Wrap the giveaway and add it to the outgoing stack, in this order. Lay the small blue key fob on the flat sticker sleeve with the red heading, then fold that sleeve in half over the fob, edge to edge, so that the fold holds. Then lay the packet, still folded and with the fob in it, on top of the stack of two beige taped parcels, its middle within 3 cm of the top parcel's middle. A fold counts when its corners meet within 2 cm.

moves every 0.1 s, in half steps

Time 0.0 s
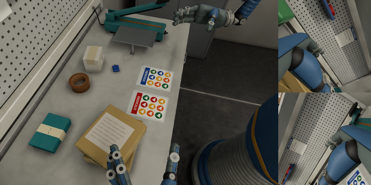C554 R574637461435492425424504565154t526483696i537667699m507668700r478668694e677548492 L512642298495493600600498505154t526517696i537333699m507332700r478331694e594561204

R502496499 L502496499
Ri499500500m500497500
Ri496500500m500469498r500484502
Ri493500499m501431477r500434490
Ri492500499m503416440r502407454
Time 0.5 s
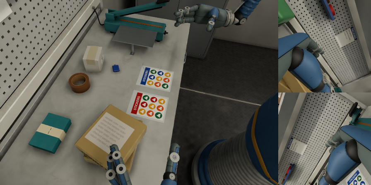C554 R574637461435492425424504565147t526483696i534667698m507645698r478656695e677548492 L512642298495493600600498505154t526517696i537333699m507332700r478331694e594561204

Ri494501499m503442434r504424417
Rm502477455r504467429
Ri499500500
R502498499m501498490r500501490
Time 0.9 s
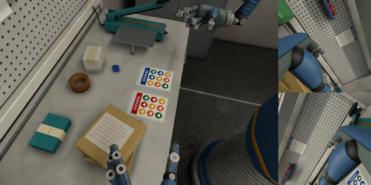C554 R574637461435492425424504565111t527482696i527668697m510571627r482564609e677548492 L512642298495493600600498505154t526517696i537333699m507332700r478331694e594561204

Rt500501500i500499500m501499493
R501498497503502501500t500509502i500491503r500500499
R496500497506506504500t500514502i500486502 L504498498
R488504493515510508500t500513501i500483501
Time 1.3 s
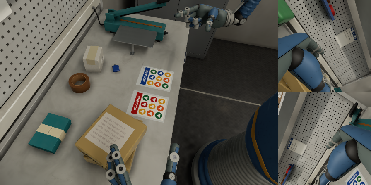C554 R573638461434493425425503566098t526490698i527658700m511570620r482565607e676548492 L512642298495493600600498505154t526517696i537333699m507332700r478331694e594561204

R480508490523516511500i500489499
R472512487531522514500i499489500
R468514484535526517500t500500498i499486500
R467516482535528519500t500504498i500486500
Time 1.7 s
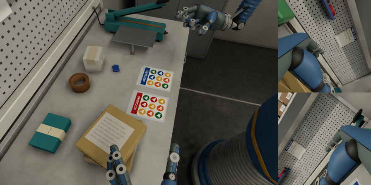C554 R568640460426499432433486573080t527498698i526640700m511570620r482564606e672552494 L512642298495493600600498505154t526517696i537333699m507332700r478331694e594561203

R465516483535528519500t500510500i500488500
R465518483535528519500t500512500i500487500
R465518481535526519500t500512500i500489500
R464518480537526518500t500511500i500495500
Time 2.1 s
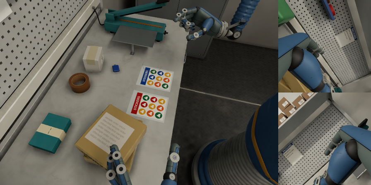C554 R561644458416504446448463577059t527511698i526623700m511570620r482564606e663562495 L512642298495493600600498505154t526517696i537333699m507332700r478331694e594561203

R463518482537526518500t500511500i500497500
R462518481538526515500t500511500
R462518481538524511500t500511500e439556489
R461516479541524507500t500502500i500495500r500500499e463558502
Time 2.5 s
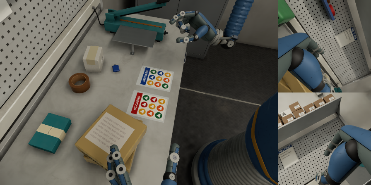C554 R554647455408507461464442573044t527525698i527620700m511569620r482564606e650571493 L512642298495493600600498505154t526517696i537333699m507332700r478331694e594561203

R460516481542522504500t500509499i501487499m500500496r500501496e478556510
R461516483543522502500t500502500i500498500m500501500r499500500e478552506
R461516483542522500500t500502500i500505500r500500502e480554505 L503496501
R460518481542522500500e485558510
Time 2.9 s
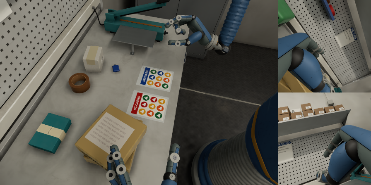C554 R546651453404514477475424560038t527530698i527616700m511570619r481565606e647580494 L512642298495493600600498505154t526517696i537333699m507332700r478331694e594561203

R459518480542522500500e485564510
R460518481542522500500e476558500
R460518481544520499500e473554495
R458518482543520497500e467538487
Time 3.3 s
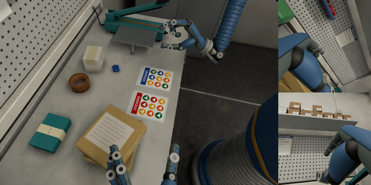C554 R540654451402517493481413545040t527530698i527620700m511570619r482565607e644590495 L512642298495493600600498505154t526517696i537333699m507332700r478331694e594561203

R456518481543518493500e458520473
R455518479542518486500
R454516478541518485500
R454516478542518480500
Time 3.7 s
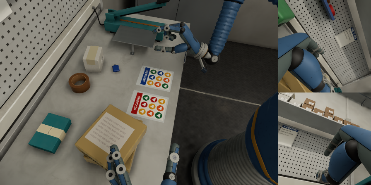C554 R532658449403522509481405524040t527530698i527620700m511570619r482565607e636591490 L512642298495493600600498505154t526517696i537333699m507332700r478331694e594561203

R452518479542518480500
R453518480542520480500
R453520480542520480500
R453518480541520478500
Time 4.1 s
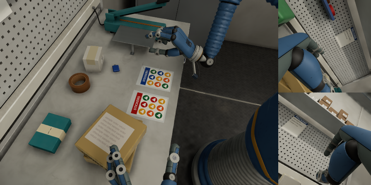C554 R523663447408528528471404501040t527530698i527620700m511570619r482565607e627588480 L512642298495492600600498505154t526517696i537333699m507332700r478331694e594561203

R453518480540518477500
R451518481538518473500
R448518480535516470500
R448518480533516467500
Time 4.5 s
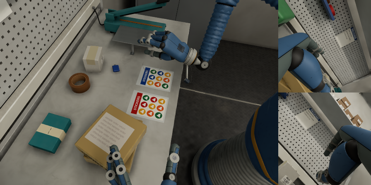C554 R514667444417532545457411484040t527530698i527620700m511570619r482565607e619583469 L512642298495492600600498505154t526517696i537333699m507332700r478331694e594561203

R448518480530514466500
R448518478529514464500e466458419
R447518481528514462500
R446518479528514462500
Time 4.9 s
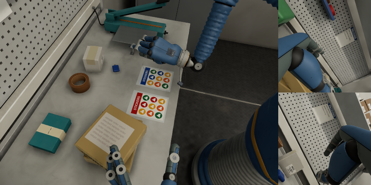C554 R507671442427538557441424474040t527530698i527620700m511570619r482565607e614577456 L512642298495492600600498505154t526517696i537333699m507332700r478331694e594561203

R446518479528514460500
R446520479525514459500
R445520482522512458500
R442518481517510456500
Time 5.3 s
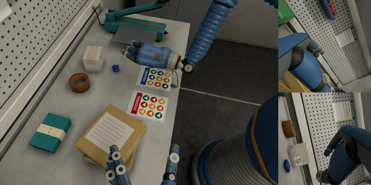C554 R496676440444543571421447470040t527530698i527620700m511570619r482565607e609572443 L512642298495492600600498505154t526517696i537333699m507332700r478331694e594560203

R440518482513510454500e481494438
R440518480511508453500e481500438
R440518480509508454500
R441518479507506455500
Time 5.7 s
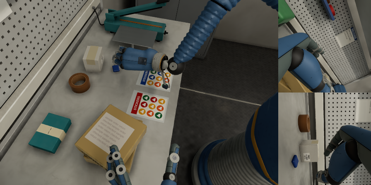C554 R487680438463549579407475473040t527530698i527620700m511570619r482565607e606570431 L512642298495492600600498505154t526517696i537333699m507332700r478331694e594560203

R441516479506506457500
R451514481503504465500
R462510485501502475500
R477504489500498487500
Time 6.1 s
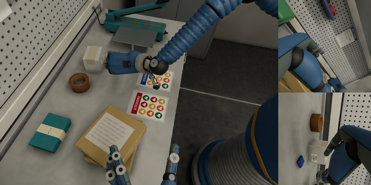C554 R479684435480552583403499478040t527530698i527620700m511570619r482565607e602575420 L512642297495492600600498505154t526517696i537333699m507332700r478331694e594560203

hold
hold
hold
hold
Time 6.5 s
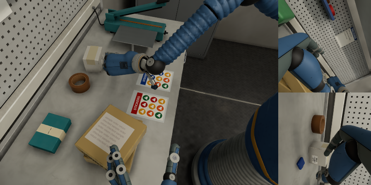C554 R477685434481553583403501476040t527530698i527620700m511570619r482565607e602576419 L512642298495492600600498505154t526517696i537333699m507332700r478331694e594560203

hold
hold
hold
R504494505
R504492505
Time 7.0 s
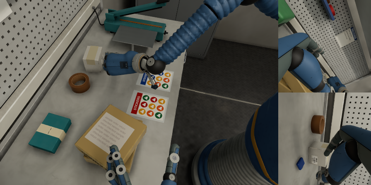C554 R477685434480553582403501476040t527530698i527620700m511570619r482565607e602575419 L512642297495492600600498505154t526517696i537333699m507332700r478331694e594560203

hold
R505496502
hold
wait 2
R502506508
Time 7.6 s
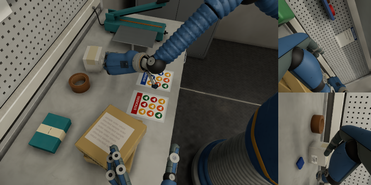C554 R477684434480553582403501476040t527530698i527620700m511570619r482565607e602575420 L512642298495492600600498505154t526517696i537333699m507332700r478331694e594560203

R499516516
R496534529500502500500
R492550539
R490560545
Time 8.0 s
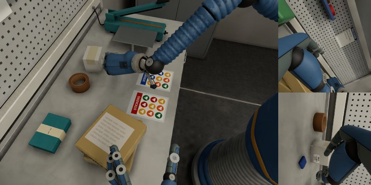C554 R476689438481553583403501477040t527530698i527620700m511570619r482565607e601579420 L512642298495492600600498505154t526517696i537333699m507332700r478331694e594560203

R491566546500502500500
R494562538
R497556530
R499550521499498503500
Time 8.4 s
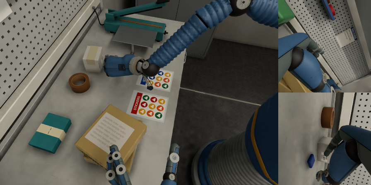C554 R475700445483553583402502479040t527530698i527620700m511570619r482565607e599589422 L512642298495493600600498505154t526517696i537333699m507332700r478331694e594560203

R501544515
R501534511
R503524507
R504512505
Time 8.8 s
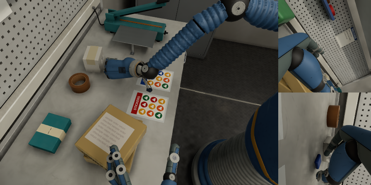C554 R474707447482553583402501478040t527530698i527620700m511570619r482565607e598594422 L512642298495493600600498505154t526517696i537333699m507332700r478331694e594560203

hold
hold
hold
R503500501
R503504501
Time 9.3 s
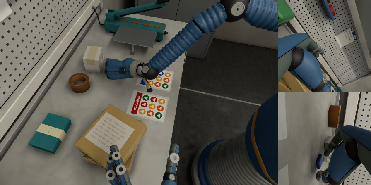C554 R474708447481553583403501478040t527530698i527620700m511570619r482565607e598595422 L512642298495492600600498505154t526517696i537333699m507332700r478331694e594560203

R503508501e496532502
R503510501
R504512503
R504512503
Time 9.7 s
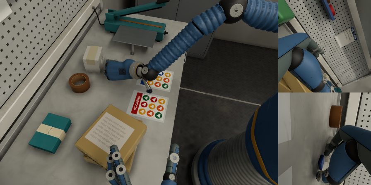C554 R474710447482553583402501478040t527530698i527620700m511570619r482565607e597597423 L512642298495492600600498505154t526517696i537333699m507332700r478331694e594560203

R504512503
R504510500
R504512500
R504496500i500501500
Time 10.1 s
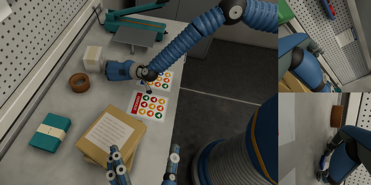C554 R474711447481553583402500478040t525529698i526620699m511570619r482565607e597598423 L512642297495492600600498505154t526517696i537333699m507332700r478331694e594560203

hold
Rt502500500
Ri500501501
hold
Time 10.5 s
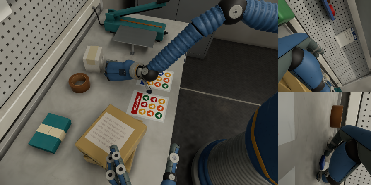C554 R474711447481553583403501478040t526529698i527620699m511570619r482565607e597598423 L512642298495492600600498505154t526517696i537333699m507332700r478331694e594560203

hold
R504496503t501512500i501491500
R504494503t500515500i501486500
R502494504t500514500i501486499
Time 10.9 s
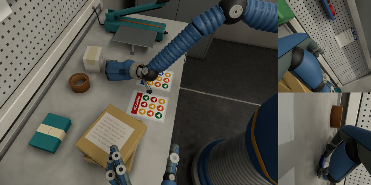C554 R474711447481553583403501478027t527539698i527614700m511570619r482565607e597597423 L512642297495492600600498505154t526517696i537333699m507332700r478331694e594560203

Rt500506500i501490499
R500496504t500504499i501494499m500500499r500500498
Rt501507498i501492498m500499495r500500495
R502496504t501506499i501494499
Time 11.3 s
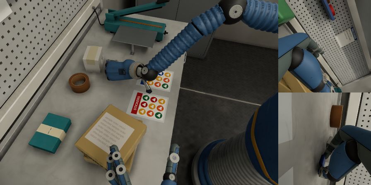C554 R474711447481553583403501478018t526545697i528606700m511570616r482565603e597598423 L512642298495492600600498505154t526517696i537333699m507332700r478331694e594560203

R504496503t501506499m500499495r500500495
Rm500500495r500500495
Rt500507499i500493499m500500495r500500495
Rm500500495r500501496
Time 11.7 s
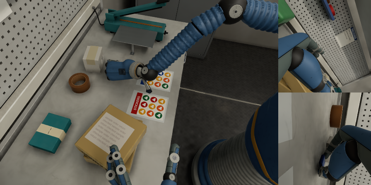C554 R474710447481553583403501478017t527545698i528606700m511570610r482565597e597597423 L512642298495492600600498505154t526517696i537333699m507332700r478331694e594560203

Rt501508498i501492498m500500495r500501496
R504488503m500500495r500501496
R503478501t501506499i501495499m500500495r500501496
R504460500m500501497r500502497
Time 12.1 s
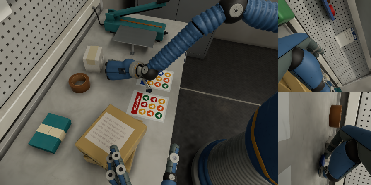C554 R474709447481553583403501478018t527545698i528606700m511570603r482567592e597597423 L512642298495492600600498505154t526517696i537333699m507332700r478331694e594560203

R507448497500498500500m500502498
R515446486500492500500t500505499
R526454470500484500500
R541470452500472500500t501507498i501493498r499501500
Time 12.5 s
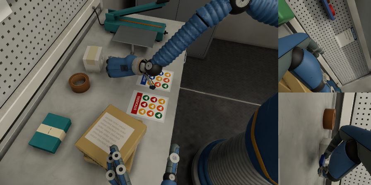C554 R475702445477553582404500473018t527545698i528607700m511572602r482568591e599588425 L512642298495492600600498505154t526517696i537333699m507332700r478331694e594560203

R551484436500464500500t501508498i501491498e517452527
R560494425501458497500t501509498i501490498m500500499e520458537
R562498422501456497500t501510498i501489498r500500499
R564502421501454497500t501512497i502488497
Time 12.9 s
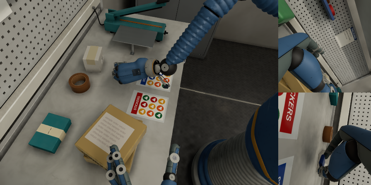C554 R484699431456552573414500448018t527545698i528606700m511572601r481569590e604578431 L512642298495492600600498505154t526517696i537333699m507332700r478331694e594560203

R564502421499454498500
R562502422498454496500e520490550
R561500420498454496500e520496555
R560500422500454496500e520502555
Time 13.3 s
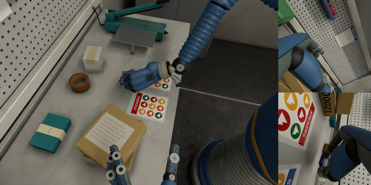C554 R493700416438553558431500427018t527545697i528606700m511572601r481569590e608573441 L512642297495492600600498505154t526517696i537333699m507332700r478331694e594560203

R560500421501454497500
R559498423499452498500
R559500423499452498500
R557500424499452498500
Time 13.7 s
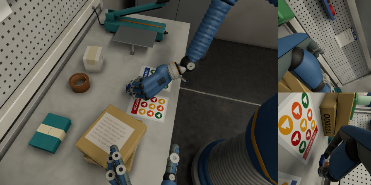C554 R501700402425553540453501412018t527545697i528606700m511572601r481569590e612573450 L512642297495492600600498505154t526517696i537333699m507332700r478331694e594560203

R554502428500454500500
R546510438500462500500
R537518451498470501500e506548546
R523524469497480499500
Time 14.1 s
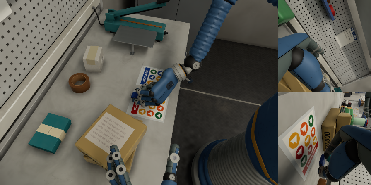C554 R508701391419552525471501404018t527545697i528606700m511572601r481569590e615576458 L512642298495492600600498505154t526517696i537333699m507332700r478331694e594560203

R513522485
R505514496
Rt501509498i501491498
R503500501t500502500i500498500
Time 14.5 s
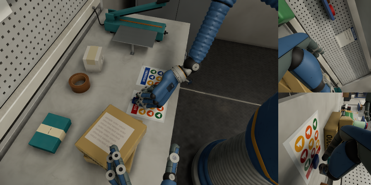C554 R509704389418553521476501403002t528556695i530595697m511572601r481569590e615580460 L512642298495492600600498505154t526517696i537333699m507332700r478331694e594560203

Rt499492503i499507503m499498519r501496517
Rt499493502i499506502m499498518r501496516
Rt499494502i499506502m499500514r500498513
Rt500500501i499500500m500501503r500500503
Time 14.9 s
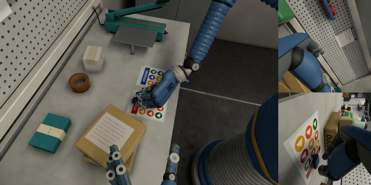C554 R509704389418553521476500403011t527549697i529602700m511569619r482565606e615581461 L512642298495492600600498505154t526517696i537333699m507332700r478331694e594560203

Rt500499500i500501500
R503498501t500492500i499507500
R501500502t500485500i498514500
R499502503t500486500i498513500
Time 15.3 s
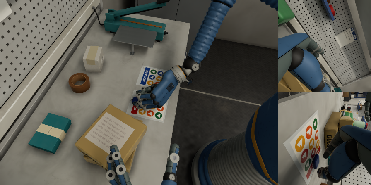C554 R509705389418553521476500403027t527538698i527612700m511570619r482565606e615581461 L512642298495492600600498505154t526517696i537333699m507332700r478331694e594560203

R499504503
R499504503
R499504503
R500502504
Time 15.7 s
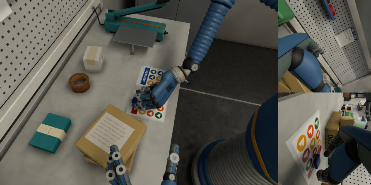C554 R508706390418553521476500403034t526533698i527616700m511570619r482565606e614582461 L512642298495492600600498505154t526517696i537333699m507332700r478331694e594560203

R502504504
R502508504
R501512502
R501516502
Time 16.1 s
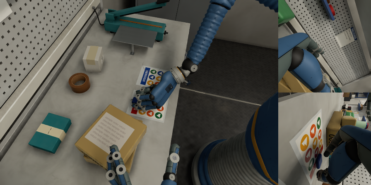C554 R508708390418553521476500403034t526533698i527616700m511570619r482565606e614583461 L512642298495492600600498505154t526517696i537333699m507332700r478331694e594560203

R503516501
R503512501
R503508501
hold
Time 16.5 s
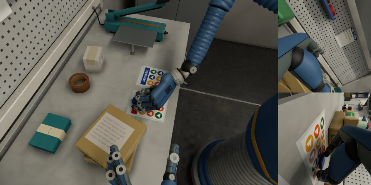C554 R508710390418553521476500403034t526533698i527616700m511570619r482565606e613585461 L512642298495492600600498505154t526517696i537333699m507332700r478331694e594560203

hold
hold
Rt500502500i500498500
Rt500510500i501490500
Rt500512500i501488500
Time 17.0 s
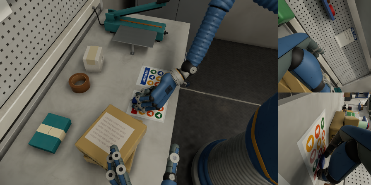C554 R508711390418553521476500403025t527539698i528611700m511570619r482565606e613586461 L512642298495492600600498505154t526517696i537333699m507332700r478331694e594560203

Rt500511500i501488500
Rt500508500i501494500
Rt500502500i500495499
Rt500508498i501489497m500500496r500501496
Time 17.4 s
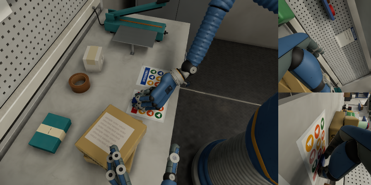C554 R508710390418553521476500403018t526543698i528605700m511570619r482565606e613586461 L512642298495492600600498505154t526517696i537333699m507332700r478331694e594560203

Rt501513497i502484496m500499495r500500495
Rt501514497m500499495r500500495
Ri502485497m500500495r500500495
Rm500500495r500500495
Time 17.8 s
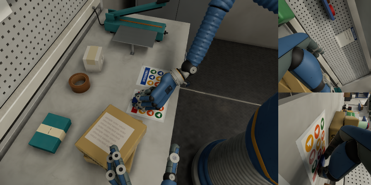C554 R508710390418553521476500403017t526543698i528604700m511570612r482565599e613586461 L512642298495492600600498505154t526517696i537333699m507332700r478331694e594560203

Rm500500495r500501496
Rt501515496i502485496m500500495r500501496
Rm500500495r500501496
Rm500500495r500501496
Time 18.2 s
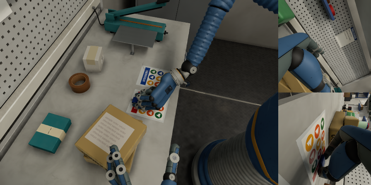C554 R508710390418553521476500403017t526544698i528604700m511570606r482566594e613586461 L512642298495492600600498505154t526517696i537333699m507332700r478331694e594560203

hold
Rm500502497r499502498
hold
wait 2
Li498500500m500515500r500506501
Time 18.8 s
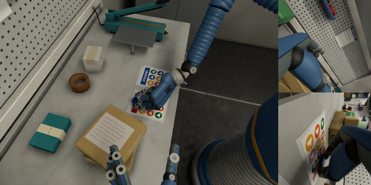C554 R508710390418553521476500403018t526544698i528604700m511571602r481568591e613586461 L512642298495492600600498505154t526517696i537333699m507332700r478331694e594560203

Li494500500m500555488r499536498
Li491500499m502586453r501589469
Li492500499m503573430r504591429
Li496499499m503535444r505554421
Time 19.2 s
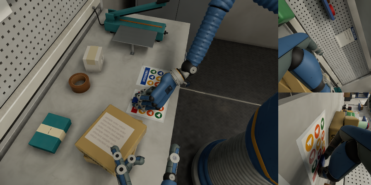C554 R508710390418553521476500403018t526544698i528604700m511571602r481568591e613586461 L512642298495493600600498505113t526517696i528336699m509421652r479423658e594560204

Lr502513449
Lm501502490
Lm500501493
R504496500 Lt500495502i499507501m500500495
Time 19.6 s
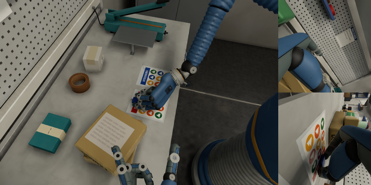C554 R508710390418553521476500403018t526544698i528604700m511571602r481568591e613586461 L512642298495493600600498505108t526518696i527337699m511430623r481436607e594560203

R511494499 Lt500488502i499513501
R518494496500502500500
R526492494500506500500 Lt499487500i500505498
R530496492500506500500 Lt499490500i500507499
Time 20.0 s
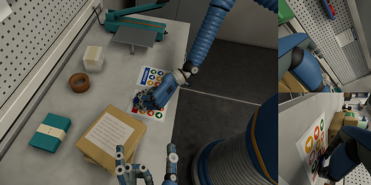C554 R509710390418553521475500403018t526543698i528603700m511571602r481568591e613585460 L512642298495492600600498505090t527506698i526351700m510430620r481436607e594560203

R522500496 Lt500490500i500511500
R517504499 Lt500489500i500512500
R515504499e495514498 Lt500490500i500512500
R525502497e498510501 Lt500490500i500511500
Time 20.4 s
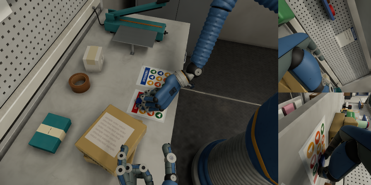C554 R513710389418553523473500404018t526543698i528603700m511571602r481568591e613584459 L512642297495492600600498505066t526490698i526366700m510430620r481436607e594560203

R542500491e501502502 Lt500490500i500512500
R558500488502498499500e501500502 Lt500491500i500512500
R566500484502496499500e501498502 Lt500491500i500505500
R566500484502494499500 Lt500490500i500505500
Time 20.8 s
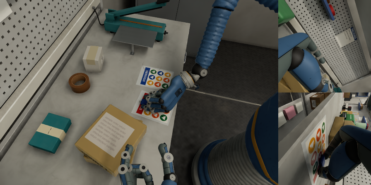C554 R519710387418553523473500404018t526543698i528603700m511571602r481568591e614583460 L512642298495492600600498505049t526479698i526378700m510430620r481436607e594560203

R558500486 Lt500490500i500505500
R548500488 Lt500499499m500500499r500500499
R532498493 Lt501500500i500501500m501500500
Lt500496499i500504499m500499500
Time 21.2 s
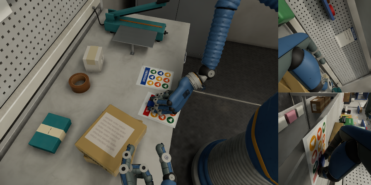C554 R528710384418553521475500403018t526543698i528603700m511571602r481568591e614582461 L512642298495492600600498505040t526472698i527382700m511430619r481436606e594560203

Lt500486499i501512498m500500496r500499496
Lt500497500i499500500m499500500r500499500
Lt500501501i499496501m500500502r500500501
hold
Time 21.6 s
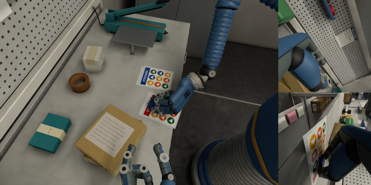C554 R529710384418553521475501403018t526543698i528604700m511571602r481568591e614582460 L512642298495492600600498505030t527464698i527387699m511430618r481435605e594560204

hold
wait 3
L505492502
L506492504
hold
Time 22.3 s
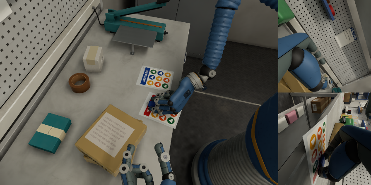C554 R529710384418553521475501403018t526543698i528603700m511571602r481568591e614582460 L513641298495492600600498505035t526467698i526383700m511430620r481435606e594560203

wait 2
R503500501
R504500500500498500500
R507500497500496500500
R510502493500494500500
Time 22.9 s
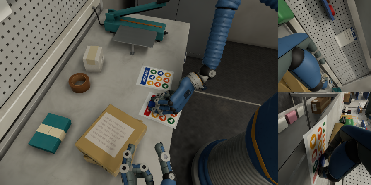C554 R529710384418553521476501403018t526543698i528603700m511571602r481568591e614582461 L513641298495492600600498505035t526467698i526383700m511430620r481435606e594560204

R512500492
R512500492499496498500
R510496493
R505492497500502500500
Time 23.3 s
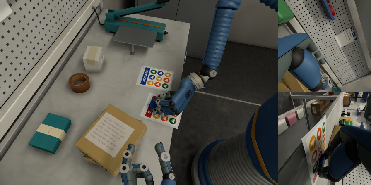C554 R531710383417553518478500402018t526543698i528603700m511571602r481568591e614582461 L513641298495492600600498505035t526467698i526383700m511430620r481435606e594560204

R496492500500514500500
R489492501500524500500
R488496499500524500500
R493498499
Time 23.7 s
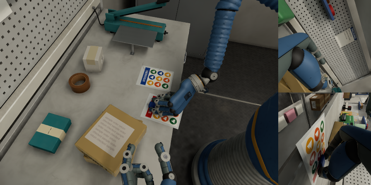C554 R529710383420554526469500405018t526543698i528603700m511571602r481568591e612581456 L513641298495492600600498505035t526467698i526383700m511430620r481435606e594560203

R498500501
R501498502
hold
hold
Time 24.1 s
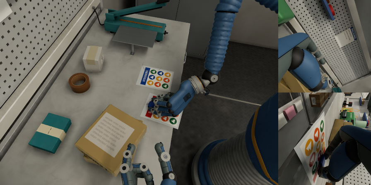C554 R529710383420553529466500406018t526543698i528603700m511571602r481568591e611581454 L513641298495492600600498505035t526467698i526383700m511430620r481435606e594560204

hold
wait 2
R503494501t502513498i502487497m500500501 L505498502498498505500
R503492501t501505499i501496499m500497505r501498506 L507502505494496512500
Rt500497500i499506500m500500509r500499510 L511508510491492522500
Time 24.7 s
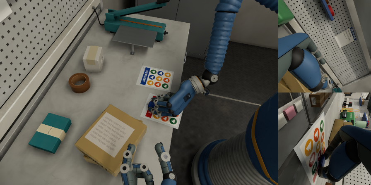C554 R529710383420553529466500406019t526543698i528603700m511571602r481568591e611581454 L513642298495493600600500505035t526467698i526383700m511430620r481435606e594560203

Rt500494500i499509500m500499510r500497513 L516514515488488530500
Rt500493500i498509499m499500507r500498510 L518518518487486537500
R501496502t500496500i499504499m499500503 L520520519484484541500
R501488502i500501500m500500504e501502502 L520522519483484544500
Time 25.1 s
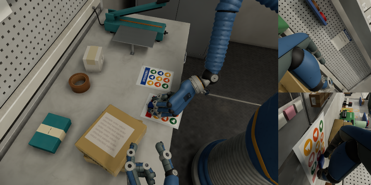C554 R529710383420553529466500406029t526537698i527613700m511570613r481565606e611581454 L515645300487500599597521513035t526467698i526383700m511430620r481435606e591565203

R503476501500502500500e504490500 L521522521483484544500
R505458502m500500504e511476504 L521522521483484544500
R509444500498502501500m500501504e515464504 L521522521485484543500
R521444497493504503500 L521522521482486542500
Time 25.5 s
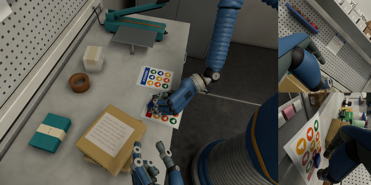C554 R529705383420553529466500406029t526536698i527614700m511569618r481565607e613577455 L517650303476505597587546519035t526467698i526383700m511430620r481435606e586573205

R537454494485508505500 L521524521480488541500
R560474487473512508500 L521524521477490540500
R575488482466518512500 L522524523474490539500
R585500479462520514500e493606541 L520522524474490539500
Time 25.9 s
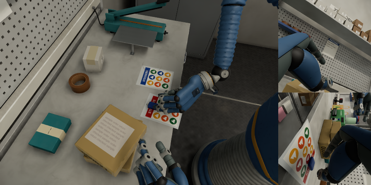C554 R537699381420554527460487409030t526536698i527614700m511570620r481565607e615579460 L520655306467511594571568517035t526467698i526383700m511430620r481435606e581579208

R585502479461522516500e490620540 L520522524472492540500
R582504481459522517500 L519524522472492540500
R578504483459522515500 L519524522472492540500
R574506483459522515500 L520524524472492538500
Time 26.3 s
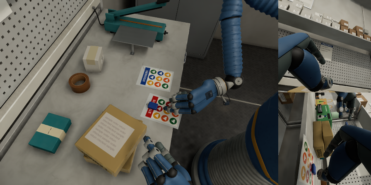C554 R551699377419554524451463421030t526536698i527613700m511570620r481565607e614598467 L522659309458518589553585508035t526467698i526383700m511430620r481435606e577582213

R570506484460522514500 L520524524472492538500
R566506486460522514500e496630497 L520524524469494537500
R560506487460522513500e502628495 L522524523468494535500
R556506487458522514500e506630490 L520524524465496532500
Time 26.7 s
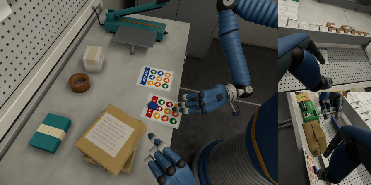C554 R561700374418554521446442439030t526536698i527613700m511570620r481565607e614619467 L525664313449523583532594494035t526467698i526383700m511430620r481435606e574584219

R551506487458522514500e520640495 L521524525464496531500
R546506489458522514500e540652505 L521524525464498531500
R540506492459522511500e562662515 L521524525462498532500
R535506494459522511500e577662517 L520524524462498532500
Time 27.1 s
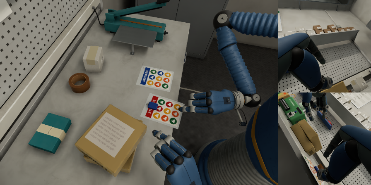C554 R569701372418554519444427462030t526536698i527613700m511570620r481565607e619643468 L527669316442529576515596475035t526467698i526383700m511430620r481435606e572581226

R531506494457522512500e586658512 L519524526462498532500
R527504496457522512500e591650505 L518526524461498530500
R523504498458520514500e597642498 L519526526459500526500
R518506500458520514500e600632492 L521526525458500524500
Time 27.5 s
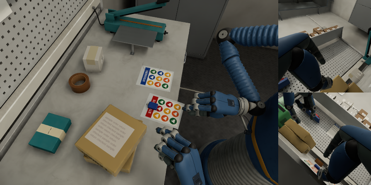C554 R573702370418554517443419485030t526536698i527613700m511570620r481565607e633668468 L529674319435534569500590456035t526467698i526383700m511430620r481435606e570577233

R513506500457520512500e600622486 L521526525455502522500
R509506500457520512500e593608476 L521524525455502522500
R505508502459520511500e586594470 L519526526455502522500
R503518501465516510500e579582471 L519526526455504522500
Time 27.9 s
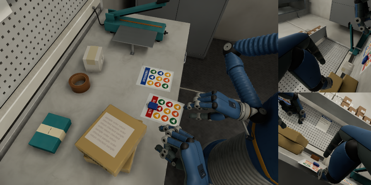C554 R574703370417554513448416516030t526536698i527613700m511570620r481565607e648687464 L532680323430541558488573433035t526467698i526383700m511430620r481435606e571570244

R503532501473512508500e577572475 L519526526454504520500
R503546501483508506500e575560480 L521526525453504518500
R504554503e571550486 L521526525454506515500
R505548502e561538493 L522526527453508513500
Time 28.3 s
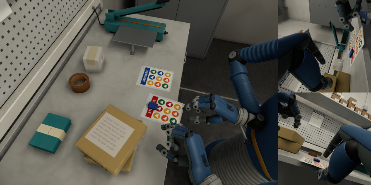C554 R574710370416553512452417529030t526536698i527613700m511570620r481565607e660698460 L535685327426547548479551417035t526467698i526383700m511430620r481435606e572562257

R504538500e547526497 L520528528452508510500
R504522500e530514499 L520528528452508510500
R503510501 L520526528451508508500
L521526525453510509500
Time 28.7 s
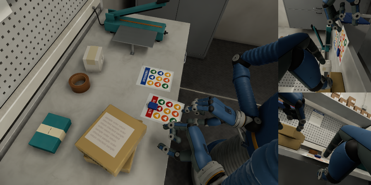C554 R574715370415552512453417529030t526536698i527613700m511570620r481565607e667702459 L538691331424554537472525407035t526467698i526383700m511430620r481435606e577553275

L518524524455508508500
L516520519465506506500
L513514514473504504500
hold
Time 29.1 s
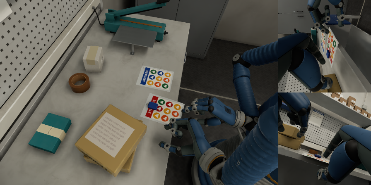C554 R574715370416552512453417529030t526536698i527613700m511570620r481565607e667701459 L540695334423557528468502405035t526467698i526383700m511430620r481435606e585547292

hold
hold
hold
hold
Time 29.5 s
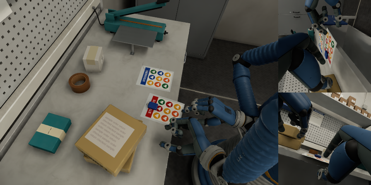C554 R574715370416552512453417529030t526536698i527613700m511570620r481565607e667701460 L540696334423558526467499406035t526467698i526383700m511430620r481435606e586546294

hold
R502498499
R501498497
L500498500
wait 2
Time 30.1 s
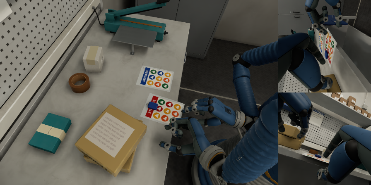C554 R574715370416552512453417529030t526536698i527613700m511570620r481565607e667702459 L540696334423558527467500406035t526467698i526383700m511430620r481435606e586546294

L503498501
hold
Rt500505500i500495500
R498498501i500494500
R494498501t500505500i500494500
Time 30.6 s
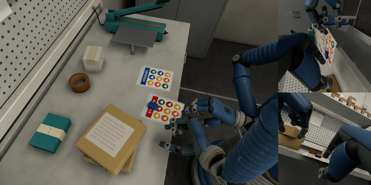C554 R574715370416552512453417529023t526541698i528609700m511570620r481565607e667701459 L540696334423558527467500406035t526467698i526383700m511430620r481435606e586546294

R483498501t500504500i500494500
R477498502t501504500i501494500
R470496503t500504500i501494500
R469498504t500504500i501494500
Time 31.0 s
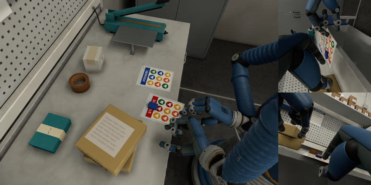C554 R569715370416552512453417529015t527545698i529602700m511570620r481565607e665701459 L540696334423558527467500406035t526467698i526383700m511430620r481435606e586546294

R469496504t500504500i501494500
R471498505t500504500i501494500
R478496504t500505500i500494500e493498499
R484498503t500505500i500494500
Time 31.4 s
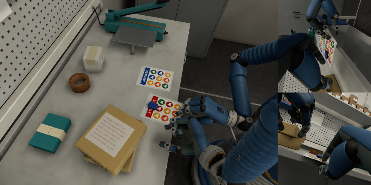C554 R564715371416552512453417529005t527551698i529594700m511570620r481565607e662699459 L540696334423558527467500406035t526467698i526383700m511430620r481435606e586546294

Rt500505500i501494500
Rt500505500i501494500
R500498500t500505500i501493500
Rt500505500i501493499
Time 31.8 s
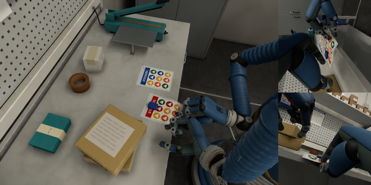C554 R564715371415552512453417529000t527557698i530588701m511570620r481565607e663700459 L540696334423558527467500406035t526467698i526383700m511430620r481435606e586546294

Rt499505500i501491498
Rt499505500i500496499
R500502500t499505500
Rt500506500
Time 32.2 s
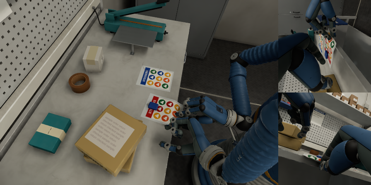C554 R564715371415552512453417529000t526562699i530587701m511570620r481565607e662700459 L540696334423558527467500406035t526467698i526383700m511430620r481435606e586546294

Rt500506499
Rt501503499i501496499
Rt501506498i502491498m500500498r500500498
Rt501510497i502487496m500499495r500500495
Rt501512496i502485495m500499495
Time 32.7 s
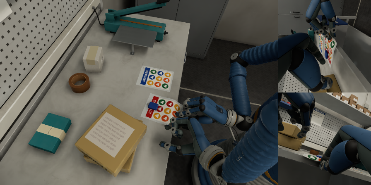C554 R564715371415552512453417529000t527562699i531585701m511570617r481565604e662700459 L540696334423558527467500406035t526467698i526383700m511430620r481435606e586546294

Rt501513496i502487496m500499495r500500495
Rt501515496i502487496m500500495r500500495
R500500500m500500495r500501495
R498492501498502496500m500500495r500501496
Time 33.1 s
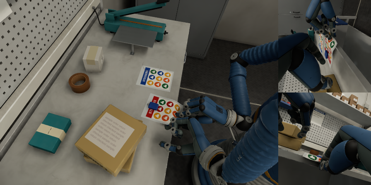C554 R564715371415552512453417529000t527562699i530584701m511569611r481565598e662700459 L540696334423558527467500406035t526467698i526383700m511430620r481435606e586546294

R495480503494502492500m500500495r500501496
R491462504490504485500m500500495r500501496
R486444507487504477500m500501496r500501496
R483434506484504470500m500501497r500502497e471486496
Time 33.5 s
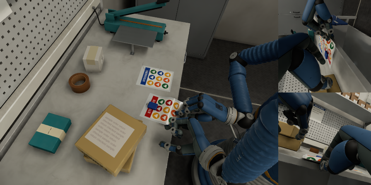C554 R563712371419557511449421533000t526562699i530584701m511570605r481566593e660698459 L540696334423558527467500406035t526467698i526383700m511430620r481435606e586546294

R479432508482506467500m500502497r500502498e466486490
R476438509480506463500e461486483
R471442509480506463500e454484478
R468448511481506460500e448482474
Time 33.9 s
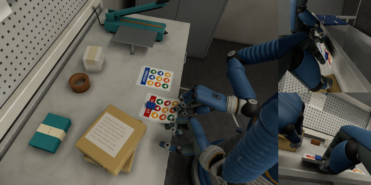C554 R559702373435576505433440544000t526562699i530584701m511572601r481569590e654696458 L540696334423558527467500406035t526467698i526383700m511430620r481435606e586546294

R466452512481506460500e446480470
R462456514483506459500e442478466
R460462514484508461500e443478463
R459466515484508461500e441476460
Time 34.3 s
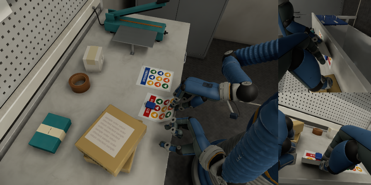C554 R553696375456590497423463552000t526562699i530584701m511572601r481569590e645693452 L540696334423558527467500406035t526467698i526383700m511430620r481435606e586546294

R457470516484508461500e441474460
R453474518485506459500
R450478517485504459500e437454475
R449482518485502459500e433438490
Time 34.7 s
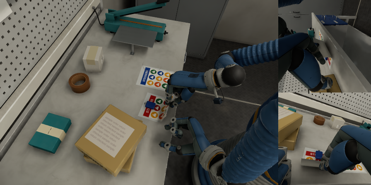C554 R546693377479597489419489557000t526562699i530584700m511572601r481569590e635687446 L540696334423558527467500406035t526467698i526383700m511430620r481435606e586546294

R446488521486502460500e436426504
R444492522486502460500e438422510 L504498513
R441498524486502462500e443420511 L506498531
R439506525485500463500e448420512 L510502557
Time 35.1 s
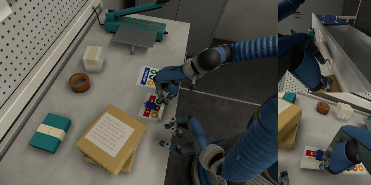C554 R538692380504598481419515557000t526562699i530584700m511572601r481569590e624675446 L540696336423558527467500406035t526467698i526383700m511430620r481435606e586546295

R437514526486500467500e454424511 L512502581
R441522526489500472500e461430512 L514504600
R449526522491502480500e470438512 L515504610500502500500e513510547
R458528518494502487500e479448517 L515504615e505512529
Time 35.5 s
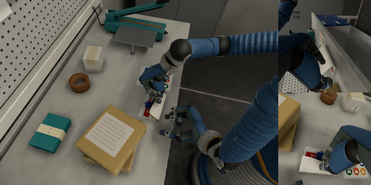C554 R529696383525593474424535555000t526562699i530584700m511572601r481569590e616662447 L542697351423558526468499405035t526467698i526383700m511430620r481435606e590547304

R465530515496502495500e487458519 L515504615e493516508
R471532514497502499500e492464520 L516502612e485520501
R477532511498502501500e493466519 L516502603e488522508
R483526510500502500500e494470516 L512500585e481522498
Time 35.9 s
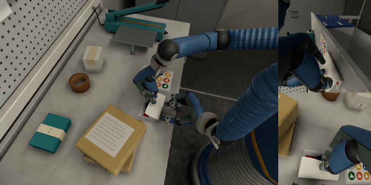C554 R524701385530591471427541554000t526562699i530584700m511572601r481569590e614655450 L544699369423558525468498405035t526467698i526383700m511430620r481435606e590549308

R488518508e494476512 L510498562e474522482
R494510505 L506496535e472518474
Le477514475
hold
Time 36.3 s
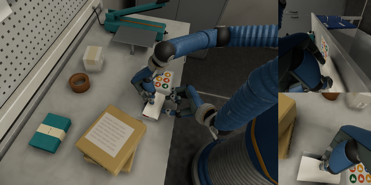C554 R522703386530591471427541555000t526562699i530584700m511572601r481569590e613652452 L545699377423558525468498405035t526467698i526383700m511430620r481435606e589550307

hold
hold
hold
hold
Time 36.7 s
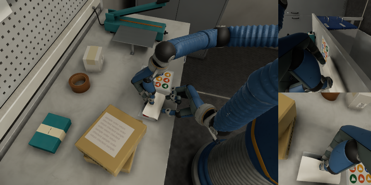C554 R522704386529591471427540555000t526562699i530584700m511572601r481569590e613652452 L545699378423558527466499406035t526467698i526383700m511430620r481435606e588550306

hold
R501498497 L501496497
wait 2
R499496498e494490496 L497498499
R496496500e493482499 L490498503
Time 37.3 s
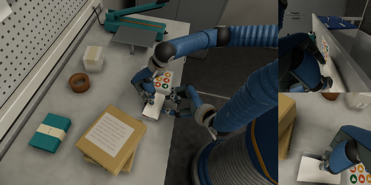C554 R522704386529591472427540555000t526562699i530584700m511572601r481569590e613652452 L544699378423558527466499406035t526467698i526383700m511430620r481435606e588550306

R490496503e491476500 L480500505500498500500
R487496504e490476498 L475500508
R487496504e489478496 L477500509500498500500
R488496503e492488493 L483498506
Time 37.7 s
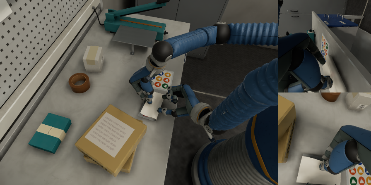C554 R519704387529591472427541555000t526562699i530584700m511572601r481569590e612648453 L540700379423558526467499405035t526467698i526383700m511430620r481435606e587551306

L491496504
hold
hold
hold
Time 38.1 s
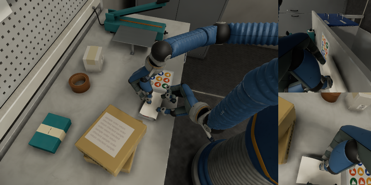C554 R519704387529591471427540555000t526562699i530584700m511572601r481569590e612647453 L539699380423558526468499405035t526467698i526383700m511430620r481435606e587552306

hold
L501510497
L501524497
L502538499
L502544499
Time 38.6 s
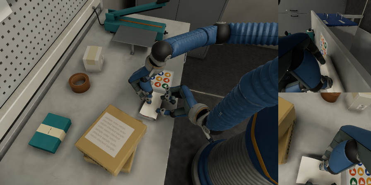C554 R519704387529591471427540555000t526562699i530584700m511572601r481569590e612647453 L539703380423558526468499405035t526467698i526383700m511430620r481435606e585555307

L504542498
L505538497
L504526498
hold
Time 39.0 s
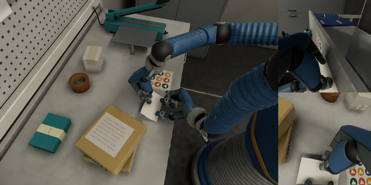C554 R519704387529591471427540555000t526562699i530584700m511572601r481569590e612647453 L539709380423558526468500405035t526467698i526383700m511430620r481435606e582561309

L503494501
L510482506
L521480521e508494507
L530488535e501504506
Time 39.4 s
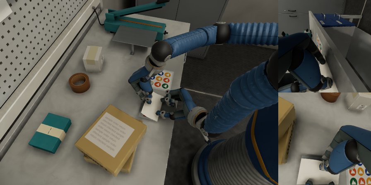C554 R519704387529591471427540555000t526562699i530584700m511572601r481569590e612647453 L540709381423558526467500405035t526467698i526383700m511430620r481435606e584560310

L528502531e488522497
L518512520e477532489
L508512507e477528484
L502504499e482522484
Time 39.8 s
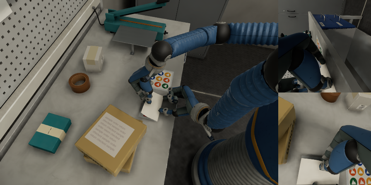C554 R519704387529591471427540555000t526562699i530584700m511572601r481569590e612647453 L544710385423558525468499405035t526467698i526383700m511430620r481435606e582562310

L500490491e489506481
L498480481e492494475
L488478461e488490461
L483486442e479496448
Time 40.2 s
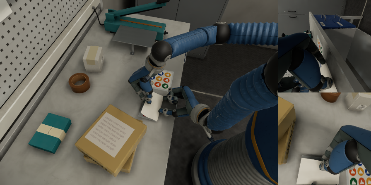C554 R519704387529591471427540555000t526562699i530584700m511572601r481569590e612647453 L543709384423558526468499405035t526467698i526383700m511430620r481435606e582561307

L480496434e476504445
L482506440e475514452
L487514460e478522473
L495516480e482528491
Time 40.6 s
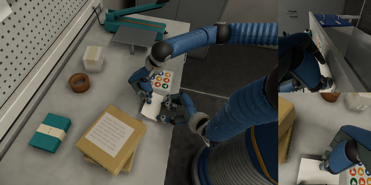C554 R519704387529591471427540555000t526562699i530584700m511572601r481569590e612647453 L540709374423558527467500406035t526467698i526383700m511430620r481435606e578561299

L499512494
hold
L502502499
hold
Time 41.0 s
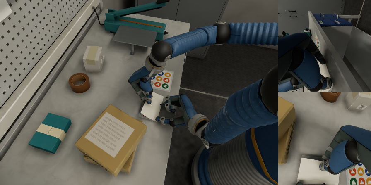C554 R519704387529591472427540555000t526562699i530584700m511572601r481569590e612647453 L540710372423558527467500405035t525467698i526383700m511430620r481435606e577563299

hold
Rt501510496i501491497m500500501r500500501 Lt502501500
R502496499t501494499i499509501m500499508r500498506
Rt501479499i497526500m500498514r500496511
Rt501476499i496532501m499501512r500498509 Li500501499
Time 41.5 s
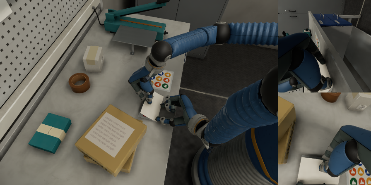C554 R519704387529591472427540555001t527554698i529592702m511570610r481566597e612647453 L540710372423558527467500405035t525467698i526383700m511430620r481435606e577563299

Rt499477500i497525499m499500510r500499509
Rt499488500i498513498r500499506
Lt503500499i500501500
hold
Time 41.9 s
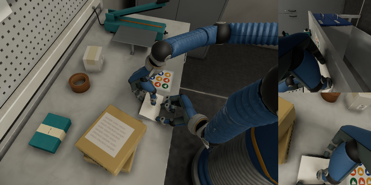C554 R519704387529591471427540555035t526532698i527617700m510570619r481564606e612647453 L539710373423558526468500405035t526467698i527383699m511430620r481435606e577563299

Ri500501500 Lt503500500
Lt502500500i500500501
R502496499 Lt501496500i500503500m500500498r500500499
R500492500 Lt501492499i501506499m500501495r500500495
R500486500 L503500496t501493500m500501495
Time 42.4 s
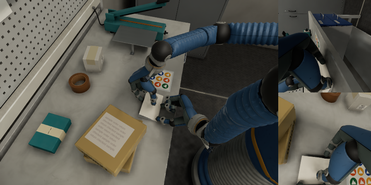C554 R519704387529591471427540555037t526532698i527618700m510570620r481564606e612647453 L539710372423558527467500405034t526466697i527383700m511430619r481435605e577563299

R498474501 L505496496t501497500m500501495r500500495
R500462504499498503500 L507486497i500502500m500500495r500499495
R503452512502496508500 L511474495m500500495
R509446524503490516500 L512462497t500503501i500497501m500499499r500499500
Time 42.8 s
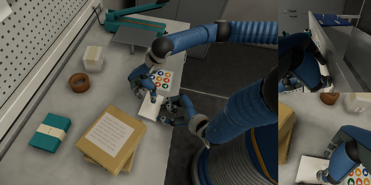C554 R518700388528592472426540555037t526532698i527618700m510570620r481564606e611644454 L540710372423558526467500405026t527461697i527388699m511431611r481435598e578561299

R515446537506484526500e533500560 L512454497t500506501i500496501m499497506r500501509
R520446550507478532500 L508456498
R522448556506476535500 L504464500t500503500i499498500m500500504
R529444557506474537500 L503472501m500500503
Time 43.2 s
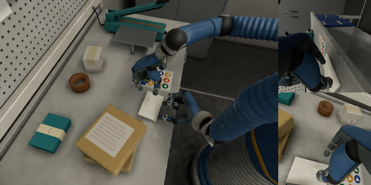C554 R520690396513597478415523547037t526532698i527618700m510570620r481564606e619644467 L541702372423558526467499405035t527467698i527383700m510428616r481436606e581555297

R540438552505474538500e579506595 L498478501m500501502
R555426545505472538500e585502595 L492476502m500500503
R568416536504472536500e590498592 L487472502m500501502
R577408532504472536500e597492591 L486470502
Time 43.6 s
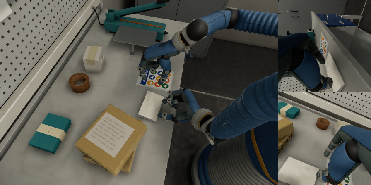C554 R525681403496598482406502535037t526532698i527618700m510570620r481564606e633644484 L540700372423558526467499405035t527467698i527382700m511430619r481435606e583552296

R582406527504472536500e601490587 L487472502
R583406529504470536500e608484583 L492480502
R583408529505470533500e613480579
R581408530505470533500e620476576
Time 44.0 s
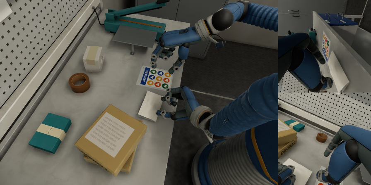C554 R537665409476596483404479519037t526532698i527618700m510570620r481564606e652641498 L539696373423558526467499405035t527467698i527382700m511430619r481435606e584549294

R581408530503470534500e632472572
R583408529504470536500e640466566
R583406529504470536500e652458563
R583406529504470536500
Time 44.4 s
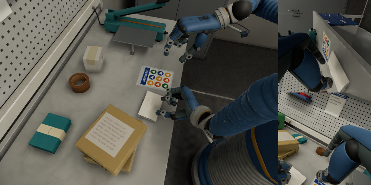C554 R551648415457588481410456500037t526532698i527618700m510570620r481564606e675636510 L538696373423558526467499405035t527467698i527382700m511430619r481435606e584549294

R581408530504472536500
R579408531502472537500
R580408533503470539500
R577410532502470537500
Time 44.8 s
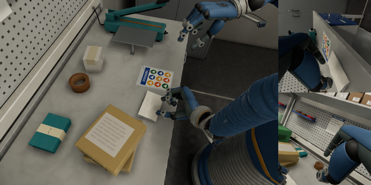C554 R563632420442578475423438485037t526532698i527618700m510570620r481564606e704624517 L538696373423558526467499405035t527467698i527382700m511430619r481435606e584549294

R576412530504472536500
R566424526501476530500
R551440522500482524500
R531460514501488515500e553472490
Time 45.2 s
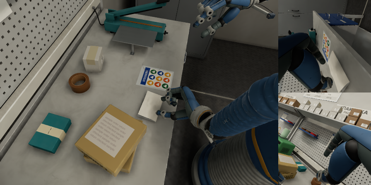C554 R573620423433567468438426474037t526532698i527618700m510570620r481564606e728609515 L538695373423558526467499405035t527467698i527382700m511430619r481435606e584549294

R515478508e521492497 L501498497
Re502504499
hold
hold
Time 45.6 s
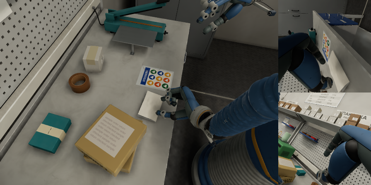C554 R576617425432564466443423471037t526532698i527618700m510570620r481564606e732607515 L538696373423558526467499405035t527467698i527382700m511430619r481435606e584549294

hold
L485504510t500499500i500501500
L466512525503500501500i500502500
L443524543
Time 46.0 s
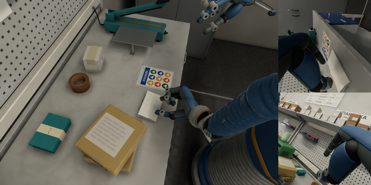C554 R576616425432564466442423471037t526532698i527618700m510570620r481564606e732608515 L537696374423558526468499405034t527466698i527383700m511430619r481435606e583551295

L431530551504502500500e465560510
L434536547e464566508
L446540535e465566506
L467540520
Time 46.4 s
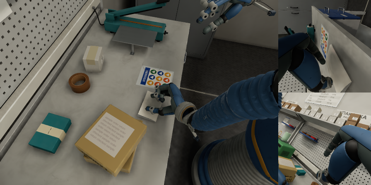C554 R575617425432564466442424471037t526532698i527618700m510570620r481564606e732608515 L525703383423558527467501406033t527466698i527384700m511430619r481435606e578560297

L485538510
L495532503
L499528498
L501518497
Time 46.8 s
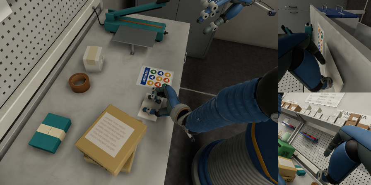C554 R576616425432564466442423471037t526532698i527618700m510570620r481564606e732608515 L523709384423558528467501406033t527466698i527384700m511430619r481435606e575567298

L501504497
L505484496
L507466497
L507452497
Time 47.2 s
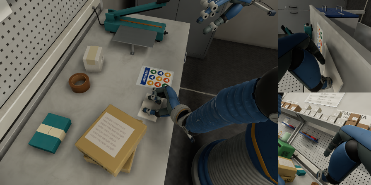C554 R576617425432564466442423471037t526532698i527618700m510570620r481564606e732608515 L523709384423557528467501406033t526466698i527384700m511430619r481435606e576566298

L505452497
L505466496
hold
hold
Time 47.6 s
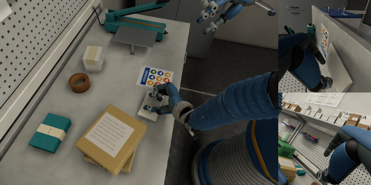C554 R576616425432564466442423471037t526532698i527618700m510570620r481564606e732608515 L524703384423558528467501406033t526466698i527384700m511430619r481435606e578560297

hold
hold
hold
L501504497t500501500i500499500
L502512495
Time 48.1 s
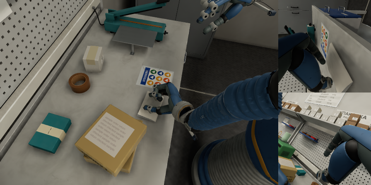C554 R576616425432564466442423471037t526532698i527618700m510570620r481564606e732608515 L524703384423558528467501406033t526466698i527383700m511430619r481435606e578560297

L502522495501502502500
L502526495
L502526495i500501500
L503524496
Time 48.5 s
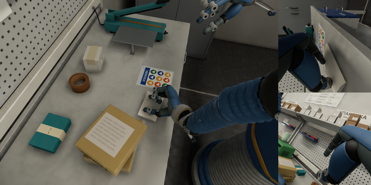C554 R576617425432564466442423471037t526532698i527618700m510570620r481564606e732608515 L524707383423557529466501406034t526467698i527383700m511430619r481435606e576564297

L503518496
L504514498e488524499
Le490518498
hold
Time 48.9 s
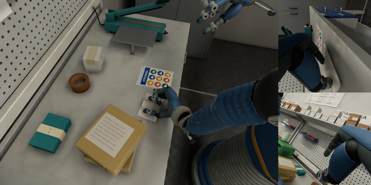C554 R576616425432564466442423471037t526532698i527618700m510570620r481564606e732607515 L524710383423557529466501406034t526467698i527383700m511430619r481435606e575567298

L501498497i499500500
Lt500501500
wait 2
Lt500491500i501509500
L501498497502500499500t500488500i501513500
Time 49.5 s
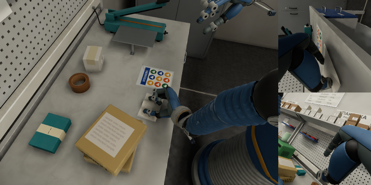C554 R576616425432564466442423471037t526532698i527618700m510570620r481564606e732607515 L524710383423557529466501406032t526465698i527385700m511430619r481435606e574567297

Lt500488500i501513500
Lt501489500i501507500
L501498497503500501500t501500500i501503499
Lt501495499i501509498m500500499r500500499
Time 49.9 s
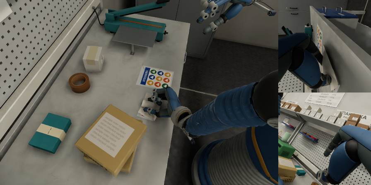C554 R576616425432564466442423471037t526532698i527618700m510570620r481564606e732607515 L524710383423557529466502406020t526457699i528392701m511430619r481435606e574568297

L501498497502500499500t502491497i502514497m500500495r500500496
L501498497502500499500t502487497i502516497m500501495r500500495
Lm500500495r500500495
L501498497502500499500m500500495r500500495
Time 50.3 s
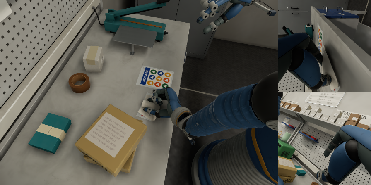C554 R576616425432564466442423471037t526532698i527618700m510570620r481564606e732607515 L524710383423557530466503406019t526458698i528396700m511430614r481435601e574568296

Lm500500495r500499495
Lm500500495r500499496
L502494499m500500495r500499496
L502488499m500500495r500499496
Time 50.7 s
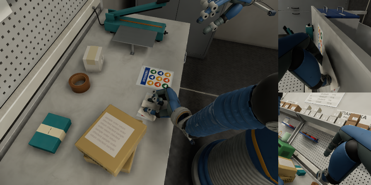C554 R576617425432564466442423471037t526532698i527618700m510570620r481564606e732607515 L524710383423557530466504406019t526458698i528396700m511430607r481434595e573568296

L502474499m500500495r500499496
L501462497m500499496r500498497
L501458497m500498497r500498498
L501462497
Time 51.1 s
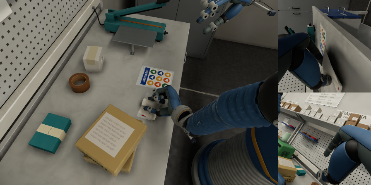C554 R576616425432564466442423471037t526532698i527618700m510570620r481564606e732607515 L524705383423557530466504406019t526458698i528397700m511429602r481432591e575564295

L502476499r500499499
L502486499
hold
hold
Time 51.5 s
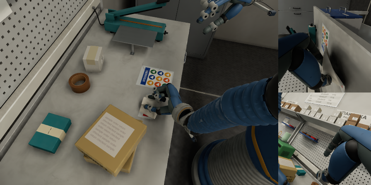C554 R576617425432564466442423471037t526532698i527618700m510570620r481564606e732607515 L524703383423557530466504406020t526458698i528397700m511428601r481431590e576562294

hold
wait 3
L501496497
L501486497
L501474497
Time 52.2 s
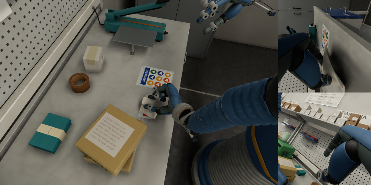C554 R576617425432564466442423471037t526532698i527618700m510570620r481564606e732607515 L524702383423557530466504406020t526458698i528397700m511428601r481431590e576562294

L501450497
L503430496
L500406496500502500500
L499390494e537428456
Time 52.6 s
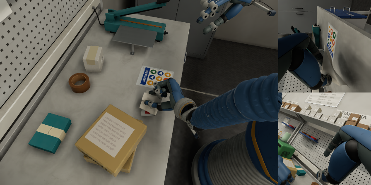C554 R576616425432564465443423471037t526532698i527618700m510570620r481564606e732607515 L524690383423557530466504406020t526458698i528397700m511428601r481431590e580553291

L497376493
L496370491500504500500
L489366485
L485370478500506500500
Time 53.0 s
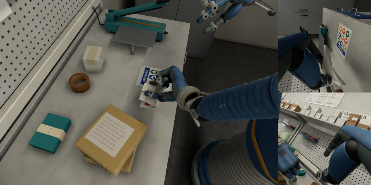C554 R576616425432564465443423471037t526532698i527618700m510570620r481564606e732607515 L523669382424557532464503407020t526458698i528397700m511428601r481431590e588539281

L470382461502506499500
L456396446502508499500
L444422434502508499500e475534332
R502498495500500500500 L436444426502508499500e460568324
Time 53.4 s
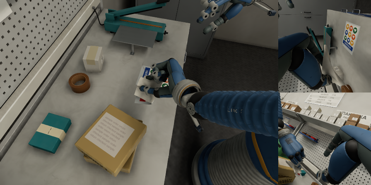C554 R576616425431564465443423471037t526532698i527618700m510570620r481564606e732607515 L516653374426557535459503409020t526458698i528397700m511428601r481431590e591534260

L432466426503508501500e456582344
L430480427503506501500e469566393
L431490431503506501500e485530459
L430498432e498500510
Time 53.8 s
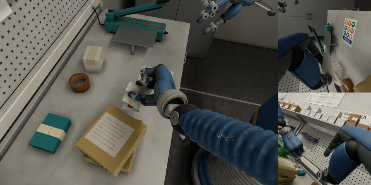C554 R576616425431564465443423471037t526532698i527618700m510570620r481564606e732607515 L506650364427557538456504410020t526458698i528397700m511428601r481431590e587544239

L422498424500506500500
L412498413500506500500
L405498403498508501500
L403502400498508501500
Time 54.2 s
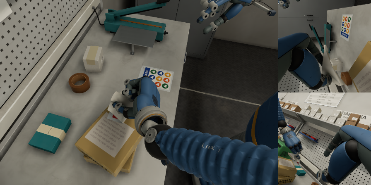C554 R576616425432564465443423472037t526532698i527618700m510570620r481564606e732607515 L492650351429556543451505413020t526458698i528397700m511428601r481431590e587542243

L405504403498506501500
L414510413498504501500
R503498496 L435522429498502501500e464546508
L460538448e466548498
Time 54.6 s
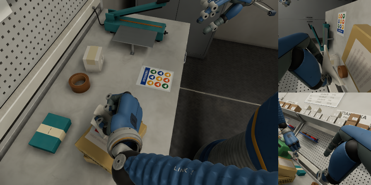C554 R576616425432564465443423471037t526532698i527618700m510570620r481564606e733607514 L478652337432557546447505415020t526458698i528397700m511428601r481431590e583547245

L486552467499500503500e471546490
L503558479e475542490
L513558485499498503500e479538488
L518556487
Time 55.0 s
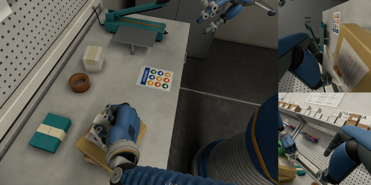C554 R576616425432564465443423471037t526532698i527618700m510570620r481564606e733607514 L477663332432557546447504416020t526458698i528397700m511428601r481431590e579553243

L518552487
L518550487
L518550487
L515546489
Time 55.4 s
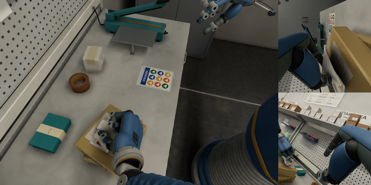C554 R576616425432564465443423471037t526532698i527618700m510570620r481564606e733607514 L479671331431557545447504415020t526458698i528397700m511428601r481431590e577558240

L511536490
L508528494
L507520497
L504510498
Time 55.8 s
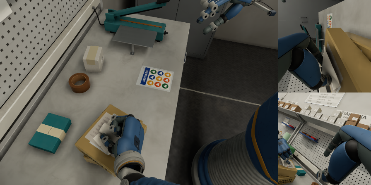C554 R576616425432564465443423471037t526532698i527618700m510570620r481564606e733607514 L480677330431557545447504415020t526458698i528397700m511428601r481431590e576561239

L504504498
hold
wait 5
Lt501490498i501509498m500500502r500501502
Lt501500499i500498499m500501508r500502507
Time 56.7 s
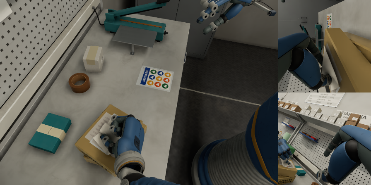C554 R576616425432564465443423471037t526532698i527618700m510570620r481564606e733607514 L480677330431557545447504415020t526458698i528396700m511428602r481432591e576561239

L501496497498500501500t500509500i499487500m500502515r501504511
Lt500512500i498485500m500501509r500501509
Lt500513500i498487500r500501509
L503496496498500501500t500507500i499495499m499500504r500501506
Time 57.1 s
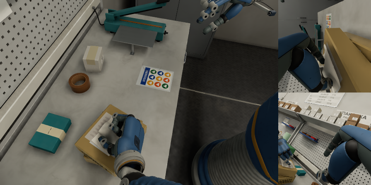C554 R576616425432564465443423471037t526532698i527618700m510570620r481564606e733607514 L480677330431557545447503415038t526469698i526381700m511430613r481434603e576561239

Lt500502500m499501505
L503494496499500503500t500499500m500500504
L502490499m500499503
L502482499m500499502
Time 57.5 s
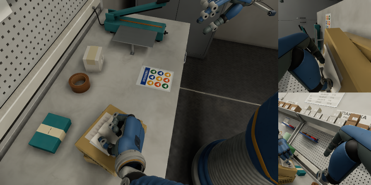C554 R576616425432564465443423471037t526532698i527618700m510570620r481564606e733607514 L480677330431557544447502415040t526471698i526380699m511430618r482436606e576560239

L502468499e503492505
L503456496e508482507
L505446496e512476507
L511444490e516470506
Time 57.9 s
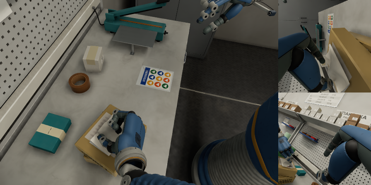C554 R576616425432564465443423471037t526532698i527618700m510570620r481564606e733607514 L481670330430556545447502415040t526471698i526379699m511430619r482436606e578557239

L527444483e525464492
L545448470e534460477
L566452457e545456459
L580456449e553456448
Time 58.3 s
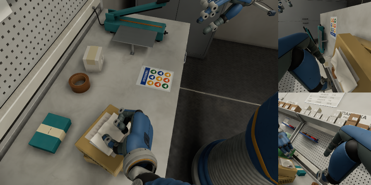C554 R576616425432564465443423471037t526532698i527618700m510570620r481564606e733607514 L488662325430556544447501415040t526471698i526379699m511430619r482436606e585549234

L587460445e556456446
L585464446e556460451
L568470457e545468465
L550478470e531478481
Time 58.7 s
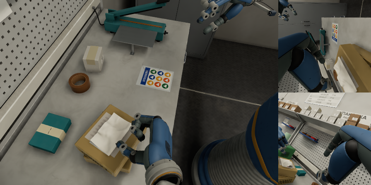C554 R576616425432564465443423471037t526532698i527618700m510570620r481564606e733607514 L501656317430555544448501415040t526471698i526379699m511430619r482436606e596542223

L529488482e513488498
Le502494508
hold
hold
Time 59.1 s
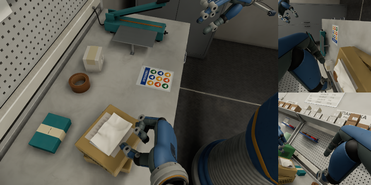C554 R576617425432564465443423471037t526532698i527618700m510570620r481564606e732607515 L504655316430556544447502415040t526471698i526379699m511430619r482436606e599540221

L501496497
hold
L495500503t500496500
L478510510t501493500i501503500m500500498r500500499
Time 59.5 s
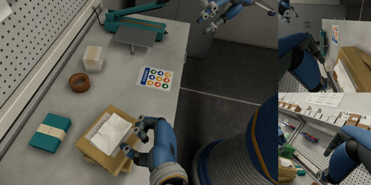C554 R576616425432564465443423471037t526532698i527618700m510570620r481564606e732607515 L503655316430556544447502415039t526470698i526379699m511430619r482436606e598540222

L457522525t500497500i500502500m500500501r500500501
L431536537t500497500i500502500m500500501r500499500e430548553
L416544547500500500500t500502500i500502500r500500501e421562562
L412548548e420568565
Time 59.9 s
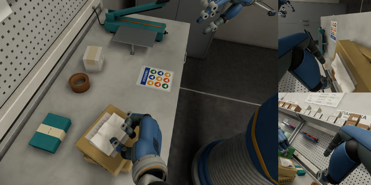C554 R576617425432564466442423471037t526532698i527618700m510570620r481564606e732607515 L491662322432558545446502416034t526466698i527382699m511430620r482435607e590545230

L424550545501500502500
L439552536
L457552525
L470552516
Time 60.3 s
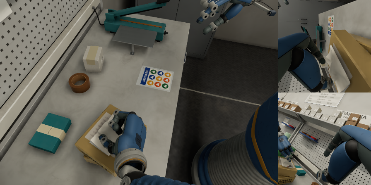C554 R576616425432564465442423471037t526532698i527618700m510570620r481564606e733607514 L481671329432558545446502416035t527467698i527382699m511430620r482436607e579555239

L482546509
L491538504
L497528499
L501518497
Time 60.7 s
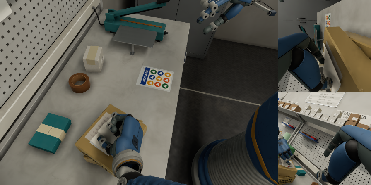C554 R576616425432564465443423471037t526532698i527618700m510570620r481564606e733607514 L479678330431557545446502416035t526467698i527382699m511430620r482436607e576561240

L503510496
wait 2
L501502497
Li499501501
Lt503500501
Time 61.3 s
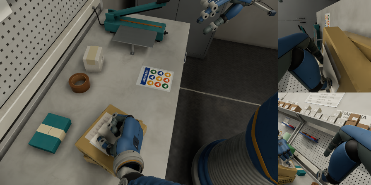C554 R576616425432564465443423471037t526532698i527618700m510570620r481564606e733607514 L479678330431556545447501415035t525467698i527383700m511430620r482436607e575562240

hold
Lt504500501
Li500502499
L501498497500500500500
Lt504500500i500501500
Li500499500
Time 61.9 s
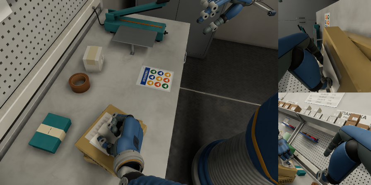C554 R576617425432564465443423471037t526532698i527618700m510570620r481564606e732607515 L479678330430556544447501415034t526467698i527384700m511430620r482436607e575561240

Lt504500500
hold
L503498496500500500500
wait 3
L503502496498500501500t503504499i500496500
L503506496t503513499i500489500
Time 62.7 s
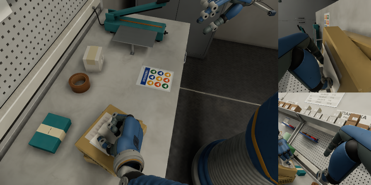C554 R576616425432564465443423471037t526532698i527618700m510570620r481564606e733607514 L479678330430556544447500415035t527467698i527382700m511430620r482436607e576561240

L503506496497500499500t503515499
Lt503514500i500492500
Lt503509500i500495500
Li500496500
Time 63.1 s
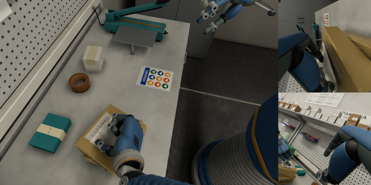C554 R576616425432564465443423471037t526532698i527618700m510570620r481564606e732607514 L479678330430556544447499415055t527482697i526373699m511430620r482436607e576561241

Lt502504500i500496500
Lt502502501
Lt502500501
Lt501496501i501502500m500500499r500500499
L502498499t500491500i501507500m500500496r500500496
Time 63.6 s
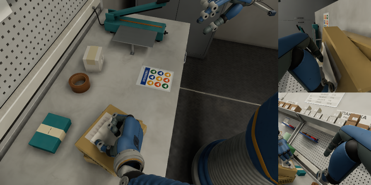C554 R576616425432564465443423471037t526532698i527618700m510570620r481564606e732607514 L479678330430557543447499415055t526482698i526372699m511430619r482435606e576561240

L504492498t501487500i502511500m500501495r500500495
L506478495t501488500i502511500m500501495r500500495
L510462493i501507500m500500495r500500495
L517448490t500498500m500500495r500500495
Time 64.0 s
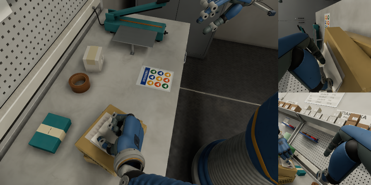C554 R575617425432564465443423471037t526532698i527618700m510570620r481564606e733607514 L480675329430557544447499415036t527469698i528383699m511430612r482435599e577559240

L522442485t499505500i498493500m500499507r500500506
L522448485t500509500i499489500r500500508
L518458487
L511474490t500504500
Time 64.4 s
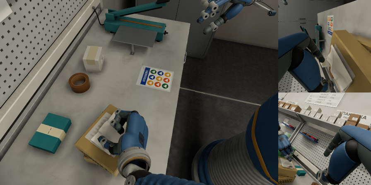C554 R576616425432564465443423471037t526532698i527618700m510570620r481564606e733607514 L483667327430557543447499415050t527477698i527373699m511430620r482435606e581552239

hold
L503494496
hold
L502496499
hold
L505498502495500504500
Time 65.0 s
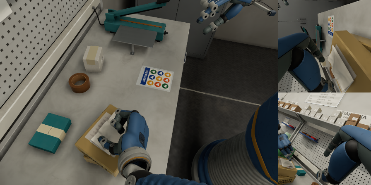C554 R576617425432564465443423471037t526532698i527618700m510570620r481564606e733607514 L483666327430557543447499415051t527478698i527373699m511430620r482435606e582550239

L510502511488500508500e500494518
L515504522480500514500
L519506531471500518500
L518512529471500518500
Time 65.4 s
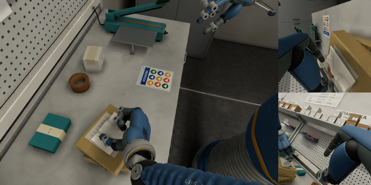C554 R576616425432564465443423471037t526532698i527618700m510570620r481564606e733607514 L485667330426556538447487416051t527478698i527373699m511430620r482435606e584547242

L513522523477500513500
L506530513
L502534504495502503500
L500530500
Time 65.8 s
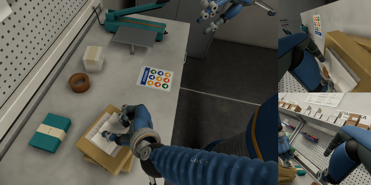C554 R576617425432564465443423471037t526532698i527618700m510570620r481564606e732607515 L486671333423555532449475418051t527478698i527373699m511430620r482435606e583546246

L501524497
L502516499
hold
L503504496
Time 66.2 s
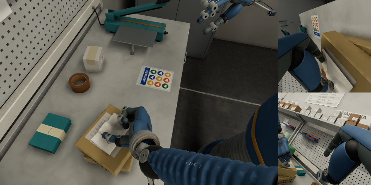C554 R576616425432564465443423471037t526532698i527618700m510570620r481564606e733607514 L485675333423555533448475418050t527478698i526374699m511430620r482435606e582549245

Li500498501
L502496495
L502486495
L505470491i501497500
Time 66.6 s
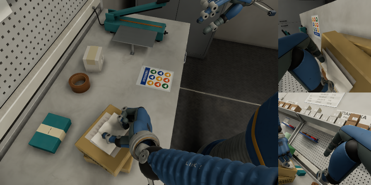C554 R576617425432564465443423471037t526532698i527618700m510570620r481564606e732607514 L485675333423555533448475418051t527478698i526373700m511430620r482435606e582549245

L507452483i500499500e518474505
L508444476e522468500
L508446470i500501500e523470502
L506460475e515478508
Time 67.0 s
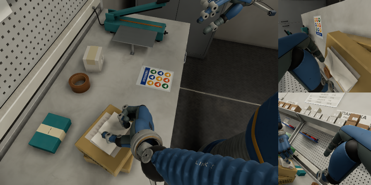C554 R576616425432564465443423471037t526532698i527618700m510570620r481564606e733607514 L486668331423555533448475418052t527478698i526371700m511430620r482435606e586543244

L503478483e505490511
Le497498512
L500498496500498500500
L501498497
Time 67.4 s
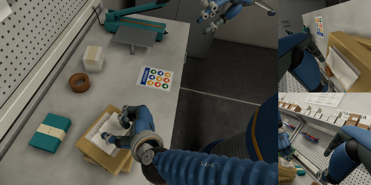C554 R576617425432564465443423471037t526532698i527618700m510570620r481564606e732607515 L487664329423555533448475418051t526478698i527372700m511430620r482435606e588541244

hold
L502498499
L494508510
L486522522
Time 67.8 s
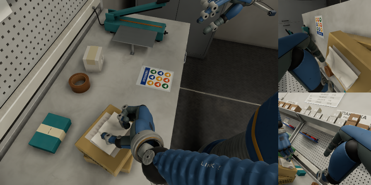C554 R576616425432564465443423471037t526532698i527618700m510570620r481564606e732607515 L486664329423555532448475418051t526478698i527372700m511430620r482435606e588541244

L480536527
L480542527
L488540517
L496532506
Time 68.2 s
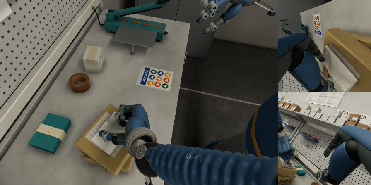C554 R575617425432564465442423471037t526532698i527618700m510570620r481564606e732607515 L483672334423555532448475418051t527478698i527372700m511430620r482435606e582547248

L501524497
L503516496
hold
hold
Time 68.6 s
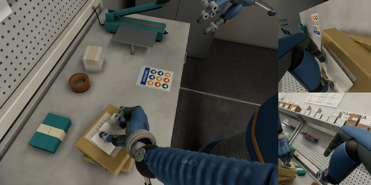C554 R576616425432564465443423471037t526532698i527618700m510570620r481564606e733607514 L483675334423555532448475418051t527478698i526373700m511430620r482435606e581550247

L499494498
L497486499
L490484503
L486484509
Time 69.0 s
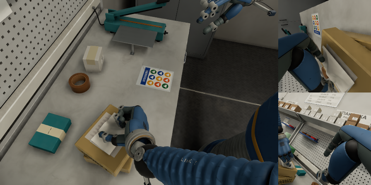C554 R576617425432564465443423471037t526532698i527618700m510570620r481564606e732607514 L482674334423555532448476418051t527478698i527373700m511430620r482435606e581549248

L486496509
L491506504
L496512500
L499510498
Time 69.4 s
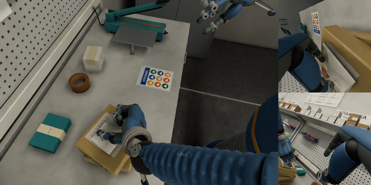C554 R576617425432564465443423471037t526532698i527618700m510570620r481564606e732607515 L480674336423555532448475418051t527478698i527372700m511430620r482435606e580550251

hold
hold
L503490496
L504478494e503494507
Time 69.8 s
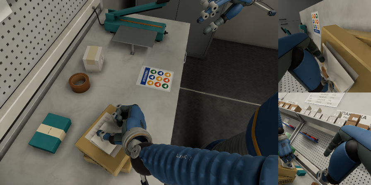C554 R576616425432564465443423471037t526532698i527618700m510570620r481564606e732607514 L480675336423555532448476418051t527478698i526373700m511430620r482435606e580550250

L509460482
L518446472
L520444464
L519452465
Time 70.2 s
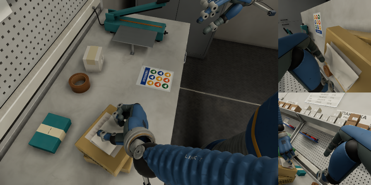C554 R576616425432564465443423471037t526532698i527618700m510570620r481564606e733607514 L482668332423555532448475418051t527478698i527372700m511430620r482435606e584545248

L510470475
L505484487
hold
hold
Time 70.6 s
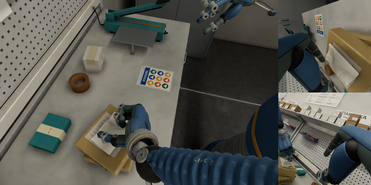C554 R576616425432564465443423471037t526532698i527618700m510570620r481564606e732607515 L483664330423555532448475418051t527478698i527372700m511430620r482435606e587542247

hold
hold
hold
L493504514
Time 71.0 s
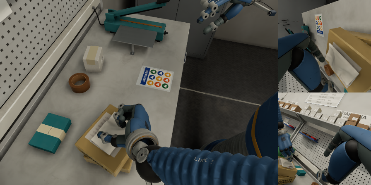C554 R576616425432564465443423471037t526532698i527618700m510570620r481564606e733607514 L483664329423555532448475418051t527478698i527372700m511430620r482435606e587542247

L483514530
L476526542
L476534542
L482536528
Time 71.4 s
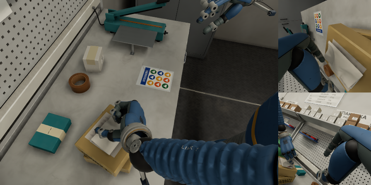C554 R576617425432564465442423472037t526532698i527618700m510570620r481564606e732607514 L479669336423556532448475418051t527478698i527372700m511430620r482435606e583545253

L493536514e470542508
L499530503e476538496
L503526496
L503518496
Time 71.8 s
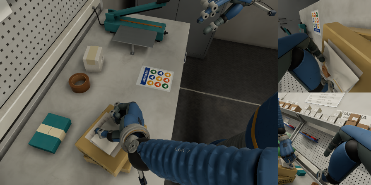C554 R576616425432564465443423471037t526532698i527618700m510570620r481564606e732607514 L478674338423555532448475418051t527478698i527372700m511430620r482435606e580550253

L505512497
L507504497
L512502497
L513502496
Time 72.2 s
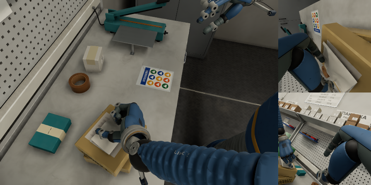C554 R576616425432564465443423471037t526532698i527618700m510570620r481564606e733607514 L479675338423555532448476418051t527478698i526374700m511430620r482435606e579551251

L516502497
Li501498500
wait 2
Li501497500
hold
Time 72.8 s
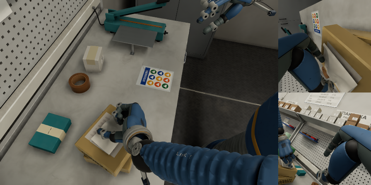C554 R576616425432564465443423471037t526532698i527618700m510570620r481564606e732607514 L480675338423555532448476418051t527478698i526373700m511430620r482435606e579551250

hold
L505494496i501497500
L505488496
L505478493i501497500
L506468488i500499500
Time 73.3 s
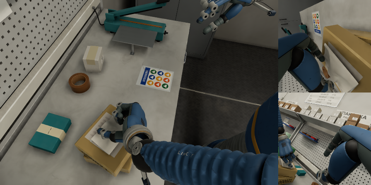C554 R576617425432564465443423471037t526532698i527618700m510570620r481564606e732607514 L480673337423555532448476418052t527478698i527370700m511430620r482435606e580550250

L511458477i499501500
L515452466i499502500
L516454464
L512460465
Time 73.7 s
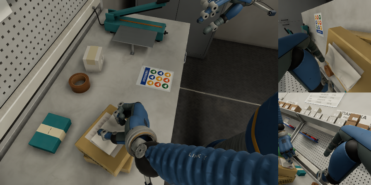C554 R576616425432564465443423471037t526532698i527618700m510570620r481564606e733607514 L482667333423555532448475418051t527478698i526372700m511430620r482435606e585544249

L508474476
hold
hold
hold
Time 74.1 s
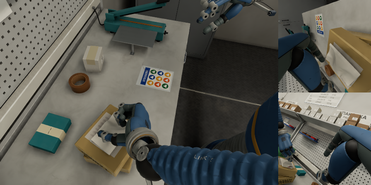C554 R576617425432564465443423471037t526532698i527618700m510570620r481564606e732607514 L483664330423555532448475418051t527478698i526372700m511430620r482435606e587542248

hold
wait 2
L496504497505500497500t500496500i500504500
L490512498512500492500t500488500i500512500e471538490
L480524496523500487500t500497500i500503500m500500499e456560483
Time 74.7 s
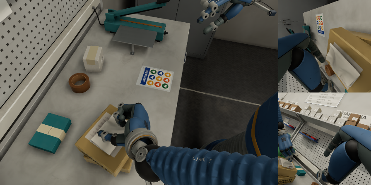C554 R576616425432564465443423471037t526532698i527618700m510570620r481564606e732607514 L483665331424555533448478418044t527473698i526377700m511430620r482435606e586543247

L476532496527500483500t500499500i500502500m500501500e449576478
L477536493526500485500t500497500i500505500e451578481
L483538497520500491500i500505500e458570487
L490534498t500495500i500505500e468556493
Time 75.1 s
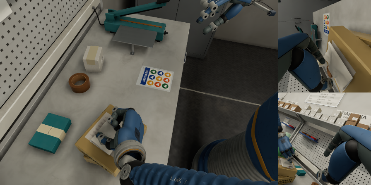C554 R575616425432564465443423471037t526532698i527618700m510570620r481564606e733607514 L479671331429557541446495416036t527469698i527382700m511431620r482435606e579554244

L496530500t500494500i500504500m500499499r500500499
L500526500t500499500i500502500m500499500r500500501
L501520497
L501516497500500500500r500500501
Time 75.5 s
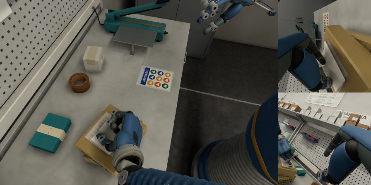C554 R576616425432564465443423471037t526532698i527618700m510570620r481564606e733607514 L478675331429557542446496416032t527465698i527385700m511430619r482435607e576558243

L501512497
hold
hold
L503498496
hold
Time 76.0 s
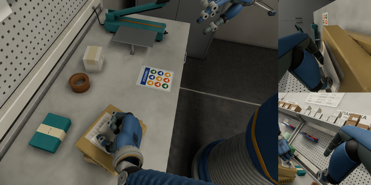C554 R576616425432564465443423471037t526532698i527618700m510570620r481564606e733607514 L478678331429557543446496416033t527466698i527384700m511430619r482435607e576560243

hold
Lt500491500i501508500
Lt500488500i502512500
Lt500488500i502512500
Lt500499500i500503500r500500499
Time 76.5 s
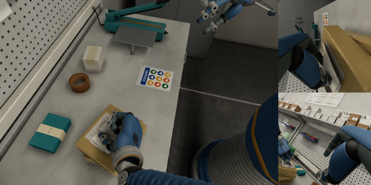C554 R576616425432564465443423471037t526532698i527618700m510570620r481564606e733607514 L478677331429557543446497416020t526457698i528392700m511430619r482435607e576560243

Lt500495499i500507499m500500498r500500497
Lt500491498i501511498m500501495r500500495
Lt501490498m500501495r500500495
Lm500500495r500500495
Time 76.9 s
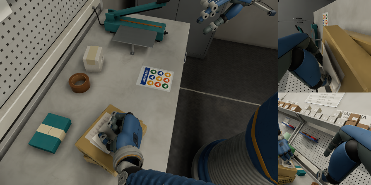C554 R576616425432564465443423471037t526532698i527618700m510570620r481564606e733607514 L478677331430557543446497416019t526457698i528393700m511430615r482435602e576560243

Lt501490498i501510498m500500495r500500495
Lm500500495r500499495
Lm500500495r500499496
Lm500500495r500499496
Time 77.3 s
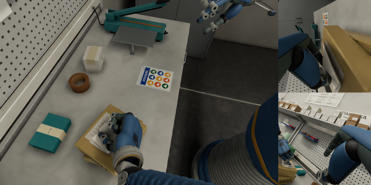C554 R576616425432564465443423471037t526532698i527618700m510570620r481564606e733607514 L478677331430557543446497416019t526456698i528393700m511430609r482435596e576560243

Lm500500495r500499496
Lm500500495r500499496
Lm500499497r500498497
Lm500498498
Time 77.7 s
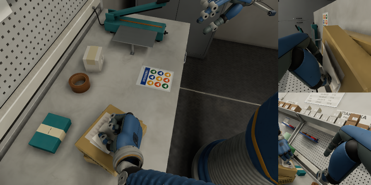C554 R576616425432564465443423471037t526532698i527618700m510570620r481564606e733607514 L478677331430557543446497416019t526456698i528393700m511429602r482432591e576560243

Lr499498499
Lm500499499
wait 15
Lt501496499i501504498m500500503r501502504
L501498497t500506500i499494499m499502511r501502508
Lt500512500i499489500m500504513r501503513
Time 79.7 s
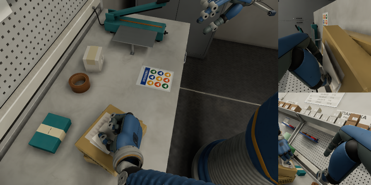C554 R576616425432564465443423471037t526532698i527618700m510570620r481564606e733607514 L478678331429557543446497416021t526457698i528392699m511429606r482433594e576560243

Lt500513500i498488500m500501512r500501509
Lt500508500i499491500m500499508r500502508
Lt500502500i499494500m500500504
Li500498500m499499502
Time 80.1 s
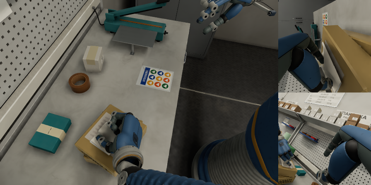C554 R576616425432564465443423471037t526532698i527618700m510570620r481564606e733607514 L478678331429557542446496416039t526470698i526379700m511431619r482436606e576560243

Li500502500
Lm500499501
L503494496
L503492496i500502500
L501490497
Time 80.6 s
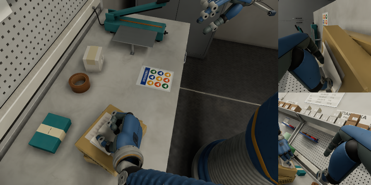C554 R576616425432564465443423471037t526532698i527618700m510570620r481564606e733607514 L478677331429557542446496416038t526469698i526380700m511430619r482436606e576559243

L501486497
L501478497
L505468496
L510458493
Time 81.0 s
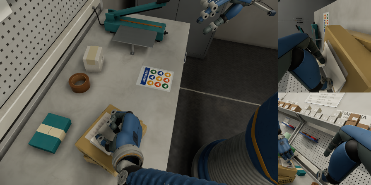C554 R576616425432564465443423471037t526532698i527618700m510570620r481564606e733607514 L478674331429557542446496416038t526469698i526381700m511430620r482436606e577557243

L521450488
L527446483e524466486
L531450481
L524460482
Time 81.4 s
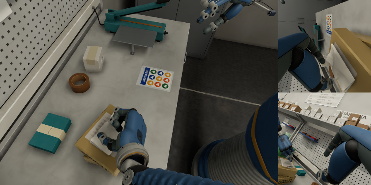C554 R576616425432564465443423471037t526532698i527618700m510570620r481564606e733607514 L482666329429556542447496416038t526469698i526381700m511430620r482436606e582551240

L516476488
hold
hold
hold
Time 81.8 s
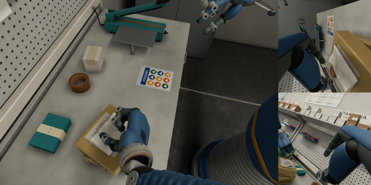C554 R576617425432564465443423471037t526532698i527618700m510570620r481564606e733607514 L484664328429557542446496416038t526469698i526381700m511430620r482436606e584548239

hold
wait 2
L503498501498498501500t500492500i500505500
L500500504496496502500t500485500i501512500
L499502512493492503500t500486500i501512500
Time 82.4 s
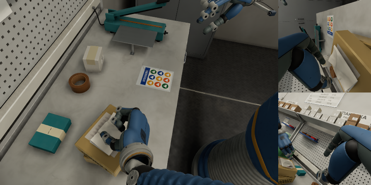C554 R576616425432564465443423471037t526532698i527618700m510570620r481564606e733607514 L483664328429557541447495415028t526462698i527386700m511430620r482436606e584548240

L501504515489490505500t500487500i501512500
L501506517489488505500t500496500i501512500
L501506517488488508500t500497500i500505500
L500506518488488508500t500501500i500501500
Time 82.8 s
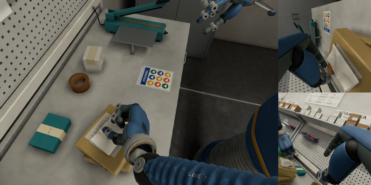C554 R576617425432564465443423471037t526532698i527618700m510570620r481564606e733607514 L483665331425557533453488413010t526451698i529400700m511430620r482436606e584546242

L500508518488488508500t501496499i501503499m500500499r500500499
L500506518487488506500t500497500i500503500m499500500r500499500
L501508517489488505500t500498500i500502500m500500499
L501508517489490505500t500496499i500504499m500500496r500500497
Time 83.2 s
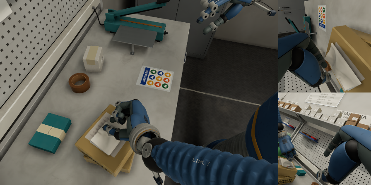C554 R576617425432564465443423471037t526532698i527618700m510570620r481564606e732607514 L482667334420556523460480410007t526448698i529402700m511430619r482435606e584546243

L502514513491490504500t500499500i500501500m500500501r500501500
L503522507i500499500m500500502e477540480
L503530501t500502501r500500502
L503530496t500501500
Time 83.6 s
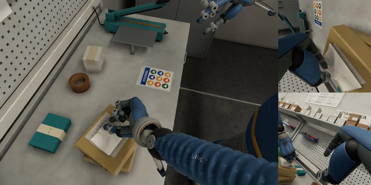C554 R576616425432564465443423471037t526532698i527618700m510570620r481564606e732607515 L481670336418555516465475410006t526448698i529403700m511430620r482436606e582551239

L503528496
L504522498
L505520497
L505514497
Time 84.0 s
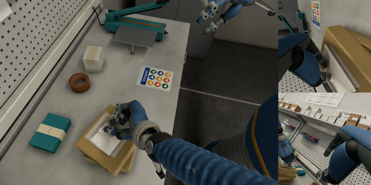C554 R576616425432564465443423471037t526532698i527618700m510570620r481564606e733607514 L481675335418555517465475410006t526448698i529402700m511430620r482436607e580556236

L506510499t500499500i500499500e490508516
Lt500496499i500502499m500500498r500500498
Lt501493499i501505499m500501495r500500495
Lt502492498i501506499m500501495
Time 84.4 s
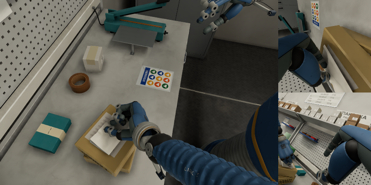C554 R576616425432564465443423471037t526532698i527618700m510570620r481564606e733607514 L481676335418555517465475410003t525446697i529405699m511430618r482435604e579556236

L504500498m500501495r500500495
Lt502496499m500500495r500500495
Lt502499500i500499500m500500495r500499495
Lt502501501i499498501m500500495r500499496
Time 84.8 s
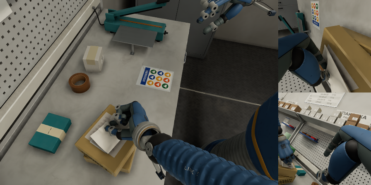C554 R576616425432564465443423471037t526532698i527618700m510570620r481564606e732607515 L481676335418555517464475410000t525442696i530408699m511430611r482435597e579556237

Lm500499496r500498497
Lt502501501i500498501m500499499r500499500
Li500499500m500500502r500500503
Lm500501504r500501504
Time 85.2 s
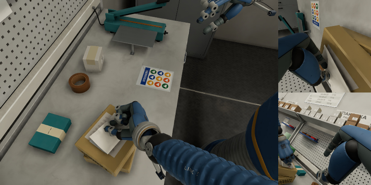C554 R576616425432564465443423471037t526532698i527618700m510570620r481564606e732607515 L481676335418555517465475410001t525444697i530406700m511429608r482434596e579556237

Lm500501505r500501504
Lm500500504r500501504
Lm500500503
Lm500500503r500500503
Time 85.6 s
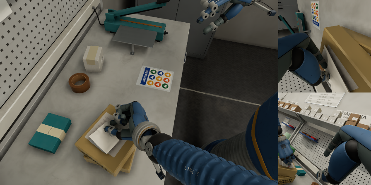C554 R576616425432564465443423471037t526532698i527618700m510570620r481564606e732607515 L481676335418555517465475410001t525445698i529405699m511430614r482435601e579556237

Lt502500500
hold
Lm500500501r500500501
Li500499500
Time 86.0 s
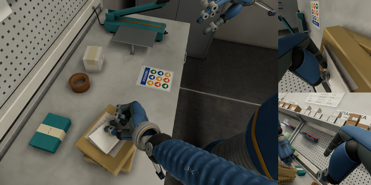C554 R576616425432564465443423471037t526532698i527618700m510570620r481564606e732607514 L481676335418555517465475410002t525445698i529405699m511430616r482435603e579556237

hold
L504498498m500500501r500500501
hold
hold
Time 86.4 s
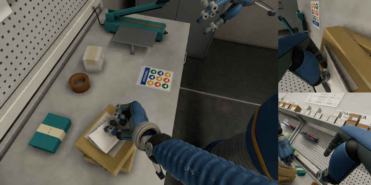C554 R576616425432564465443423471037t526532698i527618700m510570620r481564606e732607514 L481676335418555517464475410002t525445698i530404699m511430617r482435604e579556237

hold
hold
hold
hold
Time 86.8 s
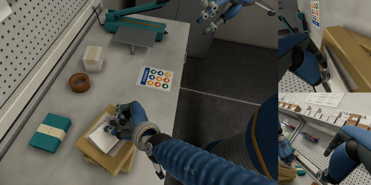C554 R576616425432564465443423471037t526532698i527618700m510570620r481564606e732607514 L481676335418555517465475410002t525445698i530404699m511430617r482435605e579556237

hold
hold
hold
L504502500504500500500t501501500i499499500m499500501r500500501
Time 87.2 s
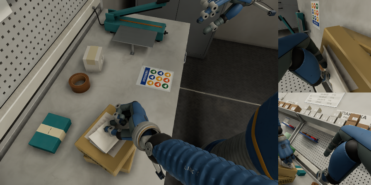C554 R576616425432564465443423471037t526532698i527618700m510570620r481564606e732607514 L481676335418555517465475410002t525445698i530404699m511430617r482435605e579556237

L505502502506500499500t501504500i499497500m499499502r500500502
L505502502507500497500
L506500504505500497500t502503501
L507500505t503502501i500498501
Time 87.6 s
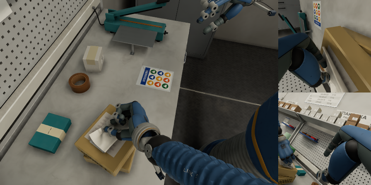C554 R576616425432564465443423471037t526532698i527618700m510570620r481564606e732607515 L482676336419556519464479409008t524449698i529402699m510429619r482435606e579557236

L509500509t504501500
L509500509t504500500
L509502509e492504520
L509502509t504498500e493496528
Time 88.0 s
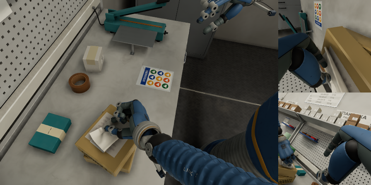C554 R576616425432564465443423471037t526532698i527618700m510570620r481564606e732607514 L482676338419556519464479409011t525452698i529401700m510429619r482435606e579557236

L509502509e495492536
L509502509t504497499e496490537
L509502509t504497499i499500500e496494533
L509502509
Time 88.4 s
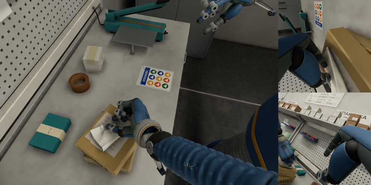C554 R576617425432564465443423471037t526532698i527618700m510570620r481564606e732607514 L483676339419555519464479409011t525451698i529401700m510429619r482435606e579555241

L508502507t504496500
L507502505
Lt505498500
Lt504499500
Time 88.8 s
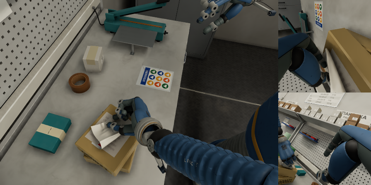C554 R576616425432564465443423471037t526532698i527618700m510570620r481564606e732607515 L483676341419556519464479409007t526448698i529401700m510429619r482435606e579554243

hold
hold
Lt503501500
Lt501501500
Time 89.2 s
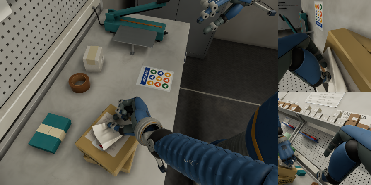C554 R576616425432564465443423471037t526532698i527618700m510570620r481564606e732607515 L484676341419556519464479409007t528448698i529401700m510429619r482435606e579554242

hold
Lt500501501
Li500499500
hold
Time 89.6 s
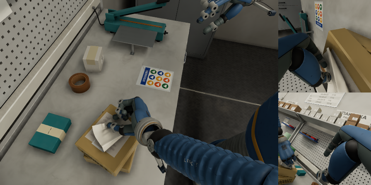C554 R576616425432564465443423471037t526532698i527618700m510570620r481564606e732607515 L484676341419556519464480409009t528450698i529401700m510429619r482435606e579554242

hold
Lt500500499
hold
hold
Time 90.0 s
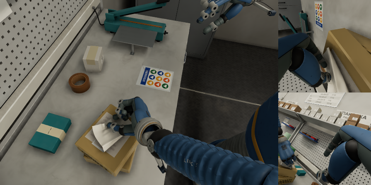C554 R576616425432564465443423471037t526532698i527618700m510570620r481564606e732607515 L484676341419556519464480409009t527450698i529401700m510429619r482435606e579554242

Lt499500500
hold
hold
L504498498
L504494498
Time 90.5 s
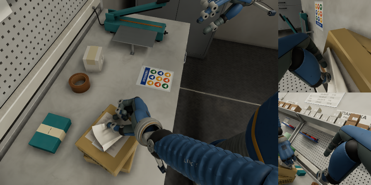C554 R576616425432564465443423471037t526532698i527618700m510570620r481564606e732607515 L484676341419556519464480409009t527450698i529401700m510429619r482435606e579554242

L504492498
L504490498i500499500
L504488498
L504486498i499500500
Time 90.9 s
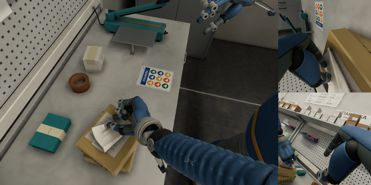C554 R576616425432564465443423471037t526532698i527618700m510570620r481564606e732607514 L484676341419556519464479409009t527450698i529400700m510429619r482435606e579554242

L504484498i499500500
L504478498i500501500
L504472498i500501500
L505466493i500499500e508488498
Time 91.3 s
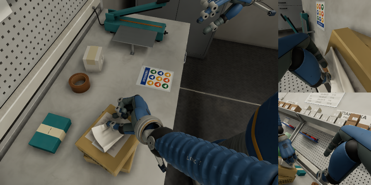C554 R576616425432564465443423471037t526532698i527618700m510570620r481564606e732607514 L484672341419556519464479409009t527450698i529401700m510429619r482435606e580552241

L507462486i500499500
L508456474
L510452464
L511456462
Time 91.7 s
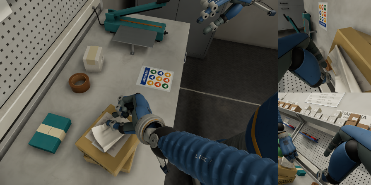C554 R576616425432564465443423471037t526532698i527618700m510570620r481564606e732607514 L484666338419555519464480409009t527450698i529401700m510429619r482435606e584547239

L509464467
L505478478
hold
hold
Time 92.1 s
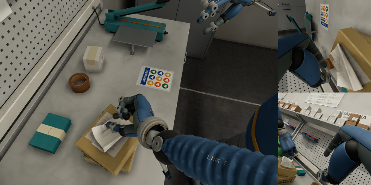C554 R576616425432564465443423471037t526532698i527618700m510570620r481564606e732607515 L485661334419556520464480409009t527450698i529401700m510429619r482435606e588542240

hold
hold
L503496496
hold
hold
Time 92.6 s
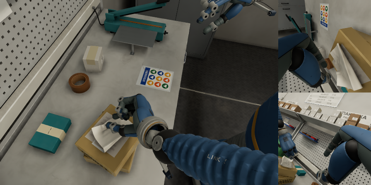C554 R576616425432564465443423471037t526532698i527618700m510570620r481564606e732607515 L485661334419556519464479409009t527450698i529401700m510429619r482435606e588542240

L500498496503506501500
L499498494505512502500
L499498489507524501500
L499500485511532499500
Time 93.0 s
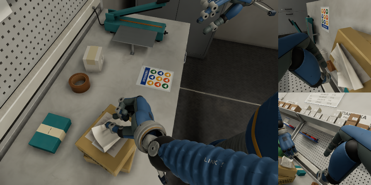C554 R576616425432564465443423471037t526532698i527618700m510570620r481564606e732607515 L485661334420555525459481411009t527450698i529401700m510429619r482435606e588542241

L499500483513540500500
L498504481513544500500
L495504480513546500500
L493504481513546500500e446574503
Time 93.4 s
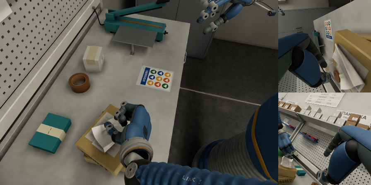C554 R576616425431564465443423471037t526532698i527618700m510570620r481564606e733607514 L485661332431551552435489425009t527450698i529401700m510429619r482435607e584547243

L494504483513546500500
L492504484516546501500
L492504484516546501500
L492504484516546501500
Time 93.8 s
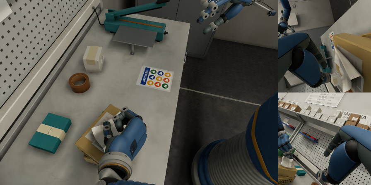C554 R576616425431564465443423471037t526532698i527618700m510570620r481564606e733607514 L485662331447547570419494442009t527450698i529401700m510429619r482435607e575560243

L490504485516546501500
L491504486517544503500
L492504488517540503500
L493504490514536502500
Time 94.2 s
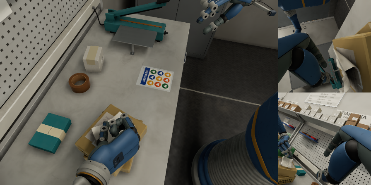C554 R576616425432564465442423471037t526532698i527618700m510570620r481564606e733607514 L484662330471540587405499469009t527450698i529401700m510429619r482435607e566580249

L495502494512530503500
L496500495511524504500
L499500498508514503500
hold
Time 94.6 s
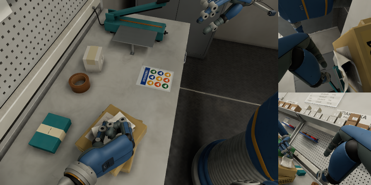C554 R576616425432564465442423471037t526532698i527618700m510570620r481564606e733607514 L484663329484536592401500483009t527450698i529401700m510429619r482435607e561600256

L504498500
hold
hold
hold
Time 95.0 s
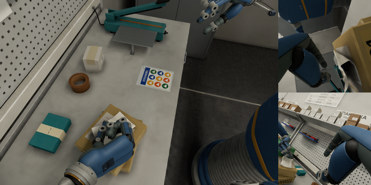C554 R576616425432564465443423471037t526532698i527618700m510570620r481564606e733607514 L484663329483535592402499482009t527450698i529401700m510429619r482435607e561602256

hold
hold
L508494498
hold
hold
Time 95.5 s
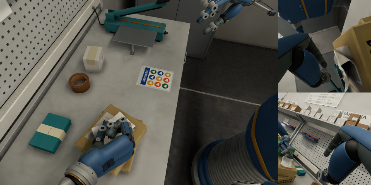C554 R576616425432564465443423471037t526532698i527618700m510570620r481564606e733607514 L484662329483535592402499482009t527450698i529401700m510429619r482435607e561600256

hold
hold
L502496495495494498500
L498496492490488498500
L494494483482478495500
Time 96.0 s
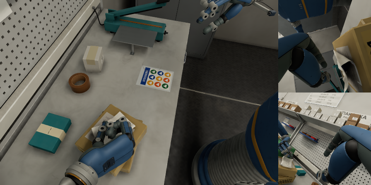C554 R576617425432564465443423471037t526532698i527618700m510570620r481564606e733607514 L483662329481537591402500479009t527450698i529401700m510429619r482435607e562597255

L490494478475470494500
L485492474468464493500e523406483
L484492472465462492500
L483492473465464492500
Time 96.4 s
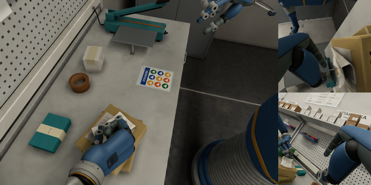C554 R576616425432564465443423471037t526532698i527618700m510570620r481564606e733607514 L480663325466550579408498461009t527450698i529401700m510429619r482435607e566579250

L483494475465464492500
L481494478465464492500
L481494478465462492500
L479494479467462491500
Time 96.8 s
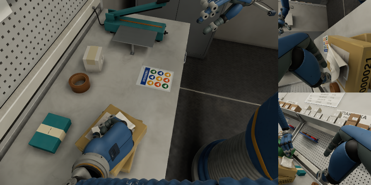C554 R576617425432564465443423471037t526532698i527618700m510570620r481564606e733607514 L476664321455564562417494445009t526450698i529401700m510429619r482435607e571565253

L479494479467462491500
L479494479467464491500
L479498479468464493500
L482504482471468496500e507482561
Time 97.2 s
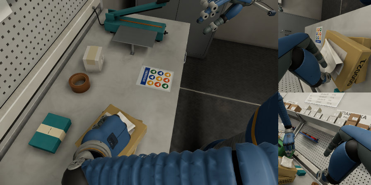C554 R576617425432564465442423471037t526532698i527618700m510570620r481564606e733607514 L471664316447577535431485429009t526450698i529401700m510429619r482435607e575556263

L488512484479476497500
L498520486486486498500
L505526487
L512526488
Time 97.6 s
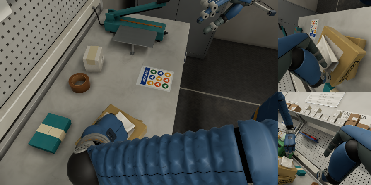C554 R576616425432564465443423471037t526532698i527618700m510570620r481564606e733607514 L469667313446581521439479424009t526450698i529401700m510429619r482435607e577554268

L517520485
L521514483
L522510481
L522510481
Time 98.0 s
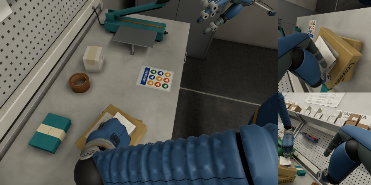C554 R576616425432564465443423471037t526532698i527618700m510570620r481564606e733607514 L472671311445581521439478423009t526450698i529401700m510429619r482435607e577552267

L521510479
L522510481
L522508481
L522506481
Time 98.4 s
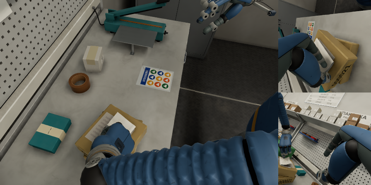C554 R576616425432564465443423471037t526532698i527618700m510570620r481564606e733607514 L475673309445581521439478423009t526450698i529401700m510429619r482435607e578551265

L522506481
L522506481
L522506481
L520504482e496504487
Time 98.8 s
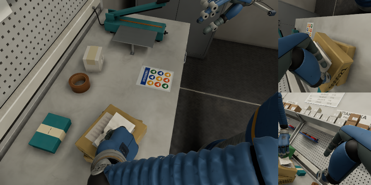C554 R576616425432564465443423471037t526532698i527618700m510570620r481564606e733607514 L479675305445581521439478423009t526450698i529401700m510429619r482435607e580549263

L516504483
L515504486
L515504486
L516504488
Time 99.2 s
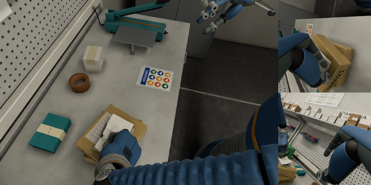C554 R576616425432564465443423471037t526532698i527618700m510570620r481564606e733607514 L481675304445581521439478423008t526450698i529401700m510429619r482435607e580548260

L515504489
hold
L505500493
L504490494
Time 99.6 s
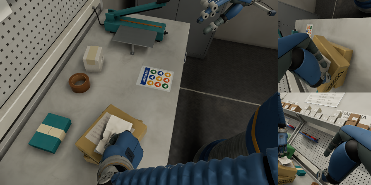C554 R576616425432564465443423471037t526532698i527618700m510570620r481564606e733607514 L482675303445581521440479423008t526450698i529402700m510429619r482435607e581547259

L504476494
L507456492
L510438493
L512438492
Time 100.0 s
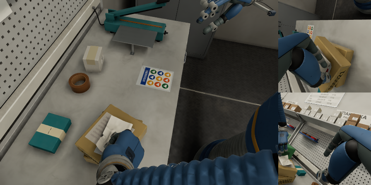C554 R576616425432564465443423471037t526532698i527618700m510570620r481564606e733607514 L483670302445581521439479423009t526450698i529401700m510429619r482435607e583543259

L510446493
L506468495
hold
L501494497
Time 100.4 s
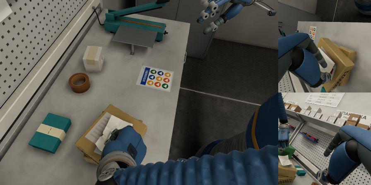C554 R576616425432564465443423471037t526532698i527618700m510570620r481564606e733607514 L484663301445581521439478424009t526450698i529401700m510429619r482435607e586540260

Le492512497
hold
hold
hold
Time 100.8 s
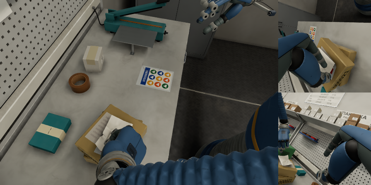C554 R576616425432564465443423471037t526532698i527618700m510570620r481564606e733607514 L484663301445581521439478424009t526450698i529401700m510429619r482435607e586540259

hold
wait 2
L500500496
hold
hold
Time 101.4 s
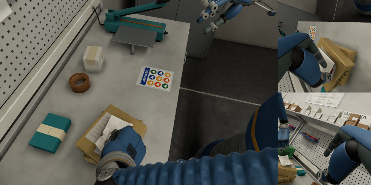C554 R576616425432564465443423471037t526532698i527618700m510570620r481564606e733607514 L484663301445581521439479424009t526450698i529401700m510429619r482435607e586540259

hold
hold
L499498516506492499500
L498500537510486497500
L497504563516478497500
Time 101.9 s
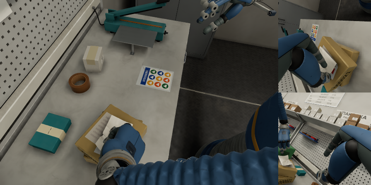C554 R576616425432564465443423471037t526532698i527618700m510570620r481564606e733607514 L483664304445581521443482420009t526450698i529401700m510429619r482435607e586541259

L498504579521474497500
L497506588525470497500e488514497
L497504588525470497500e487518491
L494510576521476497500
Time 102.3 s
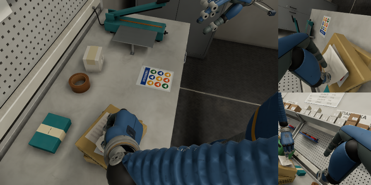C554 R576616425432564465443423471037t526532698i527618700m510570620r481564606e733607514 L482665319444580521457494410009t526450698i529401700m510429619r482435607e585541260

L490518558517484499500
L484522536511492499500
L481524520507496501500
L479522512
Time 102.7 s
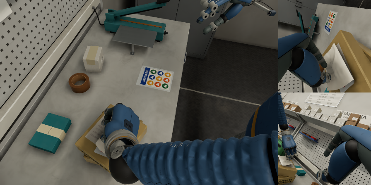C554 R576616425432564465443423471037t526532698i527618700m510570620r481564606e732607515 L479669326443579522463499407009t526450698i529401700m510429619r482435607e583545260

L481520507
L482516504
L487512504
hold
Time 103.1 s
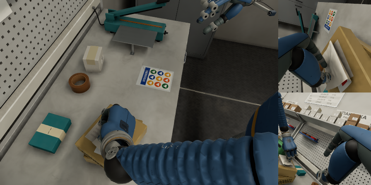C554 R576616425432564465443423471037t526532698i527618700m510570620r481564606e733607514 L476672327443579522462499407009t526450698i529401700m510429619r482435607e580549261

hold
L501498497
hold
hold
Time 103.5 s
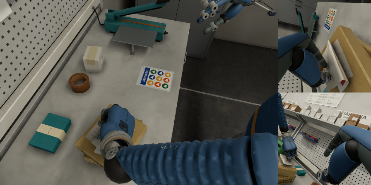C554 R576616425432564465443423471037t526532698i527618700m510570620r481564606e733607514 L476673327443579522463499407009t526450698i529401700m510429619r482435607e579550261

hold
L505496497
L511492495
L514484493
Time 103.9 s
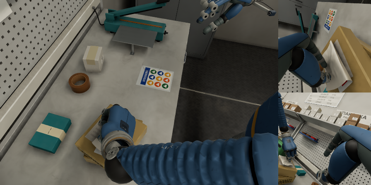C554 R576617425432564465443423471037t526532698i527618700m510570620r481564606e733607514 L476672327443579522463499407009t526450698i529401700m510429619r482435607e579549261

L516476492
L512468492
L506462495
L499460498e504494509
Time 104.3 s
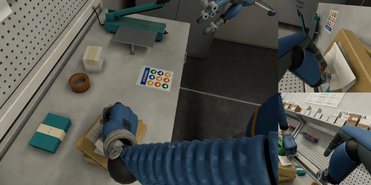C554 R576616425432564465443423471037t526532698i527618700m510570620r481564606e733607514 L478667326442579523463499407009t526450698i529401700m510429619r482435607e582546260

L497464499
L497474499
hold
L501494497
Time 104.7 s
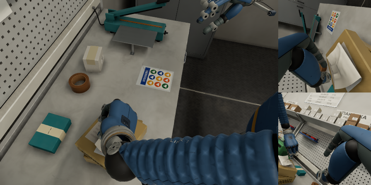C554 R576616425432564465443423471037t526532698i527618700m510570620r481564606e733607514 L477664327443579522463499407009t526450698i529401700m510429619r482435607e583544261

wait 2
R487502491501498502500 L501496497501496497500
R468508484 L501494497502488495500
R436520473504494503500 L502492499505478491500
R409528463504492505500 L502492499507468486500
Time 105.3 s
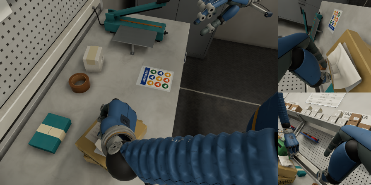C554 R573617424432564465443423471037t526532698i527618700m510570620r481564606e725611516 L477663326443580521466500406009t526450698i529401700m510429619r482435607e584543262

R388532456505490506500 L502490499507462483500
R379532451506488508500 L502488499509458482500
R375532451507488510500 L504486498509456482500
R372532450507488510500 L504486498509456482500e509486524
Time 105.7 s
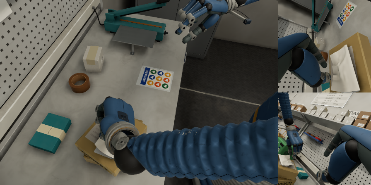C554 R554624417433564462447423464037t526532698i527618700m510570620r481564606e700621517 L477663327448585512488507401009t526450698i529401700m510429619r482435607e587539264

R372534450507490510500 L503486496508456480500e509488529
R371534453507490510500 L501486497508456480500
R376536453507492510500 L501488497508456480500
R380534458505492511500 L501490497509458482500
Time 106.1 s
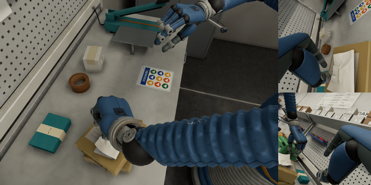C554 R532631408433562459454422457037t526532698i527618700m510570620r481564606e676620513 L478661326456590504516512402009t526450698i529401700m510429619r482435607e590536268

R388538460504492509500 L501490497509458482500
R392542463506494508500e384478451 L500490496509458482500
R399548464506494508500e388498447 L501492497507456481500e508502567
R404552466507494505500e394512444 L500496496507456481500e507504574
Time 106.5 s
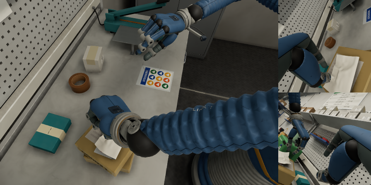C554 R513638401433560457460422453036t526532698i527618700m510570620r481564606e657613506 L478661325467594499541514410009t526450698i529401700m510429619r482435607e594533276

R406552465505494506500e398514440 L498496496507456481500
R408554466505494506500e397512434 L498498496507456483500
R408554464505496506500e397514427 L498500496507456483500
R408552464505496506500 L500500496507456481500
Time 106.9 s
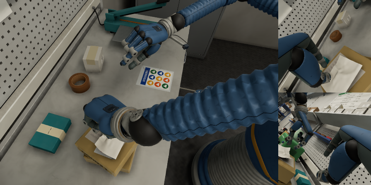C554 R495649395434559454466422448036t526532698i527618700m510570620r481564606e641613496 L478661325480598497567511427009t526450698i529401700m510429619r482435607e596532288

R408554464505496506500 L500500496507456481500
R408552464505496506500 L499498494507456481500
R408554464505496506500 L499500494507456481500e503542598
R408552464505496506500 L499500494507458481500e498542583
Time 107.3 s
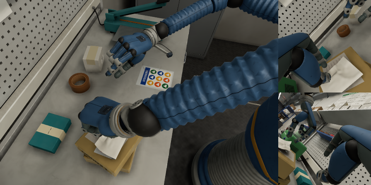C554 R479658389434558452471422445036t526532698i527618700m510570620r481564606e626615482 L478661324493600498584505447009t526450698i529401700m510429619r482435607e600536303

R410552465505496506500 L500500496505466487500
R416548467505496506500 L500498496502474490500e492532539
R432540473505498506500
R450528479504500505500
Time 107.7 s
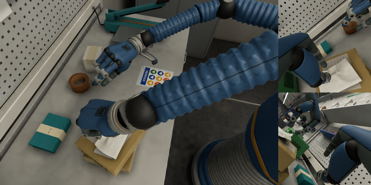C554 R466666384435558450475422442036t526532698i527618700m510570620r481564606e612620464 L478662324500600500592500461009t526450698i529401700m510429619r482435607e601538310

R472510489 L504494498500498500500
hold
hold
hold
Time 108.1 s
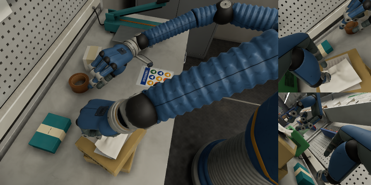C554 R460669382434557451477423441036t526532698i527618700m510570620r481564606e609622459 L478662324500600500593500463009t526450698i529401700m510429619r482435607e601538311

hold
hold
L502504499497500493500e474534515
L500508500495500485500e466550521
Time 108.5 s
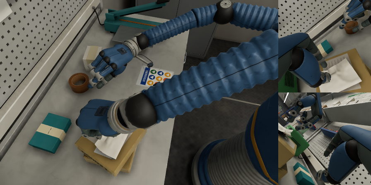C554 R460669382434557452476423441036t526532698i527618700m510570620r481564606e609622459 L478662324501600500593499463009t526450698i529401700m510429619r482435607e601539311

R504496498 L497514504490502474500e453570527
L498518505488500470500e442582523
L499524503487500473500e446578517
L502526499491498482500e454566511
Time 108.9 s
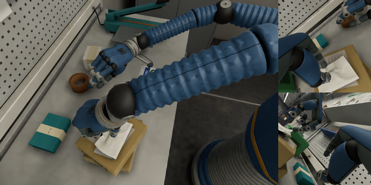C554 R460669382434557452476423441036t526532698i527618700m510570620r481564606e609622459 L479665325517598493591482463009t526450698i529401700m510429619r482435607e595548315

L501526497496500491500
L500524500499500498500
L498522501
L496522502
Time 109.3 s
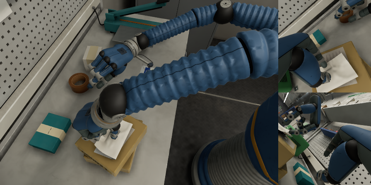C554 R460669382434557452476423441036t526532698i527618700m510570620r481564606e609622460 L479670325522597491590477464009t526450698i529401700m510429619r482435607e592552316

L496518502
L496512502
hold
hold
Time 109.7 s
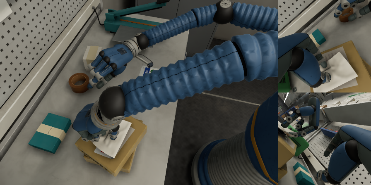C554 R460669382434557452476423441036t526532698i527618700m510570620r481564606e609622459 L477673325521597491590477463009t526450698i529401700m510429619r482435607e591554316

hold
L504498498
hold
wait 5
L502498499
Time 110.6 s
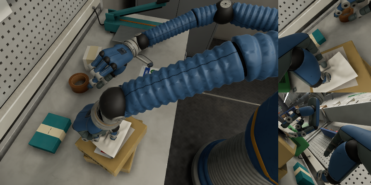C554 R460669382434557452476423441036t526532698i527618700m510570620r481564606e609622459 L477673325521597491590477463009t526450698i529401700m510429619r482435607e591554316

L502502499
L502506499
L502508499
L502508499
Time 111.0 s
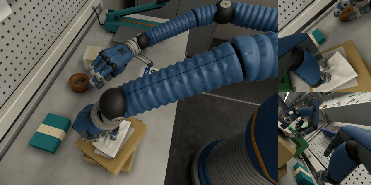C554 R460669382434557452476423441036t526532698i527618700m510570620r481564606e609622459 L477674325521597491590477463009t526450698i529401700m510429619r482435607e590555316

L504506498
L504508498
L504508498
R505496497 L504498498
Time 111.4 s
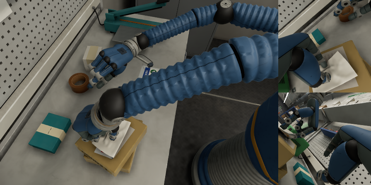C554 R460669382434557452476423441036t526532698i527618700m510570620r481564606e609622459 L477675326521597492590477463009t526449698i529401700m510429619r482435607e590555316

hold
hold
Lt500500501
hold
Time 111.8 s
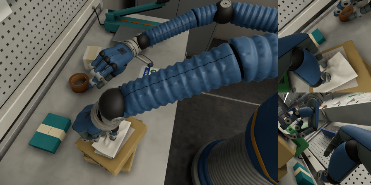C554 R460669382434557452476423441036t526532698i527618700m510570620r481564606e609622460 L477675326521597491590477463009t526449698i529400700m510429619r482435607e590555316

R504496498 Li499500500
hold
L504500498500500500500
L504500498498500496500t500501500
L504502498497500495500
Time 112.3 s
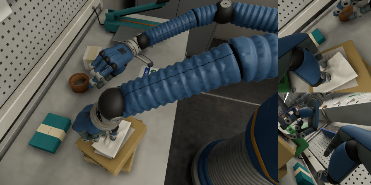C554 R460669382434557452476423441036t526532698i527618700m510570620r481564606e609622460 L477675325522597491590476464009t526450699i529401700m510429619r482435607e590556316

L504502498497500493500
L502502499497500493500t501500499i500499500
L502504499497500493500t500500499i500499500
L504506498496500491500i500499500
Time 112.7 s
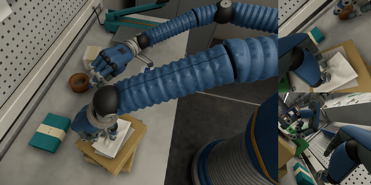C554 R460669382434557452476423441036t526532698i527618700m510570620r481564606e609622460 L477675325526596489589472464009t526450698i529401700m510429619r482435607e588559317

L504506498496500491500
L505506497497500493500t500499500i500501500
R505496497 L504498498500500500500t500496499i500503499m500501497r500500497
L507498497t501493498i501506498m501501495r500500495
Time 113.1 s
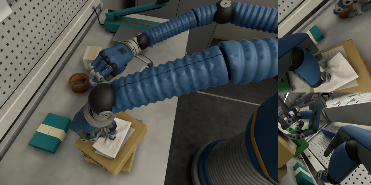C554 R460669382434557452476423441036t526532698i527618700m510570620r481564606e609622460 L477675326529595488588469465007t526449697i529403699m510430619r482435606e587562317

Lt501493499i501505499m501501495r500500495
Lm500500495r500500495
Lm500500495r500500495
Lt500498500i500502500m500500495r500499496
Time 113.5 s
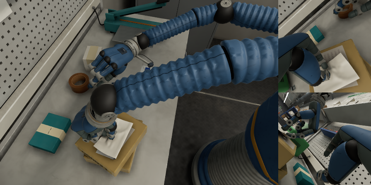C554 R461669382434557452476423441036t526532698i527618700m510570620r481564606e610622460 L477675325528595489589470465000t527442696i530408698m511430612r482435599e587560317

Li500502500r500499496
L504490498t499500500i499500500m500500499r500500499
R504496498 L506484499t499506501i499494501m500500503r500501505
L508470498501500502500t499511501i498488501m500500508r500501509
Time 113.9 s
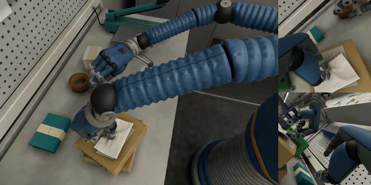C554 R460669382434557452476423441036t526532698i527618700m510570620r481564606e610622460 L477674325528595489589470465001t527445697i529406699m511430611r482435599e588560317

L513460498503500505500t500511501i499489501m499500508r500501509
L514454498504500509500i499493501m500501505
L515452499505500511500m500500503
L513462498
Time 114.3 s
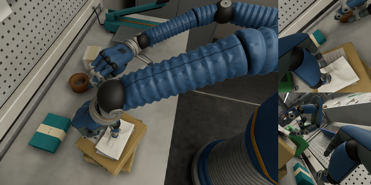C554 R461668382434557451476423441036t526532698i527618700m510570620r481564606e610622460 L479667325523597491590475464014t527454698i528396700m511431619r482436606e592554318

L506478499502500504500
L504490498
hold
hold
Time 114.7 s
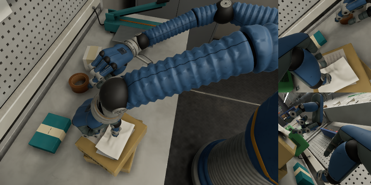C554 R460669382434557452476423441036t526532698i527618700m510570620r481564606e609622460 L479665326522597491590476464015t527454698i528396700m511430619r482436606e594552318

hold
hold
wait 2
L501506497503500507500t500502500i500498500e486502480
L503512496507500514500t500504500i499496500e491486471
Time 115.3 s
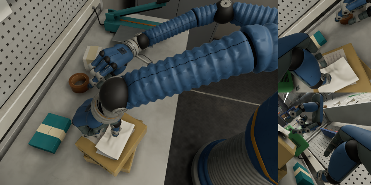C554 R460669382434557452476423441036t526532698i527618700m510570620r481564606e610622460 L479666326521597491590477464015t527454698i528396700m511430619r482436606e594551318

L505520496509500518500t500504500e491480462
L507524497508500516500e489486463
L506528499505500511500e482502471
L504528500e476518483
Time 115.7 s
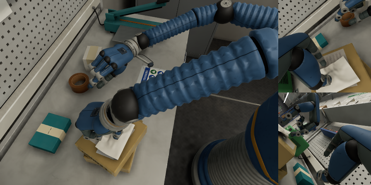C554 R461669382434557451476423441036t526532698i527618700m510570620r481564606e610622460 L479669325513599495592486463021t526458698i528393700m511430619r482436606e595546312

L503524501e475526494
L502518499e478528500
L504514498
L504508498
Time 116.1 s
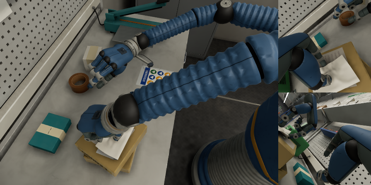C554 R460669382434557452476423441036t526532698i527618700m510570620r481564606e609622460 L479674326512599495592487463021t526458698i528393700m511430619r482436606e593546310

L504506498
hold
hold
Lt500501501
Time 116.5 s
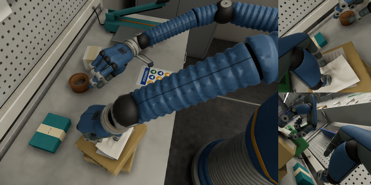C554 R461668382434557452476423441036t526532698i527618700m510570620r481564606e609622460 L479674326512599496592487463020t526457697i528393700m511430619r482436606e593547310

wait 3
Lt500501500
hold
Lt500502500
hold
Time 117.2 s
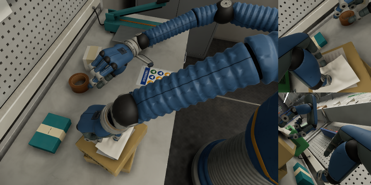C554 R461669382434557452476423441036t526532698i527618700m510570620r481564606e609622460 L479674326512599495592487463021t526458698i528393700m511430619r482436606e593547311

hold
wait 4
Lt500500501
hold
hold
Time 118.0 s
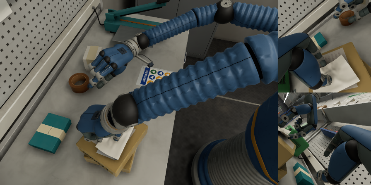C554 R461669382434557452476423441036t526532698i527618700m510570620r481564606e609622460 L479674326512599495592487463021t526458699i528393700m511430619r482436606e593547311

hold
hold
L507502497504500513500
L509496496509500524500
L513494494512500530500t501500500
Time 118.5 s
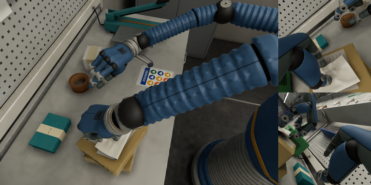C554 R461669382434557451476423441036t526532698i527618700m510570620r481564606e609622460 L478673326505600498593495463021t526458699i528393700m511430619r482436606e594544307

L514496493512500530500
L513496494509500524500t500501499
L511498495
hold
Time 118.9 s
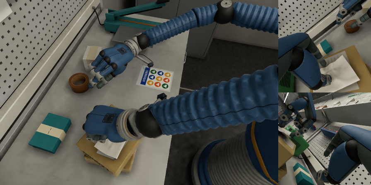C554 R461669382434557452476423441036t526532698i527618700m510570620r481564606e609622460 L479672325492600502593508463020t527457697i528393700m511430619r482436606e593536285

L504500500
hold
Lt500503501
hold
L505502497t500498501i500503500
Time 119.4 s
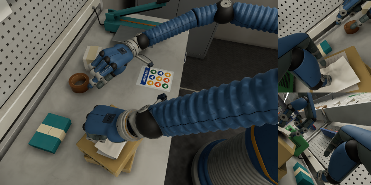C554 R460669382434557452476423441036t526532698i527618700m510570620r481564606e609622460 L479672326492600503593508463021t526458698i528393700m511430619r482436606e592535282

L507502497t500499500i500504499
L507504497501500497500t500495499i501507499m500500496r500499496
L505510496498500492500t500493498i501509498m500501495r500500495
L502508499496500487500m500501495r500500495e505542635
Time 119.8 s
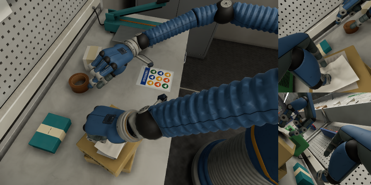C554 R461669382434557452476423441036t526532698i527618700m510570620r481564606e609622460 L480672325494600503593506463012t527453697i529400699m511430616r482435603e592536285

L499508503492500484500m500500495r500500495
L498506505490500483500t499506503i499492502m500500504r500500505
L498506505490500483500t500509503m499498505
L499506503490500483500t500509503m499500504
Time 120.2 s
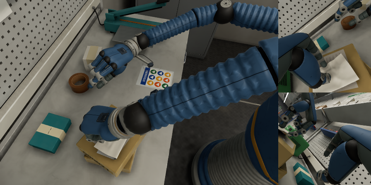C554 R460669382434557452476423441036t526532698i527618700m510570620r481564606e609622460 L479673325505600499592495462013t526453698i528397700m511430617r482436605e595542306

L500510500490500485500t500507501m500500503
L502510499490500485500t500505501
hold
hold
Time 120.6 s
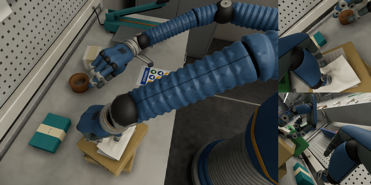C554 R460669382434557452476423441036t526532698i527618700m510570620r481564606e610622460 L479674325515599494591484463020t526458699i528395700m511431619r482435606e593550315

Lt500501500
Lt500499500
L504502498
Lt500499500
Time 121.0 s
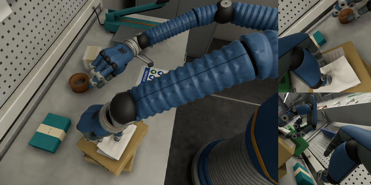C554 R461668382434557452476423441036t526532698i527618700m510570620r481564606e610622460 L479674326515599494591484463019t526458699i528395700m511431620r482435606e593550315

Lt500498500
hold
Lt500497499
hold
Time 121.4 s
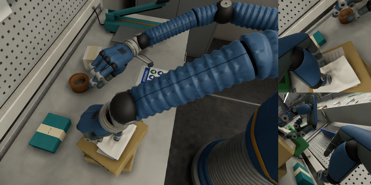C554 R461669382434557452476423441036t526532698i527618700m510570620r481564606e609622460 L479674326515599493591484463018t526456698i528395700m511431620r482435606e593550316

hold
Lt500498500
Lt500498500
hold
hold
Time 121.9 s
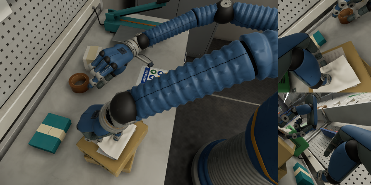C554 R461669382434557452476423441036t526532698i527618700m510570620r481564606e609622460 L479674326515599494591484463017t527455698i528394700m511431620r482435606e593550316

L504496498
L504490498i500501500e486510489
L504482498e488504484
L503472496502500504500e490494478
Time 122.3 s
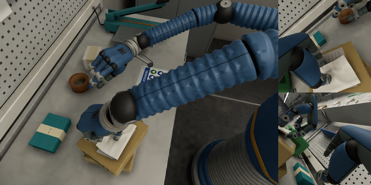C554 R460669382434557452476423441036t526532698i527618700m510570620r481564606e609622460 L479673326515599493591484463016t526454698i528395700m511431620r482435606e594549314

L511464495504500509500e502476472
L520460491507500514500t500501500e511460462
L523462489509500520500e514452451
L525468488509500518500e512458450
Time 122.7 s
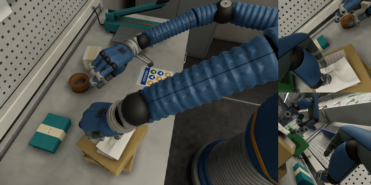C554 R461669382434557451476423441036t526532698i527618700m510570620r481564606e610622460 L481667325506600497592494462016t526455698i528395700m511431620r482435606e598540308

L519478493e501480464
Le491502486
L504496498502500499500
hold
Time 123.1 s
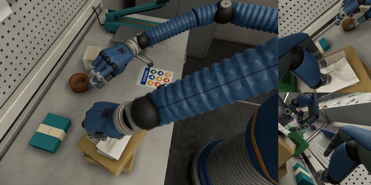C554 R460669382434557452476423441036t526532698i527618700m510570620r481564606e609622460 L482666324502600499593497462016t526455698i528395700m511431620r482435606e600535302

hold
hold
hold
L503502496502500504500t500495500i500506500
L504508494503500507500
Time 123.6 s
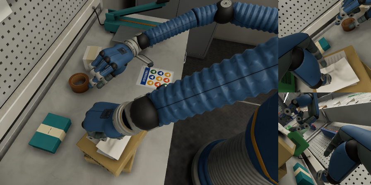C554 R461669382434557452476423441036t526532698i527618700m510570620r481564606e609622460 L483666324502600499593498462015t526454698i528397700m511430620r482435606e599535302

L505516491504500509500t500495500i501506500
L505518491504500509500t500496500i501504500
L504522494t500499499i500503499
L503522496t500496499i500506499m500500497r500500498
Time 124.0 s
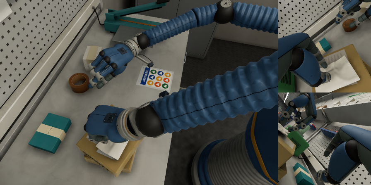C554 R461669382434557452476423441036t526532698i527618700m510570620r481564606e609622460 L482669323498600500593502462006t527449698i529403700m511430620r482435606e597533292

L504520498t500499500i500501500m500499500r500500501
L503516501t500497500i500503500m500500499r500500499
L503512501t500500501i500497501m500500502r500500501
L504508498i500498500
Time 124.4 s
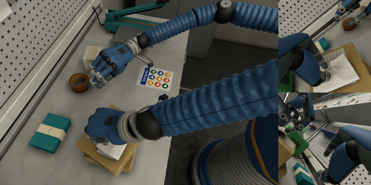C554 R460669382434557452476423441036t526532698i527618700m510570620r481564606e609622460 L482673323497600501593503462002t527446697i529406700m511430618r482435606e595535289

L504506498
hold
hold
L504506498t499503500
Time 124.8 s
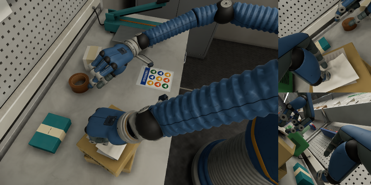C554 R461669382434557452476423441036t526532698i527618700m510570620r481564606e609622460 L482673323497600501593503462001t527444698i529404700m511430620r482435606e594535289

hold
Lt499504501
Lt499505501
hold
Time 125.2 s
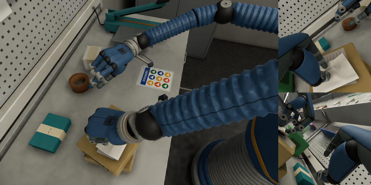C554 R461669382434557452476423441036t526532698i527618700m510570620r481564606e609622460 L482673323498600501593503462002t526445697i529404700m511430620r482435606e594535290

Lt499504501
hold
hold
Lt500503501
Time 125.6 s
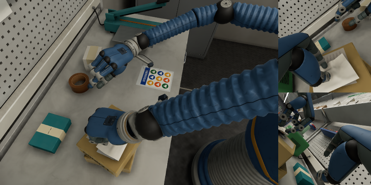C554 R461669382434557452476423441036t526532698i527618700m510570620r481564606e609622460 L482673323498600501593503462003t526446698i529404700m511430620r482435606e594535290

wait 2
Lt500504501
Lt500504502
hold
Lt500499501i500502500
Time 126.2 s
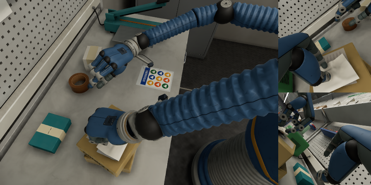C554 R461669382434557452476423441036t526532698i527618700m510570620r481564606e609622460 L482672323498600501593503463004t526447699i529404700m511430620r482435606e594535290

Lt500494499i500504500
Lt500493499
Lt500494499i500504500
Lt500496500i500504500
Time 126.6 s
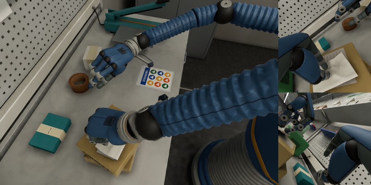C554 R461669382434557452476423441036t526532698i527618700m510570620r481564606e609622459 L482673323498600501593503462000t526440698i530408700m511430620r482435606e594535290

Li501504500
Lt500497500i501505500
Lt500497500i500505500
Lt500497500i500505500
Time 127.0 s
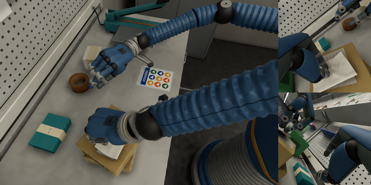C554 R461669382434557452476423441036t526532698i527618700m510570620r481564606e609622460 L482673323497600501593503462000t526436698i530413701m511430620r482435606e594535289

Lt500497500i501506499
Lt501496500
Lt501496500
Lt501495500
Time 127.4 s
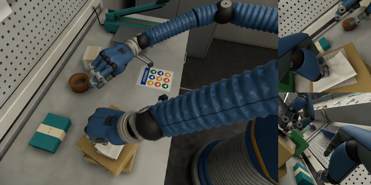C554 R461669382434557452476423441036t526532698i527618700m510570620r481564606e609622460 L482673323497600501593503462000t526435698i530414701m511430620r482435606e594535289

Lt501497499i501507498m500500499
Lt501494498i501511497m500500496r500500497
Lt501491497i502514496m500501495r500500495
Lm500501495r500500495
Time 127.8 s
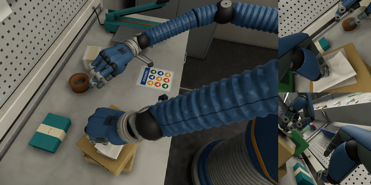C554 R461669382434557452476423441036t526532698i527618700m510570620r481564606e609622460 L482673323497600501593503462000t526434698i530414701m511430617r482435604e594535289

L505508497m500500495r500500495
Lm500500495r500500495
Lm500500495r500499495
Lm500500495r500499496
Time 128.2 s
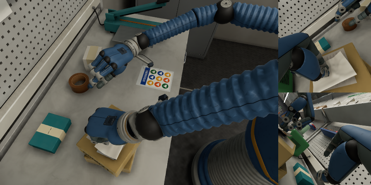C554 R461669382434557452476423441036t526532698i527618700m510570620r481564606e609622460 L482673323497600501593503462000t526434698i530415701m511431610r482435597e594535289

Lm500500495r500499496
Lm500500495r500499496
Lm500499496
Lr499498498
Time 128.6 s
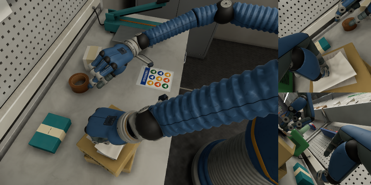C554 R461669382434557452476423441036t526532698i527618700m510570620r481564606e609622460 L482673323497600501593503462000t526434698i530415701m511430603r482433592e594535289

Lm500498498r499498498
hold
Lr500499499
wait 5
L507508497
L511508495
L513506494
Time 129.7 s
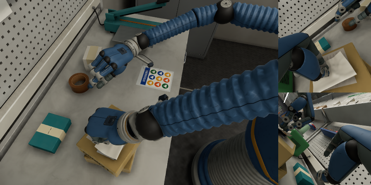C554 R461669382434557452476423441036t526532698i527618700m510570620r481564606e609622459 L482673323497600501593503462000t526434698i530415701m511428601r481431590e594535289

L517506494
L515502495
L512498497
L505490497
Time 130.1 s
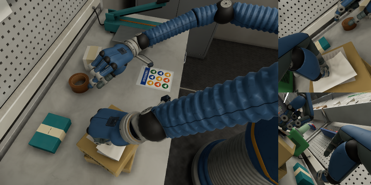C554 R460669382434557452476423441036t526532698i527618700m510570620r481564606e609622460 L484673322497600501593503462000t525435698i530415701m511428601r481431590e595534287

L500480500
hold
hold
hold
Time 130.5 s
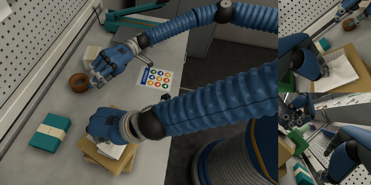C554 R460669382434557452476423441036t526532698i527618700m510570620r481564606e609622460 L484671323497600501593503462000t525435699i530415701m511428601r481431590e596533289

L502496499
hold
Lt501499500i500500499m500501505r500502505
Lm500502510r501503510
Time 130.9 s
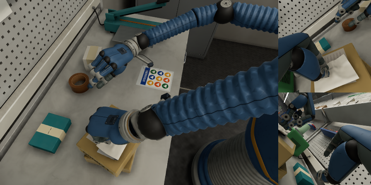C554 R460669382434557452476423441036t526532698i527618700m510570620r481564606e609622460 L484670323497600501593503462000t525437699i531416700m511429605r481433593e596533290

L499498498499500498500t501499499i500499500m500500509
L489498501496500491500t501502499i499490502m500500508r500502507
L484496503494500487500t501507499i499489501m500500508r500501507
L489496505494500487500t500509499i498487500m499501507r500501506
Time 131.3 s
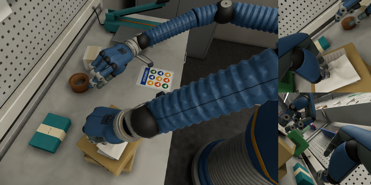C554 R460669382434557452476423441036t526532698i527618700m510570620r481564606e609622460 L482670323503600500592497462000t526442698i530409702m511430617r482435604e596536298

Li498487500r500500504
Lt500504500i499495499m500500502
L504498498t501501500i500500499
L504504498
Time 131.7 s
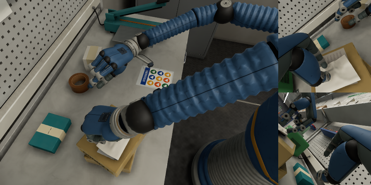C554 R461669382434557452476423441036t526532698i527618700m510570620r481564606e610622460 L482670323505600498592495462005t526447698i529403700m511430620r482435606e597539304

L502510499
L501512497
L501512497
L502510499
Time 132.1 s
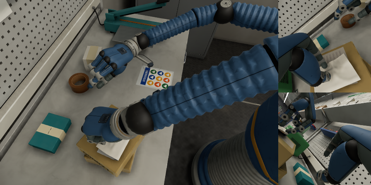C554 R460669382434557452476423441036t526532698i527618700m510570620r481564606e609622460 L481672323504600498592495462004t527447698i529404700m511430620r482435606e596539304

L504508498
hold
L504508500500500500500
hold
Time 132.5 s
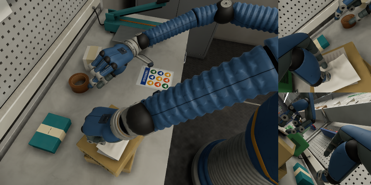C554 R461669382434557452476423441036t526532698i527618700m510570620r481564606e609622460 L481673323504600498593496463003t527447698i529405699m511430620r482435606e596539303

L506508499i500497501
hold
hold
Li499496501
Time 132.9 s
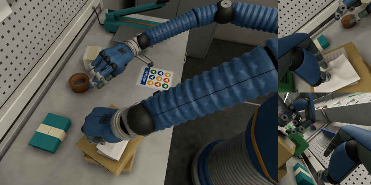C554 R461669382434557452476423441036t526532698i527618700m510570620r481564606e609622460 L481673323503600499593496463003t527447698i530405700m511430620r482435606e596539303

hold
hold
Li499496502
hold
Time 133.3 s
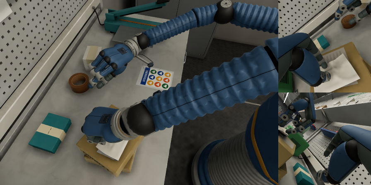C554 R461669382434557452476423441036t526532698i527618700m510570620r481564606e609622459 L481672323503600499593496463004t527447698i529404700m511430620r482435606e596539303

hold
Li499496501
hold
L505510497500500500500e481518493
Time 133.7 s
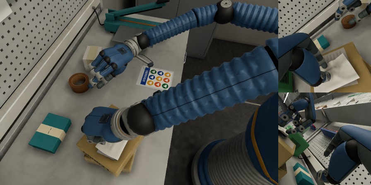C554 R461669382434557452476423441036t526532698i527618700m510570620r481564606e609622459 L481672323503600499593497463004t527447698i529403701m511430620r482435606e596539303

L507512497504500509500e476502449
L509510496507500514500i500497500e472492414
L512510497e474498428
Le478510464
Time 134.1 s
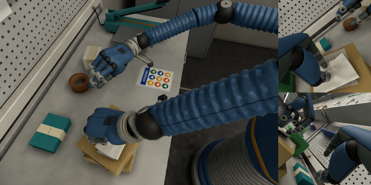C554 R461669382434557452476423441036t526532698i527618700m510570620r481564606e609622460 L481673323496600501593505463005t527447698i529402700m511430620r482435606e594535290

hold
hold
hold
Li499499500
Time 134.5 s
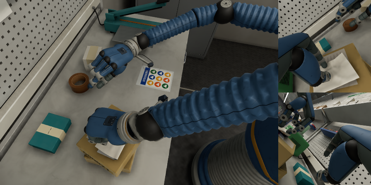C554 R460669382434557452476423441036t526532698i527618700m510570620r481564606e609622460 L481673324496600502593505463005t527447698i529402700m511430620r482435606e594535287

hold
Li499500500
hold
Li500501500
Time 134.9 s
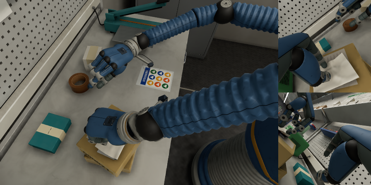C554 R461669382434557452476423441036t526532698i527618700m510570620r481564606e609622460 L481673324496600502593505463005t527447698i529402700m511430620r482435606e594535287

Lt499500501
hold
hold
L507506497t500497500i500503500
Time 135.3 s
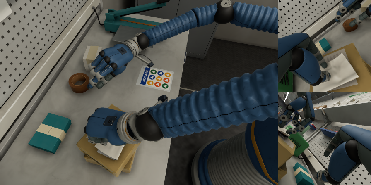C554 R461669382434557452476423441036t526532698i527618700m510570620r481564606e609622460 L481673324496600502593505463004t526446699i529402700m511430620r482435606e594535287

L509506496498500496500t501493500i501506500
L513508494i501507500
Lt500493499i501507499
L512510497t500493499i501507499
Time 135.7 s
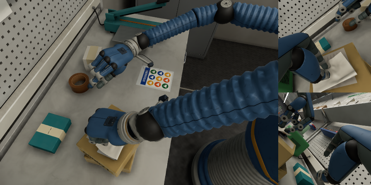C554 R461669382434557452476423441036t526532698i527618700m510570620r481564606e609622460 L482673323497600502593504463000t526440699i530408701m511430620r482435606e594535289

Lt501499500i501506500
Li501506500
Li501507499
Lt500497499
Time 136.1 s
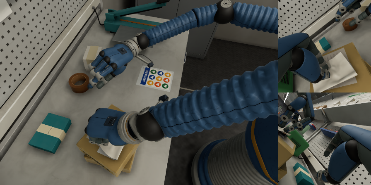C554 R460669382434557452476423441036t526532698i527618700m510570620r481564606e609622459 L482673323497600502593504463000t526441699i530414701m511430620r482435606e594535289

Lt501493498i501506498m500500499r500500499
Lt501490497i501507497m500500495r500500495
Lt501488497i501508497m500501495
Lt502489497m500501495r500500495
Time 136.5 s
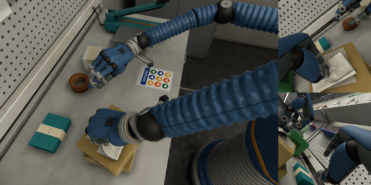C554 R461669382434557452476423441036t526532698i527618700m510570620r481564606e609622459 L483673323497600501593503463000t525438698i531418699m511431615r482435602e594535289

L504508498m500500495r500500495
Lm500500495
Lm500500495r500499496
Lm500500495r500499496
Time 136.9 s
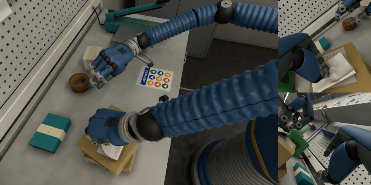C554 R461669382434557452476423441036t526532698i527618700m510570620r481564606e609622459 L483673323497600501593503463000t525438698i531418699m511431608r482434596e594535290

Lt502490497m500500496r500499496
L502506499t502494498i500501499m500500501r500501500
L502502499t502503499i499491501m500500508r500501507
L502498499t501510500i497482502m500500510r500501512
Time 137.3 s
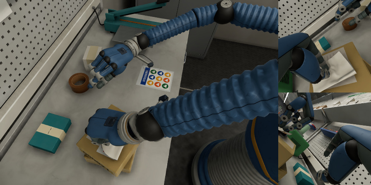C554 R461669382434557452476423441036t526532698i527618700m510570620r481564606e609622459 L482673323497600501593503463000t526438698i531417699m511431610r482435596e594535290

L502492499t501512500i498483501m500499510r500501509
L502484499t500510501i498485501m500500504r500500505
L502474499t500504500i499491500m500499503r500500502
L503464501t500501500i500498500
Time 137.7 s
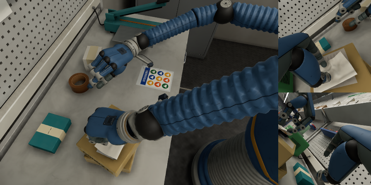C554 R460669382434557452476423441036t526532698i527618700m510570620r481564606e609622460 L482672323498600501593503463010t526450698i528398700m511430619r482436606e596534292

L504458500t500499500i500502500
L504460498i500503500
L504466498
L504476498i500501500
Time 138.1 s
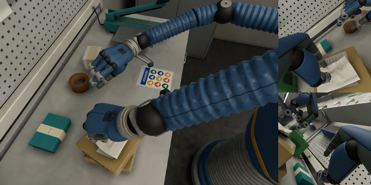C554 R461669382434557452476423441036t526532698i527618700m510570620r481564606e609622460 L482665323497600501593503463009t526449698i529400700m511430620r482436606e599532296

Li500501500
hold
hold
L490496498496500491500
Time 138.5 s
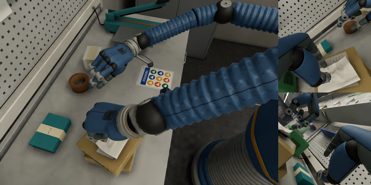C554 R460669382434557452476423441036t526532698i527618700m510570620r481564606e609622460 L482664323498600501593503463009t526450698i529401700m511430620r482436606e600532297

L478494500492500479500
L466492503486502467500
L463492506483500459500
L465492506481500460500
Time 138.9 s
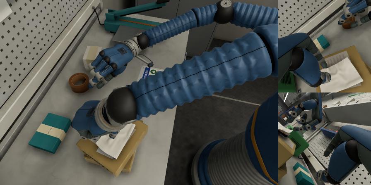C554 R460669382434557452476423441036t526532698i527618700m510570620r481564606e609622460 L477663323517598495591482462008t526449698i529401700m511430620r482436606e596545312

L468494502481498465500
L471498500483500468500
L471510499487500473500
L472524498491500480500
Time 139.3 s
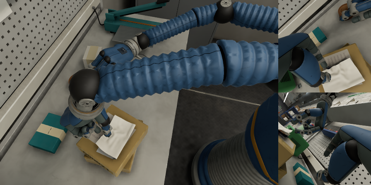C554 R461669382434557452476423441036t526532698i527618700m510570620r481564606e610622460 L473662324534593486586463465008t526449698i529401700m511430620r482436606e583564313

L476540496
L484546494
L492546497
L500538496
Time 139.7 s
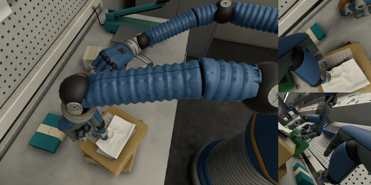C554 R460669382434557452476423441036t526532698i527618700m510570620r481564606e610622460 L470669323539591484584457466008t526449698i529401700m511430620r482436606e576575309

L509526496
L515514495e487518491
L517504494
L519496493
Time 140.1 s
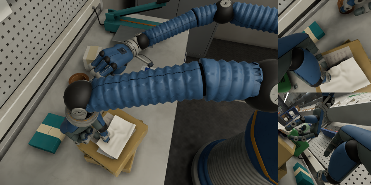C554 R460669382434557452476423441036t526532698i527618700m510570620r481564606e610622460 L471673323539591484584458466008t526449698i529401700m511430620r482436606e577574310

L514490493
L512484497501500502500
L508474498503500507500
L511466499506500517500
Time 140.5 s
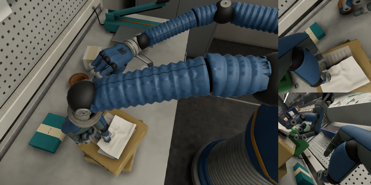C554 R460669382434557452476423441036t526532698i527618700m510570620r481564606e610622460 L472671322536592486585461465008t526449698i529401700m511430620r482436606e579570311

L519464498510500526500
L527464496514500533500
L531464492514500540500e559402494
L533464491515500541500e558396468
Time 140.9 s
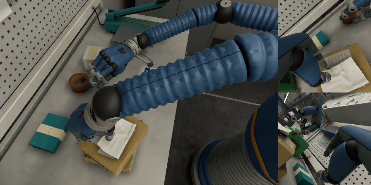C554 R461669382434557451477423441036t526532698i527618700m510570620r481564606e610622460 L475666322517598493591482463008t526449698i529401700m511430620r482436606e590553314

L531468492514500540500
L530472492514500533500
L522482494510500522500
hold
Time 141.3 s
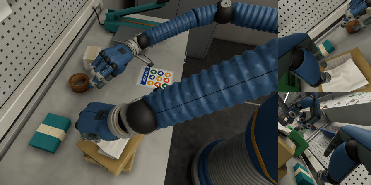C554 R461669382434557451476423441036t526532698i527618700m510570620r481564606e609622460 L478663322498600500593502462008t526449698i529401700m511430620r482436606e599535301

L505494497503500501500
hold
hold
hold
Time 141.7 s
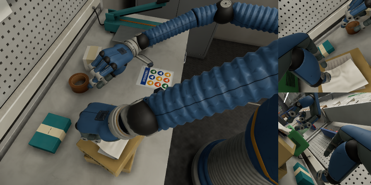C554 R460669382434557452476423441036t526532698i527618700m510570620r481564606e609622460 L478662322498600501593502462008t526449698i529401700m511430620r482436606e599534299

L506496499495498509500
L509494500493496519500
L513496500492494524500
L516496497490494525500
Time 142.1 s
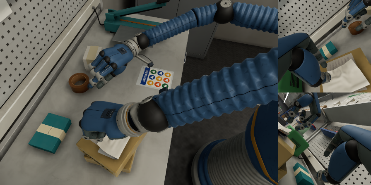C554 R461669382434557451476423441036t526532698i527618700m510570620r481564606e609622460 L478662322488599497593510464008t526449698i529401700m511430620r482436606e600531294

L516498497489494523500
L516498497489496523500e464512387
L517498499487494528500e462524412
L519498502484494536500e461532437
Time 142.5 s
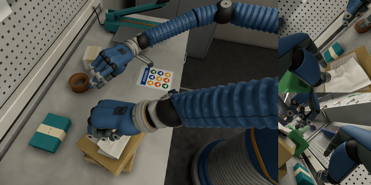C554 R460669382434557452476423441036t526532698i527618700m510570620r481564606e609622460 L479661321475596489592520467008t526449698i529401700m511430620r482436606e597529272

L518496505484492541500
L518496505482492542500
L516498506479492539500
L516504506474492534500
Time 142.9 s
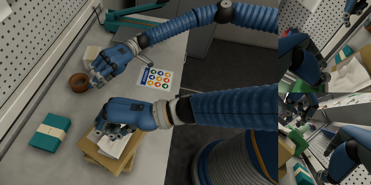C554 R460669382434557452476423441036t526532698i527618700m510570620r481564606e609622460 L481660321451584477585542468008t526449698i529401700m511430620r482436606e593533269

L512508507467492524500
L511512508460490513500
L509514509454490506500
L509514509451488504500
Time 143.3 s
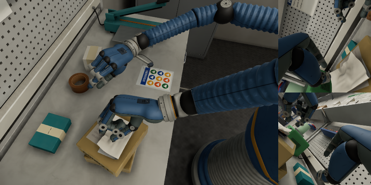C554 R460669382434557452476423441036t526532698i527618700m510570620r481564606e609622460 L482661321445572458583542463008t526449698i529401700m511430620r482436606e593536288

L511516508451488504500
L508516507451488504500e501560623
L508518507451488504500e480570587
L507520505451488504500e461582558
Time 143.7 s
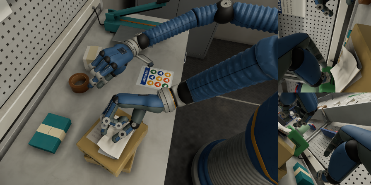C554 R461669382434557452476423441036t526532698i527618700m510570620r481564606e609622460 L483663322448556436585533459008t526449698i529401700m511430620r482436606e595542307

L506520504451488504500e454588542
L505522502457490503500e451590532
L505528502468494502500e449582513
L504532500481496502500e452574501
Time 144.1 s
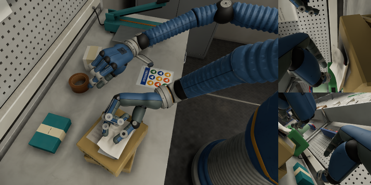C554 R460669383434557452476423441036t526532698i527618700m510570620r481564606e609622460 L484666322451539422587524458008t526449698i529401700m511430620r482436606e589554312

L503538496e459564497
L500538496496500502500e470554503
L500532496e478544506
L501526497
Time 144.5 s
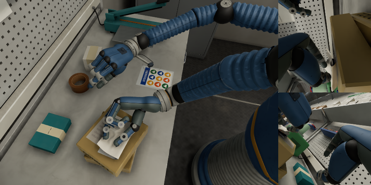C554 R461669382434557452476423441036t526532698i527618700m510570620r481564606e610622460 L484673322452536420587524458008t526449698i529401700m511430620r482436606e584561312

L502520499
L502516499
L502514499
L501512497
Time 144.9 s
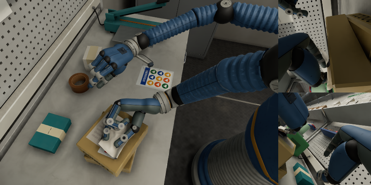C554 R461669382434557452476423441036t526532698i527618700m510570620r481564606e610622460 L484676322452536420587524457008t526449698i529401700m511430620r482436606e583564313

L501506497
hold
hold
Lt502500500
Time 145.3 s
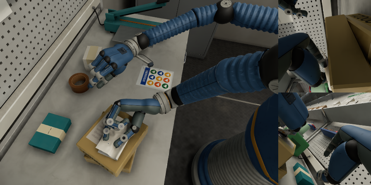C554 R461669382434557452476423441036t526532698i527618700m510570620r481564606e609622460 L483676322451536420587524457008t525449698i529400700m511429620r482436606e583565314

hold
hold
Lt503501500i500502500
hold
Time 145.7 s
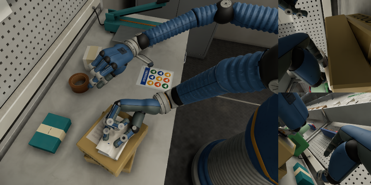C554 R461669382434557452476423441036t526532698i527618700m510570620r481564606e609622460 L483676322451536420587524457008t526448698i528400700m511429620r482436606e583565314

hold
hold
Lt503502501
Li500502499
hold
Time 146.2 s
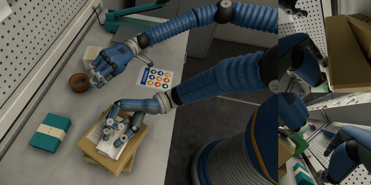C554 R461669382434557452476423441036t526532698i527618700m510570620r481564606e609622460 L483676322451536420587524457008t526449698i529401700m511429620r482436606e583565314

L501502497
L499504498
L497506499
Li500502499
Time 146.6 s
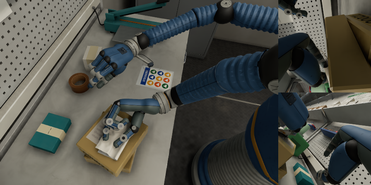C554 R461669382434557452476423441036t526532698i527618700m510570620r481564606e609622460 L483676322451536420587524457009t527450698i529401700m511429620r482436606e583565314

L501508497
hold
Lt501500500i500502500
Lt500499500i500501500
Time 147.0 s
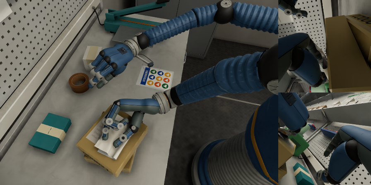C554 R461669382434557452476423441036t526532698i527618700m510570620r481564606e609622460 L483676322451536420587525457010t528450698i529400700m511429620r482436606e583565314

Lt499495499i500503499m500501498r500500498
Lt499492498i501506498m500501495r500500495
Lt500495499i501505499m500501495
Lm500501495r500500495
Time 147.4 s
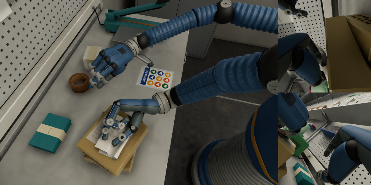C554 R461669382434557452476423441036t526532698i527618700m510570620r481564606e609622460 L482676322451535420587525457002t527444697i529401700m511430615r482436602e583566314

Lt500499500i501505499m500500495r500500495
Lm500500495r500499495
Lt500501500i501504499m500500495r500499496
Li500503500m500499496r500498498
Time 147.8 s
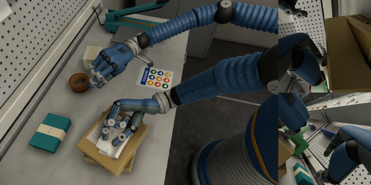C554 R461669382434557452476423441036t526532698i527618700m510570620r481564606e609622460 L482676322451536421587525457002t527444697i529401700m511430608r482435596e583565314

Li500502500m500499499r500499500
L506506495t500498500i500505499
L509506496504500503500t500495499i501509498m500500499r500499499
L513506494505500506500t501495499m500499496r500499497
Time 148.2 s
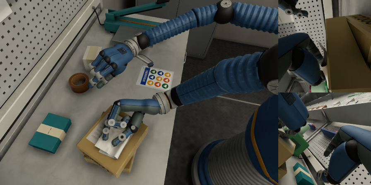C554 R461669382434557452476423441036t526532698i527618700m510570620r481564606e609622460 L483676322450536421587526458000t526442697i529402700m511429607r482433595e583565314

L514506493506500508500t501496499r500499496
L515506495504500509500t501496499i501508498m500499496r500499497e487524500
L515504495504500509500r500499498e481528493
L513504496503500507500m500500498r500499498e481526489
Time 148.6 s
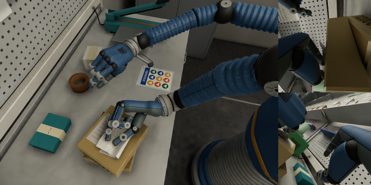C554 R461669382434557452476423441036t526532698i527618700m510570620r481564606e609622460 L484676322448535422584533458000t526438696i529405699m511428602r482432591e582567314

hold
Li501506498
hold
Lt501499500
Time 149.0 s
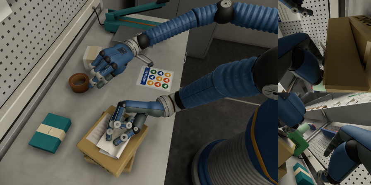C554 R461669382434557452476423441036t526532698i527618700m510570620r481564606e609622460 L485676322447535422584535458000t526438696i529406699m511428602r482431590e581568313

hold
hold
hold
hold
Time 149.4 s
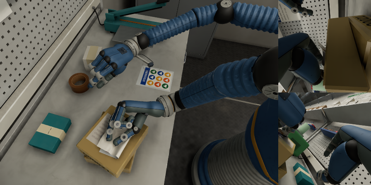C554 R461669382434557452476423441036t526532698i527618700m510570620r481564606e609622460 L485676322447535422584535458000t526438696i530406699m511428602r482431590e581568313

hold
hold
hold
hold
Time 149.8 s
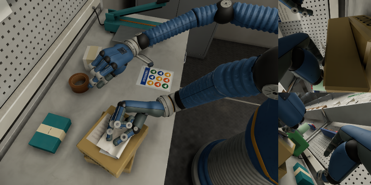C554 R461669382434557452476423441036t526532698i527618700m510570620r481564606e609622460 L485676322447534422584535459000t526438696i530407698m511428602r482431590e581568313

L501502497
L496502497497500495500t501501500i501503499m500500502r500501502
L495500498t501506501i500498500m500503506r500502508
L493500499498500492500t500511502i499495501m499504512r500503512
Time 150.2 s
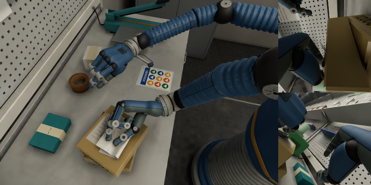C554 R461669382434557452476423441036t526532698i527618700m510570620r481564606e609622460 L484676322448534422585533458000t526439696i530406698m512429604r482433593e581567313

L493498499498500492500t500510502i499494502m499501509r500500511
L493496499t500509502i499495502m500499506r500501508
L495496498498500496500m500500504r500501505
L499498498498500496500t501505500m500500504
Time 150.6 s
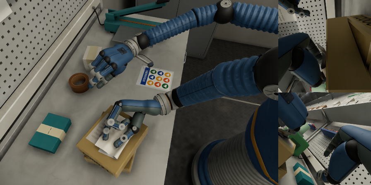C554 R460669382434557452476423441036t526532698i527618700m510570620r481564606e609622460 L483676322450535421586529458009t526451698i528399701m511432615r482435606e581567312

L499498498496500491500t501503500i500499500m500500504
L499500498492500484500m500499503
L497502499490502478500m500499503
L498504501491502476500t500500501i500501499
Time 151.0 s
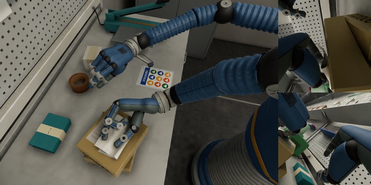C554 R461668382434557452476423441036t526532698i527618700m510570620r481564606e609622460 L483676322453535419588520457013t527453698i528397701m511431619r482435607e582565312

L500506500493502481500t500499500i500502499
Lt500498500i501504499
Lt500496499i501505499m500500499r500500499
Lt500493498i501508498m500500496r500500496
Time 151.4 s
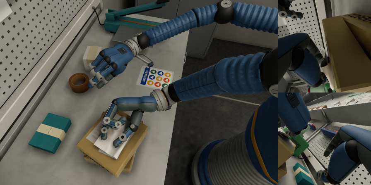C554 R461669382434557452476423441036t526532698i527618700m510570620r481564606e609622459 L482676322454536419589514456010t527450698i528397700m511430619r482435606e582564311

Lt501491498i502511498m500501495r500500495
Lm500501495r500500495
Lm500500495r500500495
Lt500499500m500500495r500500495
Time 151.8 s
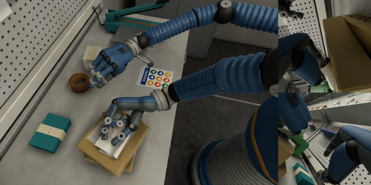C554 R461669382434557452476423441036t526532698i527618700m510570620r481564606e609622460 L482676322454536419589514456001t527443696i529400700m511431614r482435600e582564311

Lt500501500i501506498m500500495r500499496
Lt500502501i501505499m500500495r500499496
Lt500505501i500501500m500499497r500499499
Lm500499503r500500504
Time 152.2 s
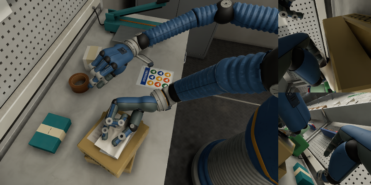C554 R461669382434557452476423441036t526532698i527618700m510570620r481564606e609622459 L482676322454536419589514456006t526446697i528399700m511430608r482434595e582564311

Lm499500507r500501506
Lm499500507r500501506
Lt500499500i501506499m500500505r500501504
L508508494503500501500t501494499i502511498m500500502r500500502
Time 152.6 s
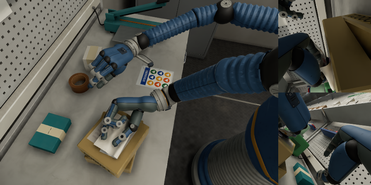C554 R461669382434557452476423441036t526532698i527618700m510570620r481564606e609622459 L482676323454536419589514456008t526447697i528397701m511430616r482435603e582564311

L512508492504500505500t502487497i503519495m500500497r500499497
L515510490506500508500t502481494i504525492m500500495r500500495
L517510490507498510500t502484495i504523493m500500495r500500495e487524502
L514512493505500506500m500500495r500499496
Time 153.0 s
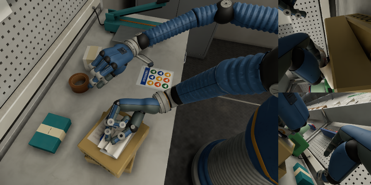C554 R461668382434557451476423441036t526532698i527618700m510570620r481564606e609622459 L483676322452536420587522457000t526433694i530409698m511430610r482435598e582564311

L511512495t502493498m500500495r500499496
Lt502492498i503516495m500500495r500499496
Lm500500495r500499496
Lt502491497i503517494m500499496r500499497
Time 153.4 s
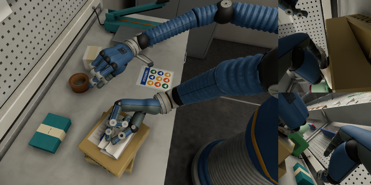C554 R461669382434557452476423441036t526532698i527618700m510570620r481564606e609622459 L484676322451536420587523457000t526433694i530409699m511430604r482433592e582564311

Lt502490497r499498497
Li503518494m500498498
hold
hold
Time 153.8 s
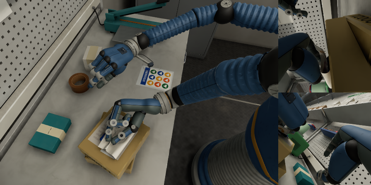C554 R461669383434557452476423441036t526532698i527618700m510570620r481564606e609622459 L484676322451535420587523457000t526433695i530409699m511428601r481431590e582565311

Lt502490497
Li503519494
Lt502489496
hold
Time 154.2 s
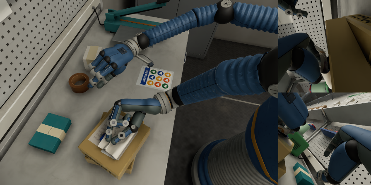C554 R461669382434557452476423441036t526532698i527618700m510570620r481564606e609622459 L484676322451535420587523457000t526433695i530409700m511428601r481431590e582565311

Lt502488496i503520493
L506512495
hold
hold
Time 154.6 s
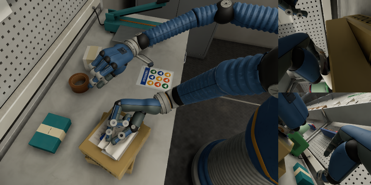C554 R461669382434557452476423441036t526532698i527618700m510570620r481564606e609622459 L484676322451536420587523457000t526433695i530409700m511428601r481431590e582565311

hold
hold
hold
hold
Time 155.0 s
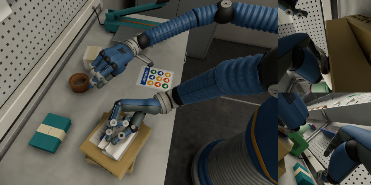C554 R461669382434557452476423441036t526532698i527618700m510570620r481564606e609622459 L484676322451535420587523457000t526433695i530409700m511428601r481431590e582565311

hold
Lt503488496
hold
hold
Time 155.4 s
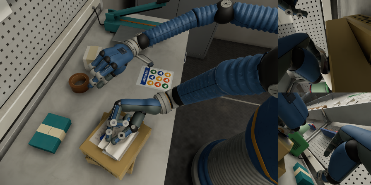C554 R461669382434557452476423441036t526532698i527618700m510570620r481564606e609622459 L484676322451535420587523457000t526433695i530409700m511428601r481431590e582565311

hold
hold
hold
hold
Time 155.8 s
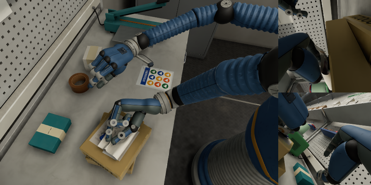C554 R461669382434557452476423441036t526532698i527618700m510570620r481564606e609622459 L484676322451535420587523457000t526433695i530409700m511428601r481431590e582565311

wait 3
L506506495
L506500495t502494498i502514495m500501503r501501502
L506488495t501510501i500499498m500502510r501502508
L505474496t501523503i498486500m500500511r501506512
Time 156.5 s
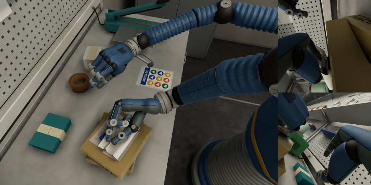C554 R461669382434557452476423441036t526532698i527618700m510570620r481564606e609622459 L484676322451536420587523457000t526433695i530409700m511429603r481432591e582564311

L505456496t500525503i497482501m499501513r500503511
L503442496r500501509
L505442497509500500500t500506500m500501506e506468471
L505448496517502499500i500499500
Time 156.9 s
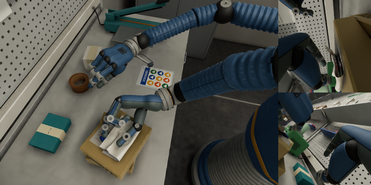C554 R461668382434557452476423441036t526532698i527618700m510570620r481564606e609622460 L485668321451537421587522456021t526458698i528393700m511430619r482436606e585557309

L503460492528506498500m500500501
L502466490537508498500
L504472489543510497500
L504474489547510495500
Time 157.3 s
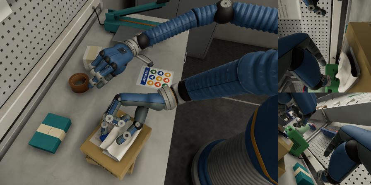C554 R461669382434557451476423441036t526532698i527618700m510570620r481564606e609622460 L485663321448551431586529457021t527458698i528392700m511430620r482436607e586548296

L504476489546510494500
L505476491547510495500e488480382
L504478489547510495500
L504480489547510495500
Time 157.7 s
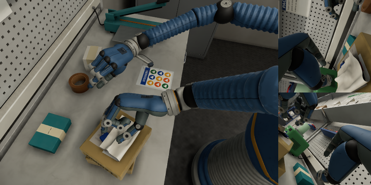C554 R461669382434557452476423441036t526532698i527618700m510570620r481564606e609622460 L485661321446568451584538461021t527458698i528392700m511430620r482436607e586542277

L501480488546510494500
L502482490544510490500
L502486490540510481500
L498490492536512474500
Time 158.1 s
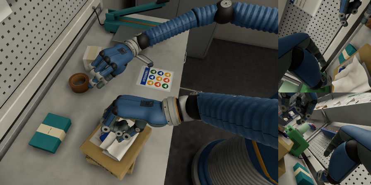C554 R460669382434557452476423441036t526532698i527618700m510570620r481564606e609622460 L485659321448581473584542466021t527458698i528392700m511430620r482436607e586541256

L497494493534514468500
L497496493533514467500
L497494495533514467500
L497494495532514469500
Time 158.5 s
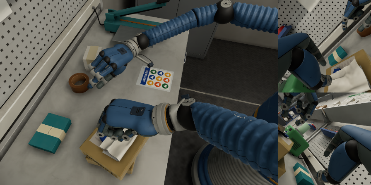C554 R460669382434557452476423441036t526532698i527618700m510570620r481564606e609622460 L485660321462592489588533466021t527458698i528392700m511430620r482436607e589541239

L496494495529514473500
L496494497525512477500
hold
L500494500508502494500
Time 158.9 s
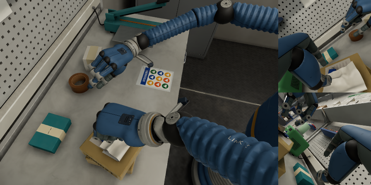C554 R460669382434557452476423441036t526532698i527618700m510570620r481564606e609622460 L485660321478597507590523463021t527458698i528392700m511430620r482436607e591542233

hold
hold
L503496501
hold
L503500501499502498500t500508500i499491500
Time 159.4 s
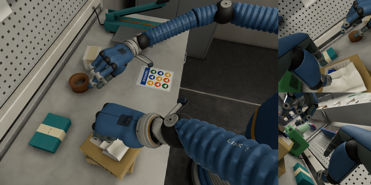C554 R460669382434557452476423441036t526532698i527618700m510570620r481564606e609622460 L485659321479597509590523464021t527458698i528392700m511430620r482436607e591542232

L502502499497508495500t500517500i499483500
L503506496494512492500t500523500i499476500
L505506496493512490500t500526500i499475500
L503502496494510492500t500525500i499475500
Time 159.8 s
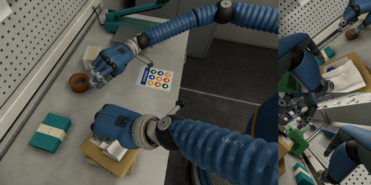C554 R460669382434557452476423441036t526532698i527618700m510570620r481564606e609622460 L486661321483598508589519459052t526479698i527371700m511430620r482436607e592538239

L498496496496508495500t501520500i500479499e500478580
L494494496495508498500t500514500e487506533
L495496494496508495500i500495500e478526495
L498504496494512492500e462554458
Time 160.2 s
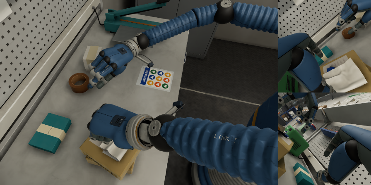C554 R460669382434557452476423441036t526532698i527618700m510570620r481564606e609622460 L485661320487599506587514453092t526505698i526345699m511430620r482436607e593535246

L500506496492516488500
L502510495493520486500
L502508490494518487500
L503508492497516490500
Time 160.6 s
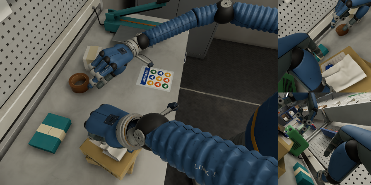C554 R460669382434557452476423441036t526532698i527618700m510570620r481564606e610622460 L484663319495600501583505444092t526506698i526345700m511430620r482436607e587547233

L503506496
R505496502 L504508500501504497500
L503508501
L504508503
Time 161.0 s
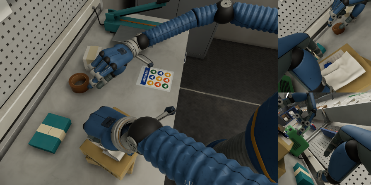C554 R460669382434557452476423441036t526532698i527618700m510570620r481564606e609622460 L484665318498600501581502441092t526506698i526345700m511430620r482436607e585552229

L504508503
L504508503
L505510502
L504508500
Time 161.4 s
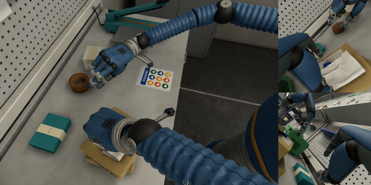C554 R460669382434557452476423441036t526532698i527618700m510570620r481564606e609622460 L484667318498600501581502441092t526506698i526345700m511430620r482436607e584553229

L503508501
L503508501
L504508503
L504506503
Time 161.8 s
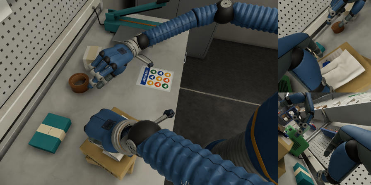C554 R460669382434557452476423441036t526532698i527618700m510570620r481564606e609622460 L484669318498600501581502441092t526506698i526345700m511430620r482436607e584553230

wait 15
L504496503
hold
hold
L501504506497500499500
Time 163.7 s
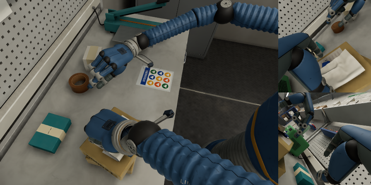C554 R460669382434557452476423441036t526532698i527618700m510570620r481564606e609622460 L484669319498600501581502441092t526506698i526345700m511430620r482436607e583553230

L499514507496500497500
L499524507
L498526505
L502522504
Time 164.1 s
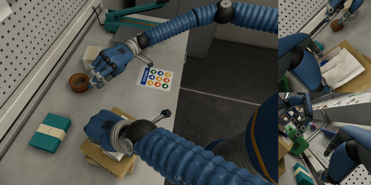C554 R460669382434557452476423441036t526532698i527618700m510570620r481564606e609622460 L484673319500600499581500441092t526506698i526345700m511430620r482436607e581555232

L504518503
L504510503
hold
L503498501
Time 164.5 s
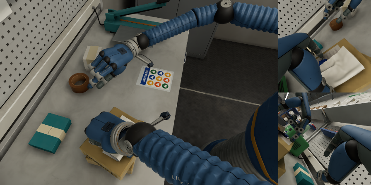C554 R460669382434557452476423441036t526532698i527618700m510570620r481564606e610622460 L484676319499600500581500441092t526506698i526345700m511430620r482436607e581555234

hold
hold
Lt500492500i500507500
L502496504t500489500i500511500
Lt500489500i500510500
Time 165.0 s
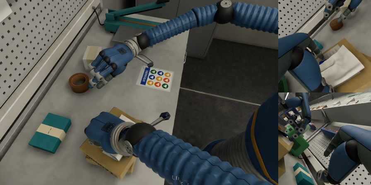C554 R460669382434557452476423441036t526532698i527618700m510570620r481564606e609622460 L483676319499600500581500441078t527497698i526355700m511430620r482436607e581555234

Lt499500500i500499500
Lt500497500i500503500m500500497r500499497
Lt500497500m500499500r500500499
Lt500497500i500503500m500500501
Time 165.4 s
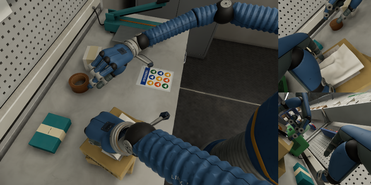C554 R460669382434557452476423441036t526532698i527618700m510570620r481564606e609622460 L483676319499600500581500441074t526493698i526358700m511430618r482435605e581556234

Lt500501500i500499500r500500502
Lt500498500i500502500m500500499r500500499
Li500502500m499500500r500500501
Lt500499500i500501500m500500499r499500500
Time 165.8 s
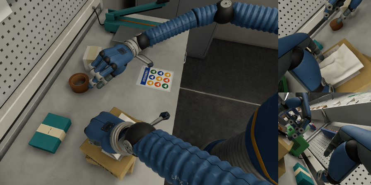C554 R460669382434557452476423441036t526532698i527618700m510570620r481564606e609622460 L483676319499600500581500441072t526492698i526359700m510430619r482436606e581556234

Lt500496500i500503500m500500496r500499497
Lt500499500i500499500m501500500r500499500
Lt500496500i500503500m500500499r500500498
Lt500499500i500501500m500500503r500501502
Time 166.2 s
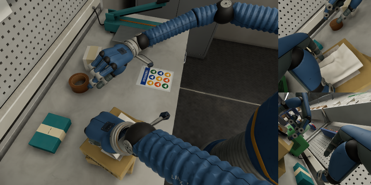C554 R460669382434557452476423441036t526532698i527618700m510570620r481564606e609622460 L483676319499600500581500441069t526490698i526360700m511430618r482435605e581556234

Lt500497500i500504500m500500498r500500498
Lt500501500i500499500m500500502r500500502
hold
L502496504
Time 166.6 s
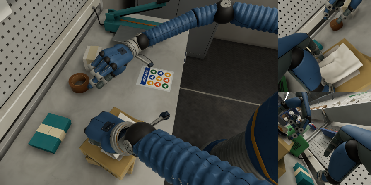C554 R460669382434557452476423441036t526532698i527618700m510570620r481564606e609622460 L483676319499600500581500441069t526490698i526360700m511430619r481435606e581556234

hold
L502496504
L502496504
hold
L502496504
hold
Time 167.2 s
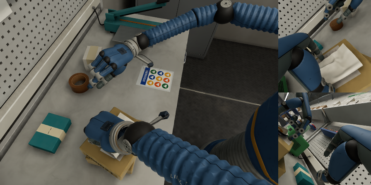C554 R460669382434557452476423441036t526532698i527618700m510570620r481564606e609622460 L483676320499600500581500441069t526490698i526360700m511430620r481435606e580556234

hold
hold
hold
L503496501
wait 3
L504486503t500503500i500497500
L505472502
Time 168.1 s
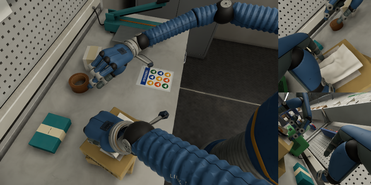C554 R460669382434557452476423441036t526532698i527618700m510570620r481564606e609622460 L482675320499600500581500441071t526491698i526359700m511430620r481435606e580556234

L505458502
L504450500
L504450500
L504456503
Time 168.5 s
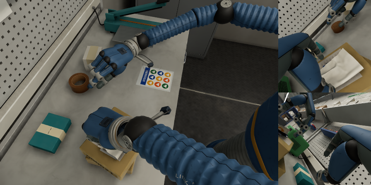C554 R460669382434557452476423441036t526532698i527618700m510570620r481564606e609622460 L483669320499600500581501441073t526492698i526358700m511430620r481435606e582554232

L504470503
L504482503
hold
hold
L505494502499500503500t500497500i500502500
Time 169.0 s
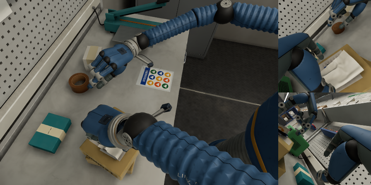C554 R460669382434557452476423441036t526532698i527618700m510570620r481564606e609622460 L483666320499600500581500441073t526492698i526358700m511430620r481435606e583553232

L507492505497500508500t500489500i500510500
L510490511497502517500t500489500i500510500e506472539
L514488515495502522500t500490500i500510500e517448563
L512488512495502522500t500491500i500511500e519446573
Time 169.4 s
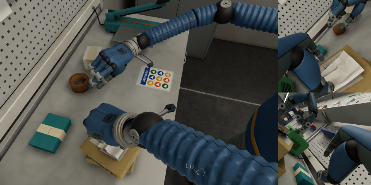C554 R460669382434557452476423441036t526532698i527618700m510570620r481564606e609622460 L483665321492600499580506440056t526481698i526368700m511430620r481435606e586546236

L513488509495502518500t500491500i500511500e515456573
L512492506495502513500t500491500i500512500e508470563
L509494505494500512500t500491500i501513500e503482552
L509496505496500511500t500491500i501513500e501486553
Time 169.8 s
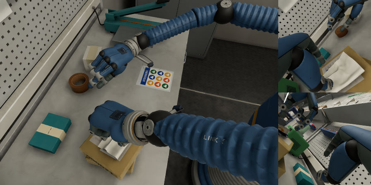C554 R460669382434557451476423441036t526532698i527618700m510570620r481564606e609622460 L484663322482598497579512439037t526470698i527383700m511430620r481435606e591536248

L512498507496500511500t500490500i501514500e499494540
L517498507497502512500t500488500i501513500e484522481
L521500508496502515500t500487500i501507500e474544441
L517494507496502520500t500498499i500503499e468558424
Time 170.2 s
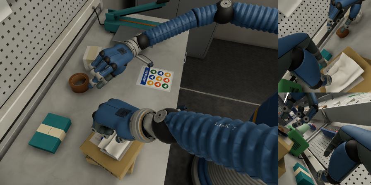C554 R460669382434557452476423441036t526532698i527618700m510570620r481564606e609622460 L485663323475597495577517439015t526456698i528399700m511430620r481435606e591538243

L513490509494502525500t501496499i501506499m500500498r500500498e469564431
R504498500 L515488513493502528500t500499500i500501500m499500500r500501500
L516486515494504529500t500496499i500503499m500500499r500500499
L517486516495504531500t500492498i501506498m500500495r500499496
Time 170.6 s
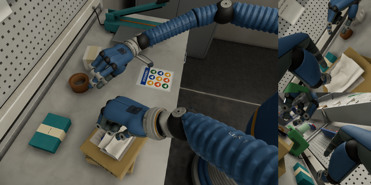C554 R460669382434557452476423441036t526532698i527618700m510570620r481564606e609622460 L486661324460591492574526438011t527453698i529402700m510430619r482436606e588547231

L516488515493504532500t500501500i500499500m500500501r500500501
R504496500 L516492515493504532500t500499500i500500501m500500501r500500501
L515492517490504529500t500496500i500503500m500500497r500500497
L516496519489504528500t501492499i501508498m500501495
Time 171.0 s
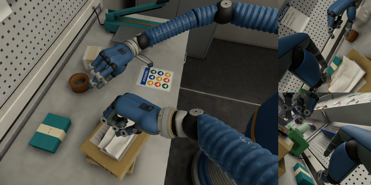C554 R460669382434557452476423441036t526532698i527618700m510570620r481564606e609622460 L487659326445583490568536436008t527450697i529404700m511430618r481435605e585554227

L517500521482506522500t500501501i499495501m500500503r500500503
L517508521476506518500m500500504
L517510521472504516500m500499504r500500504
L517514523469504515500
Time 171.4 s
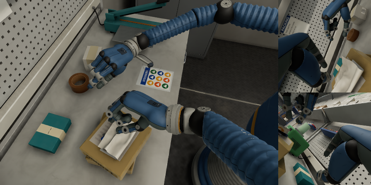C554 R460669382434557452476423441036t526532698i527618700m510570620r481564606e609622460 L488658329434574484561539430007t527449698i529402700m511430619r481435606e582554234

L517512523468504513500m500500501
L516512524468504513500e486482600
L515512522468502513500e493476612
L515512522468502513500e494480614
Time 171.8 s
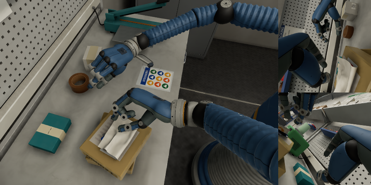C554 R460669382434557452476423441036t526532698i527618700m510570620r481564606e609622460 L490660332428564473556531423009t527450698i529401700m511430620r481435607e581550248

L517512521468502513500e496488608
L517510521468502513500
L517512521468502513500
L516514519468504513500
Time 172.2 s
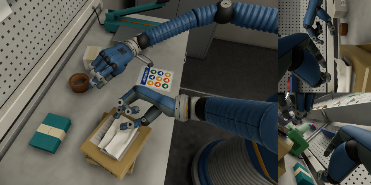C554 R461669382434557452476423441036t526532698i527618700m510570620r481564606e609622460 L492662335423551463553519417009t527450698i529401700m511430620r481435607e581547265

L514512520470504512500
L513512518473504513500
L511508515478502510500
L511506510486502507500
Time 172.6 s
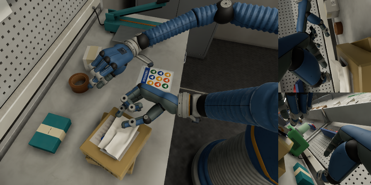C554 R461669382434557452476423441036t526532698i527618700m510570620r481564606e609622460 L494664338418539457550509414009t527450698i529401700m511430620r481435607e581548278

L506500504491500504500
L504500500
hold
hold
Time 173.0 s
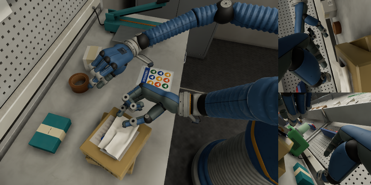C554 R461669382434557452476423441036t526532698i527618700m510570620r481564606e609622460 L494665339418536456550507413009t527450698i529401700m511430620r481435607e581548281

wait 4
L501498497
hold
hold
L501508497499500498500
L499518498496500497500
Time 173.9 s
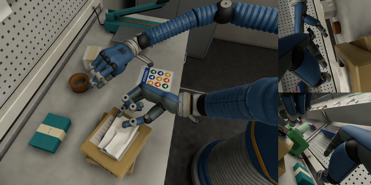C554 R461669382434557452476423441036t526532698i527618700m510570620r481564606e609622460 L494666339418536456550506413009t527450698i529401700m511430620r481435607e581548281

L497532499494500496500
L498538501494500496500
L498540501
L500536500497500499500
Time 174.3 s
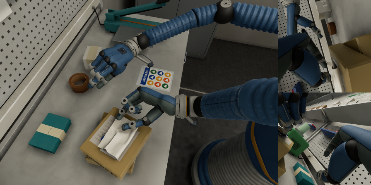C554 R460669382434557452476423441036t526532698i527618700m510570620r481564606e609622460 L493672339419536454550503413009t527450698i529401700m511430620r481435607e580552284

L502532499
L502528499
L502522499
L502518499
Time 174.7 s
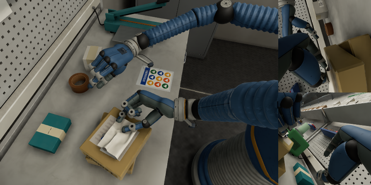C554 R461669382434557452476423441036t526532698i527618700m510570620r481564606e609622460 L493677339419536454550502413009t527450698i529401700m511430620r481435607e577556286

L502512499
L504510498
hold
hold
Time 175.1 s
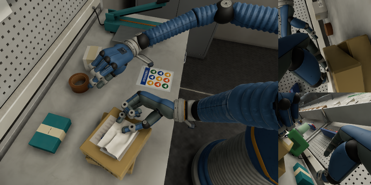C554 R461669382434557452476423441036t526532698i527618700m510570620r481564606e609622460 L493678339418535454550502413009t526450698i529401700m511430620r481435607e577558287

hold
L501508497
L501510497
hold
L503510496i500499500
hold
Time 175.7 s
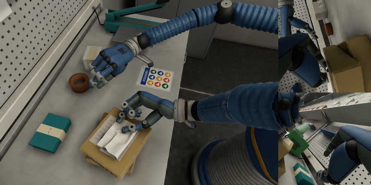C554 R461669382434557452476423441036t526532698i527618700m510570620r481564606e609622459 L493679339418535454550503413009t525450698i529401700m511430620r481435607e576558287

Lt502499501
Li500499500
hold
hold
Lt502494499i500502500
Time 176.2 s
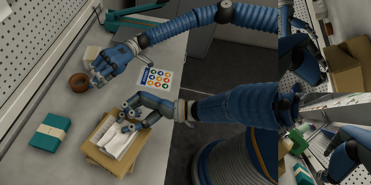C554 R461669382434557452476423441036t526532698i527618700m510570620r481564606e609622459 L493679339418535454550503413008t525449699i529401700m511430620r481435607e576558287

Lt501493499i500504500
hold
Lt501495500i501505500
Lt501496500i501506500
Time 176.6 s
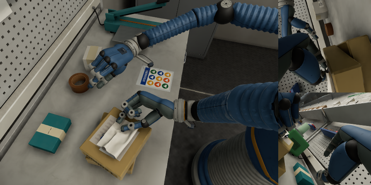C554 R461669382434557452476423441036t526532698i527618700m510570620r481564606e609622459 L493679340418535454550503413001t525443698i529403701m511430620r481435607e576558287

Lt501496500i501506500
Lt501495500i501508500
L504510494t501495500i501504499
Lt501495500
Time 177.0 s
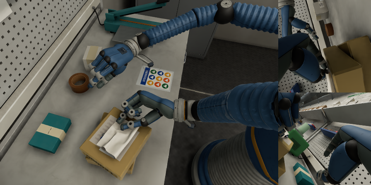C554 R461669383434557452476423441036t526532698i527618700m510570620r481564606e609622459 L493678340418535455550503413000t526438698i529405701m511430620r481435607e576558287

Lt500495500
Lt500495500
R504496498 Lt501494500
Lt501496498i501508498
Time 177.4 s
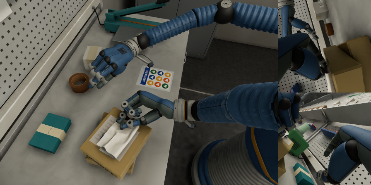C554 R461669382434557452476423441036t526532698i527618700m510570620r481564606e609622459 L493678340418535455550504413000t526433699i529404701m511430620r481435607e576558287

Lt502489496i503516496m500500496r500500496
Lt502483493i504524492m500501495r500500495
Lt502483493i504525491m500501495r500500495
Lm500500495r500500495
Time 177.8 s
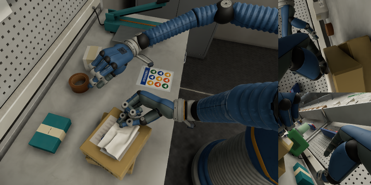C554 R461669383434557452476423441036t526532698i527618700m510570620r481564606e609622460 L493678340418535455550504413000t527427696i529408700m511430614r482435601e576558287

Lt502485494i504523492m500500495r500500495
Lm500500495r500499496
Lm500500495r500499496
Lm500500495r500499496
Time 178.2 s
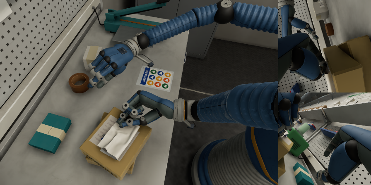C554 R461669382434557452476423441036t526532698i527618700m510570620r481564606e609622460 L493678340418535455550504413000t527427696i529408700m511430608r481434595e576558287

Lm500500495r500499496
Lm500500495r500499496
Lm500499496r500498497
Lm500498498r500498498
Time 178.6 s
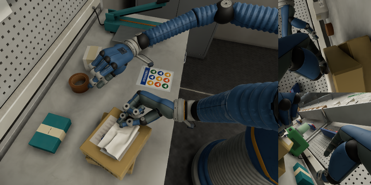C554 R461669382434557452476423441036t526532698i527618700m510570620r481564606e609622460 L493678340418535455550504413000t527427696i529408700m511429602r481432590e576558287

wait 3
L505506491502500499500t502487495i504521492m500500501r500500501
L505502491504500500500t501500499i502511496m500503505r500502506
L506500490508500503500t500516502i500498499m500502513r500502508
L505496493508500503500t500522502i499492500m500501514r500504512
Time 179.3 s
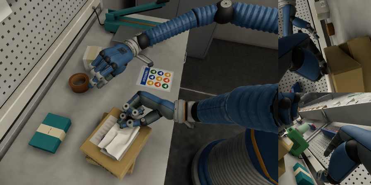C554 R461669382434557452476423441036t526532698i527618700m510570620r481564606e609622460 L493678339418535456549506413000t527432696i530409700m511431608r481433595e576559286

Lt500518502i499490501r500503511
L504496498503500501500t501513501i499492501r500501508
Lt501507501i499498500m500500503
R504498498 Lt502505501i500501500
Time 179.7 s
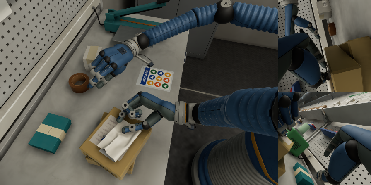C554 R461669382434557452476423441036t526532698i527618700m510570620r481564606e609622460 L493678339417536457549509413010t525451698i529399700m511430618r481435607e575559285

hold
Lt502502500
L501502497t503501500
L501506497
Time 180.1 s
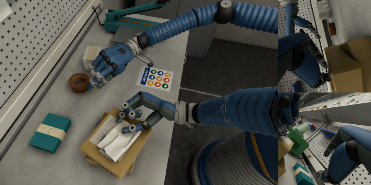C554 R461669382434557452476423441036t526532698i527618700m510570620r481564606e609622460 L493678339417536456549509414011t525452698i529400700m511430619r481435607e575559285

R504496498 L501510497t503500500
L503514496
Lt505499501
L501510497t506499501
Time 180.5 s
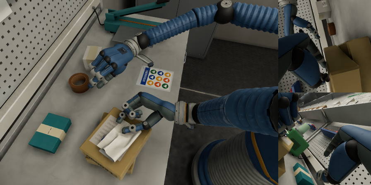C554 R461668382434557452476423441036t526532698i527618700m510570620r481564606e609622459 L493679339417535456550509414010t523451698i529400700m511430619r481435607e575560286

Lt507499501
Lt508499500
Lt509498500i500500499
Lt510498500
hold
Lt508498500
L503506496t505495499i501503499m500500498r500500498
L503498496t504492498i501507498m500501495r500500495
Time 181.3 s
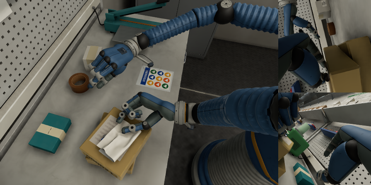C554 R461669382434557452476423441036t526532698i527618700m510570620r481564606e609622459 L493679339418535456550508414009t523450697i529401699m511430618r481435606e575560286

L504484498t504489498i501510498m500501495
L504468498m500501495r500500495
L504450498m500500495r500500495
L504432498t501503501i500497501m500500495r500499495
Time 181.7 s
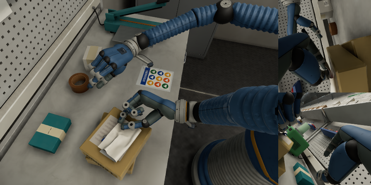C554 R460669382434557452476423441036t526532698i527618700m510570620r481564606e609622460 L493675339417536457549509413000t526440696i530410698m511431612r482435599e576557284

L505428497t500510502i499491502m499499508r500500507
L504430498
L503446496i499495501
L502466499
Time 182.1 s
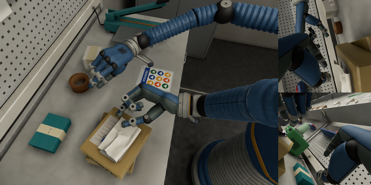C554 R461669382434557452476423441036t526532698i527618700m510570620r481564606e609622460 L494664339417536457549509413008t526449698i529401700m510430620r481435606e581549281

hold
L502494499501500502500
hold
hold
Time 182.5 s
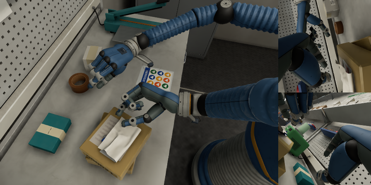C554 R460669382434557452476423441036t526532698i527618700m510570620r481564606e609622460 L494663339417536457549509413009t526450698i529401700m510430620r481435606e582547280

L505504496
L506514495
L512532492
L515546489
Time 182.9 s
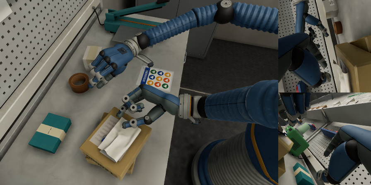C554 R461669382434557452476423441036t526532698i527618700m510570620r481564606e609622460 L495666338417536457549510414009t526450698i529401700m510430620r481435606e581549280

L516556488
L513554489
L509548491
L505538496
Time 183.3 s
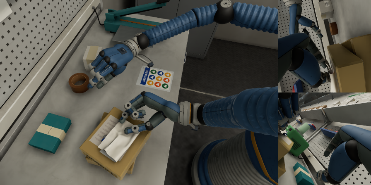C554 R460669382434557452476423441036t526532698i527618700m510570620r481564606e609622460 L496675337417536457549510413009t526450698i529401700m510430620r481435606e577556283

L504532498
L504524498
L504518498
L501512497
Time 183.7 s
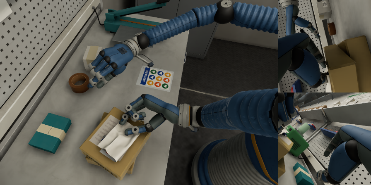C554 R461668382434557452476423441036t526532698i527618700m510570620r481564606e609622460 L496679337417535457549510414008t523449697i529400700m510430620r481435606e575559285

L501510497
L501510497t504497500i500503499m500500498r500500498
Lt504494499i501506498m500501495r500500495
hold
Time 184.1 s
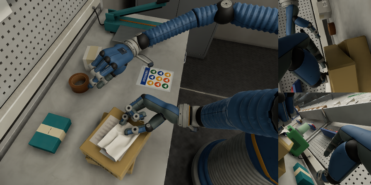C554 R461669382434557452476423441036t526532698i527618700m510570620r481564606e609622459 L496679337417535457549510414006t523448697i529402699m510430617r481435603e575560285

Lm500501495r500500495
Lt505494499i501506499m500500495r500500495
Lt505493499i501507499m500500495r500499495
Lm500500495r500499496
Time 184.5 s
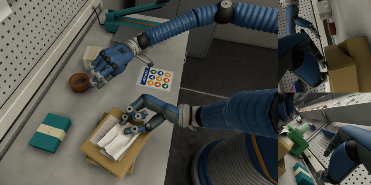C554 R461669382434557452476423441036t526532698i527618700m510570620r481564606e609622459 L496679337417535457549510414004t523446697i529402699m511430611r481435597e575560285

Lt504495499m500500495r500499496
Lm500500495r500499496
Lt504490498i502512497m500499496r500498497
Lt505483495i503519494m500499497
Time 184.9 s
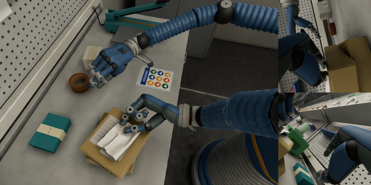C554 R461669382434557452476423441036t526532698i527618700m510570620r481564606e609622459 L496679337417535457549510413000t523443696i529404699m511430605r481433592e575560285

Li503519494m500498497r500499499
Lt504489497i503517494r500499499
Lt502495499m500499498
Li502514495r500499499
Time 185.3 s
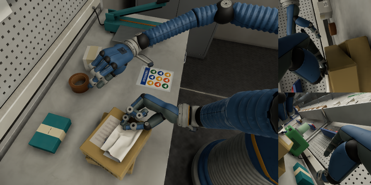C554 R461669383434557452476423441036t526532698i527618700m510570620r481564606e609622459 L496679337417535457549511414000t527430693i530410698m511428602r481431591e575560285

Lt502496499
Lt502495499
hold
Li503515495
Lt502495498
hold
Lt502494498i503516495
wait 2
Li503516495
Lt502493498
Li503517494
Lt502492497
L505508491
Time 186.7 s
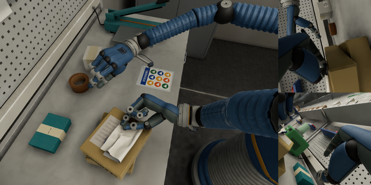C554 R461669382434557452476423441036t526532698i527618700m510570620r481564606e609622459 L496679338417535457549511413000t526430694i530410699m511428601r481431590e575560285

L505504491
L505496491
L505492491
L504488494i503517494
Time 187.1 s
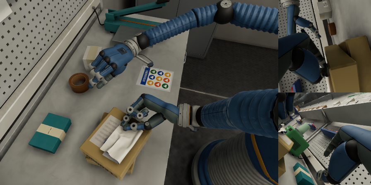C554 R460669382434557452476423441036t526532698i527618700m510570620r481564606e609622459 L496678337417535457549510413000t527431694i530411699m511428601r481431590e575559284

L503488496t502491497
hold
L504492498
hold
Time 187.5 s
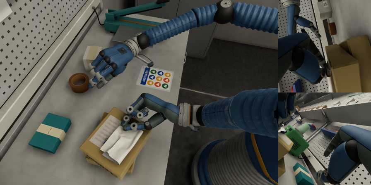C554 R460669382434557452476423441036t526532698i527618700m510570620r481564606e609622460 L496677337417536457549509413000t527432694i531412698m511428601r481431590e576558284

hold
Lt500506504i499499502m500502519r500505516
hold
Lt500503503i500502501
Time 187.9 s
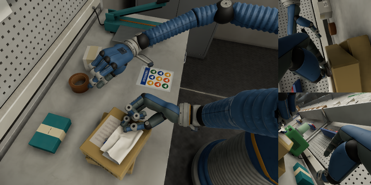C554 R460669382434557452476423441036t526532698i527618700m510570620r481564606e609622460 L496677336417536457549509413000t526437698i530411700m511430619r481436605e576557283

R505496497 L502496499t500507501i499495500
L502488499t500514500i498488500
L502480499
L504464498499500498500i499493500
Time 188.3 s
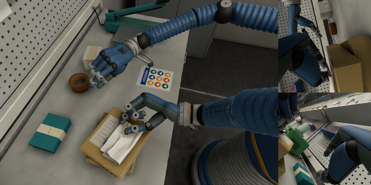C554 R461669382434557452476423441036t526532698i527618700m510570620r481564606e610622460 L496676337417536457549509413007t526448698i529402700m511430620r481436606e576557283

R504496498 L504450498t500502500
L502440499
L502438499501500497500
L502448499500500496500
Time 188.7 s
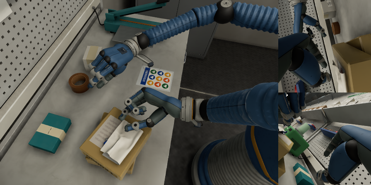C554 R461668382434557451476423441036t526532698i527618700m510570620r481564606e610622460 L497668337418536457549508413010t526451698i529400700m511430620r481436606e580549280

L501460497
hold
L501488497
hold
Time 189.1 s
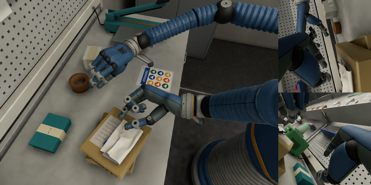C554 R461669382434557452476423441036t526532698i527618700m510570620r481564606e609622460 L496663336418538457549508413010t526451698i529400700m511430620r481436606e583545278

hold
hold
L506504499501496502500
L512514497501492502500
L519530493501486502500
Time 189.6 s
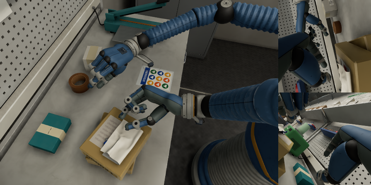C554 R461668382434557452476423441036t526532698i527618700m510570620r481564606e610622460 L497664336419538455551508415010t526451698i529400700m511430620r481436606e583546279

L523544489501480502500
L523550489501480502500
L522552490501482502500
L516546492
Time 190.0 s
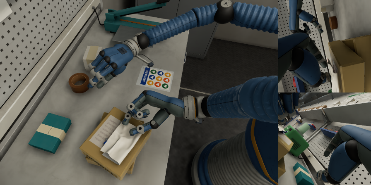C554 R461669382434557452476423441036t526532698i527618700m510570620r481564606e610622460 L501672334424538447560509420010t526451698i529400700m511430620r481436606e579553286

L511542495500492500500
L505534497
L504526498
L504518498
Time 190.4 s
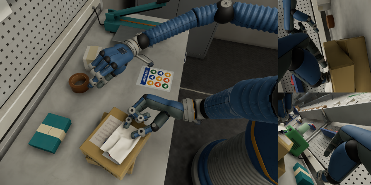C554 R461668382434557452476423441036t526532698i527618700m510570620r481564606e610622460 L502679334425537445562509422009t523450698i529400700m511430620r481436606e577558291

L503512496
Lt504501500
L501508497t505501500
Lt506501500
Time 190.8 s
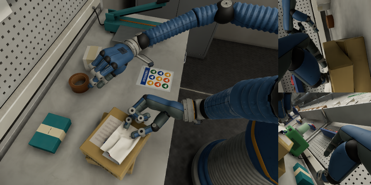C554 R461668382434557452476423441036t526532698i527618700m510570620r481564606e609622460 L502679334425537444562509422010t523450697i529400700m511430620r481436606e577559291

Lt507501501
Lt508501501
Li500499500
Lt509501501
Lt510501501
Lt505495500i501505500
L501508497t504495500
L500508500t504494500i501506500
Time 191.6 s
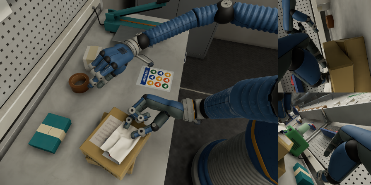C554 R461668382434557452476423441036t526532698i527618700m510570620r481564606e609622459 L502679334426537444562509422009t523450698i529401701m511430620r481436606e577559291

L497508499t504498500i501503499
L498508501t504490498i502511497m500500497r500500498
L498510501t505482495i503518494m500501495r500500495
L498510501t505477493i504523493m500501495
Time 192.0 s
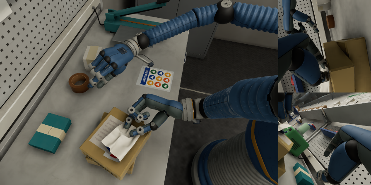C554 R461668382434557452476423441036t526532698i527618700m510570620r481564606e609622459 L501679335425537445562510422000t524442697i529407699m511430617r481436604e577559292

L500510500m500500495r500500495
L502510499i503517494m500500495r500500495
Lm500500495r500499495
Li503516494m500500495r500499496
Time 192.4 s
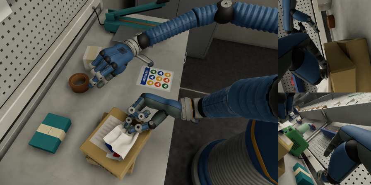C554 R461668382434557452476423441036t526532698i527618700m510570620r481564606e609622460 L500679335425537445562510423000t525435694i530411698m511430611r481435597e577560292

Lm500500495r500499496
Lt504489497m500500495r500499496
Lm500500495r500499496
Lm500499496r500498497
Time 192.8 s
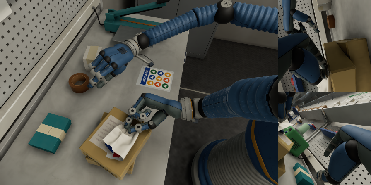C554 R461668382434557452476423441036t526532698i527618700m510570620r481564606e609622460 L500679335425537445562510422000t525435695i530411699m511430604r481434592e577560292

Li503517494m500498497r500498498
Lr500498499
hold
L505510496
L505506496t503495498i502510496m500500503r500501504
L505502496t502507502i500498500m500501507r500502508
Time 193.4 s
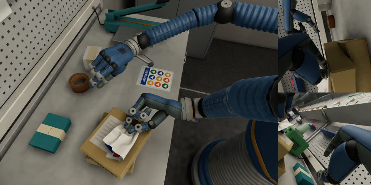C554 R461668382434557452476423441036t526532698i527618700m510570620r481564606e609622460 L500678335425537445562510422000t525435695i530411699m511428601r481431590e577560292

L505498496t502515503i499489501m500504513r500504514
L505494497t501516503i498488501m499501513
L504490498t501514503i498488502r500501508
L503488496t502511502i499493501m500500504
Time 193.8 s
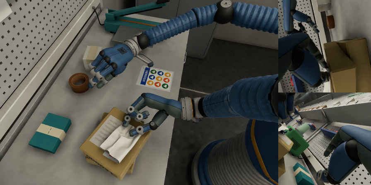C554 R461669382434557452476423441036t526532698i527618700m510570620r481564606e609622460 L500678335425537445562509422009t525449698i529399700m511430617r481436605e577558291

L503484496i500499500m500500503
L503480496i500502500
L502472499t500498500
L502462499t500493499i500502499r500500499e504486485
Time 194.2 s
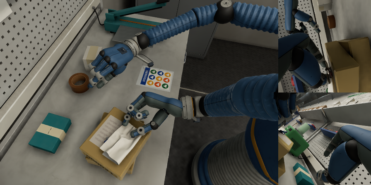C554 R461668382434557452476423441036t526532698i527618700m510570620r481564606e610622460 L500676335425538445562509422015t527455699i529399700m511430620r481435607e578556290

L502452499t500489498i501505498m500500496r500500496
L501444497t500498499i499500500m500499500r500501500
L502446499i500498501m500500501r500500501
L502450499r500500502
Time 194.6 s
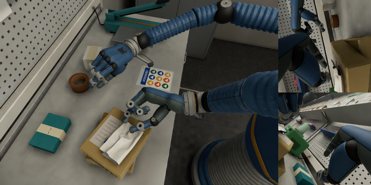C554 R461668382434557451476423441036t526532698i527618700m510570620r481564606e610622460 L500667335425537445562509422009t527450697i529400700m511430619r481436606e581550287

L504464498
L501474497
hold
hold
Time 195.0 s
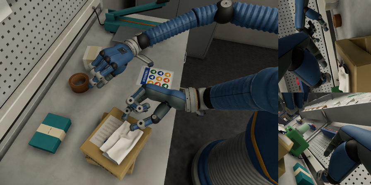C554 R461668382434557452476423441036t526532698i527618700m510570620r481564606e609622460 L500663335426538445562509422010t527451698i529400700m511430620r481435606e583547285

hold
hold
L503496496499506498500t500509501i499491500
L501494493497516495500t500512501i498488500
L500492487494528487500
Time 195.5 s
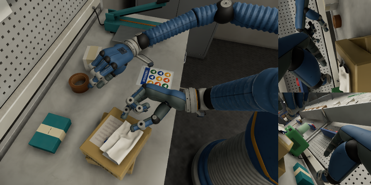C554 R461669382434557452476423441036t526532698i527618700m510570620r481564606e610622460 L500663335425538446561508421017t527456698i529395700m511430620r481435606e584546284

L499492480491540482500t500505500
L499492479491548480500
L500492476490552478500e509486347
L501494479492546479500e492522325
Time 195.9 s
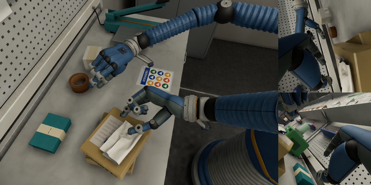C554 R461668382434557452476423441036t526532698i527618700m510570620r481564606e610622460 L499662333417543464539497408028t526463698i527388700m511430620r481435606e586540266

L500494482494536483500e480554319
L498492487498528486500e481562345
L497492488497526488500e490552381
L497490488497526490500e501540404
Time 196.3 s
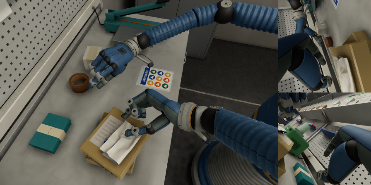C554 R461669382434557452476423441036t526532698i527618700m510570620r481564606e610622460 L499662332416549478520491403028t526463698i527388700m511430620r481435606e585546240

L496490487495534485500e510534404
R505496502 L494490483493544481500e517528405
L491488477492554479500e521522415
L491490476495558480500e519516438
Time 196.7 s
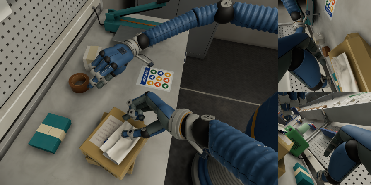C554 R461668382434557452476423441036t526532698i527618700m510570620r481564606e610622460 L498662330418557494496484401028t526463698i527388700m511430620r481435606e589549224

L489494472501560484500
L486498471506560488500e496532464
L483504468510560493500e483540477
L480508467513560496500e469544499
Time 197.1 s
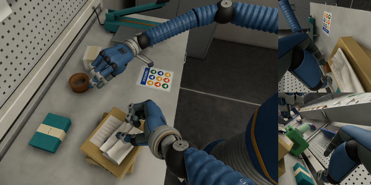C554 R461668382434557452476423441036t526532698i527618700m510570620r481564606e610622460 L496662327424562520464486408028t526463698i527388700m511430620r481435606e591552215

L479510466514560498500e456546523
L477512466515558499500e444546549
L479512470513556498500e434546571
L479512475513554498500e428554585
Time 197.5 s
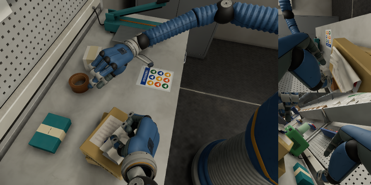C554 R461668382434557452476423441036t526532698i527618700m510570620r481564606e610622460 L494664323439561551433495426028t526463698i527388700m511430620r481435606e585559219

L482510480509544500500e434552585
L487508486507532501500e446546572
Le463532549
hold
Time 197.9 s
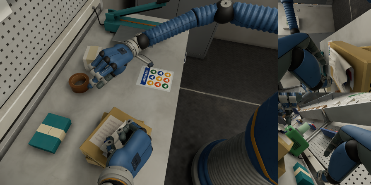C554 R460669382434557452476423441036t526532698i527618700m510570620r481564606e610622460 L491666320456557569416501446028t526463698i527388700m511430620r481435606e577565229

L504498503498500501500
hold
L503496501
hold
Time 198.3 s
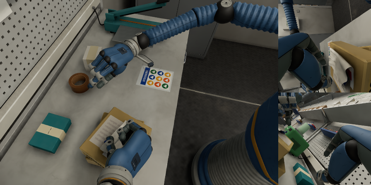C554 R461668382434557452476423441036t526532698i527618700m510570620r481564606e610622460 L491666321456557569416500446028t526463698i527388700m511430620r481435606e577565230

Lt500506500i499494500
L501496502497498499500t500514500i499486500
L500496504496494497500t500521500i499479500e490500531
L499496507496490495500t500525500i500476500
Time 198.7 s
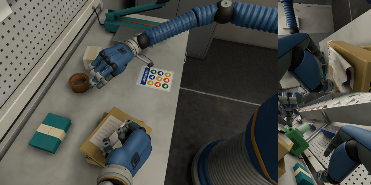C554 R461668382434557452476423441036t526532698i527618700m510570620r481564606e610622460 L491666321456558568416500445049t526476698i527373700m511430620r481435606e577564230

L498496510492486493500t500522500i500479500e490488545
L496494511491486491500e492490544
L494492512491484491500e491490542
L494494512491484491500
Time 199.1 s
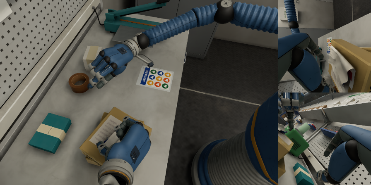C554 R461668382434557452476423441036t526532698i527618700m510570620r481564606e610622460 L489666322453564561422502438081t526498698i526353700m511430620r481435606e578560235

L494496512491484491500
L494496512491484491500
L494494512491484491500
L494494512491484491500
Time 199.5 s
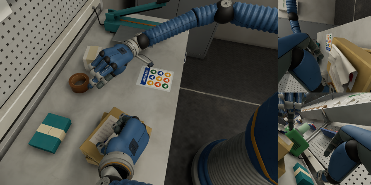C554 R461668382434557452476423441036t526532698i527618700m510570620r481564606e610622460 L488666323452569554427503431081t526499698i526353700m511430620r481435606e578556240

L496494511491484491500
L494496512491484491500
L494494512491484491500
L494494512491484491500
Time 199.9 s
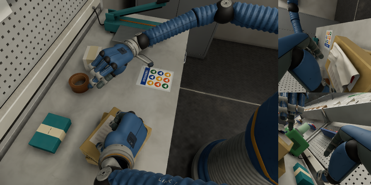C554 R461668382434557452476423441036t526532698i527618700m510570620r481564606e610622460 L487667324451574546434504425081t526499698i526353700m511430620r481435606e579553244

L494496512492486493500
L496498511492488493500
L498500510496490495500
L500504504496494497500
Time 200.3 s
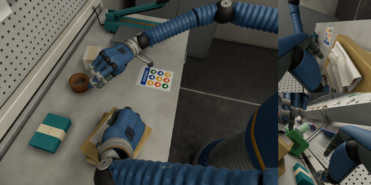C554 R461668382434557452476423441036t526532698i527618700m510570620r481564606e610622460 L485667326451578539441503419081t526499698i526353700m511430620r481435606e580551249

L504506503
L503506501
L503506501
hold
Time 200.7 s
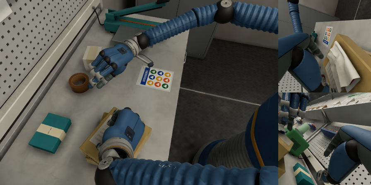C554 R461668382434557452476423441036t526532698i527618700m510570620r481564606e610622460 L485669326452579538441503419081t526499698i526353700m511430620r481435606e579551250

L503502501
hold
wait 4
L504494503
hold
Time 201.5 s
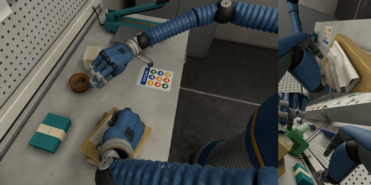C554 R461668382434557452476423441036t526532698i527618700m510570620r481564606e610622460 L485669326451579538441503419081t526499698i526353700m511430620r481435606e579552250

hold
hold
hold
L503500501
L504506500
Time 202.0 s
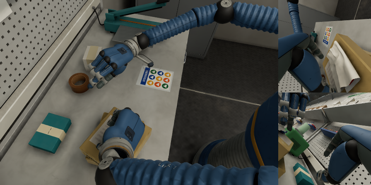C554 R461668382434557452476423441036t526532698i527618700m510570620r481564606e610622460 L485669326451579538441503419081t526499698i526353700m511430620r481435606e579551250

L504516500498500501500
L504524500e480532505
L504528500498502501500
L504528500498502501500
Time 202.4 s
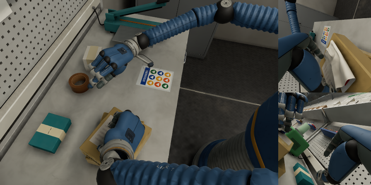C554 R461668382434557452476423441036t526532698i527618700m510570620r481564606e610622460 L485673326451579537441502419081t526499698i526353700m511430620r481435606e578553250

L504526500
L504520500t500497500i500502500m500500499r500500499
L505514502499500503500t500491501i500508501m500501495r500500496
L504508500t501485501i501514501r500500495
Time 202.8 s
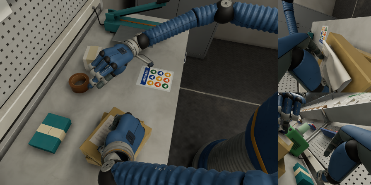C554 R461668382434557452476423441036t526532698i527618700m510570620r481564606e610622460 L485677326451579537441501420078t525497698i526356701m511430618r481435605e577555250

L504506503t502487501i501510501m500501495r500500495
Lt503497500i501502500m500500495r500500495
Lm500500495r500499495
L502506499499500498500t502503499i500498499m500500495r500499496
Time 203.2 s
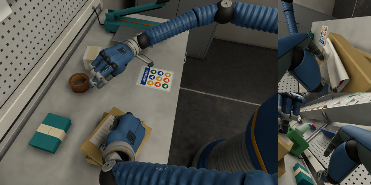C554 R461668382434557452476423441036t526532698i527618700m510570620r481564606e610622460 L486677326450578537440501420067t524489699i526361701m511431610r481435597e577555250

Lm500499496r500498497
Lt503502500i501499500m500499499r500499500
Lt503500500i501501500m500499503r500500503
Lm500500505r500501504
L503502501i501500500m500500505r500501504
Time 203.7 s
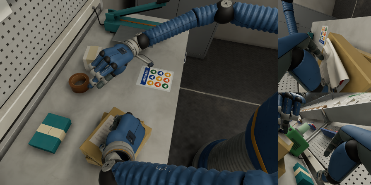C554 R461668382434557452476423441036t526532698i527618700m510570620r481564606e610622460 L486677326451579537440501420068t523489698i526361700m511430610r481434598e577555250

L503496501m500500504r500501504
L502488499m500500503
L502476499m500500503r500500503
L504464500501500502500
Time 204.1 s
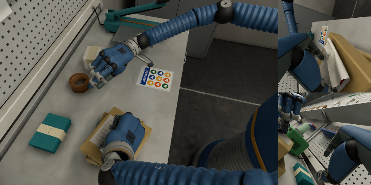C554 R460669382434557452476423441036t526532698i527618700m510570620r481564606e610622460 L486677326451579537440501420068t525489698i527361700m511430615r481435602e577555250

L504456500502500504500t501500500
L508462498506500508500m500500501r500500501
L509474496511502515500t500504500i500496500m500500503r500501503e499514456
L510486493517504521500t500509500i500492500e499528428
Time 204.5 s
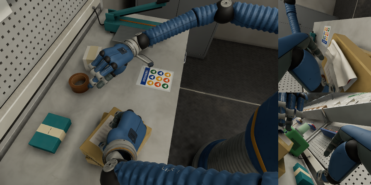C554 R461668382434557452476423441036t526532698i527618700m510570620r481564606e610622460 L486670326448576539440501420069t526490698i527360700m511430618r481435605e580551247

L511494490522504527500t500508500r500500502
L513498489525504530500
L515498490525506530500
L514498491522506527500
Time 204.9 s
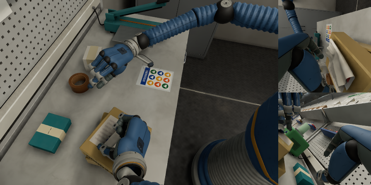C554 R461668382434557452476423441036t526532698i527618700m510570620r481564606e610622460 L487670325438561549439500421080t526498698i527353700m511430619r481435607e581557229

L511496495518504520500
L507496497513502514500
hold
hold
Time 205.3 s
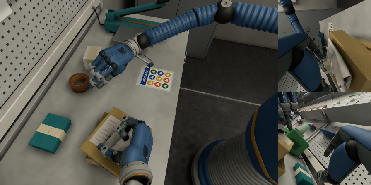C554 R461668382434557452476423441036t526532698i527618700m510570620r481564606e610622460 L487669324433550554437501422081t526498698i527353700m511430619r481435607e582563219

hold
hold
L504500503500502500500t500497500i500502500
L505506502500504500500t500496500r500500499
L505514502t500490501i500508501m500500496r500500496
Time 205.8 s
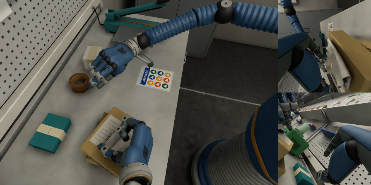C554 R461668382434557452476423441036t526532698i527618700m510570620r481564606e610622460 L488669324433550555437501423079t526496698i527354700m511430619r481435607e582564219

L503520501498506501500t500498500i500501500m500500501r501500500
L503526501t500493500i500506500m500500498r500500498
L503528501498504501500t500504499i500497499m500500502r500500502
L504528503500502500500t500504500
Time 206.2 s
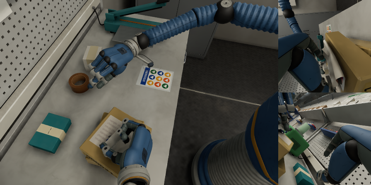C554 R461668382434557452476423441036t526532698i527618700m510570620r481564606e610622460 L488674324435550557434501425069t526490698i527359700m511430618r482435605e580566221

L504526503t500505500
L504522500
L503516501e484530508
L503510501
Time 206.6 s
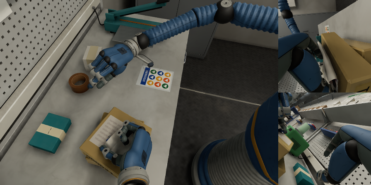C554 R461668382434557452476423441036t526532698i527618700m510570620r481564606e610622460 L488678324435550558434501425076t526494698i527356700m511430619r482435606e578570221

L503508501
hold
Lt503500500
hold
Lt504500500i501500500
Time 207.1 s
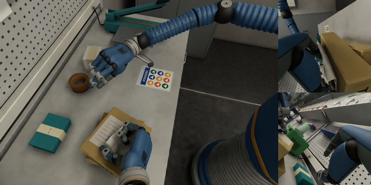C554 R461668382434557452476423441036t526532698i527618700m510570620r481564606e610622460 L488679324435549558434501425076t524494698i526356700m511430619r482435606e578571220

Lt505500500
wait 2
Lt506500501
Lt503490500i501509500
Lt503495501i501505501
Lt502486501i501512501m500500496r500500497
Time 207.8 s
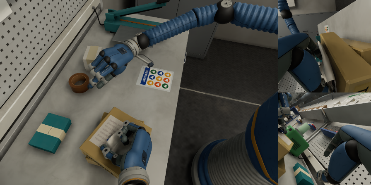C554 R461668382434557452476423441036t526532698i527618700m510570620r481564606e610622460 L488679325435549558434501425070t524491698i526360699m511430619r482435606e578571220

L504504500t503478500i502521500m500501495r500500495
Lt503477499i502522499m500501495r500500495
Lt504479498i503521498m500500495r500500495
L504504500t503485498i502515498m500500495r500500495
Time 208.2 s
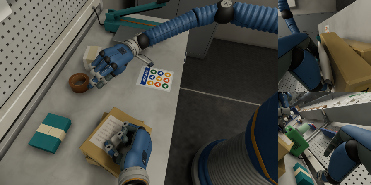C554 R461668382434557452476423441036t526532698i527618700m510570620r481564606e610622460 L488679325435549558434501425042t524471697i526378699m511431614r482435601e578571220

Lt503492499i501509499m500500495r500499495
L504506500t502497500m500500495r500499496
Lt502499501i500503501m500500495r500499496
L503504501497500499500t502500501i500502501m500499496r500499496
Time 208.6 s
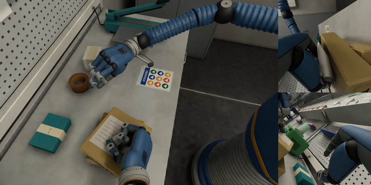C554 R461668382434557452476423441036t526532698i527618700m510570620r481564606e610622460 L488679325435549558434501425029t525463697i527386699m511430606r482434594e578571220

L503504501494500496500i500501501m500498498r500498499
L501502502489500492500m500499502r500499502
L500500504487500486500m500500505r500501505
L498498505482500482500m500501506r500502505
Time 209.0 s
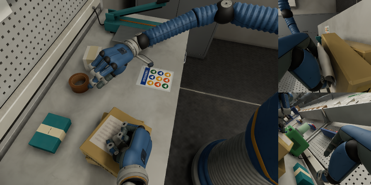C554 R461668382434557452476423441036t526532698i527618700m510570620r481564606e609622460 L488678325437554557434502425029t525463697i527386700m511429607r482433595e578568224

L498498505480500481500m500501506r500501505
L498498505479500479500t502500501m500500505r500501504
L498498505480498481500m500500504r500500504
L498500505482498482500m500500503
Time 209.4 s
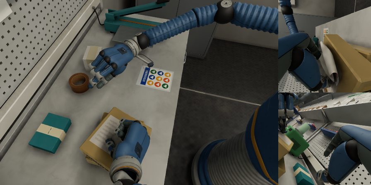C554 R461668382434557452476423441036t526532698i527618700m510570620r481564606e610622460 L488678325445566551434502425029t524462698i527386700m511430613r482435601e577561236

Lm500500503r500500502
L501504502492500493500r500501502
hold
Lm500500502
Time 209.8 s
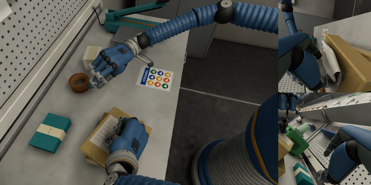C554 R461668382434557452476423441036t526532698i527618700m510570620r481564606e610622460 L488677326448571547434502425028t524462698i527386700m511431616r482435604e576559242

Lr500500501
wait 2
L504500500t503503500i500499500
L504494500497500499500t503512501i500490501m500499501r500500501
L503488501t502522500i499480500m500499502r500500502
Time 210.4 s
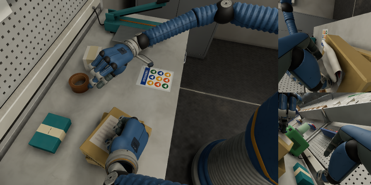C554 R461669382434557452476423441036t526532698i527618700m510570620r481564606e610622460 L488677326448571547434502425033t524465698i527383700m511430618r482435605e576559242

L503484501t502523500i499479500
L503480501t502518499i500487499
L503478501t501507500
L504478500
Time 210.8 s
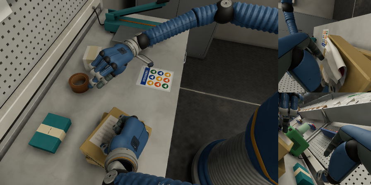C554 R461668382434557452476423441036t526532698i527618700m510570620r481564606e610622460 L488675325448572547434501425068t527490698i526362699m511430619r482435606e577557243

L503476501t500499500e495508507
L503472501
L503468501
L503464501
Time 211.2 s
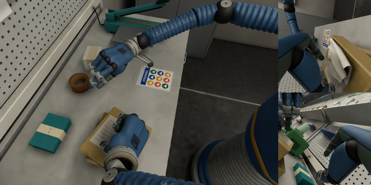C554 R461668382434557452476423441036t526532698i527618700m510570620r481564606e610622460 L488671325448572547434501425067t527488698i526362699m511430619r482435606e579555242

L504462503
L504458503
L503460501
L503466501
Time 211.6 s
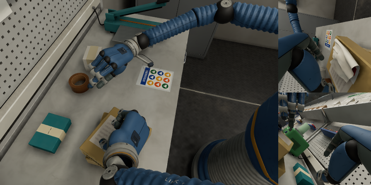C554 R461668382434557452476423441036t526532698i527618700m510570620r481564606e610622460 L488665325448572547434501425067t527488698i526362699m511430619r482435606e581551243

L503472501
hold
hold
hold
hold
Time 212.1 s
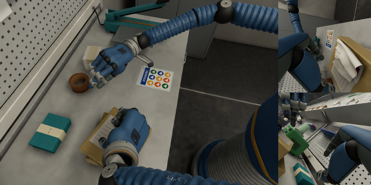C554 R461668382434557452476423441036t526532698i527618700m510570620r481564606e610622460 L488662325448572547434501425067t527488698i526362699m511430619r482435606e582550243

L505496502501492502500t500507500i500493500
L507496501499484503500t500509500i500491500
L511496499499468503500e516484482
L513496498499456503500e525476468
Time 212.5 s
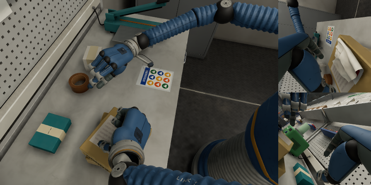C554 R461668382434557452476423441036t526532698i527618700m510570620r481564606e610622460 L488663325444571542440500420079t527496698i526354699m511430619r482435606e584547241

L515496499500446504500
L517496499500442504500
L517496499500450504500
L516498497501460502500
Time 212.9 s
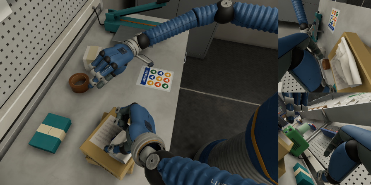C554 R461668382434557452476423441036t526532698i527618700m510570620r481564606e610622460 L488663324432570521469499405080t527497698i526353699m511430619r482435606e590543231

L514500498501468502500
L513502500503472501500
L514504502503472501500e475628392
L511500499503472501500e474638404
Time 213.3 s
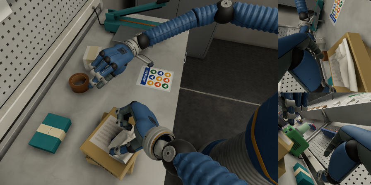C554 R461669382434557452476423441036t526532698i527618700m510570620r481564606e610622460 L490664323429570505491497400080t527497698i526353699m511430619r482435606e590556214

L507496497502472504500
L505492496503472505500
L507494497503464505500
L505496497503454505500
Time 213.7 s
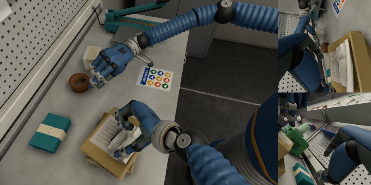C554 R461668382434557452476423441036t526532698i527618700m510570620r481564606e610622460 L491664321428569491510497401080t527497698i526353699m511430619r482435606e586573204

L506496499503444505500
L505496502502440508500
L505496502500438509500
L505498502499438507500
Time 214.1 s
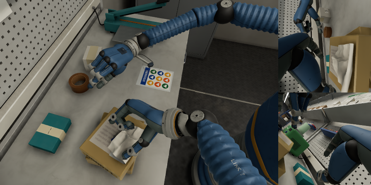C554 R461668382434557452476423441036t526532698i527618700m510570620r481564606e610622460 L491664319434567467544499410080t527497698i526353699m511430619r482435606e580578212

L505498502498438505500
R504496500 L504498500498438505500e447498625
L504500500496440506500
L504506500496444506500
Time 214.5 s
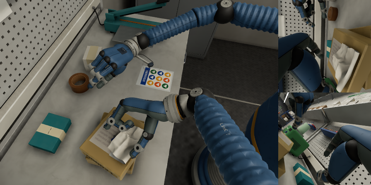C554 R461668382434557452476423441036t526532698i527618700m510570620r481564606e610622460 L492664318448566446573501431080t527497698i526353699m511430619r482435606e572577229

L504518500495456504500
L504530500497470504500
L504540500496482502500e477534553
L503544501
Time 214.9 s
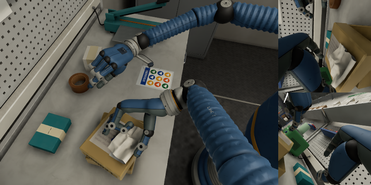C554 R461668382434557452476423441036t526532698i527618700m510570620r481564606e610622460 L493669317458565436584501446080t527497698i526353699m511430619r482435606e568578242

L503544501498498501500
L502536499
L504526498
L504516498
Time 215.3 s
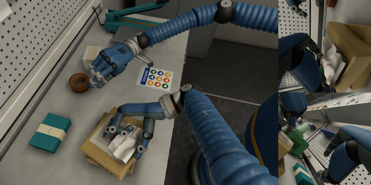C554 R461668382434557452476423441036t526532698i527618700m510570620r481564606e610622460 L493675317458564436584501446080t527497698i526353699m511430619r482435606e566582245

L503508501
L503502501
hold
hold
L500498500t500492500i500507500
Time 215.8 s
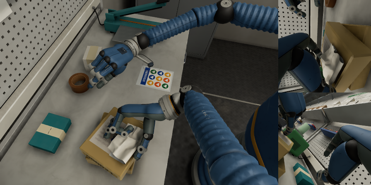C554 R461668382434557452476423441036t526532698i527618700m510570620r481564606e610622460 L493677317458564436584501446079t527497698i526354699m511430619r482435606e566583245

L498498501t500486500i500513500
L495500503t500486500i500513500
L492500506t500497500i500503500
L490498507t500496500i500504500m500500496r500500496
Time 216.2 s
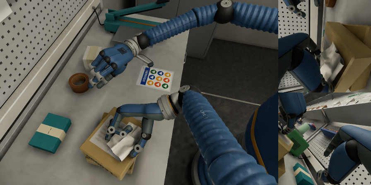C554 R461668382434557452476423441036t526532698i527618700m510570620r481564606e610622460 L492677318458564436584501446060t527484698i526366699m511430619r482435606e566583245

L489498510t500496500i500504500m500501495r500500495
L489496510m500501495r500500495
L489496510t500495500i500504500m500500495r500500495e493516514
L488496508i500504500m500500495r500500495e494518510
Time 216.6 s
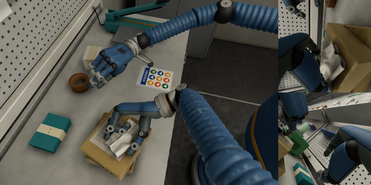C554 R461668382434557452476423441036t526532698i527618700m510570620r481564606e610622460 L489677319458564436584501446053t527479698i526371699m511430612r482435599e565583247

L488498508r500499497
L488498508t500498500m500499499
L488496508m500499501r500499501
L490496507i500501500m500500503r500500503
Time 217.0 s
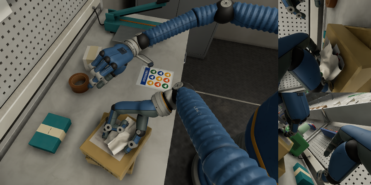C554 R461668382434557452476423441036t526532698i527618700m510570620r481564606e610622460 L487677321458564436584501446050t526477698i526373700m511430610r482434598e565584249

L491496509m500500504r500500504
L492496506
L495496504m500500503r500500503
L499496503
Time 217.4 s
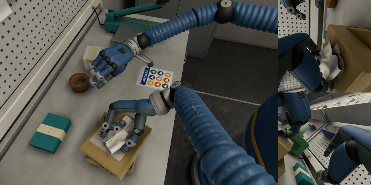C554 R461668382434557452476423441036t526532698i527618700m510570620r481564606e610622460 L485677322458564436584501446050t526477698i527373700m511430615r482435602e565584250

Lm500500502r500501502
Lm500500502
Lr500500501
Lr500500501
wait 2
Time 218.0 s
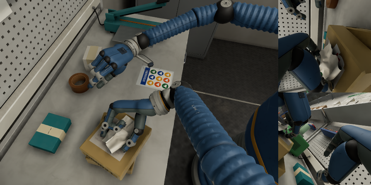C554 R461668382434557452476423441036t526532698i527618700m510570620r481564606e610622460 L485677322458564436584501446050t526477698i527373700m511430617r482435604e565584250

Lt500501500i500499500m500500501
Lt500506500i500495500m500500502r500500501
Lt500511500i500489500r500500502
Lt500511500i500489500m500500502r500500502
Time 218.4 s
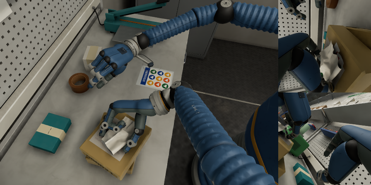C554 R461668382434557452476423441036t526532698i527618700m510570620r481564606e610622460 L485677322458564436584501446062t526485698i526365700m511430619r482435606e565584250

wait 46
L502496499
L502494499
L502490499
L502484499
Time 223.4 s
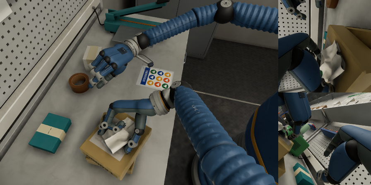C554 R461668382434557452476423441036t526532698i527618700m510570620r481564606e610622460 L485677322458564436584501446068t526489698i526361700m511430620r482435606e565584250

L503478501
L503470501
L503462501
L502456499e502494499
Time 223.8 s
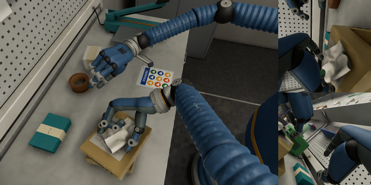C554 R461668382434557452476423441036t526532698i527618700m510570620r481564606e610622460 L485673322458564436584501446068t526489698i526361700m511430620r482435606e565582249

L504454498
L504456498
L502462499
L502470499
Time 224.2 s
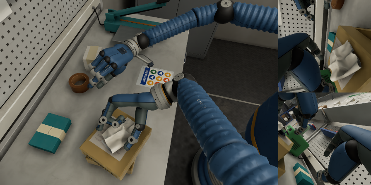C554 R461668382434557452476423441036t526532698i527618700m510570620r481564606e610622460 L485666322458564436584501445068t526489698i526361700m511430620r482435606e567579248

L502480499
hold
hold
hold
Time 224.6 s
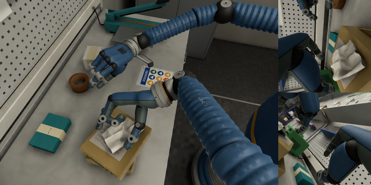C554 R461668382434557452476423441036t526532698i527618700m510570620r481564606e610622460 L485664322458564436584501446068t526489698i526361700m511430620r482435606e567578247

L504496500500508500500t500493500i500505500
L506494499501516502500t500492500i500506500
L510494497499532503500i500506500
L514494498499544503500t500496500i500505500e517508419
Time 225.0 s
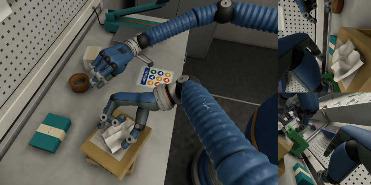C554 R461668382434557452476423441036t526532698i527618700m510570620r481564606e610622460 L485664322452564440579502439058t527482698i526366700m511430620r482435606e568577243

L516494497499554503500i500503500m500500499e524514398
L516494497501560502500i500502500m499500500
L515494495501562502500t500497500i500504500m500500499r500500499
L514494493501564502500t500501500i500501500m500500501r500500501
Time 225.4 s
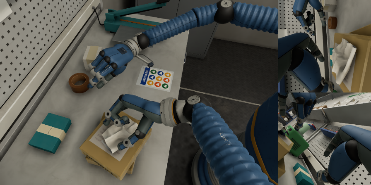C554 R461668382434557452476423441036t526532698i527618700m510570620r481564606e610622460 L487663323432562461551502414053t527479698i527371700m511430619r482435606e573578225

L514494493501564502500t500501500r500500501
L513494494501564502500t500501500
L513498494501564502500
L510498493501564502500
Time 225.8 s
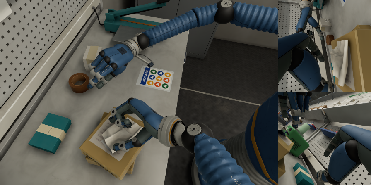C554 R461668382434557452476423441036t526532698i527618700m510570620r481564606e610622460 L488663323422561484521501402054t527481698i526370700m511430620r482435607e582580207

L510500493501564502500
L508500494503564501500e527470478
L506500495503562501500
L502496495504558503500
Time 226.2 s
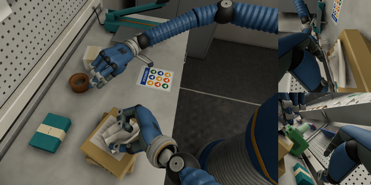C554 R461668382434557452476423441036t526532698i527618700m510570620r481564606e610622460 L489664324422560519478502402054t527480698i526370700m511430620r482435607e589576199

L499492494502556504500
L498494492499556503500
L499496494496558502500e461436614
R505496502 L499500494495560503500e449456626
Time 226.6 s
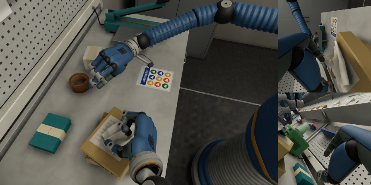C554 R461668382434557452476423441036t526532698i527618700m510570620r481564606e610622460 L490664324432557546446503416054t527480698i526370700m511430620r482435607e588564209

L498500496495558503500e442476630
L497500499493556503500e438500625
L498500501495546503500e443514609
R504498500 L499500503495534503500
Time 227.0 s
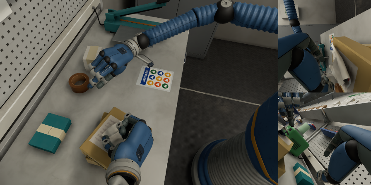C554 R461668382434557452476423441036t526532698i527618700m510570620r481564606e610622460 L490664324447556563424501435054t527480698i526370700m511430620r482435607e580561227

L502500504496518502500
R504496500 L502498504496508502500
hold
hold
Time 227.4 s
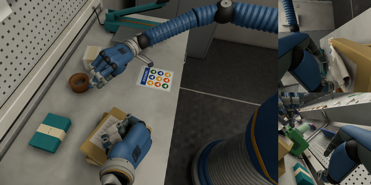C554 R461668382434557452476423441036t526532698i527618700m510570620r481564606e610622460 L490665325453557567418500442054t527480698i526370700m511430620r482435607e577562232

hold
hold
L504496500501498502500t500493500i500507500
L505496496504498503500t500488500i500512500
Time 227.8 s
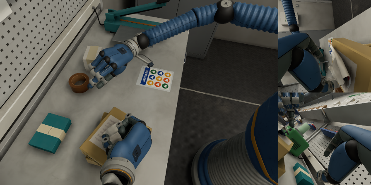C554 R460668382434557452476423441036t526532698i527618700m510570620r481564606e610622460 L490665325452557567419500442049t527477698i526374700m511430620r482435607e577562232

L505496491505498502500t500488500i500512500
L507496486508498503500t500490500i501512500
L507498483508498503500t500491500i501511500
L507500481509498505500t500491500i501510500
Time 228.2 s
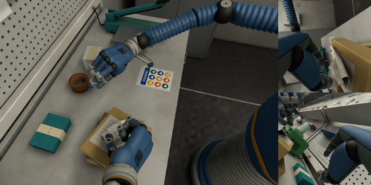C554 R461668382434557452476423441036t526532698i527618700m510570620r481564606e610622460 L491665323450553568420501441027t527463698i528390700m511430620r482435607e578563228

L507498481509498505500t500496500i500504500
L506498480509496505500t500496500i500503500
L507498481511496504500t500501500i500501500m500500499r500500499
L507498481511496504500t500497499i500504499m500500498r500500498
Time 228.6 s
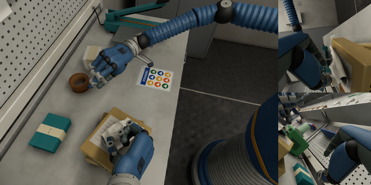C554 R461668382434557452476423441036t526532698i527618700m510570620r481564606e610622460 L491665319447548570421502439022t527460698i528393700m511430620r482435607e580565222

L507500481510498506500t500497500i500501500m500499500r500500499
L507500481510498506500i500502500m499500500
L507500483509498505500t500495499i500505499m500500497r500500497
L506502484508498503500t500499500i499500500m500500501r500500501
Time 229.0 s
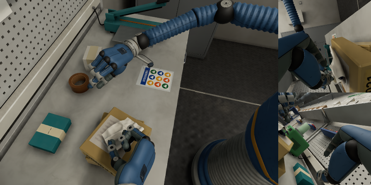C554 R461668382434557452476423441036t526532698i527618700m510570620r481564606e610622460 L491665316445543572422503438015t527455697i528397699m511430617r482435604e581568216

L506506488505498502500
L504512494i500497501
L503512496503498501500i500499500
L502510499
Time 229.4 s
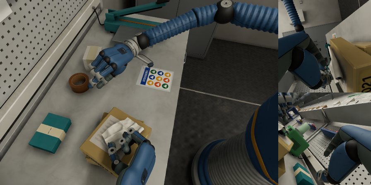C554 R461668382434557452476423441036t526532698i527618700m510570620r481564606e610622460 L492667315444541572422504437018t527456698i528394700m511430620r482435607e581571214

hold
hold
hold
L505502502t500502500i500499500
L504508503
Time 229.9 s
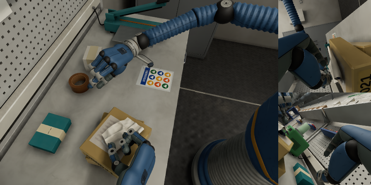C554 R461668382434557452476423441036t526532698i527618700m510570620r481564606e610622460 L491668315444540572422504437019t527456698i528394700m511430620r482435607e581572214

L503514501501500497500i499499500
L503518501
L507518497502496499500
L512516497500494500500
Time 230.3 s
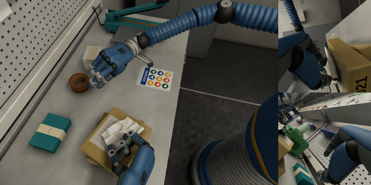C554 R460668382434557452476423441036t526532698i527618700m510570620r481564606e610622460 L491671315444541572422505437020t526458698i528393700m511430620r482435607e580574214

L514512493500492500500
L514510493500492500500
L514510491500494500500
L514510491500494500500
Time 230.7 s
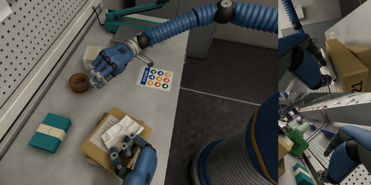C554 R461668382434557452476423441036t526532698i527618700m510570620r481564606e610622460 L493674313440540570426505433021t526458698i528393700m511430620r482435607e582574211

L514510491500494500500
L513510494500494500500
L511512495
L509514496500496500500
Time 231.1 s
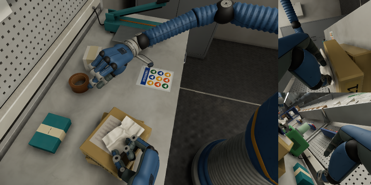C554 R461668382434557452476423441036t526532698i527618700m510570620r481564606e610622460 L494676312438540568428505431021t526458698i528393700m511430620r482435607e583575208

L507514497
L506514499
L504510500
L504510500
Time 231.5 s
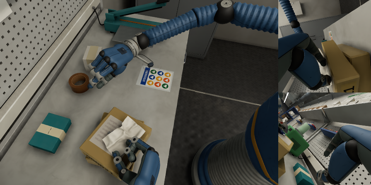C554 R461668382434557452476423441036t526532698i527618700m510570620r481564606e610622460 L495679311437540567429505430020t524458698i528393700m511430620r482435607e583576207

hold
Lt504500501
Lt505500501
Li500499500
Lt506501501
hold
L504506500499500498500t507501500
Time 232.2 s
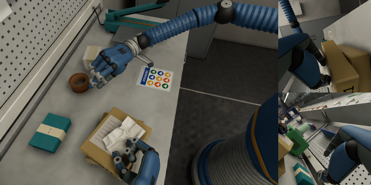C554 R461668382434557452476423441036t526532698i527618700m510570620r481564606e609622460 L495679311437539567429505430020t524457698i528392700m511430620r482435607e583577207

hold
L504504500t508501500
L504502500
L504496500t509501501i500500501
L504488500
L504476500t509501501e497498508
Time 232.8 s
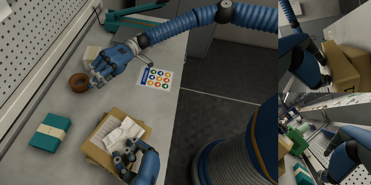C554 R460669382434557452476423441036t526532698i527618700m510570620r481564606e609622460 L495678311437540567429505430021t526458698i528392701m511430620r482435607e583576207

R505496502 L504462500e501490506
L504450503499500498500i500500499e502484508
L503438505499502498500t499500500
L500438513494506496500t494500500
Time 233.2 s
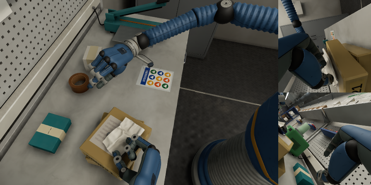C554 R460668382434557452476423441036t526532698i527618700m510570620r481564606e610622460 L495673311437540566429505430021t533458699i528393700m511430620r482435607e586572206

L497446526488510494500t494499499
L492458539481516493500t496499499
L488470550476520492500t498500500
L487480553475520490500
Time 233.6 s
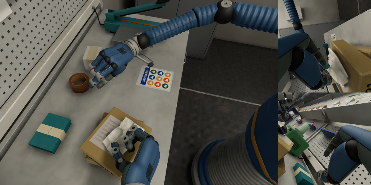C554 R461668382434557452476423441036t526532698i527618700m510570620r481564606e610622460 L495665315443547568425503434020t527457698i528393700m511430620r482435607e583563217

L490486545479516492500
L495492531484510494500
hold
hold
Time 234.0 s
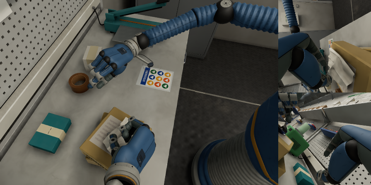C554 R461669382434557452476423441036t526532698i527618700m510570620r481564606e610622460 L493664322452558566419500442021t527458698i528393700m511430620r482435607e580559230

R504496500 L504496503501500502500
hold
hold
L512498503504494500500
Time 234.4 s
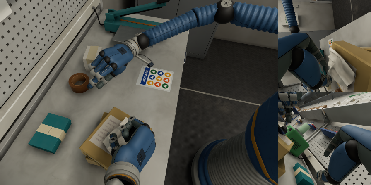C554 R461668382434557452476423441036t526532698i527618700m510570620r481564606e610622460 L493664322452557567419500442021t527458698i528393700m511430620r482435607e580559230

L524500504508486503500
R505496502 L536504505513478505500e518516436
L545506505518472505500
L550506507520470506500
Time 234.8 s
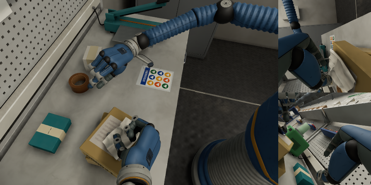C554 R461668382434557452476423441036t526532698i527618700m510570620r481564606e610622460 L497665323444552564426502433021t527458698i528393700m511430620r482435607e584559220

L553506508522470505500
L553506508522470505500
L547508506521474503500
L537518502521482497500
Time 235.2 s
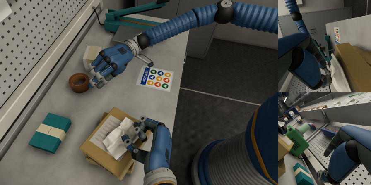C554 R461668382434557452476423441036t526532698i527618700m510570620r481564606e610622460 L504666324431543558439508421021t527458698i528393700m511430620r482435607e590568202

L523528498523492491500
L510534497522500490500
L503534496519504489500
L501530497515504490500
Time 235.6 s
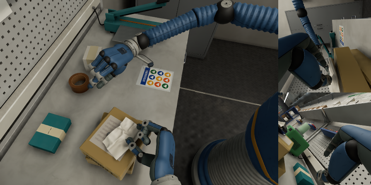C554 R461669382434557452476423441036t526532698i527618700m510570620r481564606e610622460 L506671324431540560443520420021t527458698i528393700m511430620r482435607e590579197

L502524499510502493500
L502520499e479532512
L504516500
R504496500 L504514500495504504500
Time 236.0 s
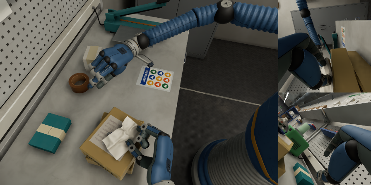C554 R461668382434557452476423441036t526532698i527618700m510570620r481564606e610622460 L506676324433539563443526422021t526458698i528393700m511430620r482435607e588583197

L504510500489508510500
L505508497484516512500
L505506496482522513500
L505506496482520513500t503501500
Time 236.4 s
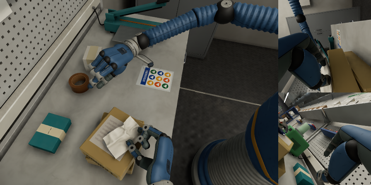C554 R461668382434557452476423441036t526532698i527618700m510570620r481564606e609622460 L507677323434539564437518424020t524457698i528393700m511430620r482435607e586580200

L504508498482512513500
L504508500482506513500
L503508501485502511500t504501500
L503506501490500507500t504502500
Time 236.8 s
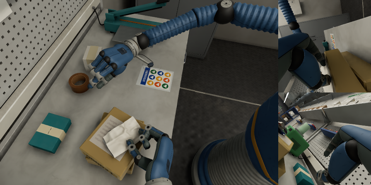C554 R461668382434557452476423441036t526532698i527618700m510570620r481564606e609622460 L507679323436540565430504429019t525456697i528392700m511430620r482435607e586576204

hold
L502504499t505502501
Lt502501501m500500499r500500499
Lm500500498r500500498
Lt501501500m500500497
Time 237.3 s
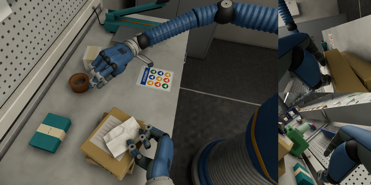C554 R461668382434557452476423441036t526532698i527618700m510570620r481564606e609622459 L507679323435540565430502429020t525456698i528392700m511430619r482435605e586575204

Li500501500r500500498
hold
L502502499t502498500i501503500m500501498r500500498
L502500499t502496500i501504500m500500495r500500495
L502492499i501504499m500500495
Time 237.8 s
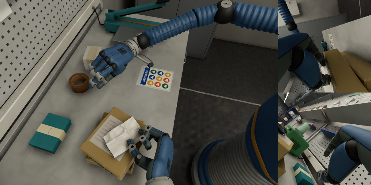C554 R461668382434557452476423441036t526532698i527618700m510570620r481564606e609622460 L507679323435540565430502429018t525455697i528393700m511430614r482435600e586575204

L502484499t501499500i500502499m500500495r500499496
L502470499i500502500m500500498r500499499
L503454501t501501500m500500501r500500501
L501442502t501501500i500499500m500500503r500500503e506470513
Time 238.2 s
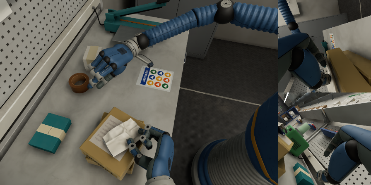C554 R460668382434557452476423441036t526532698i527618700m510570620r481564606e609622460 L507674323435540564430502428016t526454697i528395700m511430612r482435599e587572204

L495436503497502499500t501503501i500498500m500500504r500501508e502462523
L480442501494508496500m500500504e490456549
L471456500490510494500m500500504e476460567
Lt500501500m499500504
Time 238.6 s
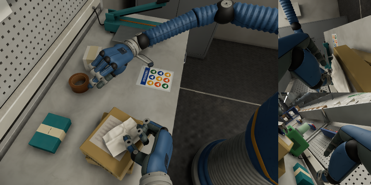C554 R461668382434557452476423441036t526532698i527618700m510570620r481564606e610622460 L504666323439544566427501431020t527457698i528393700m511430617r482435607e588564208

Lm499500503
hold
Lm500500501
hold
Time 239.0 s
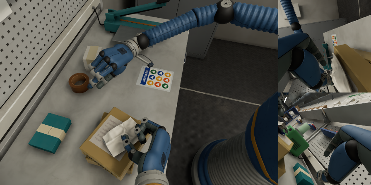C554 R461668382434557452476423441036t526532698i527618700m510570620r481564606e610622460 L503666323439545565427501432020t527458698i528393700m510430619r482435607e588562211

R505496502 L504496503500498500500t500506500i499494500
L504494503500494496500t500514500i498486500
L504488505501488493500t500521500i498479500
L504482505501476488500t500525500i499476500
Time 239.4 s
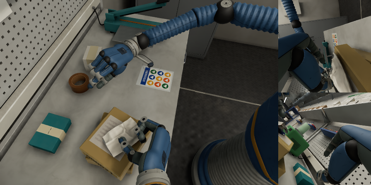C554 R461668382434557452476423441036t526532698i527618700m510570620r481564606e610622460 L503665323438546564429503429041t527471698i527378700m511430619r482435607e588562210

L505478506502468486500t500526500i500475500
L503478507504460480500t500520500i500481500
L502480508503458479500
L500484509505456478500e510522469
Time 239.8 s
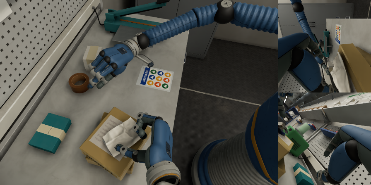C554 R461668382434557452476423441036t526532698i527618700m510570620r481564606e610622460 L503663323431552550446510416082t526499698i526352700m510430619r482435607e593560206

L498488510506458480500e506540462
L498492510506460480500e501560455
L498492510505464482500e497588446
L504496513504472485500e492614442
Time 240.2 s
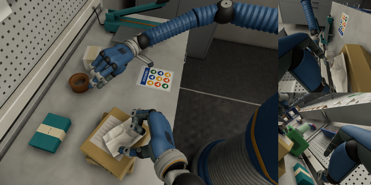C554 R461668382434557452476423441036t526532698i527618700m510570620r481564606e610622460 L501662324428561531473517405083t526500698i526351700m511430619r482435607e595568197

L507496510504480489500e491630444
L504496505505484493500e493622457
L500494500506486495500e493600472
L498494501506486495500
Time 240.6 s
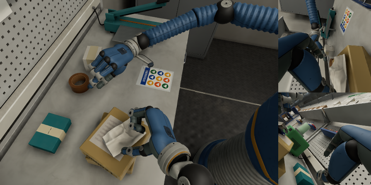C554 R461668382434557452476423441036t526532698i527618700m510570620r481564606e610622460 L501662324428566524485518403083t526500698i526351700m510430619r482435607e595589188

L499494503505488496500
L500496504504484494500
L496494506504474489500
L493492508506464484500
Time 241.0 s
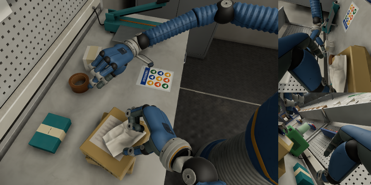C554 R461668382434557452476423441036t526532698i527618700m510570620r481564606e610622460 L500662324430569518494520402083t526500698i526351700m510430619r482435607e594598186

L489488510507458481500
L490488511507456481500
L490488511505456482500
L490488511504454480500
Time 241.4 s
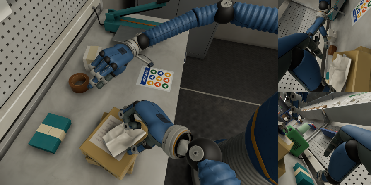C554 R461668382434557452476423441036t526532698i527618700m510570620r481564606e610622460 L498661325437578502525522406083t526500698i526351700m510430619r482435607e588601191

R504496500 L488488512504454480500
L487490511504454480500
L487490511502456481500
L487492511501456479500
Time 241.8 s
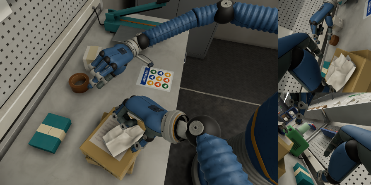C554 R461668382434557452476423441036t526532698i527618700m510570620r481564606e610622460 L496661326449585488551519416083t526500698i526351700m510430619r482435607e581599201

L487490511501456479500
L487490511501456479500
L486490509501456479500
L486490509501456479500
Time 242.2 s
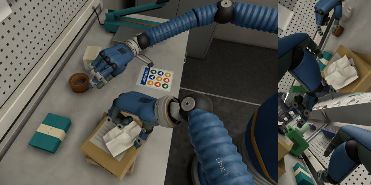C554 R461668382434557452476423441036t526532698i527618700m510570620r481564606e610622460 L494661326465591478573512433083t526500698i526351700m510430619r482435607e575595212

L486492507503456479500e463490580
L487496506502458481500
L489504505501462484500
L494518505501472488500
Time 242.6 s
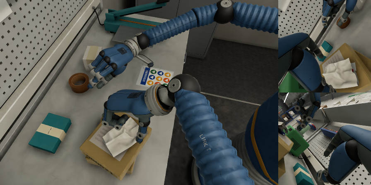C554 R461668382434557452476423441036t526532698i527618700m510570620r481564606e610622460 L493661327480595474587504450083t526500698i526351700m510430619r482435607e570592223

L495536504501482493500
L499550503
L502554499500496500500e488534517
L502552499e490536511
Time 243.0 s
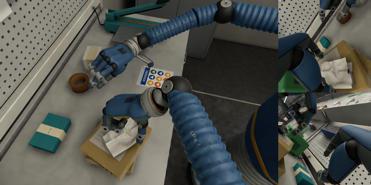C554 R461668382434557452476423441036t526532698i527618700m510570620r481564606e610622460 L492668327486595473591501458083t526500698i526351700m510430619r482435607e568594227

L503544501e492530511
L503534501e492528511
L503522501
L503512501
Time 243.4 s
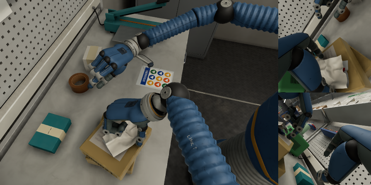C554 R461668382434557452476423441036t526532698i527618700m510570620r481564606e610622460 L492675327486595473591501458083t526500698i526351700m510430619r482435607e568598227

L504506500
hold
hold
L503496501
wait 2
L501498502t500496500i500504500
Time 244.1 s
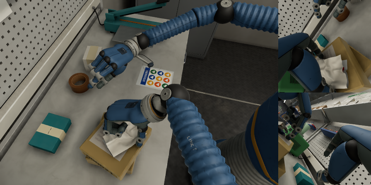C554 R461668382434557452476423441036t526532698i527618700m510570620r481564606e610622460 L492677327486595473591502458083t526500698i526351700m510430619r482435607e568599227

L499500503t500499500i500499500
L494500505t500497500i500502500m500500498r500500498
L490500507t500495500i500503500m500501495r500500495
L487498506m500501495
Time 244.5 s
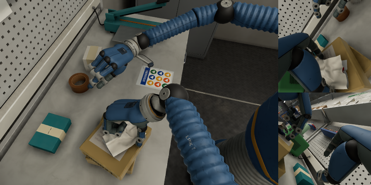C554 R461668382434557452476423441036t526532698i527618700m510570620r481564606e610622460 L492677327486595473591501458084t526501698i526353700m511430618r482435605e567599228

L486498507m500500495r500500495
L485498505i501503500m500500495r500500495
L486498507t501492501m500500495
L487498506i501503501m500499496r500499497
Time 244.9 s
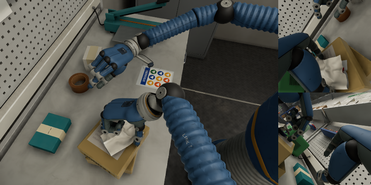C554 R461668382434557452476423441036t526532698i527618700m510570620r481564606e610622460 L489677328486595473591501458084t526502697i526354700m511431611r482435598e567599229

L489498505
L493498503t500491501i500504501m500499498r500498498
hold
hold
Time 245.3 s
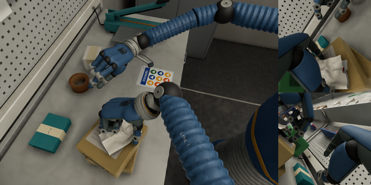C554 R461668382434557452476423441036t526532698i527618700m510570620r481564606e610622460 L488677329486595473591502458084t527502698i526355700m511429607r482433596e567599230

hold
L502496499t500492501i501502500m500500501r500500501
L505494497t500495501i501499500m500501506r500501505
L505490497t500498501i501495500m500500510r500501508
L504490500t499500500i500494499m500499510r500501509
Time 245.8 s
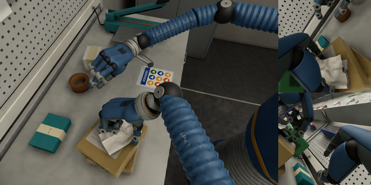C554 R461668382434557452476423441036t526532698i527618700m510570620r481564606e610622460 L488677329486595473591502458082t527501698i526355700m511430611r482434599e567598230

L499490503m500500507r500501506
L495494504m500500503
L491496504i500499500
L487498506
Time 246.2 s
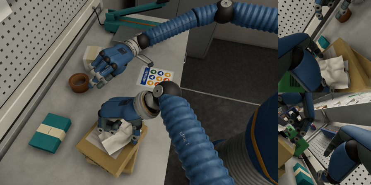C554 R461668382434557452476423441036t526532698i527618700m510570620r481564606e610622460 L487676329486595473591501458086t526501698i526349699m511430620r482435606e566598230

L484498508e492512521
L484498508e492514524
L484496508e492514524
L484494508e492512524
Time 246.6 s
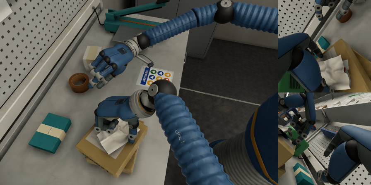C554 R461668382434557452476423441036t526532698i527618700m510570620r481564606e610622460 L484676330486595473591501458086t526501698i526349699m511430620r482435606e566599233

L484494508
L486496507
L489496505
L495496504
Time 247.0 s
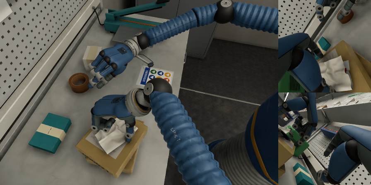C554 R461668382434557452476423441036t526532698i527618700m510570620r481564606e610622460 L481676331486595473591501458086t526501698i526349699m511430620r482435606e565599235

hold
hold
hold
L506498499t500495500i500505500
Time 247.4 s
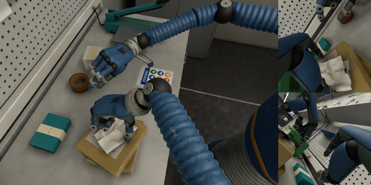C554 R461668382434557452476423441036t526532698i527618700m510570620r481564606e610622460 L480676331486595473591501458086t526501698i526349699m511430620r482435606e565599235

L508498498t500487500i500513500
L510500497t500487500i500513500
L512498497t500497500i500503500m500500499r500500499
L512498497t500498500i500502500m500500497r500500497
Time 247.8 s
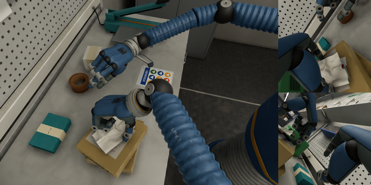C554 R461668382434557452476423441036t526532698i527618700m510570620r481564606e610622460 L481676331486595473591502458068t526489698i526361700m511430620r482435606e565599234

L512498497t500498500i500502500m500500496r500500496
L512498497m500500496
L512498497t501498500i500503500m500500497r500500498
L511498495i500501500m500500504r500500504
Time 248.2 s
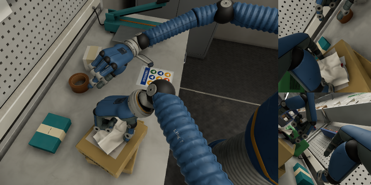C554 R461668382434557452476423441036t526532698i527618700m510570620r481564606e610622460 L483676330486595473591502458065t526487698i526363700m511430615r482435602e566598233

L512498497
L510498497
L508498498
hold
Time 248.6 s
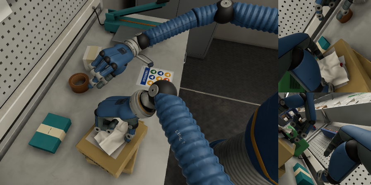C554 R461668382434557452476423441036t526532698i527618700m510570620r481564606e610622460 L484676330486595473591502458063t526486698i526364700m511430619r482435606e566598232

hold
hold
L504496500t501504500i500498500
L504492500t501505500
L503484501i500498500
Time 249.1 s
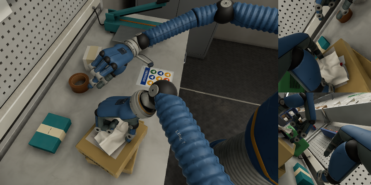C554 R461668382434557452476423441036t526532698i527618700m510570620r481564606e610622460 L484676330486595473591501458065t526487698i526363700m511430619r482435606e566598232

L502472499
L503458501t500499500e498494510
L503446501e498492510
L506442508500504500500
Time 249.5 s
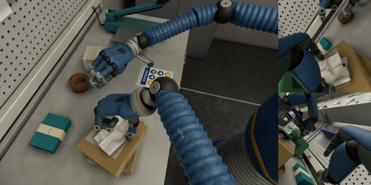C554 R461668382434557452476423441036t526532698i527618700m510570620r481564606e610622460 L484671330486595473591502458068t527490698i526362700m511430619r482435606e567596231

L510446517500506500500
L516460532502510499500
L522472547504514498500
L526484554505516497500e491508527
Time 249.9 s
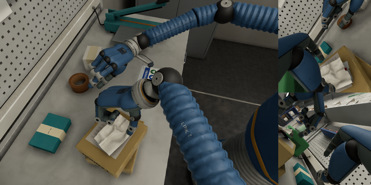C554 R461668382434557452476423441036t526532698i527618700m510570620r481564606e610622460 L486664333485595474589502454068t527489698i526361700m511430619r482435606e567593233

L527490556505516497500e491510527
L524494546505514497500e490516525
L519496535504510498500
L512496521504506498500
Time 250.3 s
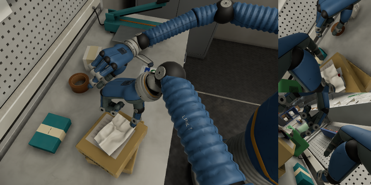C554 R461668382434557452476423441036t526532698i527618700m510570620r481564606e610622460 L489663342484596478585502447068t527489698i526361700m511430619r482435606e566594235

hold
hold
hold
hold
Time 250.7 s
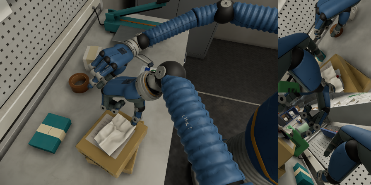C554 R461668382434557452476423441036t526532698i527618700m510570620r481564606e610622460 L490663344485597479584502445068t527489698i526361700m511430619r482435606e566594235

Lt500496500i501497500
Lt499496500
Lt499496500i501497500
Lt500496500i501497500
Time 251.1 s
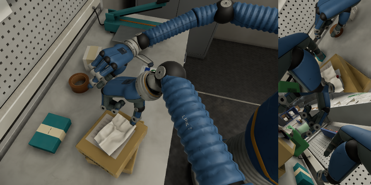C554 R461668382434557452476423441036t526532698i527618700m510570620r481564606e610622460 L490663344485597480584502445065t526485698i528358700m511430619r482435606e566594235

Li501497500
Lt501496500i501497500
Lt501496500i501497500
Li501497500
Lt500496500i501497500
Lt500496500i501497500
Li501497500
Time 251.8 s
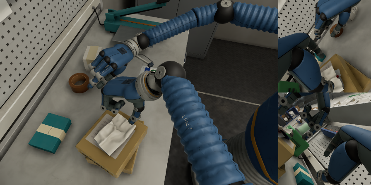C554 R461668382434557452476423441036t526532698i527618700m510570620r481564606e610622460 L490663344485597480584502445061t527478698i530352700m511430619r482435606e566594235

Lt501496500i501497500
Lt501496500i501497500
Lt501496500
L505500497501500502500t500496500i501498500
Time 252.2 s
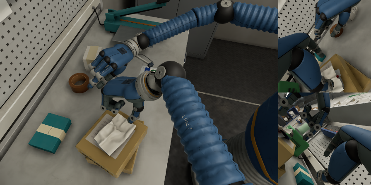C554 R461668382434557452476423441036t526532698i527618700m510570620r481564606e610622460 L490663344485597480584502445058t528473698i531348700m511430619r482435606e566594235

L510508493505500506500t500496500i501498500
L517518485511498510500i501498500
L525528479518498516500t501496500i501498500
L528532475519498517500t501496500i501498500
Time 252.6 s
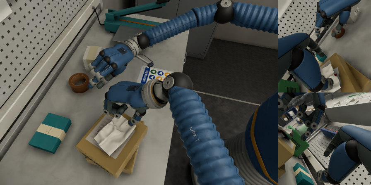C554 R461668382434557452476423441036t526532698i527618700m510570620r481564606e610622460 L492667341478597486584511447055t529469698i532346700m511430619r482435606e567597229

L527532478518500516500i501498500
L522530485514500511500t501496500
L514526493t501496500i502500500
L508524498i502500500
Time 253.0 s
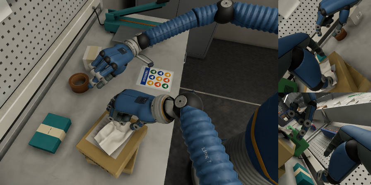C554 R461668382434557452476423441036t526532698i527618700m510570620r481564606e610622460 L495672339471596494583522448051t529464698i534344700m511430619r482435606e570603219

L504520500t500496500
L503516501t500496500i501500500
L503512501i501500500e494516512
L503508501t501497500i501500500e494516512
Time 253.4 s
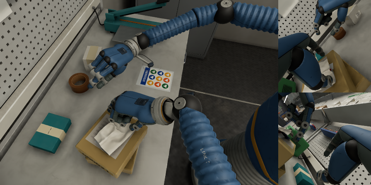C554 R461668382434557452476423441036t526532698i527618700m510570620r481564606e610622460 L495674339472596494583521448048t529460698i535344700m511430619r482435606e570604220

Lt501498500i501500500
Lt501499500i501500500
hold
hold
L500508500500496500500
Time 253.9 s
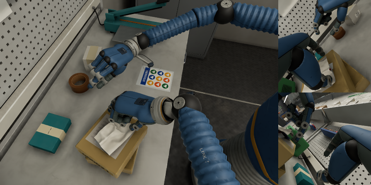C554 R461668382434557452476423441036t526532698i527618700m510570620r481564606e609622460 L495674339473596493583520448047t528460698i537345700m511430619r482435606e570604220

L497508499499494498500
L496508500496490497500t501500500
L496508500496488495500
L496510500495488494500
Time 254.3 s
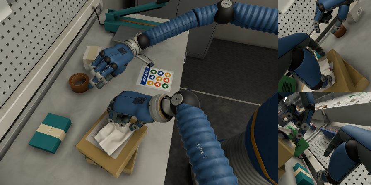C554 R461668382434557452476423441036t526532698i527618700m510570620r481564606e610622460 L495675339476597491586516452047t528460697i537345700m511430619r482435606e569603223

L497508499496490495500
L499508498
hold
hold
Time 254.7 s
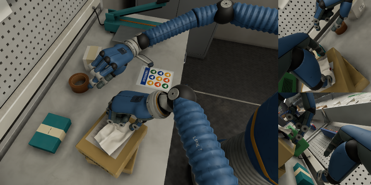C554 R461668382434557452476423441036t526532698i527618700m510570620r481564606e610622460 L494675339480597488588513455047t528460697i537344700m511430619r482435606e568602226

Li501502500
Li501503500
Lt501500500
Li501503500
hold
Li500503500
Li500503500
Lt501500500
Lt501500500i500503500
Lt500500501i500503500
Lt500500501i500503500
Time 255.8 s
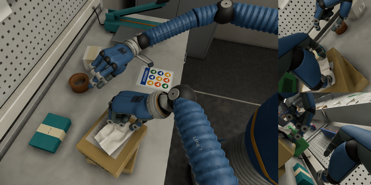C554 R461668382434557452476423441036t526532698i527618700m510570620r481564606e610622460 L494675339479597488588513455042t528460697i538354700m511430619r482435606e568602226

Li500503500
Li500503500
Li500503500
Li500503500
Li500503500
Li500503500
Li500503500
Li500503500
Li500503500
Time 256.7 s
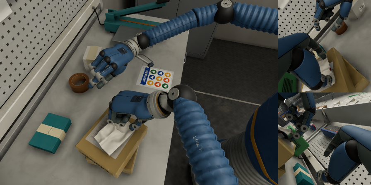C554 R461668382434557452476423441036t526532698i527618700m510570620r481564606e610622460 L494675339479597488588513455038t528460698i538363700m511430619r482435606e568602226

hold
Li499503500
Li500503500
hold
Li500503500
hold
Li500503500
Li500503500
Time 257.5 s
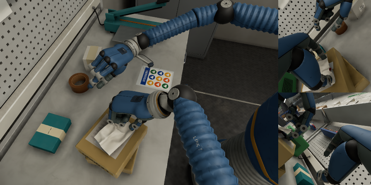C554 R461668382434557452476423441036t526532698i527618700m510570620r481564606e610622460 L494675339479597488588513455034t528459698i537370700m511430619r482435606e568602226

hold
Li500503500
Li499497500
Li499497500
hold
Li500497500
hold
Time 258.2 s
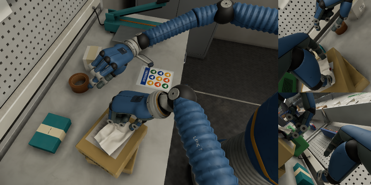C554 R461668382434557452476423441036t526532698i527618700m510570620r481564606e610622460 L494675339479597488588513455035t528459698i536367700m511430619r482435606e568602226

Li500497500
Li500497500
hold
Li500498500
Li500498500
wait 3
L503506496503500505500
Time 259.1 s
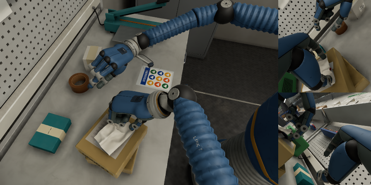C554 R461668382434557452476423441036t526532698i527618700m510570620r481564606e610622460 L494675339479597488588513455038t528460698i537362700m511430619r482435606e568602226

L505504496504500509500
L506504495506500513500
L506504495508500512500
L505504496507500510500
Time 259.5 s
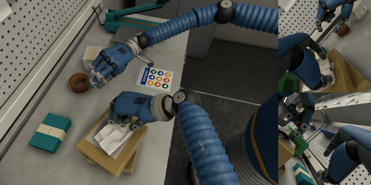C554 R461668382434557452476423441036t526532698i527618700m510570620r481564606e610622460 L495674339474596491588519456038t528459698i537362700m511430619r482435606e569603223

hold
hold
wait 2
Li501505500
L502506499499500503500
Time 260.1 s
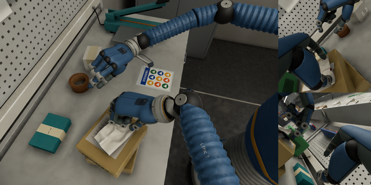C554 R461668382434557452476423441036t526532698i527618700m510570620r481564606e610622460 L495674339473596492587521456037t528459698i537363700m511430619r482435606e569604222

Li501505500
Li500505500
Li500505500
Li500505500
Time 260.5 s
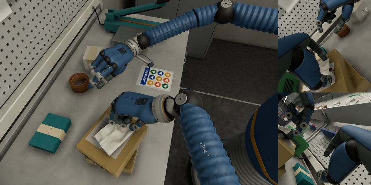C554 R461668382434557452476423441036t526532698i527618700m510570620r481564606e610622460 L495674339473596492587521456033t528459698i538370700m511430619r482435606e569604222

Li500504500
Li500504500
Li499504500
Li499504500
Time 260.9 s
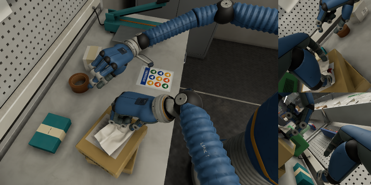C554 R461668382434557452476423441036t526532698i527618700m510570620r481564606e610622460 L495674339473596492587521456031t528459698i537375700m511430619r482435606e569604222

Li500504500
Li500504500
Li500504500
Li500503500
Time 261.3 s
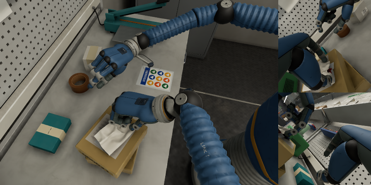C554 R461668382434557452476423441036t526532698i527618700m510570620r481564606e610622460 L495674339473596492587521456028t528459698i537380700m511430619r482435606e569604222

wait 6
Li500503500
Li500502500
Li500502500
Li500502500
hold
Li500502500
Li500502500
hold
Li500502500
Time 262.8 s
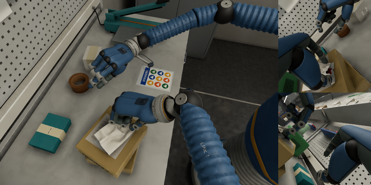C554 R461668382434557452476423441036t526532698i527618700m510570620r481564606e610622460 L495674339473596492587521456025t528459698i537387700m511430619r482435606e569604222

Li500502500
Li500502500
Li500502500
Li500502500
Li500502500
L499508498500500500500i500502500
L497508499496500497500i500502500
L496510502495500494500i500502500
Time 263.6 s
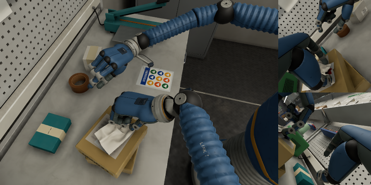C554 R461668382434557452476423441036t526532698i527618700m510570620r481564606e610622460 L495674339474596491588520456023t528459698i537391700m511430619r482435606e569603223

L496510502494500492500i500503500
L496510502494500492500
Li500503500
Li500503500
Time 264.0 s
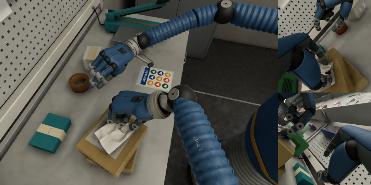C554 R461668382434557452476423441036t526532698i527618700m510570620r481564606e610622460 L494675339479597488588513455022t528459698i537393700m511430619r482435606e568601226

hold
hold
hold
Li499498500
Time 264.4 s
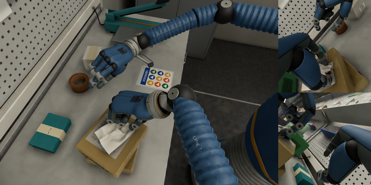C554 R461668382434557452476423441036t526532698i527618700m510570620r481564606e610622460 L494675339480597488589513455021t528459698i537395700m511430619r482435606e568601226

Li499497500
Li499497500
Li500496500
Li500496500
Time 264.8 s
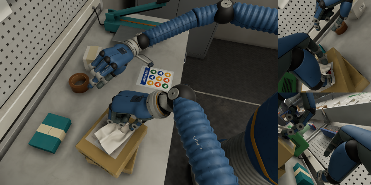C554 R461668382434557452476423441036t526532698i527618700m510570620r481564606e610622460 L494675339480597488589513455023t528459698i536391700m511430619r482435606e568601226

Li500496501
Li500495501
hold
hold
Li500497500
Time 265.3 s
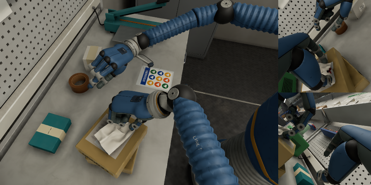C554 R461668382434557452476423441036t526532698i527618700m510570620r481564606e610622460 L494675339480597488589513455026t528459698i536385701m511430619r482435606e568601226

hold
Li500497500
Li500497500
hold
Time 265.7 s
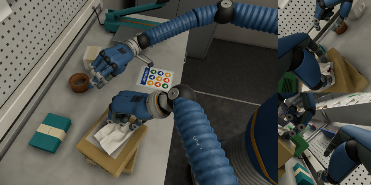C554 R461668382434557452476423441036t526532698i527618700m510570620r481564606e610622460 L494675339480597488589513455029t528459698i536381701m511430619r482435606e568601226

Li500497500
Li500497500
hold
L501502497i500497500
L500498500
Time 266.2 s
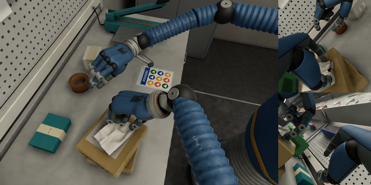C554 R461668382434557452476423441036t526532698i527618700m510570620r481564606e610622460 L494675339480597488589513455031t528460698i536376701m511430619r482435606e568601226

L500494500i500497500
L498488501i501497500
L498478501t500499500e495508509
L497466504i500497500e496500511
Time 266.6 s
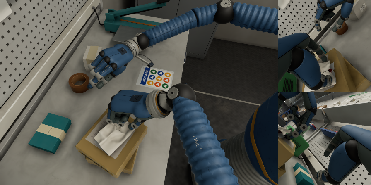C554 R461668382434557452476423441036t526532698i527618700m510570620r481564606e610622460 L493673339479597488588513455032t528460698i537373701m511430619r482435606e568601226

L499462503
L501474502i500497500
hold
Li500498500
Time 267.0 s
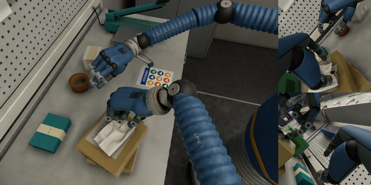C554 R461668382434557452476423441036t526532698i527618700m510570620r481564606e610622460 L493669339479597488588513455034t528459698i537370701m511430619r482435606e568600226

Li500498500
R504496500
Li500498500
Li500498499
Li500498499
R504496500 L506502499501500502500i500498500
L507506497i500496500
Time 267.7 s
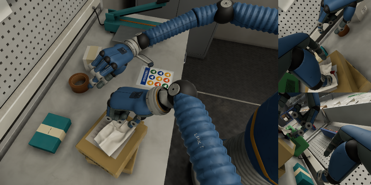C554 R461668382434557452476423441036t526532698i527618700m510570620r481564606e610622460 L493669339479597488588514455036t528459698i537366700m511430619r482435606e568600226

L511512495502500504500
L511516495502500504500
L513518494502500504500i500497499
L509516496502500504500
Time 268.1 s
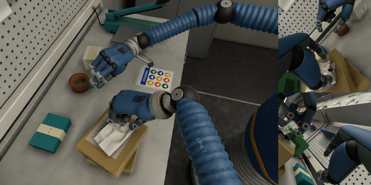C554 R461668382434557452476423441036t526532698i527618700m510570620r481564606e610622460 L494673338476597489588516455038t528459698i537362700m511430619r482435606e569601224

L506514499
L504512500i500499500
L504510500
L504506500
L503508501
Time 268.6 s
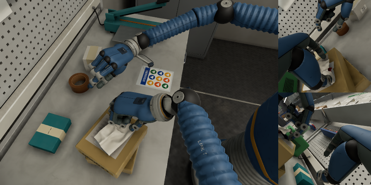C554 R461668382434557452476423441036t526532698i527618700m510570620r481564606e610622460 L495675338476596489588517456038t528458698i537360700m511430619r482435606e569602223

hold
hold
L504506500502502504500
L506504499503504505500
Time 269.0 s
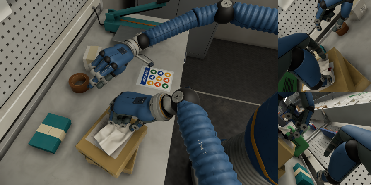C554 R461668382434557452476423441036t526532698i527618700m510570620r481564606e610622460 L495675338476597489588517455037t527458698i537360700m511430619r482435606e569602224

L506504499503506507500
L506504499504506509500
hold
hold
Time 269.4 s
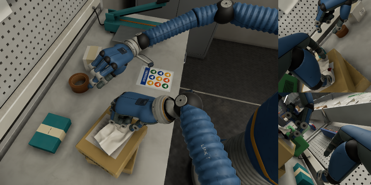C554 R461668382434557452476423441036t526532698i527618700m510570620r481564606e610622460 L495674338472596492586521453037t527458698i537360700m511430619r482435606e570603221

hold
hold
Li501505500
hold
Li501505500
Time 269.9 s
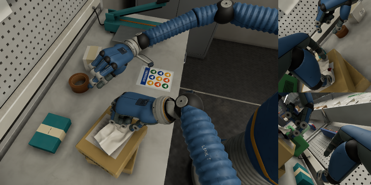C554 R461668382434557452476423441036t526532698i527618700m510570620r481564606e610622460 L495674338472596492586521453036t527458698i537363700m511430619r482435606e570603221

Li500504500
hold
Li500503500
hold
Li500502500
Li500502500
hold
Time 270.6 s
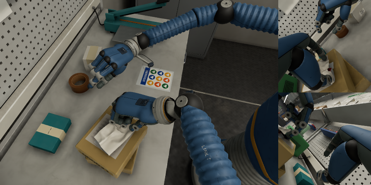C554 R461668382434557452476423441036t526532698i527618700m510570620r481564606e610622460 L495674338472596492586521453032t527458698i538370700m511430619r482435606e570603221

Li500502500
hold
Li500502500
hold
Li500502500
hold
Li500502500
hold
Li500502500
hold
Li500502500
hold
Li500502500
hold
Li501502500
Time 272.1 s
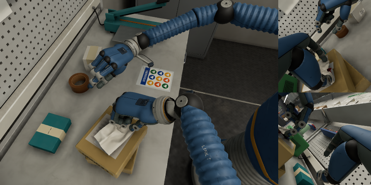C554 R461668382434557452476423441036t526532698i527618700m510570620r481564606e610622460 L495674338472596492586521453028t527458698i538378700m511430619r482435606e570603221

hold
Li500502500
hold
Li500502500
Li500502500
hold
Li500502500
Li500502500
hold
Li500502500
hold
L502506499500500500500i500502500
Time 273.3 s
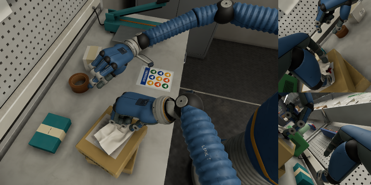C554 R461668382434557452476423441036t526532698i527618700m510570620r481564606e610622460 L495674338472596492586521453025t527458698i538384700m511430619r482435606e570603221

L500506500498500496500i500502500
L498508501497500493500
L496510502493500490500i500502500
L497510504493500490500i500502500
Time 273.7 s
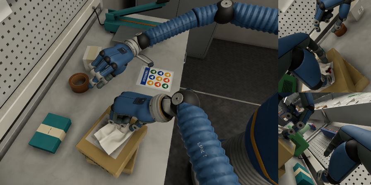C554 R461668382434557452476423441036t526532698i527618700m510570620r481564606e610622460 L495675339476597490586517452024t527458697i538386700m511430619r482435606e569602223

L499508503495500494500i500502500
Li500502500
L502506499i500502500
Li500502500
Li500502500
Li500502500
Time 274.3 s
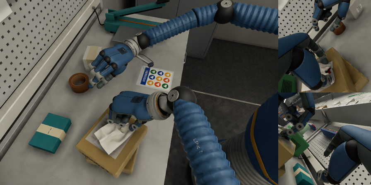C554 R461668382434557452476423441036t526532698i527618700m510570620r481564606e610622460 L495675339480597488587512452022t527458698i538390700m511430619r482435606e568601225

Li500502500
Li500502500
Li500502500
Li500502500
Li500502500
Li499502500
Li499502500
Li500502500
Li500502500
Li500502500
Li500502500
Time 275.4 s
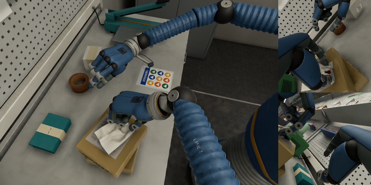C554 R461668382434557452476423441036t526532698i527618700m510570620r481564606e610622460 L495675339480597488587512452019t527458698i537396700m511430619r482435606e568601225

Li500502500
Li500502500
Li500502500
Li500502500
Li500502500
Li500502500
Li500502500
Li500502500
Li500502500
Li500502500
Li500503500
hold
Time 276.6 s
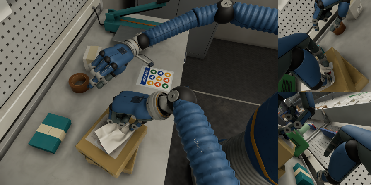C554 R461668382434557452476423441036t526532698i527618700m510570620r481564606e610622460 L495675339480597488587512452016t527458698i537402700m511430619r482435606e568601225

Li499503499
hold
hold
Li500501500
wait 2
Li499498500
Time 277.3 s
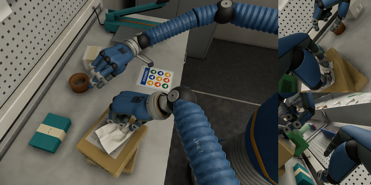C554 R461668382434557452476423441036t526532698i527618700m510570620r481564606e610622460 L495675339480597488587512452015t527458698i537404700m511430619r482435606e568601225

Li499497500
Li499496501
Li500495501
Li500495501
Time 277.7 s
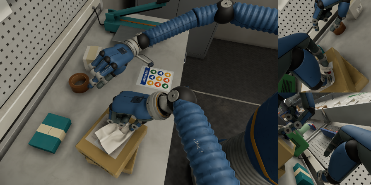C554 R461668382434557452476423441036t526532698i527618700m510570620r481564606e610622460 L495675339480597488587512452018t527458698i536399701m511430619r482435606e568601225

hold
Li500496500
Li500496500
Li500496500
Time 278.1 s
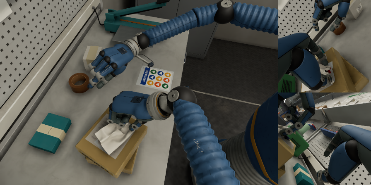C554 R461668382434557452476423441036t526532698i527618700m510570620r481564606e610622460 L495675339480597488587512452021t527458697i536393701m511430619r482435606e568601225

Li500495501
Li500495501
Li500495501
Li500496500
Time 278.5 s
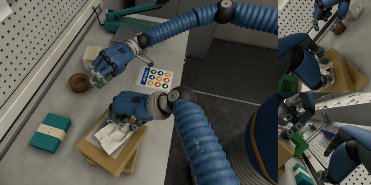C554 R461668382434557452476423441036t526532698i527618700m510570620r481564606e610622460 L495675339480597488587512452024t527458697i536386702m511430619r482435606e568601225

Li500497500
Li501498500
Li500496500
hold
Li500496500
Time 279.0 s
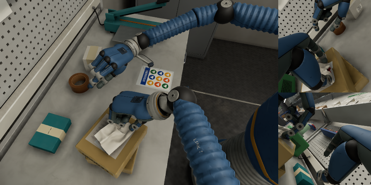C554 R461668382434557452476423441036t526532698i527618700m510570620r481564606e610622460 L495675339480597488587512452026t527458697i536382702m511430619r482435606e568601225

Li500496500
Li500496500
Li500496500
Li500496500
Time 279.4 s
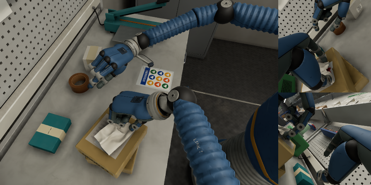C554 R461668382434557452476423441036t526532698i527618700m510570620r481564606e610622460 L495675339480597488587512452029t527458697i536377702m511430619r482435606e568601225

Li500496500
Li500496500
Li500496500
Li500496500
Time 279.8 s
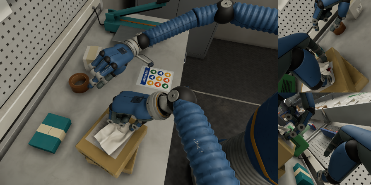C554 R461668382434557452476423441036t526532698i527618700m510570620r481564606e610622460 L495675339480597488587512452032t527458698i536371702m511430619r482435606e568601225

Li500496500
Li500497500
Li500497499
hold
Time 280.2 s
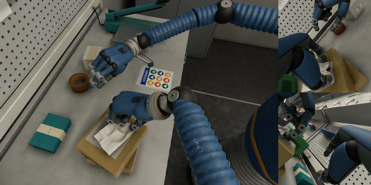C554 R461668382434557452476423441036t526532698i527618700m510570620r481564606e610622460 L495675339480597488587512452034t527458698i536367702m511430619r482435606e568601225

Li500497499
L502504499i500495500
L502502499i500495500e496514506
L500498500i500495500e495512509
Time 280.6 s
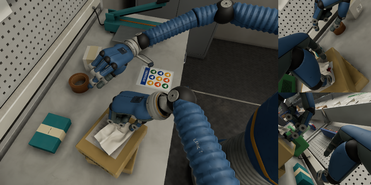C554 R461668382434557452476423441036t526532698i527618700m510570620r481564606e610622460 L495675339480597488587512452037t527458698i536361701m511430619r482435606e568601225

L500494500e495510509
L499486503i500497499e495506509
L497478504t501500500i500497499
L497466504i501497499
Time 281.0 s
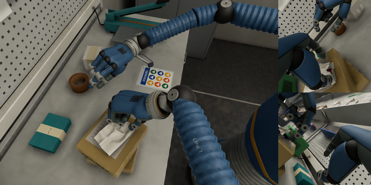C554 R461668382434557452476423441036t526532698i527618700m510570620r481564606e610622460 L494674339479597488587513452040t528459698i536358700m511430619r482435606e568601225

L497458504i501495500
L499450503i500495500
L501446502
L503448501
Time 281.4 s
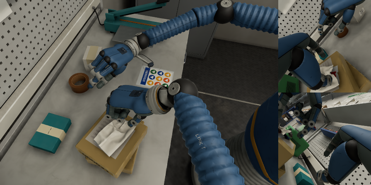C554 R461668382434557452476423441036t526532698i527618700m510570620r481564606e610622460 L493666339479597488587513452042t528459698i537352700m511430619r482435606e569597225

L503454501e498490510
L504464503
hold
hold
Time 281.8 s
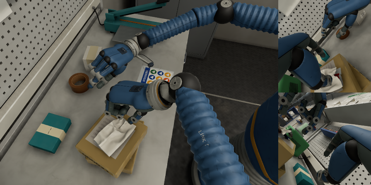C554 R461668382434557452476423441036t526532698i527618700m510570620r481564606e610622460 L493661339479597488587513452042t528459698i537352700m511430619r482435606e569595225

hold
hold
Li500505501
hold
Li500505500
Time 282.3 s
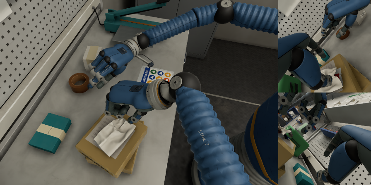C554 R461668382434557452476423441036t526532698i527618700m510570620r481564606e610622460 L493661340479597488587513452040t528459698i537356701m511430619r482435606e569595225

Li500505500
Li500505500
Li500505500
Li500504500
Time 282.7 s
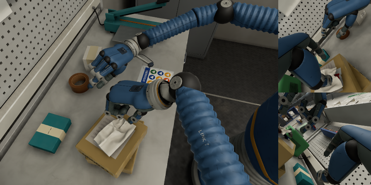C554 R461668382434557452476423441036t526532698i527618700m510570620r481564606e610622460 L493661340479597488587513452037t529459698i537362701m511430619r482435606e569595225

Li500504500
hold
hold
Li500502500
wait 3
L505508497501500502500
L507520497503498505500
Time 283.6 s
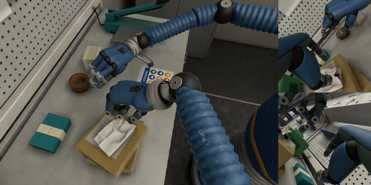C554 R461668382434557452476423441036t526532698i527618700m510570620r481564606e610622460 L493661339479597488587513452034t529459698i536367701m511430619r482435606e569595225

L510536493503496507500
L512544492507496510500
L513548494506496508500
L513544494506498508500e498542492
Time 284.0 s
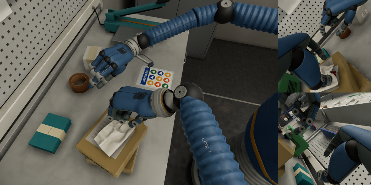C554 R461668382434557452476423441036t526532698i527618700m510570620r481564606e610622460 L494668338474596491587519455034t529459698i536367701m511430619r482435606e570599222

L508532498503498505500
L506524499
L503516501
L503514501
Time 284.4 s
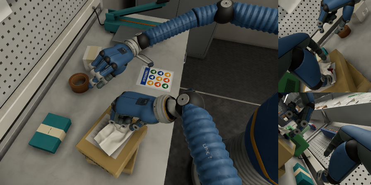C554 R461668382434557452476423441036t526532698i527618700m510570620r481564606e610622460 L495673338472596492587522456034t529459698i536367701m511430619r482435606e570603221

L503512501
L503508501
L503506501
L503506501
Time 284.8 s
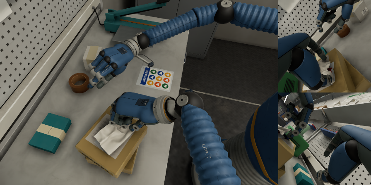C554 R461668382434557452476423441036t526532698i527618700m510570620r481564606e610622460 L495674338472596492587521456034t528458698i536367701m511430619r482435606e569603221

hold
hold
Li501505500
Li502502501
Li502502501
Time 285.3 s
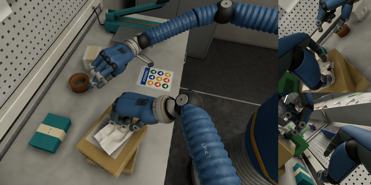C554 R461668382434557452476423441036t526532698i527618700m510570620r481564606e610622460 L495674338473596491587521456032t527458697i538370701m511430619r482435606e569603222

Li502502500
Li502502500
Li501502500
Li500502500
hold
Li500502500
Li500502500
hold
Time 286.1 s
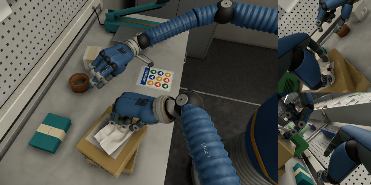C554 R461668382434557452476423441036t526532698i527618700m510570620r481564606e610622460 L495674338473596491587521456029t527458697i540375701m511430619r482435606e569603222

Li500502500
hold
Li500502500
Li498505499
Li500502500
Li500502500
Li501502500
Li500502500
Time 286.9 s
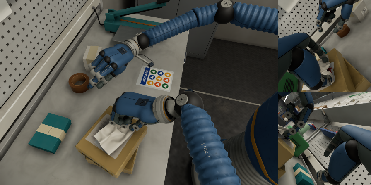C554 R461668382434557452476423441036t526532698i527618700m510570620r481564606e610622460 L495674338473596491587521456027t527458697i539380701m511430619r482435606e569603222

Li500502500
Li500502500
hold
Li500502500
hold
Li500502500
Li500502500
hold
Li499502500
Li499502500
L503506501499506498500
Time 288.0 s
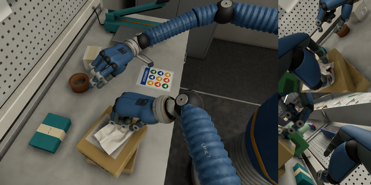C554 R461668382434557452476423441036t526532698i527618700m510570620r481564606e610622460 L495674338473596492587521456024t527458697i539386701m511430619r482435606e569603222

L501508502496510495500i500502500
L500508504495514494500i500502500
L500508504494514492500i500502500
L501508502496512495500i500502500
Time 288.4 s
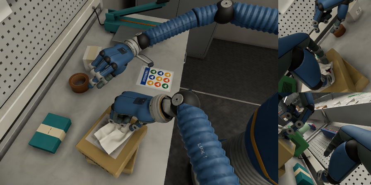C554 R461668382434557452476423441036t526532698i527618700m510570620r481564606e610622460 L495675339476597490585516449023t527458697i538389701m511430619r482435606e569602222

L503506501499506498500i500502500
Li500502500
Li500502500
Li500502500
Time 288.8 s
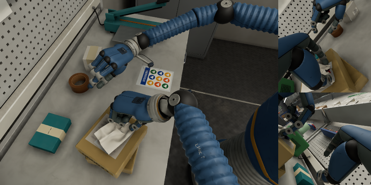C554 R461668382434557452476423441036t526532698i527618700m510570620r481564606e610622460 L495675339477597490583514447021t527457697i538391701m511430619r482435606e569601222

Li500502500
Li500502500
Li500502500
Li500502500
Li500502500
Li500502500
Li500502500
Li500502500
Li500502500
Li500502500
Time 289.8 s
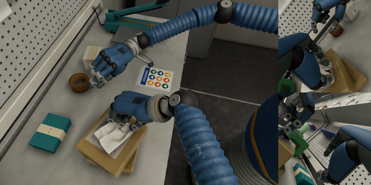C554 R461668382434557452476423441036t526532698i527618700m510570620r481564606e610622460 L495675339477597490583514447018t527457697i538397701m511430619r482435606e569601222

Li500502500
Li500502500
Li500502500
hold
Li500502500
Li499503500
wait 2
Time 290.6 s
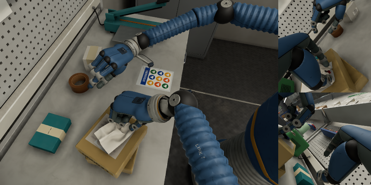C554 R461668382434557452476423441036t526532698i527618700m510570620r481564606e610622460 L495675339477597490583514447016t527457697i537402701m511430619r482435606e569601222

Li500502500
Li500502500
Li500502500
Li500503500
hold
Li500504499
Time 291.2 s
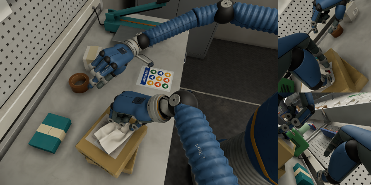C554 R461668382434557452476423441036t526532698i527618700m510570620r481564606e610622460 L495675339477597490583514447014t527457697i537405702m511430619r482435606e569601222

Li500505499
hold
Li500504499
hold
hold
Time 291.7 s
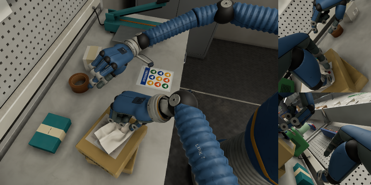C554 R461668382434557452476423441036t526532698i527618700m510570620r481564606e610622460 L495675339477597490583514447011t527457697i537411700m511430619r482435606e569601222

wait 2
Li499498500
hold
Li499498500
Li499498500
Li499498500
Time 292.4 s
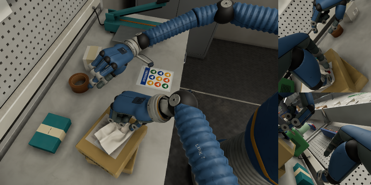C554 R461668382434557452476423441036t526532698i527618700m510570620r481564606e610622460 L495675339477597490583514447012t527457697i536408700m511430619r482435606e569601222

Li500498500
Li500498500
Li500498500
Li500498500
Li500498500
Li500498500
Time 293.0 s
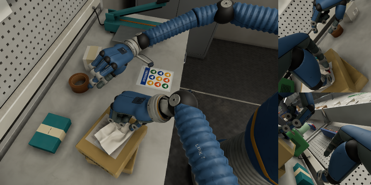C554 R461668382434557452476423441036t526532698i527618700m510570620r481564606e610622460 L495675339477597490583514447014t527457697i536404700m511430619r482435606e569601222

Li500498500
Li500497500
Li500497500
Li500496501
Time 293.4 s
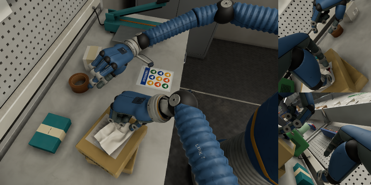C554 R461668382434557452476423441036t526532698i527618700m510570620r481564606e610622460 L495675339477597490583514447016t527457697i536401700m511430619r482435606e569601222

Li500496501
Li500496501
Li500497500
hold
Li500497500
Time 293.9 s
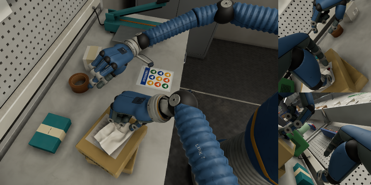C554 R461668382434557452476423441036t526532698i527618700m510570620r481564606e610622460 L495675339477597490583514447019t527457697i536396701m511430619r482435606e569601222

Li500496501
Li500495501
hold
Li500497500
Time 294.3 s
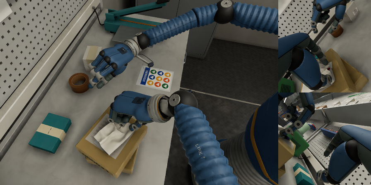C554 R461668382434557452476423441036t526532698i527618700m510570620r481564606e610622460 L495675339477597490583514447021t527457697i536391702m511430619r482435606e569601222

Li500497500
Li500497500
Li500496500
Li500496500
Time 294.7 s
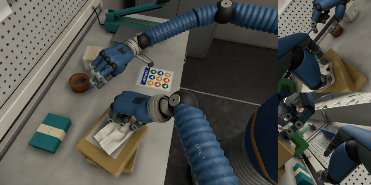C554 R461668382434557452476423441036t526532698i527618700m510570620r481564606e610622460 L495675339477597490583514447024t527457697i536386702m511430619r482435606e569601222

Li500496500
Li500496500
Li500495500
Li500495500
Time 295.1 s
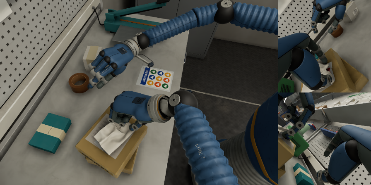C554 R461668382434557452476423441036t526532698i527618700m510570620r481564606e610622460 L495675339477597490583514447026t527457697i536381702m511430619r482435606e569601222

Li500495500
Li500495500
Li500495500
L502502499i500495500
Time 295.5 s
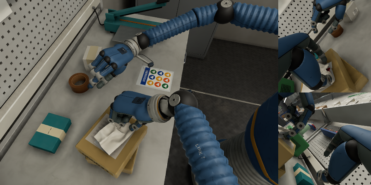C554 R461668382434557452476423441036t526532698i527618700m510570620r481564606e610622460 L495675339477597490583514447030t527457697i536374702m511430619r482435606e569601222

L500500500i500495500
L500496500i501495500
L498490501i500496500
L498482501t501500500i500496500
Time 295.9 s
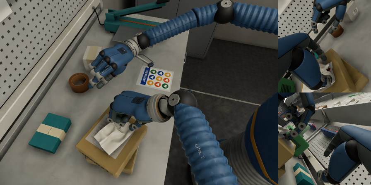C554 R461668382434557452476423441036t526532698i527618700m510570620r481564606e610622460 L495675339477597490584514447034t528459698i537369702m511430619r482435606e569601222

L497472504i500496500e495498513
L497462504e495496513
L500456504i500497499e495494513
L501450502
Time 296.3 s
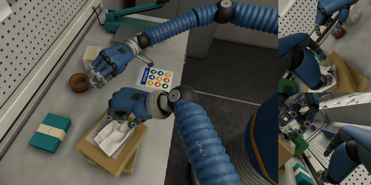C554 R461668382434557452476423441036t526532698i527618700m510570620r481564606e610622460 L494669340477597491584515447035t529458698i536364701m511430619r482435606e569600222

L504446503i500497499
L503450501i500495500
L503458501i500495500
L503472501i500495500
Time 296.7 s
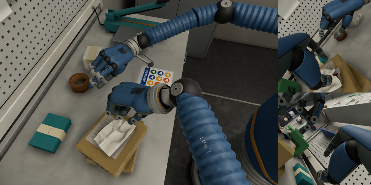C554 R461668382434557452476423441036t526532698i527618700m510570620r481564606e610622460 L494662340477597491583515447038t529458698i537359701m511430619r482435606e570596222

hold
Li500497499
hold
Li500497499
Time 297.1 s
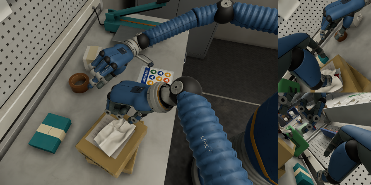C554 R461668382434557452476423441036t526532698i527618700m510570620r481564606e610622460 L494661340477597491584515447040t528458698i537355700m511430619r482435606e570595223

Li500497499
L503498501
L504506500i500499500
L504518498
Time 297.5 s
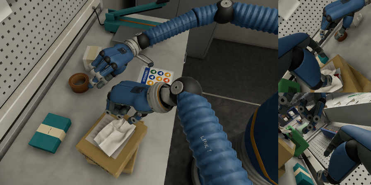C554 R461668382434557452476423441036t526532698i527618700m510570620r481564606e610622460 L494661340477597491584515447041t528458698i537352699m511430619r482435606e570595223

L505536497e493526508
L505548496e492536506
L505552496
L503548496
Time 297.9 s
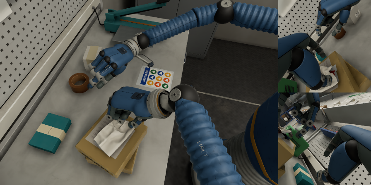C554 R461668382434557452476423441036t526532698i527618700m510570620r481564606e610622460 L494669339477597490584515447041t528458698i537353700m511430619r482435606e570599222

L504538498
L504528500
L503520501
L503512501
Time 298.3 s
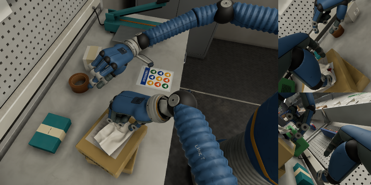C554 R461668382434557452476423441036t526532698i527618700m510570620r481564606e610622460 L494675339477597491583515447041t528458698i537353700m511430619r482435606e570601222

L503508501
L503506501
hold
hold
L502506499
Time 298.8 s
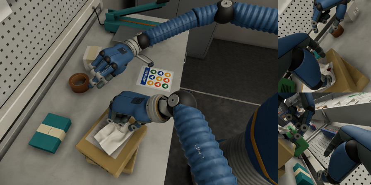C554 R461668382434557452476423441036t526532698i527618700m510570620r481564606e610622460 L494675339477597490584514447041t528458697i537353700m511430619r482435606e569601222

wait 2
L502504499
hold
L504502500
L507500501
L510500502
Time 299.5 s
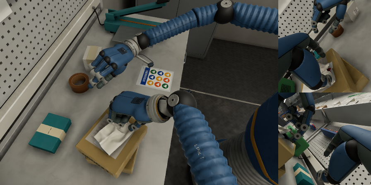C554 R461668382434557452476423441036t526532698i527618700m510570620r481564606e610622460 L494675339477597490584514447040t527457697i537353700m511430619r482435606e569601222

L512500503
L515500504t501501500
L518500505t501501500
L516500506t501501500
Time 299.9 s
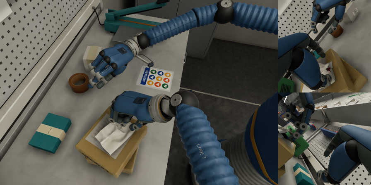C554 R461668382434557452476423441036t526532698i527618700m510570620r481564606e610622460 L496675339477597491583515447039t527456697i537353700m511430619r482435606e569601222

L516498506
L513498505t501501500
L511498504
hold
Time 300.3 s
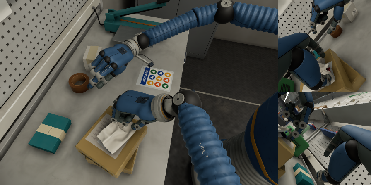C554 R461668382434557452476423441036t526532698i527618700m510570620r481564606e610622460 L498675340477597490583515447039t527456697i537353700m511430619r482435606e569601222

Lt501501500
hold
Lt501500500
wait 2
L505498502
L508498503
L513498505e495510509
L516498506e495510509
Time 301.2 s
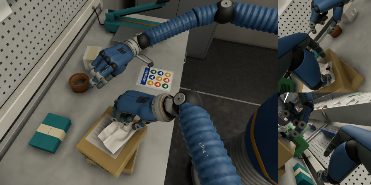C554 R461668382434557452476423441036t526532698i527618700m510570620r481564606e610622460 L499675340477597491584515447038t527455696i537353700m511430619r482435606e569601222

L520498506e495510509
L520498506e495508509
L520498506e494508512
L519498507
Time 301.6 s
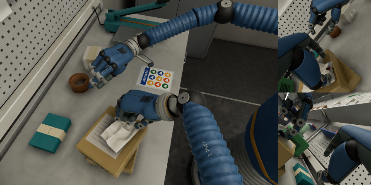C554 R461668382434557452476423441036t526532698i527618700m510570620r481564606e610622460 L501675341476597491583515447038t527455696i537353700m511430619r482435606e569602222

L517498507t501500500
L513498505
L510498502
hold
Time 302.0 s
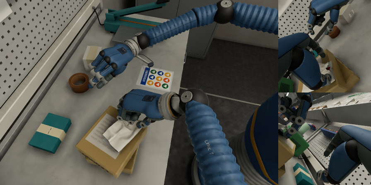C554 R461668382434557452476423441036t526532698i527618700m510570620r481564606e610622460 L503675342477597491583515447037t528454696i537353700m511430619r482435606e569602222

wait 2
L505498502
L506498504
L512498506t501500500
L515498508
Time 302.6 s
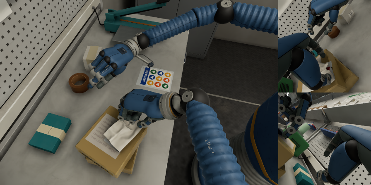C554 R461668382434557452476423441036t526532698i527618700m510570620r481564606e610622460 L504675342477597491584515447037t528454696i537353700m511430619r482435606e569602222

L518498509
L518498509
L514498507
L512498506
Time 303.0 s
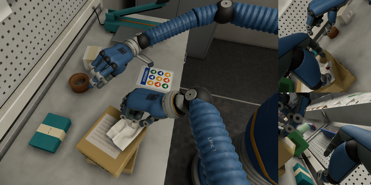C554 R461668382434557452476423441036t526532698i527618700m510570620r481564606e610622460 L507675343477597491584515447036t528453696i537353700m511430619r482435606e569601223

hold
hold
hold
L503494501t501500500
L503490501
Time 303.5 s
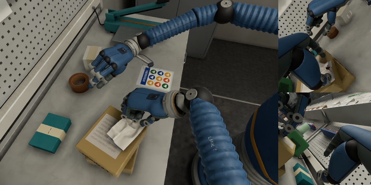C554 R461668382434557452476423441036t526532698i527618700m510570620r481564606e610622460 L507675344477597490583515447036t528453696i537353700m511430619r482435606e569601223

L503480501
L504470500
L506454499
L507442497e502480504
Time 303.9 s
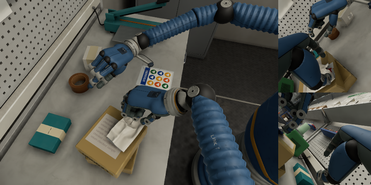C554 R461668382434557452476423441036t526532698i527618700m510570620r481564606e610622460 L507670344477597491583515447036t529453696i537353700m511430619r482435606e569599223

L510436489500494500500e503480501
L516440477500486500500e503480501
L521456461500476500500e503484501
L525474446497466499500e501488502
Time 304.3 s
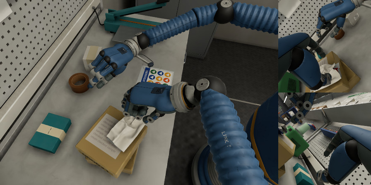C554 R461668382434557452476423441036t526532698i527618700m510570620r481564606e610622460 L510662339477597489588516455036t529453696i537353700m511430619r482435606e571595222

L529488435497460499500
L529496431497454499500
L530500428497452499500
L531500425497452499500
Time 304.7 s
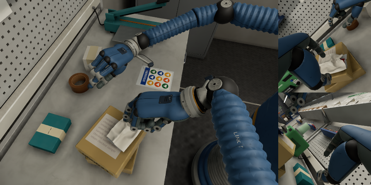C554 R461668382434557452476423441036t526532698i527618700m510570620r481564606e610622460 L514661327480597485596516479036t529453696i537353700m511430619r482435606e572593220

L530500428496454497500e495498513
L528498433496456497500e493502514
L522498445495464498500
L517498461495474498500
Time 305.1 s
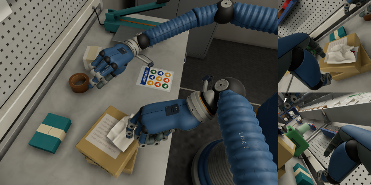C554 R461668382434557452476423441036t526532698i527618700m510570620r481564606e610622460 L518661316484597481599516501036t529453696i537353700m511430619r482435606e572593219

L511498477495484498500
hold
hold
hold
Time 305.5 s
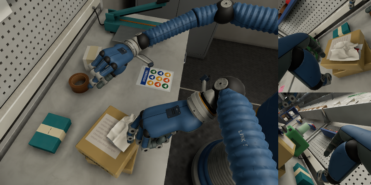C554 R461668382434557452476423441036t526532698i527618700m510570620r481564606e610622460 L519661314486597479599515506036t529453696i537353700m511430619r482435606e572592220

hold
R516498501496498497500t500505500i500495500
R531500501492496493500
R555504498487494486500t500503500i499498500
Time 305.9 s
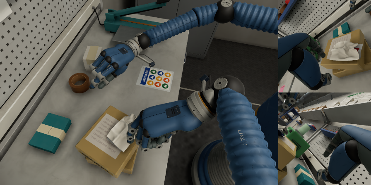C554 R463669382436558450475422443030t526536698i527614700m510570619r481564606e610622461 L519662314487597479599515506036t529453696i537353700m511430619r482435606e572592221

R576506497480492481500t500506499i500495499m500500498r500501498
R590508495476488478500t500501500i500498500m500500501r500501500
R595510490475484476500m500500501r500500501
R592512478479478479500
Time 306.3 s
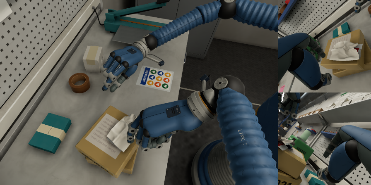C554 R476670380444558441469419450028t526538698i527613700m510570619r481565606e616622471 L519661314487597479599515506036t529453696i537353700m511430619r482435606e572592221

R586512466486472485500
R580512453491466491500
R573512445497464495500
R568512439498462496500
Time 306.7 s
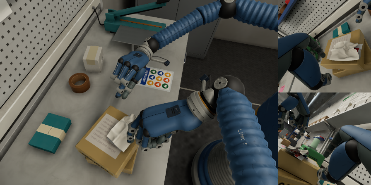C554 R490672373458557429472417451028t526538698i527613700m511570619r481564607e617622471 L519661314487597479599515506036t529453696i537353700m511430619r482435606e572592221

R564512439501462497500
R556510440502468499500
R545510441502474499500
R531508445
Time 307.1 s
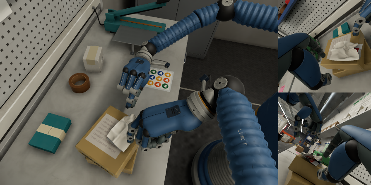C554 R501675361473557422482418446028t526538698i527613700m511570619r481564607e613622465 L519662314486597479599515506036t529453696i537353700m511430619r482435606e571592221

R521508450
R512508461
R509506472
hold
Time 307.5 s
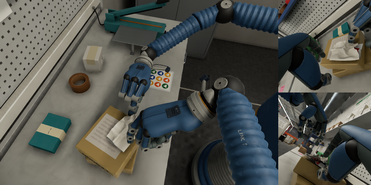C554 R502677355475557422483418445028t526538698i527613700m511570619r481564607e611623462 L519662314486597479599515506036t529453696i537353700m511430619r482435606e572592221

R505498496
hold
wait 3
R504496505
hold
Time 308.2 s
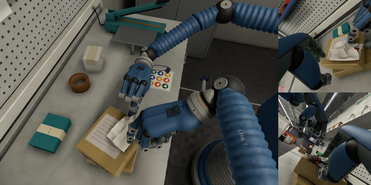C554 R502677354475557422483418445028t526538698i527613700m511570619r481564607e611623462 L519662314486597479599515506036t529453696i537353700m511430619r482435606e572592221

hold
hold
hold
R504498498498498501500
R503500496496498502500
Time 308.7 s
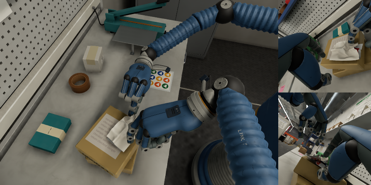C554 R502677354475557422483418446028t526538698i527613700m511570619r481564607e611623462 L519661314486597479599515506036t529453696i537353700m511430619r482435606e572592221

R501504493492498502500
R498504492490500503500
R497502488490500503500
R498496486491500504500
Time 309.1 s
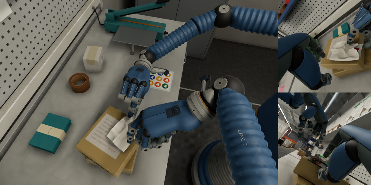C554 R502677353475553419484415450028t526538698i527613700m511570619r481564607e610627460 L519662314486597479599515506036t529453696i537353700m511430619r482435606e572592221

R498492487493500503500
R500488491
R500484496496502502500
R502484499
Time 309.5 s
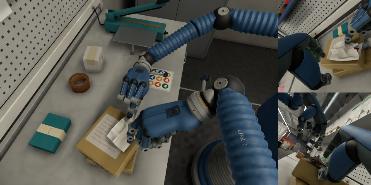C554 R501676351474550417485413452028t526538698i527613700m511570619r481564607e609629458 L519662314486597479599515506036t529453696i537353700m511430619r482435606e572592221

R503486501
R503488501
hold
hold
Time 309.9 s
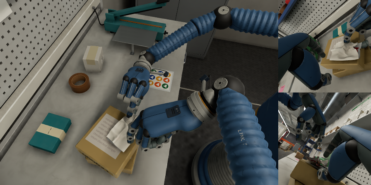C554 R501675351474550417485413452028t526538698i527613700m511570619r481564607e610629459 L519662314486597479599515506036t529453696i537353700m511430619r482435606e572592221

hold
hold
R505498502t500508500i501491500
R504500505t500512500i501487500
R505502506498500501500t500512500i501487500
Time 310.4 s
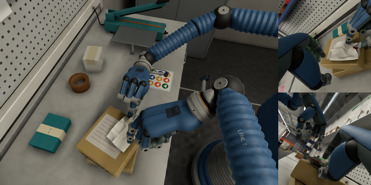C554 R501675351474550417485413452017t527544699i528603700m510570620r481564607e610629459 L519662314486597479599515506036t529453696i537353700m511430619r482435606e572592221

R504500505t500513500i501488500
R504502505t500506499i501494500
R504502503496500500500t500507499i501496500
R504502505i500497499r500500499
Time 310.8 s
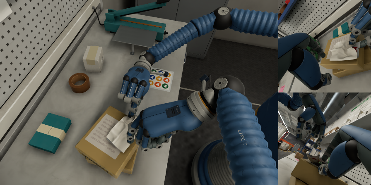C554 R501676352474549417485413453005t527552698i530595700m510570620r481564607e610630459 L519661314486597479599515506036t529453696i537353700m511430619r482435606e572592221

R504502505t500506498i501494498m500500497r500500497
R504502505t500509498i501492498m500499495r500500495
R503502505498500501500i501493498m500499495r500500495
R503502505m500500495r500500495
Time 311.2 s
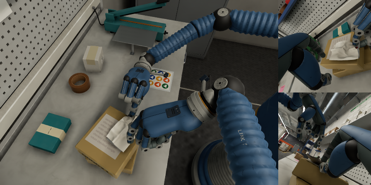C554 R501677353474548416485412454000t527559697i531586698m511569614r481565601e610631459 L519662314486597479599515506036t529453696i537353700m511430619r482435606e572592221

R503502505496500502500m500500495r500501495
R504502505t500501500i500501501m500500495r500501495
R504502505t500499500i500502501m500500495r500501496
Rt500498500i500503501m500501496r500502497
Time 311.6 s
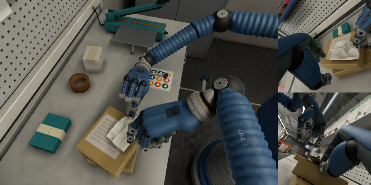C554 R501678353474547416486412456000t527560697i531587698m511570608r481566595e610633458 L519662314486597479599515506036t529453696i537353700m511430619r482435606e572592221

Ri499502501m500501499r500501500
Rt500498501i499502501m500500502r500500503
Rm500500504r500499504
Ri500501501m500500505r500499505
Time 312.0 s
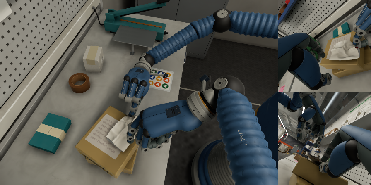C554 R501678353474547415486411456000t527558698i530590700m511570610r481566598e610633458 L519662314486597479599515506036t529453696i537353700m511430619r482435606e572592221

Rm500500505r500499504
Rm500500504r500499503
Rt500501500i500499500m500500503r500500503
Rt500503500i500496499m500500501r500500501
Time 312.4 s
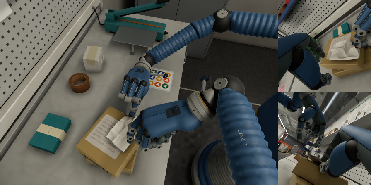C554 R501678353474547415486412456000t527558698i530590700m511570615r481565602e610633458 L519662314486597479599515506036t529453696i537353700m511430619r482435606e572592221

Rt500504499m500500497r500501498
Ri501497499m500500495r500501496
R505496502t500502499i500498499r500501496
Rm500500497r500500497
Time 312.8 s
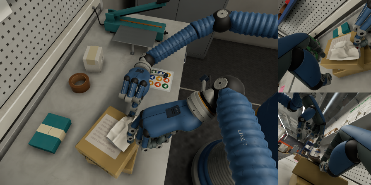C554 R501678353474547416486412456000t527561697i530586699m511570611r481566599e610633458 L519662314486597479599515506036t529453696i537353700m511430619r482435606e572592221

Rm500500498r500500498
hold
Rm500500499
Rr500500499
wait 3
R503496501504500500500
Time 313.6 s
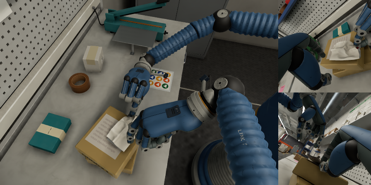C554 R501678353474547416486412456000t527561697i530586699m511570609r481566596e610633459 L519662314486597479599515506036t529453696i537353700m511430619r482435606e572592221

R503494501508500498500
R502490499515500495500
R503488496523500493500
R502484495528500493500t500502500i500498500m500500499
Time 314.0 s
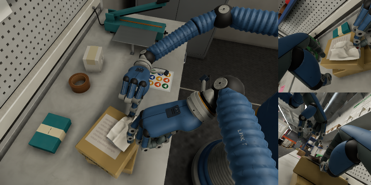C554 R501677353475555420483416448000t527561697i530586699m511570609r481566596e610628460 L519662314487597479599515506036t529453696i537353700m511430619r482435606e572592221

R502484495531500492500t500503500i500497500m500501497r500501498
R502486495533500491500t500504499i501496499m500501496r500501497e482416476 Le496506506
R502486495533500491500t500506498i501495498m500501496r500501496
R500486496533500491500t500507498i501494498m500501496r500501497
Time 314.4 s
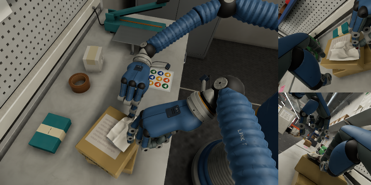C554 R501677352479569431479428434000t527562697i531586699m511572604r481568592e609613459 L519662314487597479599515506036t529453696i537353700m511430619r482435606e571592221

R500486496533500491500i501493498r500501498
R502486495533500491500
R501486493533500491500m500500499r500501499
R501486493533500491500
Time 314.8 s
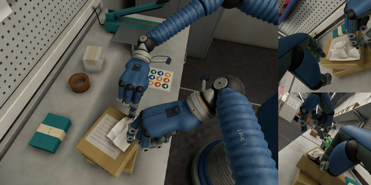C554 R501676352484582445475443422000t527561697i531586700m511572602r481569591e607599454 L519662314487597478599515506036t529453696i537353700m511430619r482435606e571592221

R500488491533500491500
R501488493533500491500
R501490493531500492500t500506498i501495498
R500490496526500494500t500505499i501496499
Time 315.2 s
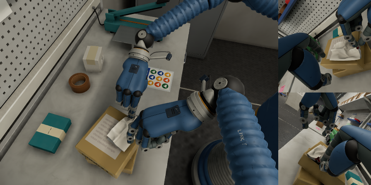C554 R501675351488590459473457414000t527561697i531586700m511572601r481569590e605586444 L519662314487597478599515506036t529453696i537353700m511430619r482435606e571592221

R501492497518500496500i501495498
R502492499511500499500t500503499i500497499
Rt500502499m500499503r500499502
R504496500503500501500i500497499m500499504r500498504
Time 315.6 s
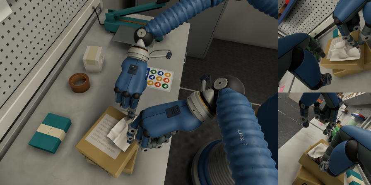C554 R501675351490594466472465411000t527562697i530586700m511572602r481569591e605581438 L519662314487597479599515506036t529453696i537353700m511430619r482435606e571592221

Rm500499504
Rm500499503r500499503
hold
hold
R503496501504500498500m500500501
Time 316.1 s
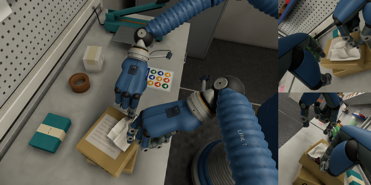C554 R501675351490594467472466410000t527561697i530586700m511570607r481567595e605581438 L519662314486597479599515506036t529453696i537353700m511430619r482435606e571592221

R502494499508500498500
R503494496513500496500
R501492493520500495500
R500492491525500492500
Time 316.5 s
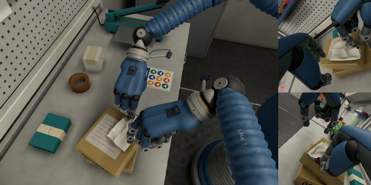C554 R501675351492596473472472408000t527561697i530586700m511570608r481567595e604578433 L519662314486597479599515506036t529453696i537353700m511430619r482435606e571592221

R500492491530500492500
R502492490530500492500
R500492491528500493500t500504499i500496499m500500499r500500499
R501494493524500495500t500505499i501495499m500501497r500501498
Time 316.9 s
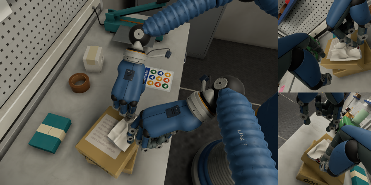C554 R501674350497599488471488405000t527561697i530586700m511570607r481567595e603573420 L519662314487597479599515506036t529453696i537353700m511430619r482435606e571592221

R500494496518500496500t500504499i500496499
Rt500503499i500498499m500500499
Rm500500501r500499501
Rm500499502r500499502
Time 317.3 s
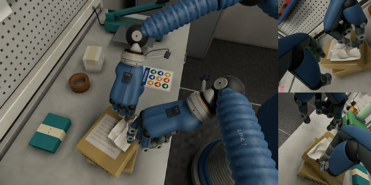C554 R500674350499600496471496404000t527561697i530586700m511571605r481568594e603573413 L519662314487597479599515506036t529453696i537353700m511430619r482435606e571592221

hold
hold
Rm500500501
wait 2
R506496504t500501500i500499500m500500501r500500501
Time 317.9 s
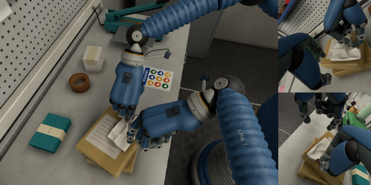C554 R500674350499600496471496404000t527562697i530586700m511570608r481567595e603572413 L519662314486597479599515506036t529453696i537353700m511430619r482435606e571592221

R507496505t500496500i499505500m500500503r500499505
R506496508t500490501i499511501m500500503r500499508
R505496511t500489501i498513501m500497507r500499508
R505496511i499509500m500497507r500499506
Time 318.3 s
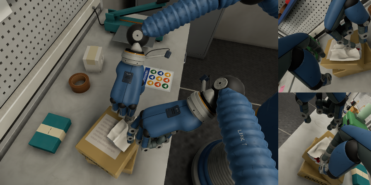C554 R501674351499600496471496404006t526552698i529597700m511568614r481565604e603572414 L519662314486597479599515506036t529453696i537353700m511430619r482435606e571592221

R506496513m500499505
R507496510m500501503
R506496508m500502502
R505496506m500502502
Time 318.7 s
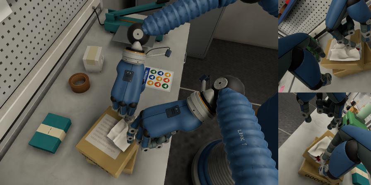C554 R501674352499600496471496404009t527550698i529600700m511569619r482565606e604571415 L519662314486597479599515506036t529453696i537353700m511430619r482435606e571592221

hold
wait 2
R505494502
R505490502
R505484502
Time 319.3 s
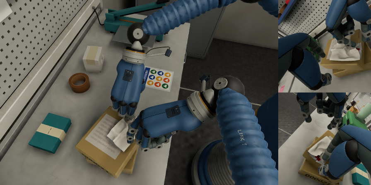C554 R501674352499600496471496404009t527550698i529600700m511570619r482565606e604571415 L519662314486597479599515506036t529453696i537353700m511430619r482435606e571592221

R506476504
R505468506496500502500
R505460511491500504500
R505452520483502506500
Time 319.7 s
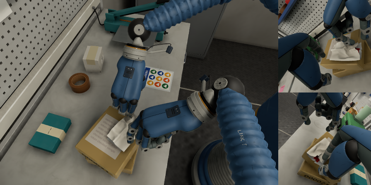C554 R501670353498600495471495404009t527550698i529600700m511570619r482565606e605568417 L519662314487597479599515506036t529453696i537353700m511430619r482435606e571592221

R502448528475504508500
R495454540469508510500
R487466551466514512500
R476480560465520515500
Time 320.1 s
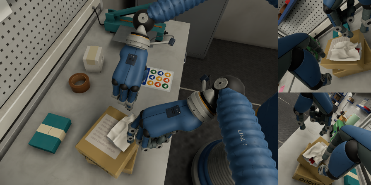C554 R500662357492598480468478408009t527550698i529600700m511570620r482565606e608567431 L519661314486597479599515506036t529453696i537353700m511430619r482435606e571592221

R467490566463524515500 L503498501
R464496568463524515500e511574608
R464500568463526515500e512586605
R460502565464526517500e512598599
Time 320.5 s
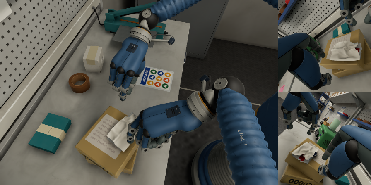C554 R493661367479591463459458419009t527550698i529600700m511570620r482565606e612575451 L519662314486597479599515506036t529453696i537353700m511430619r482435606e572592221

R459506562465526519500e514614595
R452512552466528521500e507630581
R445518542466528523500e507646565
R438524532467528524500e503664547
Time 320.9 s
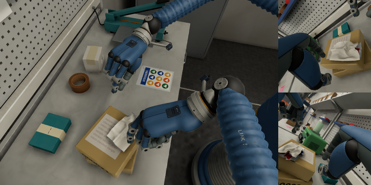C554 R484662374463579451454439436009t527550698i529600700m511570620r482565606e615592466 L519662314486597479599515506036t529453696i537353700m511430619r482435606e572592220

R432528526470530525500e499674529
R431530522470530525500e501680511
R436530519472528525500
R449524518477524522500
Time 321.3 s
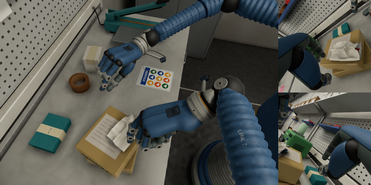C554 R472666377446566447454425453009t527550698i529600700m511570620r482565606e616617471 L519662314486597479599515506036t529453696i537353700m511430619r482435606e572592221

R463518515484518517500
R480510509489512510500
R493504503494508505500
hold
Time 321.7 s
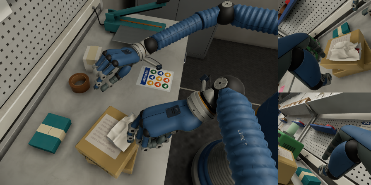C554 R466668380438558447455419463009t527550698i529600700m511570620r482565606e617630470 L519662314486597479599515506036t529453696i537353700m511430619r482435606e572592221

R502498499
hold
hold
hold
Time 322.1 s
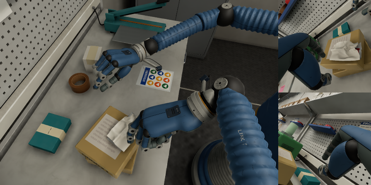C554 R466668380437557447456418463009t527550698i529600700m511570620r482565606e617632470 L519662314486597479599515506036t529453696i537353700m511430619r482435606e572592221

L499496512500506500500
L494496520500514500500
L488496539500524500500
L481496553500534500500
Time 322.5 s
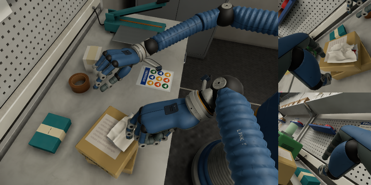C554 R466668380437557447456418464009t527550698i529600700m511570620r482565606e617632470 L518662318485597479599515497036t529453696i537353700m511430619r482435606e572592221

L476496565500542500500e495510504
L472494571501546502500e495518503
L471494574503548501500
L469496575504548503500
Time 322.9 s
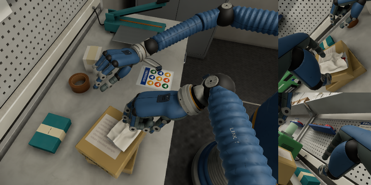C554 R466668380437557448456418464009t527550698i529600700m511570620r482565606e617632470 L512662330481597482595513472036t529453696i537353700m511430619r482435606e571593222

L470498572505548502500
L474502566505544502500
L478516552505534502500
L485530538505524502500e493534503
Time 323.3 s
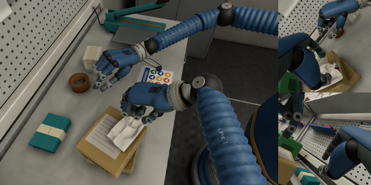C554 R466668380437557448456418464009t527550698i529600700m511570620r482565606e617632470 L507663341479597487586513451036t529453696i537353700m511430619r482435606e570593223

L492546524504514505500e492542502
L497552512e492546502
L501548506504502503500
L504540503
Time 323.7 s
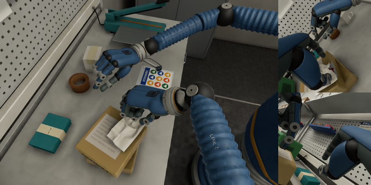C554 R466668380437557447456418464009t527550698i529600700m511570620r482565606e617632470 L506672343477597490584514447036t529453696i537353700m511430619r482435606e569599223

L503528501
L503520501
L502512499
L503506501
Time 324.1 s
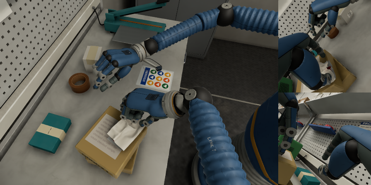C554 R466668380437557447456418464009t527550698i529600700m511570620r482565606e617632470 L506675343477597490584515447036t529453696i537353700m511430619r482435606e569601223

hold
L503502501t501500500
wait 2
L502502499
L499502498
L496500497
L493500495
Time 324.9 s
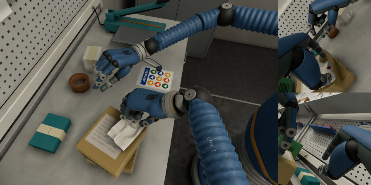C554 R466668380437557447456418464009t527550698i529600700m511570620r482565606e617632470 L506675343477597490584514447036t529453695i537353700m511430619r482435606e569601223

L488500494
L485500492
L482500491
L482500491
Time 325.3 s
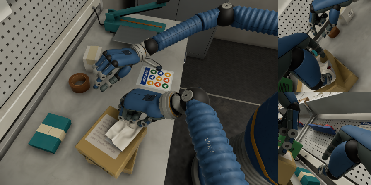C554 R466668380437557447456418464009t527550698i529600700m511570620r482565606e617632470 L504675342477597490584514447036t530453695i537353700m511430619r482435606e569601223

L482500491
L485500492
L488500493
L490500494
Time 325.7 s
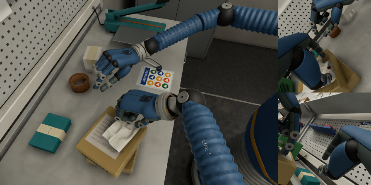C554 R466668380437557447456418464009t527550698i529600700m511570620r482565606e617632470 L501675341477597490584514447036t530453695i537353700m511430619r482435606e569601223

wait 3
Lt501500500
hold
hold
L499500498
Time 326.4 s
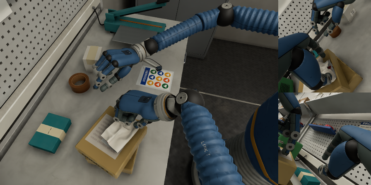C554 R466668380437557447456418464009t527550698i529600700m511570620r482565606e617632470 L500675341477597490584514447036t531453695i537353700m511430619r482435606e569601222

L496500497
L491500495e496514506
L488500493
L484500490
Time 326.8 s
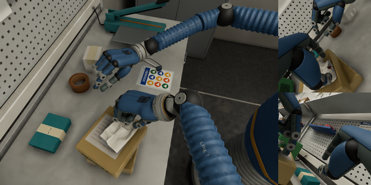C554 R466668380437557447456418464009t527550698i529600700m511570620r482565606e617632470 L499675340477597490584514447036t531453695i537353700m511430619r482435606e569602222

L481500489
L480500490
L480500492
L482500491
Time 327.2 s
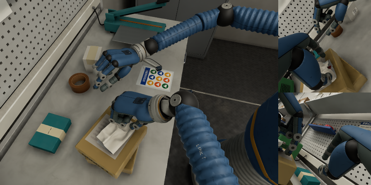C554 R466668380437557447456418464009t527550698i529600700m511570620r482565606e617632470 L496675339477597490584514447036t531453695i537353700m511430619r482435606e570602222

L482500491
L487500491
L490500494
hold
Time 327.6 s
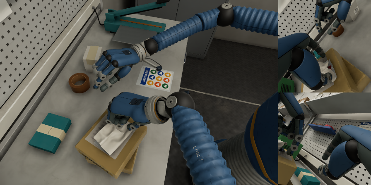C554 R466668380437557447456418464009t527550698i529600700m511570620r482565606e617632470 L493675338478597490584514447036t532453695i537353700m511430619r482435606e570602222

hold
L499500498
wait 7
L502496499
L502492499
L502484499
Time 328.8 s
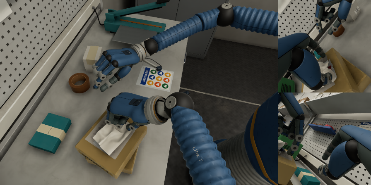C554 R466668380437557447456418464009t527550698i529600700m511570620r482565606e617632470 L492675338477597490584514447036t532453695i537353700m511430619r482435606e570602221

L504472498
L506454499e498492505
L510440497
L511428490503502501500
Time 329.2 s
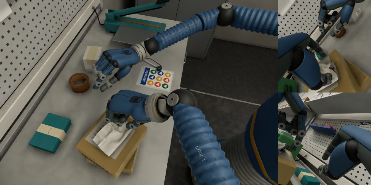C554 R466668380437557447456418464009t527550698i529600700m511570620r482565606e617632470 L493669337477597491584515447036t531453695i537353700m511430619r482435606e570599220

L511424481504506503500
L508426461511512504500
L505436440516520506500e545510414
L501448420523526507500e565528385
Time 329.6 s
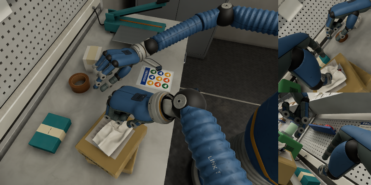C554 R466668380437557447456418464009t527550698i529600700m511570620r482565606e617632470 L494658333474596496580519443036t531453695i537353700m511430619r482435606e575596211

L500454407528532507500e577542377
L497460402530534508500
L495464401531534510500
L490474409531530510500
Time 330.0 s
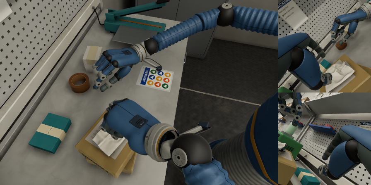C554 R466668379437557448456418463009t527550698i529600700m511570620r482565606e617632470 L493651318471594516566532432036t531453695i537353700m511430619r482435606e590602190

L484484419528526509500
L480492430526524508500e542542458
L476500436523522507500e526556472
L473506440520520506500
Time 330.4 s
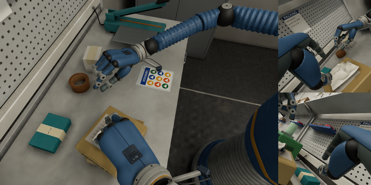C554 R466668380437557448456418463009t527550698i529600700m511570620r482565606e617632470 L491649307470589535553546428036t531453695i537353700m511430619r482435606e600609180

L472510440520520506500
L472512440521522508500
L471514439523524507500
L466516434526524508500
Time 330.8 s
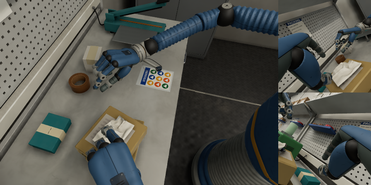C554 R466668379437557448456418463009t527550698i529600700m511570620r482565606e617632470 L486651299472584547542555428036t531453695i537353700m511430619r482435606e602619178

L464518429528528509500
L461520423528530509500
L459520424529532510500e441578568
L461520428528530509500e429568583
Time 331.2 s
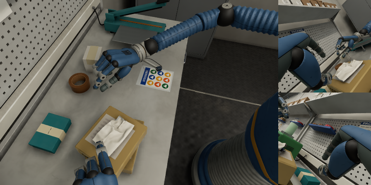C554 R466668380437558448456418463009t527550698i529600700m511570620r482565606e617632470 L480653286478572566525570433036t531453695i537353700m511430619r482435606e599630182

L468518438523526507500e423554590
L471516445520524506500
L476514454515520504500
L483514464512516503500
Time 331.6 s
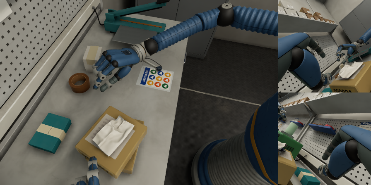C554 R466668379437557448456418463009t527550698i529600700m511570620r482565606e617632470 L474656276485560578511580441036t531453695i537353700m511430619r482435606e588638195

L491508477507512501500
hold
R504496500
L505500502
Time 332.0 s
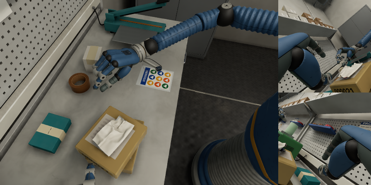C554 R466668380437557448456418463009t527550698i529600700m511570620r481565606e617632470 L473657273489557582507582444036t531453695i537353700m511430619r482435606e582638203

hold
hold
hold
hold
R515488508500502500500t500496500i499504500 L509492496501496502500t495530502i492515500
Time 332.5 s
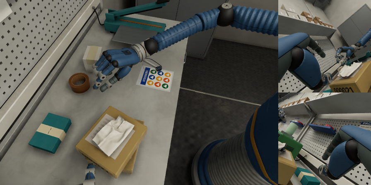C554 R466668380437557448456418463009t527550698i529600700m511570620r482565606e617632470 L472657273489558581508582443036t531453695i537353700m511430619r482435606e582638204

R528480518498508501500t500487500i498512500 L514490487501492502500t495538502i492506500
R549466532498514501500t500480500i498520500 L523488469500484500500t496536502i492496500
R566454541498520501500t500476500i498524500 L530484457500476500500t499521500
R574448549498522501500t500475500i499525500 L533482449501472502500
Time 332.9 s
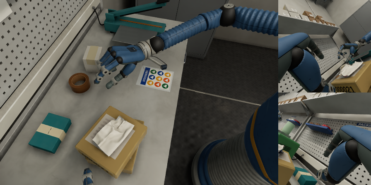C554 R470665383435558451453418466034t527534698i527616700m511570620r481565606e626638478 L474657270485558580511581443074t526492698i527355700m511430619r482435606e590638194

R580450551498520501500t500477500i500522500 L535480448503472501500
R582456556499520503500e582604527 L535482448503472501500t500501500e577482424
R590460563499520503500e586590528 L536484445503472501500
R600460574499522503500e593574533 L537484443501470502500
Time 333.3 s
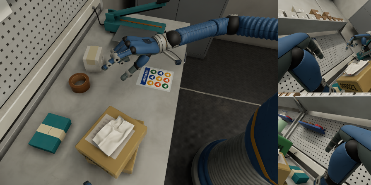C554 R483657392429559460449419472072t526508698i527642700m511570620r482565606e642657485 L478654261472558577520582446081t526499698i526353700m511430619r482435606e606635177

R607460580497524504500e596556538 L538480440501470502500
R610462578499524503500e596528547 L536480445501472502500
R610466576498524501500e593500555 L529486458500478500500e553464463
R607466575500522500500e589472562 L520492473500486500500e531474481
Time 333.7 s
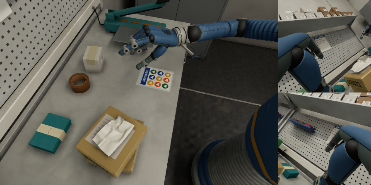C554 R503650407423557473446418481074t526507698i527642700m511570620r481565606e660665493 L483651250458557570529582451081t526498698i526353700m511430619r482435606e621628166

R603468573500522500500e586446568 Le508488494
R593472564500518500500e575432564
R572478550499514498500e557430555
R549484534501508497500e537440540
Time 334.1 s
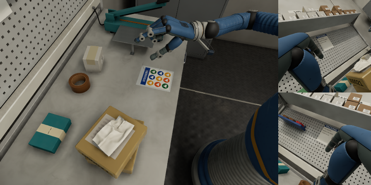C554 R518645419419556482445417488074t526507698i527642700m511570620r482565606e675657503 L484651248455557569531582452081t526498698i526353700m511430619r482435606e624626165

R528492518501504497500e512458521
hold
L504496503
hold
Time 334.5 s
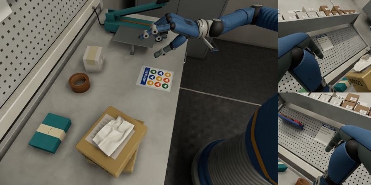C554 R521644421419557484444418489074t526507698i527642700m511570620r481565606e677652506 L484651248456557569531582451081t526498698i526353700m511430619r482435606e623626165

hold
R503498501
hold
L503496501
R501498502
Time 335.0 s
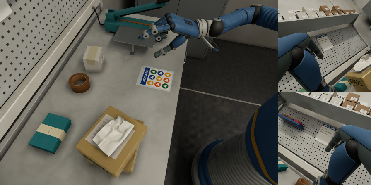C554 R521644421420557484444418489074t526507698i527642700m511570620r481565606e677652506 L484651248456557569531582451081t526498698i526353700m511430619r482435606e624625165

hold
hold
R503498501
hold
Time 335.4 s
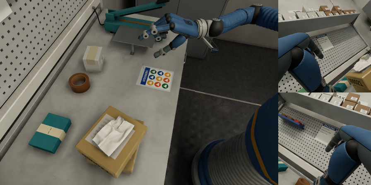C554 R521644421420557484444418489074t526507698i527642700m511570620r481565606e677652506 L484651248456557569531582451081t526498698i526353700m511430619r482435606e623626165

hold
hold
hold
hold
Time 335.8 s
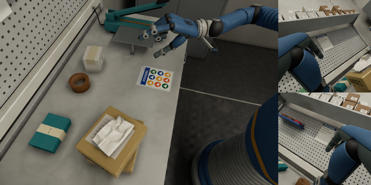C554 R521644421420557484444418489074t526507698i527642700m511570620r481565606e677652506 L484651248456557569531582451081t526498698i526353700m511430619r482435606e623626165

done
